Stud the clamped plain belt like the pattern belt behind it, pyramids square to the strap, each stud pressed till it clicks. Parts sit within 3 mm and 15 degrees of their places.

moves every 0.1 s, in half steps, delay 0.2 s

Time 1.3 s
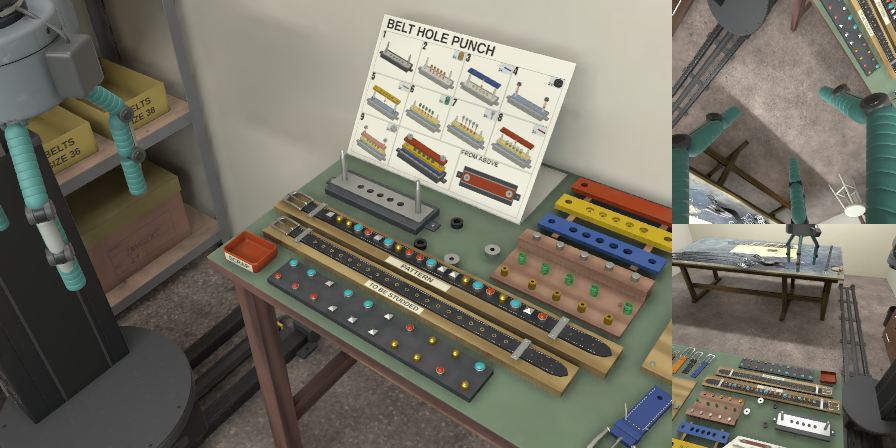C540 R431597358500600500566500575128e394506402

hold
B500503500
B500512500
B500524500
B500535500
B500545501
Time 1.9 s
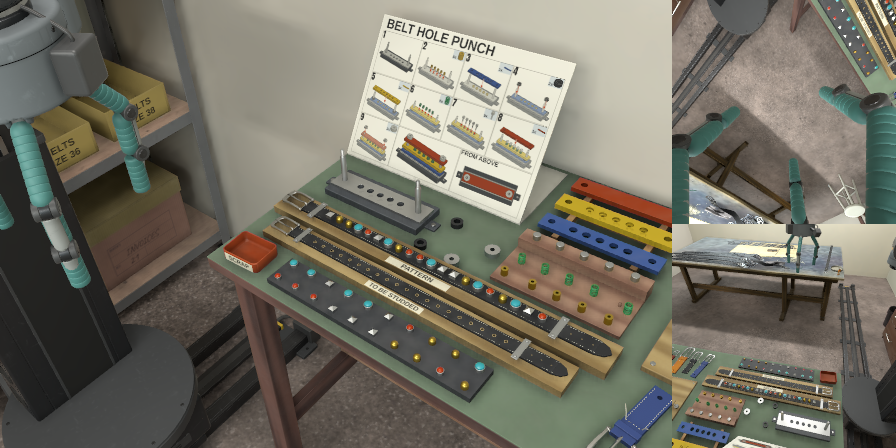C540 R432597360500600501566499575128e396506403

B500553501
B500559500
B500563500
B500564501
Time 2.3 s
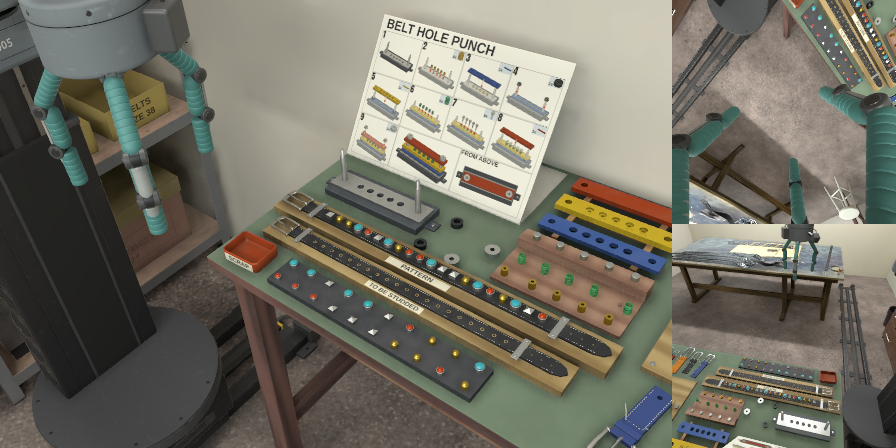C540 R449597379500600500566499575128e413506423

B500563501
B500559501
B500554500
B500547500
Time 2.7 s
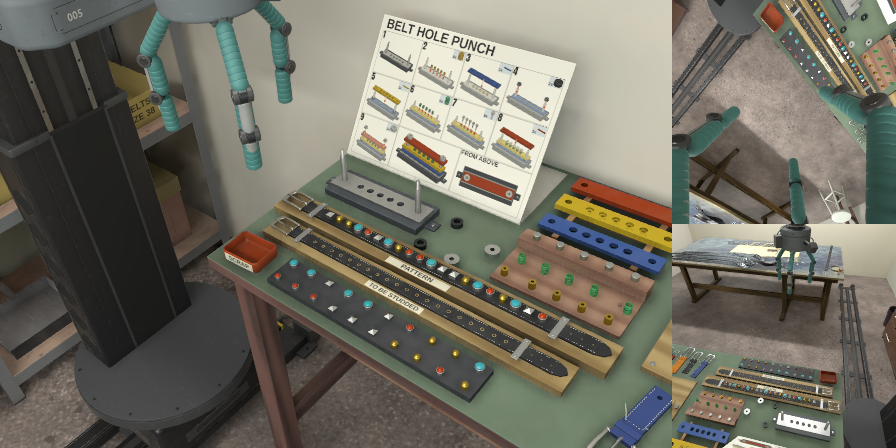C540 R468597401500600500566500575128e431506444

B500538500
B500527501
B500516500
hold
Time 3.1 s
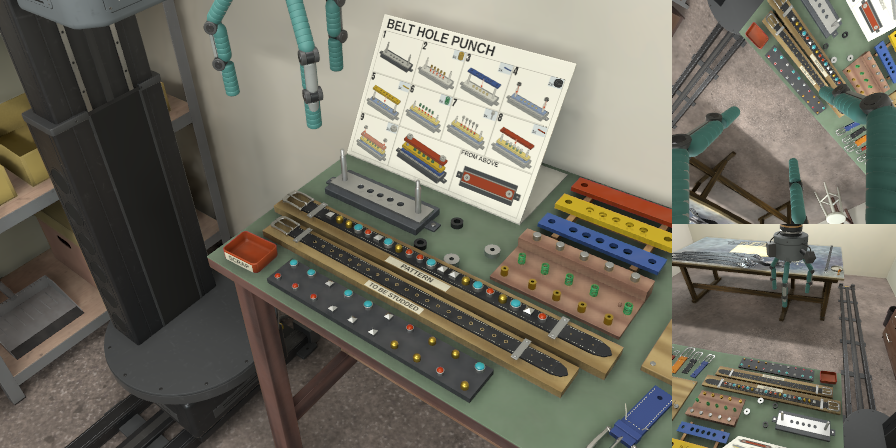C540 R479597414500600500566500576128e443506457

hold
hold
hold
hold
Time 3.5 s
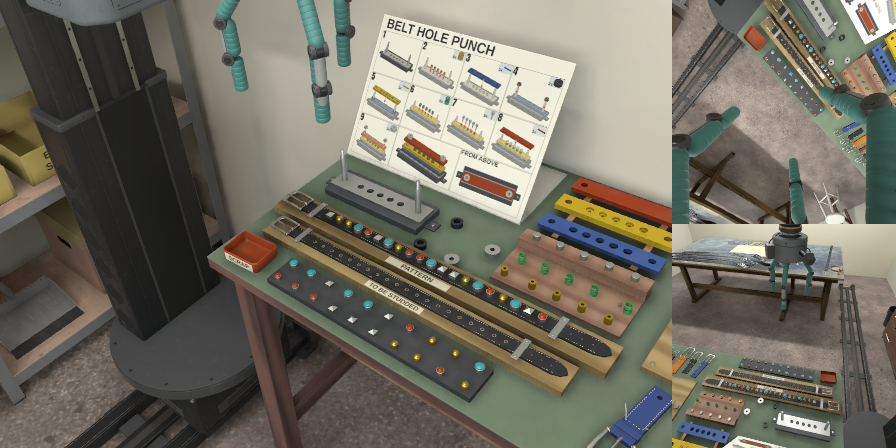C540 R479597414500600500566500575128e443506458

hold
hold
hold
hold
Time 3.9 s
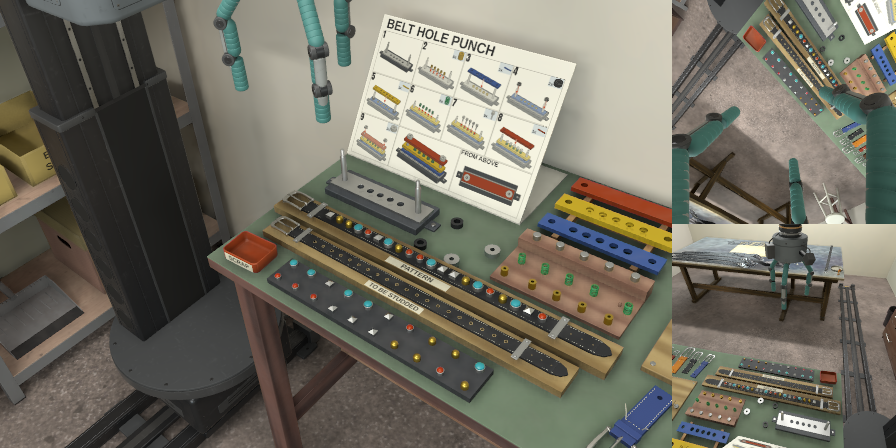C540 R480597415500600500566500575128e443506458

R501506501e500506500
R500516500e500516500
R500524500e500524500
R500532500e500532500
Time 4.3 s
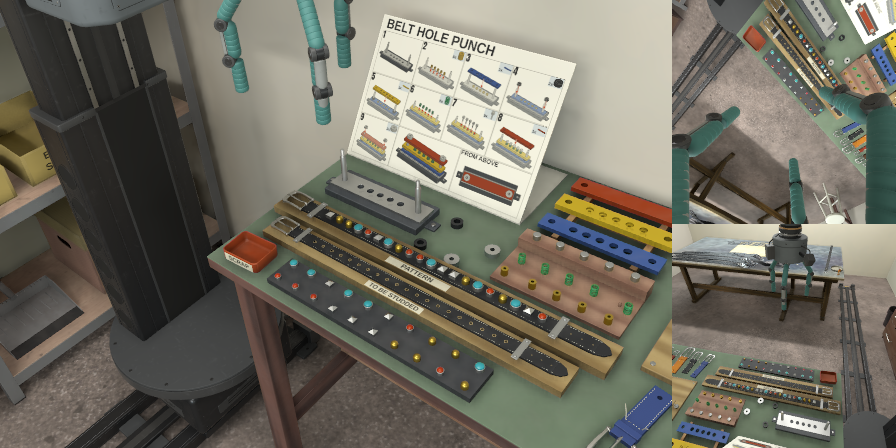C540 R480599415500600500566500575128e443508458

R500540500e500538500
R500548500e501542499
R500548500e501542499
R500546500e501542499
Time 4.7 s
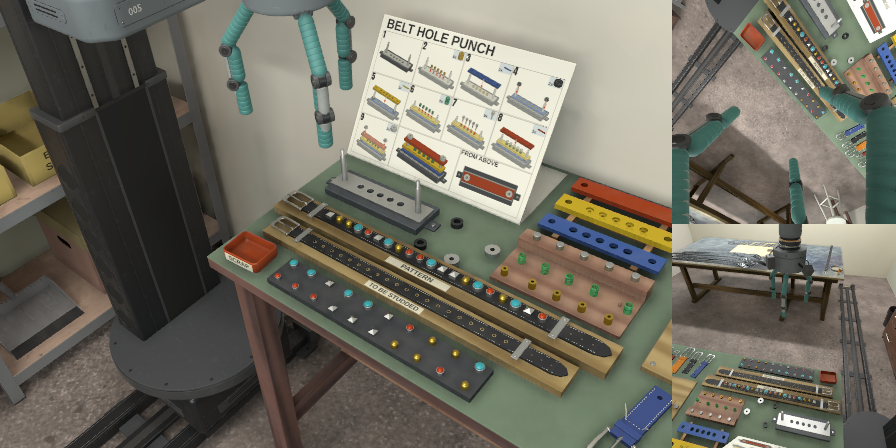C540 R480606415500600500566500575128e443514458

R500542500e500540500
R500536500e499538501
R500536500e499538501
R500540500e500540500
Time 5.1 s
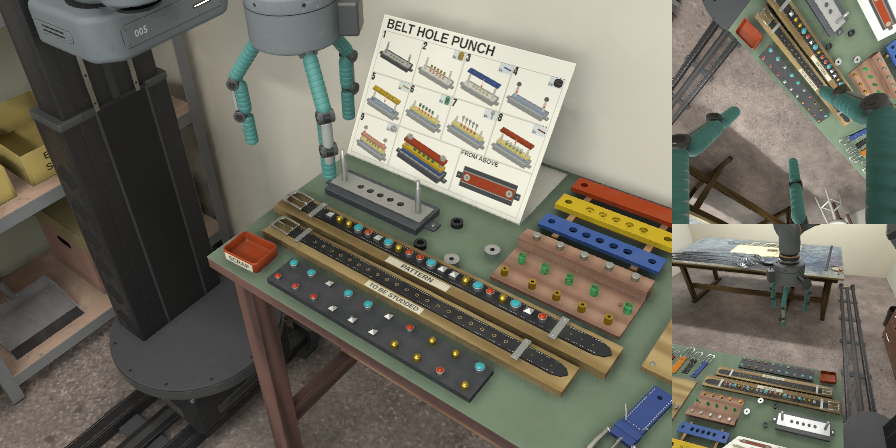C540 R480617415500600500566500575128e444525458

R500540500e500540500
R500538500e500540500
R500540500e500540500
R500540500e500540500
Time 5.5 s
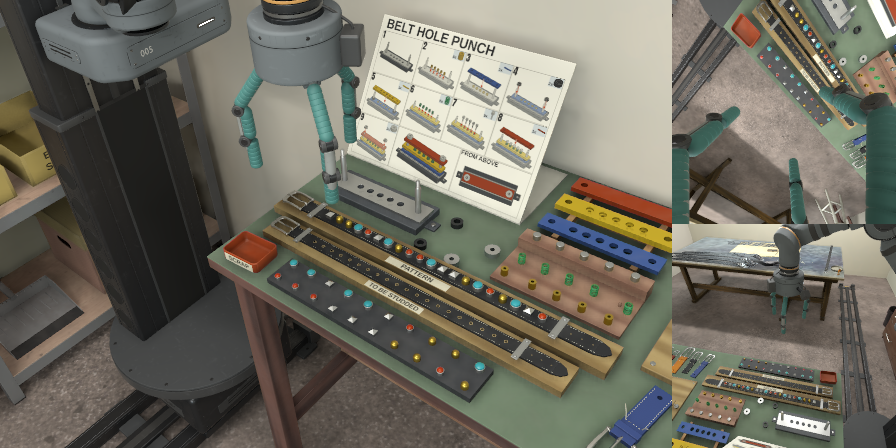C540 R480626415500600500566500575128e444534458

R500540500e500540500
R500538500e500540500
R500540500e500540500
R500540500e500540500
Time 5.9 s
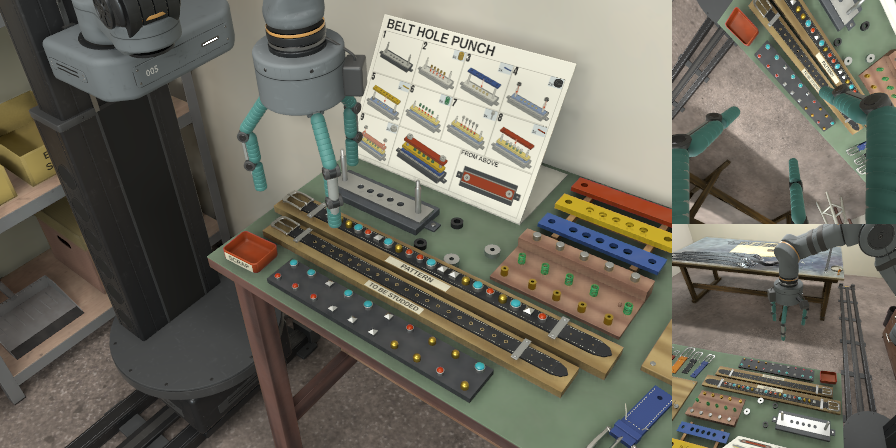C540 R480635415500600500566500575128e444543458

R500540500e500540500
R500540500e500540500
R500538500e500540500
R500540500e500540500
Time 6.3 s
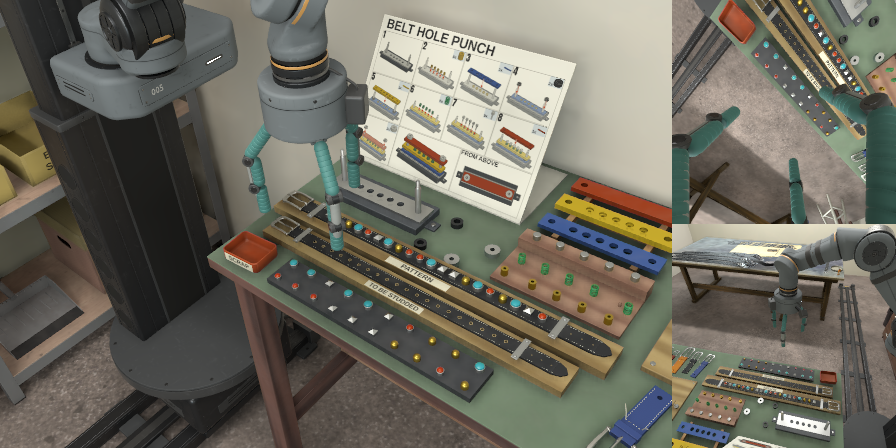C540 R480643415500600500566500575128e444549458

R500540500e500540500
R500542500e500540500
R500538500e500540500
R500538500e499540501
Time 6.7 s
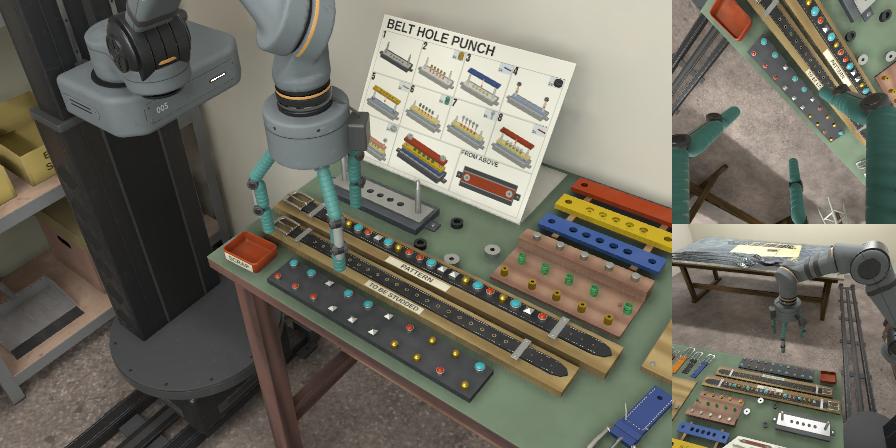C540 R480652415500600500566500575128e444558458

R500534500e499540501
R499528501e497536503
R500518500e499524501
R500508500e500510500
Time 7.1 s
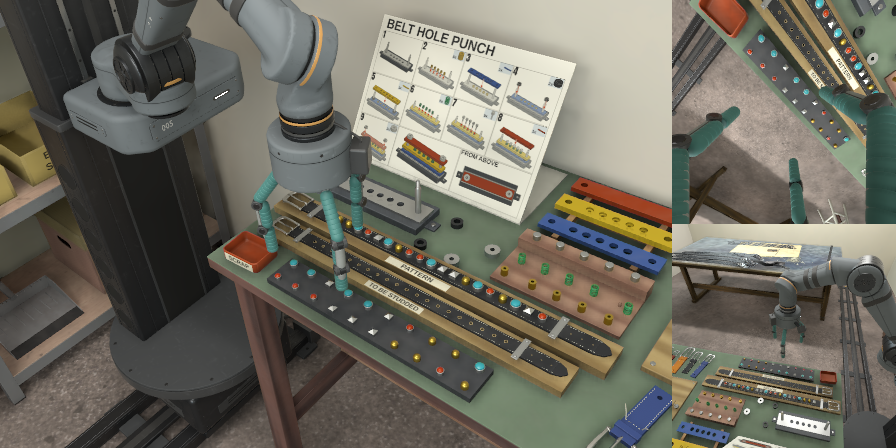C540 R480660415500600500566500575128e443569458

hold
hold
R501512510501500499460
R502524523504500496460
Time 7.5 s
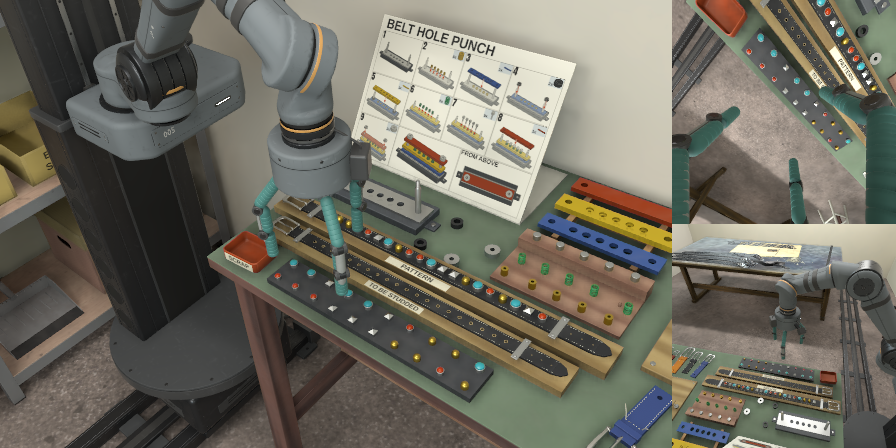C540 R480661415500600500566500575128e443570458

R503544544509500492460
R505560562514500489460
R506568569516500488460
R506566567514500486460
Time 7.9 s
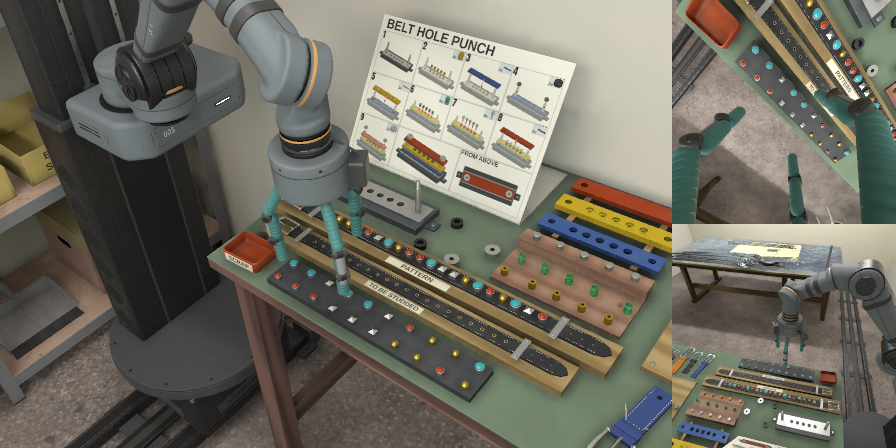C540 R481670424506600507565491575107e443570459

R505548551512500489460
R502528531507498493460
R500514514503498497460
R499504504501500499460
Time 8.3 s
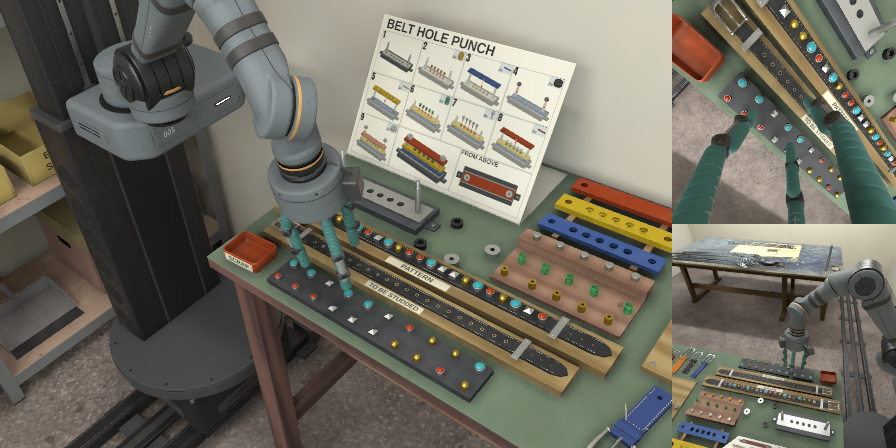C540 R482681435513598515564480574071e443570458

R500500500501502499468
hold
hold
hold
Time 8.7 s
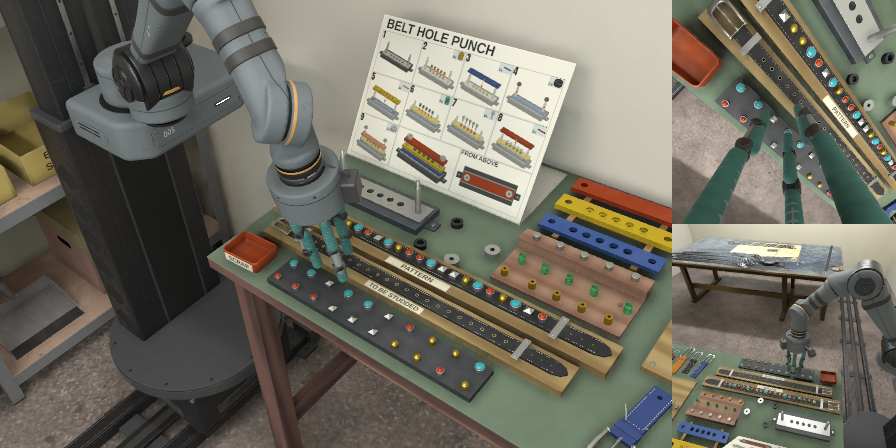C540 R482682436514598516564479574039e442570458

hold
R496506499500498500491
R492514497
R490520496
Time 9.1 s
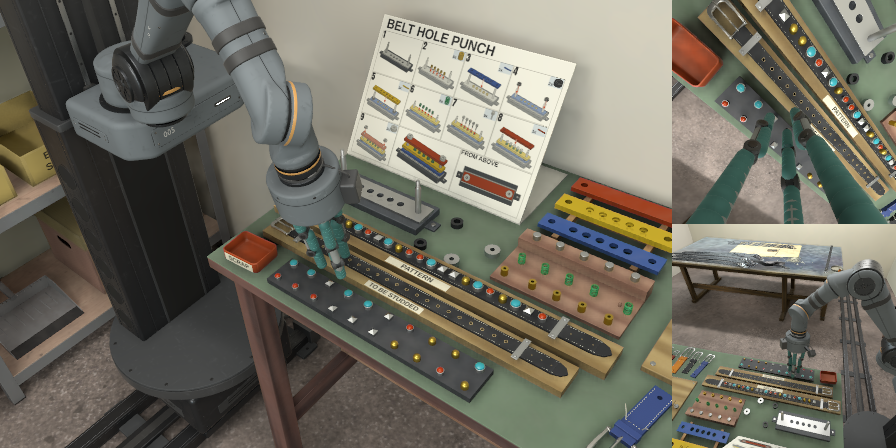C540 R481682436514598516564479574029e442570458

R489522494
R493522498
R499520501
R503522503
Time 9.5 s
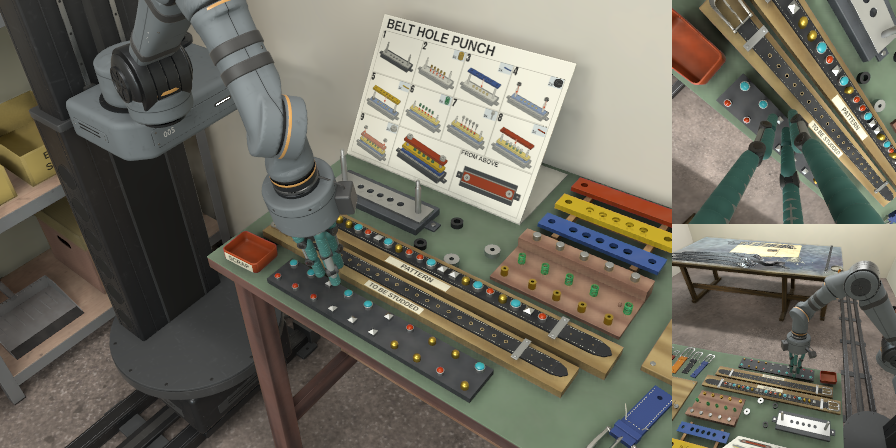C540 R479686435514598516564479574021e442572456

R503522503
R501514501
hold
hold
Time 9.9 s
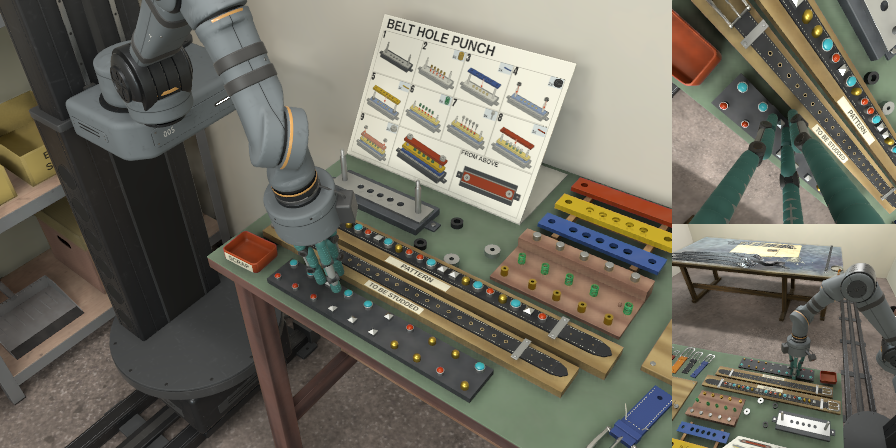C540 R479690435514598516564479574020e444574454

R501504501
R501500501
hold
R501500501500500500500
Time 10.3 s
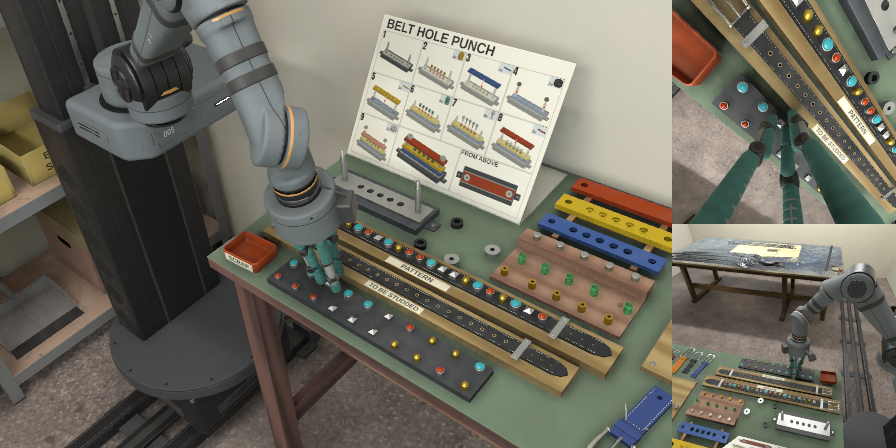C540 R479690435514598516564479574021e444574454

hold
hold
hold
R500500500500500500487
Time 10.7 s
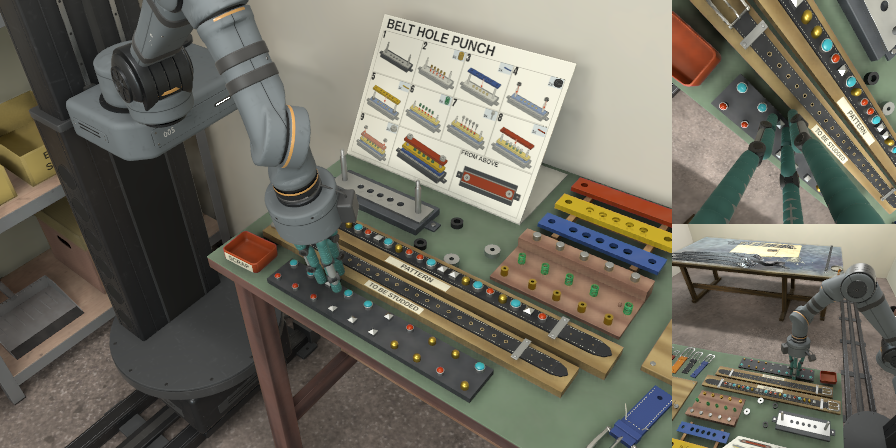C540 R480690435514598516564479574021e444574454

hold
hold
hold
hold
R500498500
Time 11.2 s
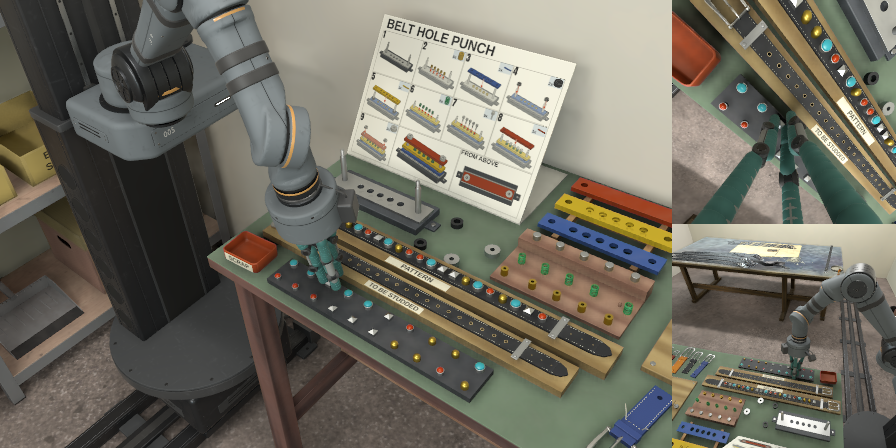C540 R480690435513598516564479574013e444574454

R500492500
R499482501
R496470510
R492466524
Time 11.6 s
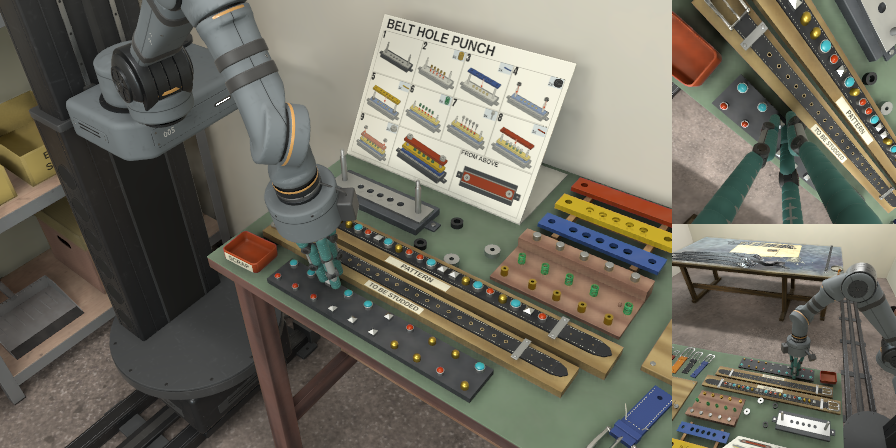C540 R480689435513598516564479574013e444573455

R488474548
R480486569501500501500
R477496577
R477500575
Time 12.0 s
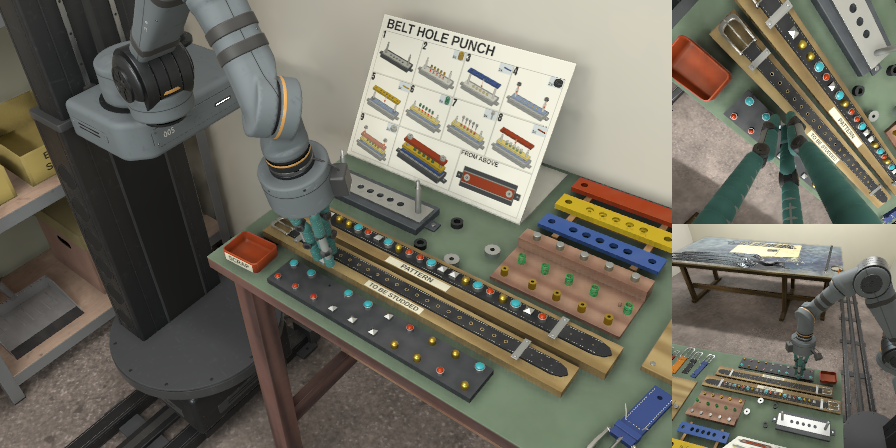C540 R477682445514598515564480574013e440566463

R483502555
R490502532
R494502514
R499500504
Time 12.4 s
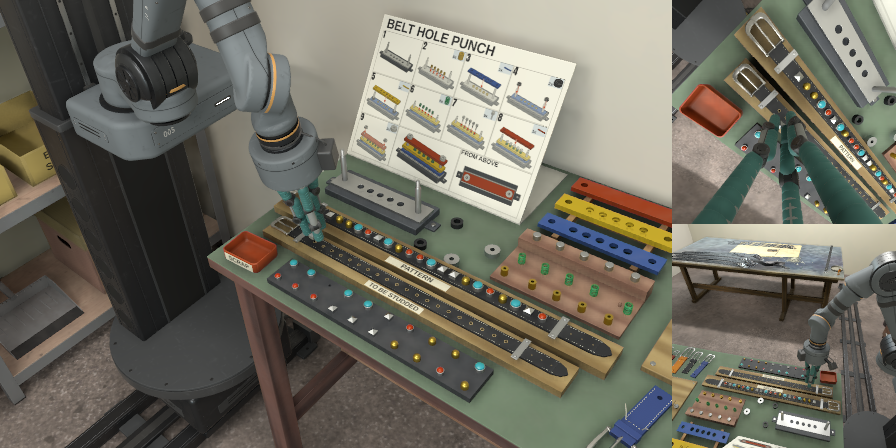C540 R473682457513598515564480574013e438562470

hold
hold
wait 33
R501506507
R504510513
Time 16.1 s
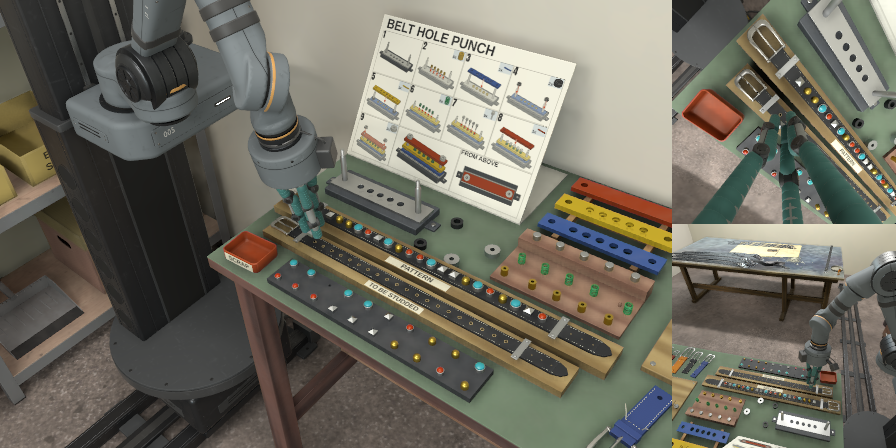C540 R473682458513598516564479574013e438562470

R504508510
R503504506
R500504503
R500508500
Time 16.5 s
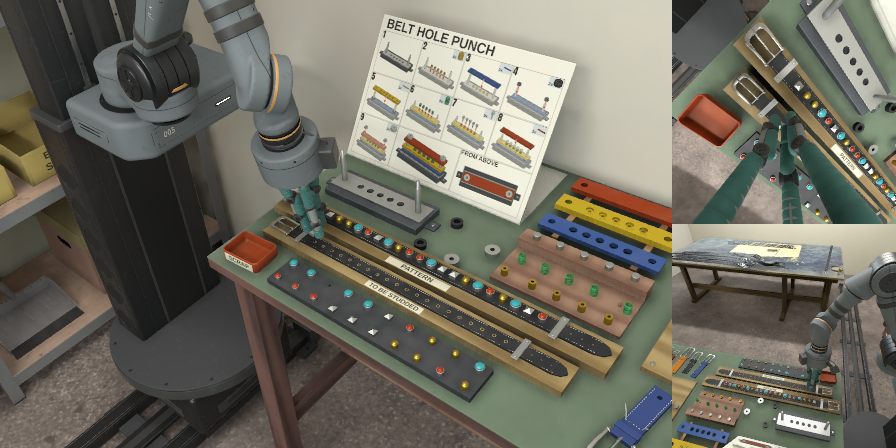C540 R473684460513598516564479574013e439563471

R500512500
R500514500
R500512500
R500508500
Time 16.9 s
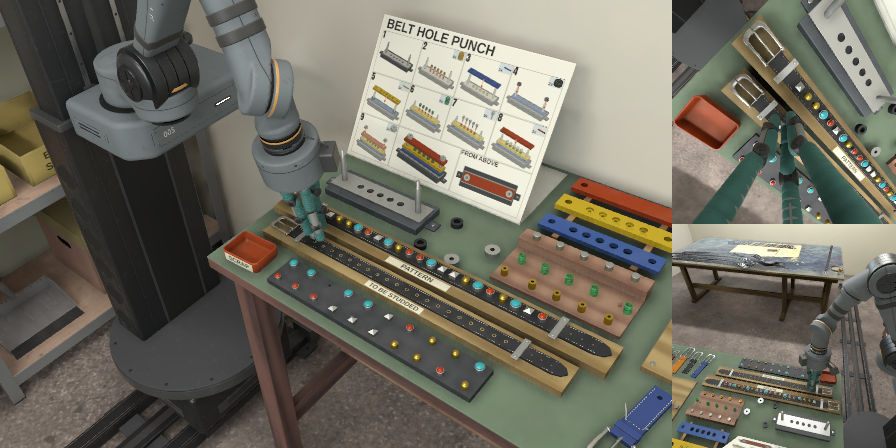C540 R473686460513598516564479574013e440563470

R500504500
hold
hold
R500502500
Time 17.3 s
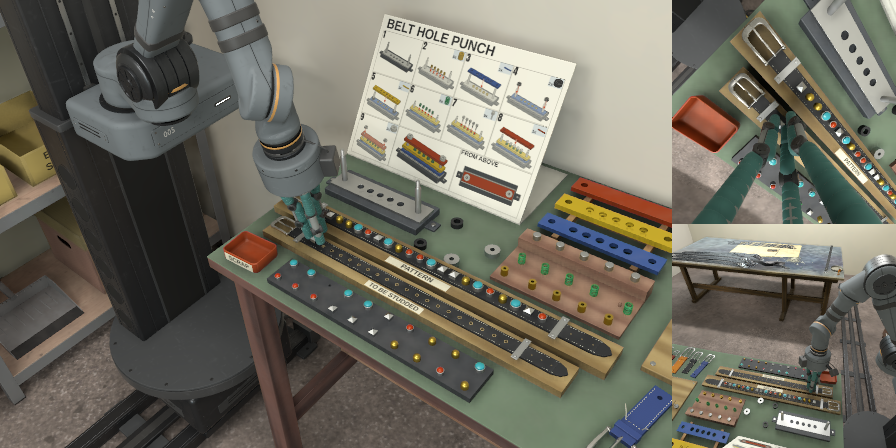C540 R473688460513598516564479574013e442564469

R500506500
R500512500
R500520500
R501528501
R501536501
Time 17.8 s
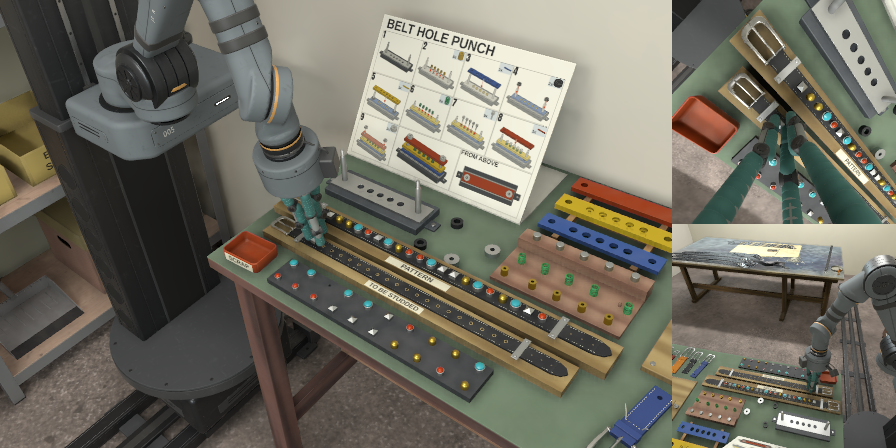C540 R473688460514598515564479574013e442565468

R500538500
hold
hold
R504504496501500501510
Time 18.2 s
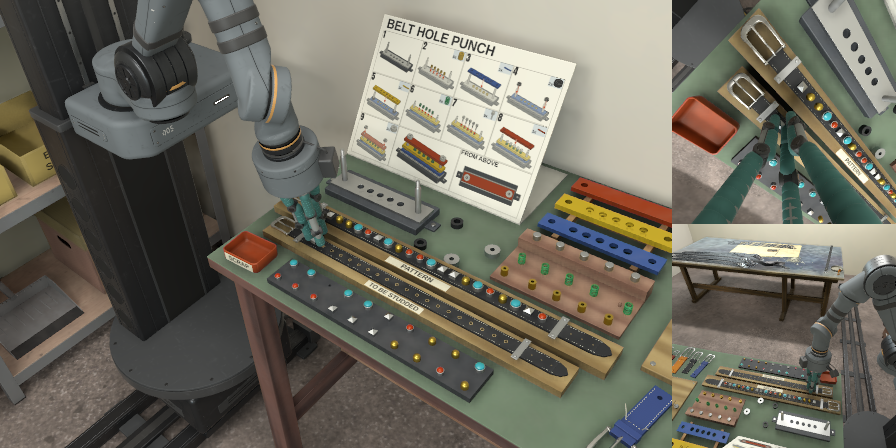C540 R473688460514598515564480574013e442565468

hold
hold
R501506496499500499494
hold
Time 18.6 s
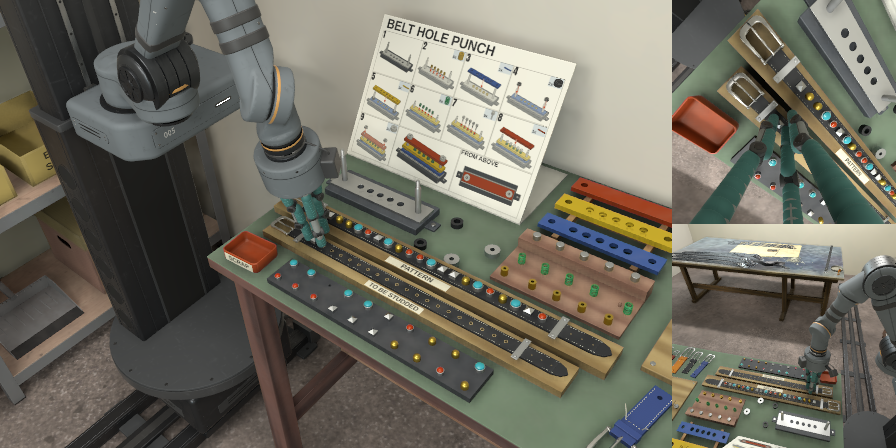C540 R474688460513598515564480574022e442565468

R500504497
R500502497
R503500497499498499493
R503498497
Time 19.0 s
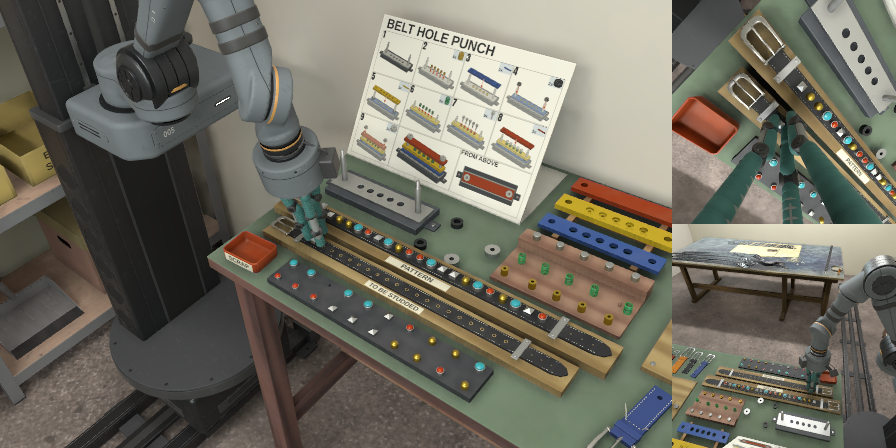C540 R473688460514598515565479574014e442565468

R503496500
hold
hold
hold
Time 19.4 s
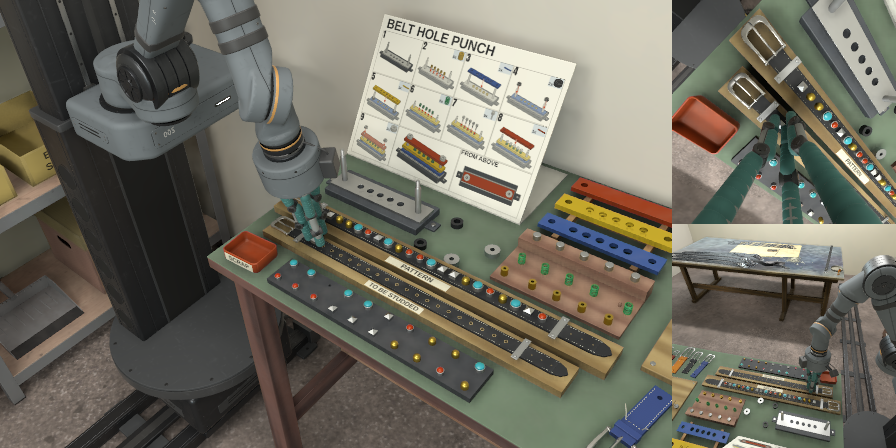C540 R473688460513598515564480574013e442565468

hold
hold
R503496500500498500510
R503496500500498500505
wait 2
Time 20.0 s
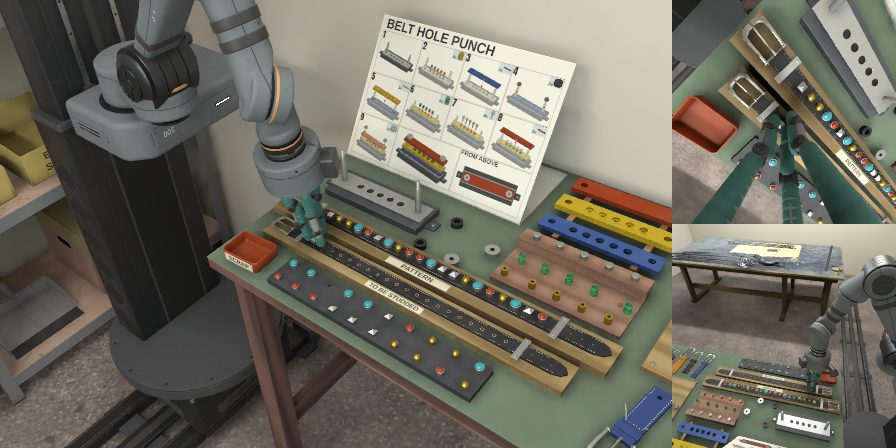C540 R474688460513598515563480575018e442564469

R500498500
R500490500
R501482496500502500500
R506482489500504500500
R512488478500510503500
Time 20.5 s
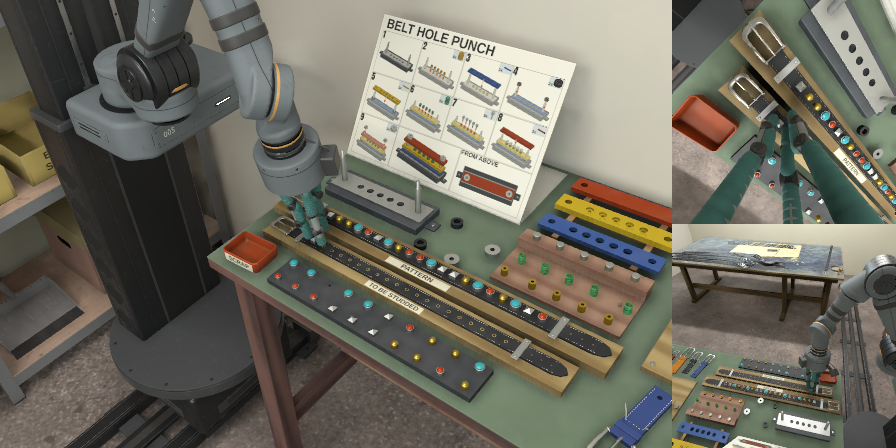C540 R474686460513598515564480574018e441563470

R519494459499518504500
R526498444500524506500
R531500431498528507500
R535500427497530506500
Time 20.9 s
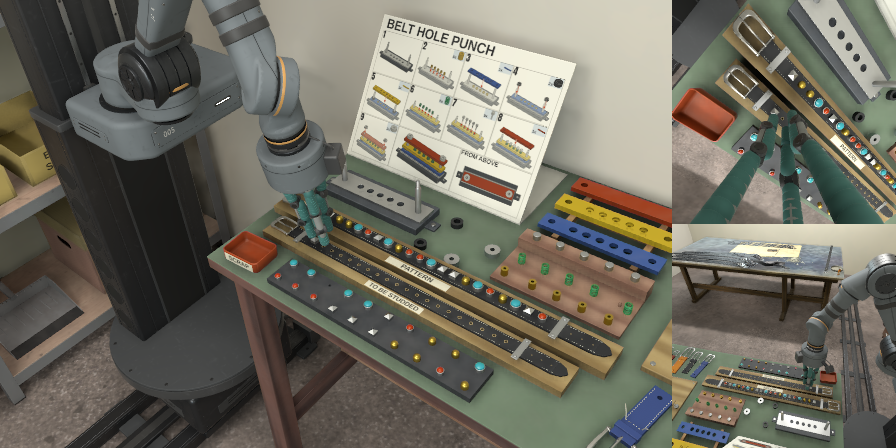C540 R477684453513598514571481568018e442565467

R537500426497532506500
R535500424496534507500
R537500423494532506500
R538500424496532504500
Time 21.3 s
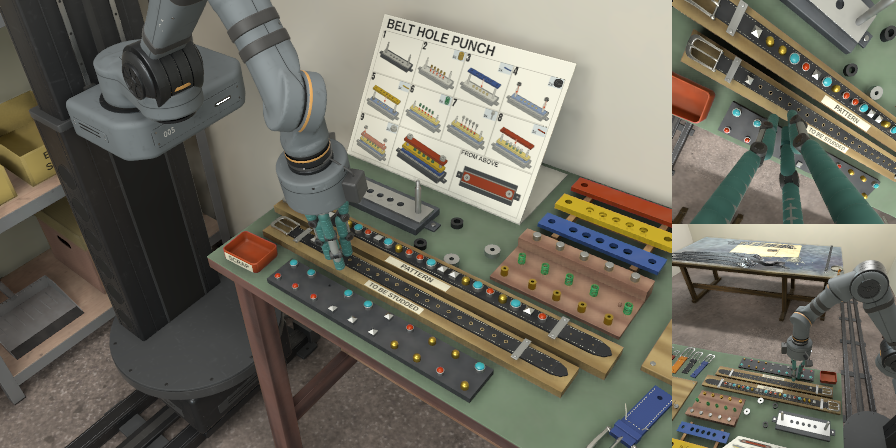C540 R484684437510599510586486549018e448571461

R535500424496532504500
R537500423494532503500
R538500424494532503500
R535502427494532503500
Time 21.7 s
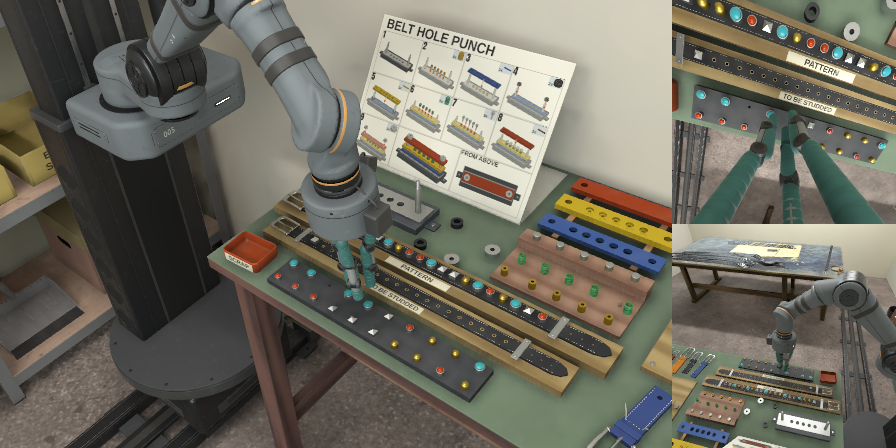C540 R492684420507600506596491526018e454581453

R532506433493528501500
R528508445493522501500
R520508464496514501500
R513506479497508500500
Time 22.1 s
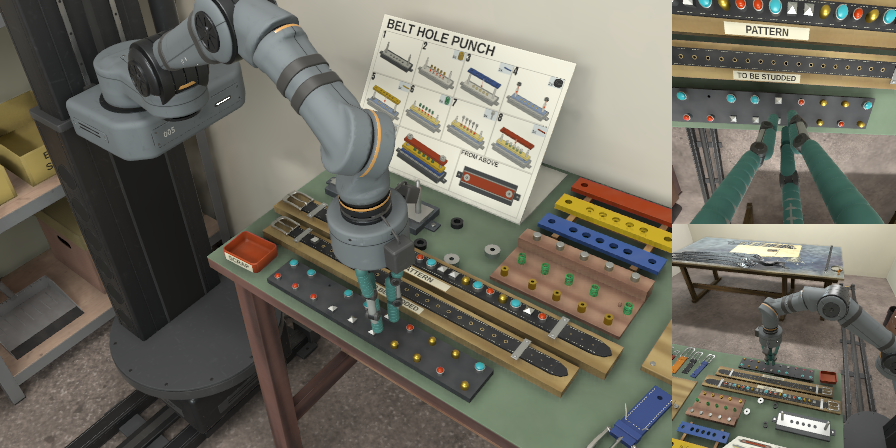C540 R499685407506600502600494506018e459591448

R506502489
hold
R500500500499500499500
R500500500
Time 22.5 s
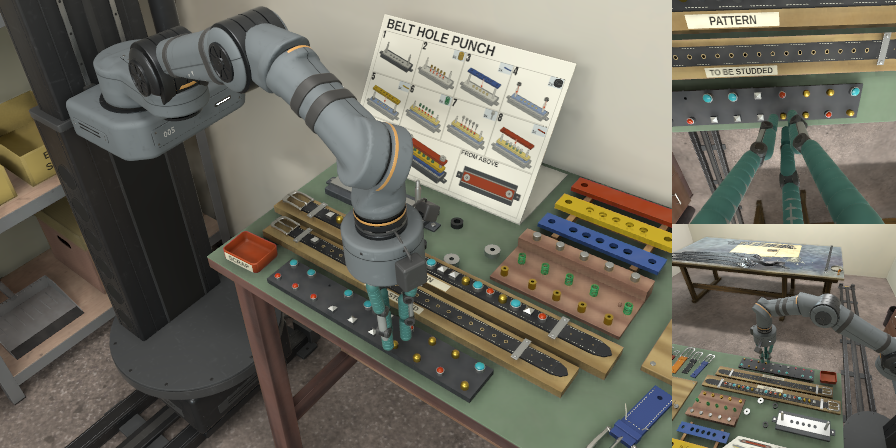C540 R502686401505600500600495499018e461598446

hold
hold
hold
R500512503
R501522504
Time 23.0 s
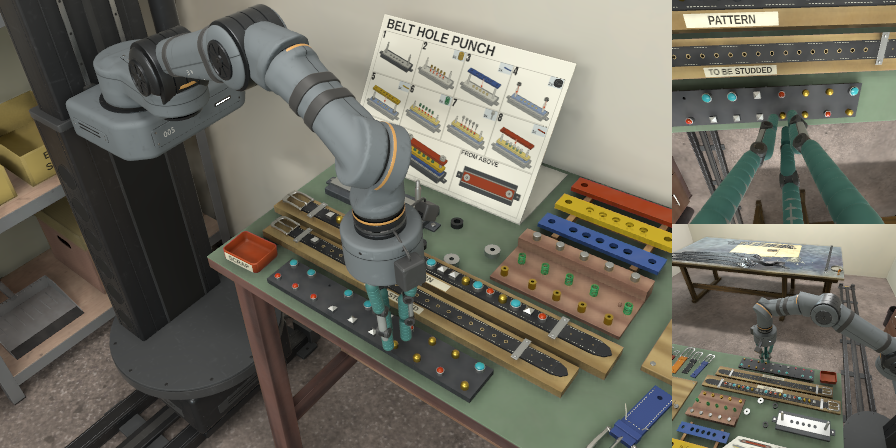C540 R502686401505600499600495499018e461598446

R501526501
R500522500
R500512500
R500506500
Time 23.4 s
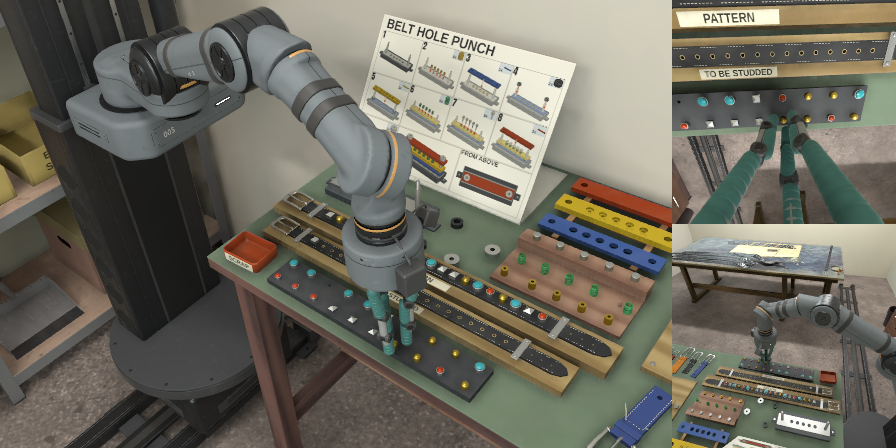C540 R502690402505600499600495499018e462599445

hold
hold
R500504500
R500500500
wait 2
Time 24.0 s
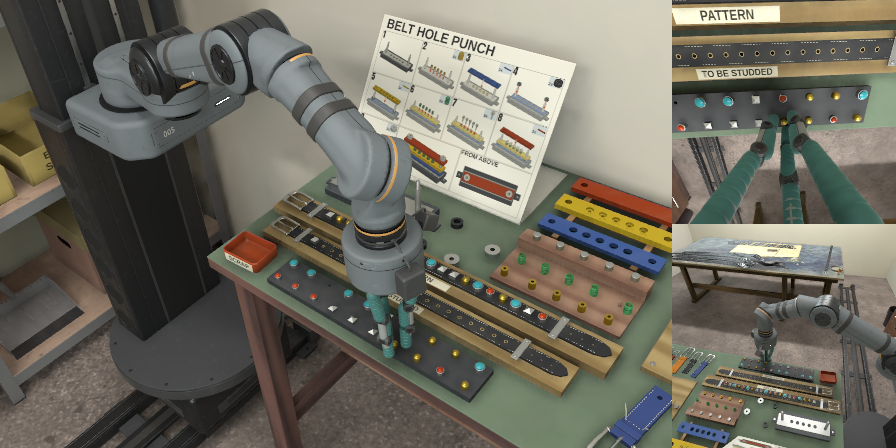C540 R502691402505600499600495499018e462599446

R500500500500500500482
hold
hold
hold
hold
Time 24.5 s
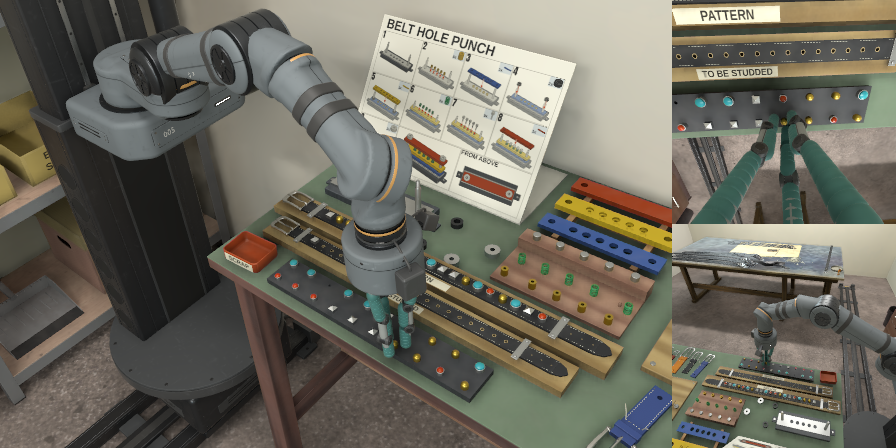C540 R502691402505600500600495499014e462599446

R501498499
R501490499
R499482501
R493474510500504500500
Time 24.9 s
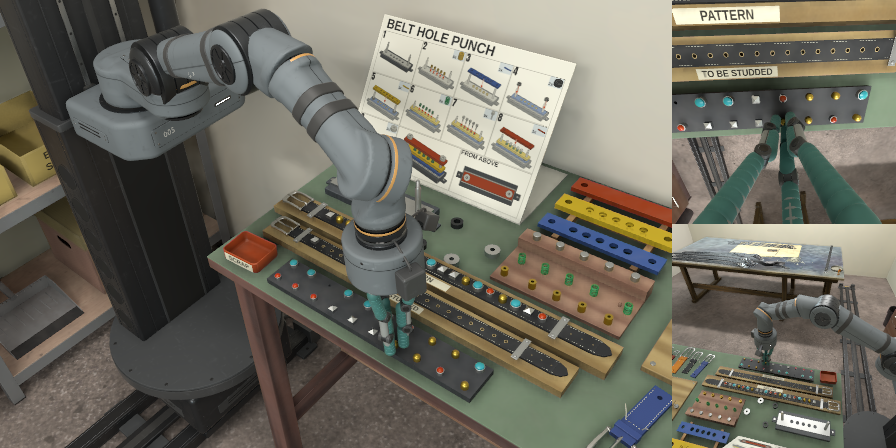C540 R502690402505600499600495499010e462599445

R487472524500510500500
R479478545500518500500
R469490566501524501500
R459496584501530501500
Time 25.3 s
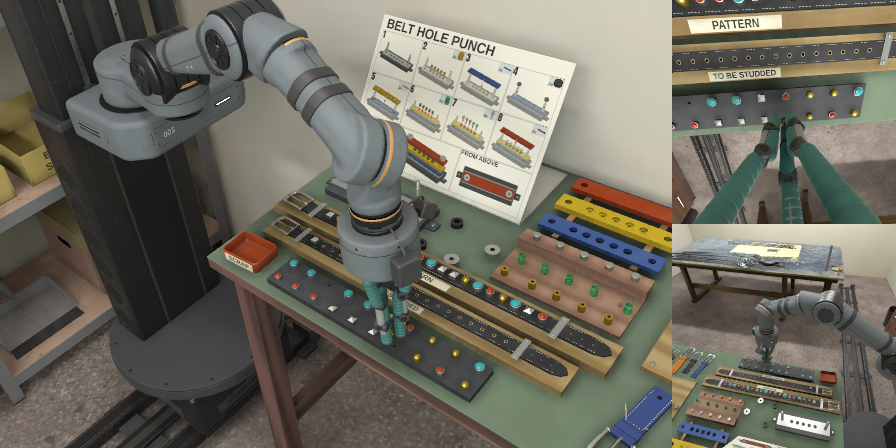C540 R500685405506600499600494493010e459589450

R452500594501534501500
R452500600501536501500
R452502600503536503500
R450502598504536501500
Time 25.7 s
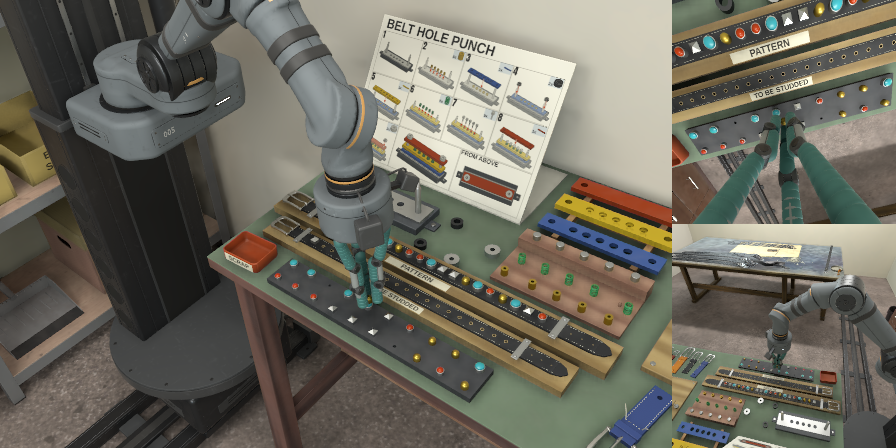C540 R492684421506600497596494473010e456577460

R452502597504536501500
R455502588503532503500
R462502576503528503500
R474502553501520501500
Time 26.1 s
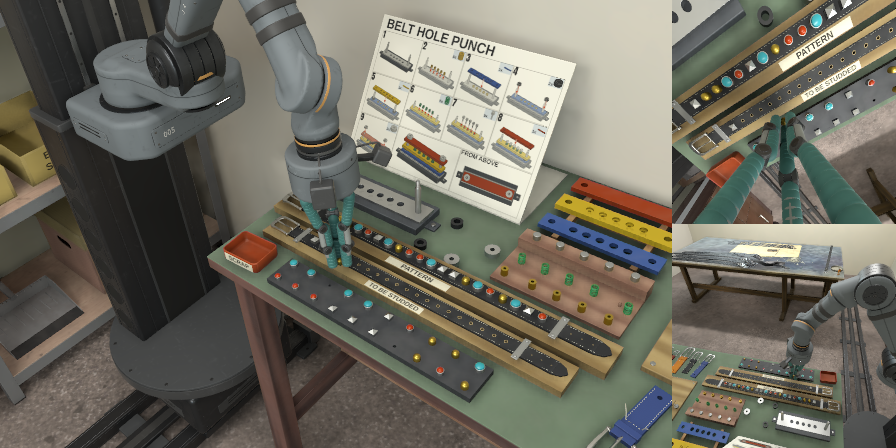C540 R481684445505600496583493445010e450564477

R484502532501510501500
R493502515501504501500
hold
hold
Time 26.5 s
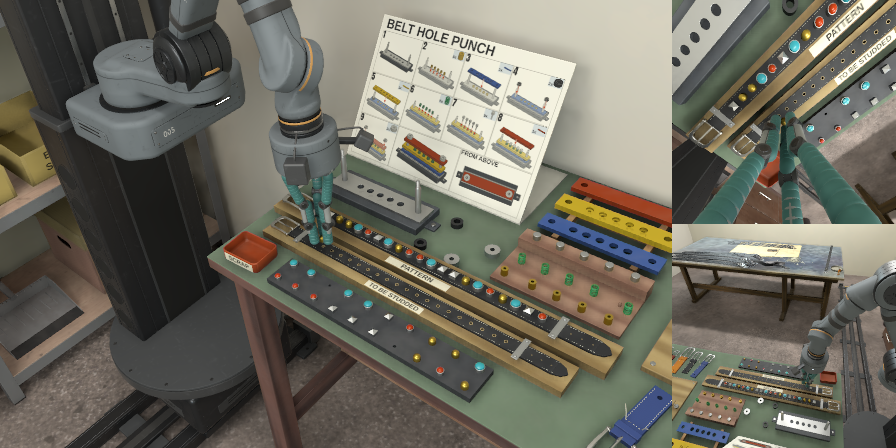C540 R476684454505600496576494435010e449562482

hold
hold
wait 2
R501506501
R503512506
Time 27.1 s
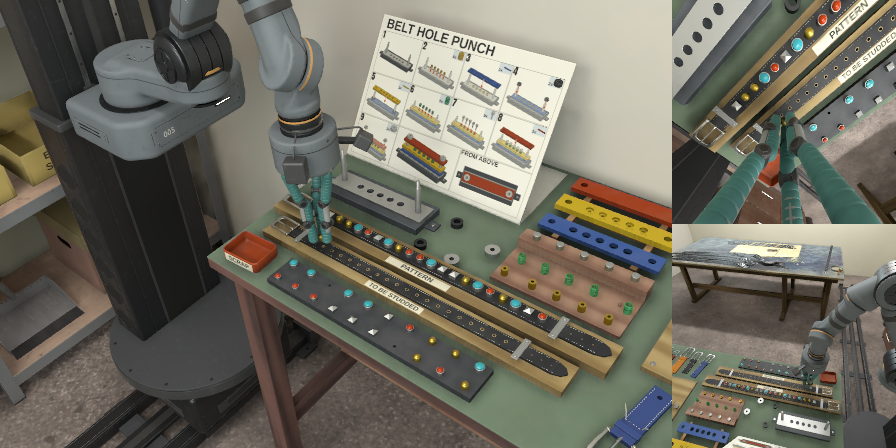C540 R475684455504600496575494434010e449562482

R503514506
R501514501
R500514500
R500512500
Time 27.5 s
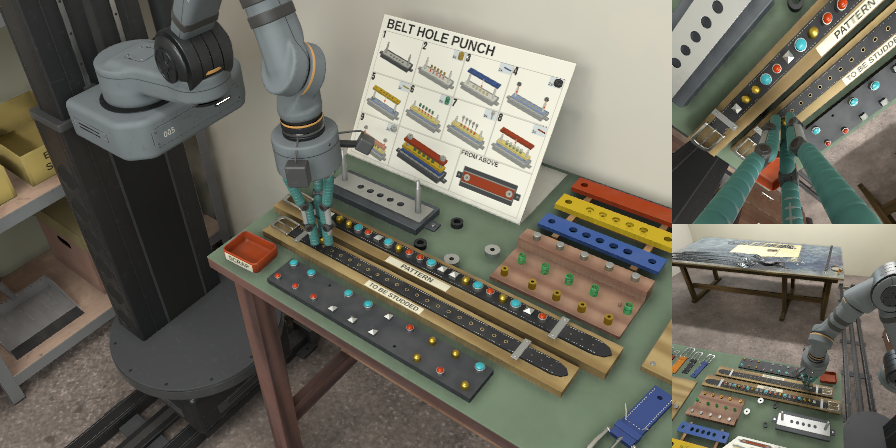C540 R476687456504600496575495434010e451563481

R500508500
hold
hold
R500506500
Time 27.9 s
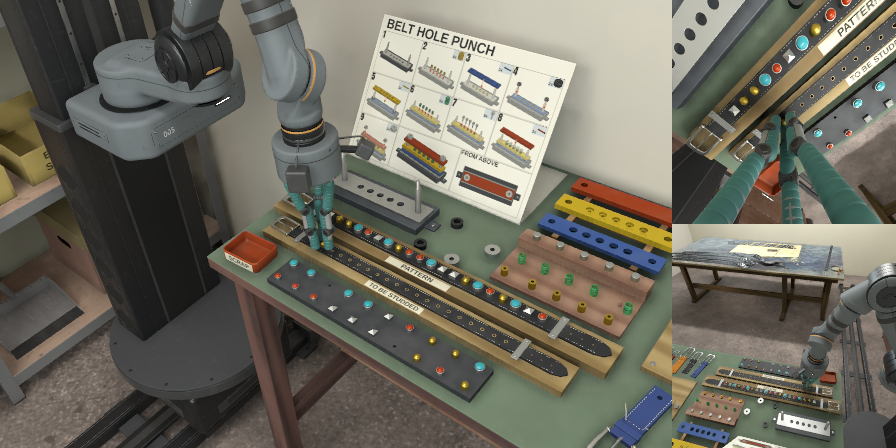C540 R476689456504600496575494434010e452564480

R500510500
hold
hold
R500518500
R500522500
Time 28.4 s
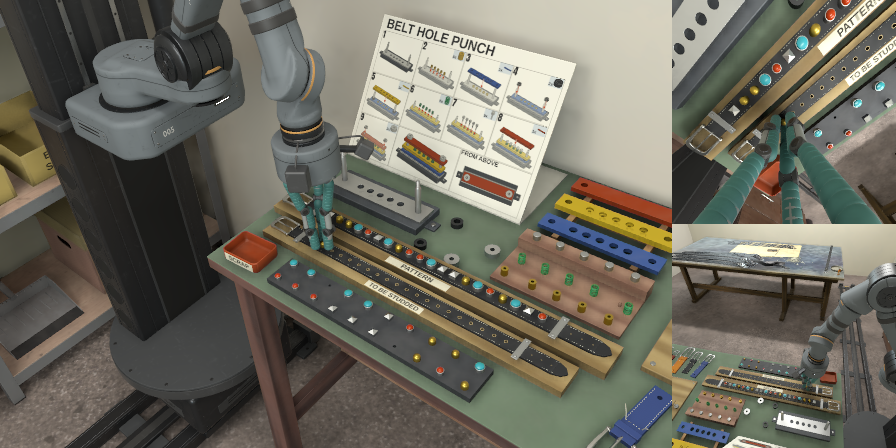C540 R476689456504600496575494434010e452564480

R500524500
hold
hold
R501514499
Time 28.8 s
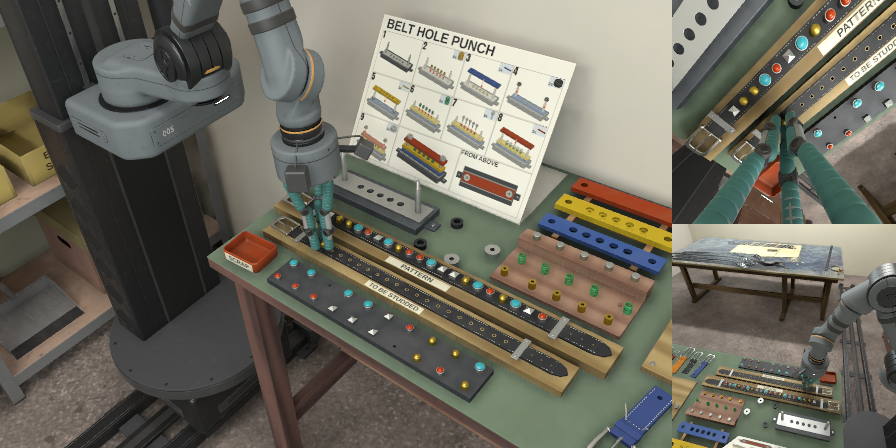C540 R476689456505600496575493434010e452564480

R501508499
R500510500
R500514500
R500520500
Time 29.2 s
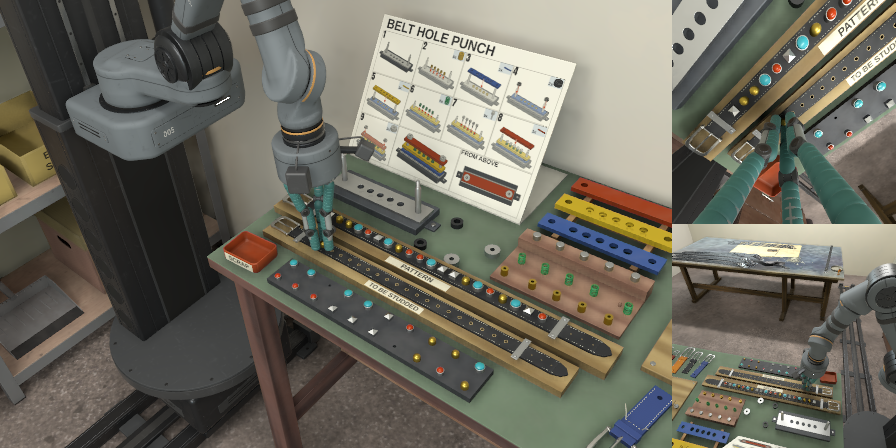C540 R476689456504600496575494434010e452564480

R500526500
R500528500
hold
hold
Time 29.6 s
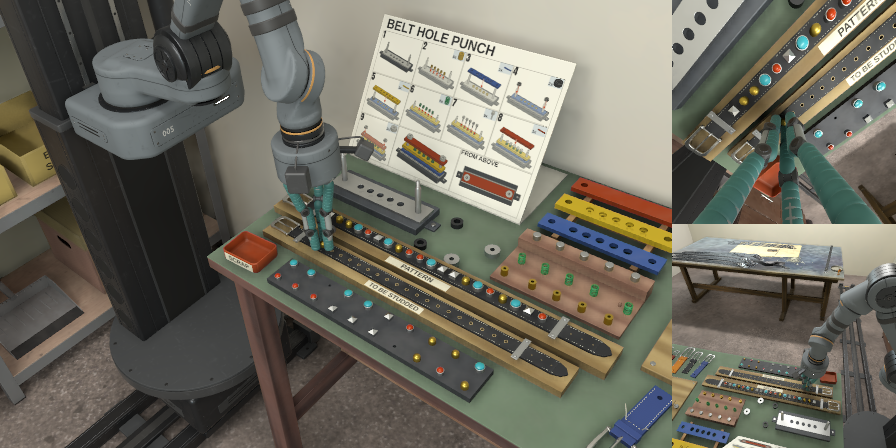C540 R476689456505600496575494434010e453564480

R500510500
R500496500
R500494500
R500494500
hold
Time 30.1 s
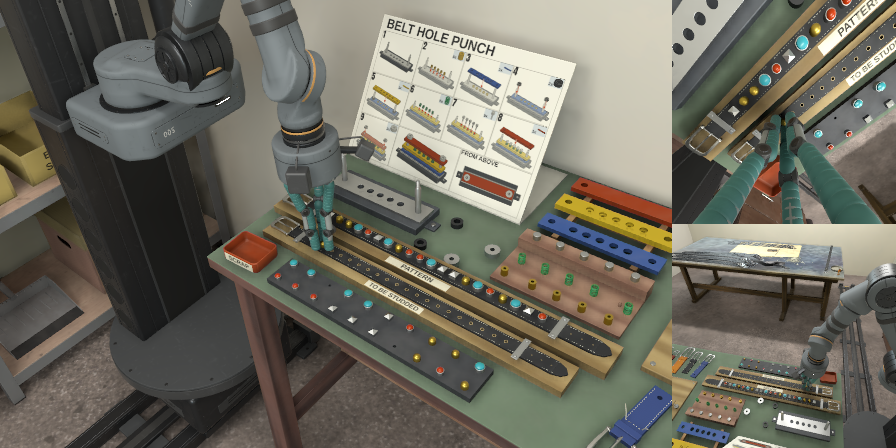C540 R476689456504600496575495434010e452564481

hold
R500504500
R500508500500500500510
R500506500500500500506
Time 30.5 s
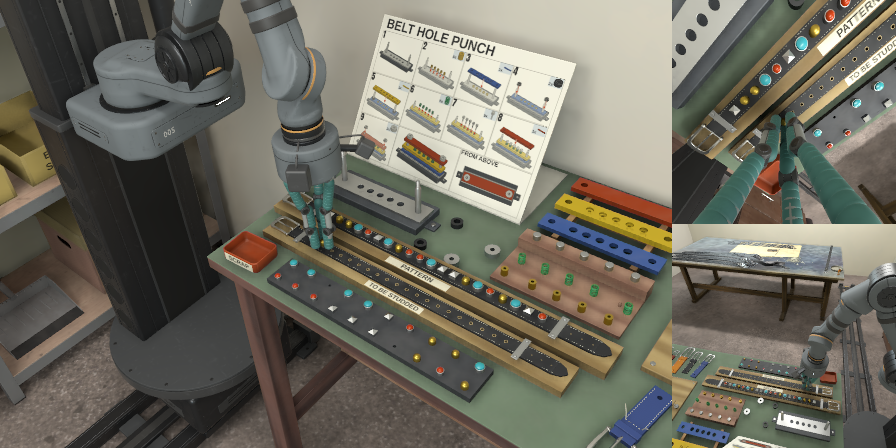C540 R476688456504600496575495434010e452564481

hold
hold
R500500500
R500490500
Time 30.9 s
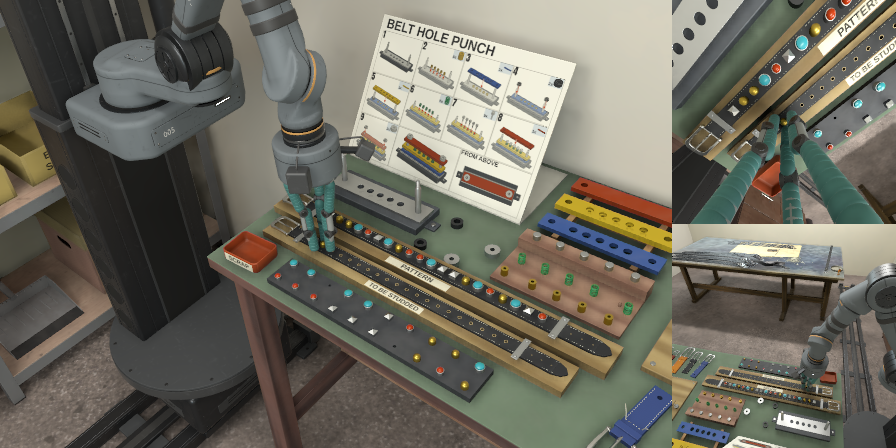C540 R476689456504600496575495435016e452564480

R501480501500500500490
R508482503
R515492505
R513500502
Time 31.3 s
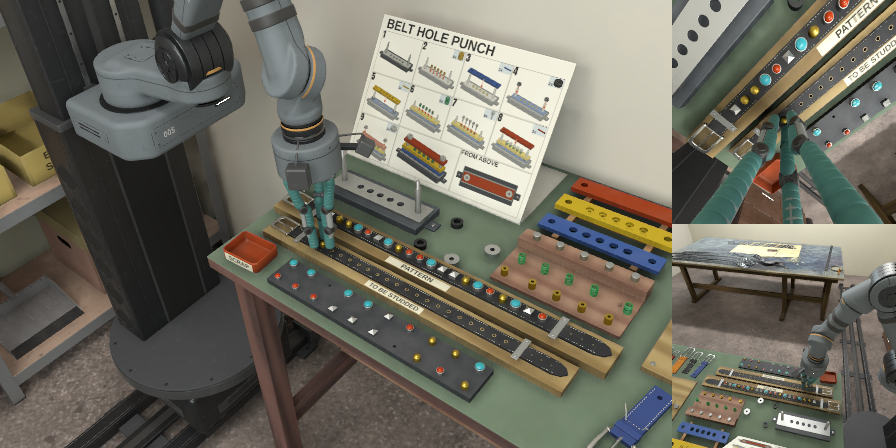C540 R476687456504600496575495434013e451563482

hold
R500504500
R500508500
R500514500
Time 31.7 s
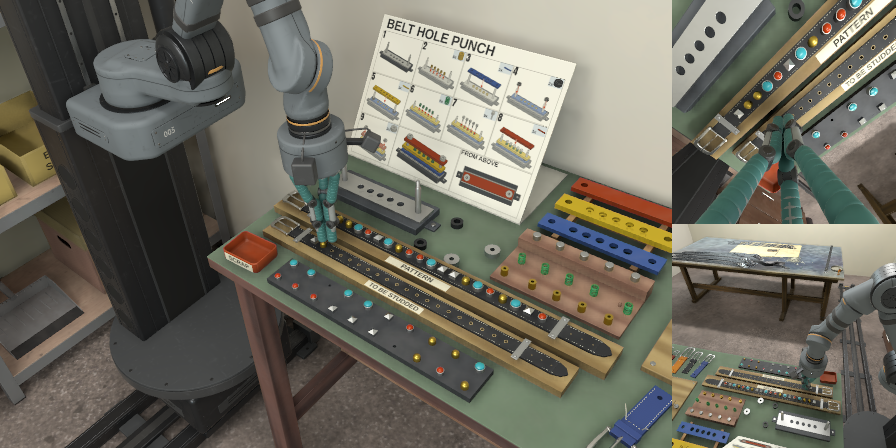C540 R478686456504600497575495434003e452563483

R500518500
R500524500
R500530500
R500532500
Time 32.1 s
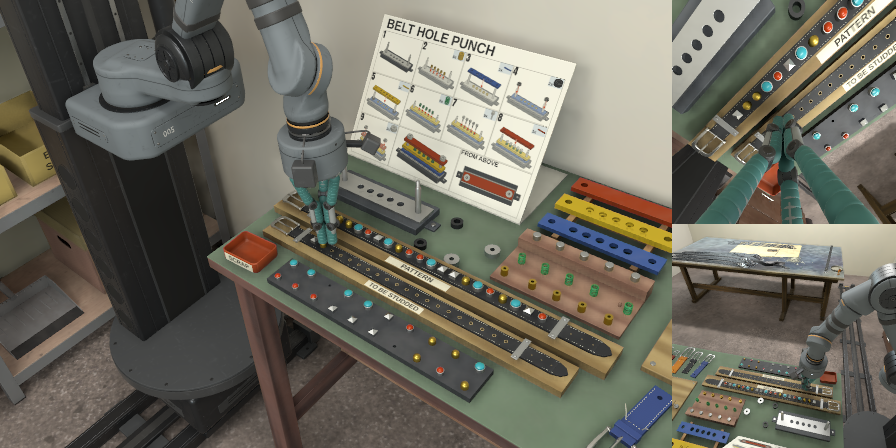C540 R478687456504600496575494435003e453564482

R500530500
hold
hold
R500522500
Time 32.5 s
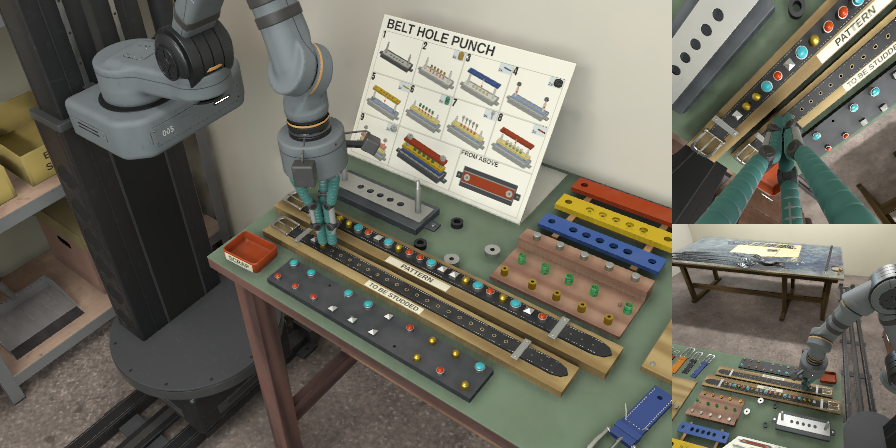C540 R478687456504600495575494435003e453564482

R500512500503500500507
R500504500
R500494500
R500490500
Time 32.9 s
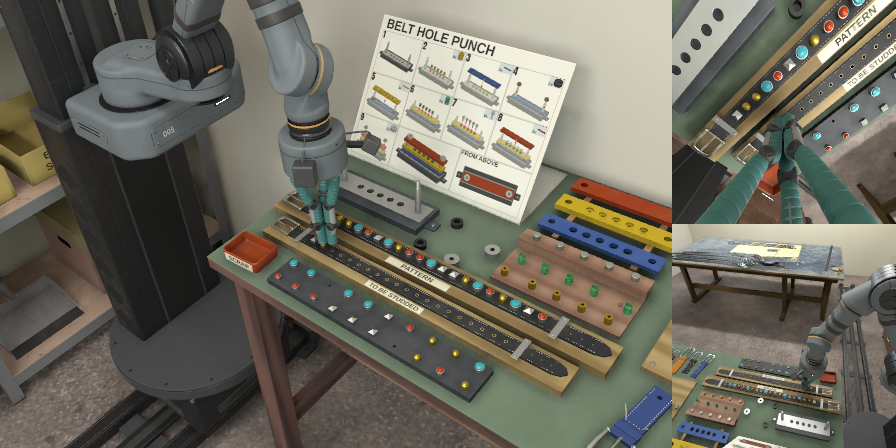C540 R478687456504600496575495435003e453564482

R500488497
R506494492
R514498480500500500509
R525500462
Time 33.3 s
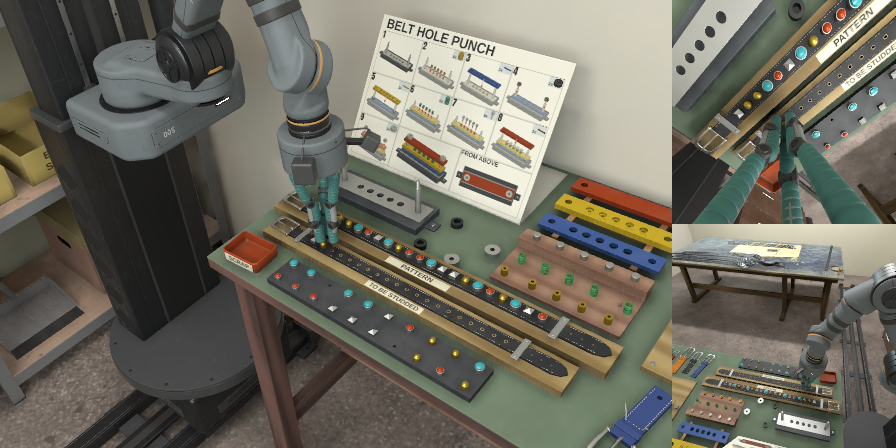C540 R478685456504600496575495434009e452563483

R536500445499500499500
R547502430
R552502422497500497500
R555500419
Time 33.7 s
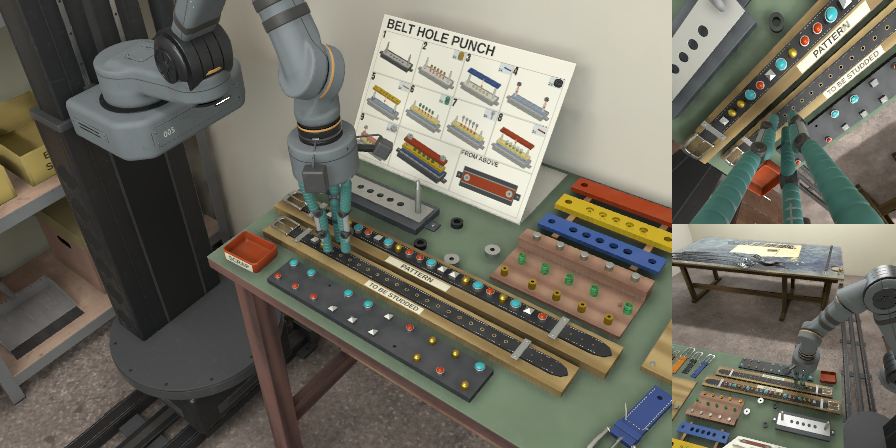C540 R483685448504600496575495435018e454566478

R555500419499500496500
R555500419497500494500
R555500419
R557500418
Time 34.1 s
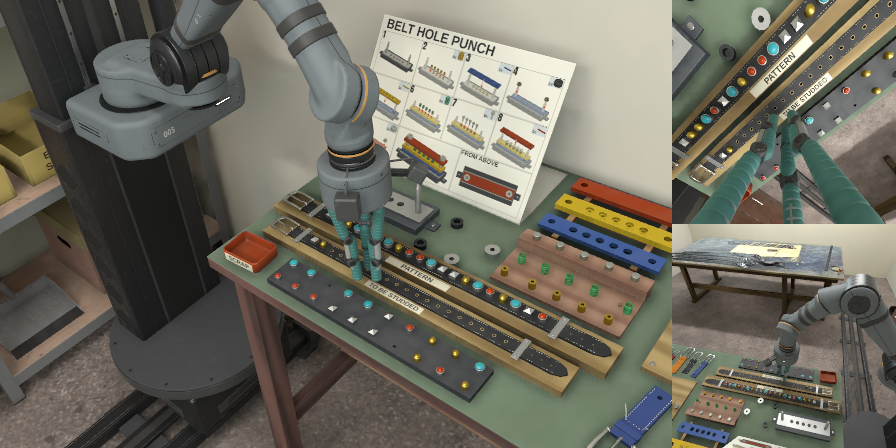C540 R495685431505600496575493435018e460574468

R555500419496502496500
R551502426
R544502436
R532502452
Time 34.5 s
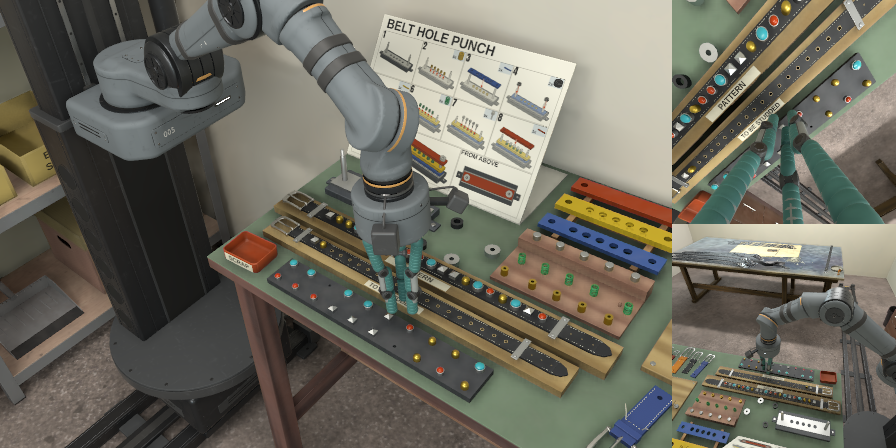C540 R507685413506600495575492434018e465588457

R522502471
R512500486
R506500494497498497500
hold
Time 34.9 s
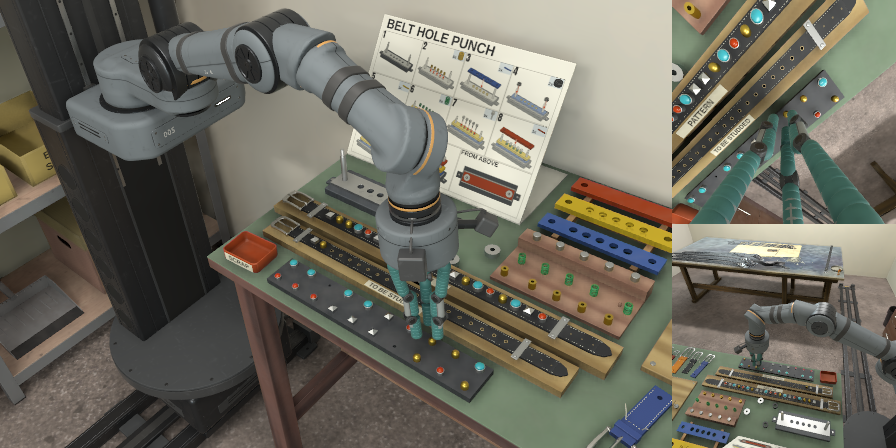C540 R514686403507600494575491434018e469602450

hold
hold
hold
hold
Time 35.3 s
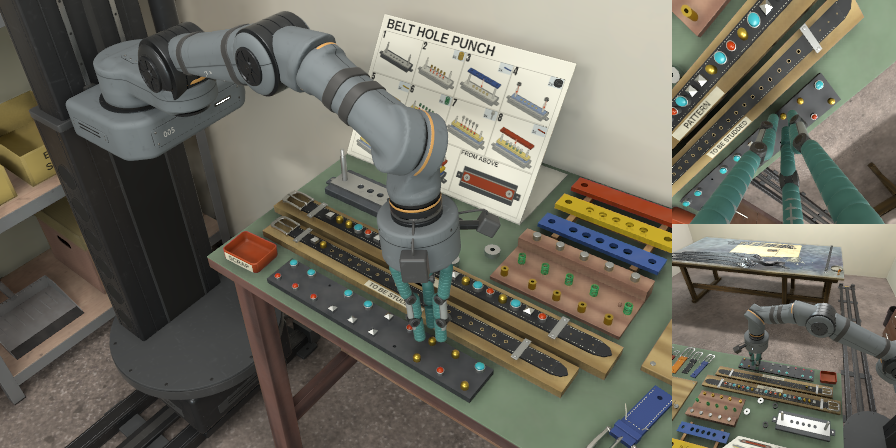C540 R515686403508599493575489435018e468602450

R501510501
R501520501
R501522499
R501516499
hold
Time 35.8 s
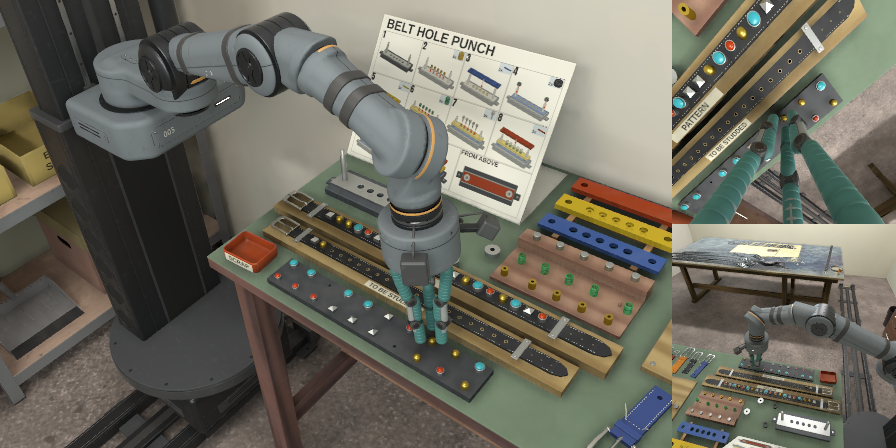C540 R515689403508599493575489435018e469604450

R500502500
hold
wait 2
R501502501
hold
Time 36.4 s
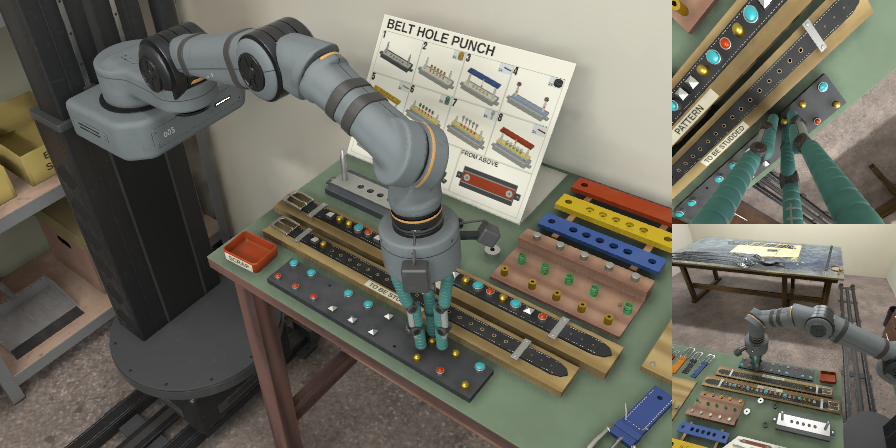C540 R515690403508599493575489435018e469604450

R500502500500500500482
hold
hold
hold
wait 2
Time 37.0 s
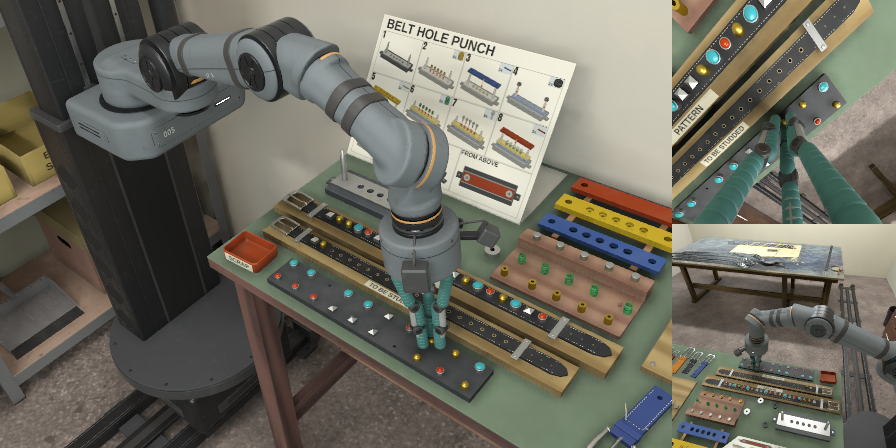C540 R515691403508599493575489435011e469604450

R501498499
R501492499
R499482501
R494470508
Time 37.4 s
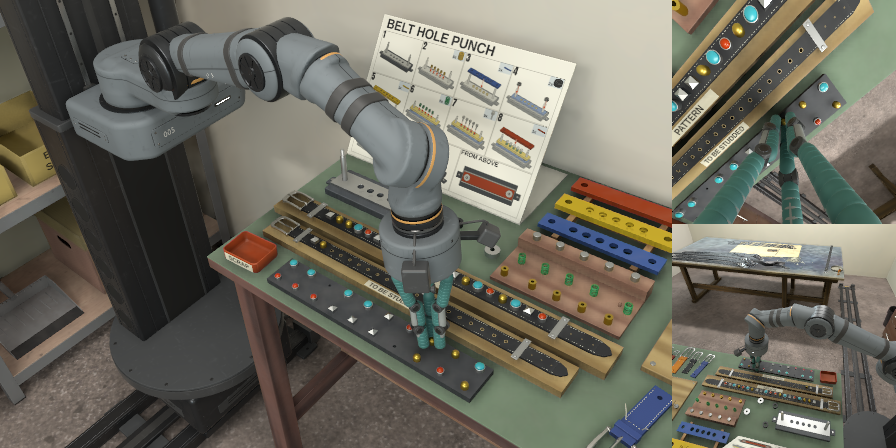C540 R515690403509599493575489435010e469604450

R487466518
R474476536
R462488553
R452494566
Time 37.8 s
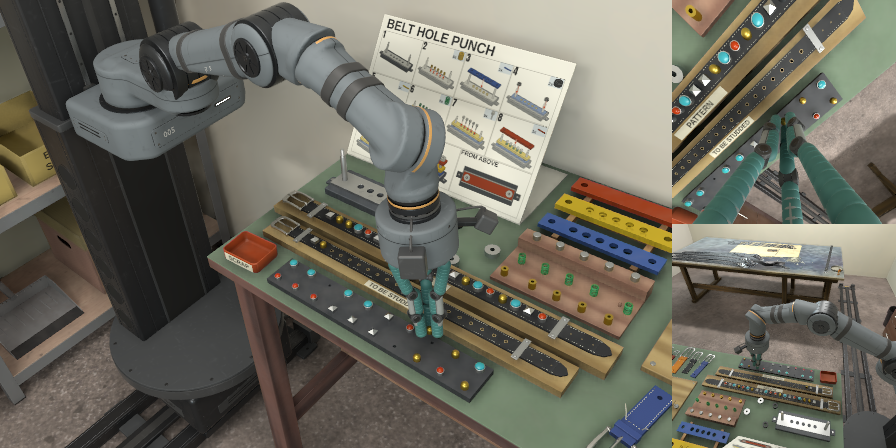C540 R514685404509599493575489435010e468598452

R446498574
R442502578
R442502578
R442502578504500504500
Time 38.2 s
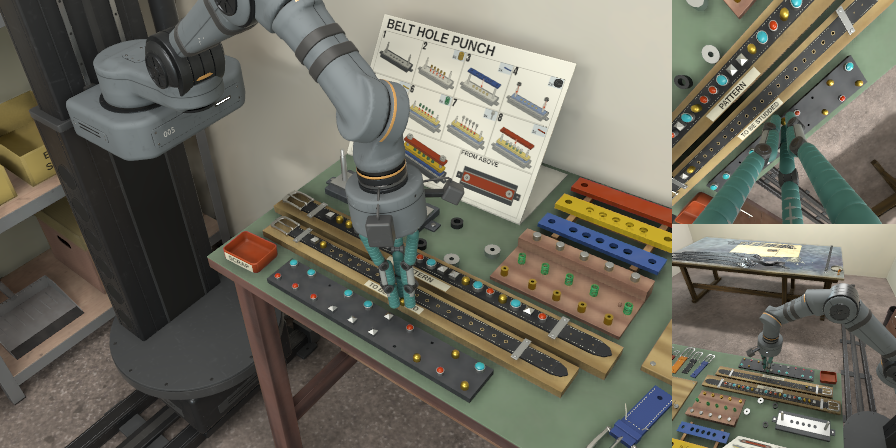C540 R503683420510599492575487435010e461577464

R442502578
R443502577
R445502575
R449502568501502504500
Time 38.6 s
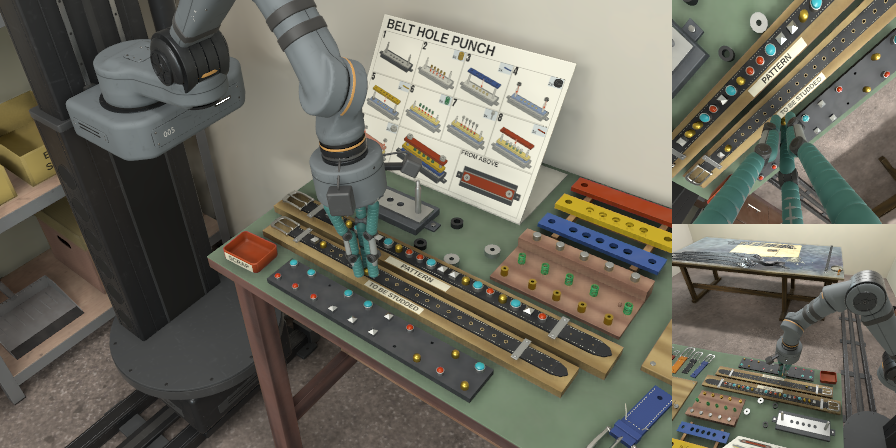C540 R492683434509599493575489435010e456569472

R457502559
R468502542
R483502525
R493502510
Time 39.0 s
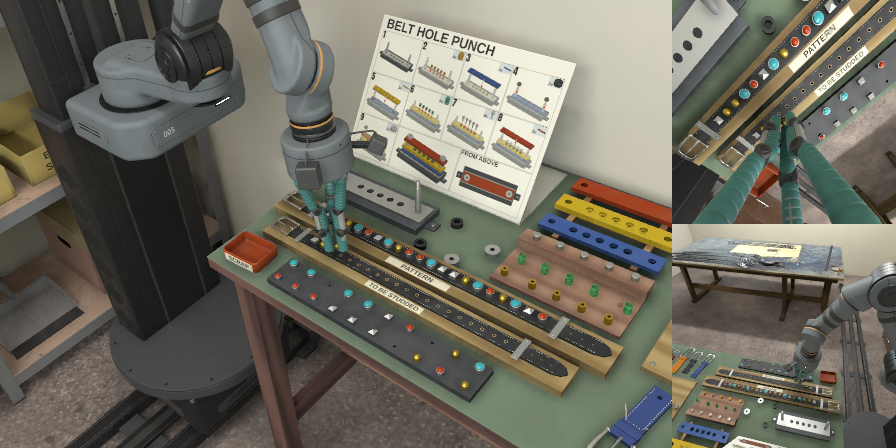C540 R481683449508599492574489434010e451563481

hold
R500500500
hold
hold
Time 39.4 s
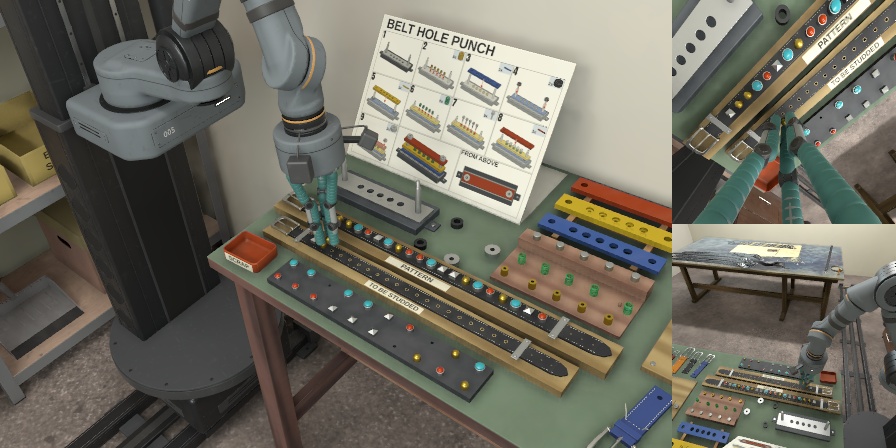C540 R478683453507600493575490434010e450562483

R500500500
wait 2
R504508501
R507516502
R506518500
R503516500
R500514500
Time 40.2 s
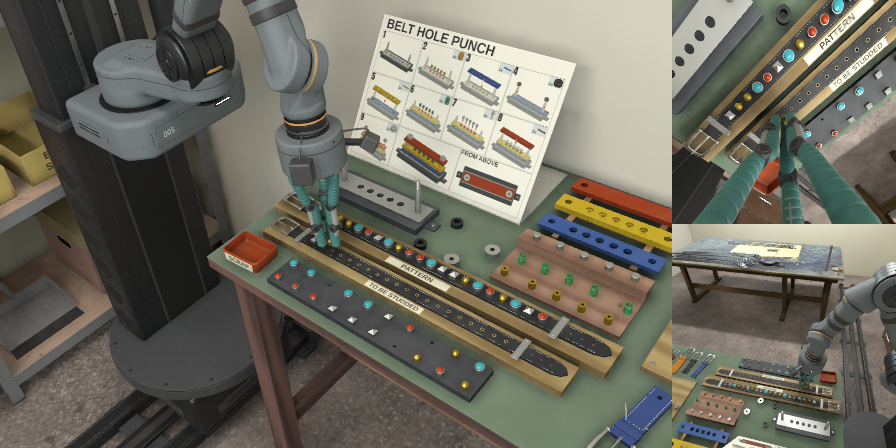C540 R479686453507600493575491434010e452563482

R500512500
R500514500
R500518500
R500524500
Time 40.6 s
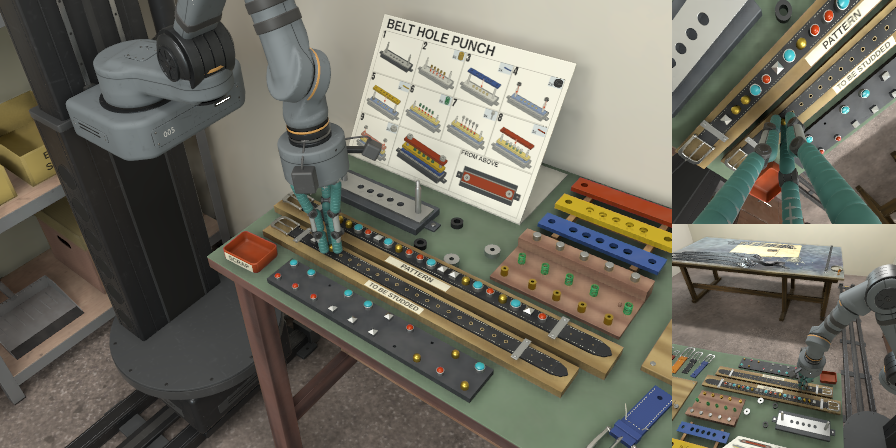C540 R479688453507600493574491434010e453565480

R500530500
R501530501
hold
hold
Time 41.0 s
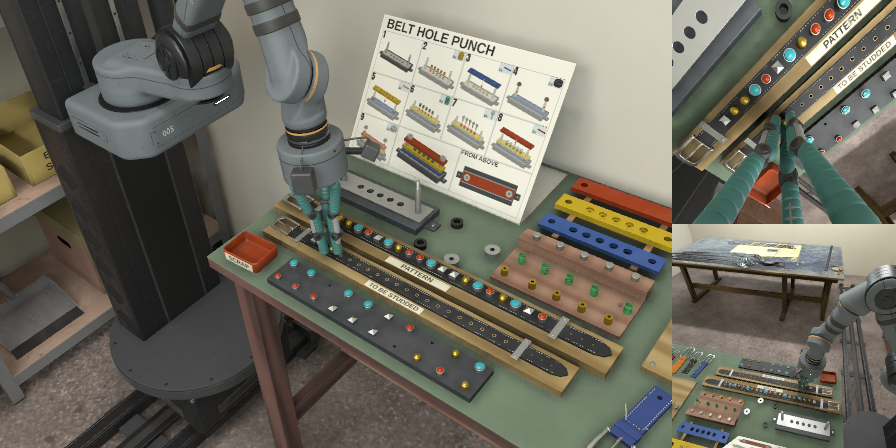C540 R479689453508599493574489434010e454565480

R500514500
R500500500
R500498500
hold
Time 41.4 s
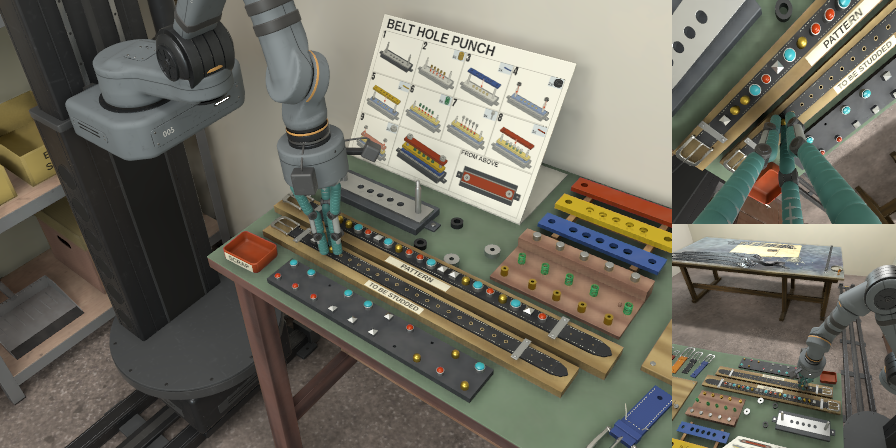C540 R479689453507600493574490434010e454565480

R500496500
R500496500500498500500
hold
hold
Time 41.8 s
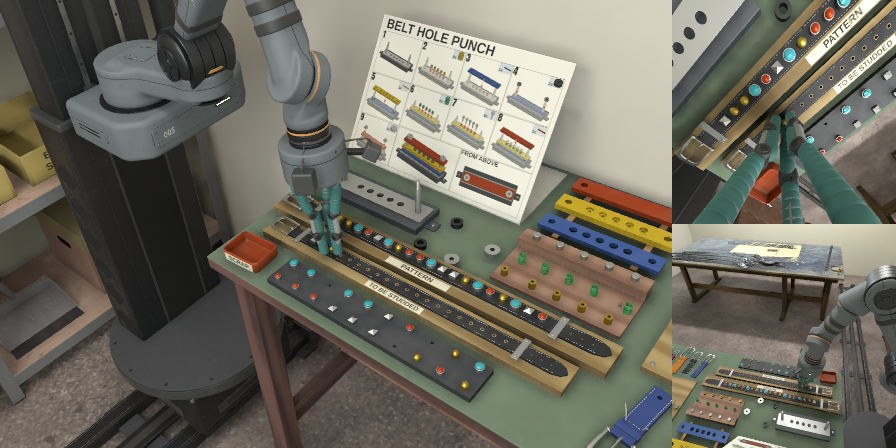C540 R479689453507600493574491434010e453565480

R500496500500498500510
R500496500500498500506
hold
hold
hold
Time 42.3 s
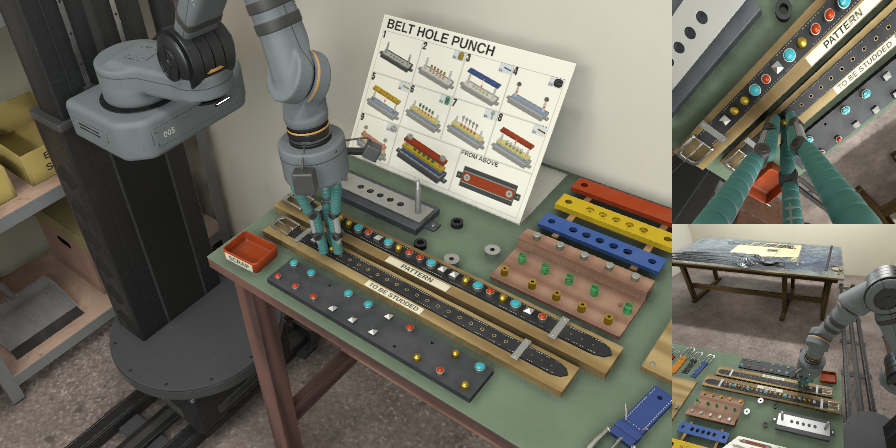C540 R479688453507600493575490434016e453564481

R500494500
R497484500e487490501
R489484497
R472492491503500500505
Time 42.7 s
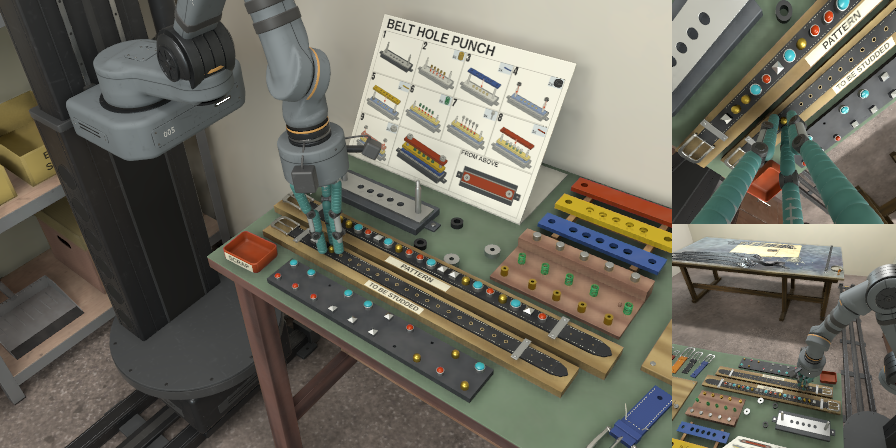C540 R479687453507600493575490435016e453564481

R448498483506500503500
R430500476504500504500
R440502478503500503500
R462504487503500503500
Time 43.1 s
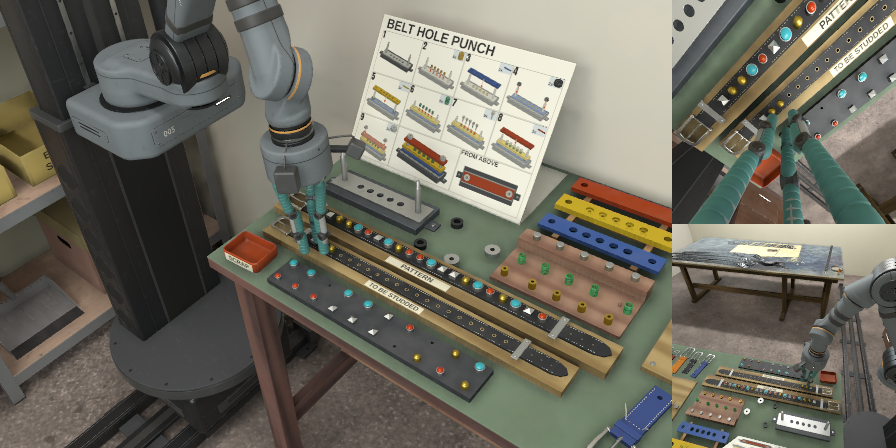C540 R471685450506600495575493434021e447562479

R485504495
hold
hold
R500500500
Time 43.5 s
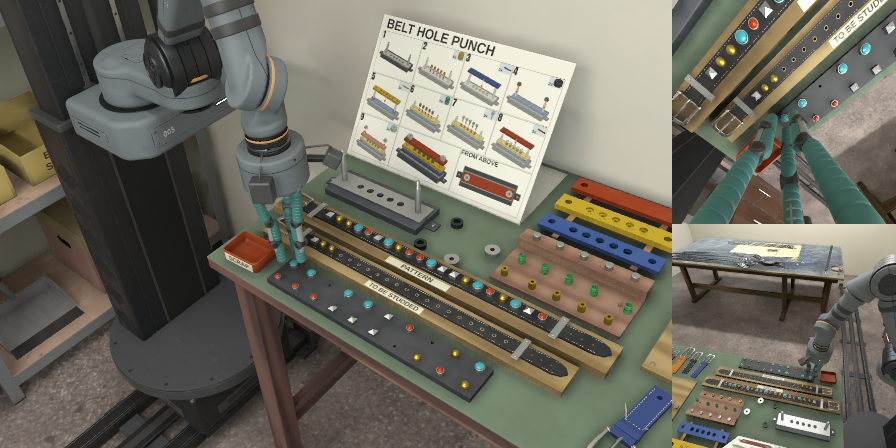C540 R464686447504600497575495434021e443562475

hold
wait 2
R499510499
R499520496
R499520496
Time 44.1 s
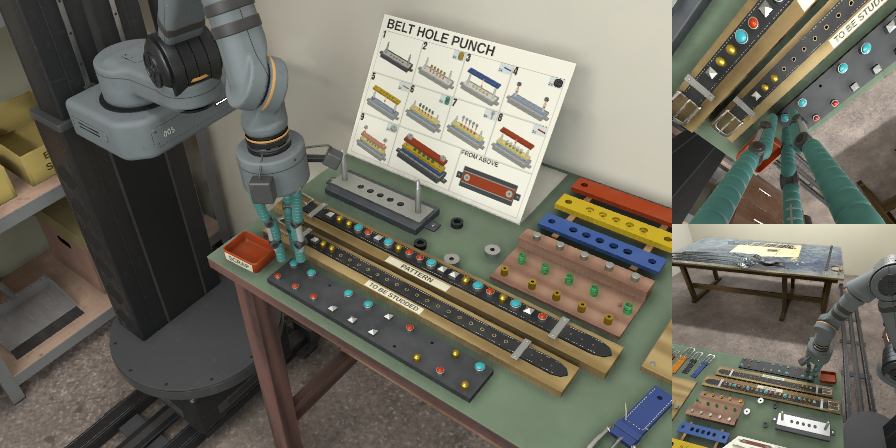C540 R464686447504600497575495434021e443562474

R500516497
R500508500
hold
hold
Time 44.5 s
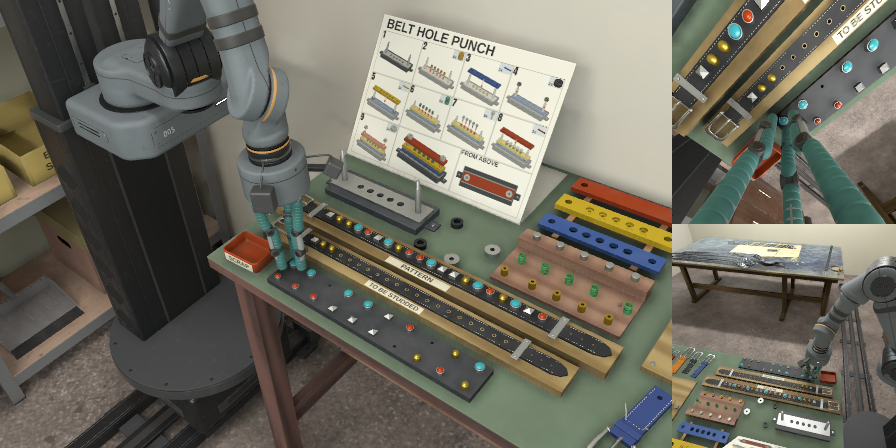C540 R464690447504600497575495434021e445564471

R500500500500498500486
hold
hold
hold
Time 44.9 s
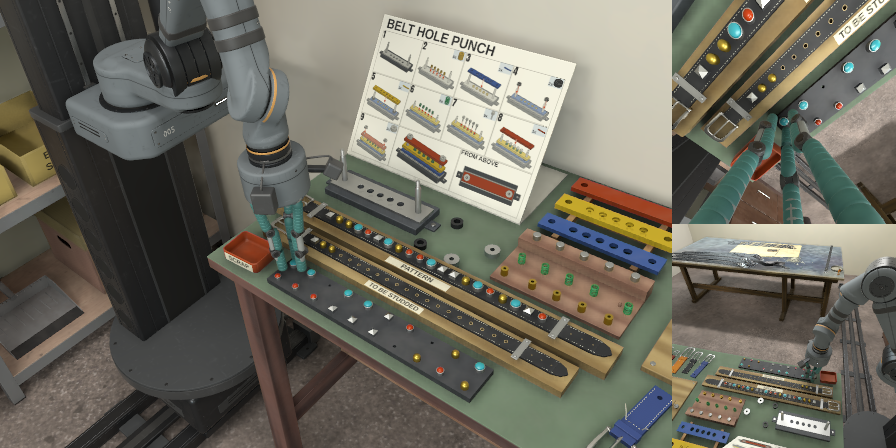C540 R464690447504600497576495435017e445564471

R500500500500502500500
R500498500
R500492500
R501482501
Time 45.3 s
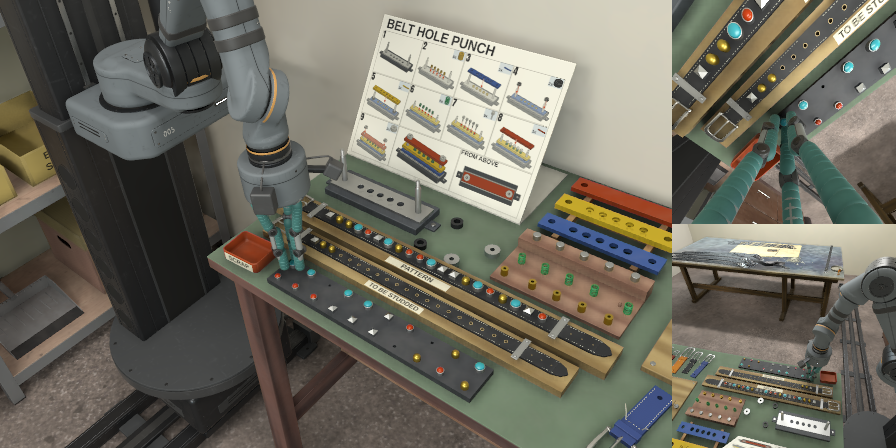C540 R464690447504600497575495434013e445564472

R514472503
R532468505
R564478508
R583490511
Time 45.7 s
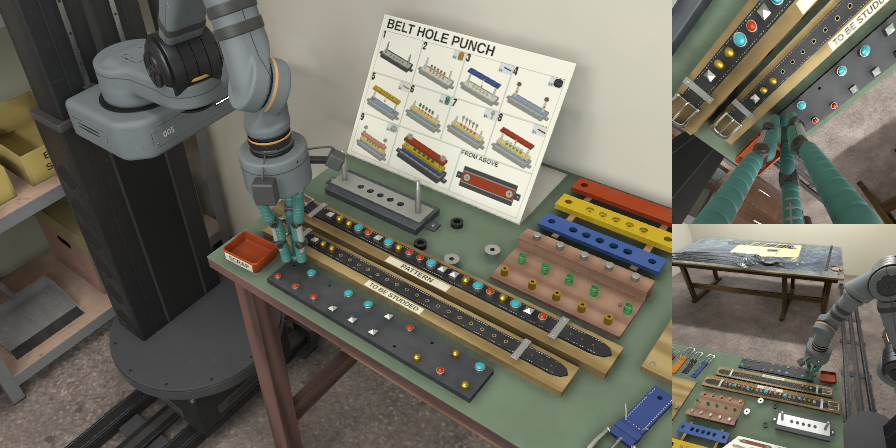C540 R467685447504600497575495434013e444562476

R572498508
R545500506
R518500502
hold
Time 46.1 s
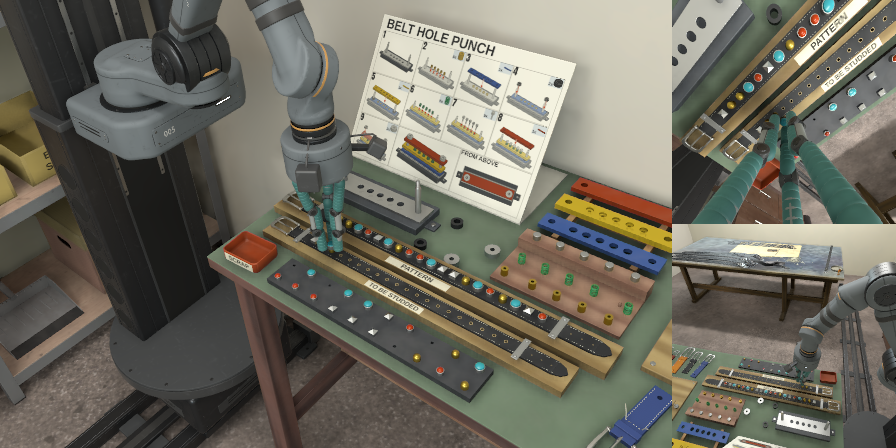C540 R482683449503600497575495434013e452564479

R500500500
hold
hold
hold
hold
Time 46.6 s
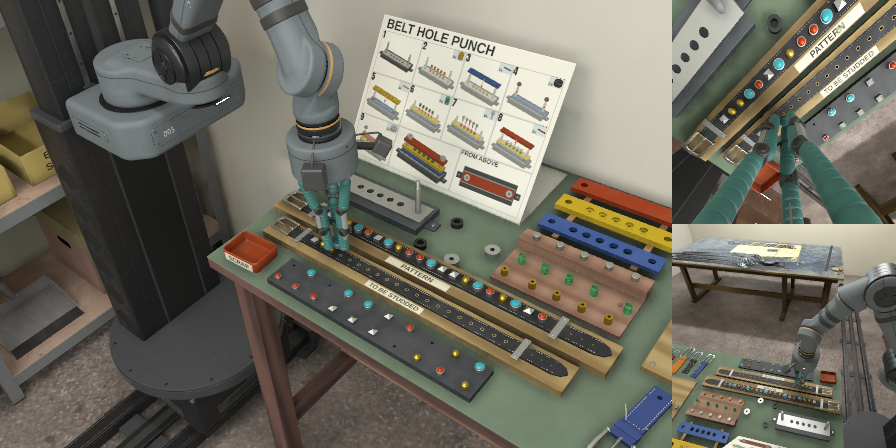C540 R482683450504600497575495434013e452564479

R503510500
R506518500
R504518501
R501514501
R500512500
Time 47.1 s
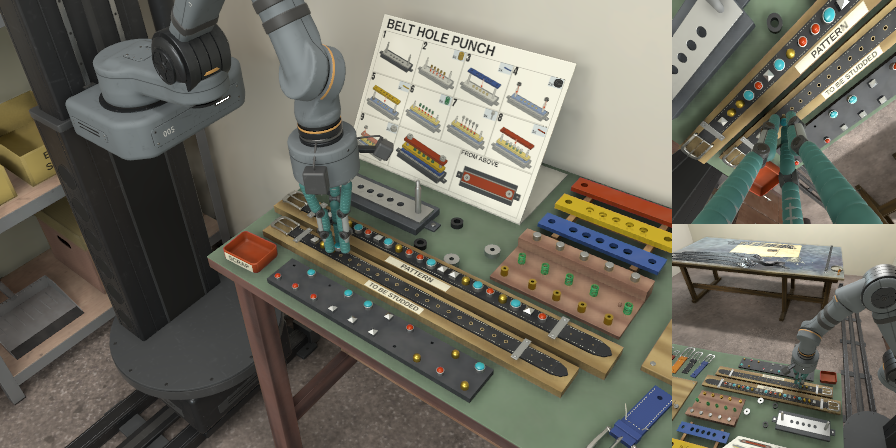C540 R483686449504600497575495434013e454566478

R500512500
R500516500
R500518500
R500526500
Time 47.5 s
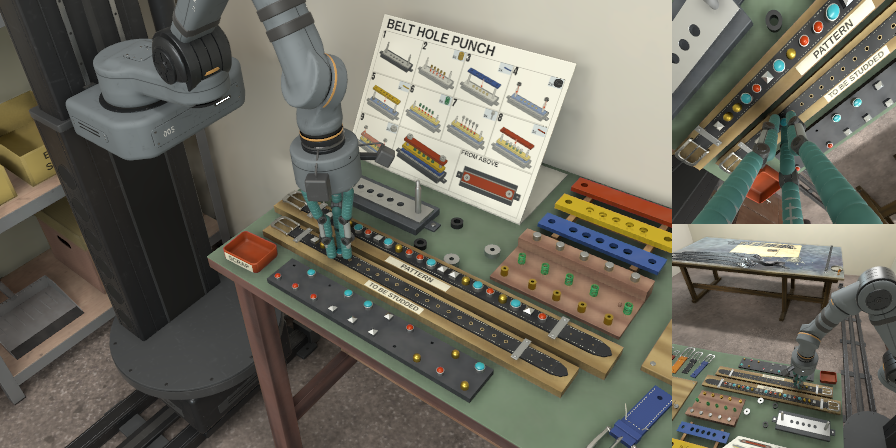C540 R483688450504600497575495434013e455567476

R500530500
R500530500
hold
hold
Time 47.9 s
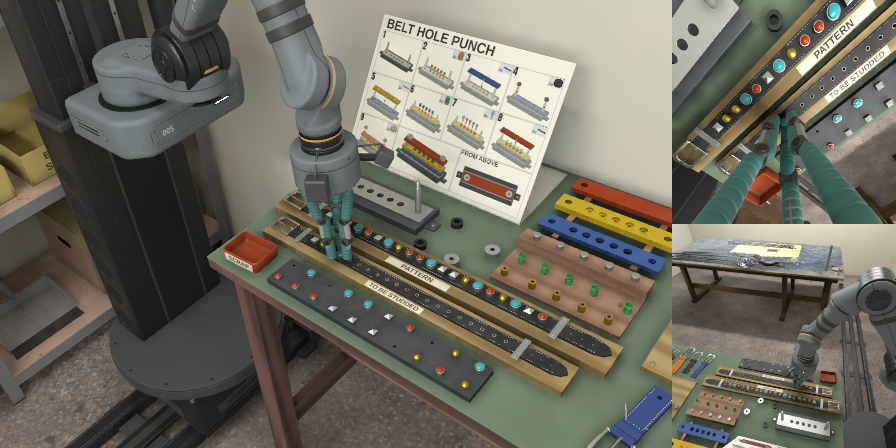C540 R483689450505600496575494434013e456567476

R500514500
R500500500
R500498500
hold
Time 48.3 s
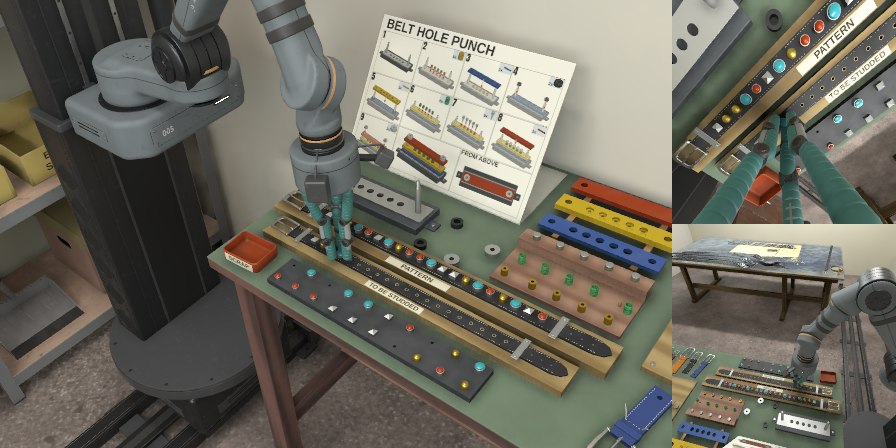C540 R483689450504600497575495434013e456567476

R500496500
hold
R500496500500500500510
R500496500500500500506
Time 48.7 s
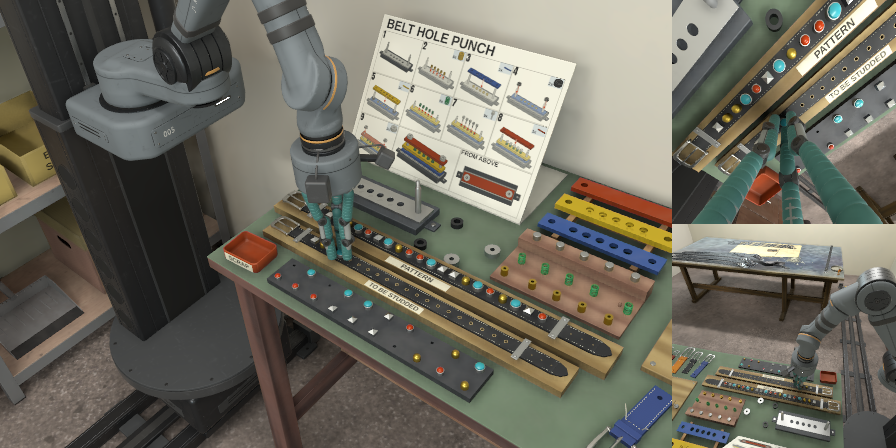C540 R483689450504600497575495434013e456567476

hold
hold
hold
R499494501
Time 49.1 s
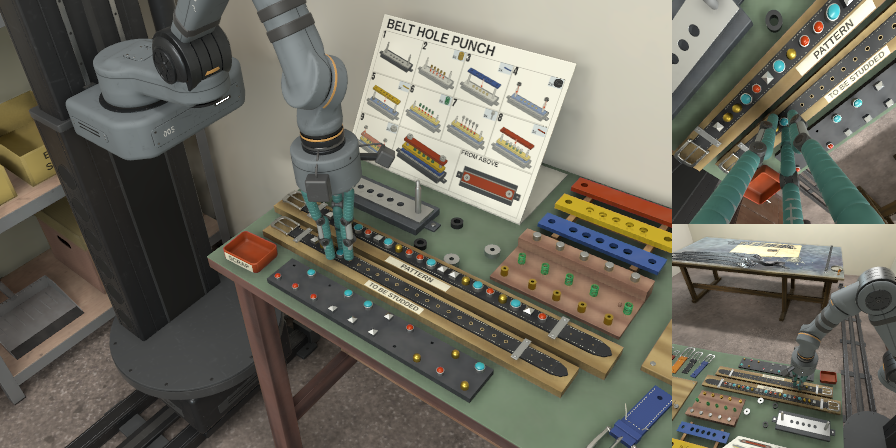C540 R483688450504600497575495434019e456567477

R497484500
R487484496
R472490488
R445496481
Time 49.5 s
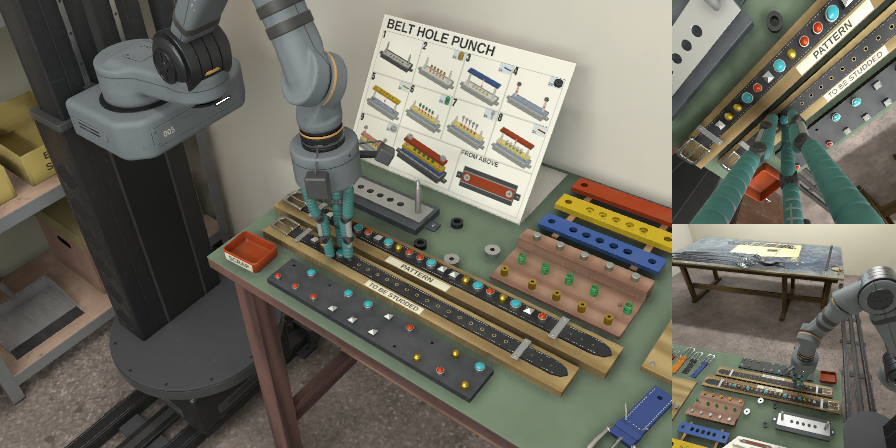C540 R483686449504600497575495435019e454565478

R423500472
R413502467
R417502469
R438504476
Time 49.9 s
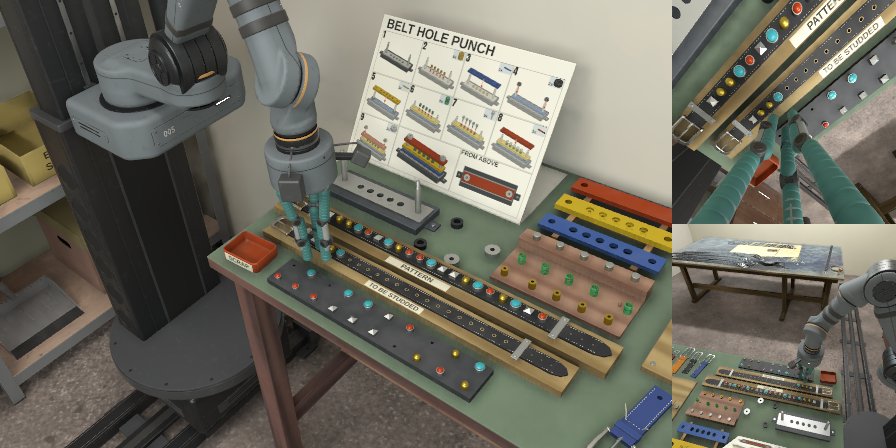C540 R469685445504600497575495434019e444563473

R463504485
R483502494
hold
hold
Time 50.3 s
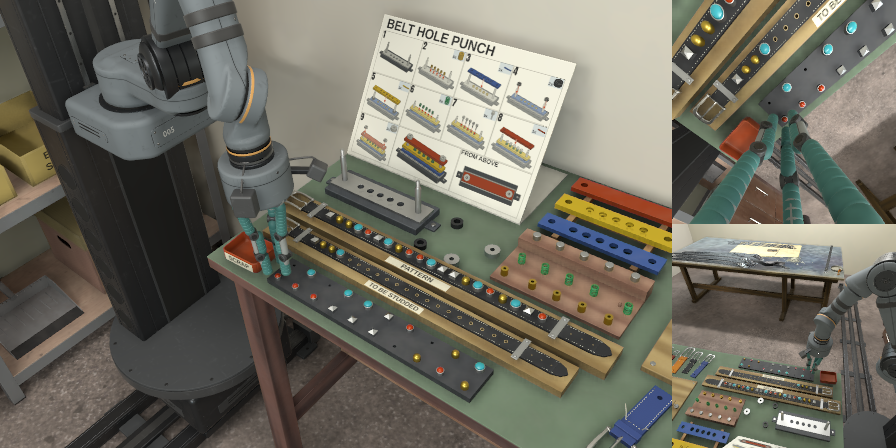C540 R458686440504600497575495434019e439562470

hold
hold
hold
hold
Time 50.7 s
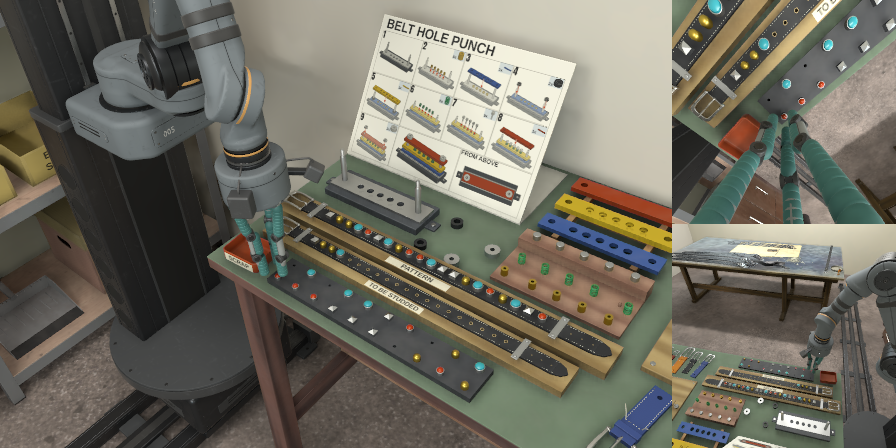C540 R457686440504600497575495434019e438562470

R503512500
R503522500
R501522499
R501516499
hold
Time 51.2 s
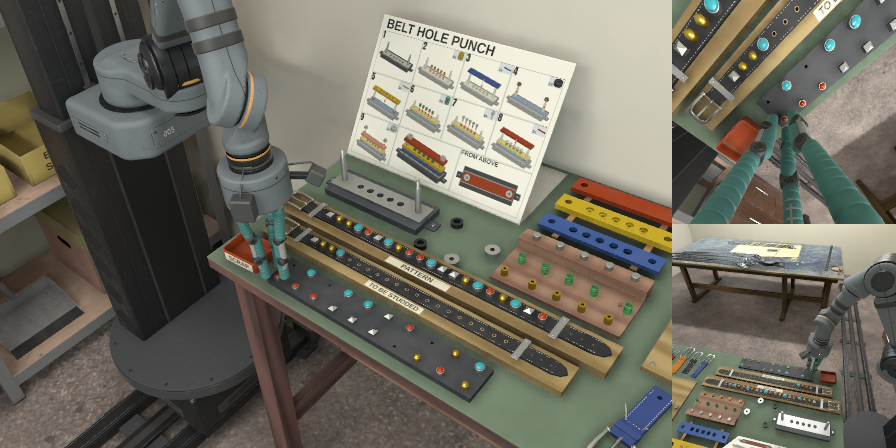C540 R458689440504600497575495434019e440564467

hold
R500502500
hold
R500502500500500500481
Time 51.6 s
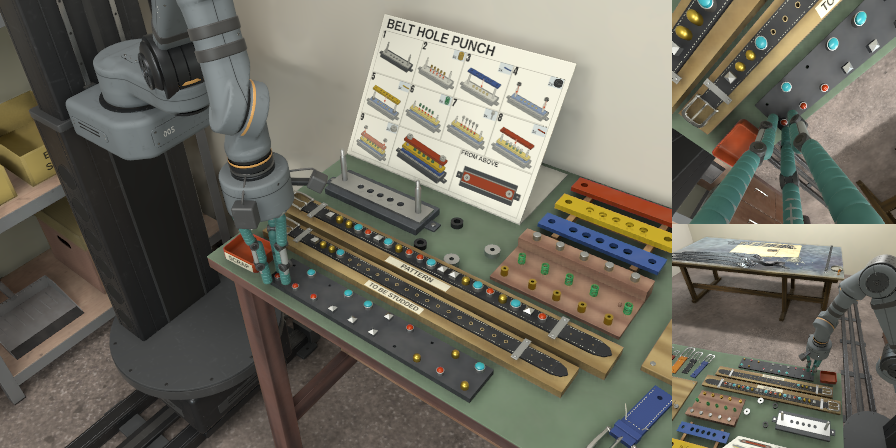C540 R458690440504600497575495434019e441565467

hold
hold
hold
hold
hold
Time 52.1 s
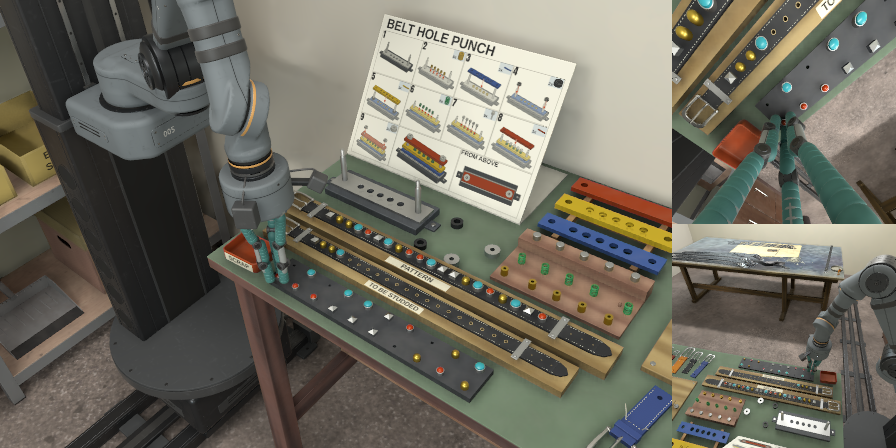C540 R458691440504600497575495434011e441565466

R500498500
R500492500
R501482501
R514474503
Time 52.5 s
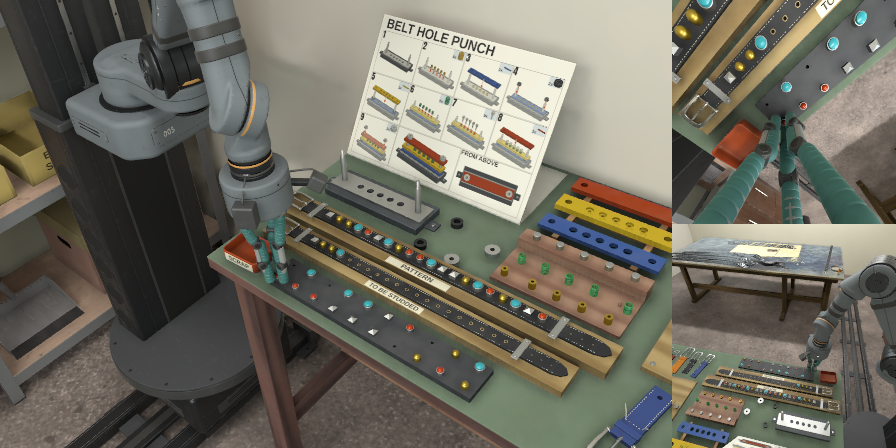C540 R458690440504600497575495434010e440564467

R531472506
R559480512
R583490517
R596496519
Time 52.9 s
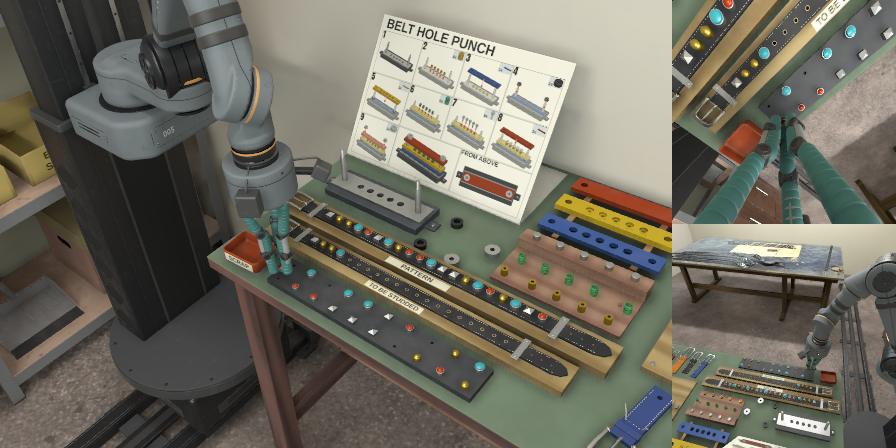C540 R463685441504600497575495434010e443563472

R593500519499500499500
R569502514
R542502509
R518500505
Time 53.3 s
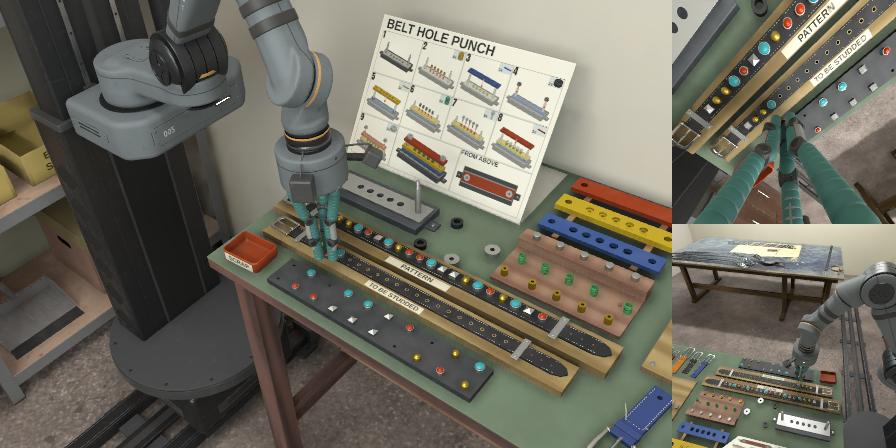C540 R482684445503600497575495434010e454566476

hold
hold
R499500499
hold
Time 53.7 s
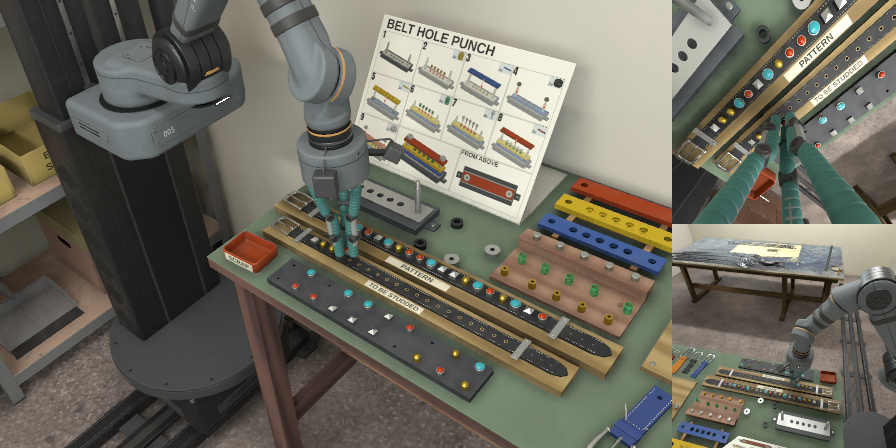C540 R486684446504600496575494434010e455566477

hold
hold
R503506503
R504512504
R504514504
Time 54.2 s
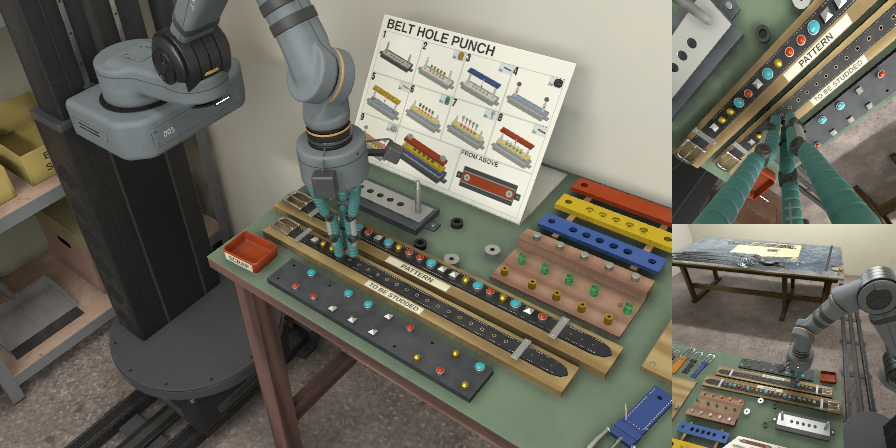C540 R486684446504600496575494434010e455566476

R501514501
R500512500
R500514500
R500516500
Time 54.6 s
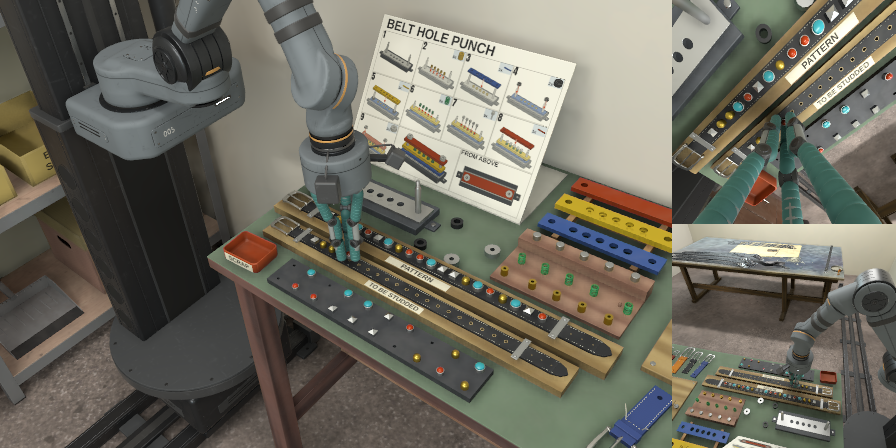C540 R487688446504600496575495434010e457568476

R501516499
R501524499
R501530499
hold
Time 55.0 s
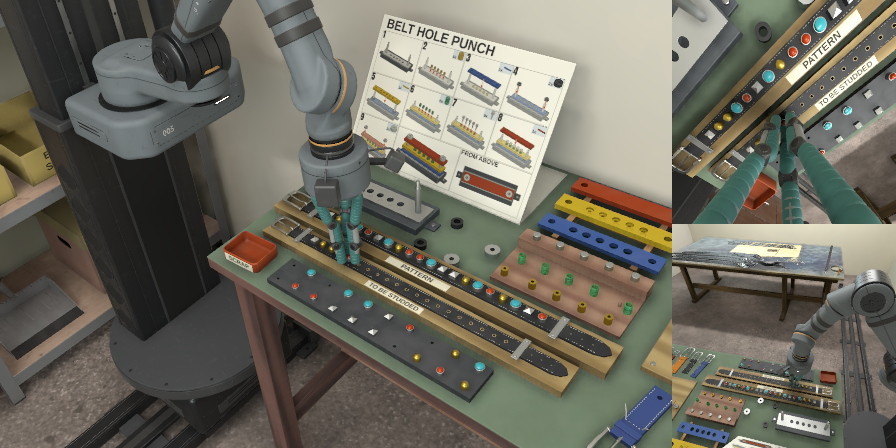C540 R486689446505600496575494434010e458569475

R501528499
hold
hold
R501514499
R501500499
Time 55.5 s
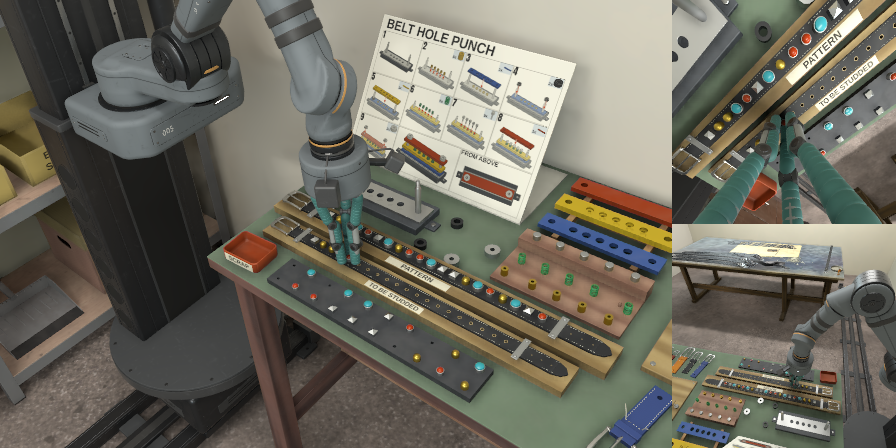C540 R486689447505600496575494434010e458569474

R501498499
hold
hold
R501496499499500499510
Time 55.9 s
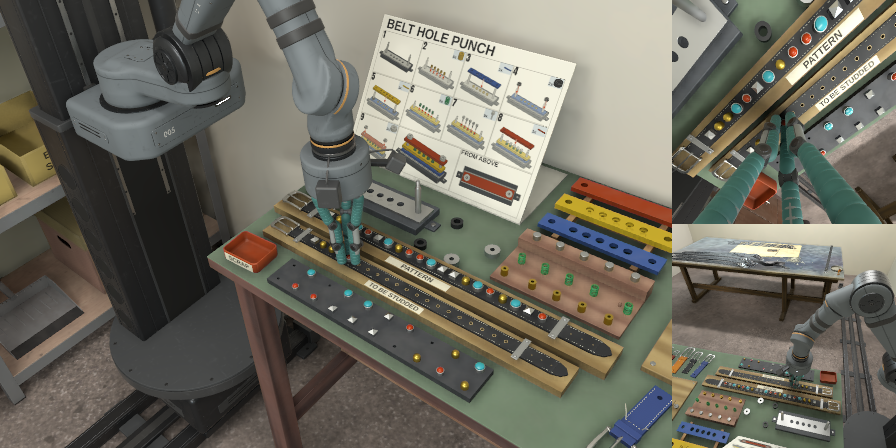C540 R487689446504600497575495434010e458569475

R501496499499500499506
hold
R499500501
R499496501
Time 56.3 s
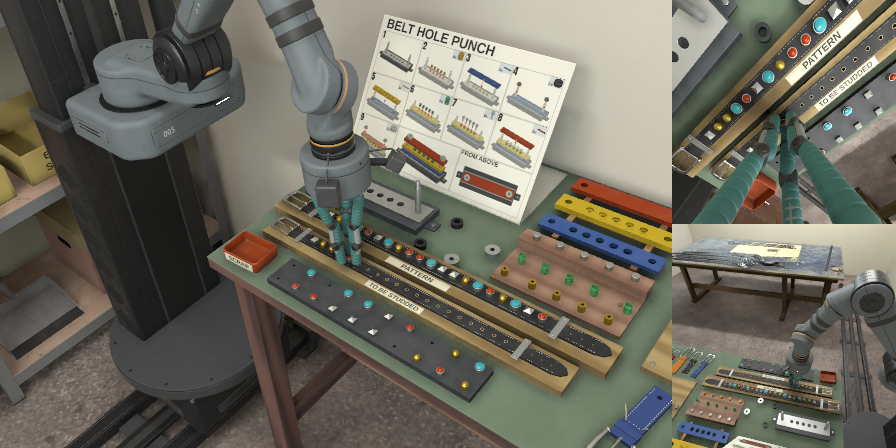C540 R487689446505600496575494434016e457568475

R500488500
R500484494
R502488484501500501500
R506492469501500501505
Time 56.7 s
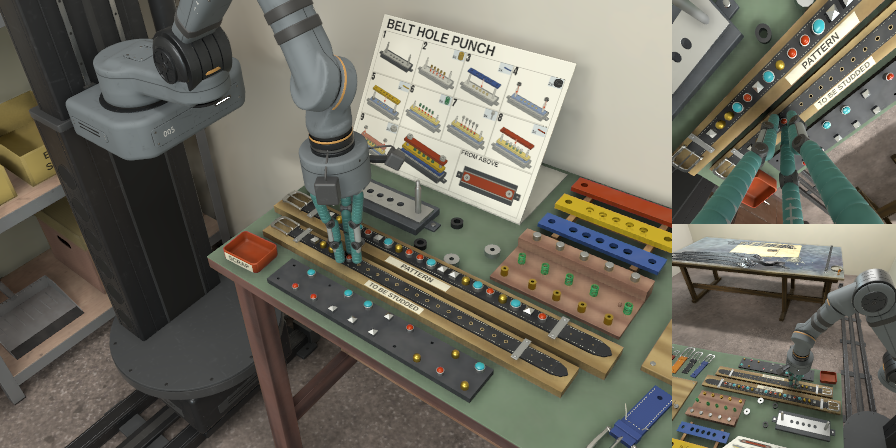C540 R487687446505600496575494434016e457568476

R512496449501500501500
R517500431503500503500
R520502417
R520502411500500503500
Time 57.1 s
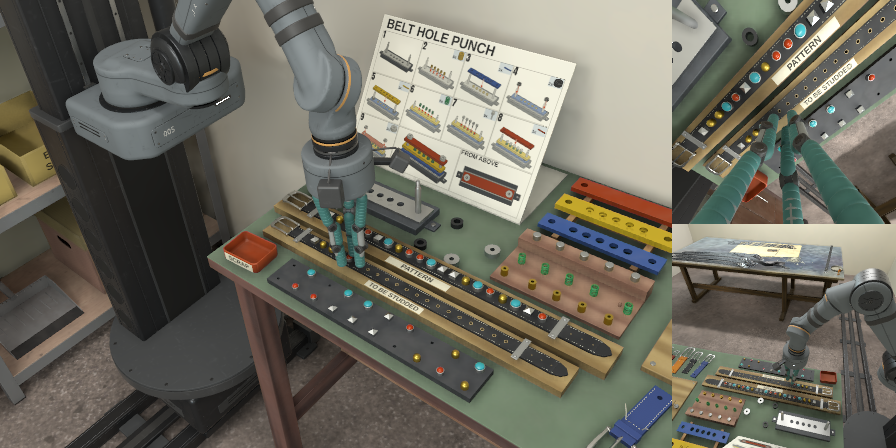C540 R489685438503600497575496434021e457571469

R519500410500500503500
R520500414501500501500
R518502421
R515504438500500500500
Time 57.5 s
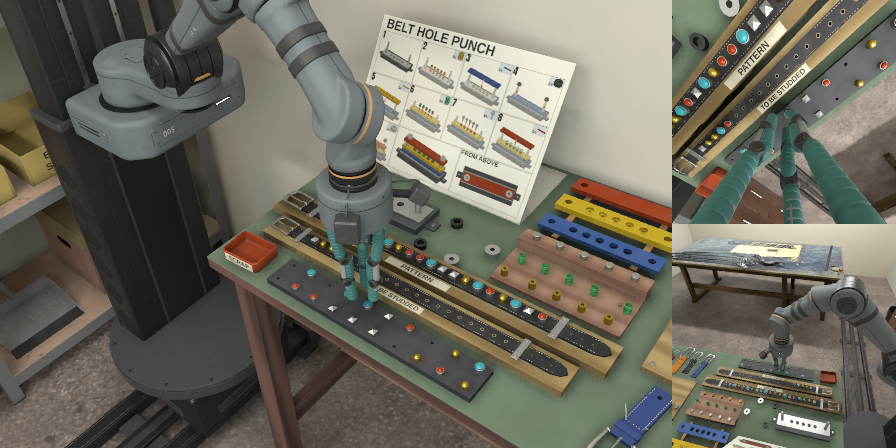C540 R493685419500600499575499434021e460583456

R511504462
R507502479
hold
hold
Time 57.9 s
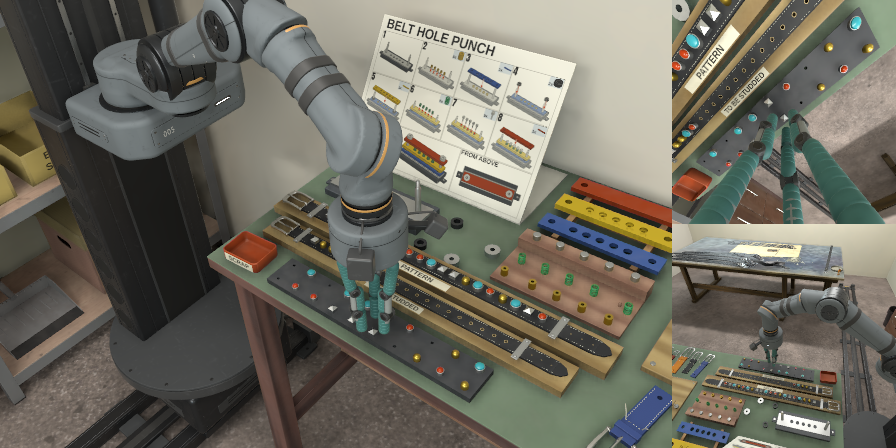C540 R495686407500600500575501434021e461591450

hold
hold
hold
hold
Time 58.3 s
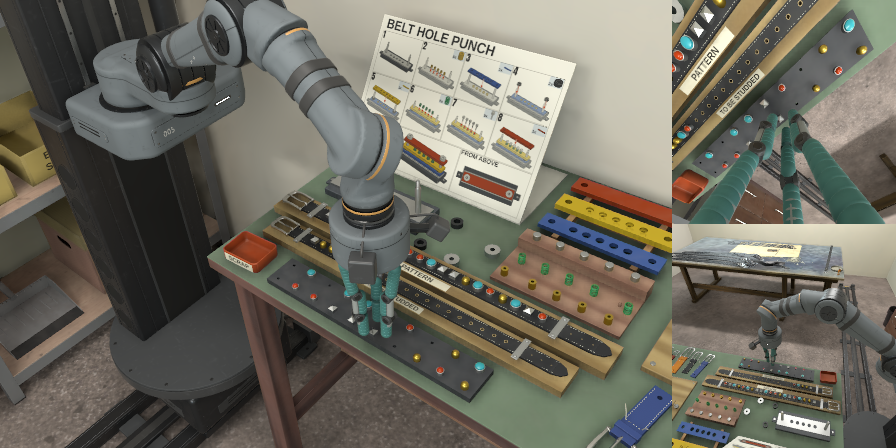C540 R496686407500600500575500434021e461591450

hold
R500512500
R500522503
R501522501
R501514501
R500506500
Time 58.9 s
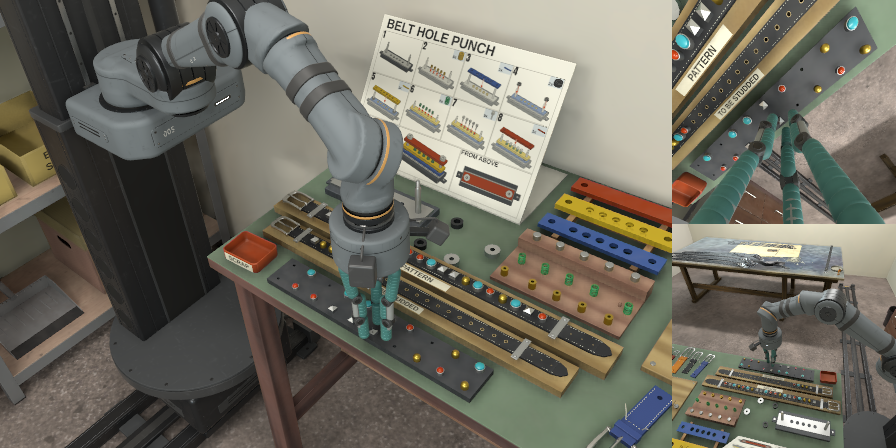C540 R496689407500600500575500434021e461593449

R500502500
hold
hold
R500500500500498500486
hold
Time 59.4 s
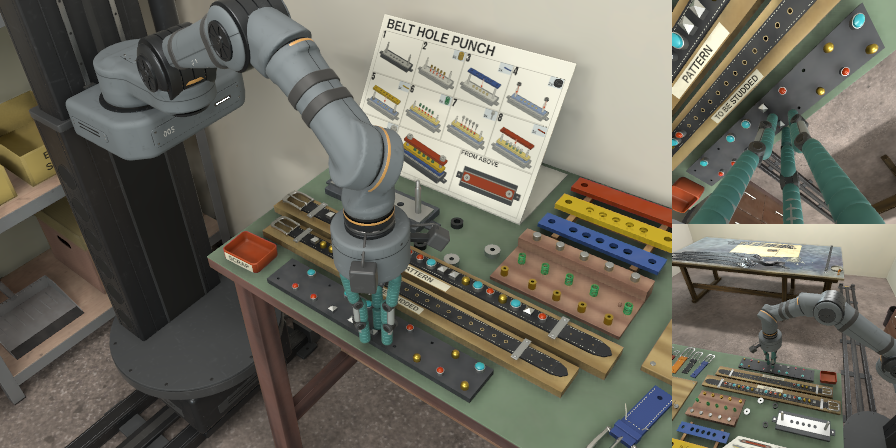C540 R496691407500600500575500434021e462593449

hold
hold
hold
R500498500
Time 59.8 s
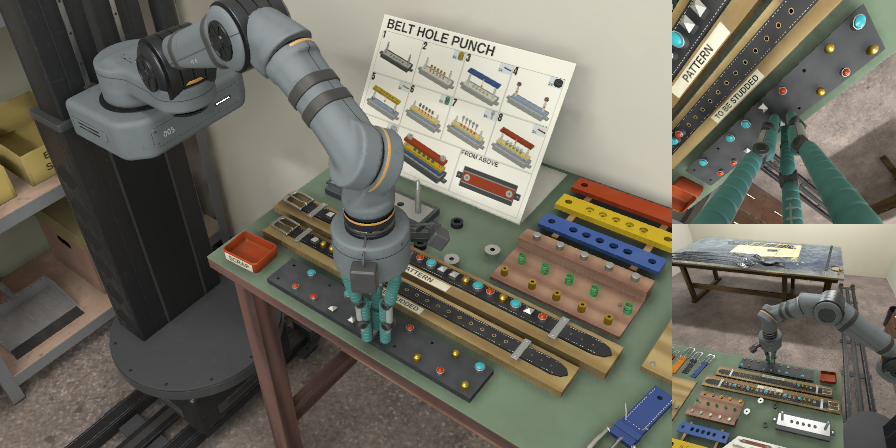C540 R496691407500600500576500435014e462593449

R500492500
R499482501
R497472511
R497468525
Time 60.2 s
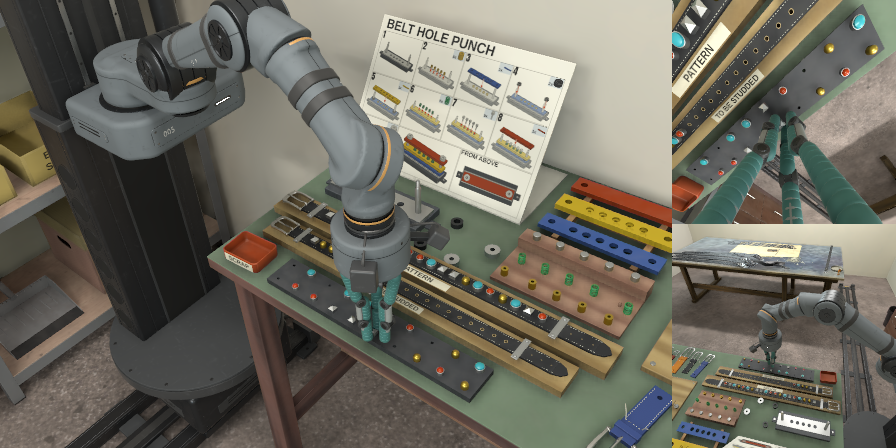C540 R496690407500600500576500435013e462593449

R495476549
R492488575
R490496593
R487498602
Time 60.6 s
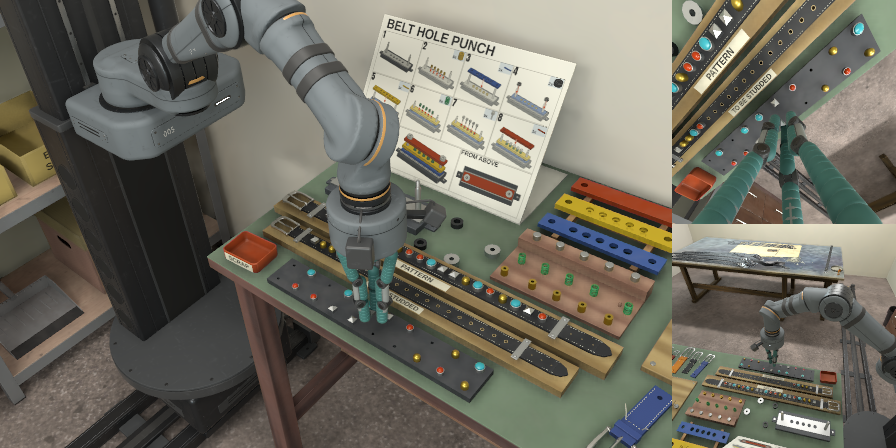C540 R495684415501600499576499435013e460582458

R487500596
R489502583
R492504558
R495502535
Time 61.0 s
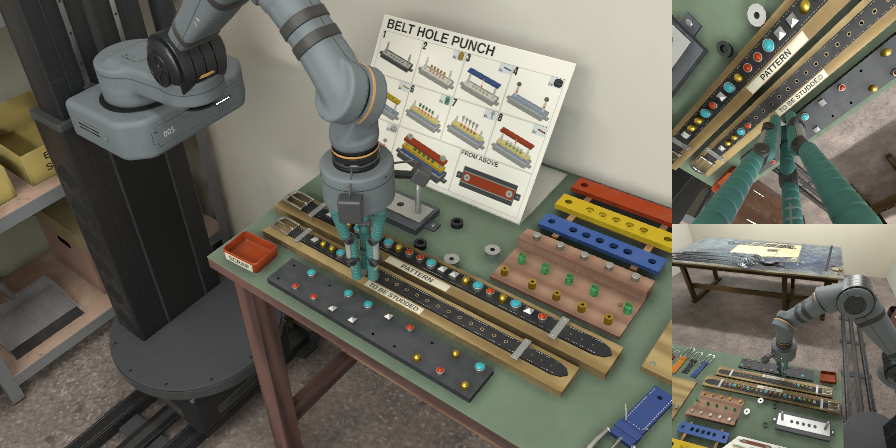C540 R493683434501600499576499435013e459573468

R497500517
hold
hold
hold
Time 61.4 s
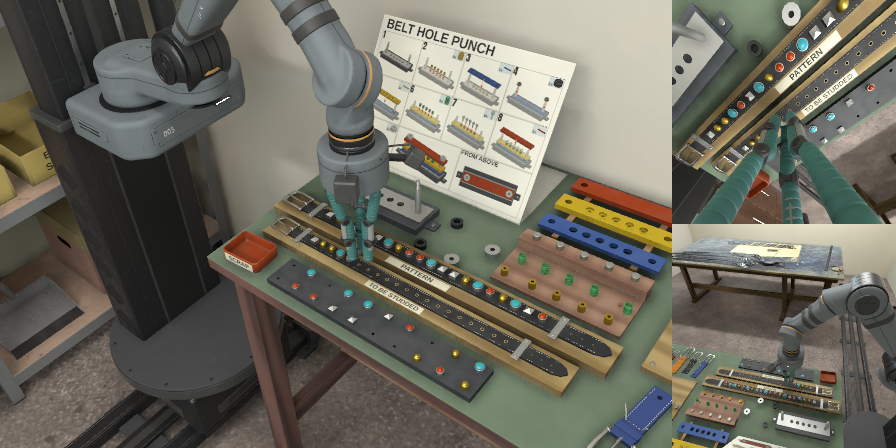C540 R491684443500600499576500435013e459570474

hold
hold
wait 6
R501508499
R503516497
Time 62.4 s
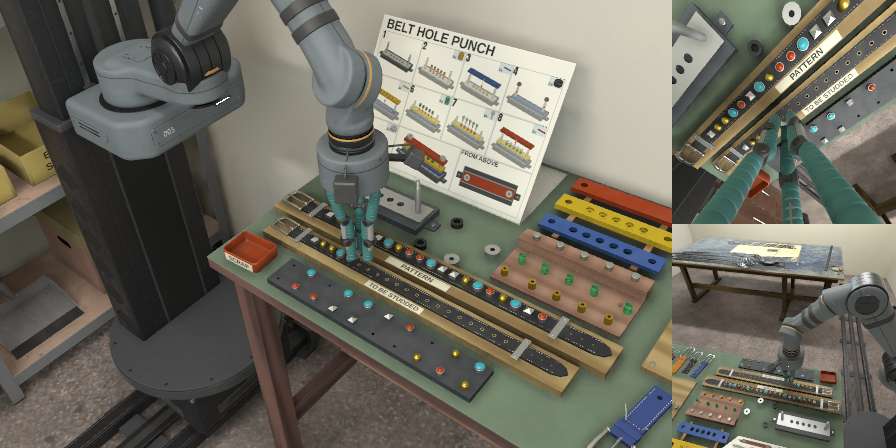C540 R491684443500600500576500435013e459570473

R503518497
R501516499
R500514500
R500514500
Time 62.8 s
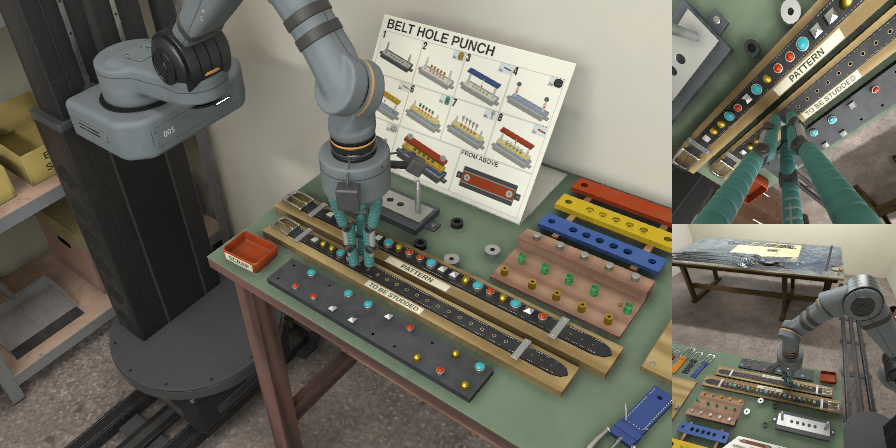C540 R492687442500600500576500435013e461572472

R500516500
R500518500
R500526500
R500530500
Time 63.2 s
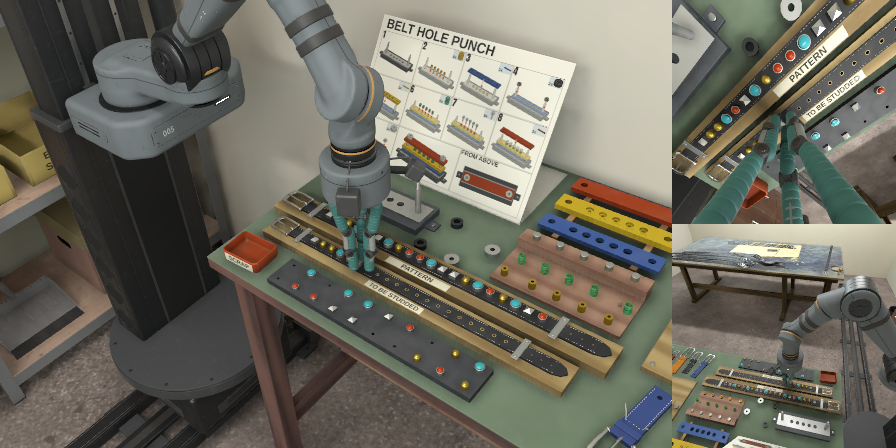C540 R492689442500600499576500435013e462573471

R500532500
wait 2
R501524501
R500516500
R500506500
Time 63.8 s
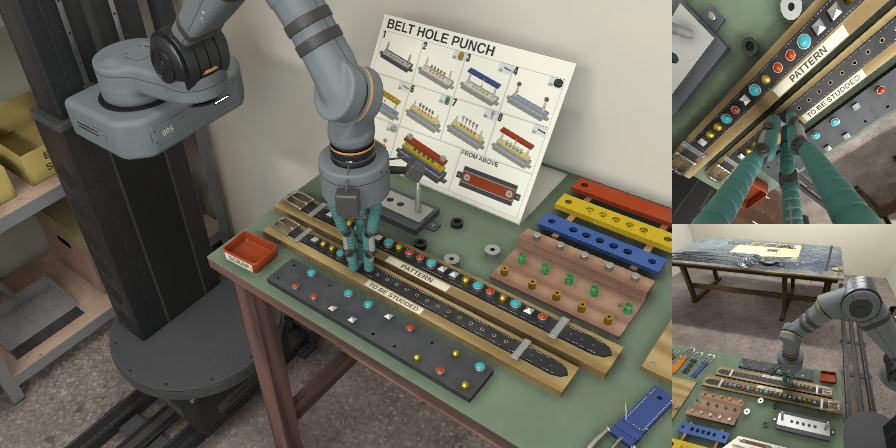C540 R492689442500600499576499435013e462573471

R500498500
hold
hold
hold
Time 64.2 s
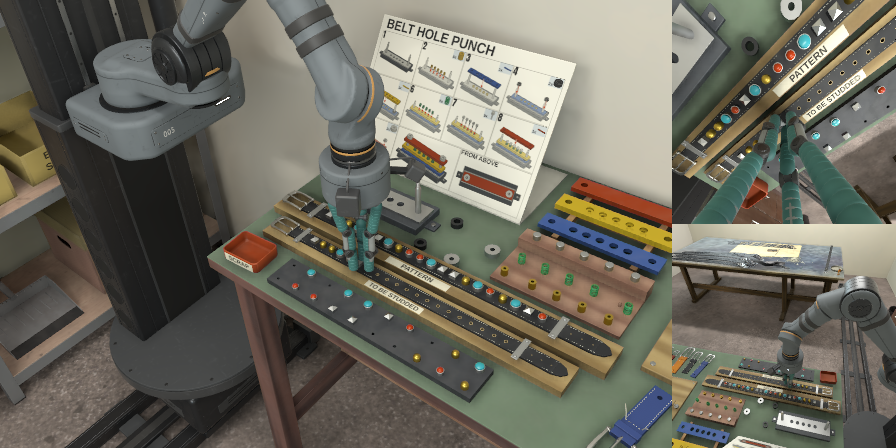C540 R492689442500600500576500435013e461573471

R500496500500500500510
R500496500500500500505
hold
R500500500
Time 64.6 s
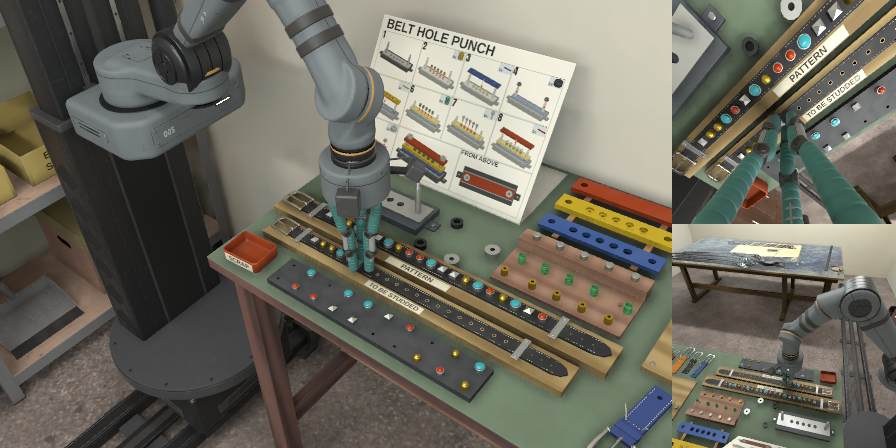C540 R492688442500600500576500435018e461573472

R501500499
R500492500
R497484500
R487486501
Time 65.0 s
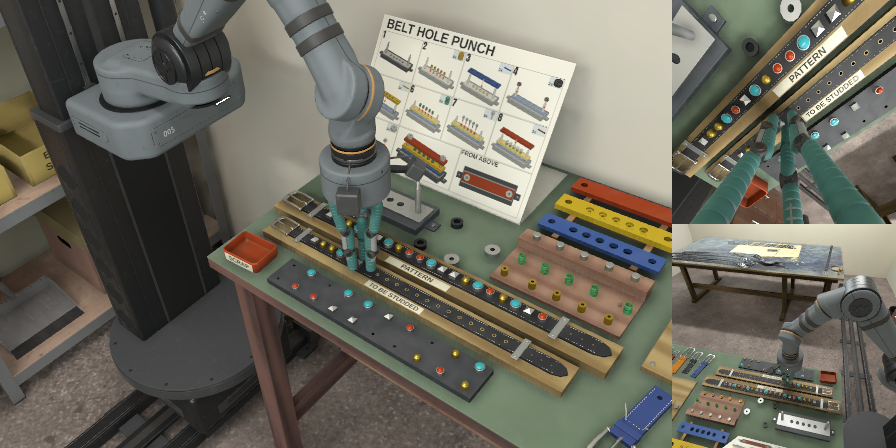C540 R492688442500600500576500435018e461572472

R473492498500500500503
R452496496499502499500
R435498496499502496500
R431502497497500494500
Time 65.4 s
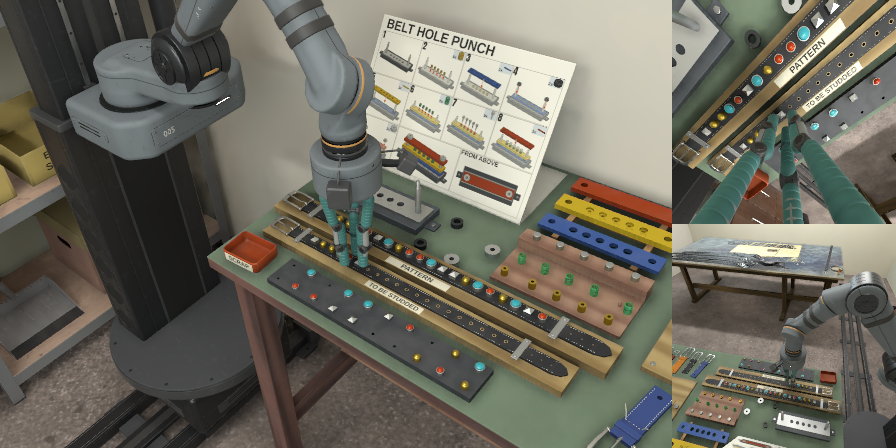C540 R488685442500600499576499435020e459570473

R436504497497500497500
R455504499
R473504498500500500500
R489502500500500500500
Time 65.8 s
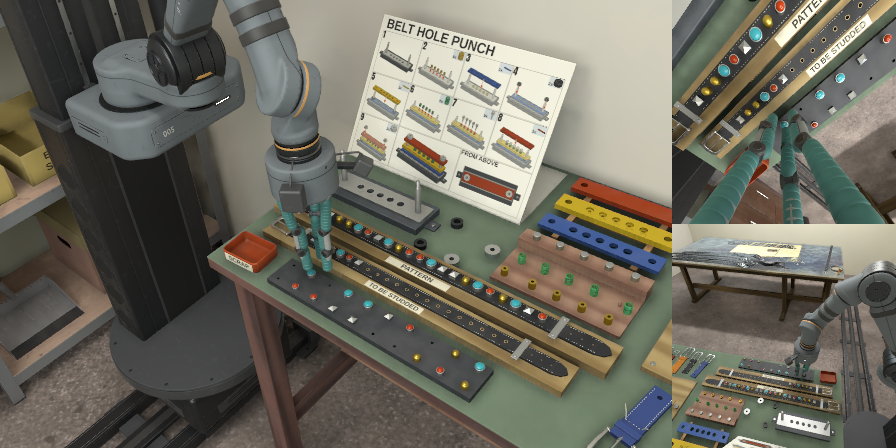C540 R472686441504600497575495434021e448565472

R497500500
hold
hold
hold
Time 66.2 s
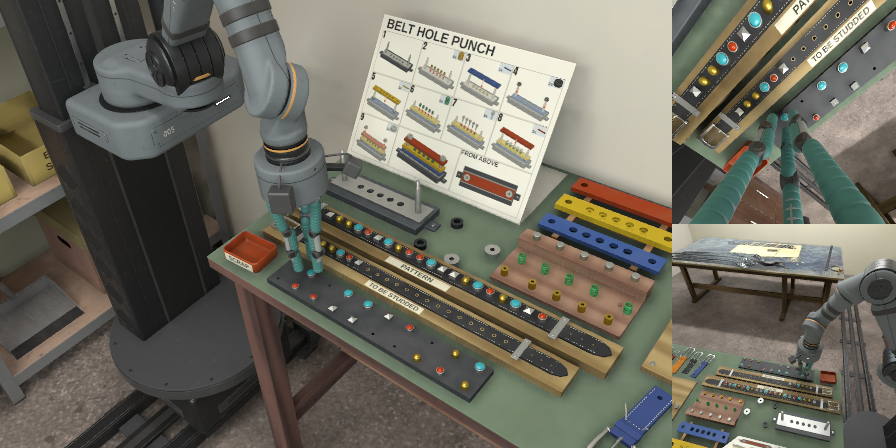C540 R471686441504600497575495434021e447565472

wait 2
R500512500
R500522497
R500522497
R500516497
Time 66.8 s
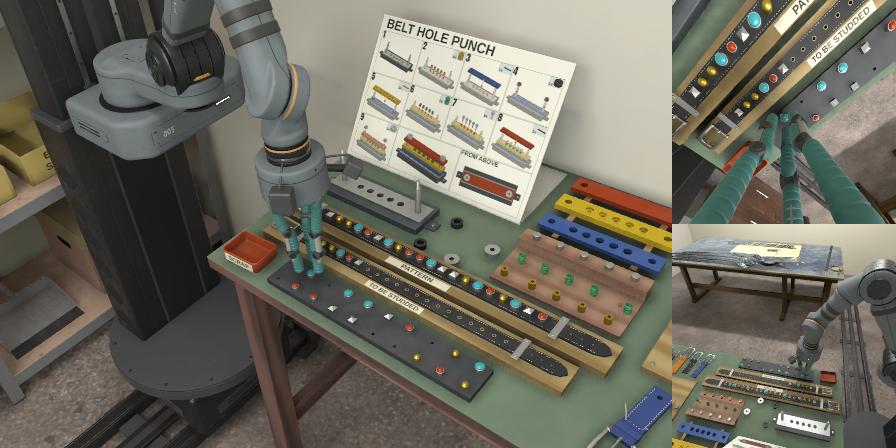C540 R471688441504600497575495434021e448566470

hold
hold
hold
R500500500500500500486
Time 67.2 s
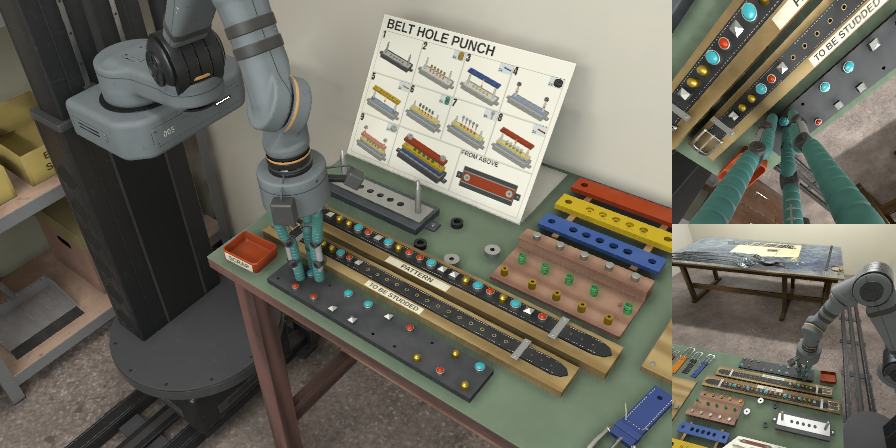C540 R471690441504600497575495434021e449567469

R500500500500498500500
hold
R500500500500502500500
hold
hold
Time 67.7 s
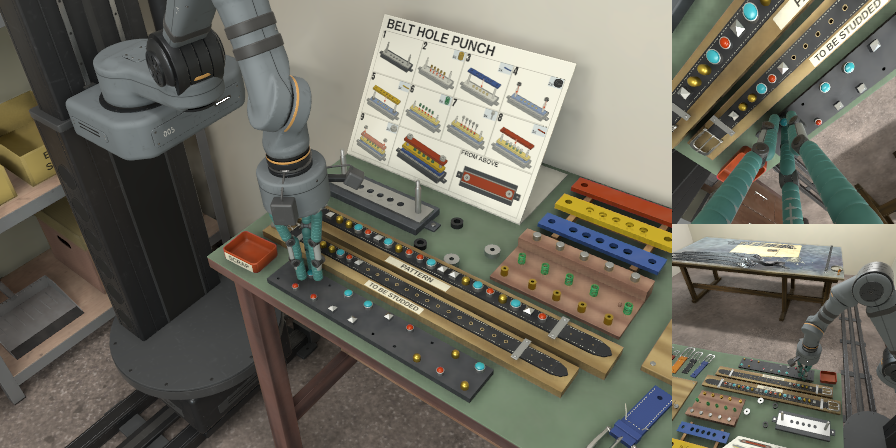C540 R471690441504600497576495435014e449567469

R500492500
R503482500
R511472500
R523468500
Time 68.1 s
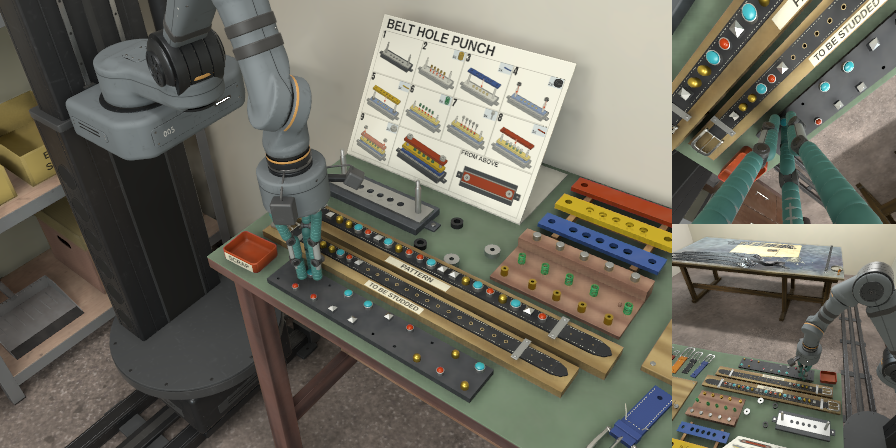C540 R471689440504600497575495434013e448566470

R547478499
R566490500
R574498499497500500500
R571500498
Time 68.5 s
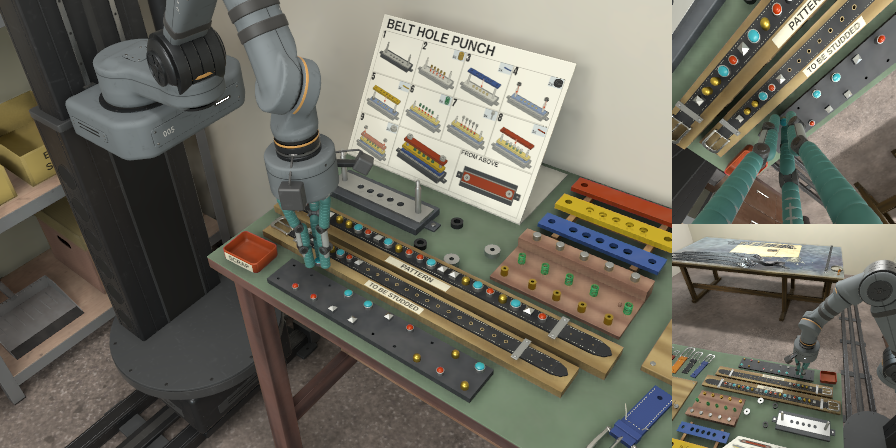C540 R477684441504600497575495434013e450565473

R554500498
R533500499
R514500500
R504500499
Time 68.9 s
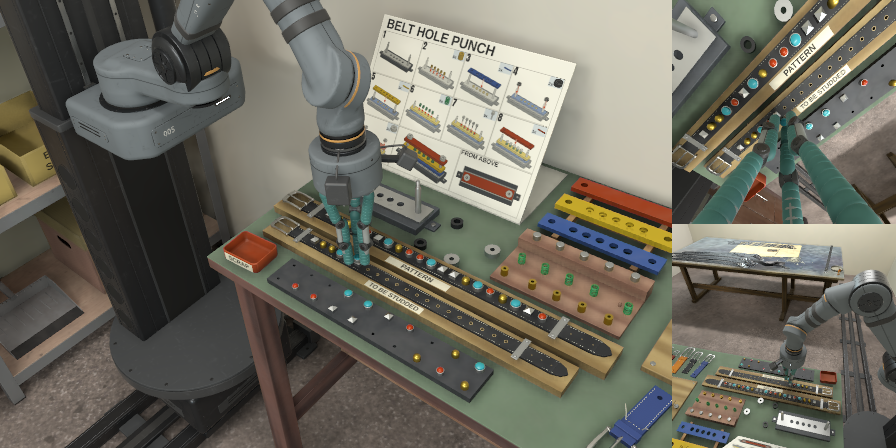C540 R492684440503600496575495434013e459570474

hold
hold
hold
hold
hold
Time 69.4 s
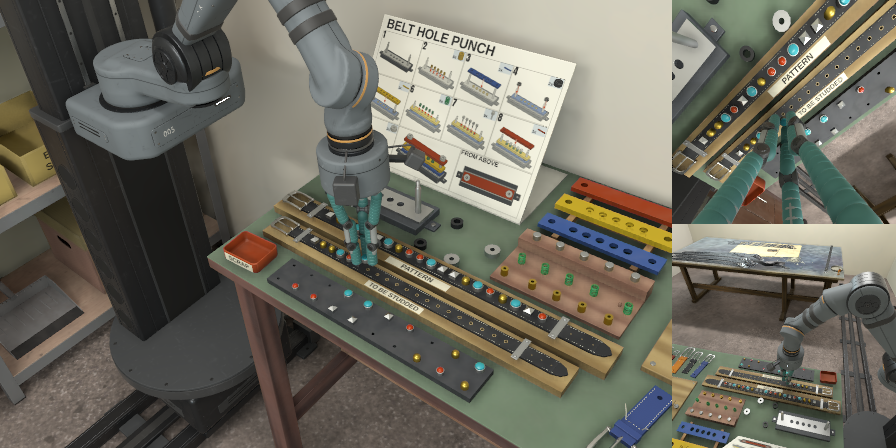C540 R493684440504600496575494434013e459570474

R503508500
R504514501
R504516501
R501514501
R500514500
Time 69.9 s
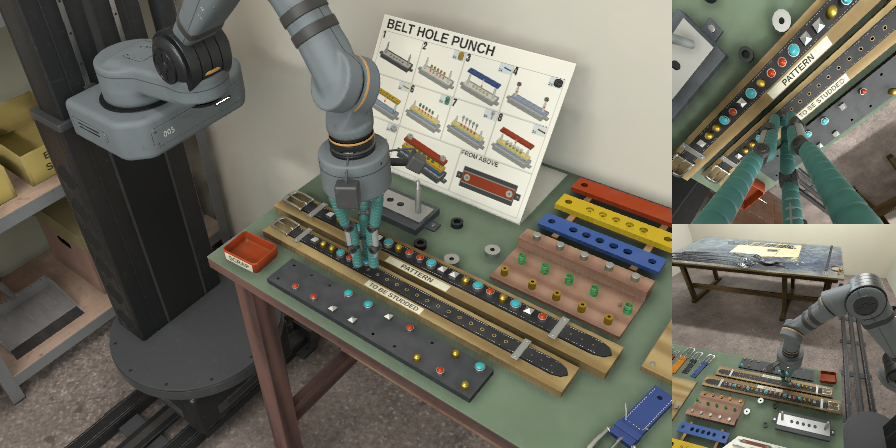C540 R494686440504600496575495434013e460571473

R500514500
R500516500
R500518500
R500524500
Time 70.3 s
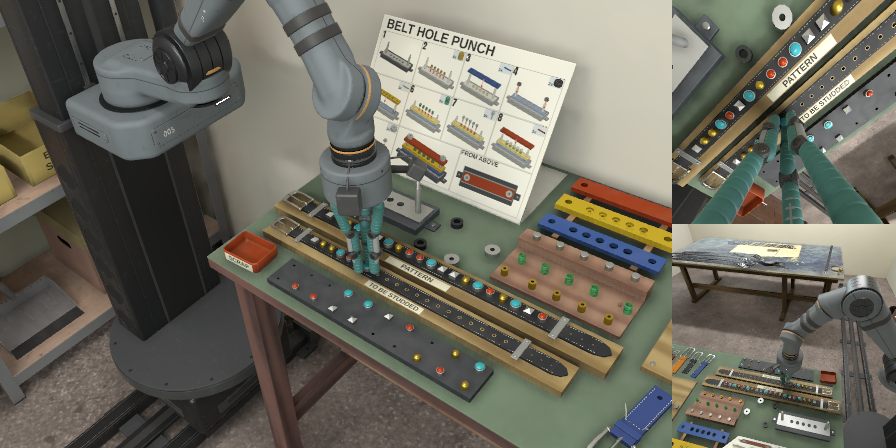C540 R494689440504600496575494434013e461572472

R500532500
R500532500
hold
hold
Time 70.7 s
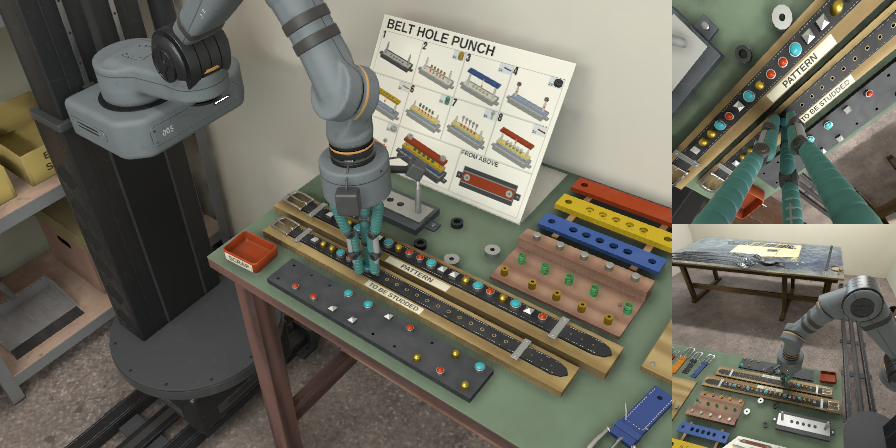C540 R494689440505600495575493434013e462573472

R500522500
R500514500
R500506500
R500498500
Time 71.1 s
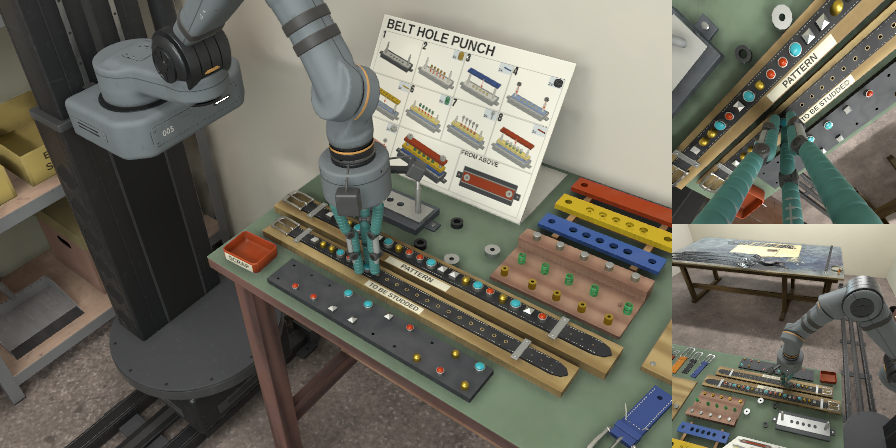C540 R494689440504600495575494434013e462573472

R500496500
hold
hold
R500496500500500500510
R500496500500500500506
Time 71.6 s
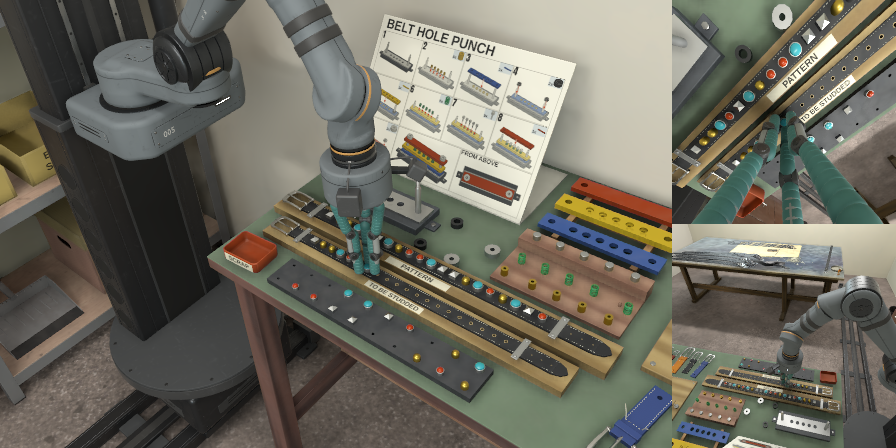C540 R494689440504600496575494434013e461573472

hold
hold
R500496500
R499488501
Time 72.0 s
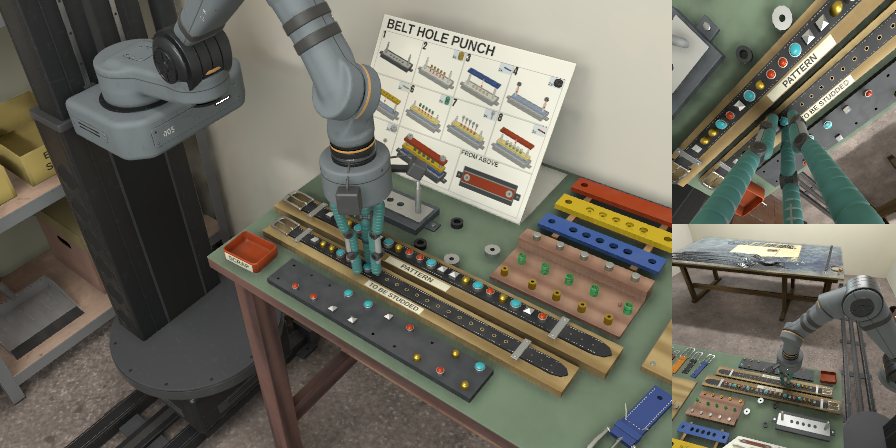C540 R494688440504600496575494434019e461572472

R500484494
R505488485
R512494463
R519498442499500499500
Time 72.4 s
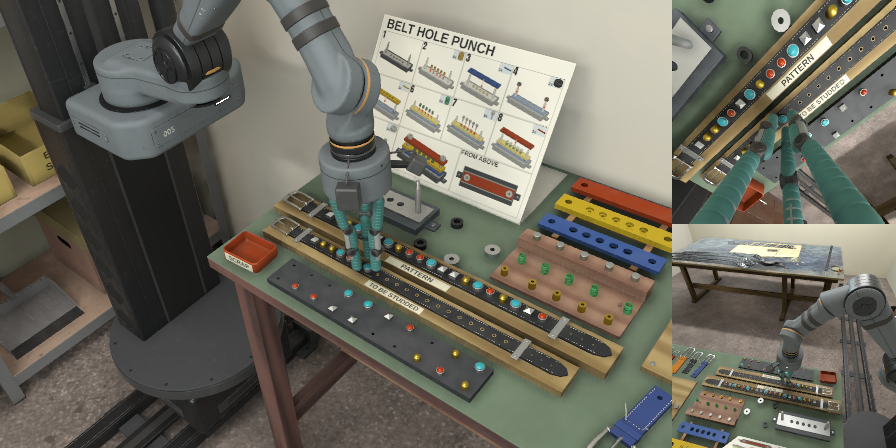C540 R494685439504600496575494434019e460572472

R524500421499500496500
R530500407
R532500400497500497500
R533500399496500496500
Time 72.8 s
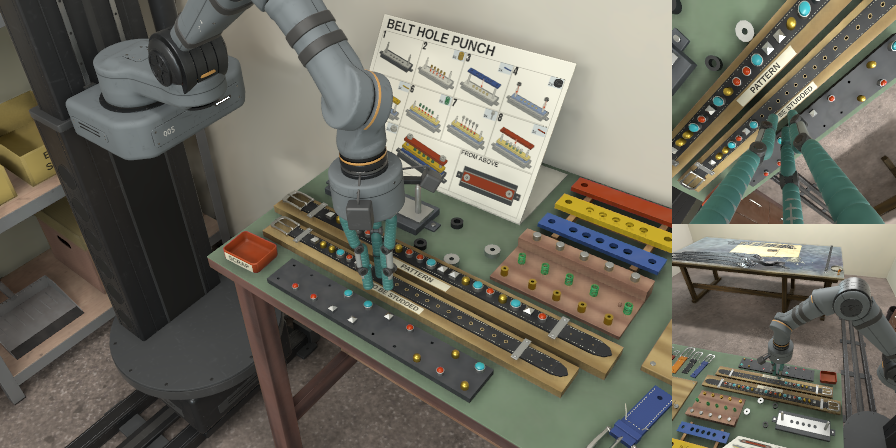C540 R499685423505600496575493434019e462579462

R531500403
R528502411496498496500
R524504430
R518504455
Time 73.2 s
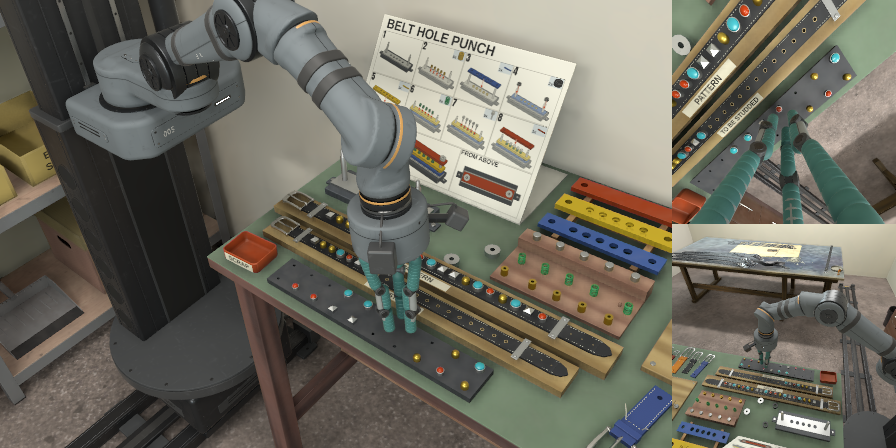C540 R506685402507600494575491435019e464595450

R510502476497500497500
R506500489
hold
hold
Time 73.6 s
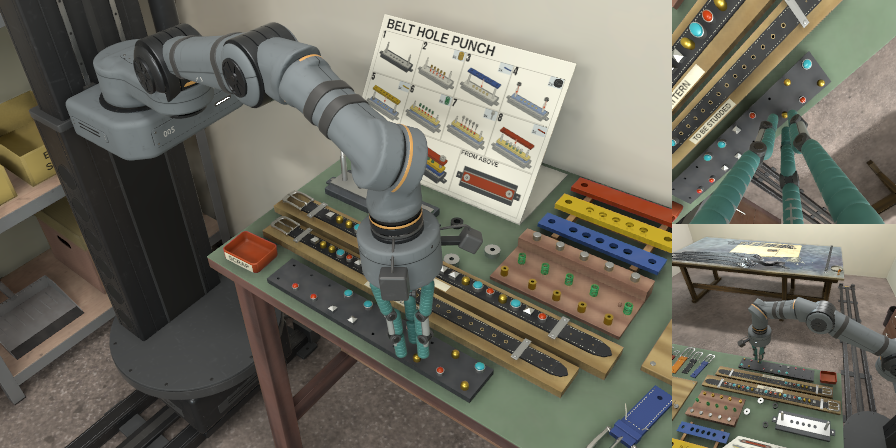C540 R508686396508599493575490435019e464604445

hold
hold
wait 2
R503510500
R503520500
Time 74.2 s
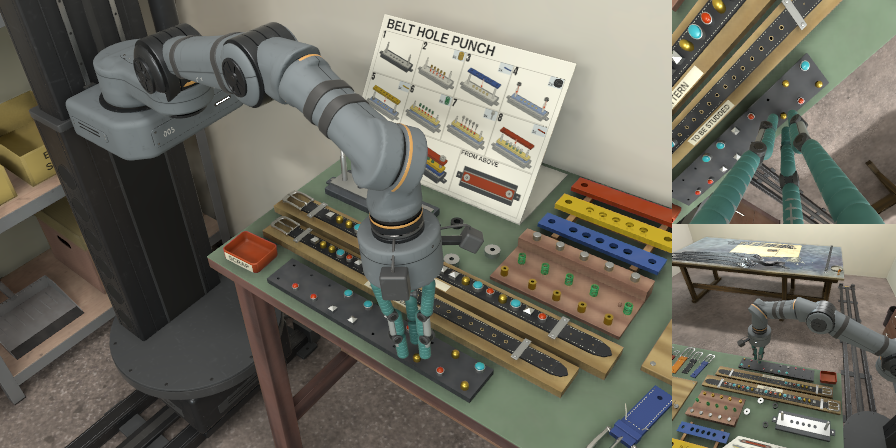C540 R508686396508599493575489435019e464604446

R503522500
R501516499
hold
hold
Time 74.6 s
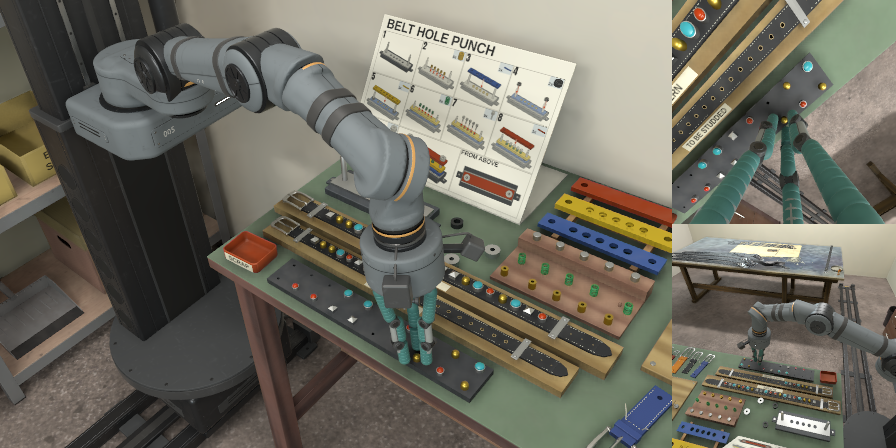C540 R509690396508599493575489435019e465606445

hold
R500502500
hold
R500502497
R500502497500500500481
hold
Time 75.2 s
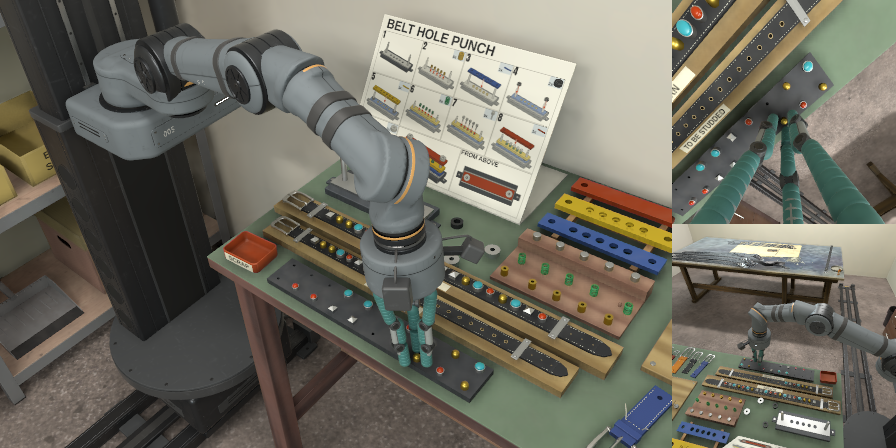C540 R509690396508599493575489435019e465607445

hold
hold
R500500500
hold
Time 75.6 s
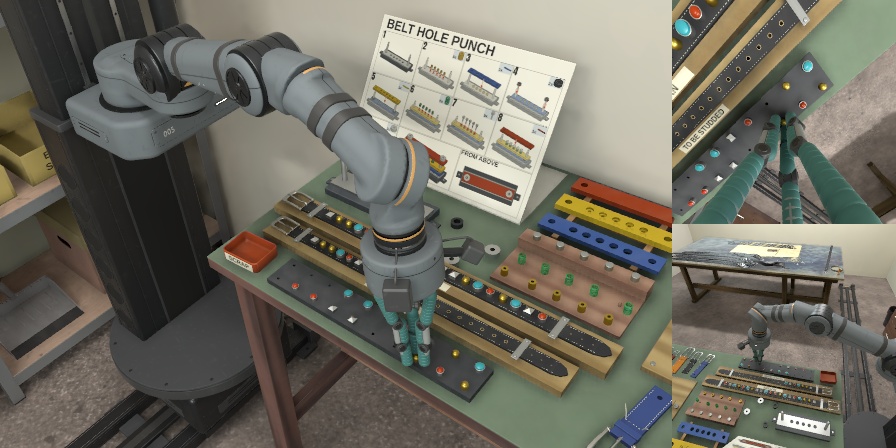C540 R509691396508599493575489435011e465607445

R500498500
R500490500
R499482501
R497474511
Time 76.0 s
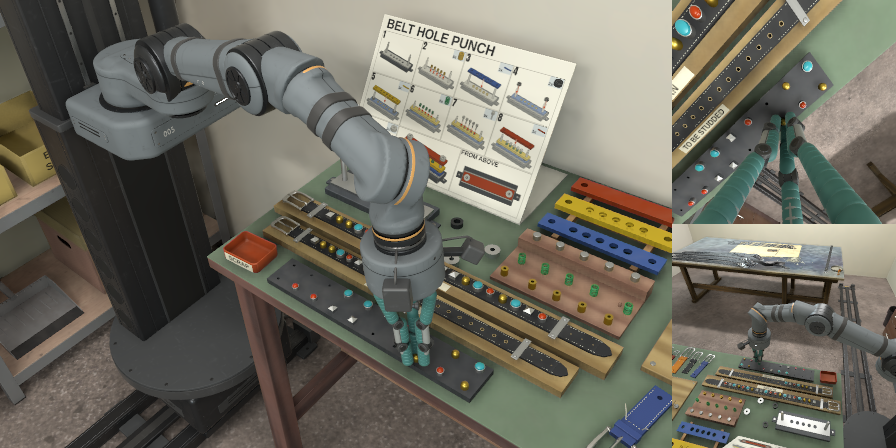C540 R509690396508599493575489435010e465606445

R494470523
R488476545
R480488563
R476496582
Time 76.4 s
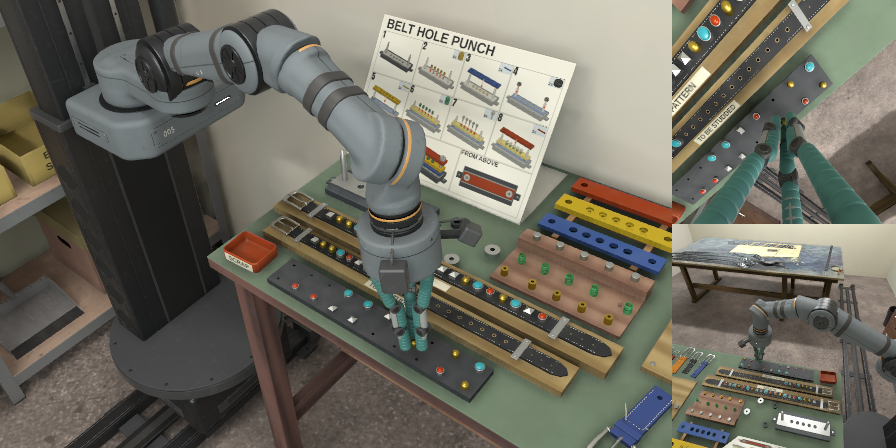C540 R508685399509599493575489435010e464600447

R471500594501502501500
R469500597501502501500
R470502596501500501500
R473504587
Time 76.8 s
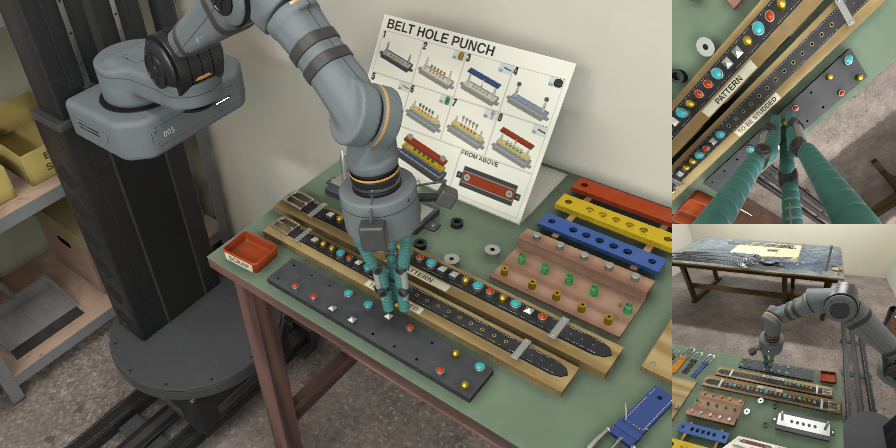C540 R502683420510599492574487434010e461579463

R476504573
R483502552
R491502531
R494502514
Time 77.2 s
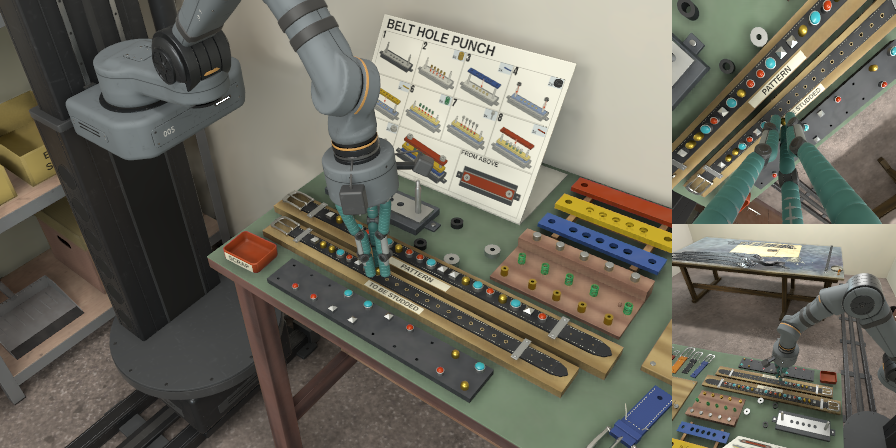C540 R497684434509599492575488435010e459572471

hold
R500500500
hold
hold
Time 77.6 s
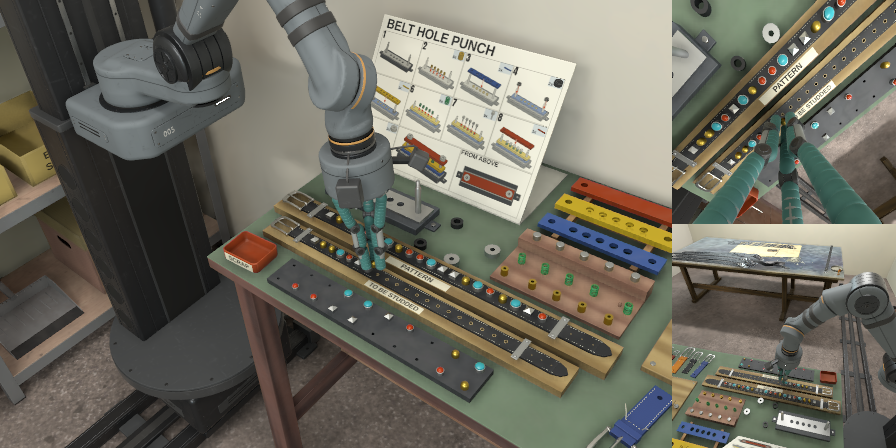C540 R496684437509599492575488434010e459570474

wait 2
R503506500
R507512502
R507516502
R503514500
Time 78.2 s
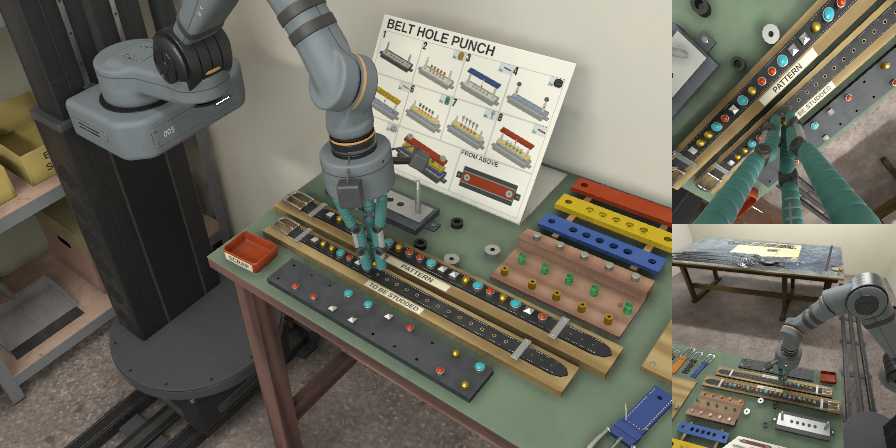C540 R497685437509599493575489434010e460571473

R499512499
R497514500
R500516500
R501518501
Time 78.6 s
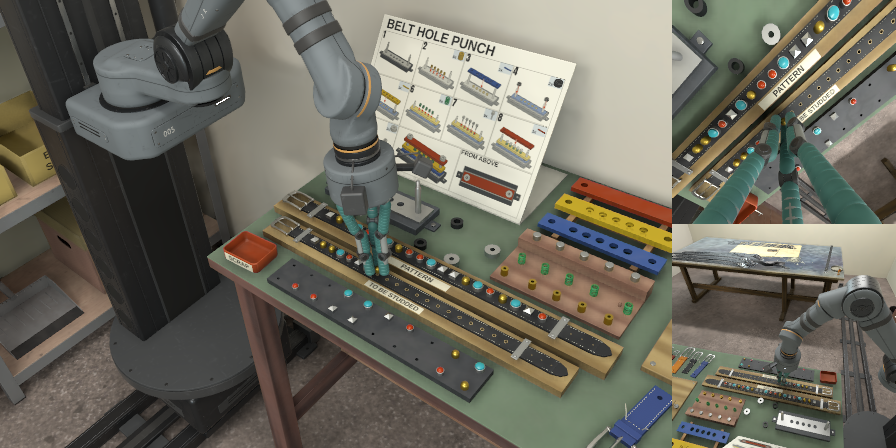C540 R497688437509599493575489434010e461572472

R501524501
R501532501
hold
hold
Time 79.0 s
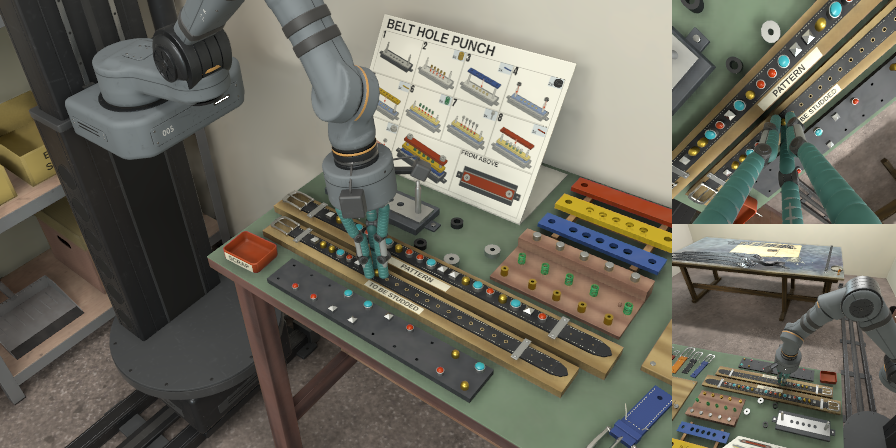C540 R497689437510599492575487435010e462573472

R500522500
R500514500
R500504500
R500498500
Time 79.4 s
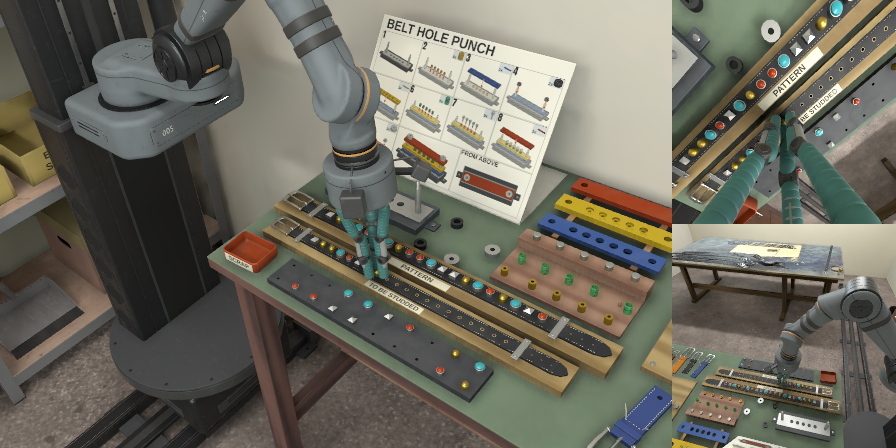C540 R497689437509599492575488434010e462573472

R500496500
hold
hold
R500496500499500499510
R500496500499500499506
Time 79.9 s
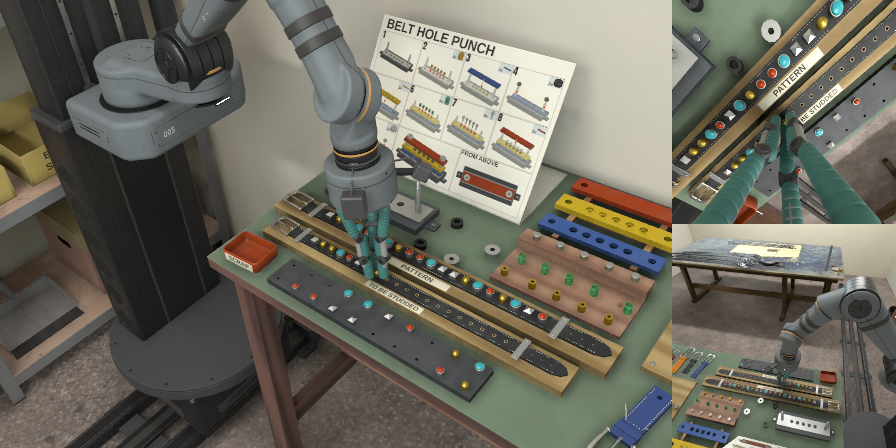C540 R497689437508599493575489434010e462573472

hold
hold
R503496500e494498494
R501486501e492494497
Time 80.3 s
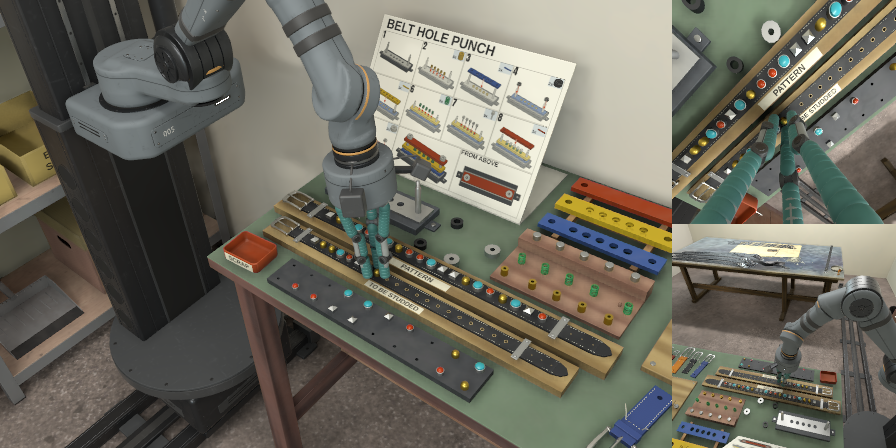C540 R497688437509599492575488434016e461573472

R493484498e490490501
R483488500503500500500
R466494497503500503503
R444498493503500503500
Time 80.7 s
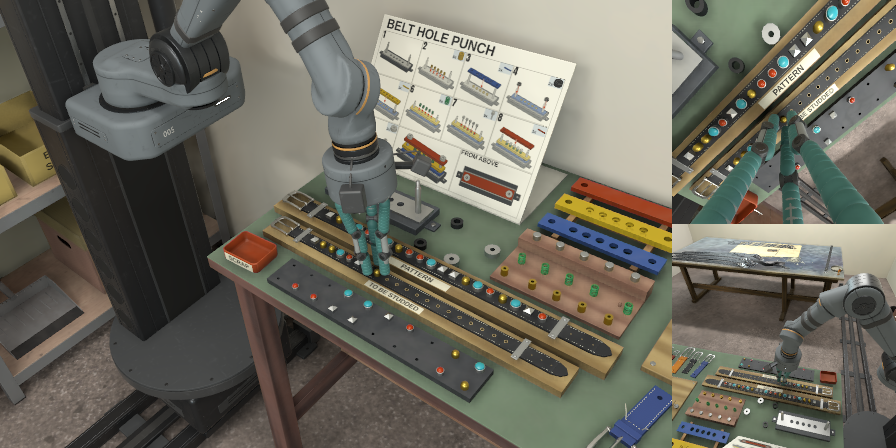C540 R497686437509599492575488435016e460571472

R424500493503500503500
R410500490503500503500
R410500490504500504500
R418502493504500504500
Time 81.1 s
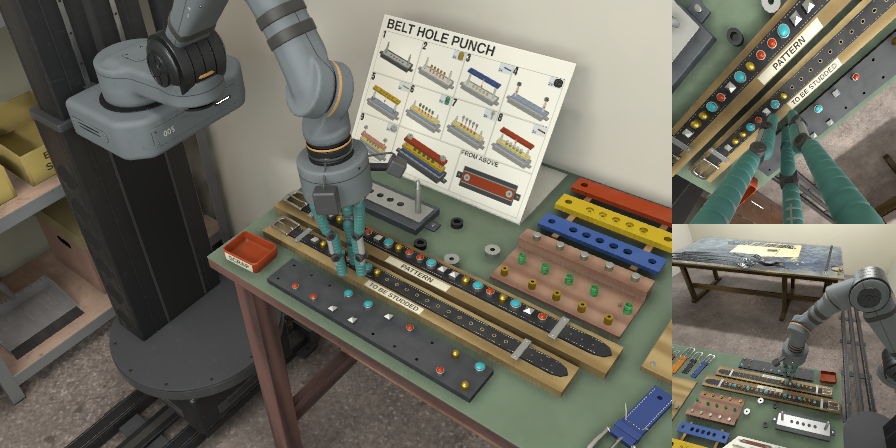C540 R485685436507600494575491434019e453568470

R436504495
R458504496501500504500
R477504500
hold
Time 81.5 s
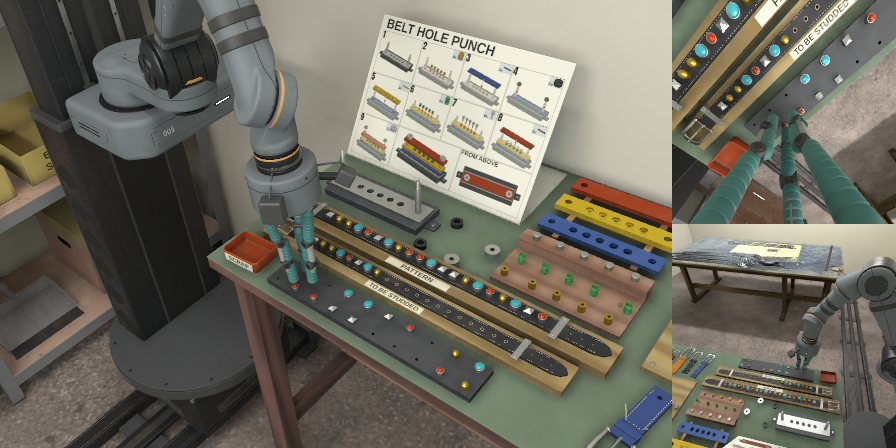C540 R467686434505600496575493434019e443565467

hold
hold
hold
hold
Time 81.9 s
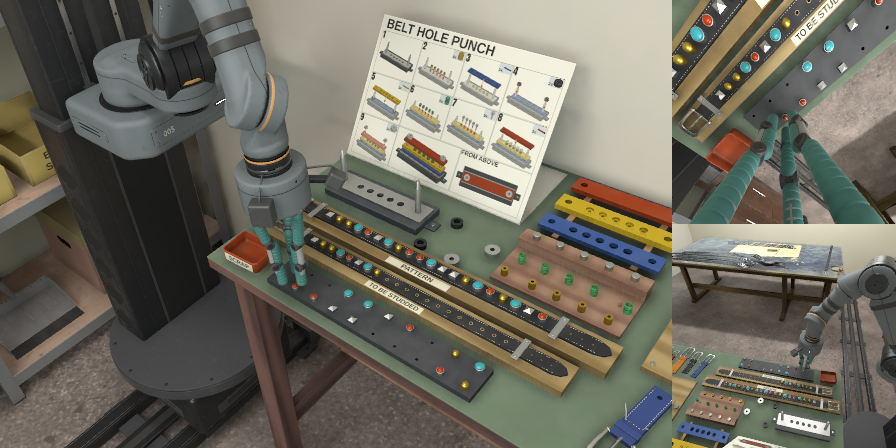C540 R465686434504600496575494434019e442565467

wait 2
R500512497
R500522494
R500522494
R500516497
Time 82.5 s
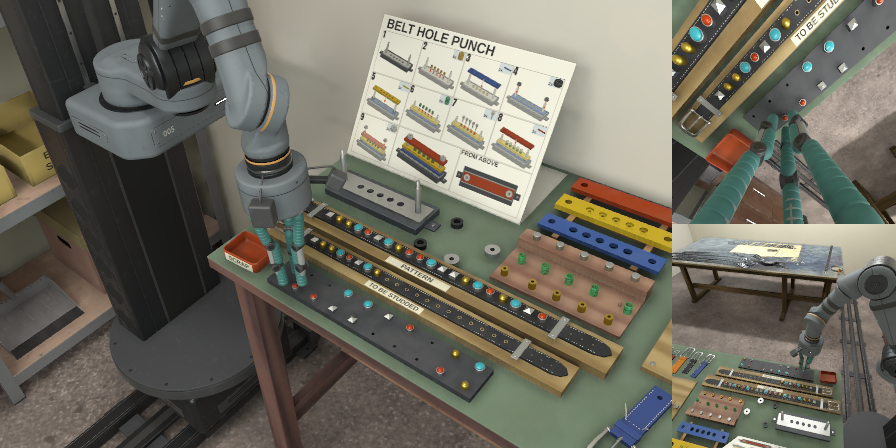C540 R465688434504600496575495434019e444566465

hold
hold
hold
R500500500500500500481
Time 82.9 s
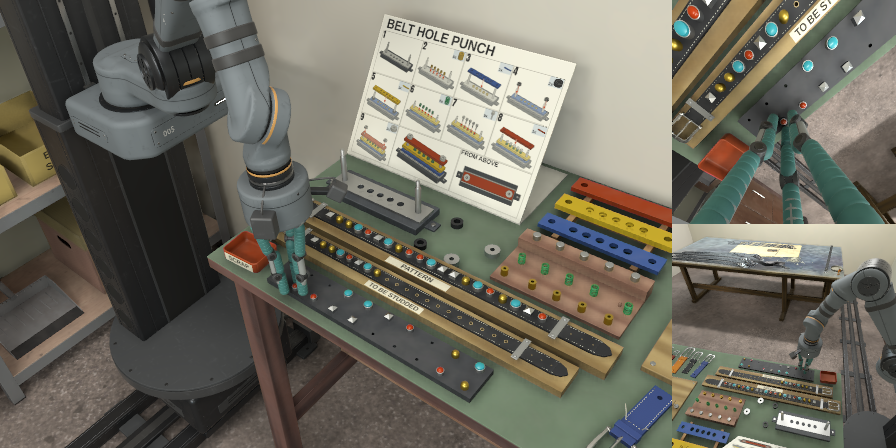C540 R465690433504600496575495434019e444567464

R500500500500498500500
hold
R500500500500502500500
hold
hold
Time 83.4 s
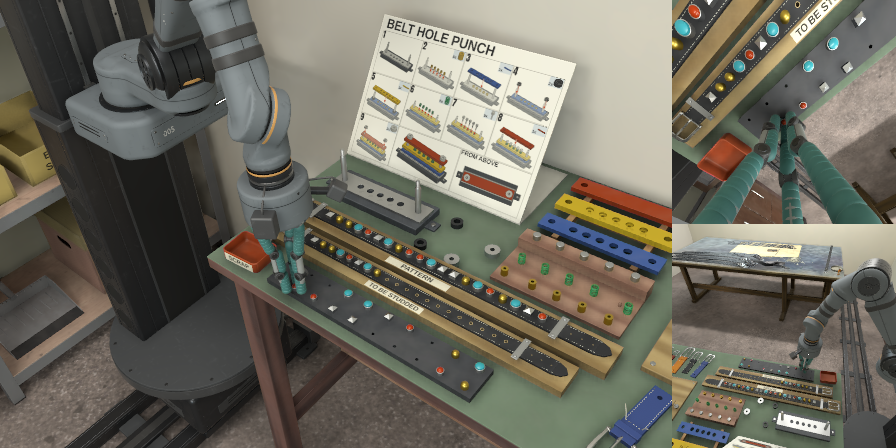C540 R465690433504600496576495435011e444567464

R500492500
R503482500
R511474500
R525472500
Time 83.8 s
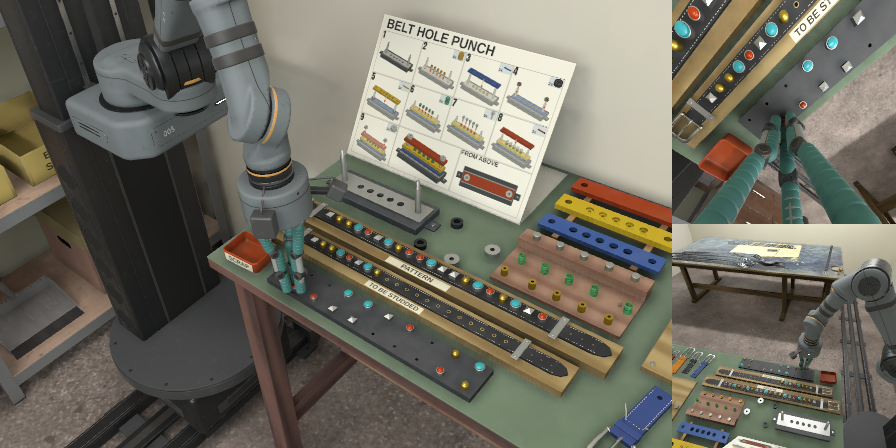C540 R465689433504600496575495434010e444566465

R550478499
R572488497
R591498499
R600502500
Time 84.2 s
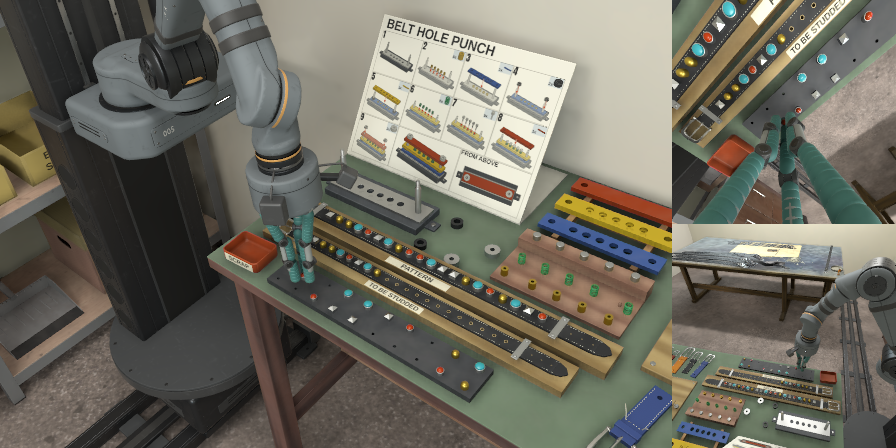C540 R473684433504600497575495434010e448567468

R596500499
R582500499500500497500
R557502498
R534502498
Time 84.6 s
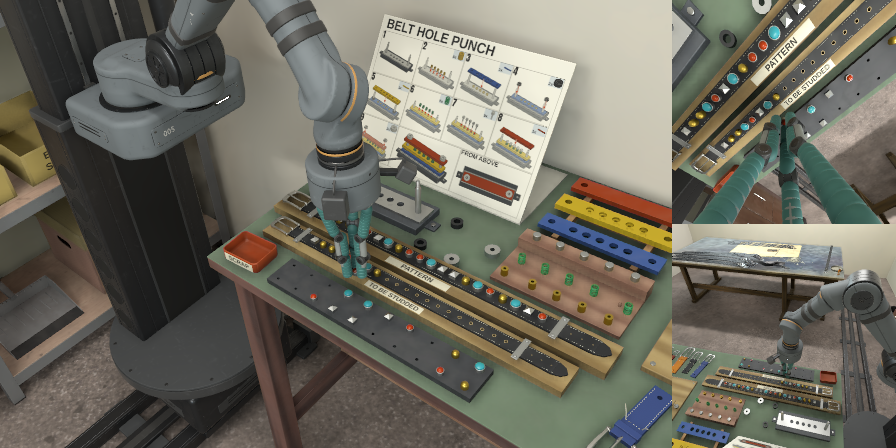C540 R494684433503600497575496434010e460574468

R516500499
hold
hold
hold
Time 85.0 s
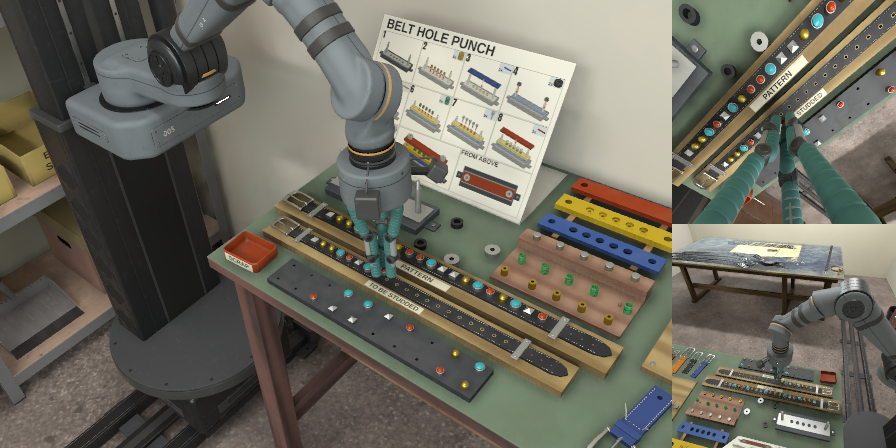C540 R500684433504600497575495434010e463575468

hold
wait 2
R503500503
R504502507
hold
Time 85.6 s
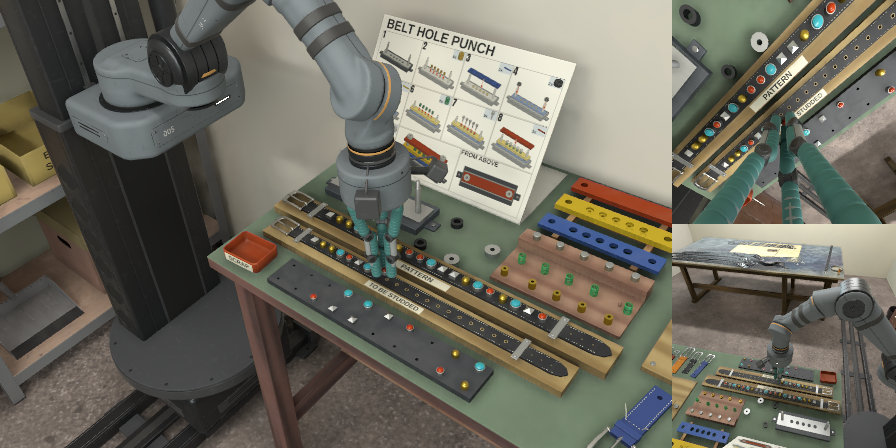C540 R500684433504600497575495434010e462575468

hold
R500504500
R500508500
R500512500
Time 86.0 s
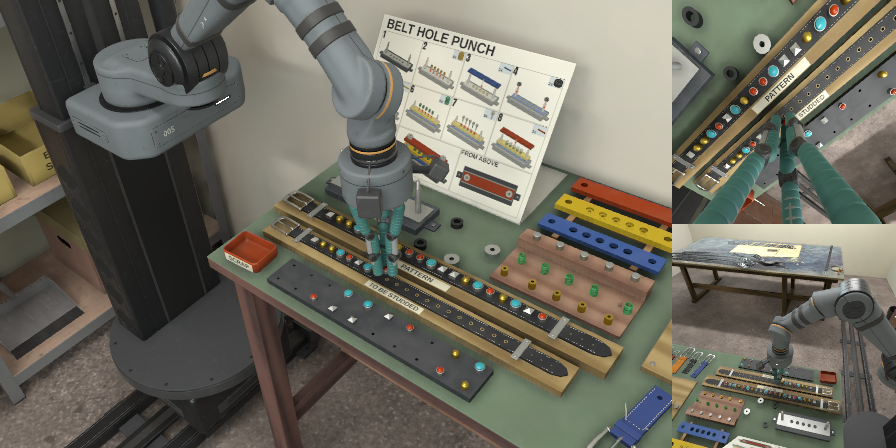C540 R501685434504600497575495434010e463575468

R500514500
R500514500
R500514500
R500516500
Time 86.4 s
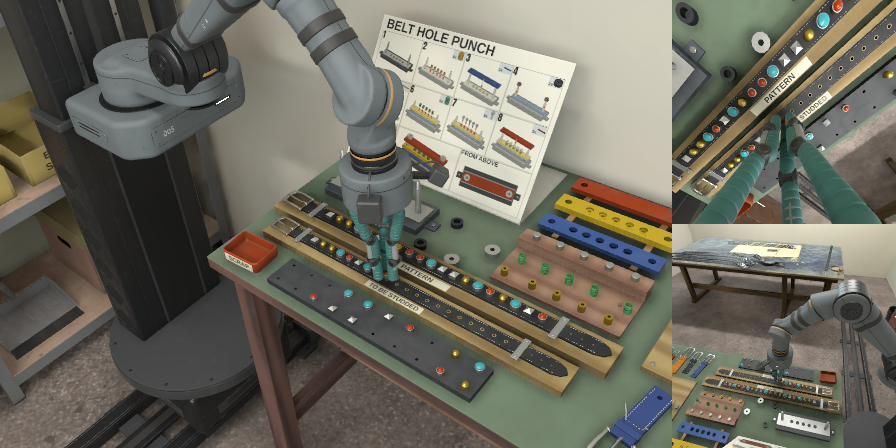C540 R501687434504600497575495434010e464576468

R500520500
R500528500
R500534500
R500536500
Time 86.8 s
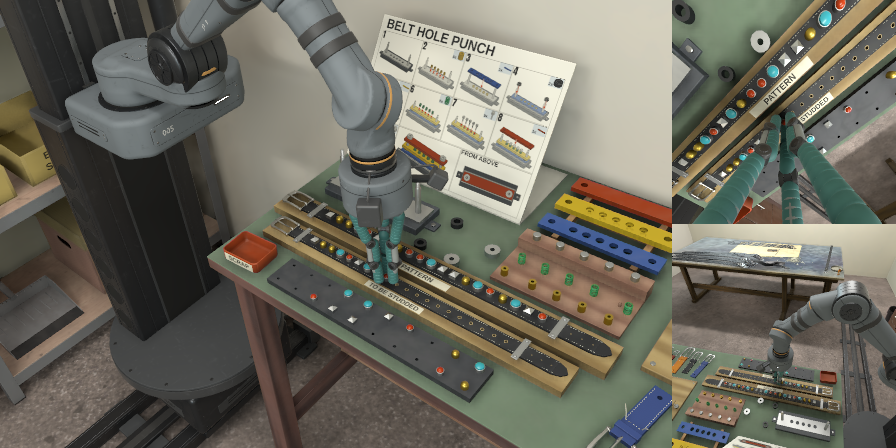C540 R501689434505600496575494434010e464577467

hold
hold
R500524500
R500514500
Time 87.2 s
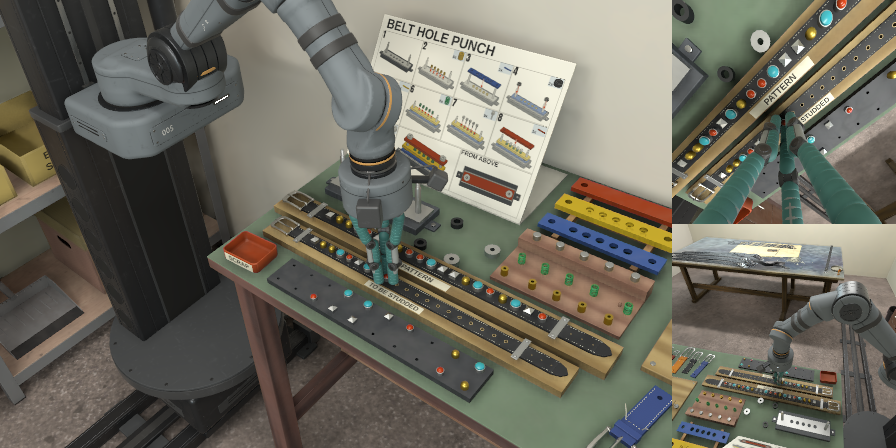C540 R501689434505600496575494434010e465578467

R500506500
R500498500
R499496499
hold
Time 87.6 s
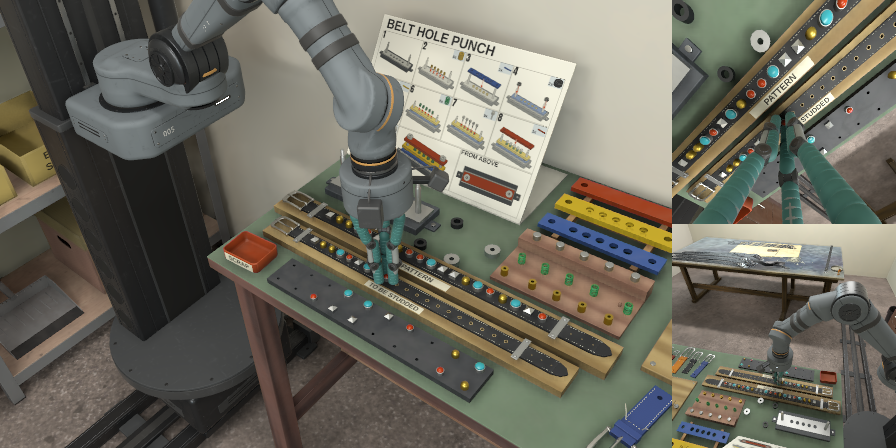C540 R501689434504600497575495434010e464578467

hold
R500496500500500500510
R500496500500500500506
hold
hold
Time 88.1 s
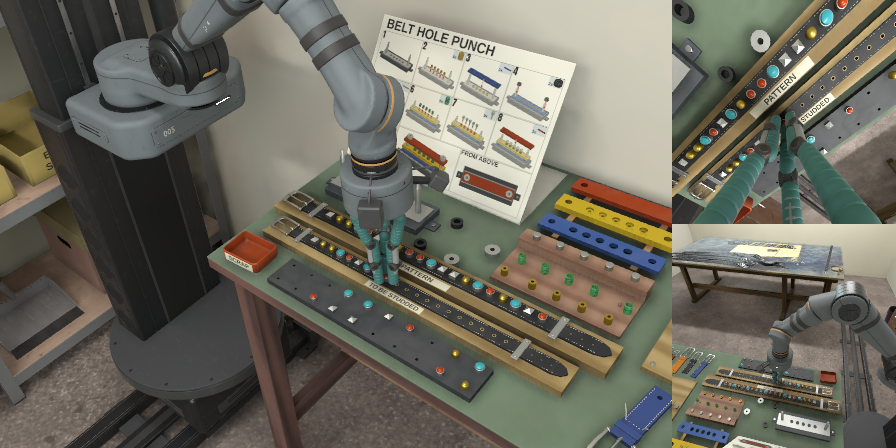C540 R501689434504600497575495434011e464577467

R500496500
R500488500
R493484498
R479488495
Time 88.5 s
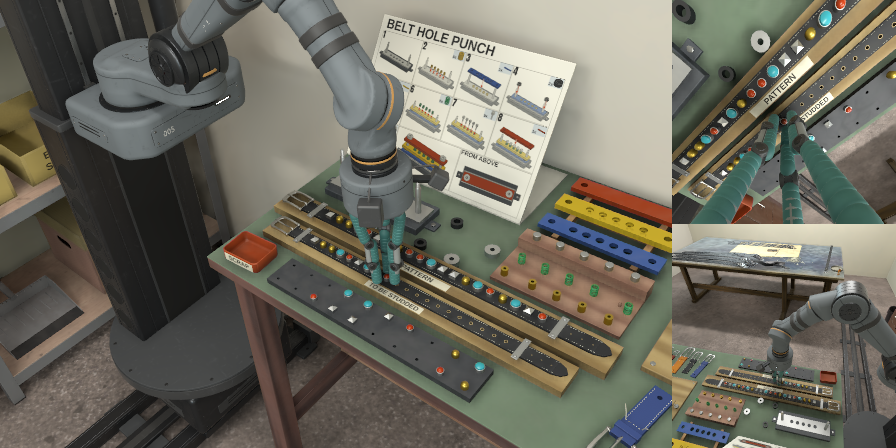C540 R501688434504600497575495434016e464577468

R454492489500500500503
R424496482
R407500479
R403502477500498500500
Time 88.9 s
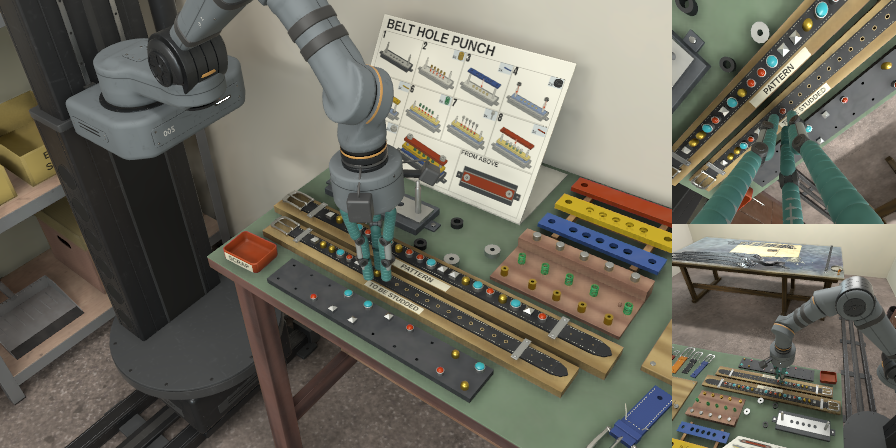C540 R494685432504600497575495434019e457573467

R417504480
R444504488
R470504495
R490502498
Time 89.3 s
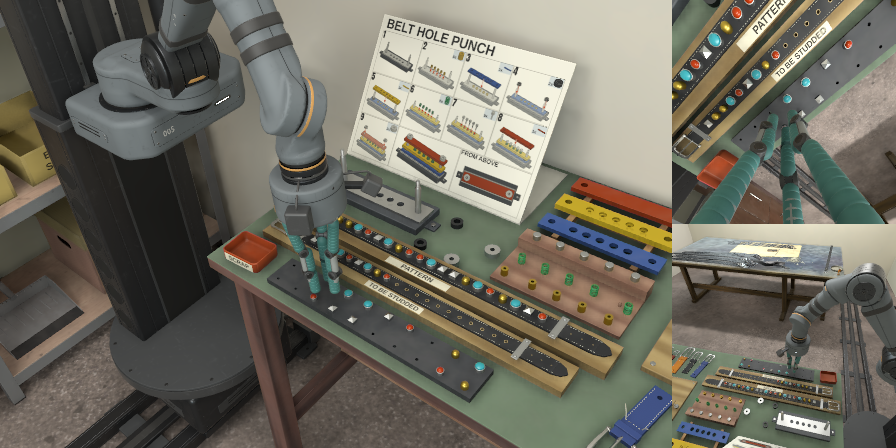C540 R474686428505600496576494435019e447569463

hold
hold
hold
hold
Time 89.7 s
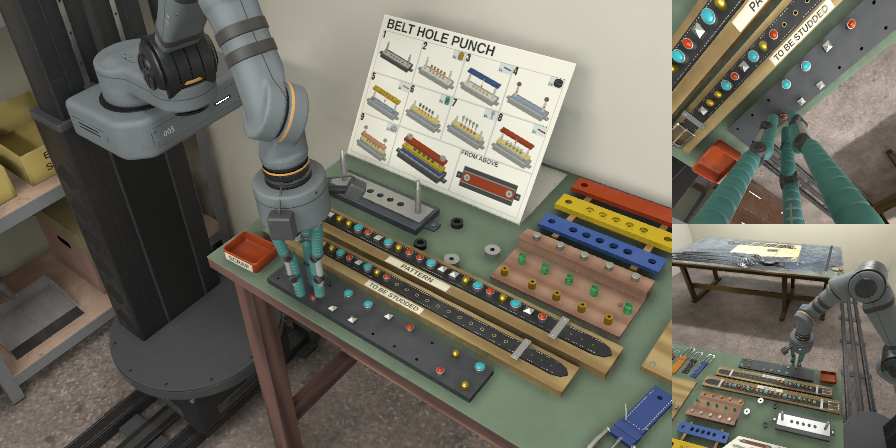C540 R472686427504600497576494435019e446569463

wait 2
R501512501
R501522501
R503522500
R501516499
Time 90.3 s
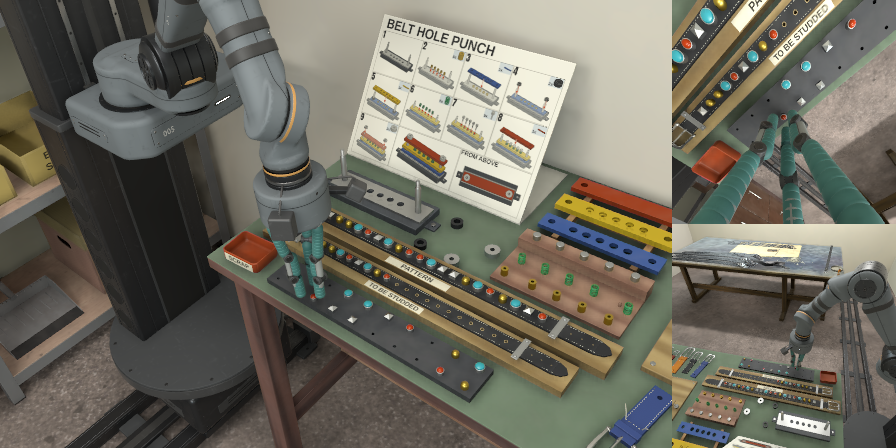C540 R472688427504600497576495435019e447570462

hold
hold
hold
R500500500500500500481
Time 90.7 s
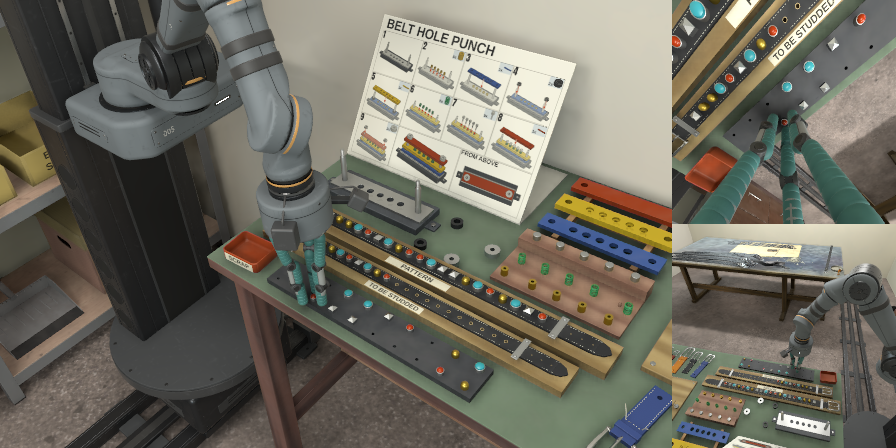C540 R472690427504600497576495435019e448571461

hold
hold
hold
hold
hold
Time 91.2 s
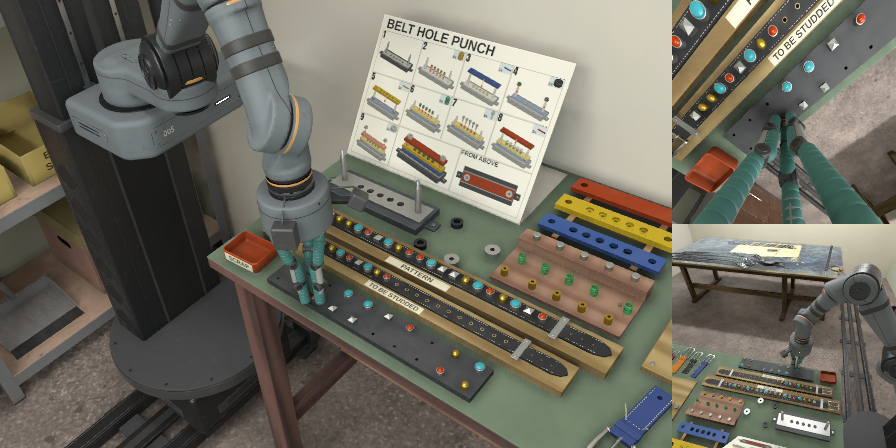C540 R472690427504600497576495435011e448571461

R500492500
R503482500
R516474502
R534472503
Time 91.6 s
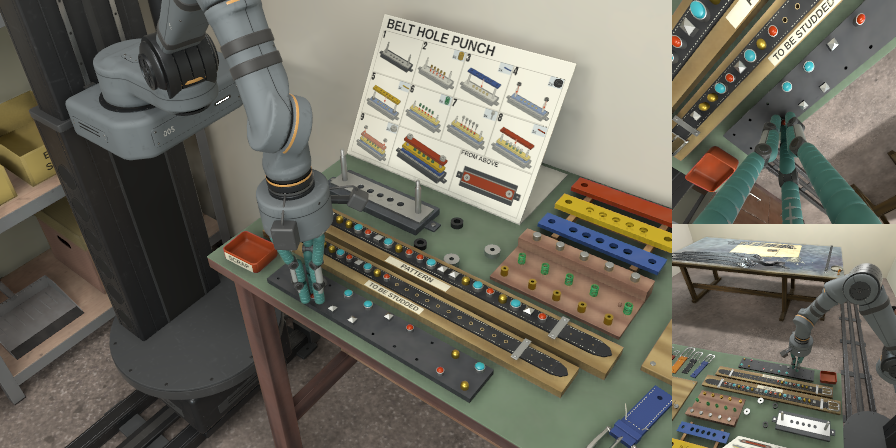C540 R472689427504600497576495435010e448570462

R566478505
R595490509500500503500
R607498510
R603502509
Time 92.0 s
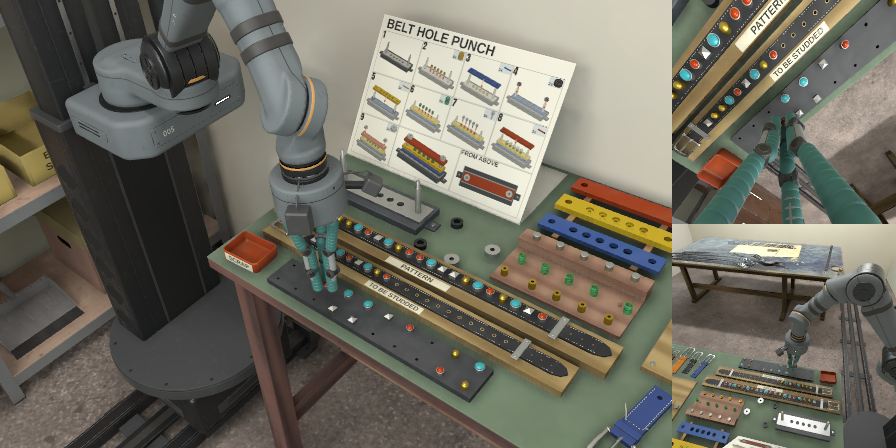C540 R483684428504600497575495435010e454572465

R575500506
R547500502
R520500500
R506500500
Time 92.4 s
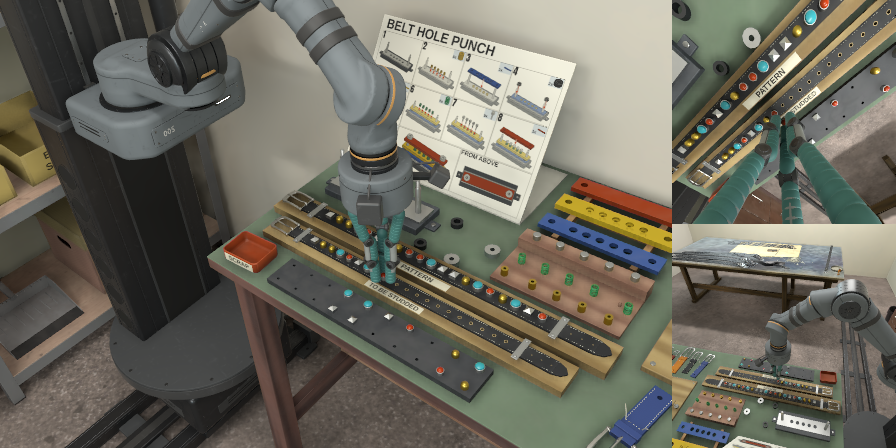C540 R502684430502600497576496435010e465578466

hold
R500500500
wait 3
R503506503
R504512507
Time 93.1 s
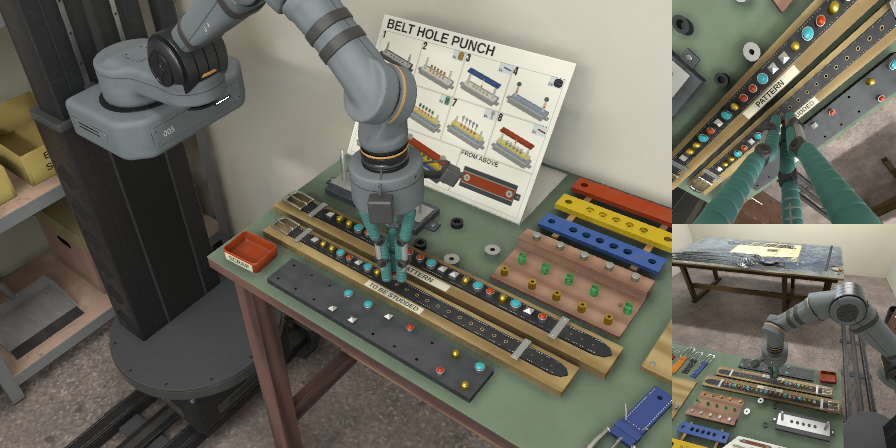C540 R504684430503600497576495435010e465578467

R503516506
R501514501
R500514500
R500514500
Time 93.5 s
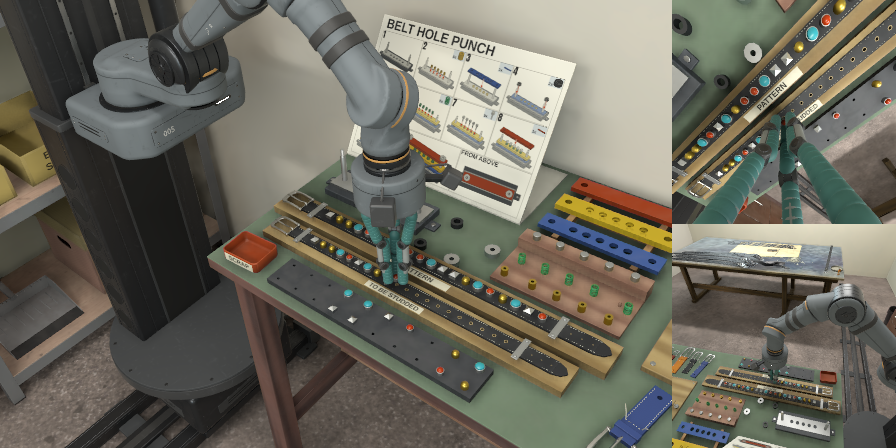C540 R504687431503600497576496435010e466579467

R500516500
R500520500
R500528500500502500500
R500536500
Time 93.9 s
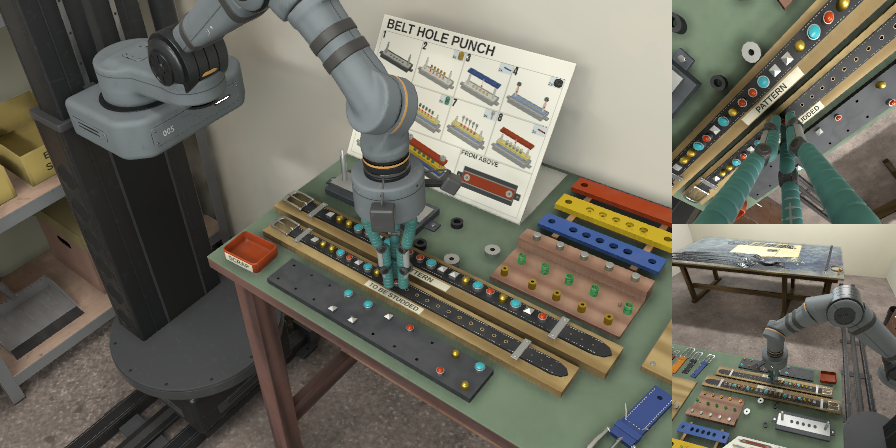C540 R504689431504600496576495435010e467581466

R500538500
hold
R500534500
hold
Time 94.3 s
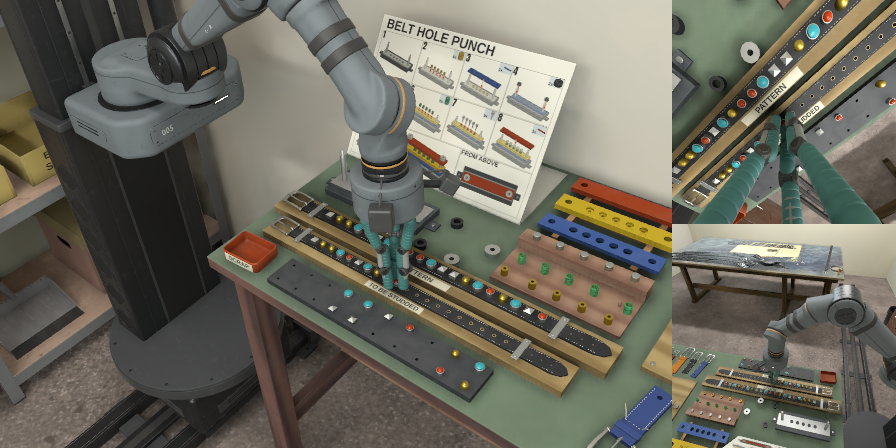C540 R504689431504600496575494434010e467581466

R500532500
R500524500
R500516500
R500506500
R500498500
R500496500
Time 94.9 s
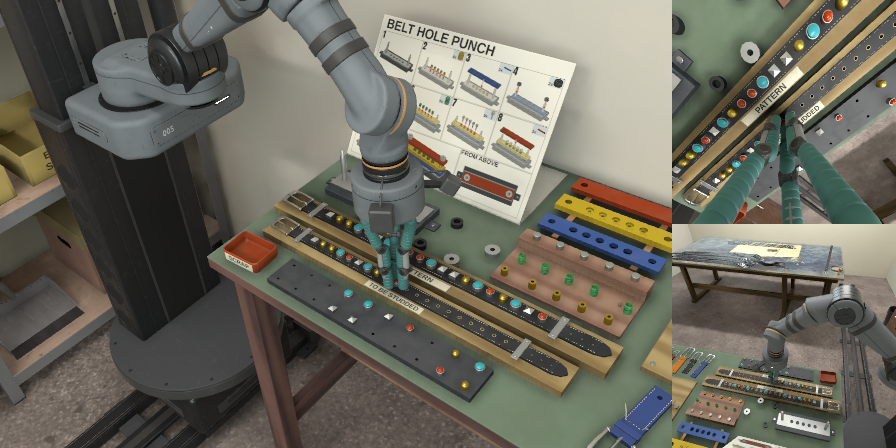C540 R504689431504600496575494434010e467581466

hold
hold
R500496500500500500510
R500496500500500500506
hold
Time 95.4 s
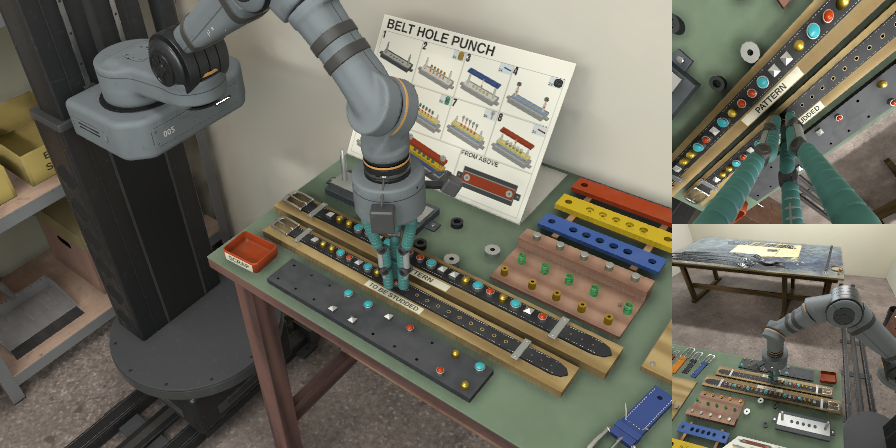C540 R504689431503600497575495434010e467581466

hold
R500498500
R499488501
R492484500
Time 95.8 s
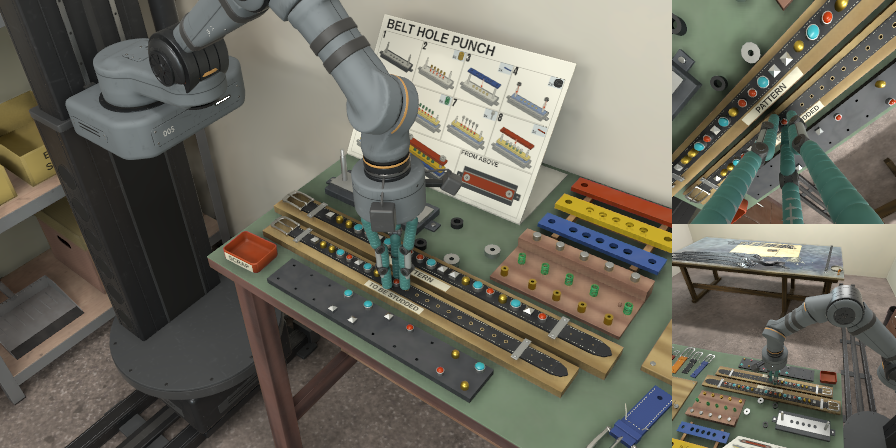C540 R505688431503600497575495434016e466580466

R477488497
R452492491500500500505
R422498486499500499500
R417502486
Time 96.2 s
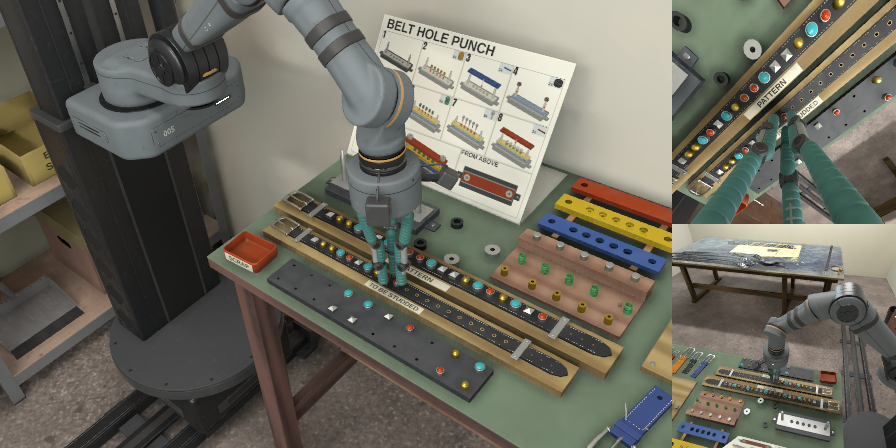C540 R501686431503600496575495434016e463577466

R439502492
R469504497
hold
hold
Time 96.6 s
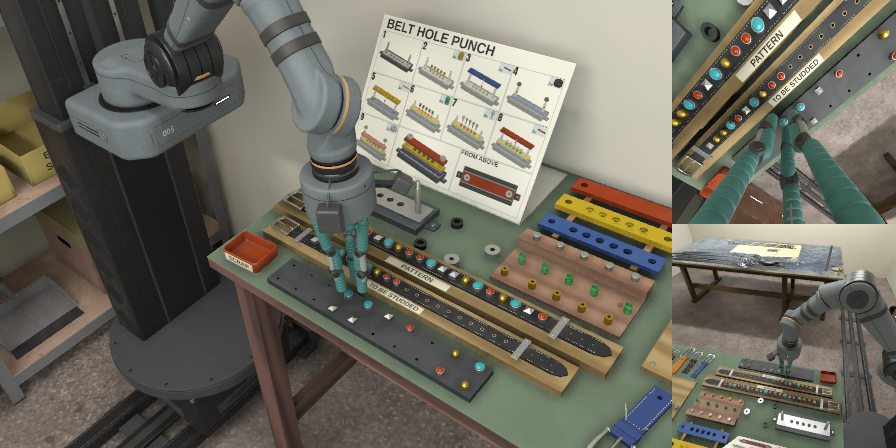C540 R486686428505600496575494434021e455572465

R500500500
hold
hold
hold
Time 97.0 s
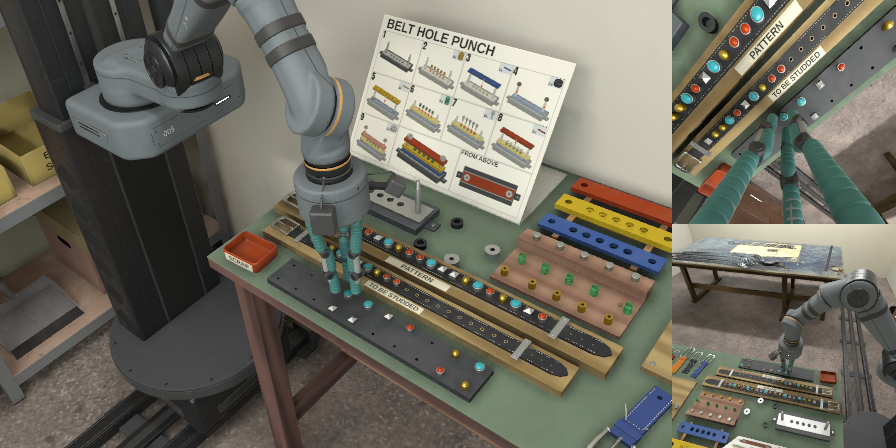C540 R485686428504600496575494434021e455572465

R500500500
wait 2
R500512500
R500522500
R501522499
R501514499
R500506500
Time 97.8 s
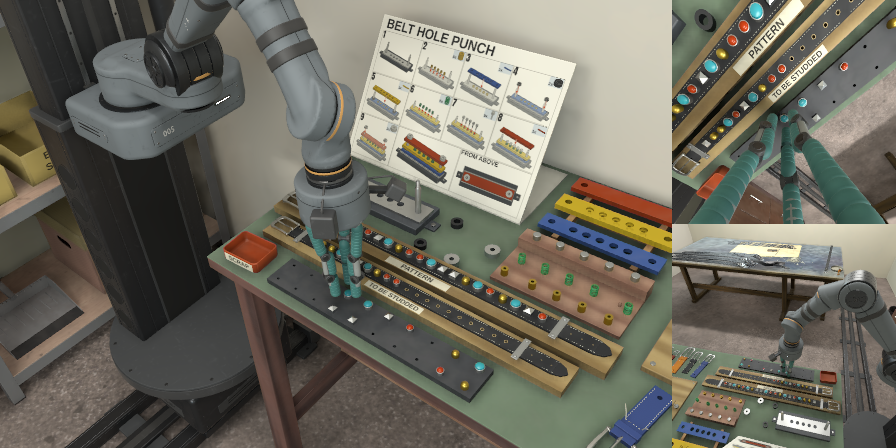C540 R486689428504600496575494434021e456574463

hold
hold
R500500500500498500486
hold
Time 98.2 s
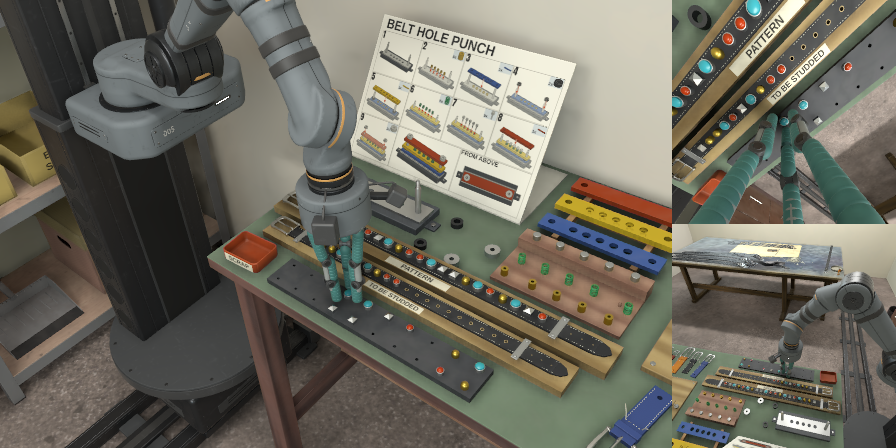C540 R486690428504600496575494434021e456574463

hold
R500500500500502500500
hold
hold
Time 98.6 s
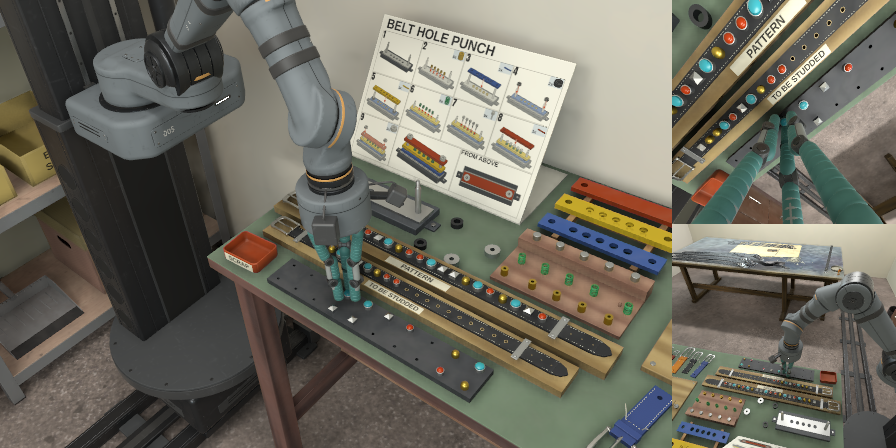C540 R486690428504600496575494435014e456574463

R500492500
R503482500
R511472500
R523468500
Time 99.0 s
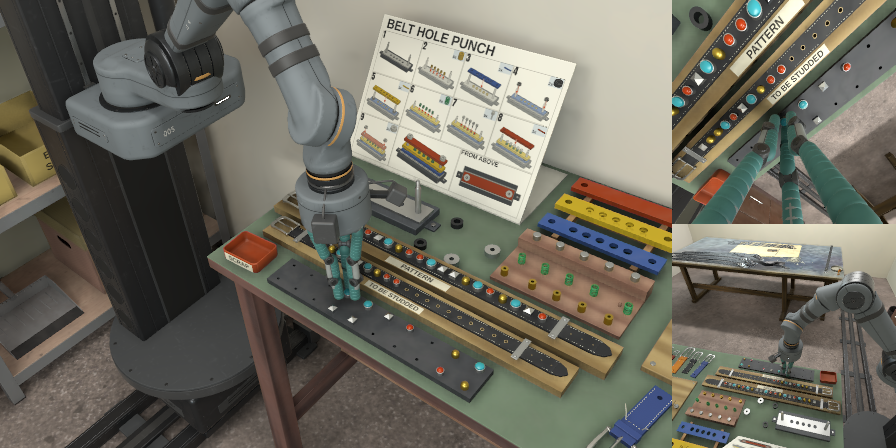C540 R486689428504600496575494434013e456574463

R544476499
R565488498
R574498499
R571502498501500499500
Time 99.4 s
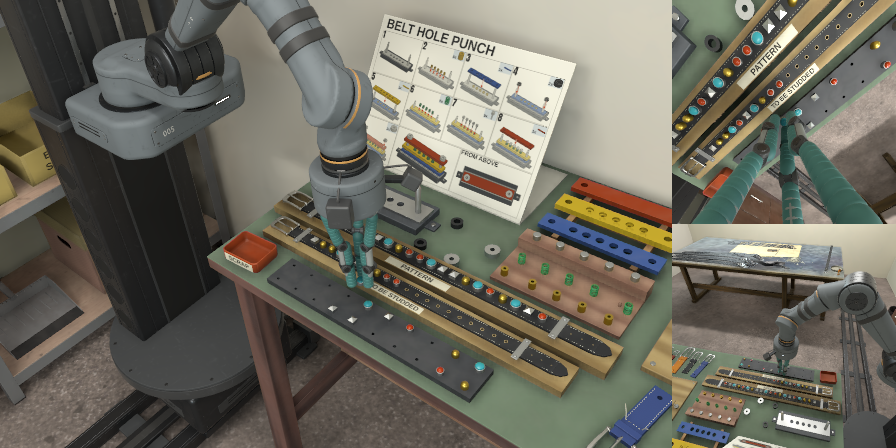C540 R495683428504600496575495434013e459575466

R552502500
R533500499
R514500500
hold
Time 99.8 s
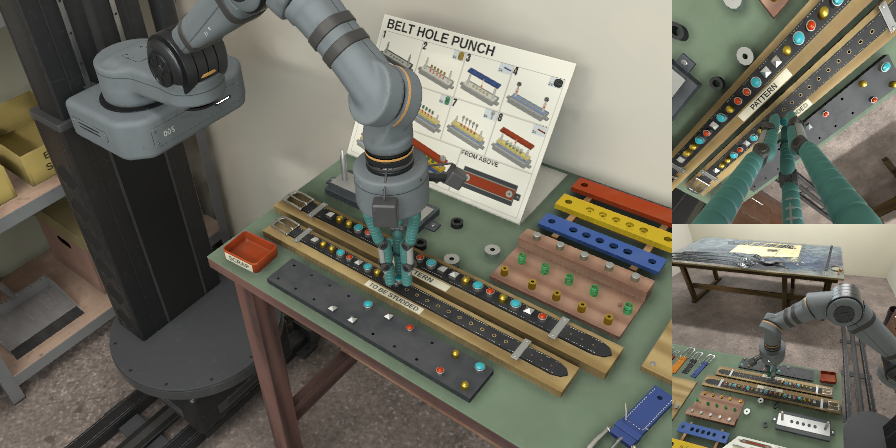C540 R507683428504600497575495434013e466581465

hold
hold
hold
hold
hold
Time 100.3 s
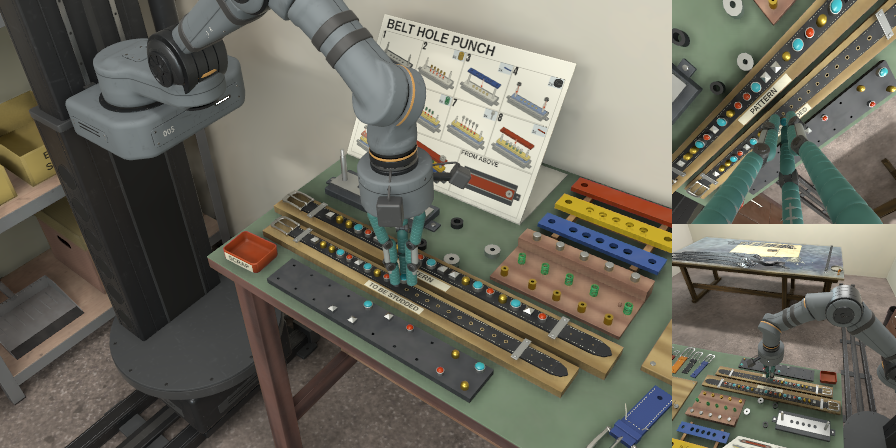C540 R507684428504600497575495434013e466581465

R503508500
R506514500
R506516500
R503516500
R500514500
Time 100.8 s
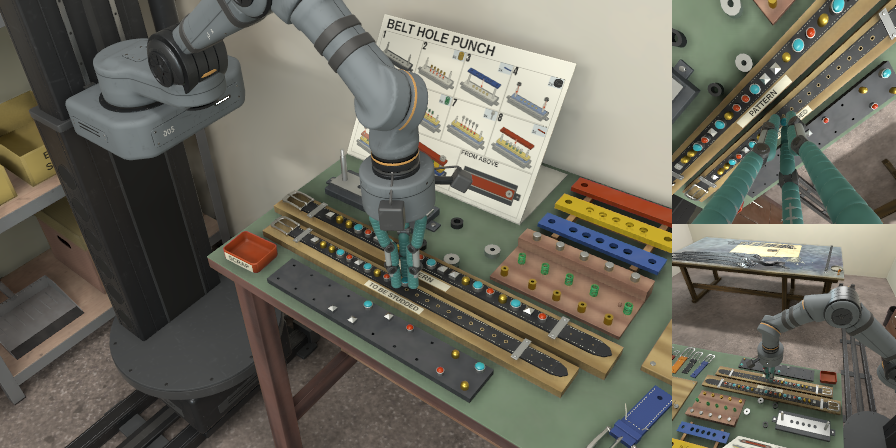C540 R508686428504600497575495434013e467582465

R500514500
R500516500
R500520500
R500530500
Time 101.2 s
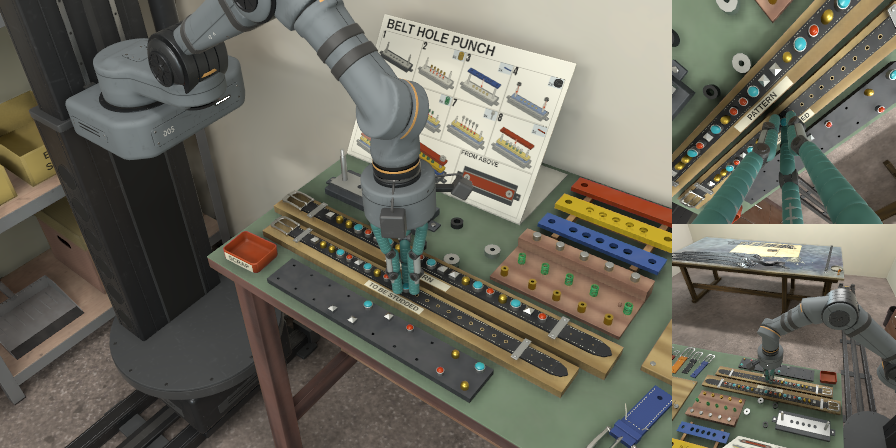C540 R508688428504600497575495434013e468583464

R500536500
R500538500
hold
hold
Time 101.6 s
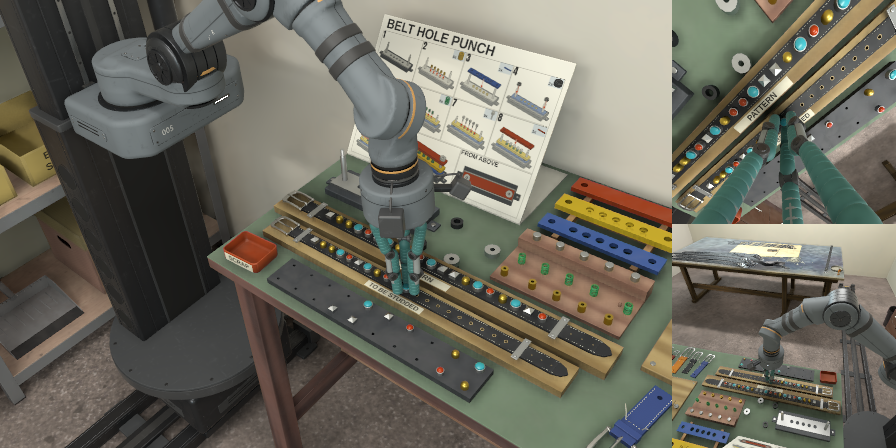C540 R508689428505600496575493434013e468584464

hold
R500526500
R500516500
R500506500
R499498499
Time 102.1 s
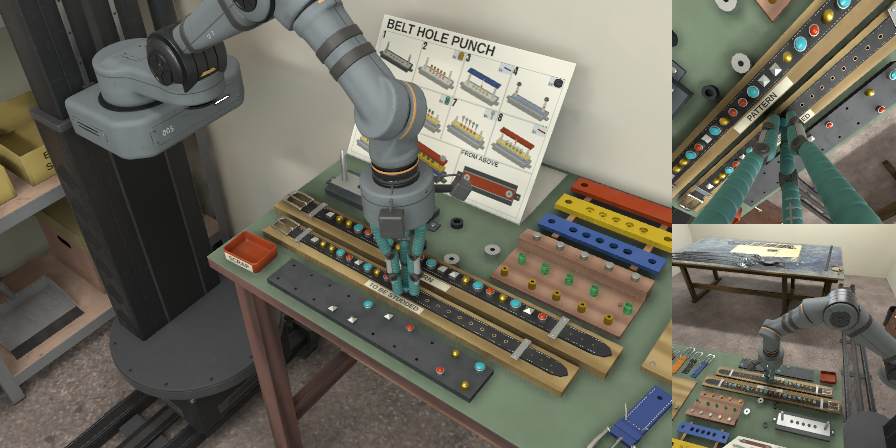C540 R508689428505600496575494434013e468584464

R499496499
hold
hold
R500496500500500500510
R500496500500500500506
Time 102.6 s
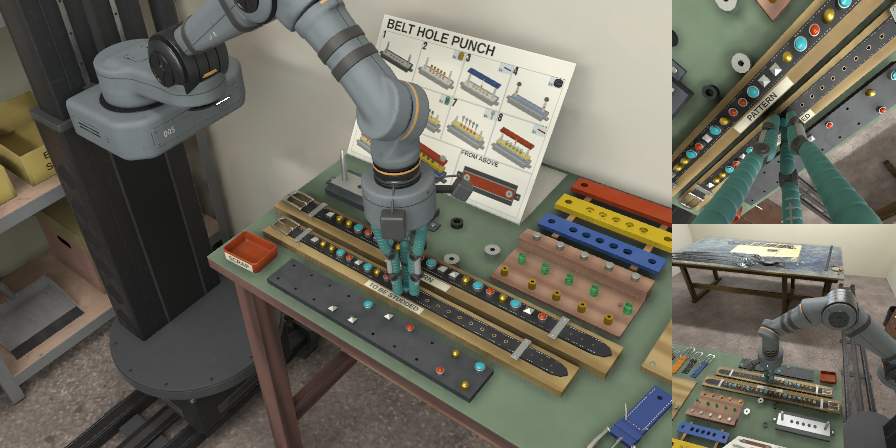C540 R508689428504600497575495434013e468584464

hold
hold
R500496500
R500488500
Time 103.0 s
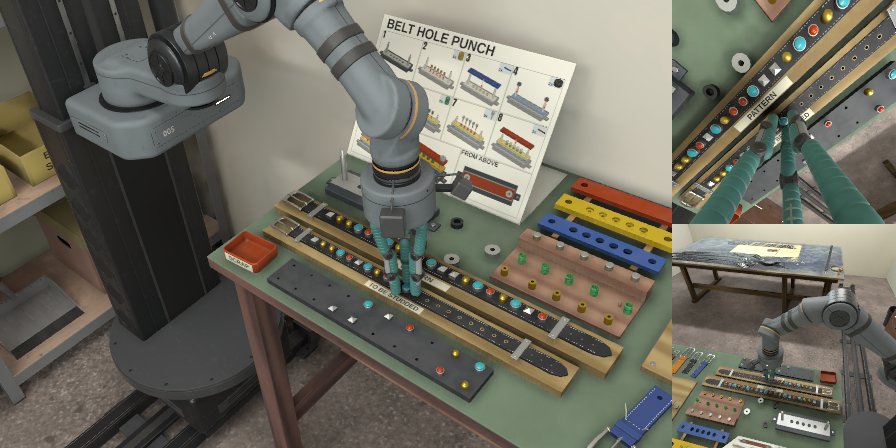C540 R508688428504600497575495434019e468583464

R494484497
R486488491
R469494477501498501503
R448496461503498503500
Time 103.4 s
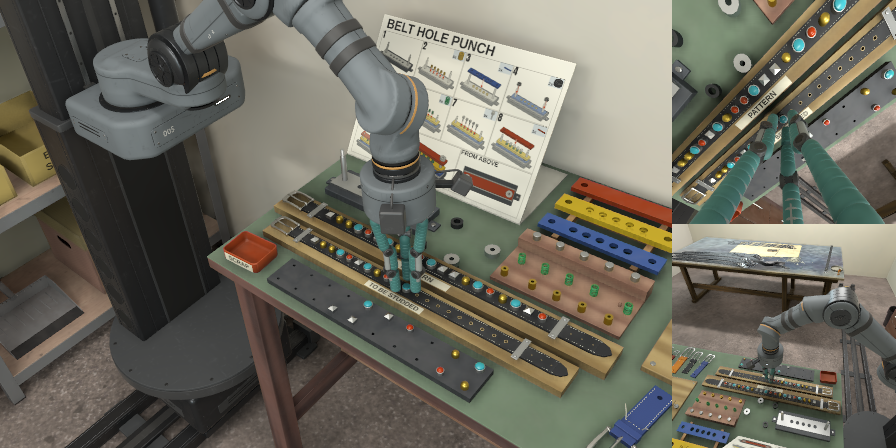C540 R508686428504600497575495434019e467582464

R436498451504500504500
R432502449504500504500
R443506458501498504500
R462506472501500504500
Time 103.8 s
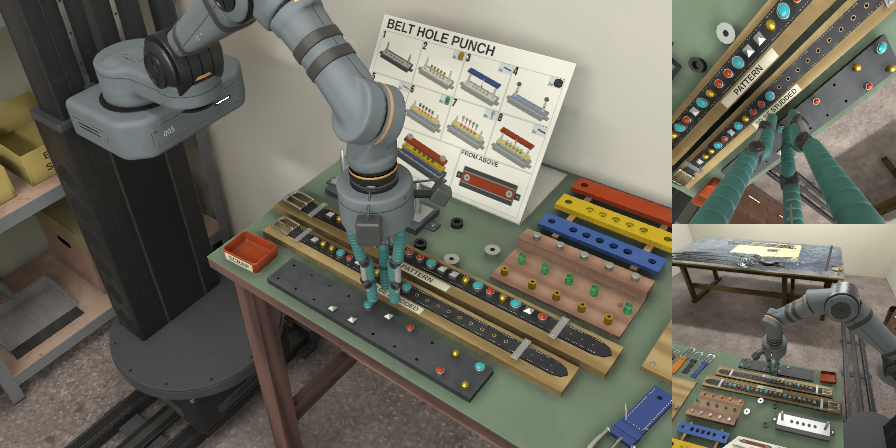C540 R498685420502600499576497435022e462582459

R482504487
R493502496
hold
hold
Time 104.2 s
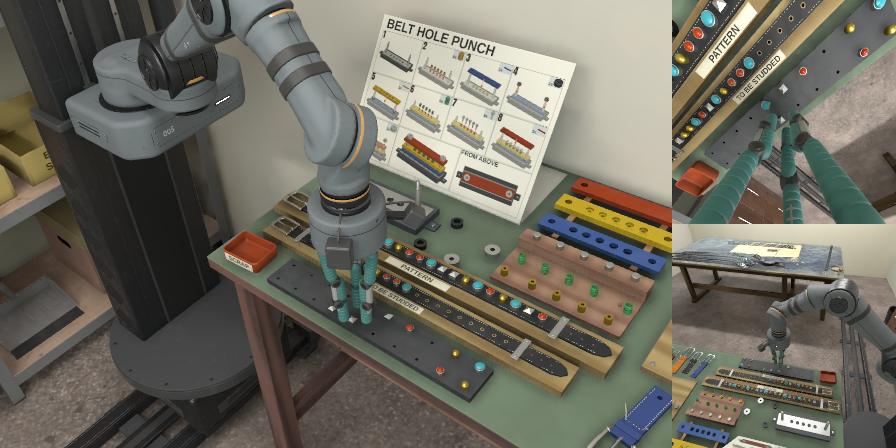C540 R488686413500600500576500435022e457583454

hold
hold
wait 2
R501512499
R503522500
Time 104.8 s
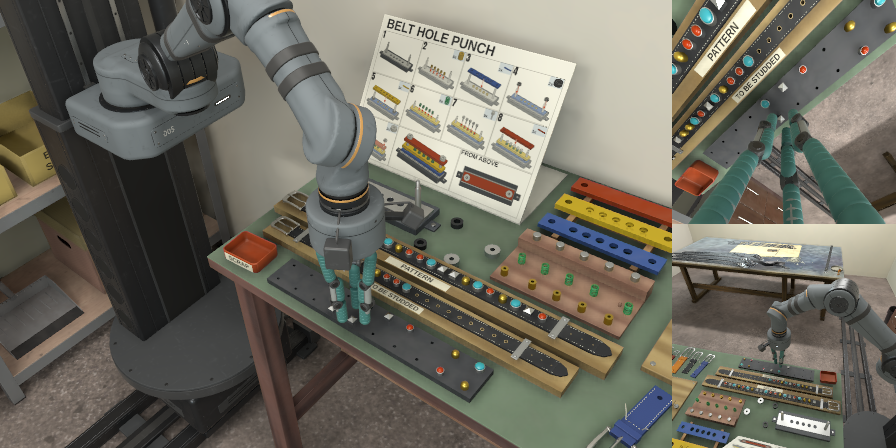C540 R488686413500600500576500435022e457583454

R503522500
R500516500
hold
hold
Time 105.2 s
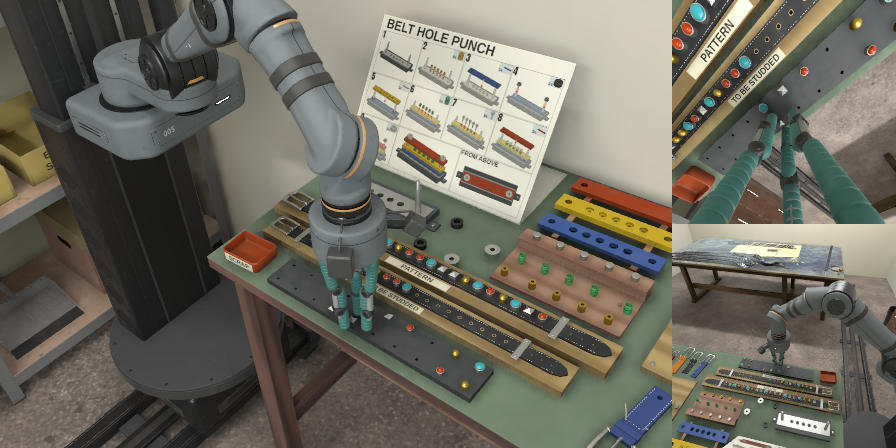C540 R489690413500600500576500435022e458585453

hold
R500500500500498500485
hold
hold
hold
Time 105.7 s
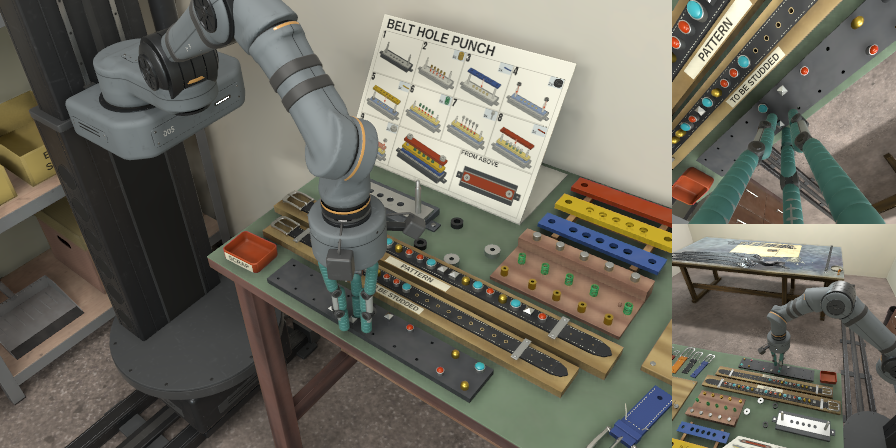C540 R489691413500600500576500435020e458585453

hold
R500498500
R500492500
R501482501
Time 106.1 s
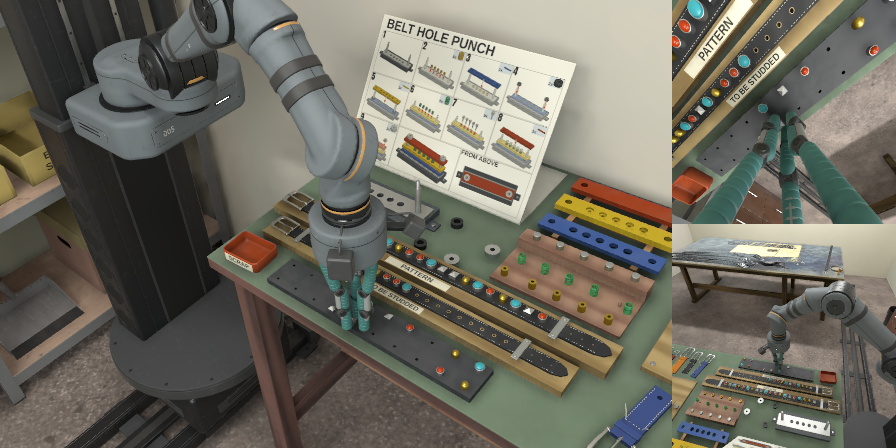C540 R489690413500600500576500435013e458585453

R511472506
R528470512
R553478524
R573488532500502500500
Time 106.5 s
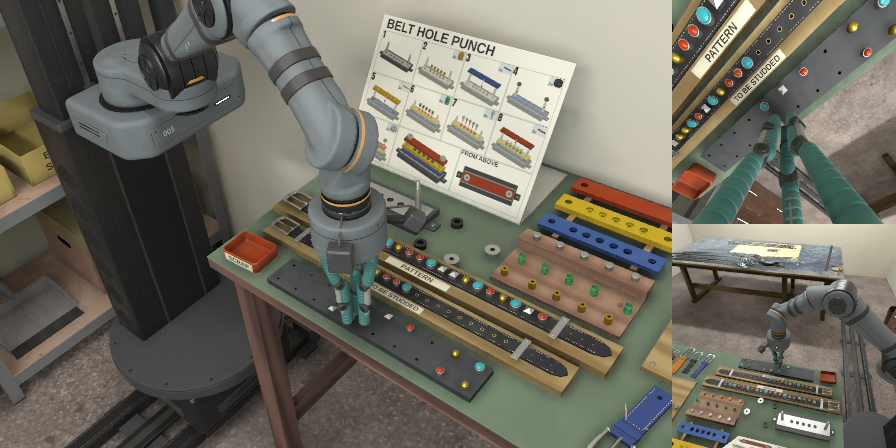C540 R489687414500600500576500435013e458583454

R583498537
R581502535
R560502525
R537500515
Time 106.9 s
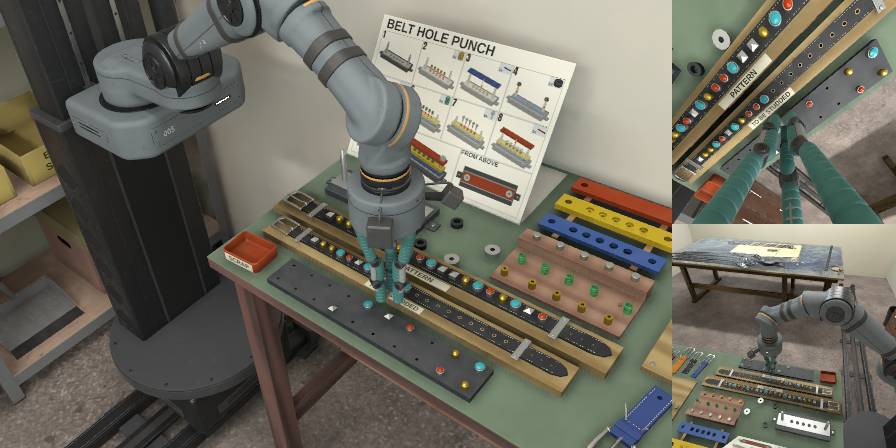C540 R506684421500600500576500435013e469588460

R514500506
hold
hold
hold
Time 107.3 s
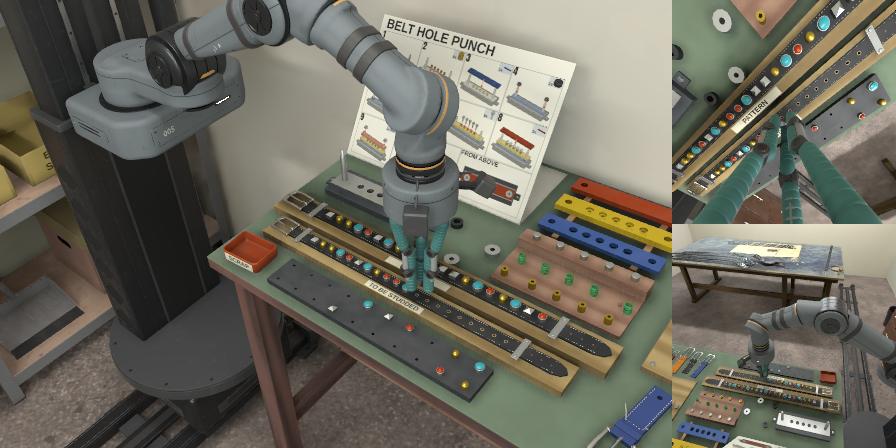C540 R513684424500600500576500435013e471590461

hold
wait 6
R500508497
R501514496
R501516496
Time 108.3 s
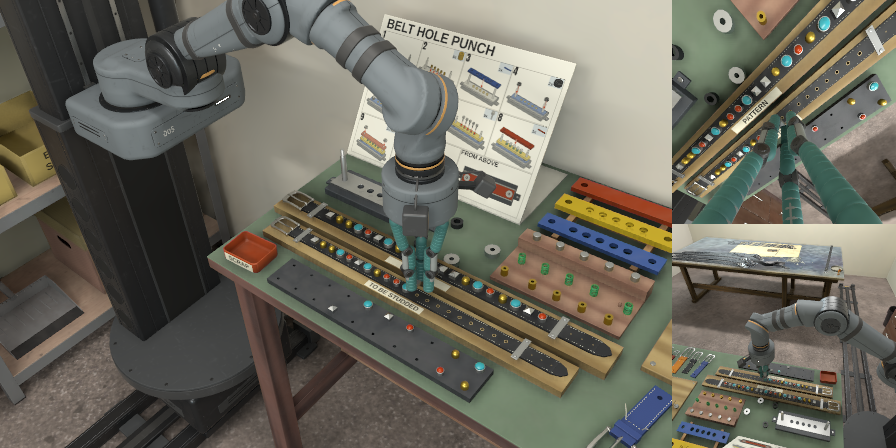C540 R513684424500600500576500435013e471590461

R501514499
R500514500
R500514500
R500518500
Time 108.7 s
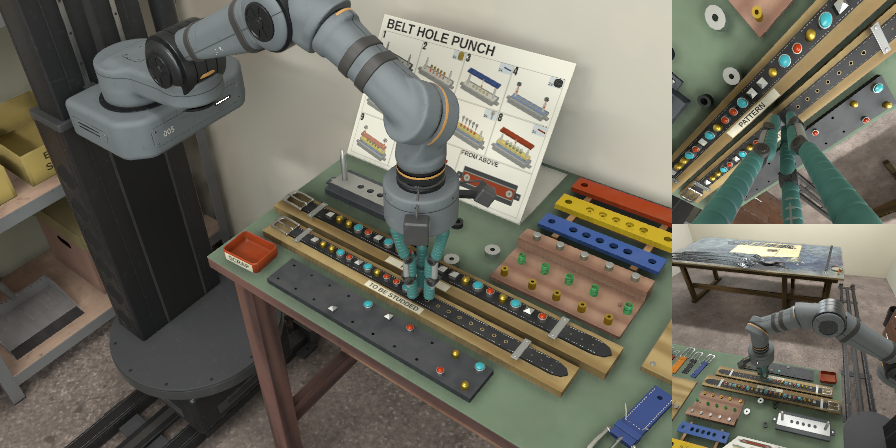C540 R513688424500600500576500435013e472592460

R500520500
R500530500
R500536500
R501538499
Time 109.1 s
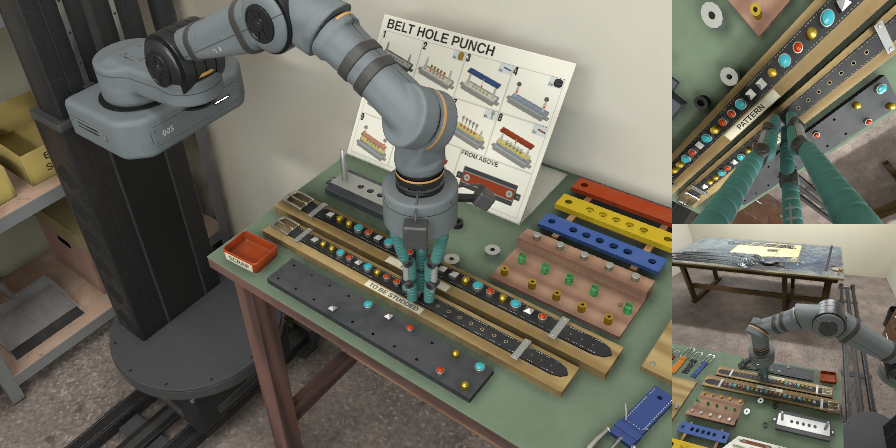C540 R513689424500600499576499434013e473593460

hold
hold
R501528499
R501518499
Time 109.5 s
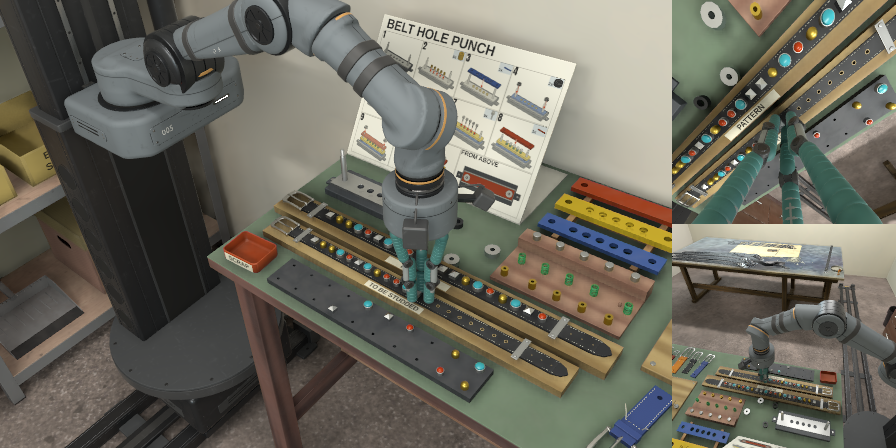C540 R513689424501600499576499434013e473594460

R501508499
R500498500
R500496500
hold
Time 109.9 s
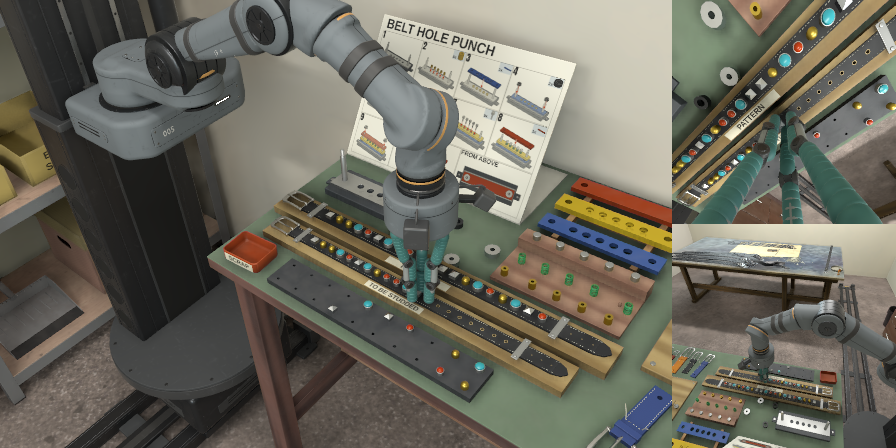C540 R513689424500600500576500435013e472593460

hold
R500496500500500500510
R500496500500500500505
hold
R500500500
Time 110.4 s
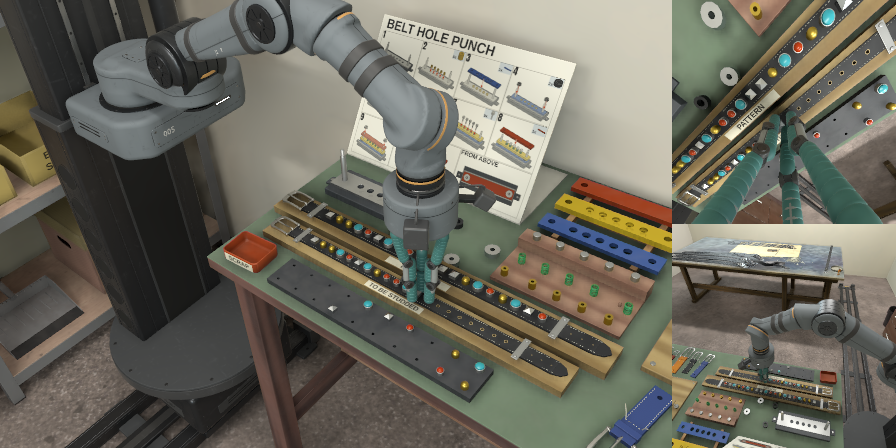C540 R513688423500600500576500434018e472592460

hold
R500494500
R499486501
R492484500
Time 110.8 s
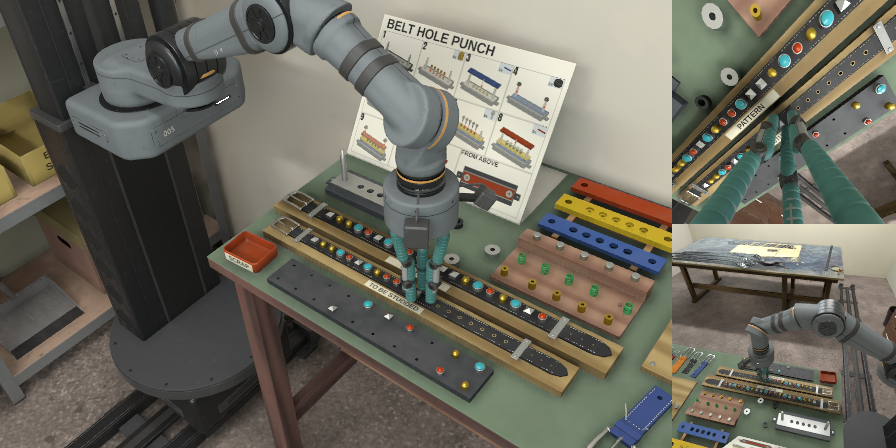C540 R513688423500600500576500434018e472593460

R480490497500500500503
R459496495
R438498493
R421498490
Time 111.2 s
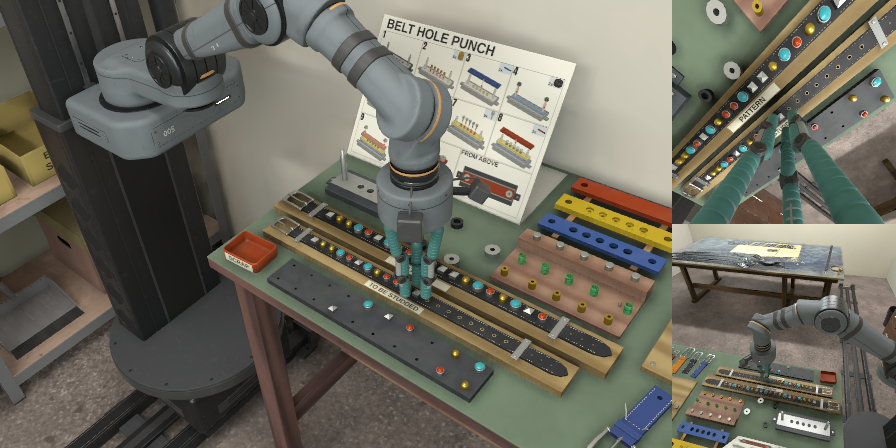C540 R510685423500600500576499435021e470590460

R408498488
R410502490501500501500
R422504492
R445504495
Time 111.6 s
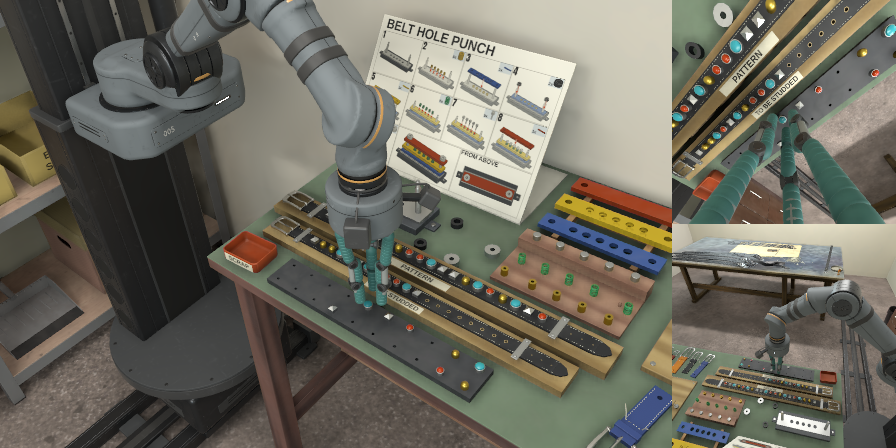C540 R492685421501600499575499434021e461581459

R466504497
R482502498
hold
hold
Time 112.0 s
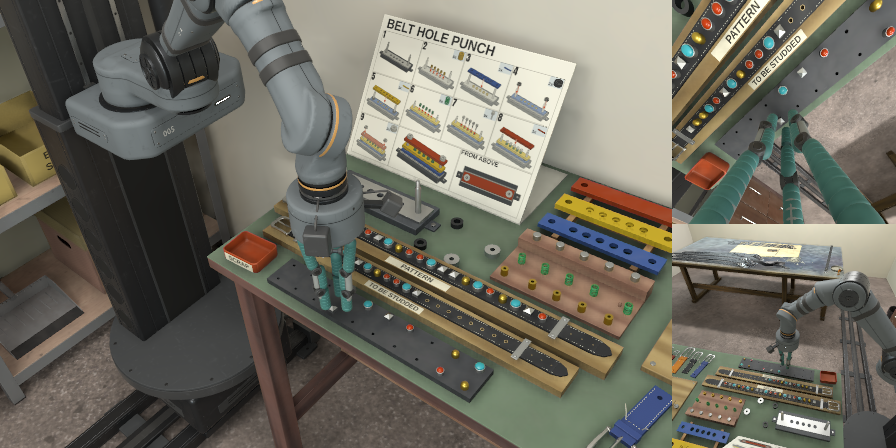C540 R481686420500600500576500434021e454576458

hold
hold
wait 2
R500512500
R500524500
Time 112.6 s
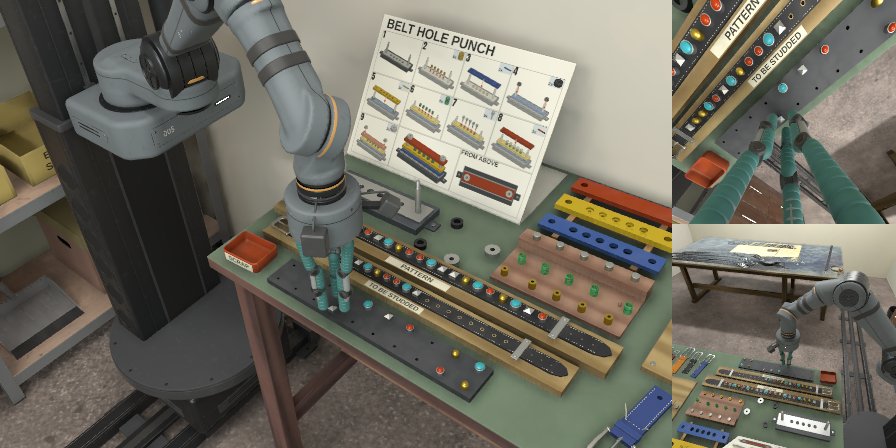C540 R481686420500600500576500434021e453576458

R500524500
R500516500
hold
hold
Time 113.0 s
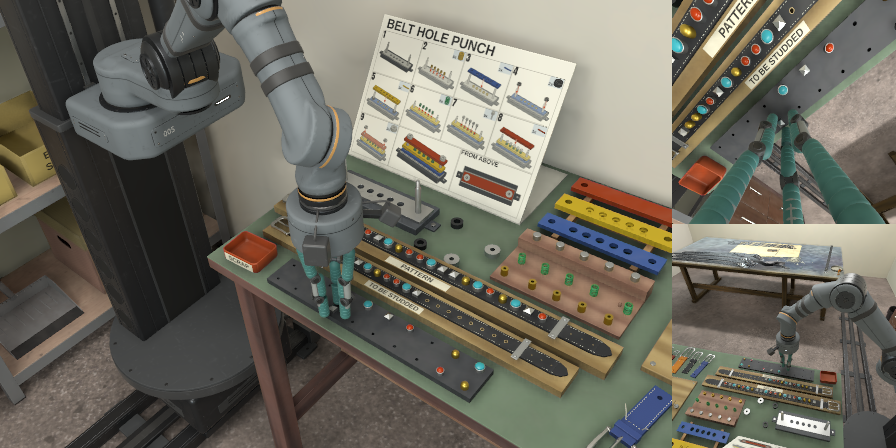C540 R481690420500600500576500434021e454578457

hold
R501500499500498500486
hold
hold
hold
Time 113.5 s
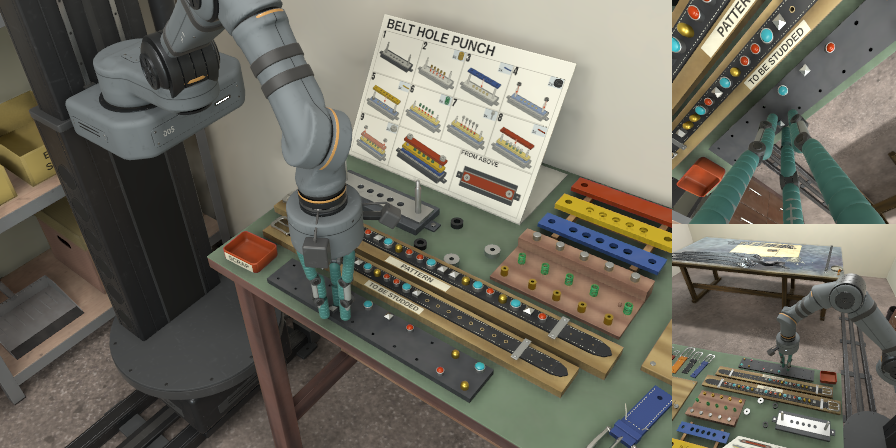C540 R481691420500600500576500435017e455579456

hold
hold
R499492501
R501482501
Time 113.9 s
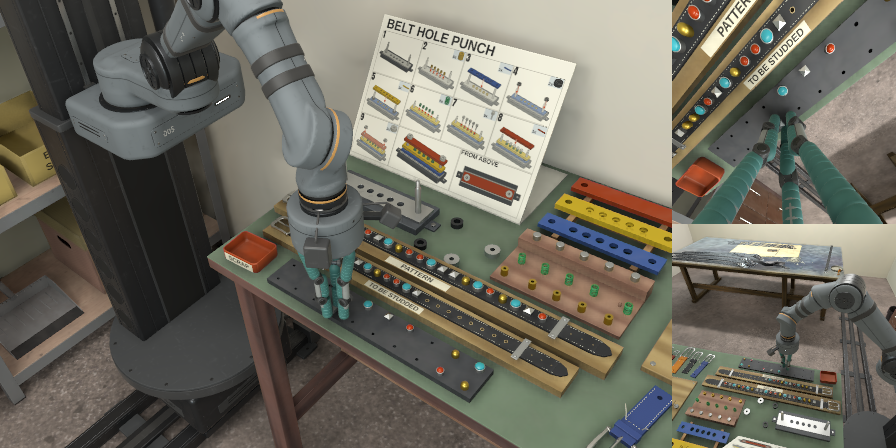C540 R481691419500600500576500435013e455579456

R511472500500502500500
R525468500
R549478502
R573490504
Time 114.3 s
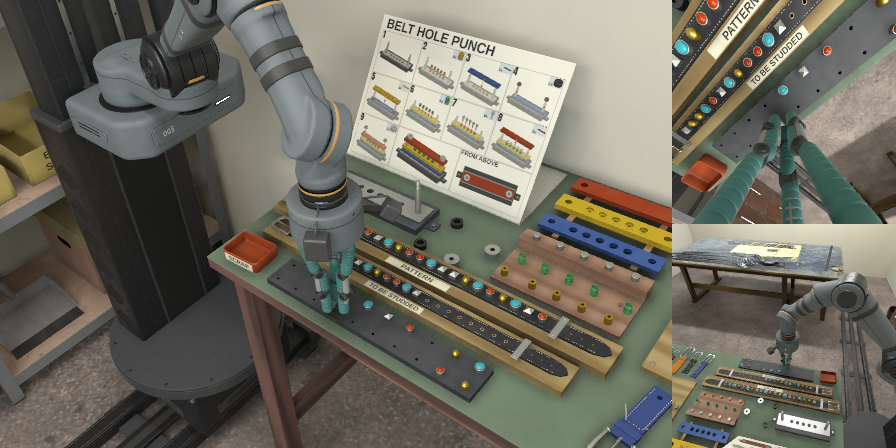C540 R482687420500600500576500435013e454577457

R593496505
R603500503
R596502502
R582502502
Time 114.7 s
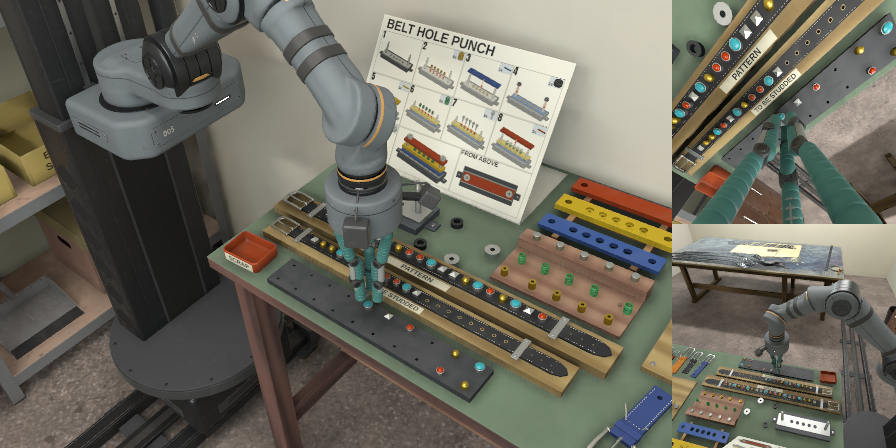C540 R497683420499600501576501434013e462582459

R559500501
R537500501
R516500499
R504500499
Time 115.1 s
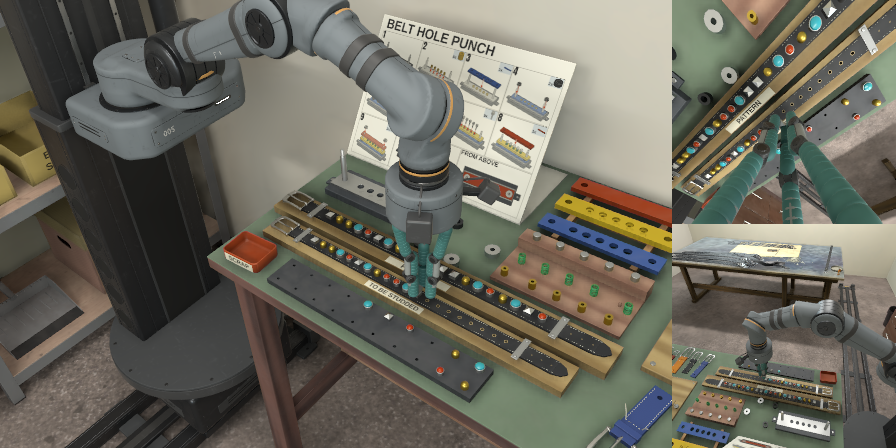C540 R515684421499600500576501434013e473595459

hold
hold
hold
hold
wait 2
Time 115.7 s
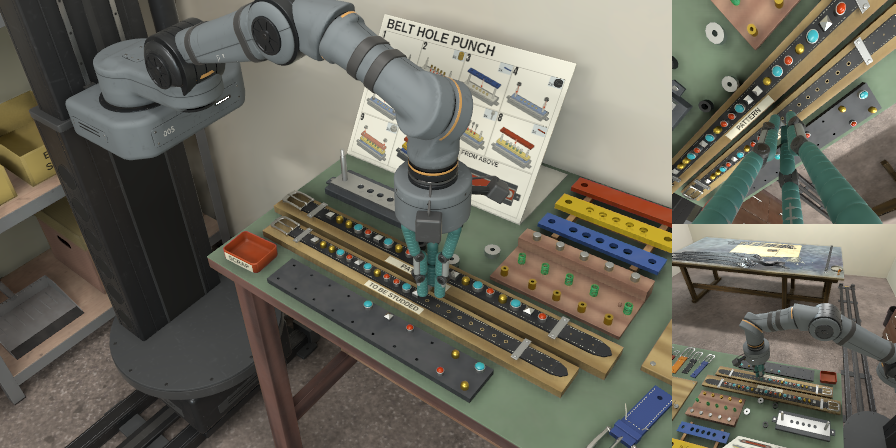C540 R517684421500600500576500435013e474596459

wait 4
R500506497
R500512494
R500516494
R500516497
R500514500
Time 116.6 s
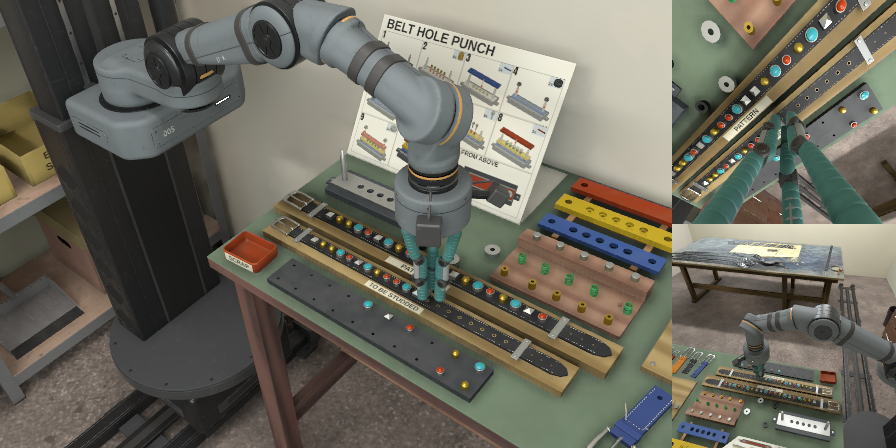C540 R517686421500600500576500435013e474597458

R500514500
R500516500
R500520500
R500528500
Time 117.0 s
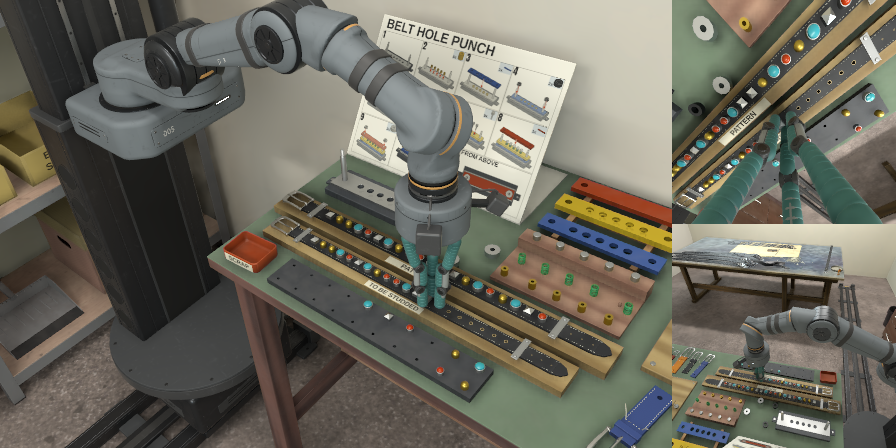C540 R517689420500600500576500434013e474599458

R501536499
hold
R501538499
hold
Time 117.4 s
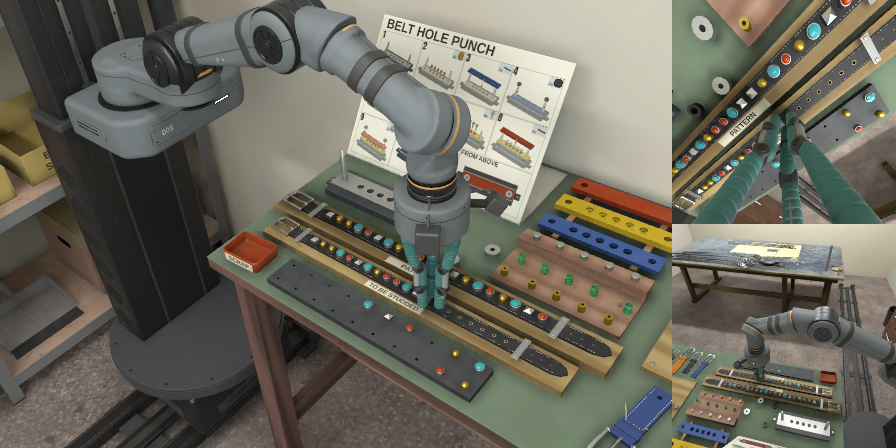C540 R517689421500600500575499434013e475600458

hold
R501526499
R501516499
R500506500
R500498500
R500496500
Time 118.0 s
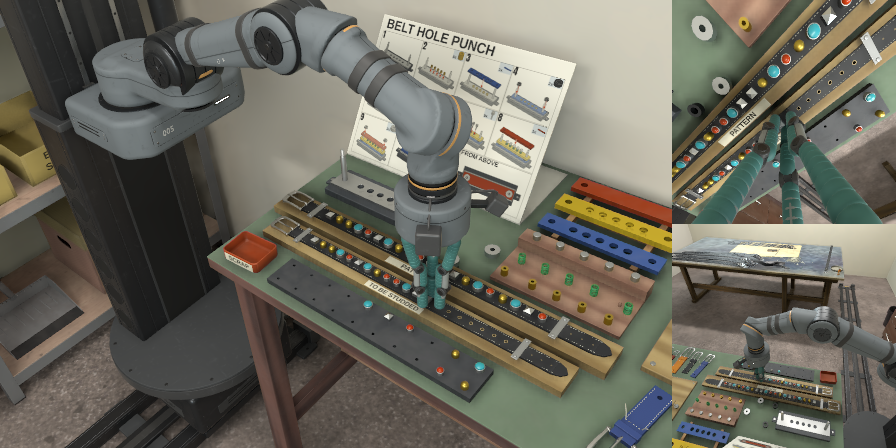C540 R517689420500600500575500434013e474600458

hold
hold
R500494500500500500510
R500494500500500500505
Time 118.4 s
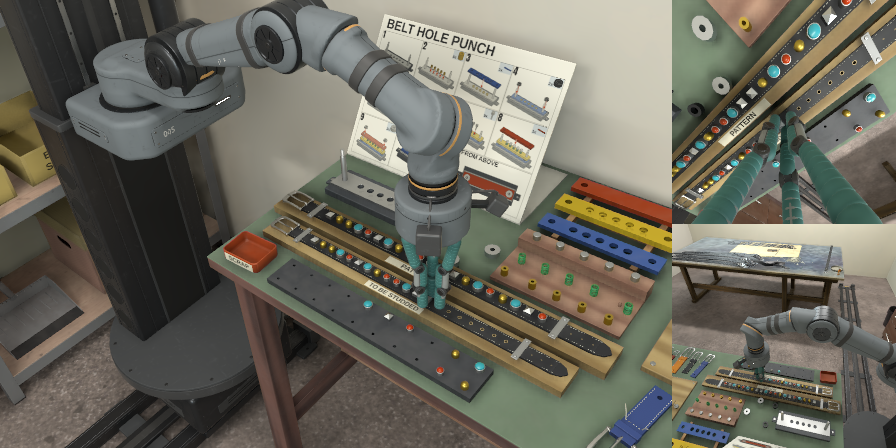C540 R517689420500600500576500434013e474599458

R500496500
R500494500
R501486499
R502482493499502499500
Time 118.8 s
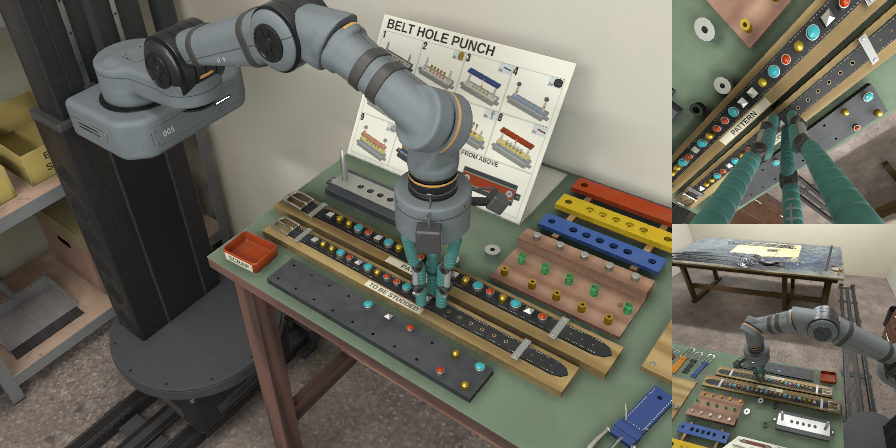C540 R517688420500600500576500434018e474598458

R502484484496506499504
R506488466492512494500
R511494451487518490500
R512496438483524488500
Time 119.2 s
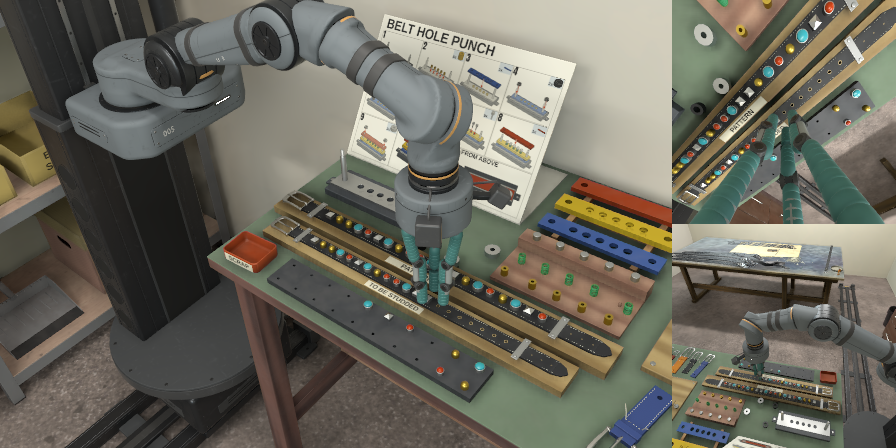C540 R518684416502600496572496431022e473598458

R515498432480526486500
R517502434482524484500
R514506442486520486500
R512508458489514488500
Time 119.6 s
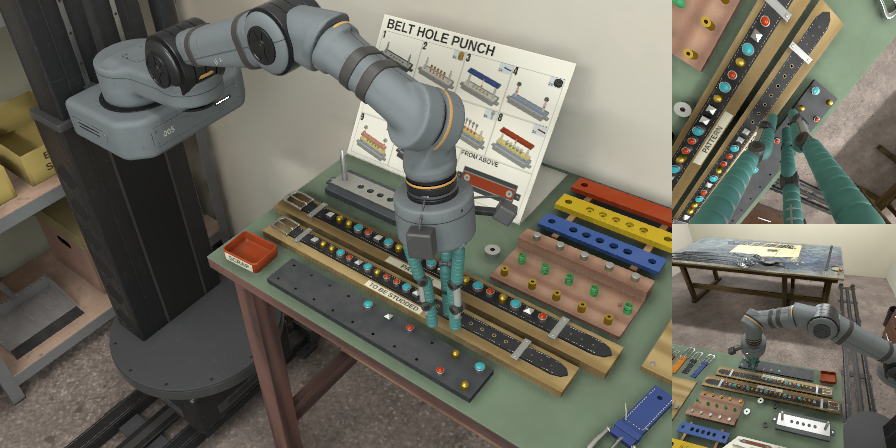C540 R521684402510598483557480420022e472599456

R509510475493508493500
R504506490496504496500
hold
hold
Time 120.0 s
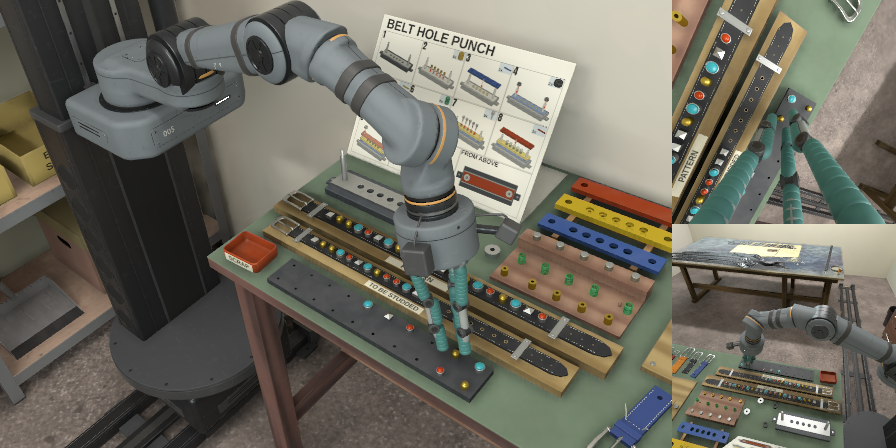C540 R522686396514596477549473417022e472601454

hold
R499500499
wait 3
R501512499
R503524497
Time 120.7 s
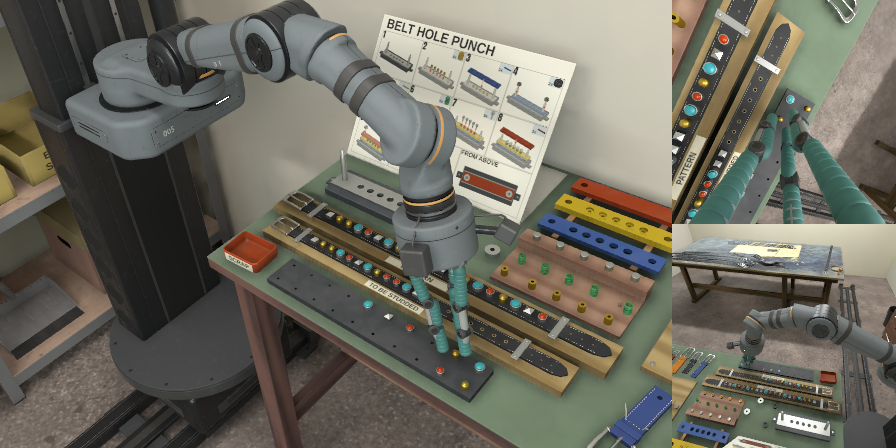C540 R522685396515596476549472418022e472600455

R504524496
R503516494
R500510497
R501510499
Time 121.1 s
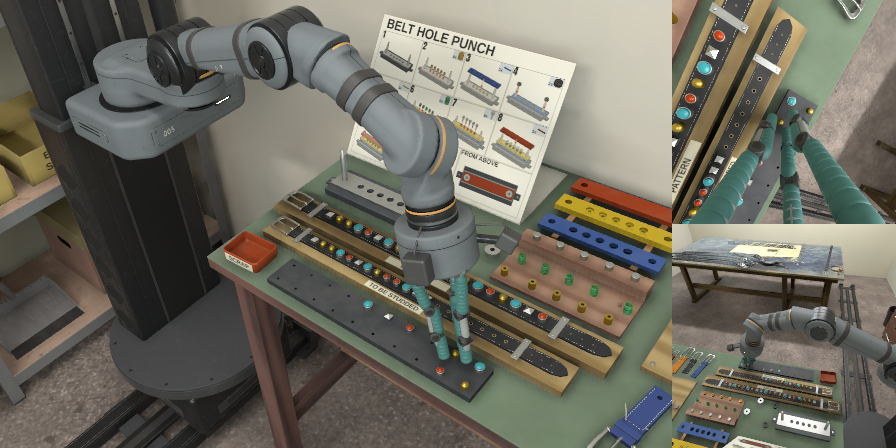C540 R523689395514596477549472418022e472604454

hold
hold
R501506499
R501502499
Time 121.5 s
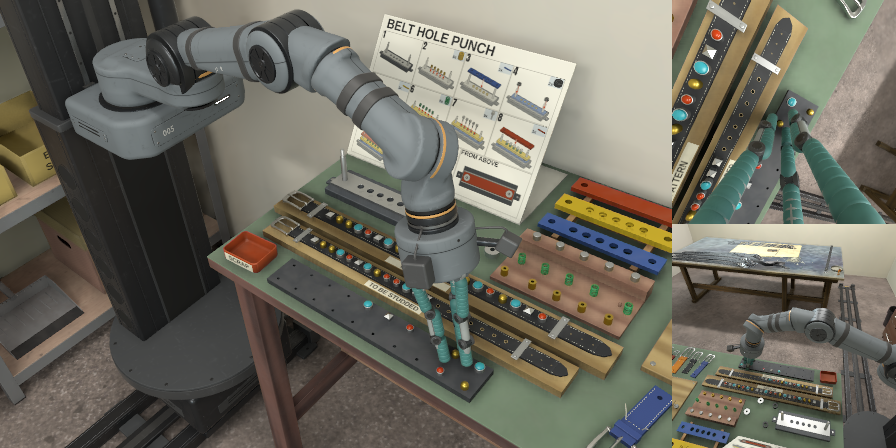C540 R523690395514596476549472418022e472604454

R501500499500500500500
hold
hold
hold
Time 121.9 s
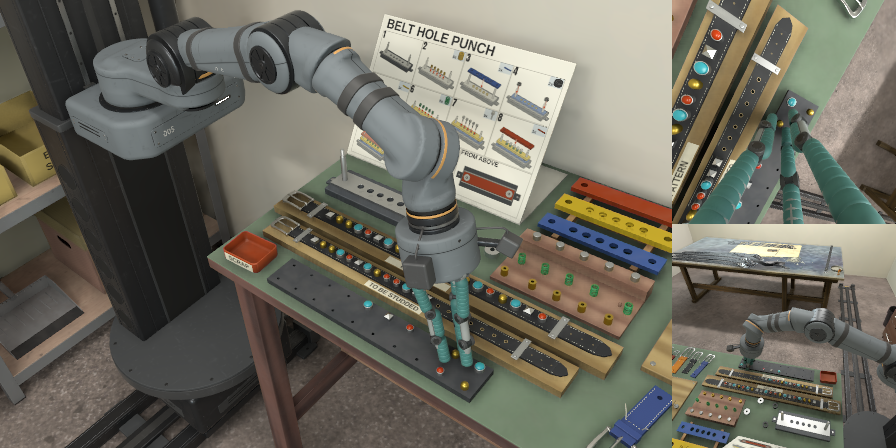C540 R523690395514596476549472418022e472604454

R500500500500498500486
hold
R500500500500500500500
hold
hold
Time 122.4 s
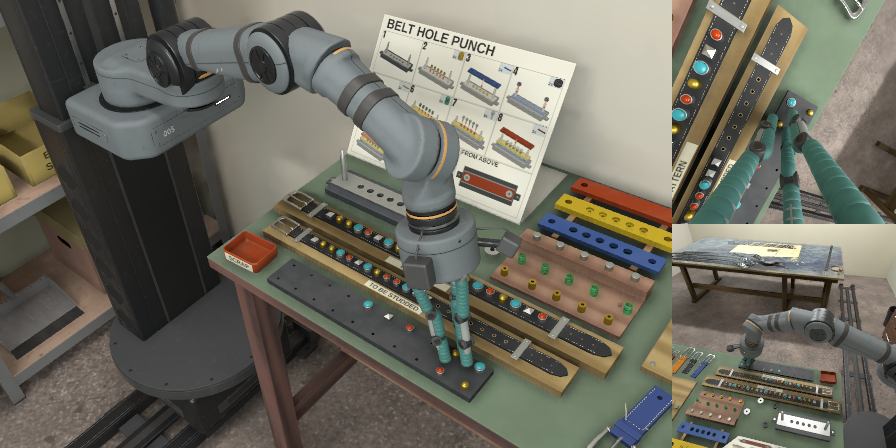C540 R523690395514596476550472418015e472604453

hold
R500492500
R500482503
R497474511
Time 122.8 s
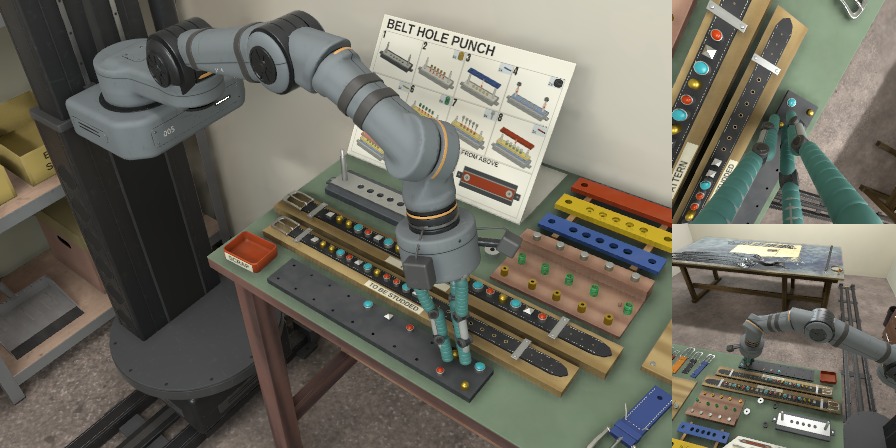C540 R523690395514596476550472418014e472604454

R495470527
R491478551
R486490572501498501500
R484496582501496501500
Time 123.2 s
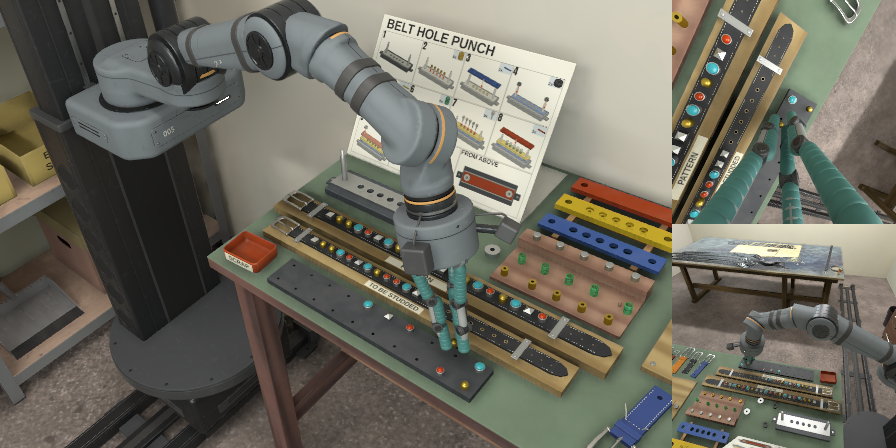C540 R522685398515596476550472418014e472598456

R484500579e492446544
R488504559
R491504534501498501500
R495502515
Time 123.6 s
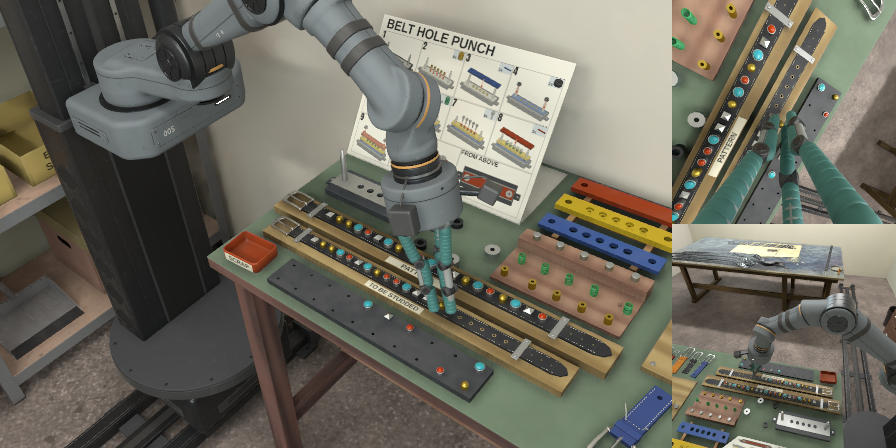C540 R520683414515596476551472419014e470584467

R499500504501500501500
hold
hold
hold
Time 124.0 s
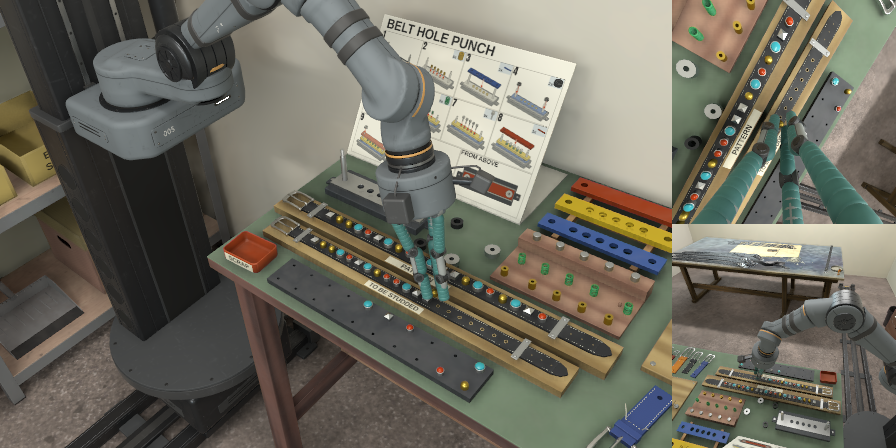C540 R518683419515596477552472419014e470581470

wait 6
R503502497
R506504494
R506504494
R504502496
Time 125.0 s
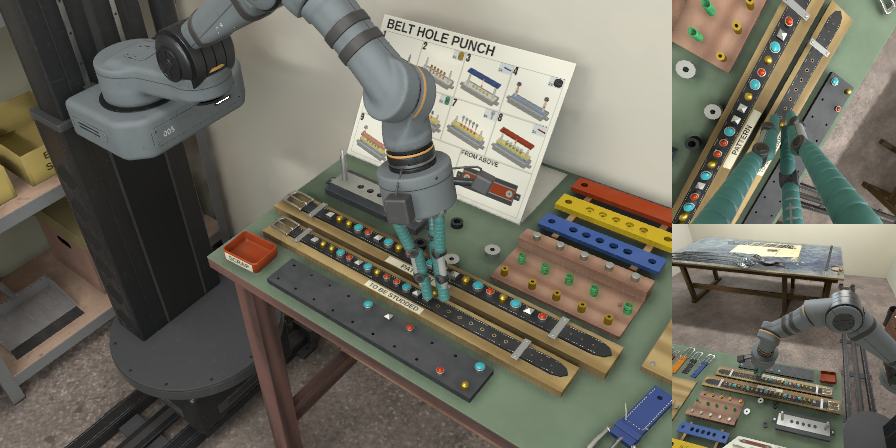C540 R519684418515596477552473419014e470582469

R503504497
R501508499
R500512500
R499514501
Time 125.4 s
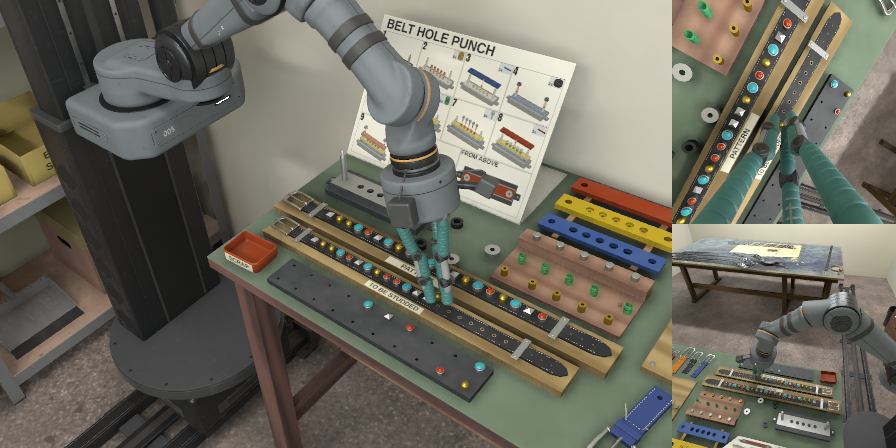C540 R520684418514596477552473419014e471583468

R500514500
R500514500
R500518500
R500522500
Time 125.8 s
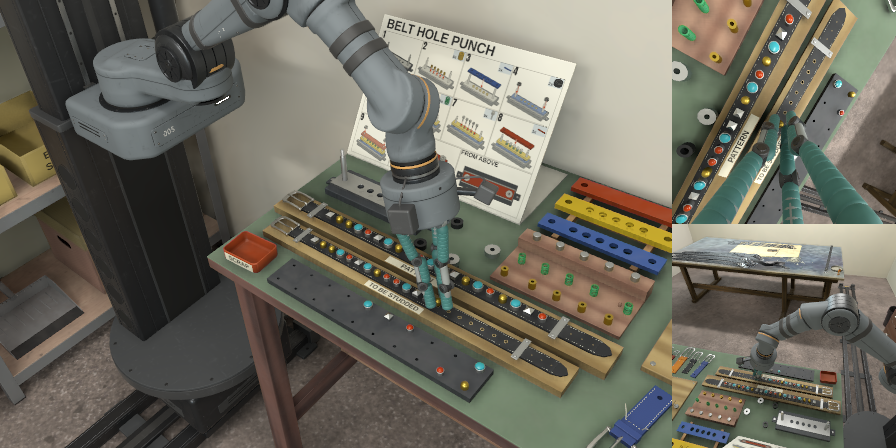C540 R520688418515596477552473419014e472585468

R500532500
R500540500
R499540501
hold
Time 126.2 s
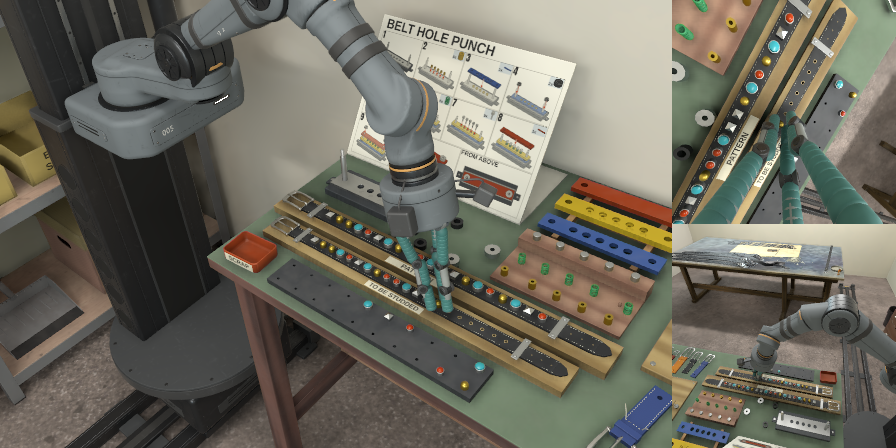C540 R520688417516596476552471419014e472586467

R499538501
hold
hold
R499528501
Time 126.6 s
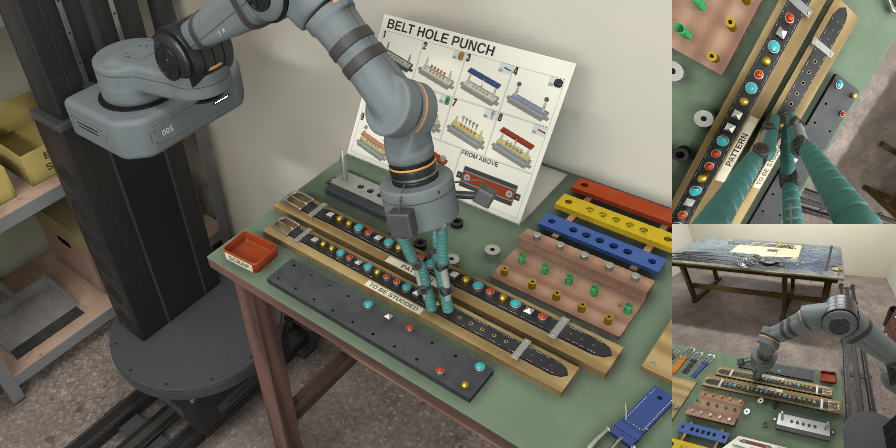C540 R520688417516596476552471420014e472586467

R499518501
R499508501
R499500501
R499498501
hold
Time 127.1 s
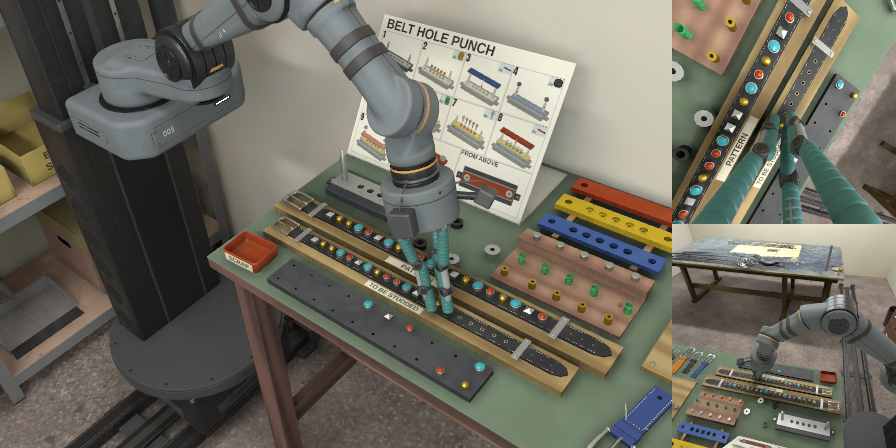C540 R520688417515596477552472419014e472585468

hold
R499498501500500500510
R499498501500500500505
hold
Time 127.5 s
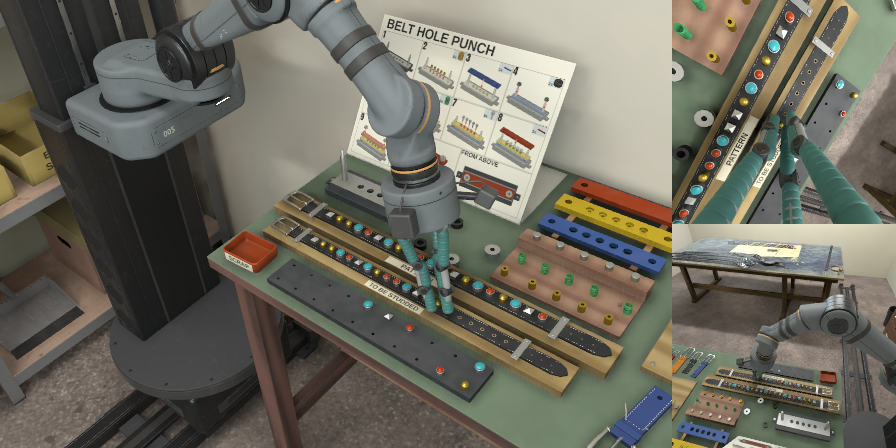C540 R520688417515596477552473419015e472585468

R500494500
R500486500
R490482501501498501500
R476486504504494504503
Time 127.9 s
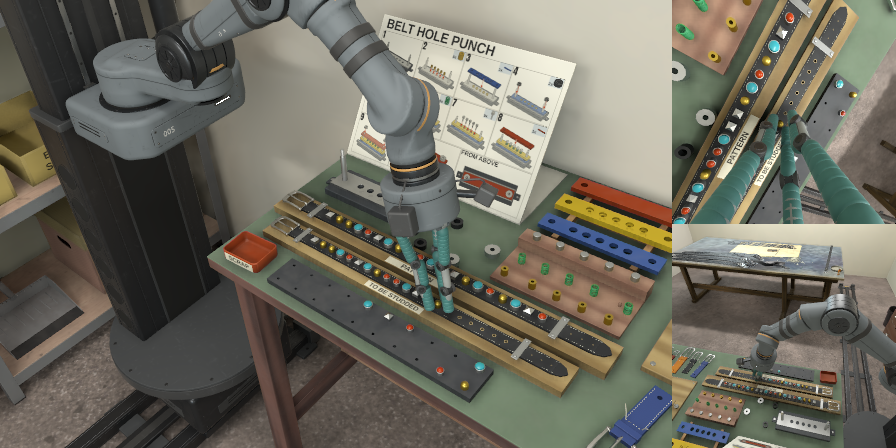C540 R520687418515596477552473419019e471584468

R452490508508486509500
R428494511512478513500
R412502515517474514500
R409508515520472514500
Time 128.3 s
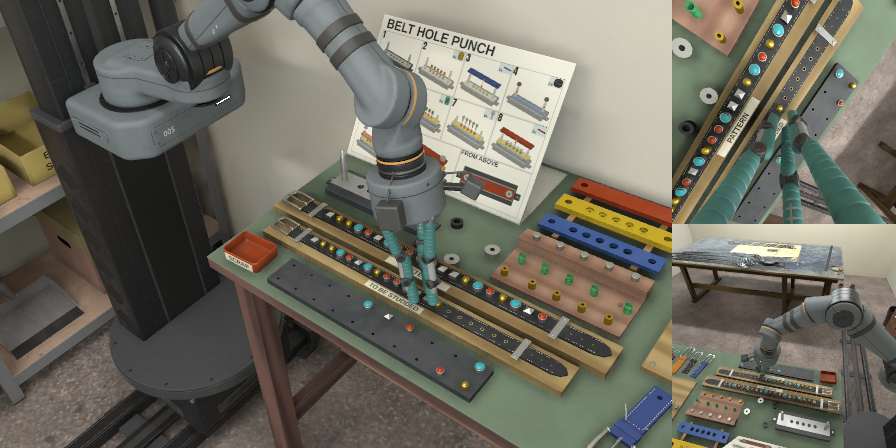C540 R509684419511598483562480424019e466580466

R428510511515478510500
R453510509510486507500
R476506507506492506500
R491504503
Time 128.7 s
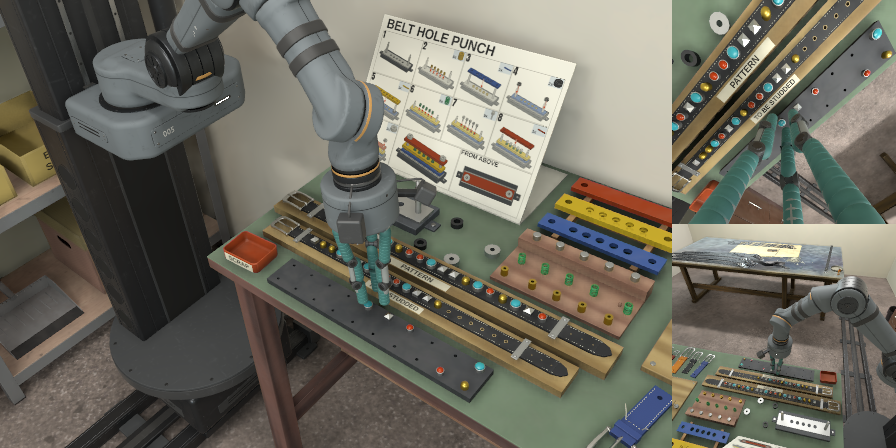C540 R494686422505600495574493434022e459577462

hold
hold
hold
hold
hold
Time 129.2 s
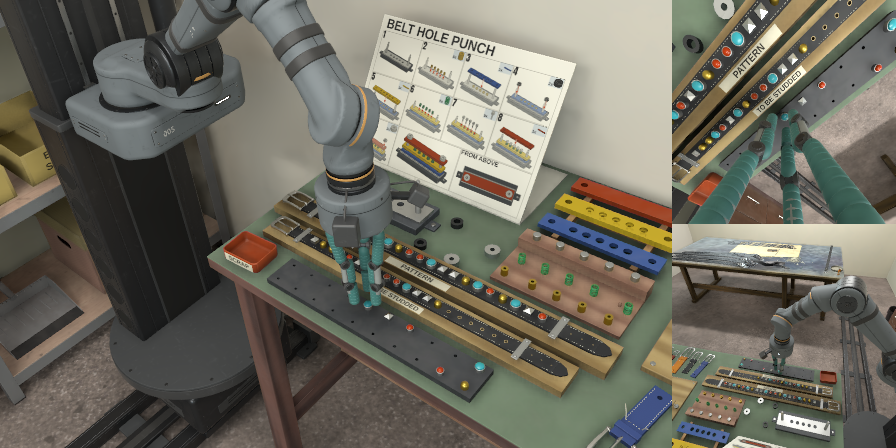C540 R493686422504600496575495434022e459578461

R501510499
R503520497
R503520497
R501516499
hold
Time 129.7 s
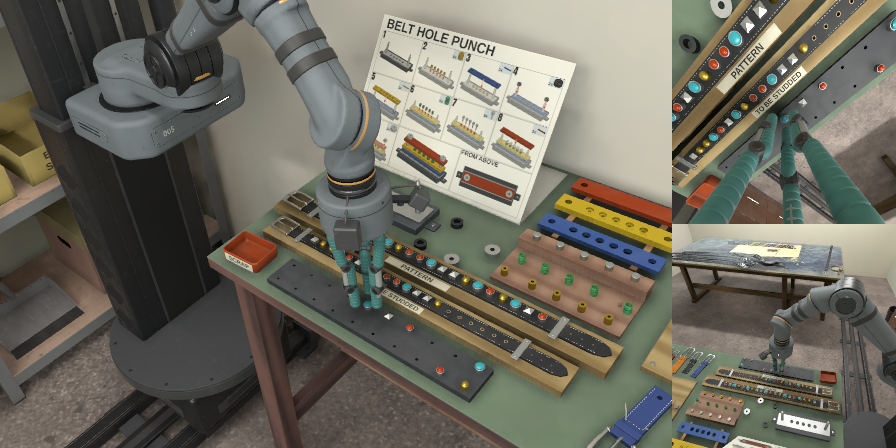C540 R493688422504600496575495434022e459579460

hold
hold
R500500500500500500485
R500500500500498500500
R500500500500500500500
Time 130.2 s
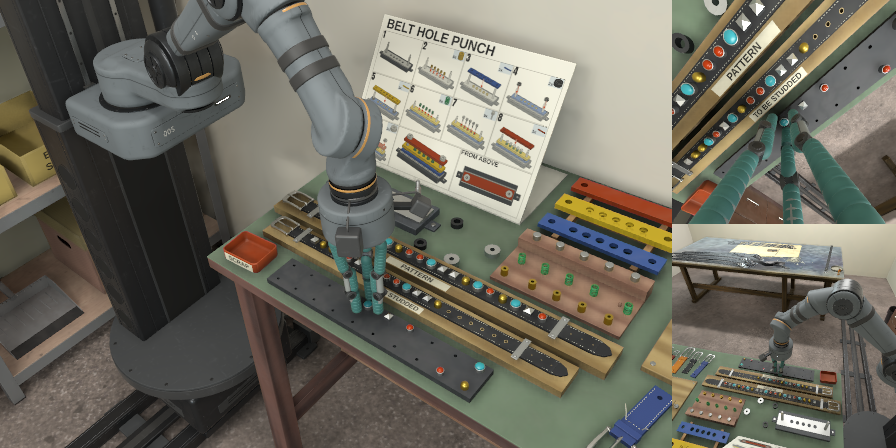C540 R493690422504600496575495434022e460580460

hold
hold
hold
R500492500
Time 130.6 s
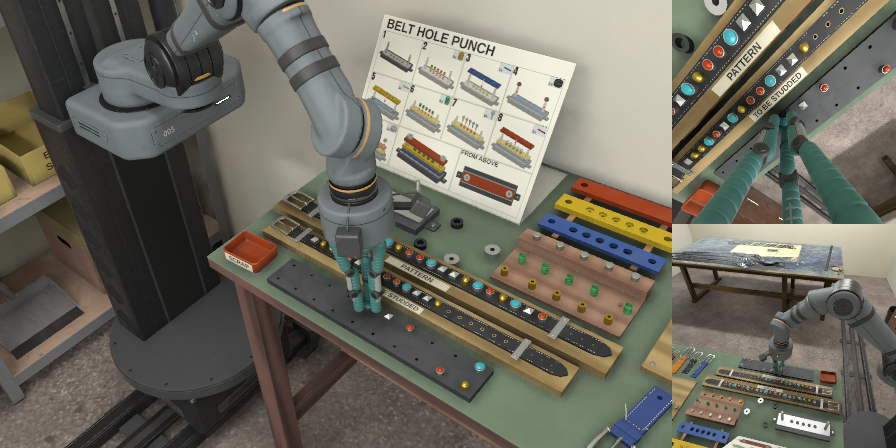C540 R493690422504600496575495434013e460580460

R501482499
R513472496
R530468493
R560478487
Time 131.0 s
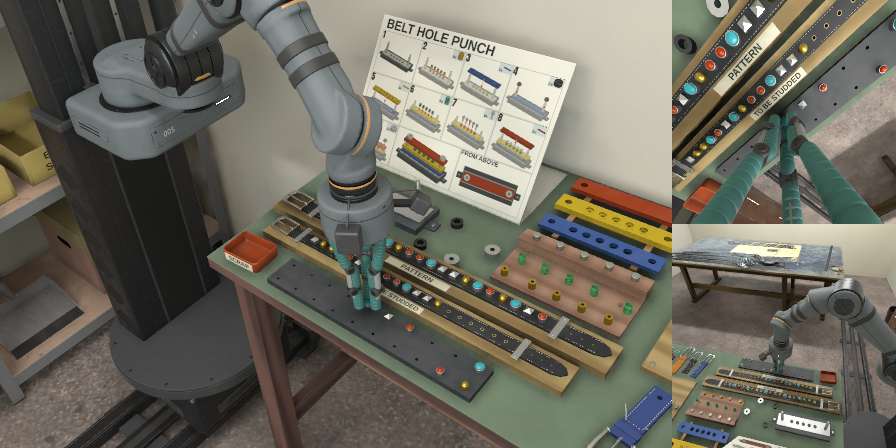C540 R494688421504600496575495434013e460579461

R585490482
R594498479
R591500479
R570500483
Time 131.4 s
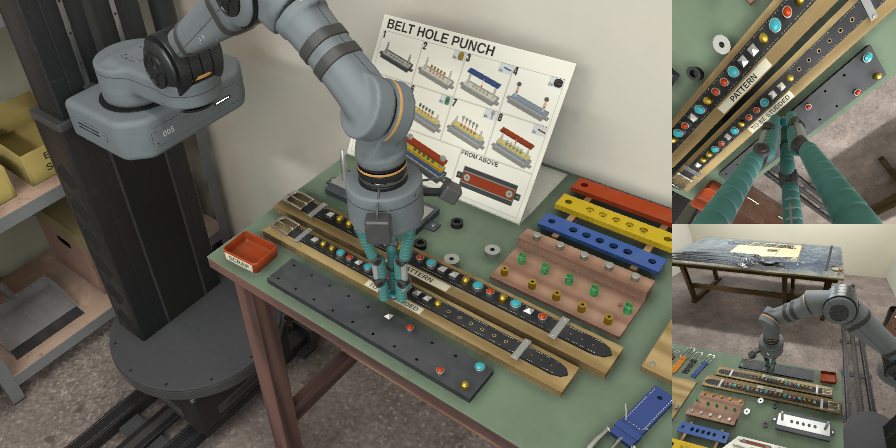C540 R508683419503600497575496434013e468589459

R547500488
R526498492
R509498494500500497500
hold
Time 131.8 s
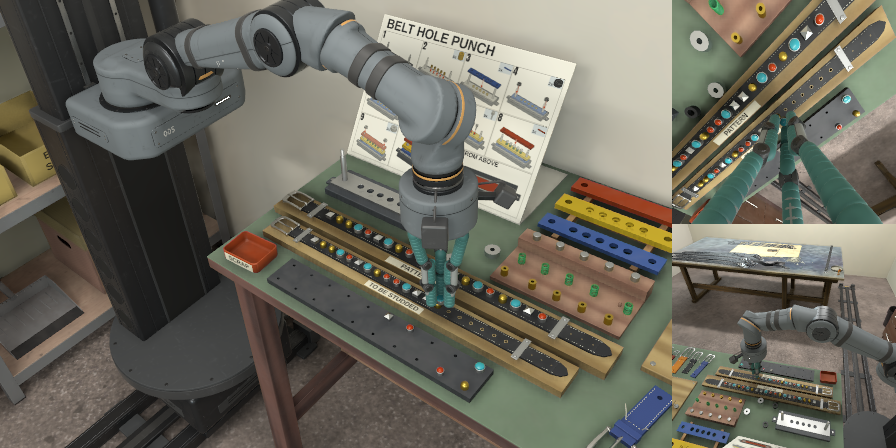C540 R521684416503600497575495434013e475602457

hold
hold
hold
hold
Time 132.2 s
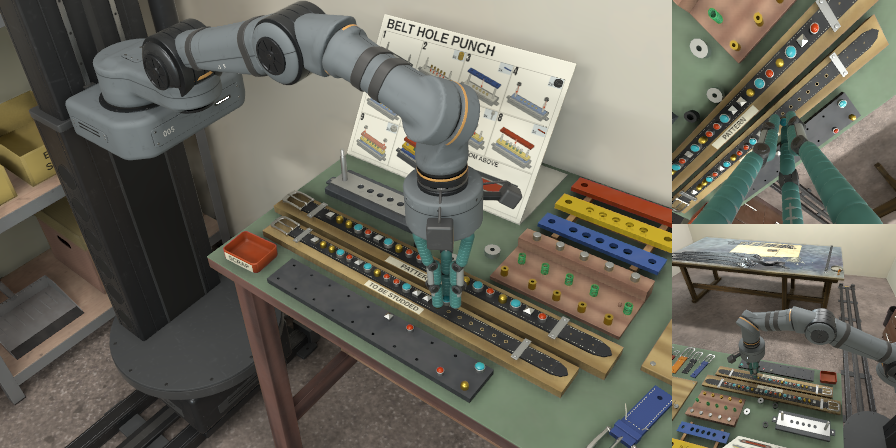C540 R522683415504600497575495434013e474602456

R503508503
R506516503
R504518501
R503516500
R500514500
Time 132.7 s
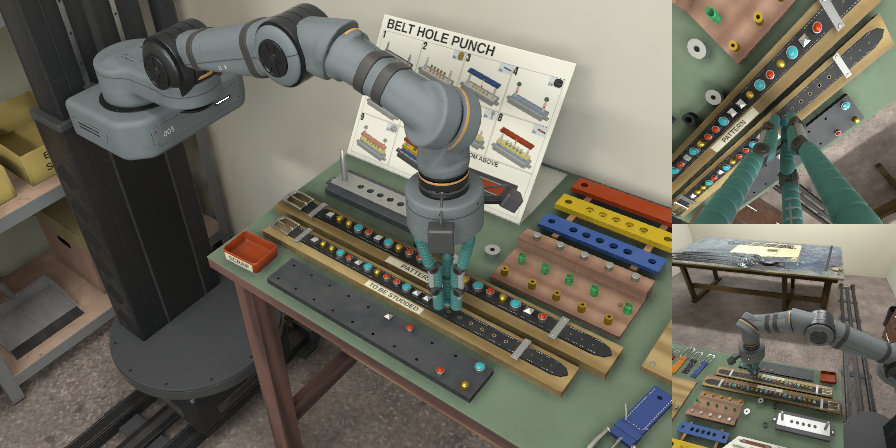C540 R522686416504600497575495434013e475603456

R500514500
R500518500
R500522500
R500534500
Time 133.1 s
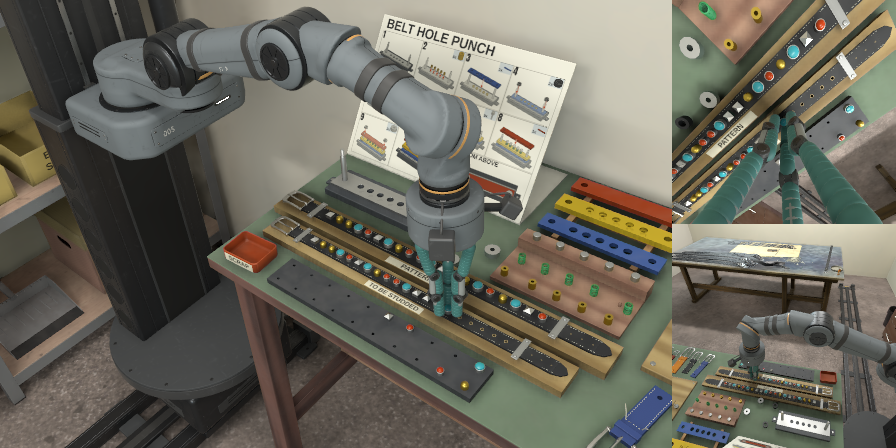C540 R522688416505600496575494434013e475604456

R500542500
R500544500
hold
hold
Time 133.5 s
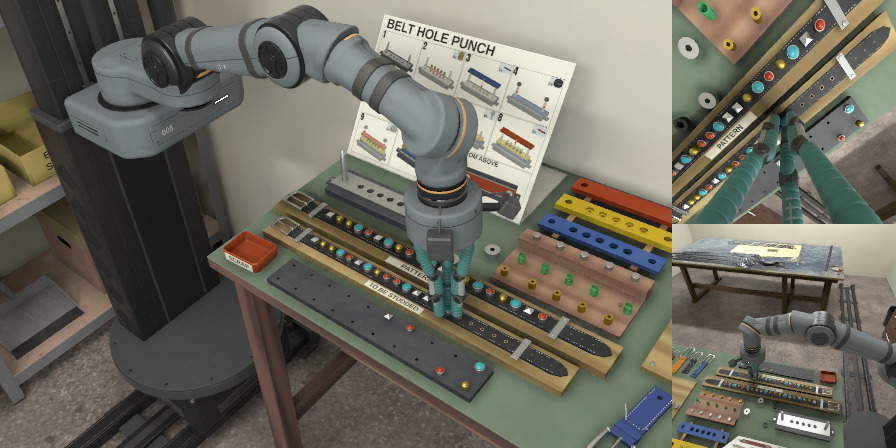C540 R522689416506600496575493434013e475604456

R500530500
R500520500
R500508500
R500498500
hold
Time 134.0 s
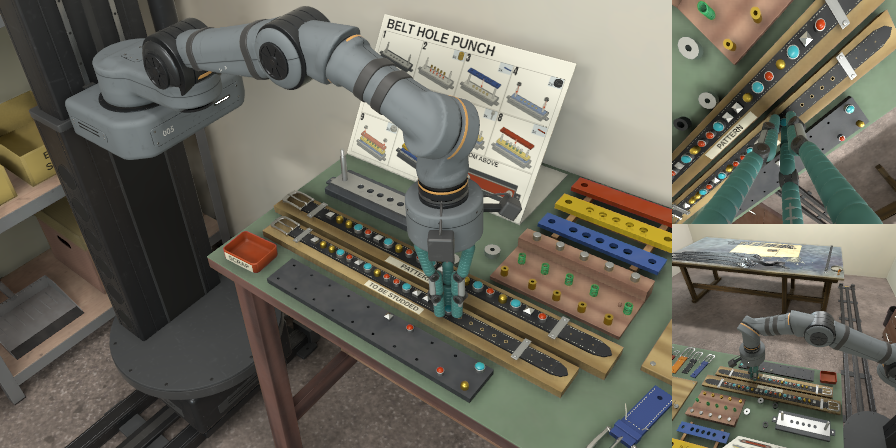C540 R522689416505600496575494434013e475604456

R500496500
hold
hold
R500496500500500500510
R500496500500500500506
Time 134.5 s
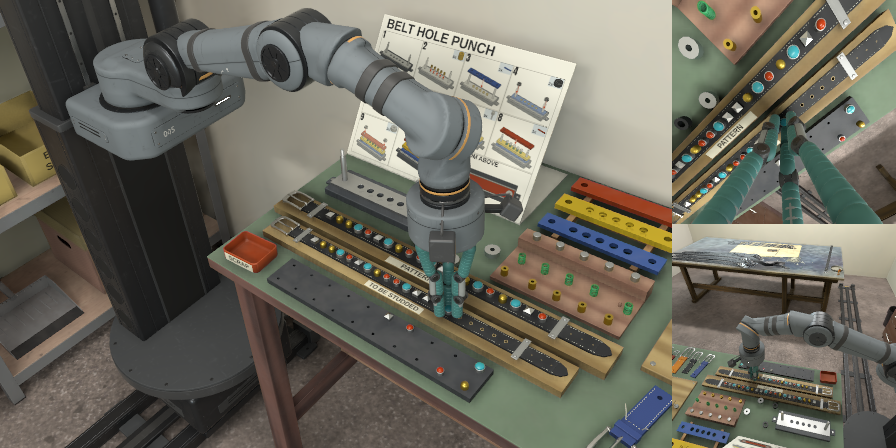C540 R522689416504600497575495434013e475605456

hold
hold
R500498500
R500490500
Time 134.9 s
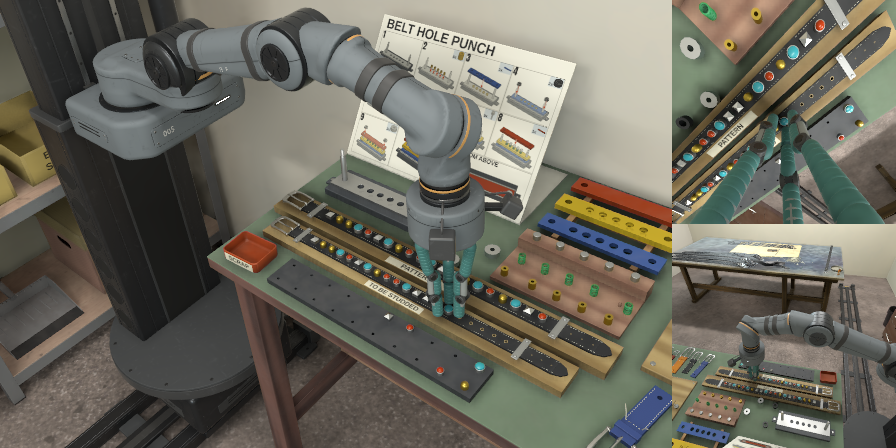C540 R522688416504600497575495434019e475604456

R493484498
R480488494499502499500
R462494484497502497500
R437498475494500494500
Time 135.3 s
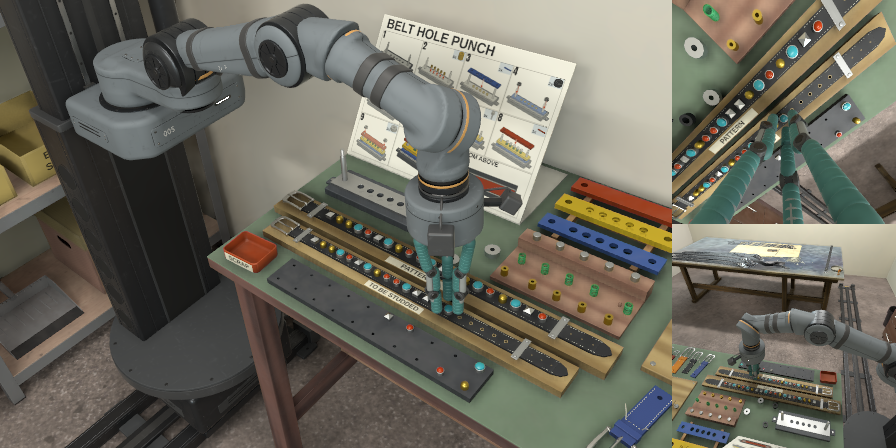C540 R521686415505600496575494434019e474601456

R433500473494500494500
R449502482497500497500
R475504491
hold
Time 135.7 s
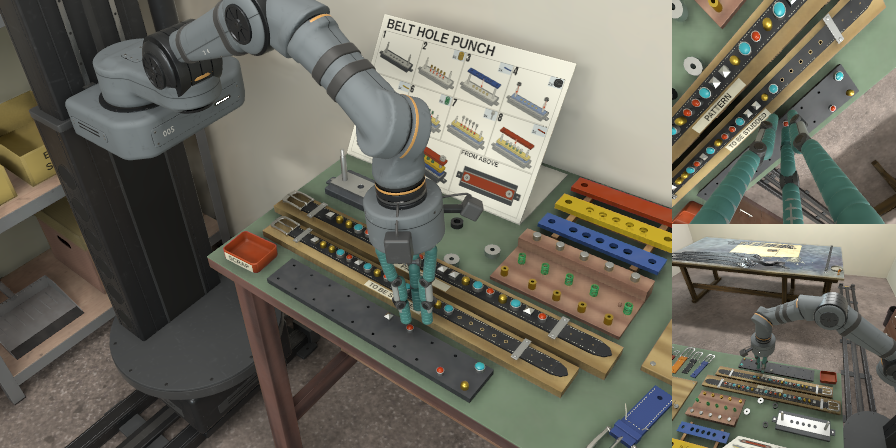C540 R509685410508599493574489434019e467591456

hold
hold
hold
hold
R500500500499500499500
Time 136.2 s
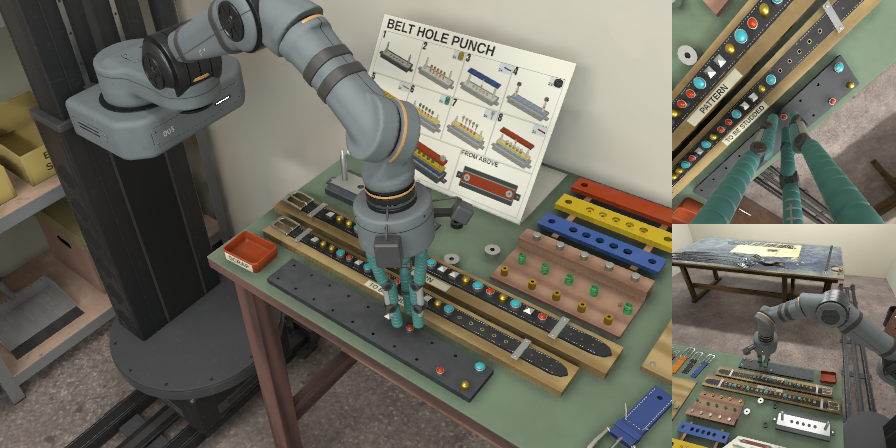C540 R507686409508599493575489434019e465589455

hold
hold
hold
R499512499
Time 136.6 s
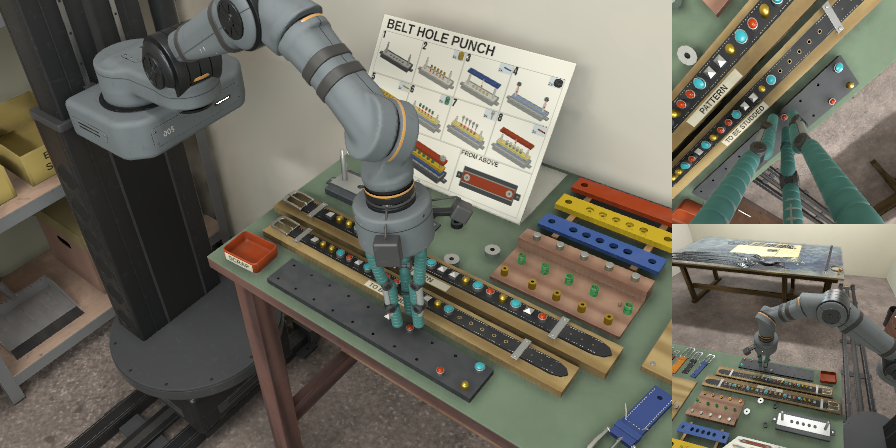C540 R507686409509599492575488434019e465589455

R500522497
R501524499
R501516499
R500508500
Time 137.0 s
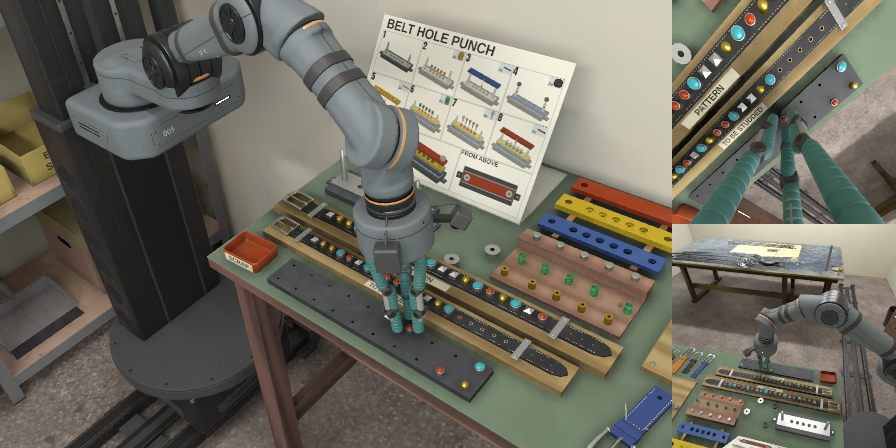C540 R507690409509599492575489434019e465591454

R500502500
hold
hold
R500502500500498500481
hold
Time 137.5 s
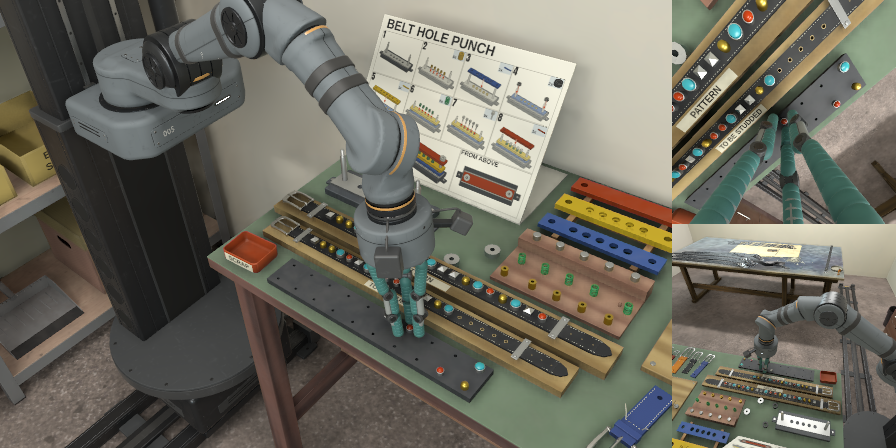C540 R507690409509599492575488434019e465591454

hold
R500500497500502500500
hold
hold
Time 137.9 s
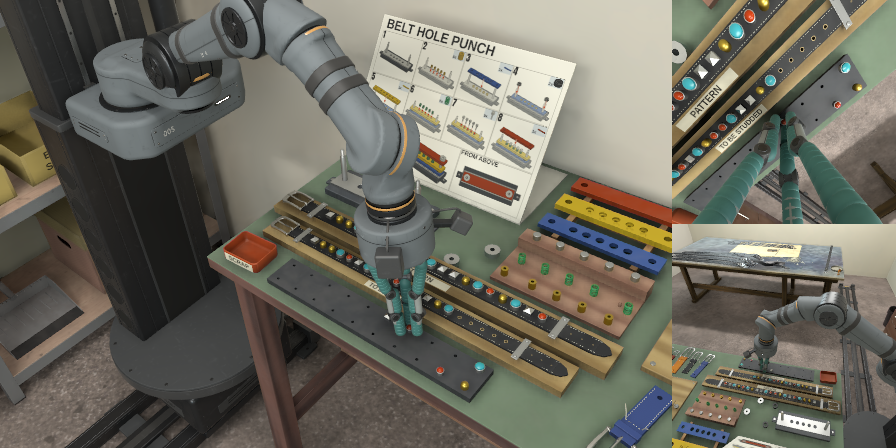C540 R507691409509599492575488435011e465591454

R500492500
R501482501
R514474503
R531470506
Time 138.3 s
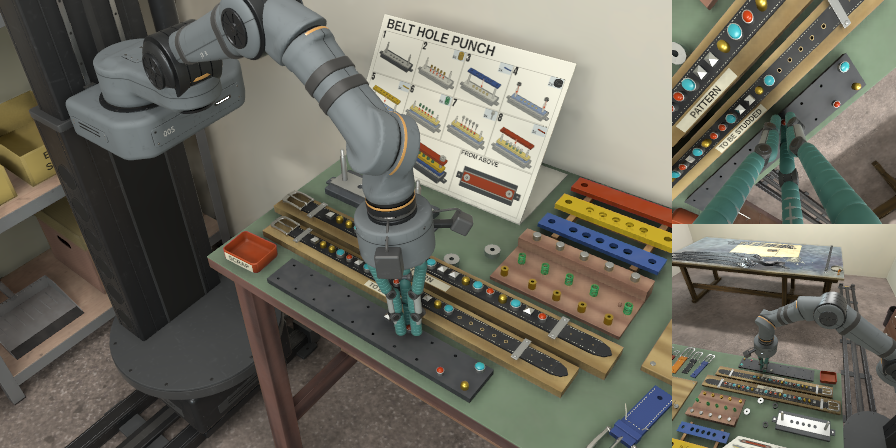C540 R507689409509599492574488434010e465590455

R559480512
R580490514
R569498511
R544502508
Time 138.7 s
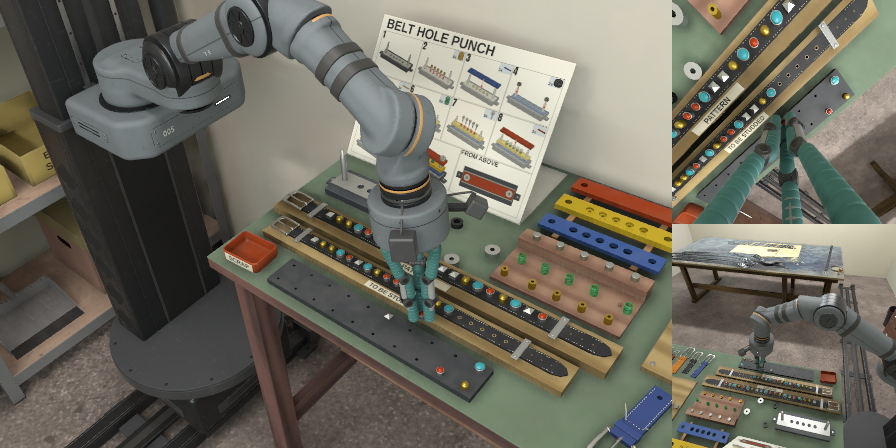C540 R514684410509599493574489434010e468593456

R520500503
hold
R501500499
hold
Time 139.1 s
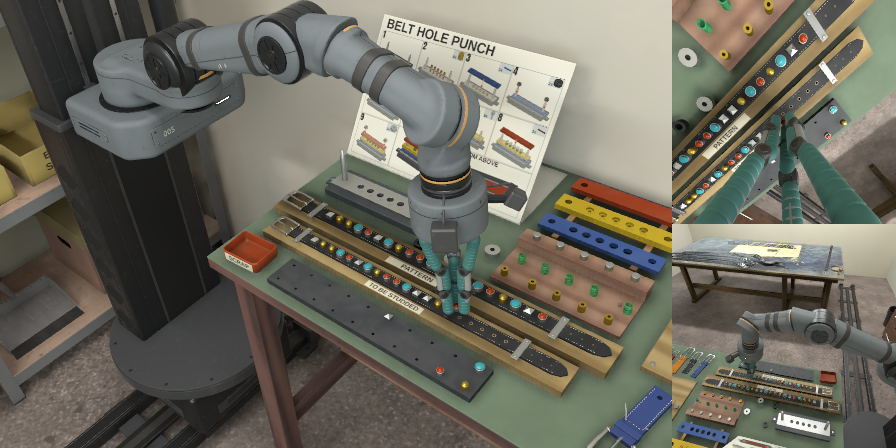C540 R525684412508599492575489434010e475602457

hold
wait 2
R503506500
R507510502
R507514502
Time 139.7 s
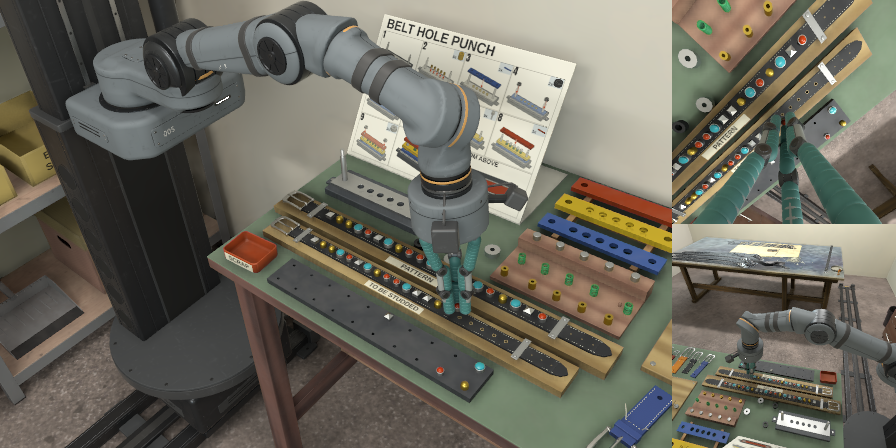C540 R525684412509599492575488434010e475603456

R501514501
R500514500
R500514500
R500518500
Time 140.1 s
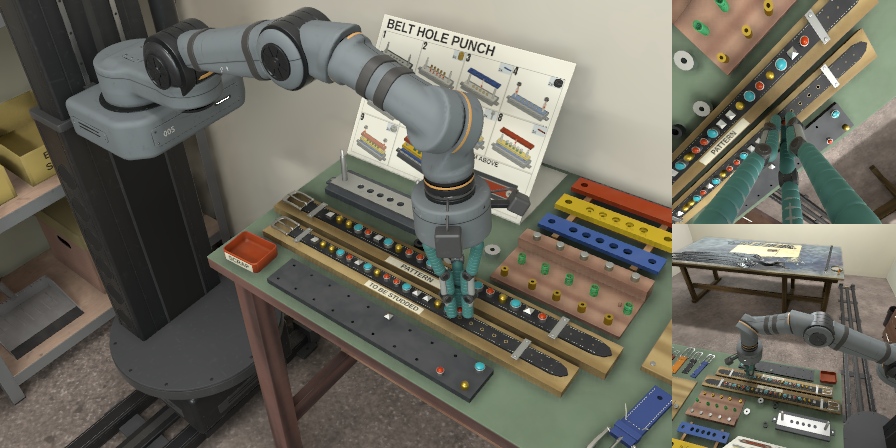C540 R526687413509599492575489434010e476604456

R500522500
R500530500
R500540500
R500542500
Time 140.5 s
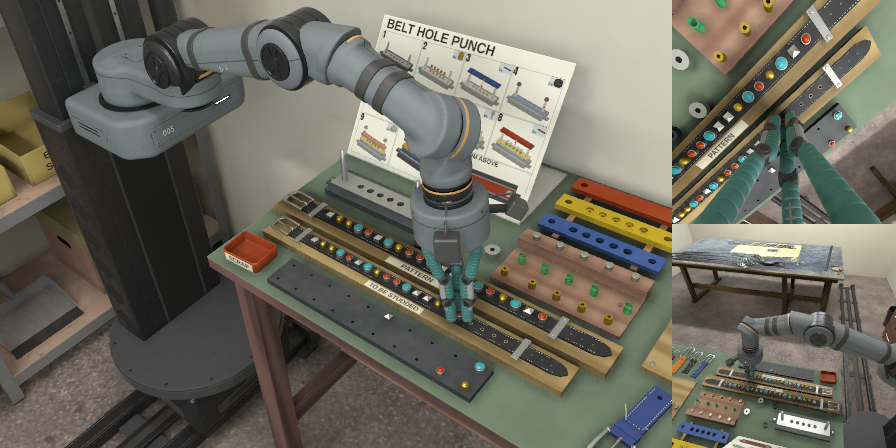C540 R526689413509599492574487434010e476605457

hold
hold
R500530500
R500518500
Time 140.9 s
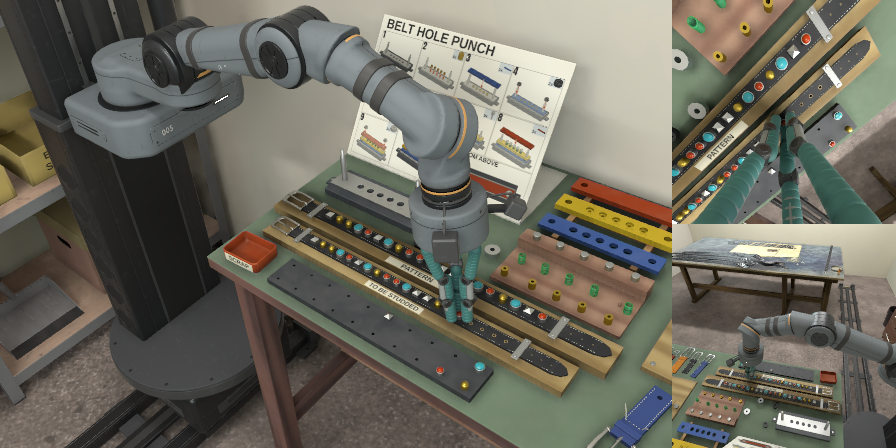C540 R526689413510599491574487434010e476605457

R500508500
R500500500
R500498500
hold
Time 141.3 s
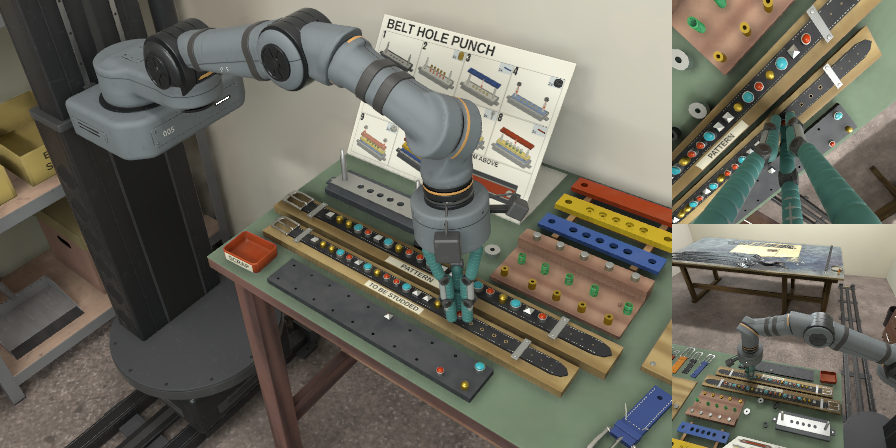C540 R526689413509599492575488434010e476605457

hold
R500496500
R500492500
hold
hold
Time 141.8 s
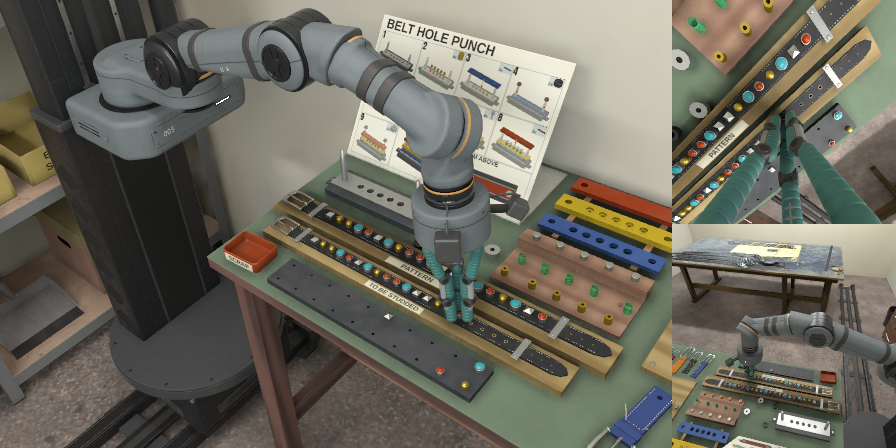C540 R526688413509599492575488434010e476604457

hold
R500506500
R500510500501500501510
R500508500501500501506
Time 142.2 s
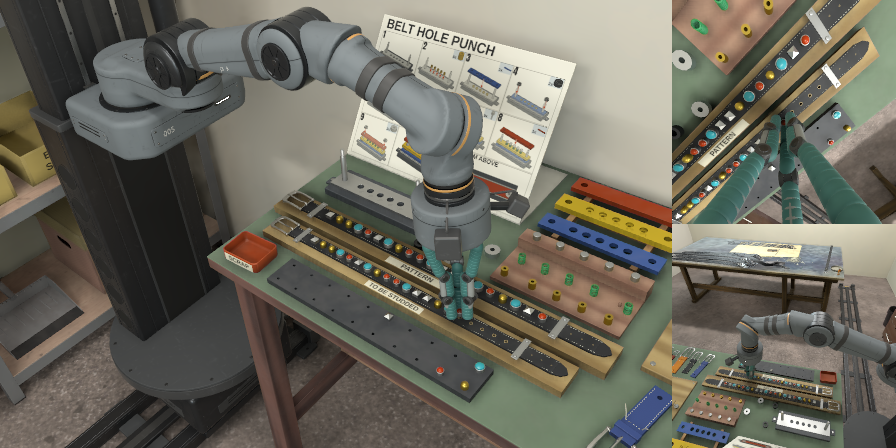C540 R526688413509599492575488434010e476605457

hold
hold
R500498500
R500488500
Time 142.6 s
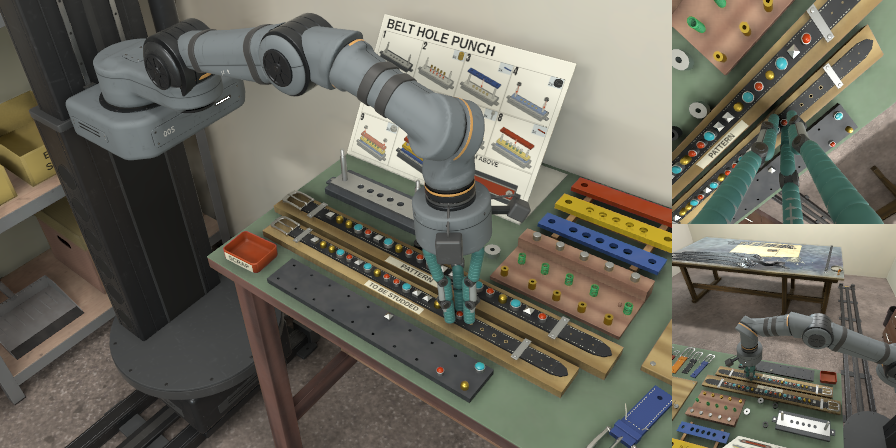C540 R526689413508599493575489434016e476606456

R500478500499498499490
R508484500
R517492503500500500500
R514500503
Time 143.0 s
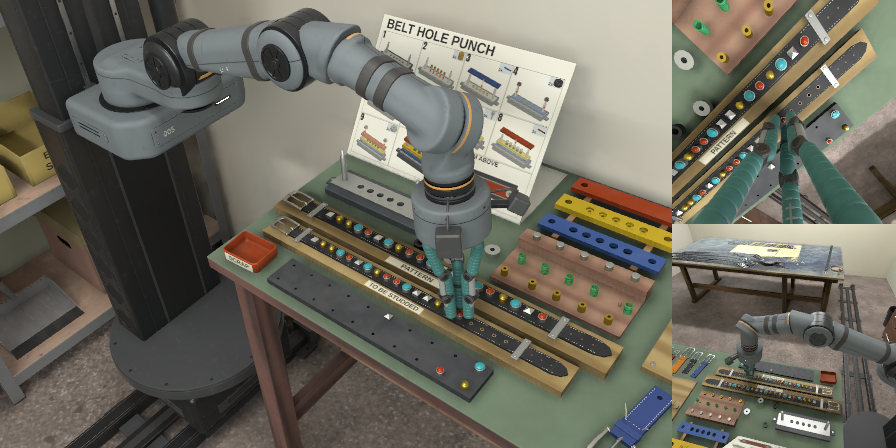C540 R527686413509599492575488435005e476605456

hold
R500504500
R500510500
R500518500
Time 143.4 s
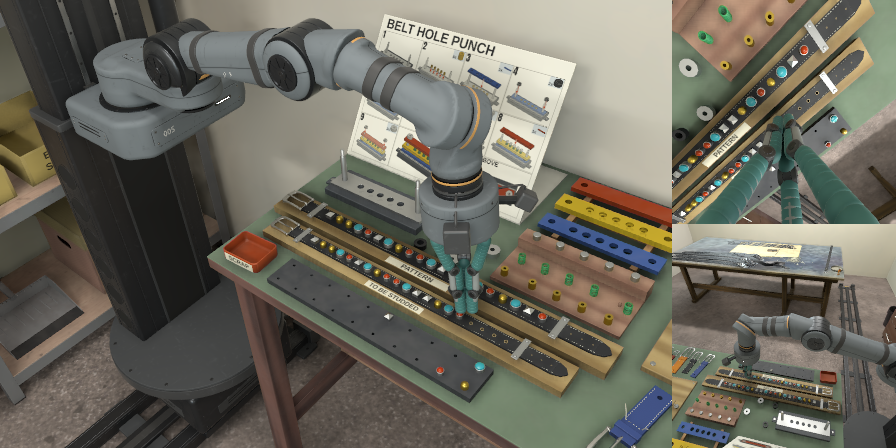C540 R528685413509599493575489435003e477608456

R500524500
R500532500
R499542501
R499544501
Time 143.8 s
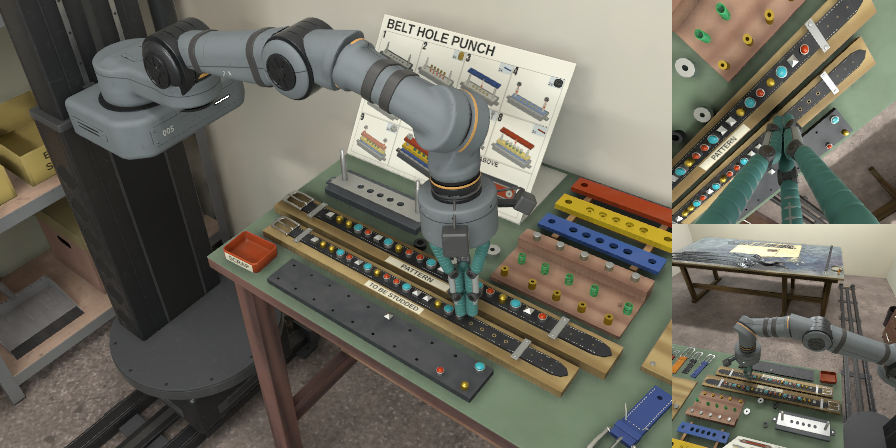C540 R528687413509599492575487435003e477609457

hold
hold
R500532500
R500526500
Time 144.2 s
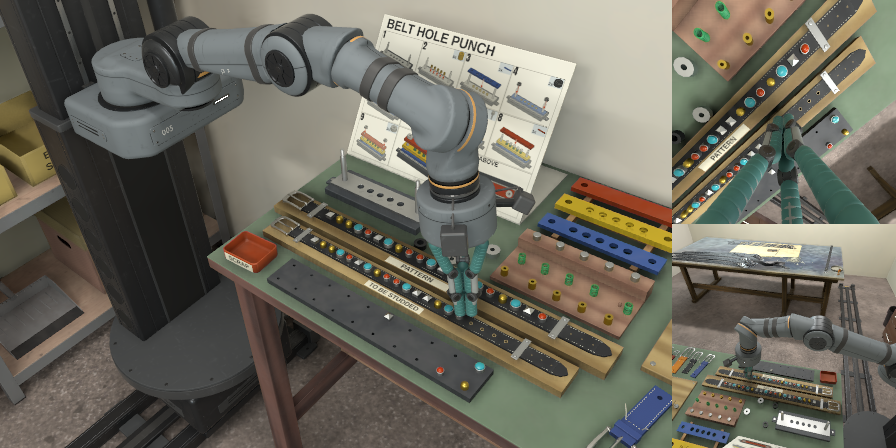C540 R528687413509599491575487435003e477608457

R500534500
R500544500
R500546500
R500546500
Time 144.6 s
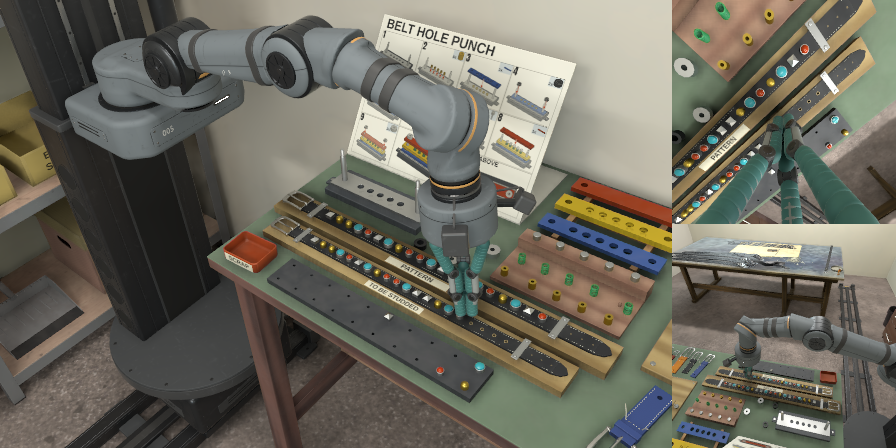C540 R528687413509599491575487435003e477608457

hold
hold
R500528500
R500514500504500501507
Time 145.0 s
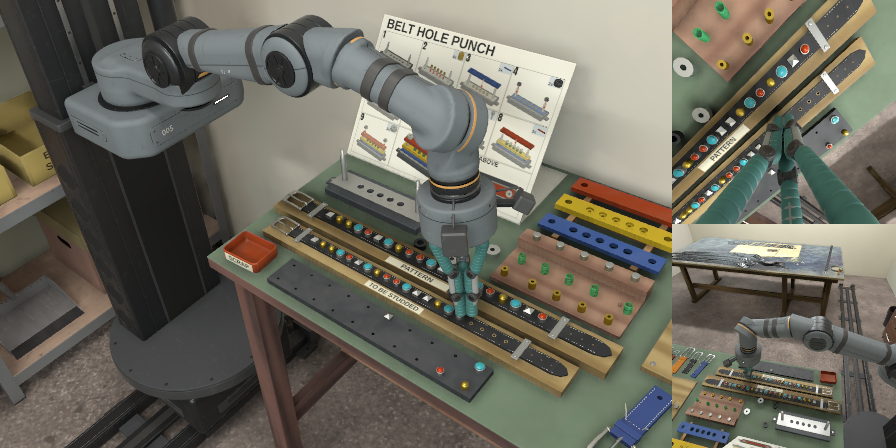C540 R528687413509599491575487435003e477608457

R500502500
R500492500
R500484500
R500480497
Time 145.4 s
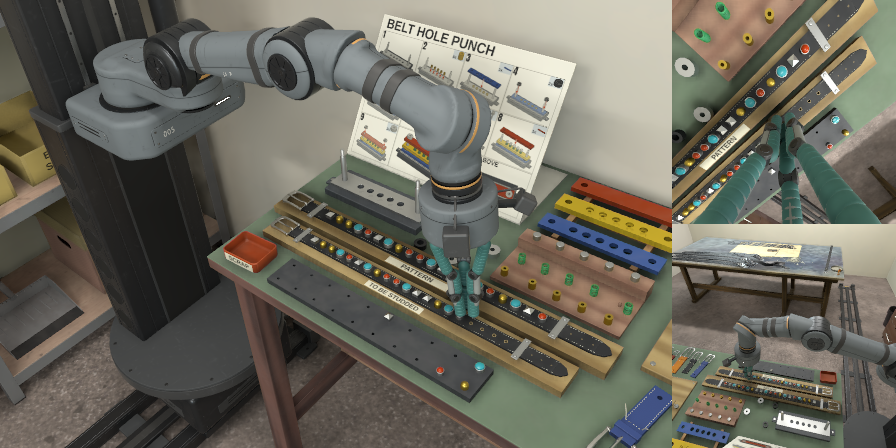C540 R528687413508599493575489435009e477608457

R497486486497500497500
R494494467494500494512
R487496438488500487500
R483498411483500480500
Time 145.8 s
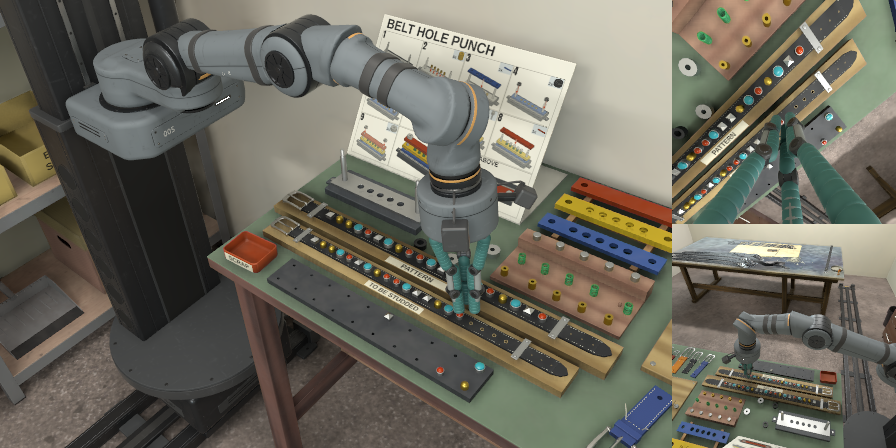C540 R528684411510599491575487435009e476607456

R481500399481500477500
R482506401481500477500
R489510428486500483500
R492508455490500490500
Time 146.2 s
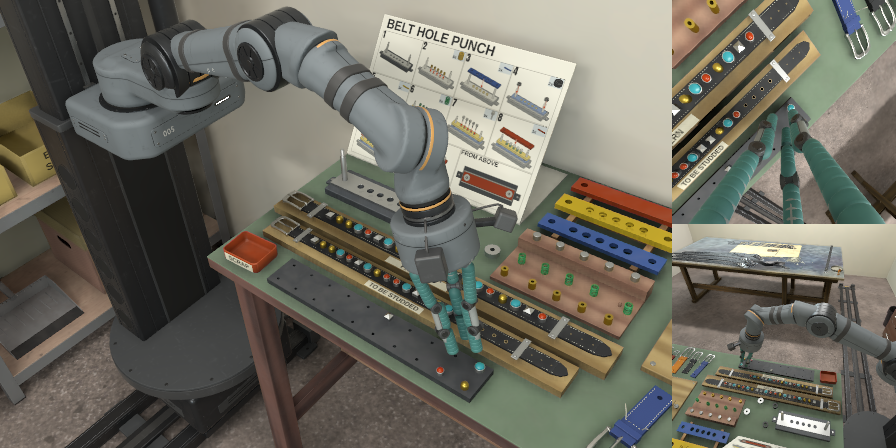C540 R524684390525594478571466438021e467601449

R496504479494500494500
hold
hold
hold
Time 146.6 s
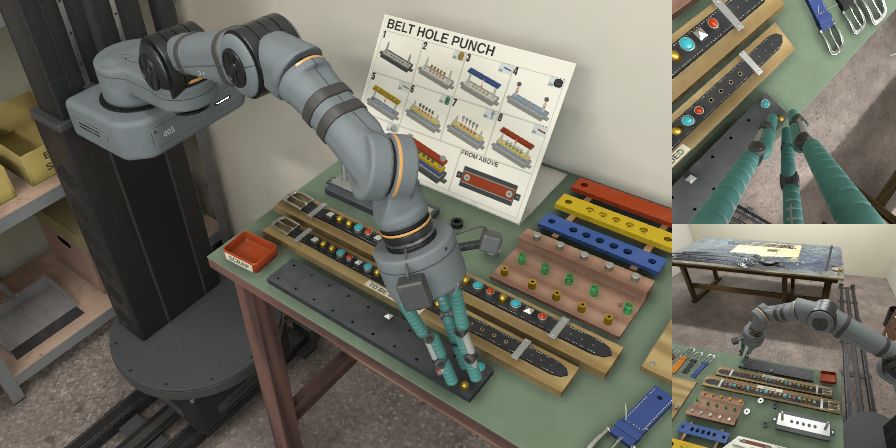C540 R523685383530592474569460440021e465601447

hold
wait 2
R506512497
R511522495
R509524494
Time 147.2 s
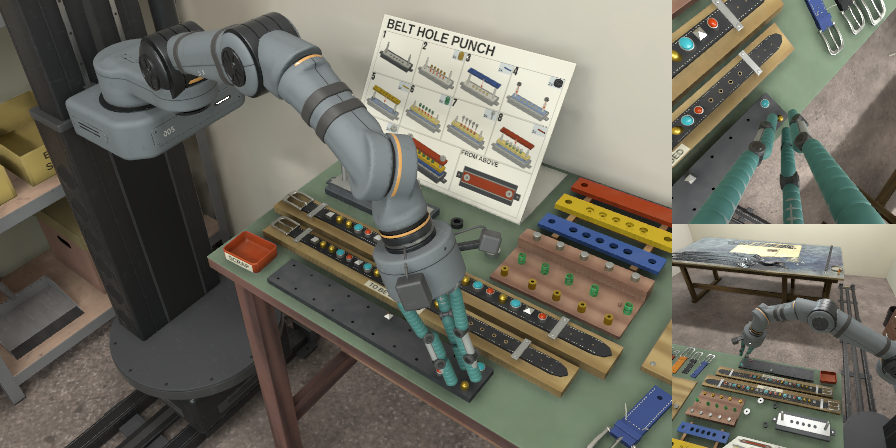C540 R523685383530592474569460440021e465601447

R504516496
R503512497
R501510499
R501510499
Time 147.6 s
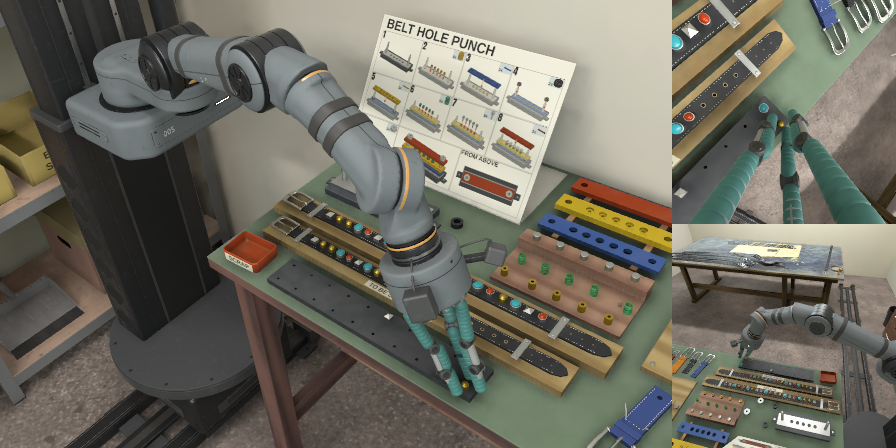C540 R524689383530592474569460440021e466607446

hold
hold
R501506499
R501502499
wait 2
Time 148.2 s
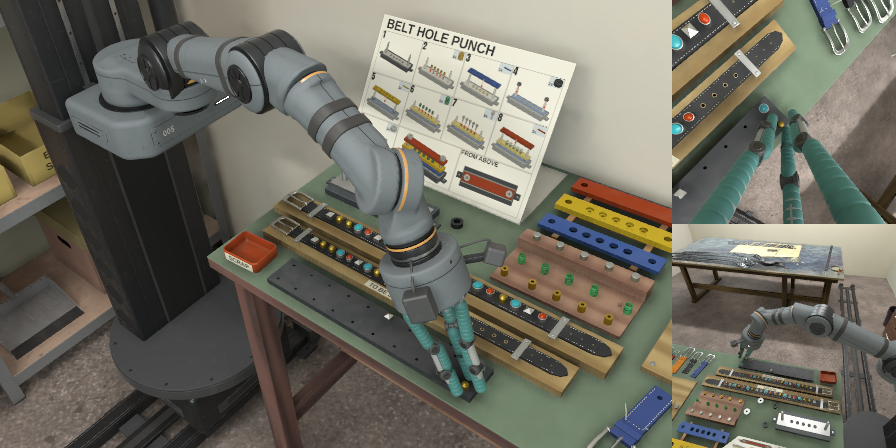C540 R524689383530592474569460440021e466607446

R501502499499498501486
hold
R501502499499500499500
R500500500
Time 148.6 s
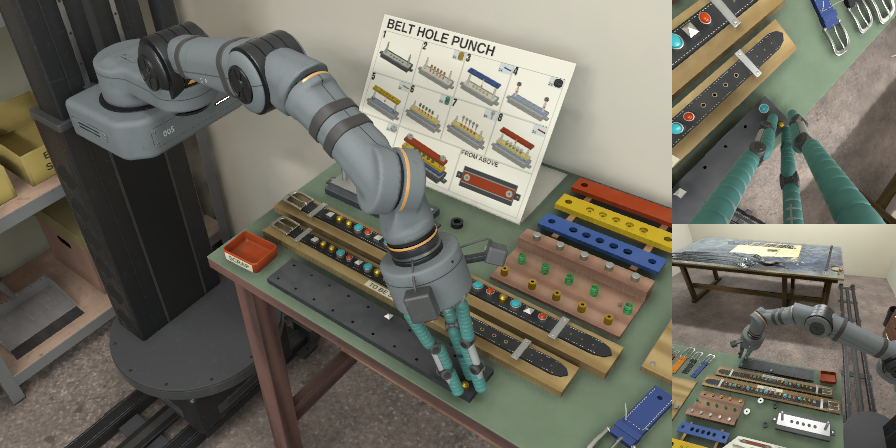C540 R525689382530592474570460441015e466607446

hold
R500498500
R500492500
R501482501
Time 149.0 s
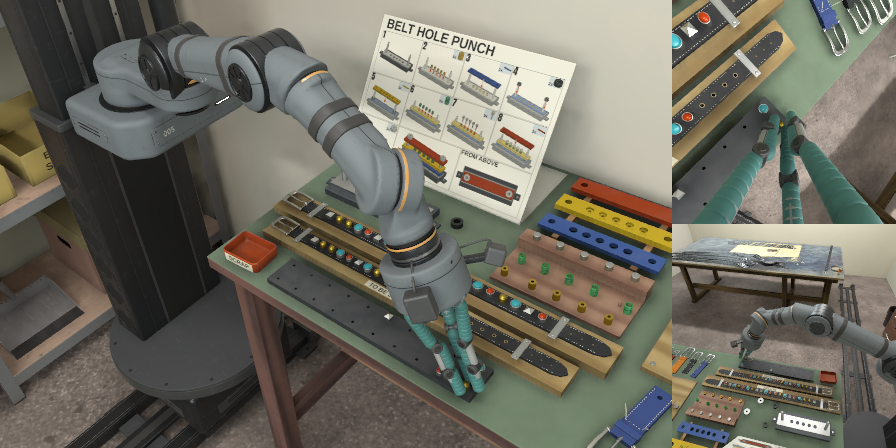C540 R525689382530591473570460441014e466606446

R503474514
R505470531
R509478558
R514490581
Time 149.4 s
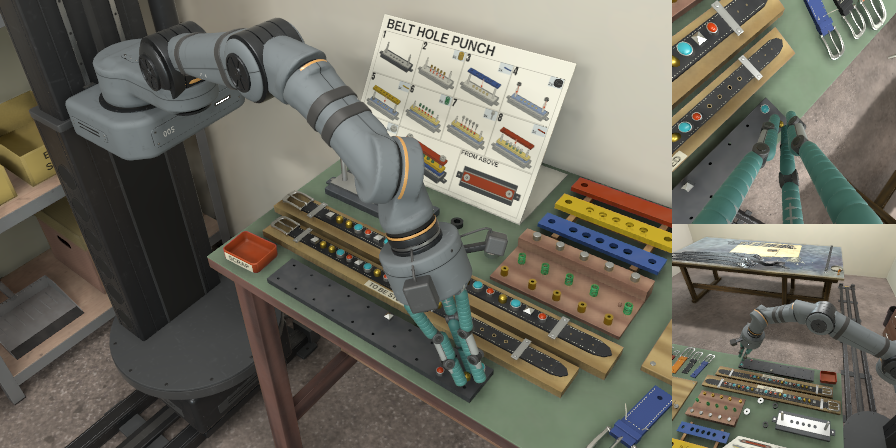C540 R525685384531591473569459441014e466603447

R517498592
R514500589
R509502567
R505502540
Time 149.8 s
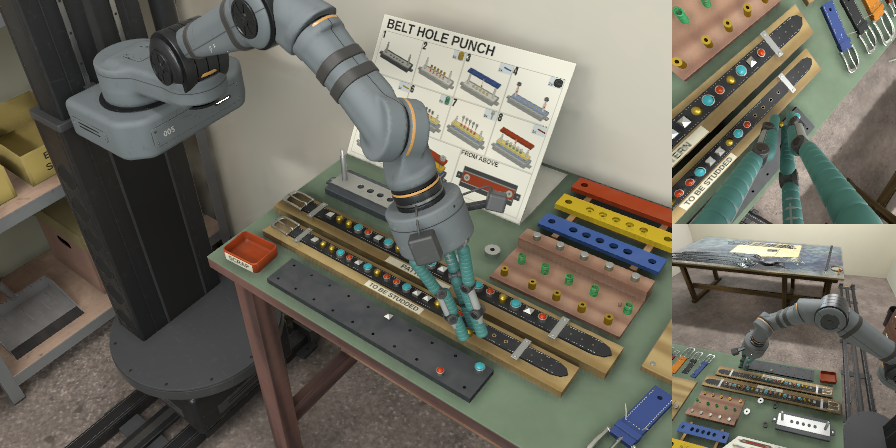C540 R529683404531591473569459441014e469588462

R503502517
hold
hold
hold
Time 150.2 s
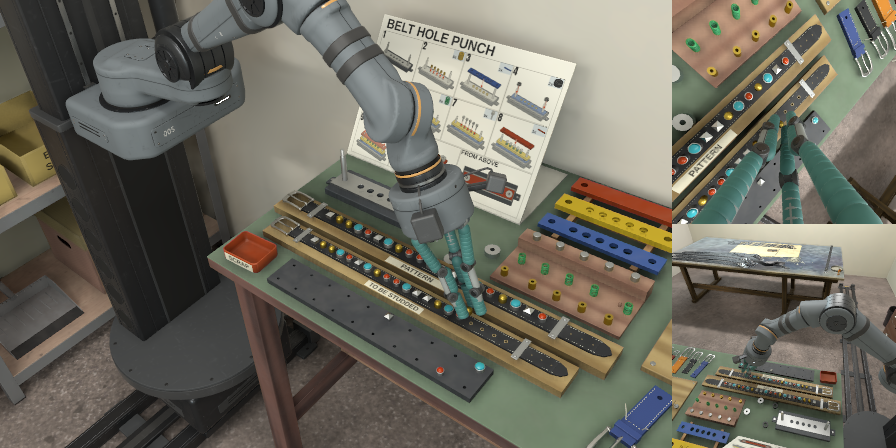C540 R529683409530591473570459441014e470586465

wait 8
R504502499
R506502497
R506502497
R503502497
R501504499
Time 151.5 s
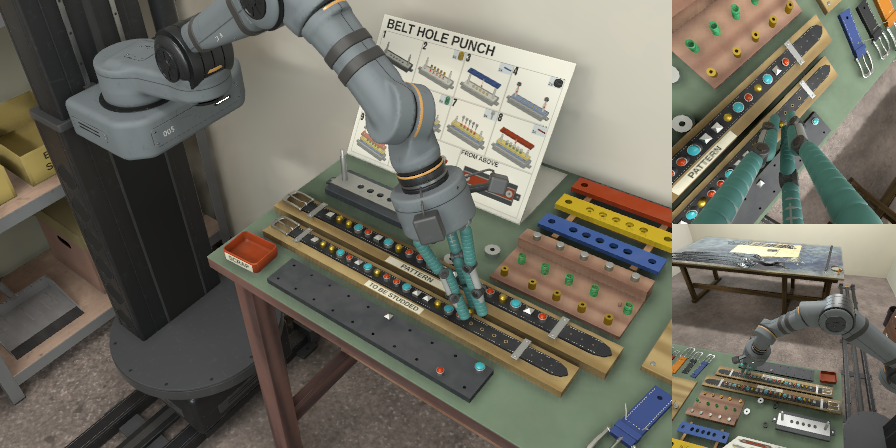C540 R530683409530592473570460440014e471587465

R501508499
R500512500
R500514500
R500514500
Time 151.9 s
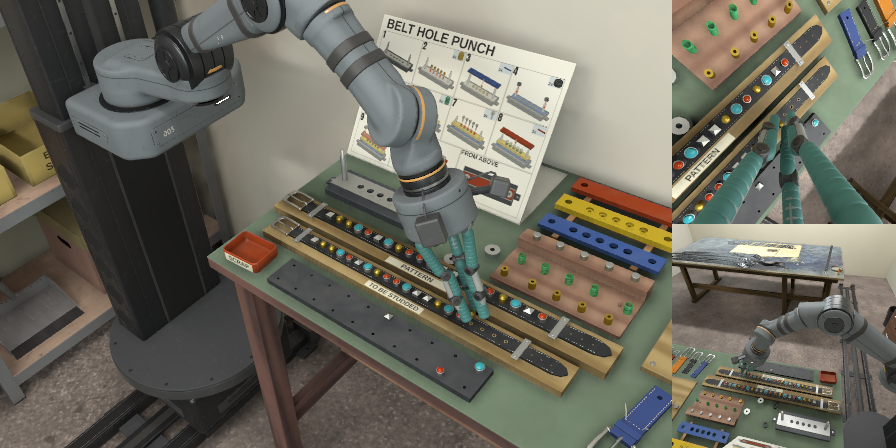C540 R530685409530591473570460441014e471588464

R500514500
R500520500
R500526500
R499538501
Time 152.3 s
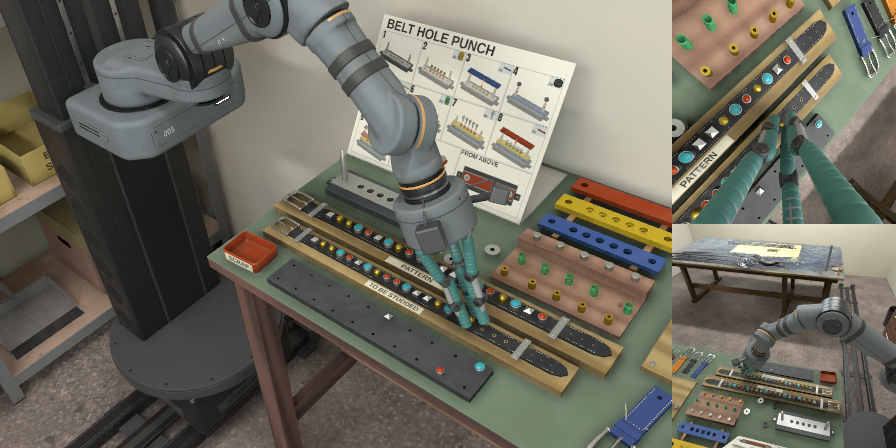C540 R530688409531591473569459441014e472589464

R499548501
R499550501
hold
hold
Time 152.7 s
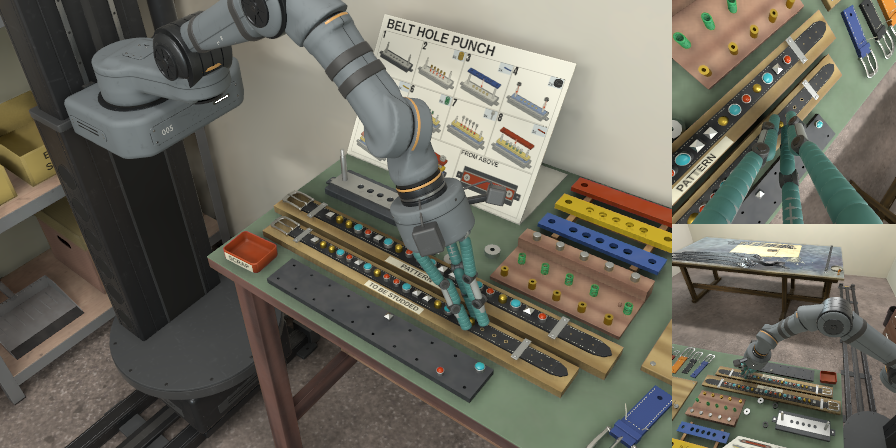C540 R530688409532590472569457441013e472590463

R500536500
R500524500
R500510500
R499500501
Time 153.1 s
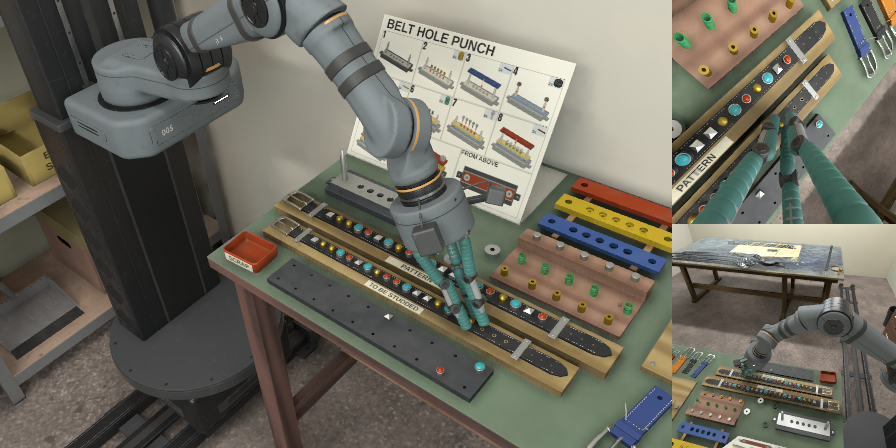C540 R530688409532591472569458441013e472589464

R499498501
R499496501500500500500
hold
hold
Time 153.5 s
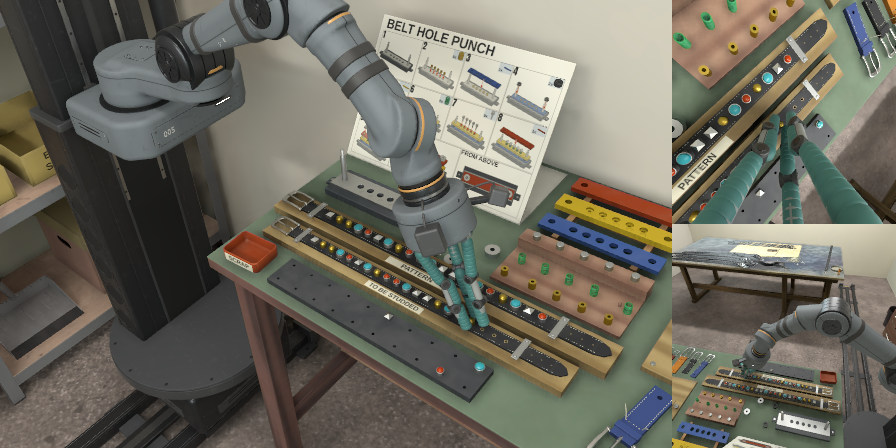C540 R530688409531591473569459441014e472589464

hold
R499496501500500500510
R499496501500500500505
hold
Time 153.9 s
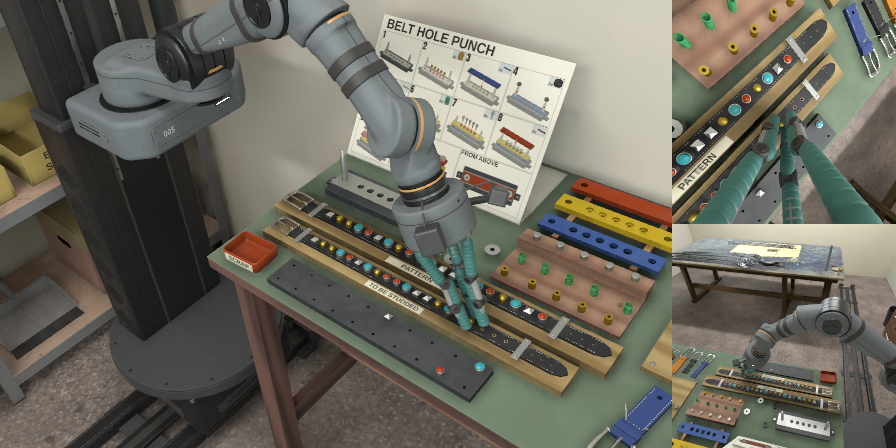C540 R530688409531591473569459441015e471589464

hold
R501498499
R500490500
R500482494
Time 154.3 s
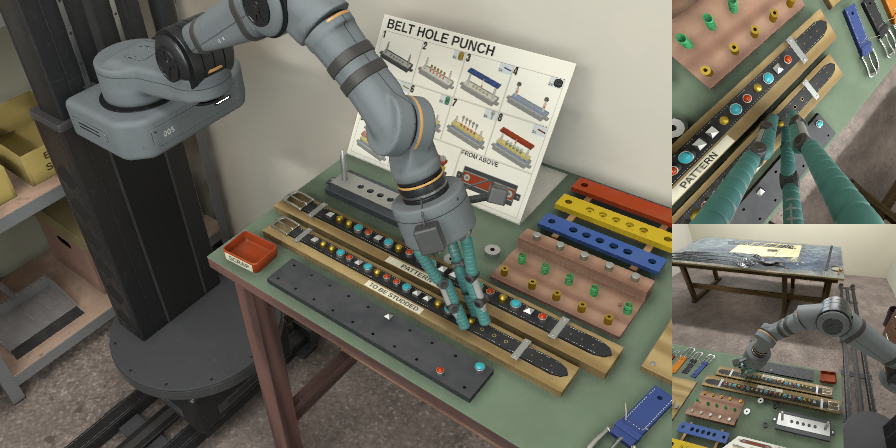C540 R530687409531591473569459441019e471589464

R499480482501500501500
R498486460503502503507
R496498429
R494506416504500501500
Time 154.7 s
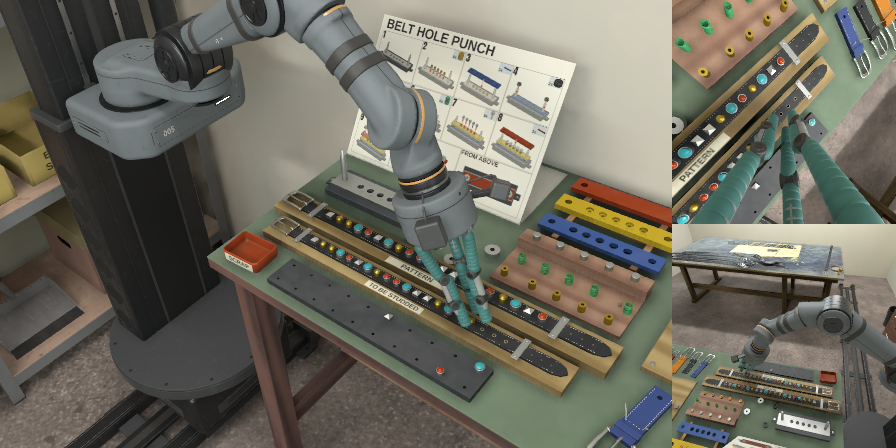C540 R530683405530592474569460440019e471590462

R497508436
R501506463
R503502486
hold
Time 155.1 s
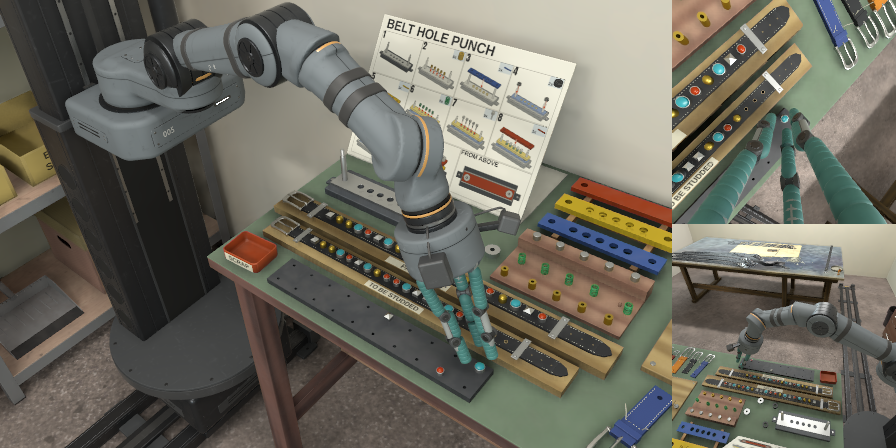C540 R529685391529593476570463439026e469602451

hold
hold
hold
hold
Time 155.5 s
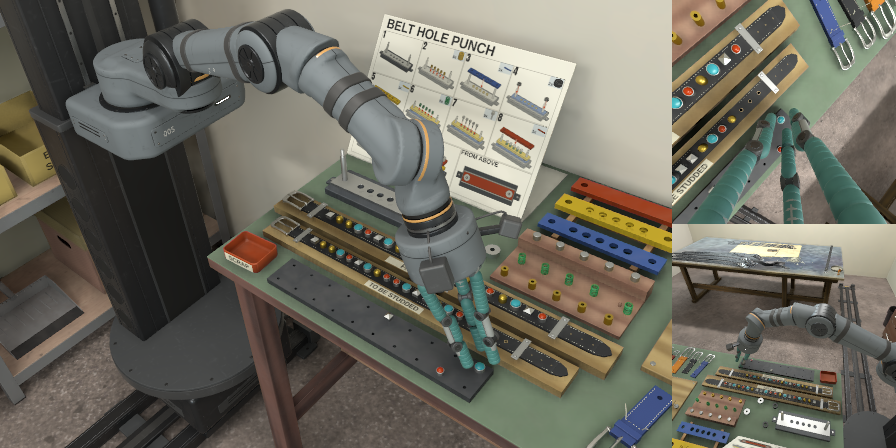C540 R529685391529592475570462439026e469602451

hold
R503510497
R507520493
R507522493
R504516493
R503508497
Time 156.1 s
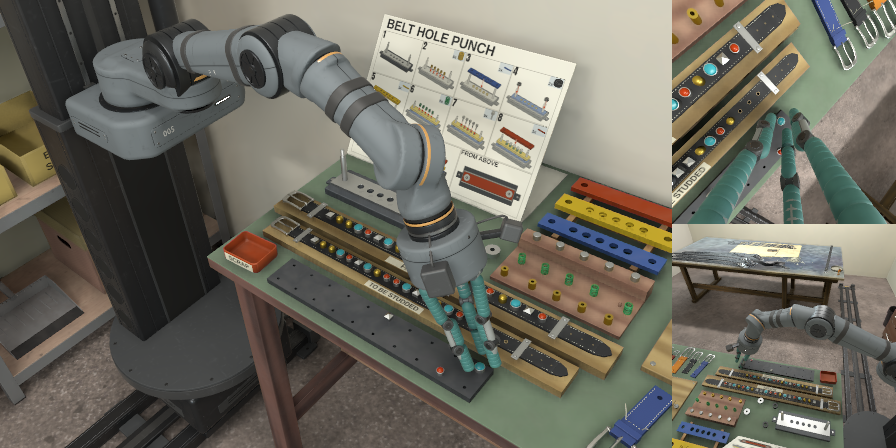C540 R530687390529592475570462439026e470605450

hold
hold
R501500501500500500484
hold
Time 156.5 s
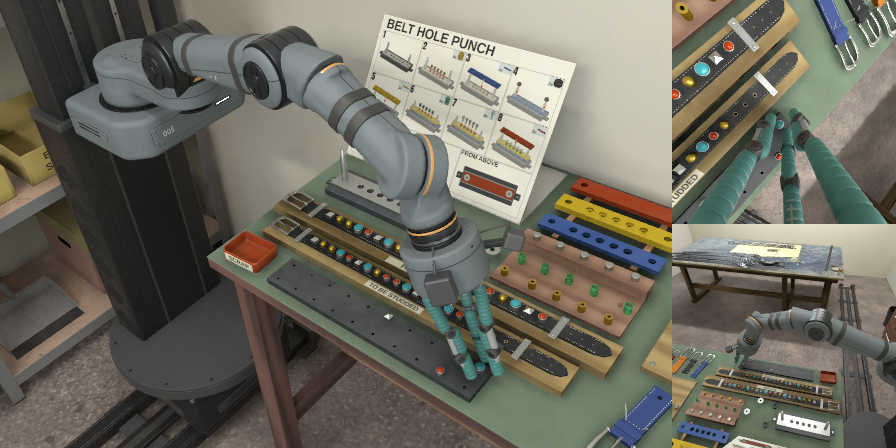C540 R530689389529592475570462439026e470607450

hold
hold
hold
hold
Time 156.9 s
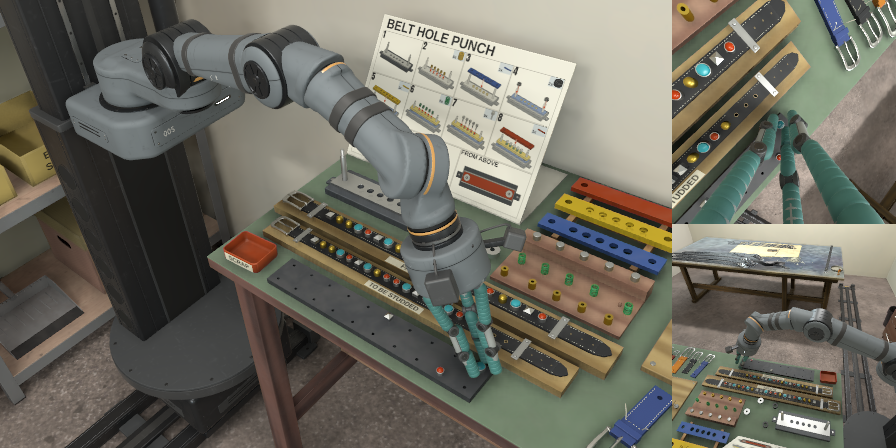C540 R531689389529592475570462439018e470607450

R500492500
R500482500
R501474513
R504472530
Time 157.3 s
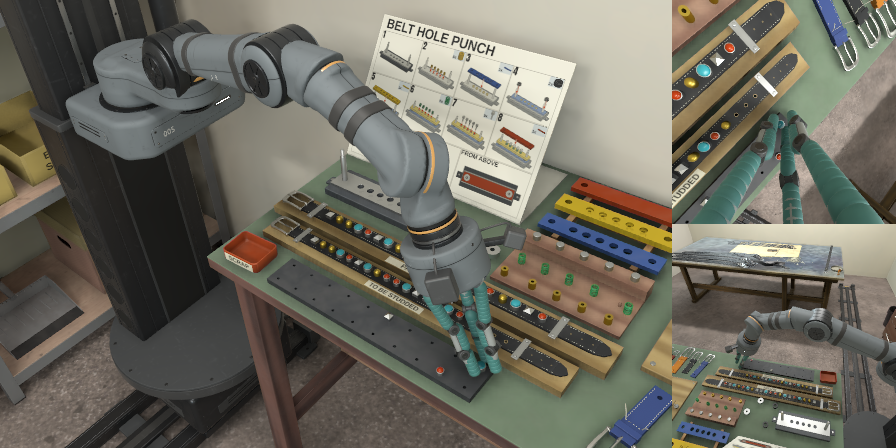C540 R531688389529592475570462439017e470607450

R509478558500502503500
R511488578
R510496568500500503500
R503500541
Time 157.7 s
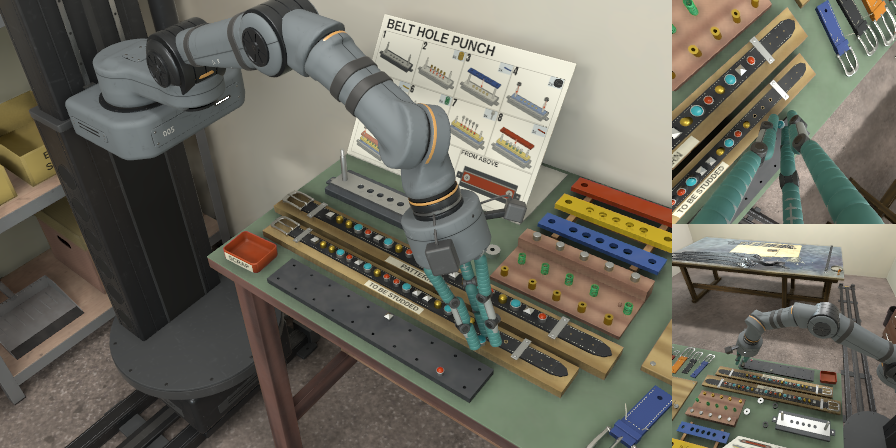C540 R532683401529592475569462439017e472595458

R500502517
R499502504
hold
hold
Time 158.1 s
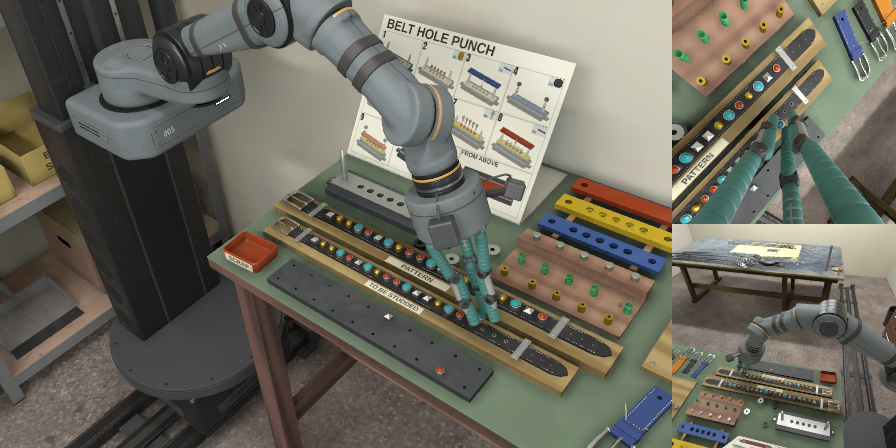C540 R533683406528593475570463439017e473592462

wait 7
R504502499
R507502496
R506502497
R504502499
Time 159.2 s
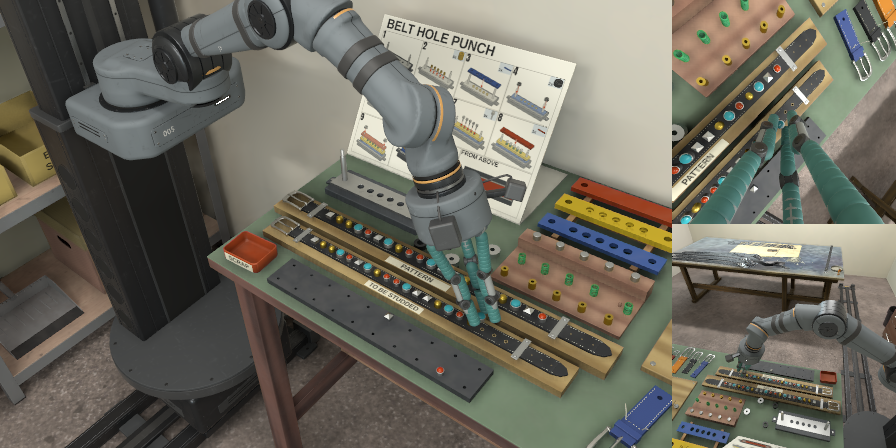C540 R534683406528593475570463439017e473593462

R501504499
R500508500
R500512500
R500514500
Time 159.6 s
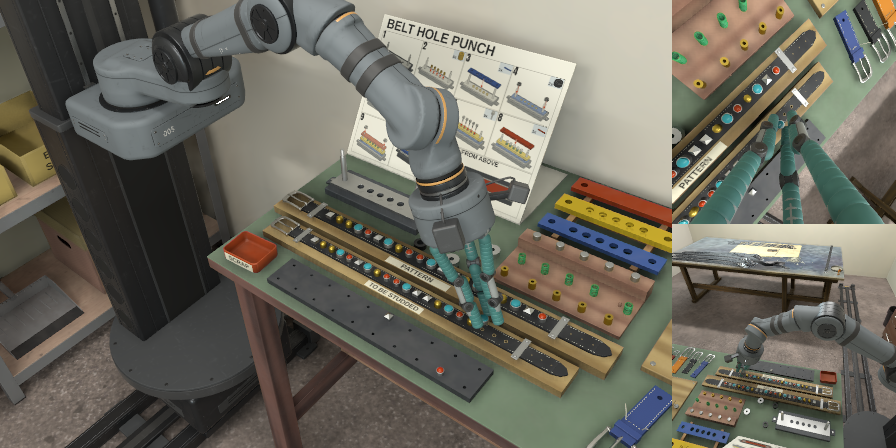C540 R534684406528593475570463439017e473594461

R500514500
R500514500
R500518500
R500524500
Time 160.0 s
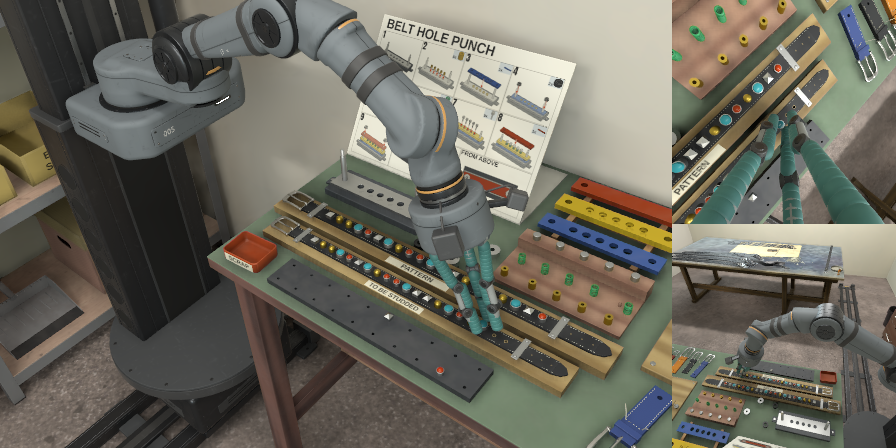C540 R534687406528593475570463439017e474595461

R500536500
R500546500
R500548500
hold
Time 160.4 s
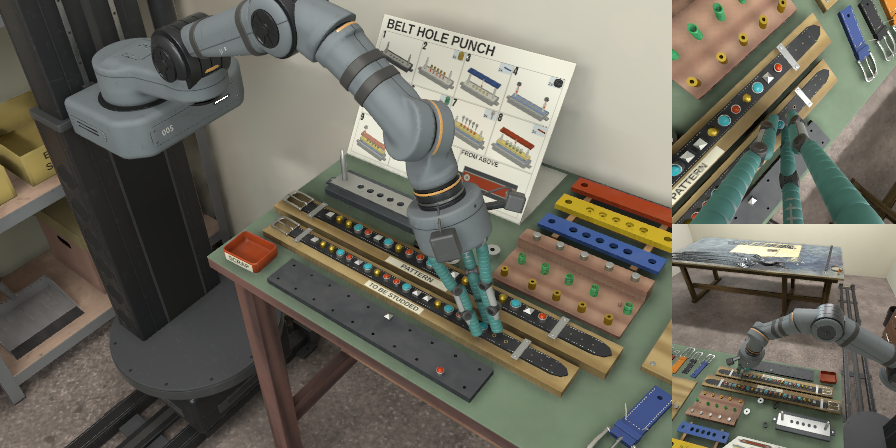C540 R534688405529592474569461439017e474596461

hold
R499534501
R499522501
R499508501
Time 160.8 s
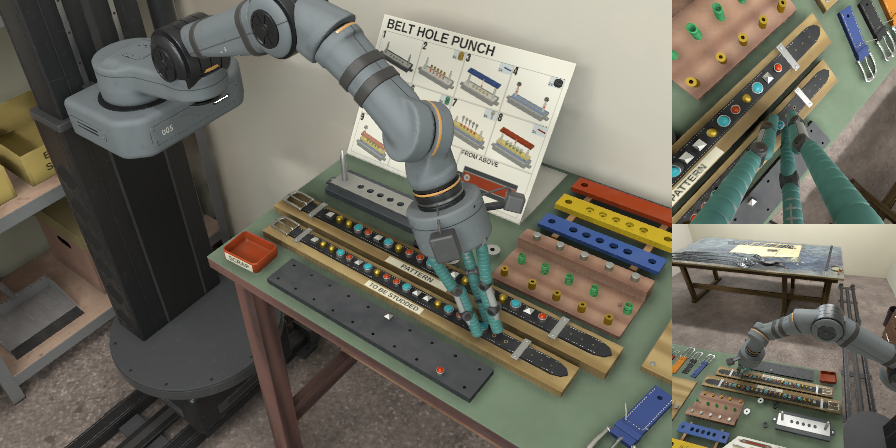C540 R534688405529592474569461439017e474596461

R499498501
R499496501
hold
hold
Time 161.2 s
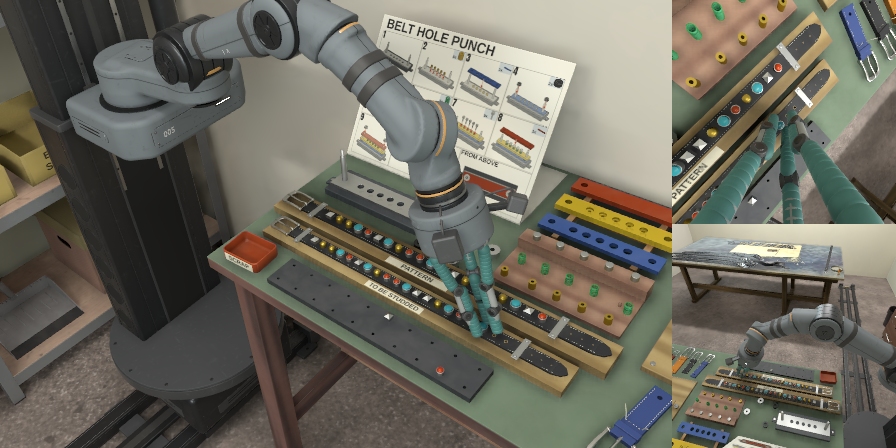C540 R534688405528593475570463439017e474595461

R499496501500500500510
R499496501500500500505
hold
hold
hold
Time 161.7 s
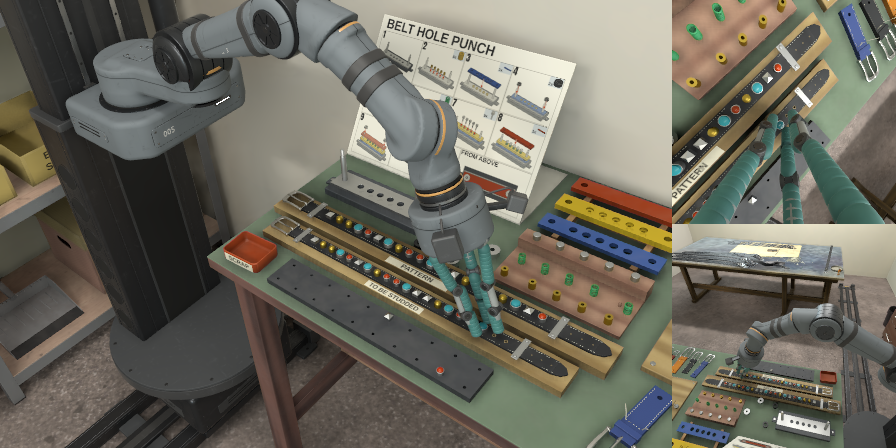C540 R534687406528593475570462439022e474595461

R500494500
R500484500
R493480501
R480484505
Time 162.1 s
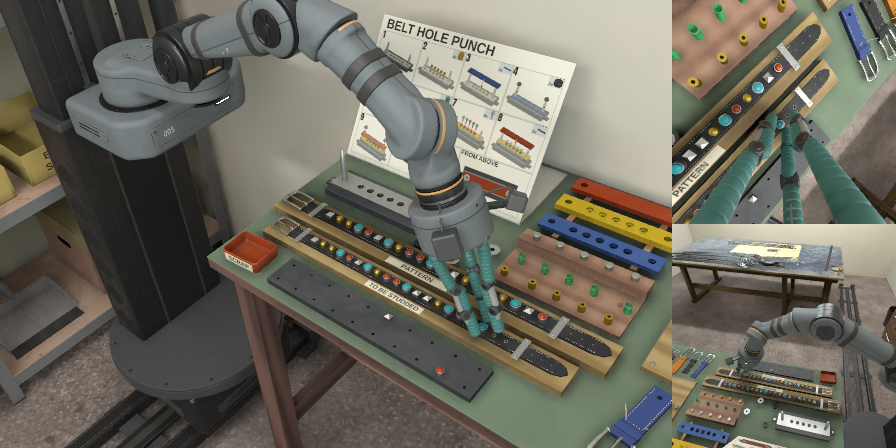C540 R534686406528593475570463439022e474594461

R460490513501500501500
R439494520e463448505
R417496527503500503500
R403498529
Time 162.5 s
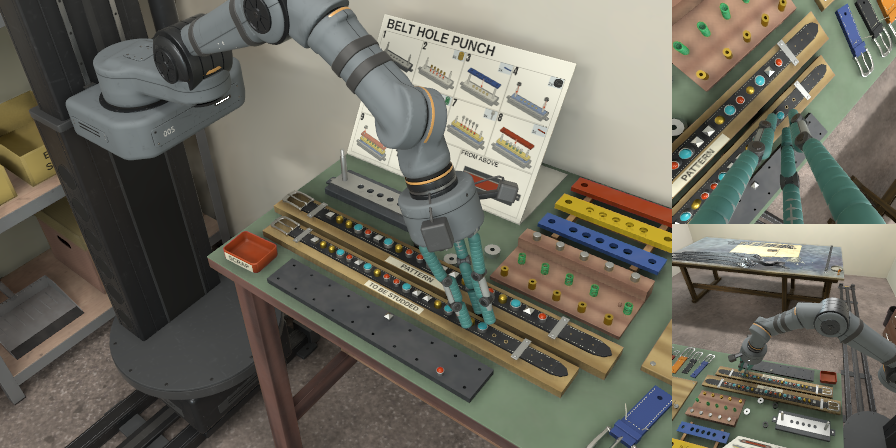C540 R529683407528593475570463439022e471589463

R406504529504498501500
R415510527
R437512519504500504500
R460512513
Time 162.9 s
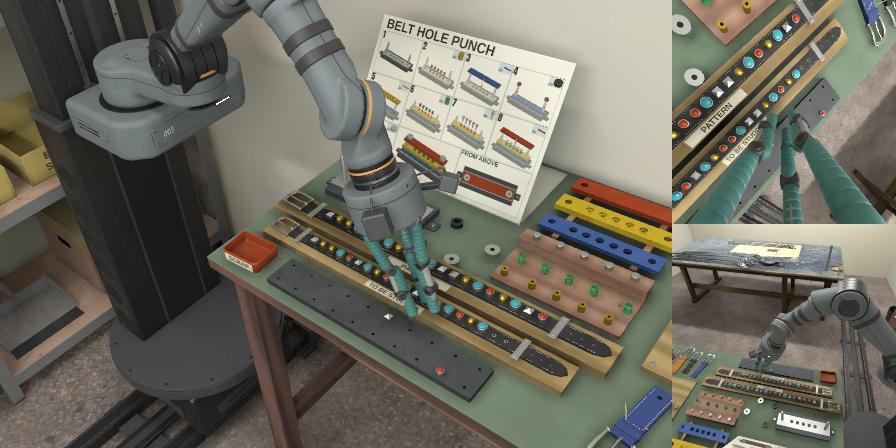C540 R510683413527593476570464439022e460576464

R480510508
hold
hold
hold
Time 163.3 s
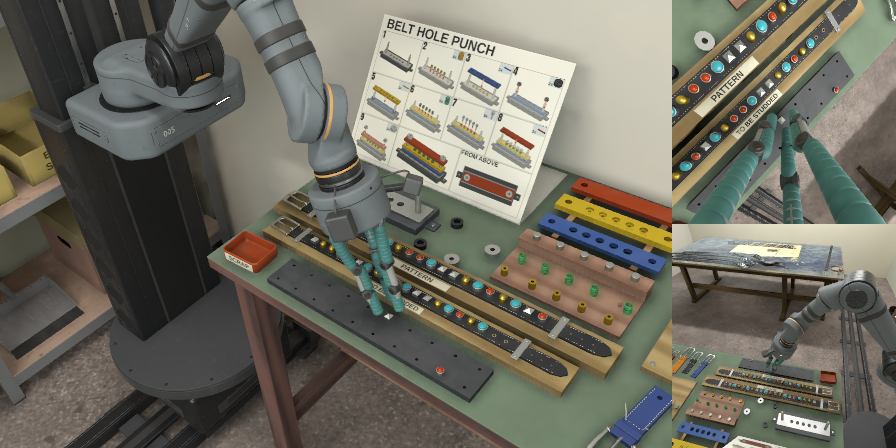C540 R500685416526594477571466438022e455573464

hold
hold
hold
R503510497
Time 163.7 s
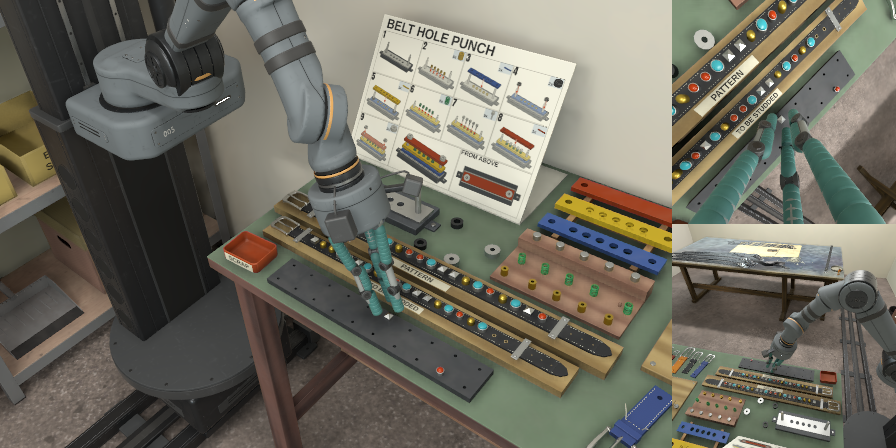C540 R500685416526594478571466438022e455573464

R504522493
R504522493
R504514496
R503508497
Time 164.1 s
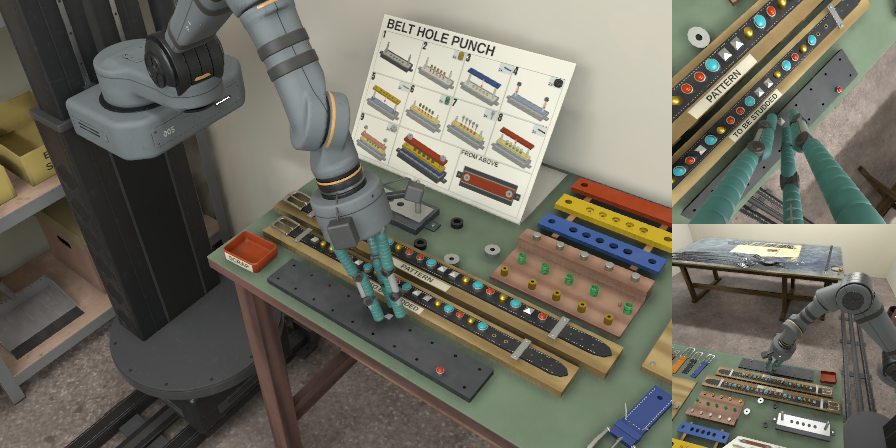C540 R501689415526594478571466438022e456575462

R501502499
hold
hold
hold
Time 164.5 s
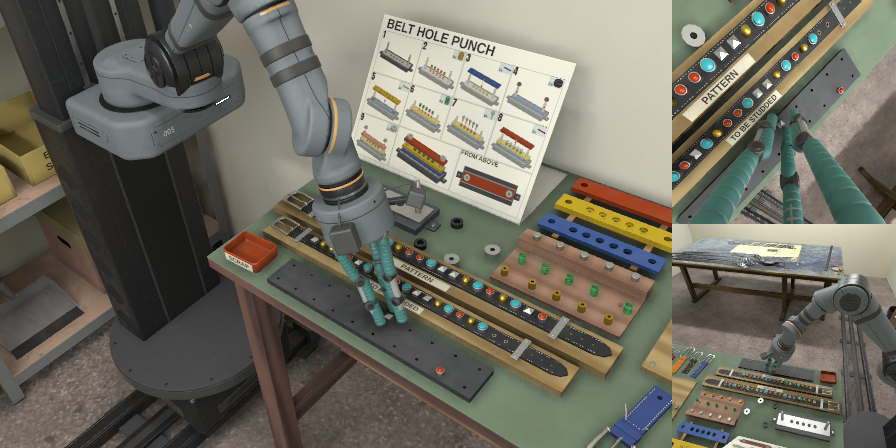C540 R501689414526594478571466438022e457576462

R500502500
hold
hold
R501502499500498500485
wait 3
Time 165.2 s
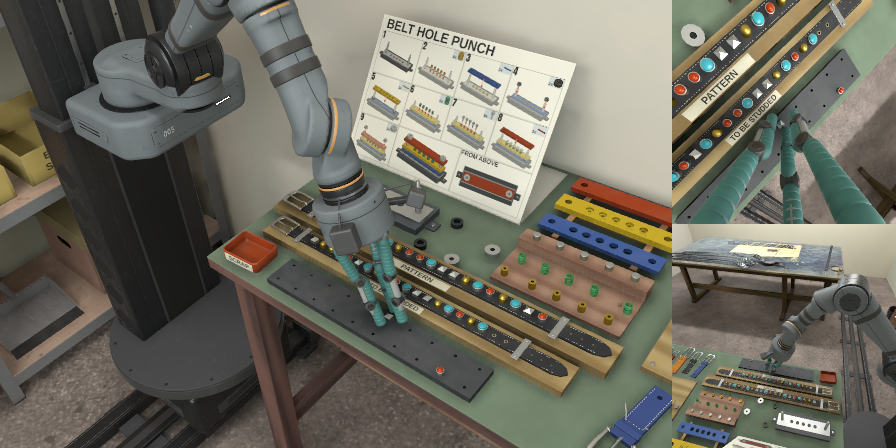C540 R501689414526594478571466439021e457576462

hold
hold
R500498500
R500492500
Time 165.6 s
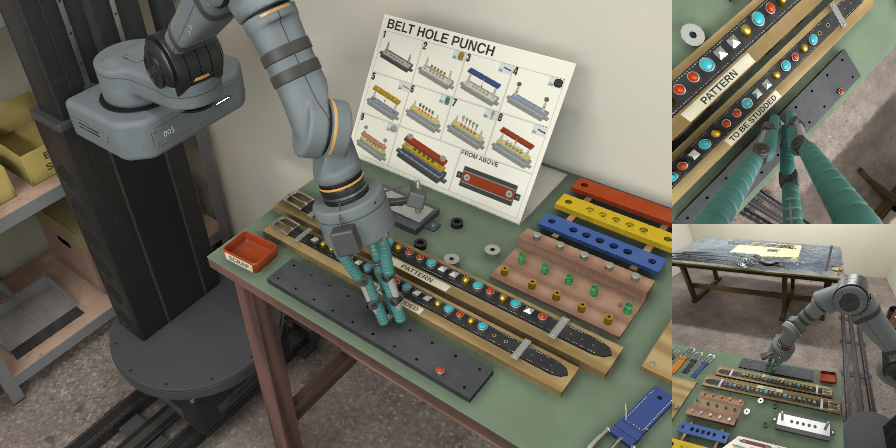C540 R501690414526594478571466439013e457576461

R500482500
R509474497
R517470495
R536478488
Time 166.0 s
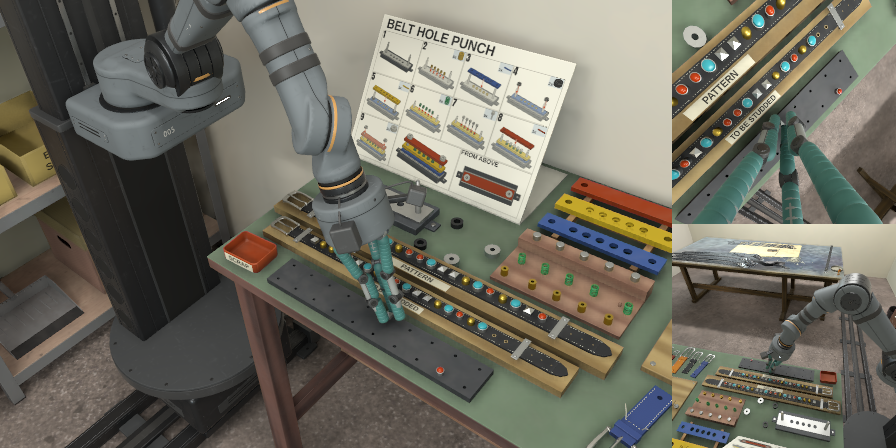C540 R502687414526594478571466439013e456575463

R553488483
R568498479
R577500476
R580500473499502499500
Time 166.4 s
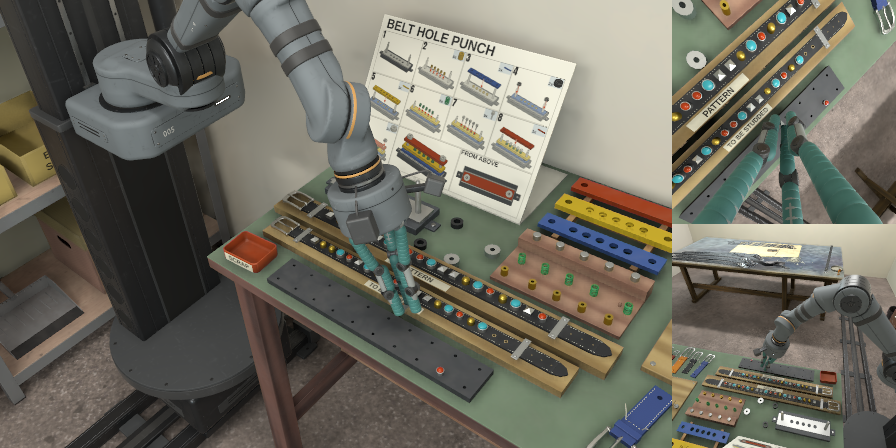C540 R509683412525594478572467439013e459577463

R580498473
R573500477
R560500478
R544498482
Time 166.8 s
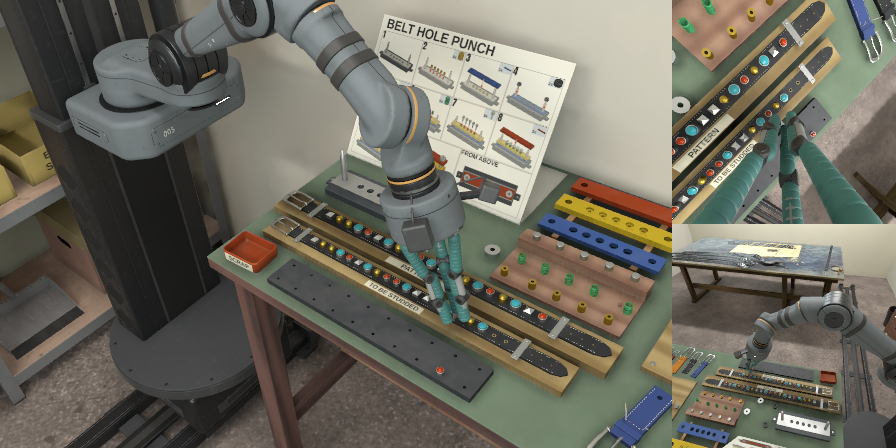C540 R526683407525594478571467438013e469589460

R528498489
hold
R503500497
hold
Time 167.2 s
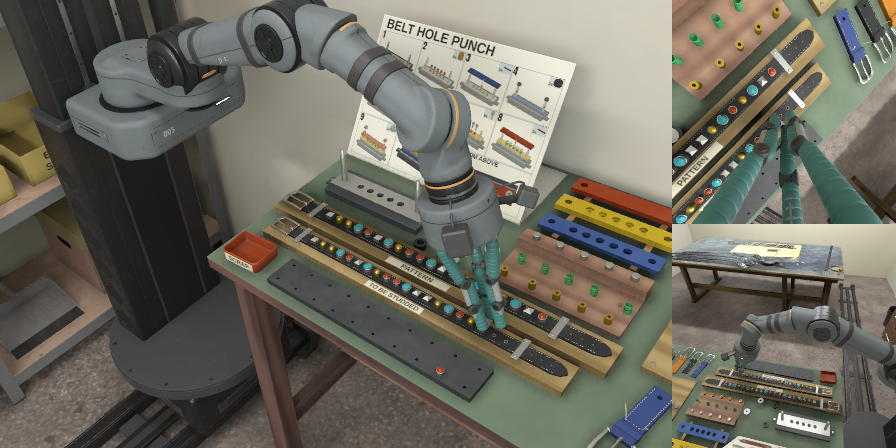C540 R536683403525594478571466438013e474599458

hold
hold
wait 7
R506500497
R510502496
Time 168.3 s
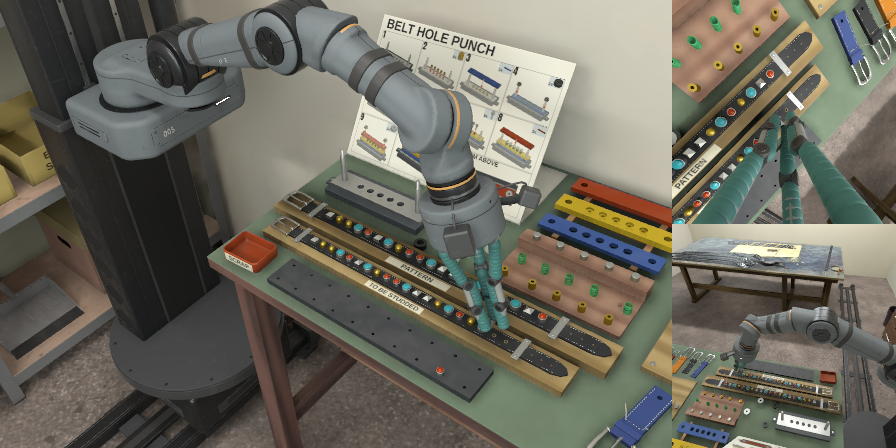C540 R536683403526594478571466438013e474599458

R509504497
R506502497
R503504500
R500508500
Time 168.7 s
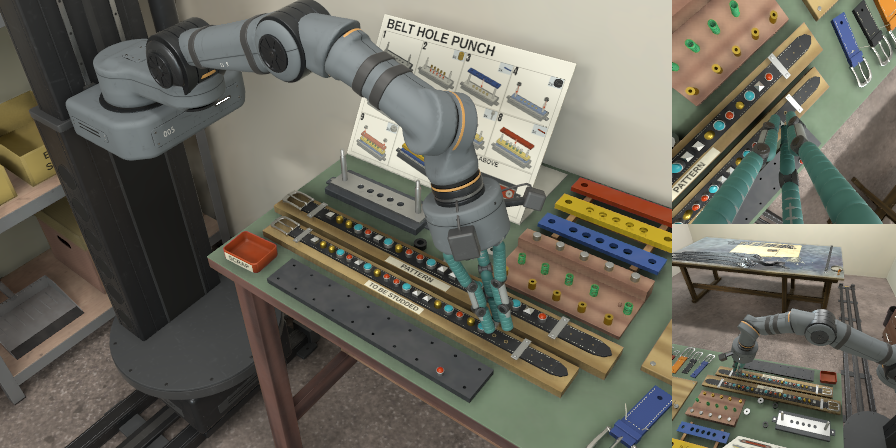C540 R537684403526594478571466438013e475602457

R500512500
R500512500
R500514500
R500514500
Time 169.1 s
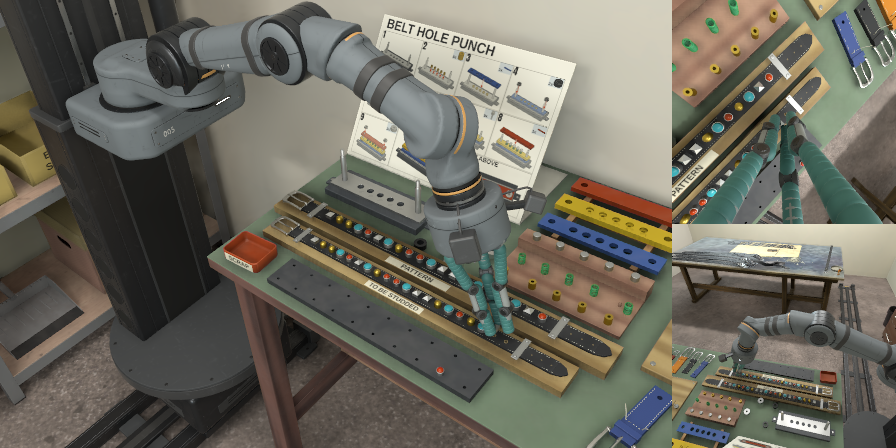C540 R538685403526594478571466438013e476603457

R500520500
R500528500
R500536500
R501548501
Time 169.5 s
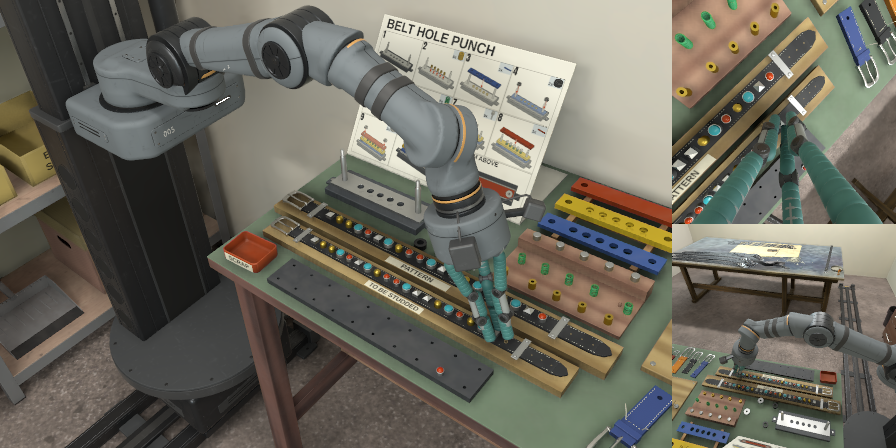C540 R538688402526594477571465438013e476604457

R501550501
hold
hold
R500536500
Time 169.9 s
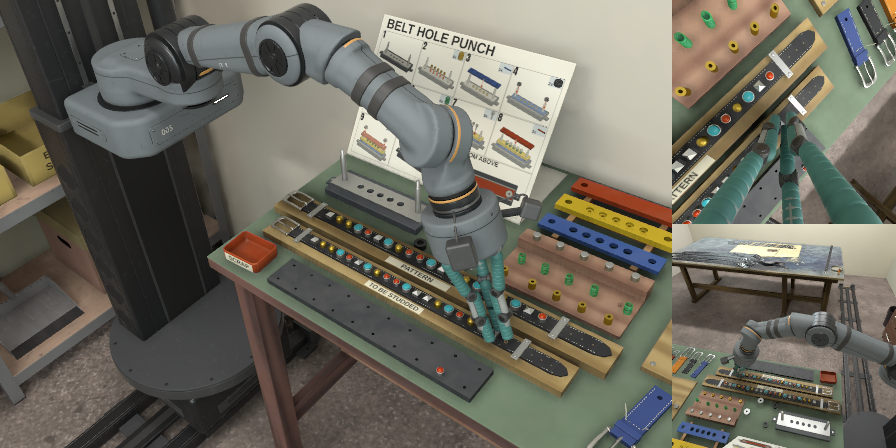C540 R537688402527593476570464439013e476604457

R500524500
R501510501
R501498501
R501496501
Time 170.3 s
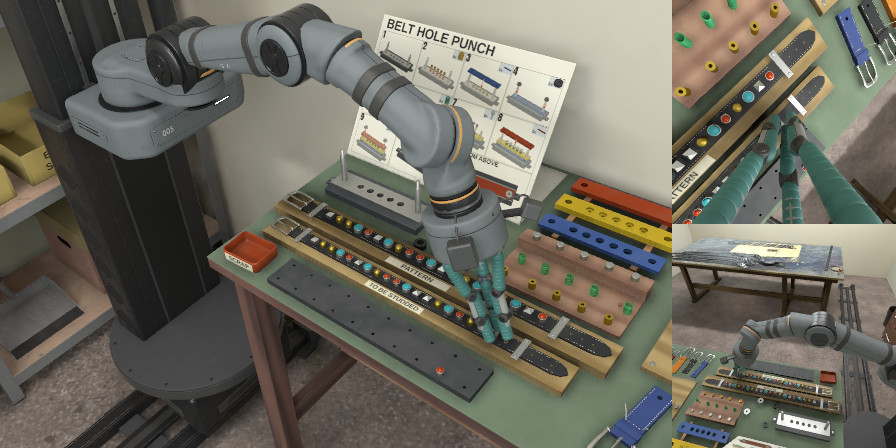C540 R538688402526594477571465439013e476604457

hold
hold
R500496500500500500510
R500496500500500500505
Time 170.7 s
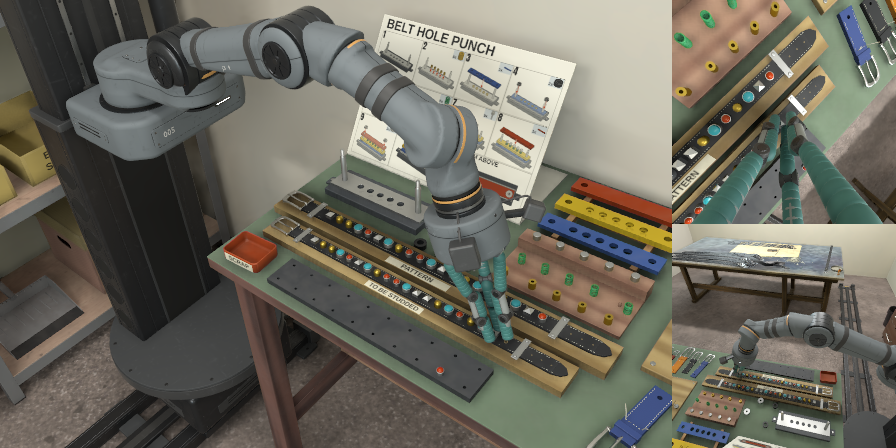C540 R538688402526594478571466438013e476604457

hold
hold
R500500500
R500494500
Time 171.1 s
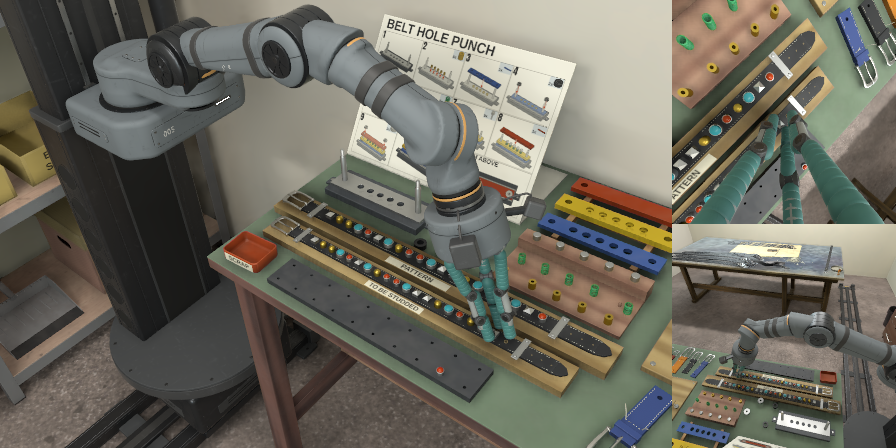C540 R538687402526594477571466438018e476604457

R497484500
R489480494499500499500
R476482487499500499504
R455488474497500497500
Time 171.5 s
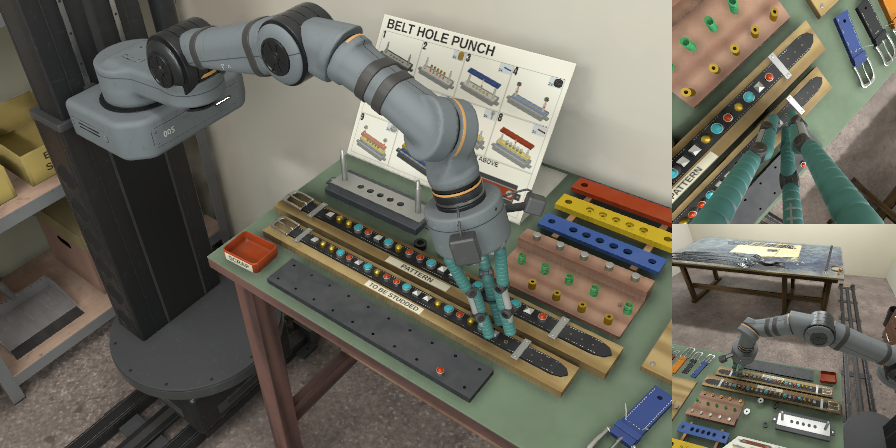C540 R537685402526594477571466438018e476603457

R436494462496500496500
R424500459497500494500
R426506460497498494500
R444510468497500497500
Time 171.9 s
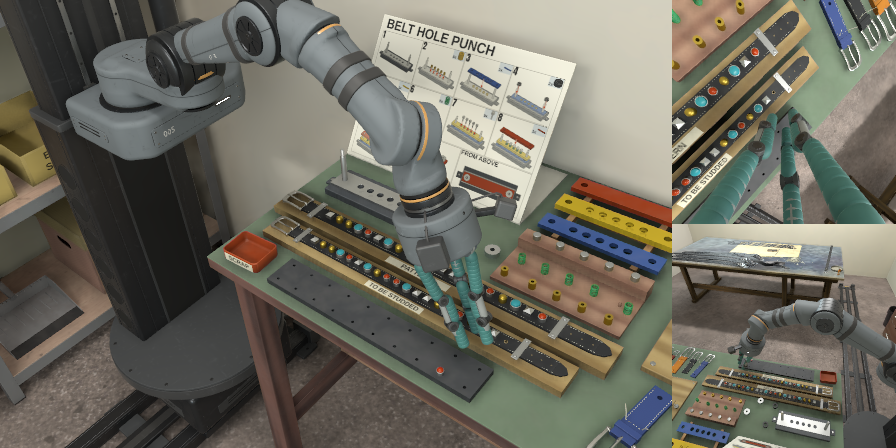C540 R524683395529592475570461439022e466592454

R465510481499500499500
R485506493
hold
hold
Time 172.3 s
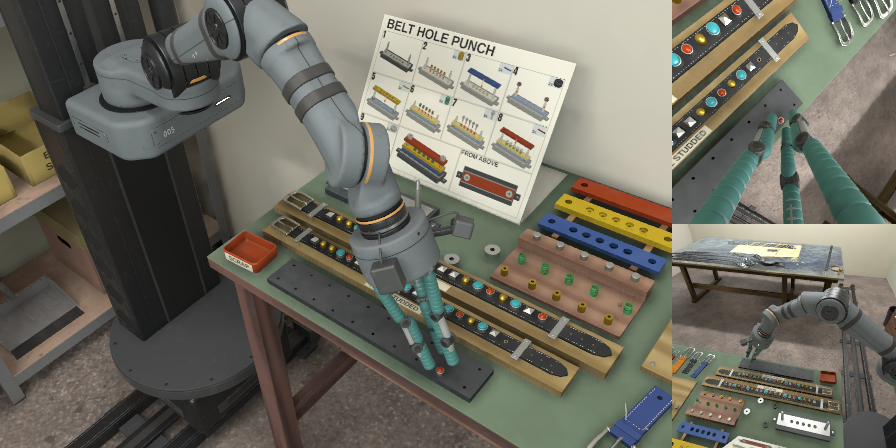C540 R516685390531591473569459440022e461590451

hold
hold
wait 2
R504512496
R509524494
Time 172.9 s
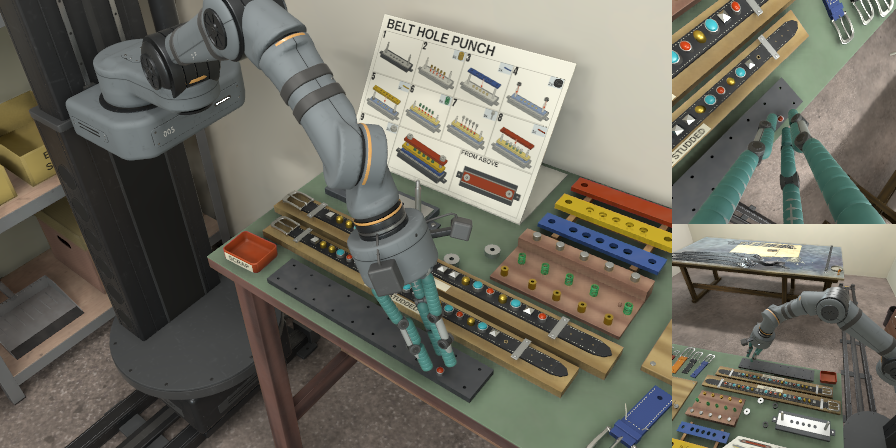C540 R515685390531591474569459440022e461590451

R509524494
R507516496
hold
hold
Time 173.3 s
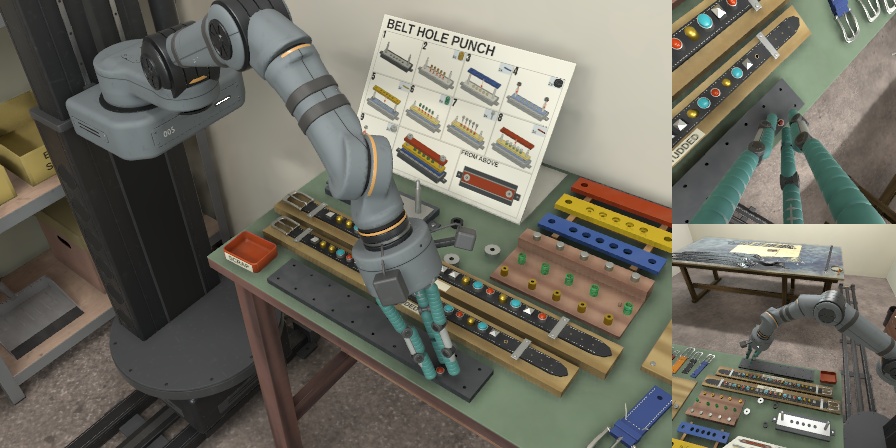C540 R517689389531591474569460440022e462594449

R501502499
hold
R501504499
R501504499499500499486
hold
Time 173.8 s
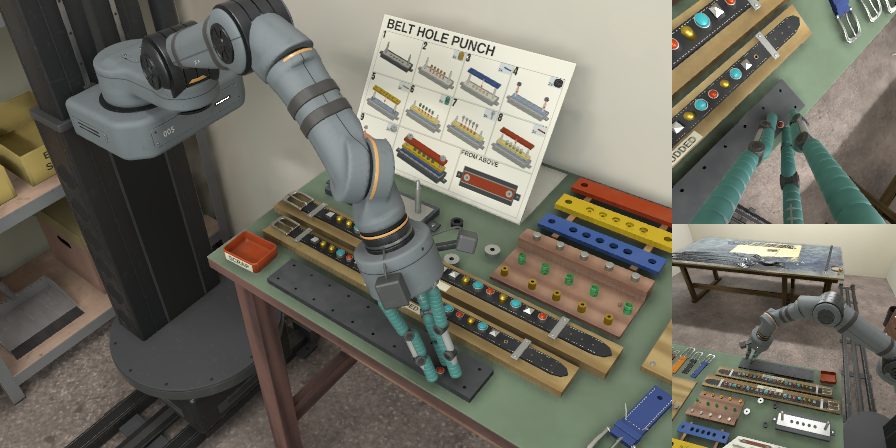C540 R517689389531591474569460440022e462594449

hold
hold
hold
hold
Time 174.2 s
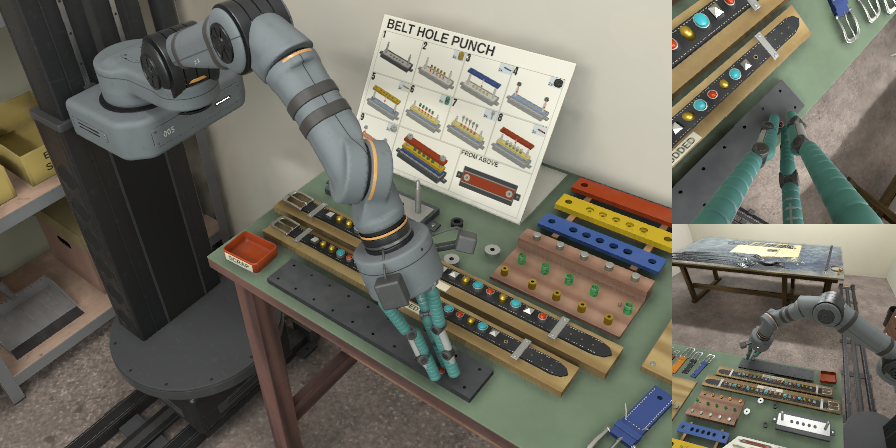C540 R517689389531591473569459440014e462594449

R500500500
R500492500
R501482499
R510472504
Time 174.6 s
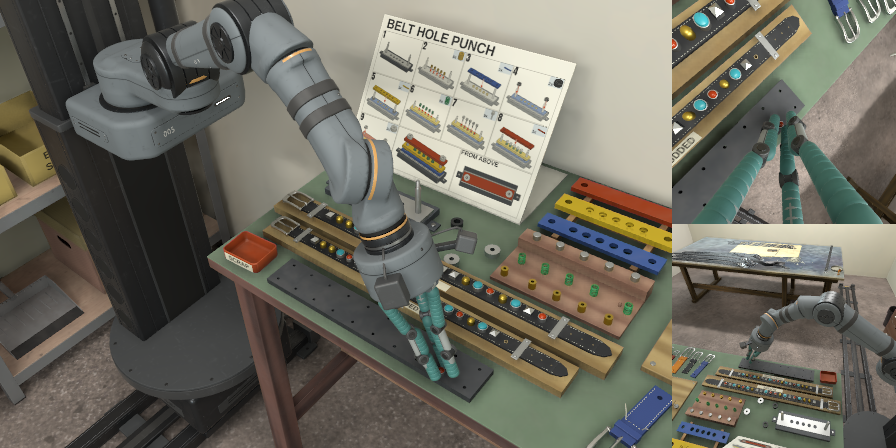C540 R517689389531591473569459440014e462594449

R524470513
R550478526
R570490535
R579498538499502501500
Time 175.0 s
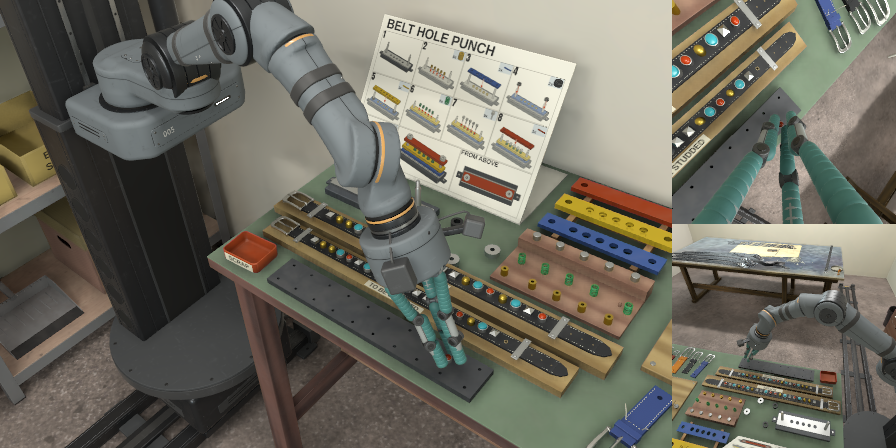C540 R523683392532591474569459440014e465592453

R574500537
R555500528
R532500516
R514500506
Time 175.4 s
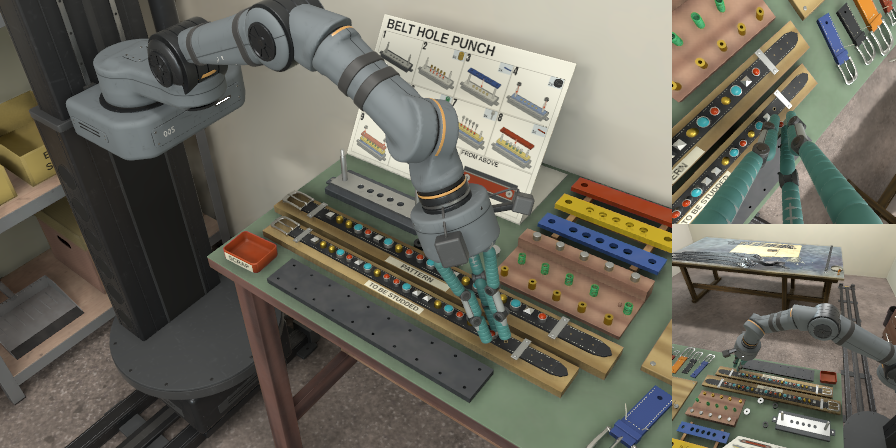C540 R537683399530591473569459440014e472597457

hold
hold
R500500500
hold
hold
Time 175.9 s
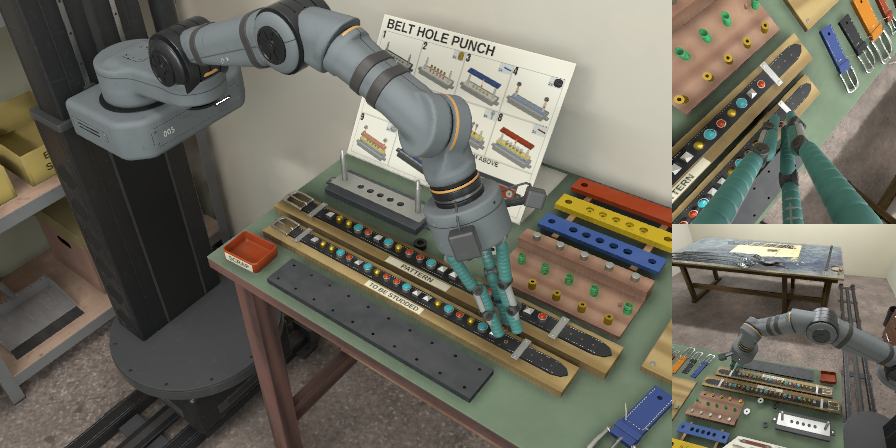C540 R540683400531591473569459440014e475600459

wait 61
R503502497
R507502496
R507502496
R504502499
R501504499
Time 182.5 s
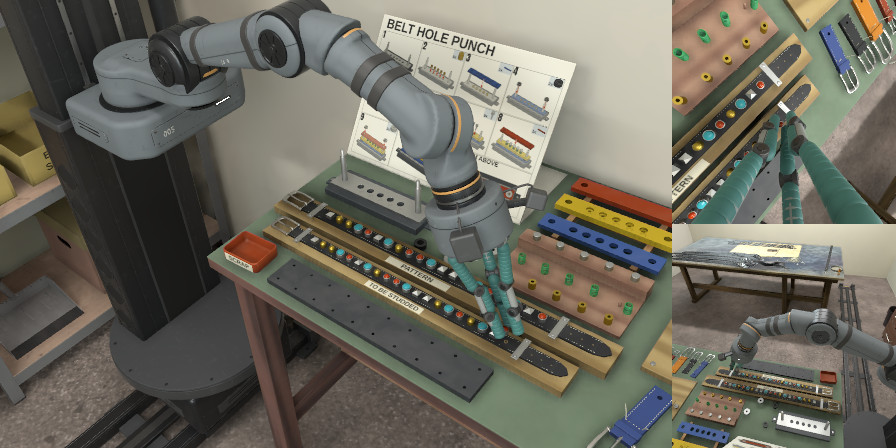C540 R541683400531591473569459440014e476602458

R500508500
R500512500
R500514500
R500514500
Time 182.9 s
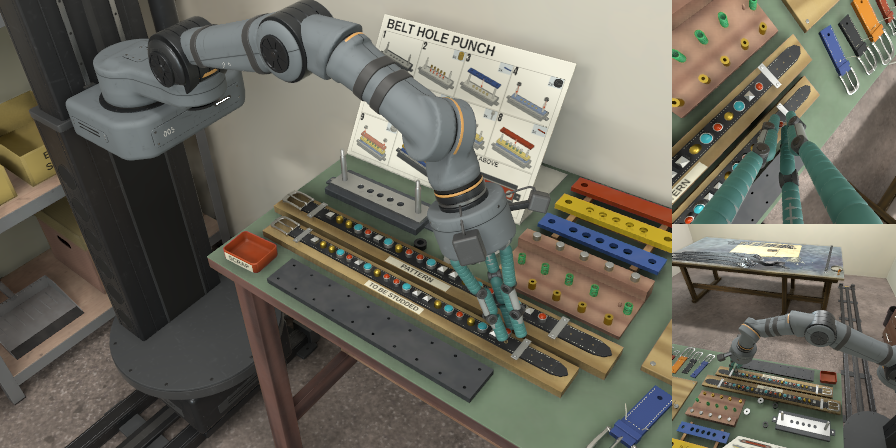C540 R541685399531591473569459440014e476603458

R500514500
R500520500
R500528500
R500540500
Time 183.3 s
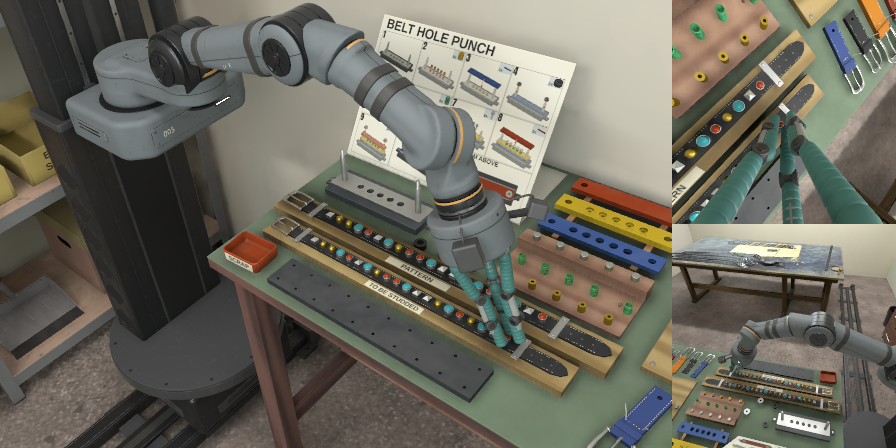C540 R541688399531591473569459440013e476604458

R500552500
R500554500
hold
hold
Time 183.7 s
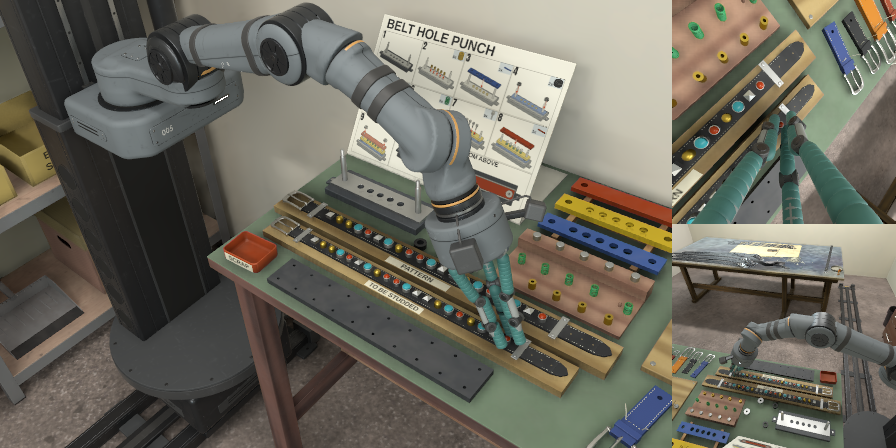C540 R541688399532590471568457441014e476604458

R500538500
R500524500
R500510500
R500500500
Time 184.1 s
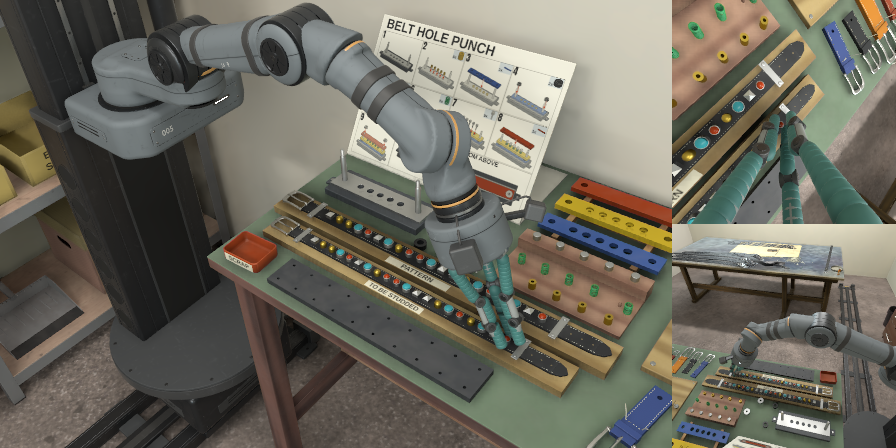C540 R541688399532590472568457440013e476604458

R500496500
hold
hold
hold
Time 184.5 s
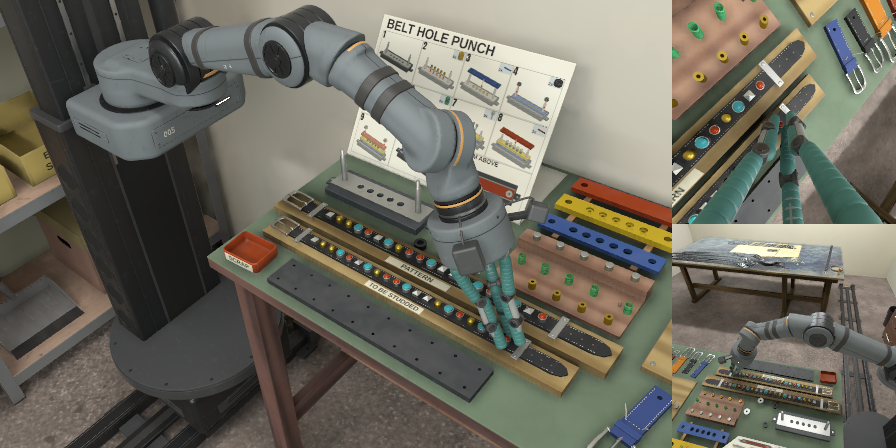C540 R541688399531591473569459440013e476604458

R500496500500500500510
R500496500500500500505
hold
hold
hold
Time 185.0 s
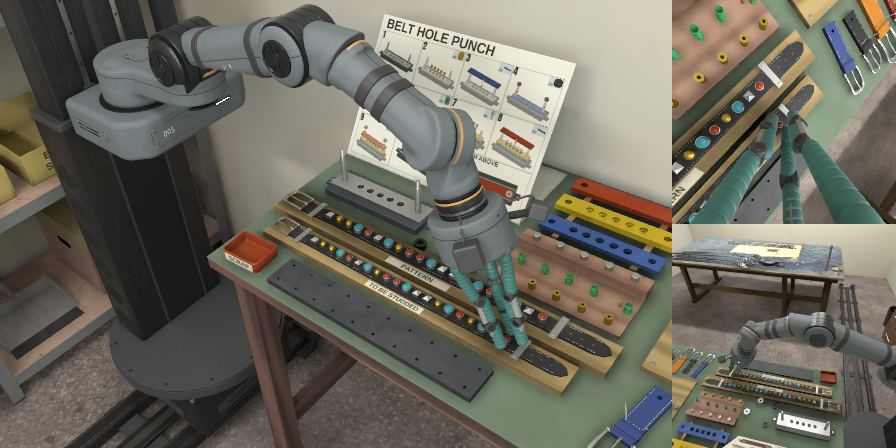C540 R541687399531591473568459440019e476604458

R499494501
R499484501
R494468506
R488454514500500500521
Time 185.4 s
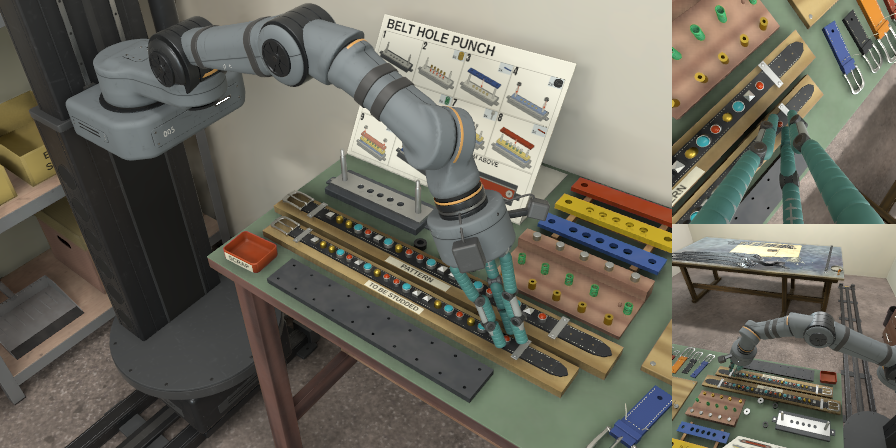C540 R541686400531591473569459440019e476603458

R477450531
R462452545
R451460559
R445470567
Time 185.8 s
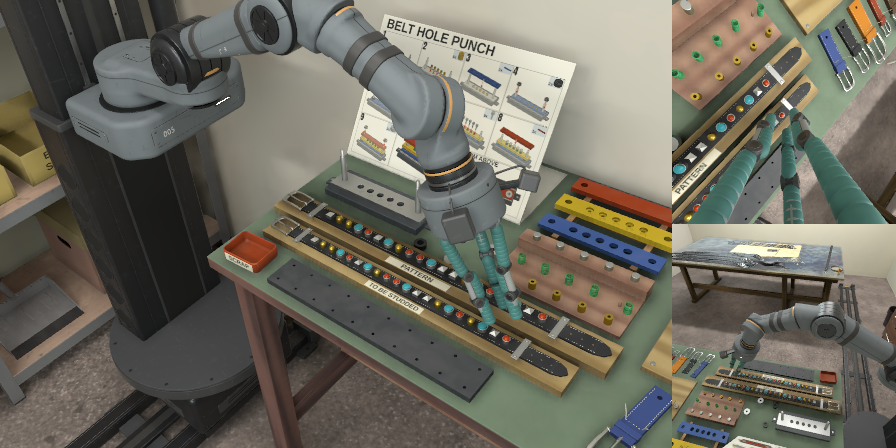C540 R537677404531591473568458440030e473594461

R446482566
R452492557
R465498542
R478500526
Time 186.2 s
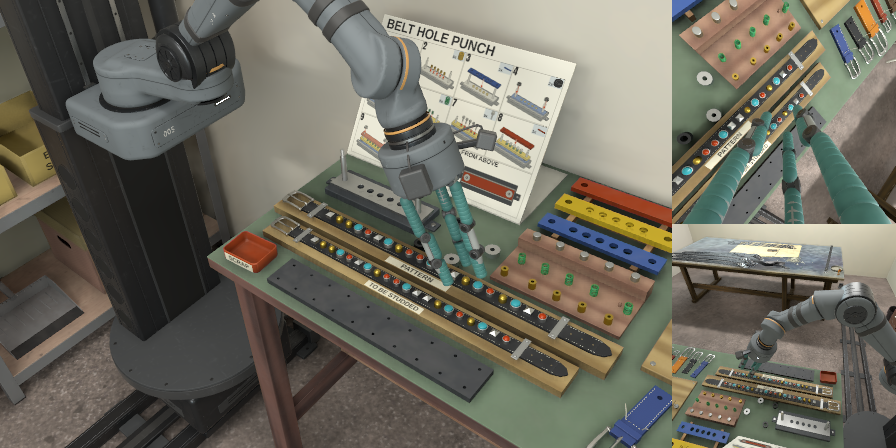C540 R526671418532591472568458440040e466576472

R490502513
hold
R500502500
hold
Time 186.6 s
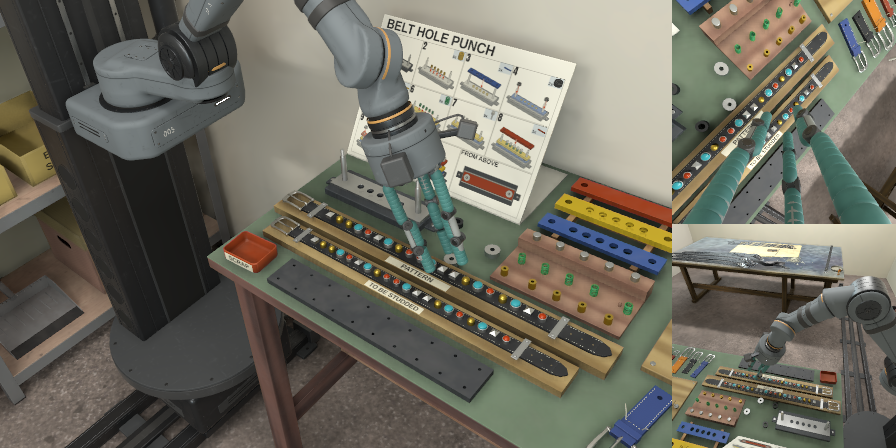C540 R522670423531591473568459440040e462571477

hold
hold
hold
hold
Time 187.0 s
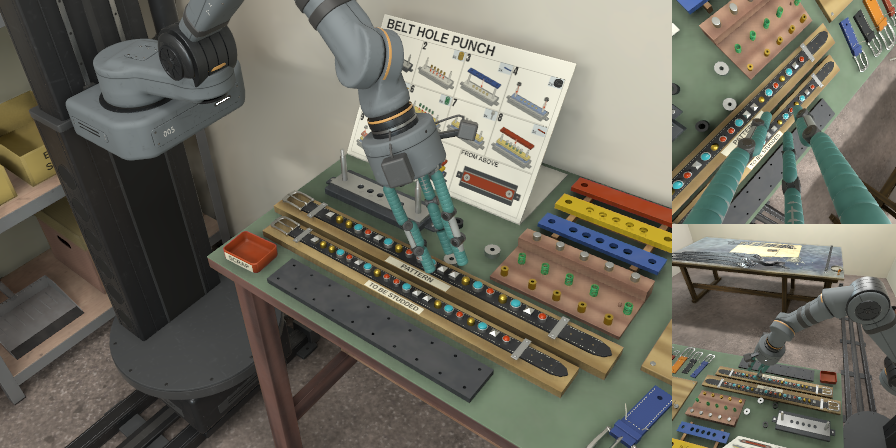C540 R522671423531591473568459440040e462571477

hold
hold
hold
hold
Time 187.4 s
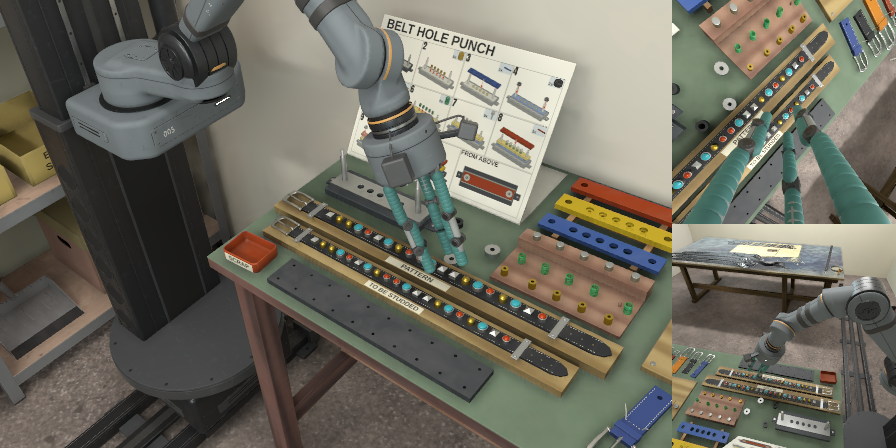C540 R522671423531591473569459440040e462571477

done
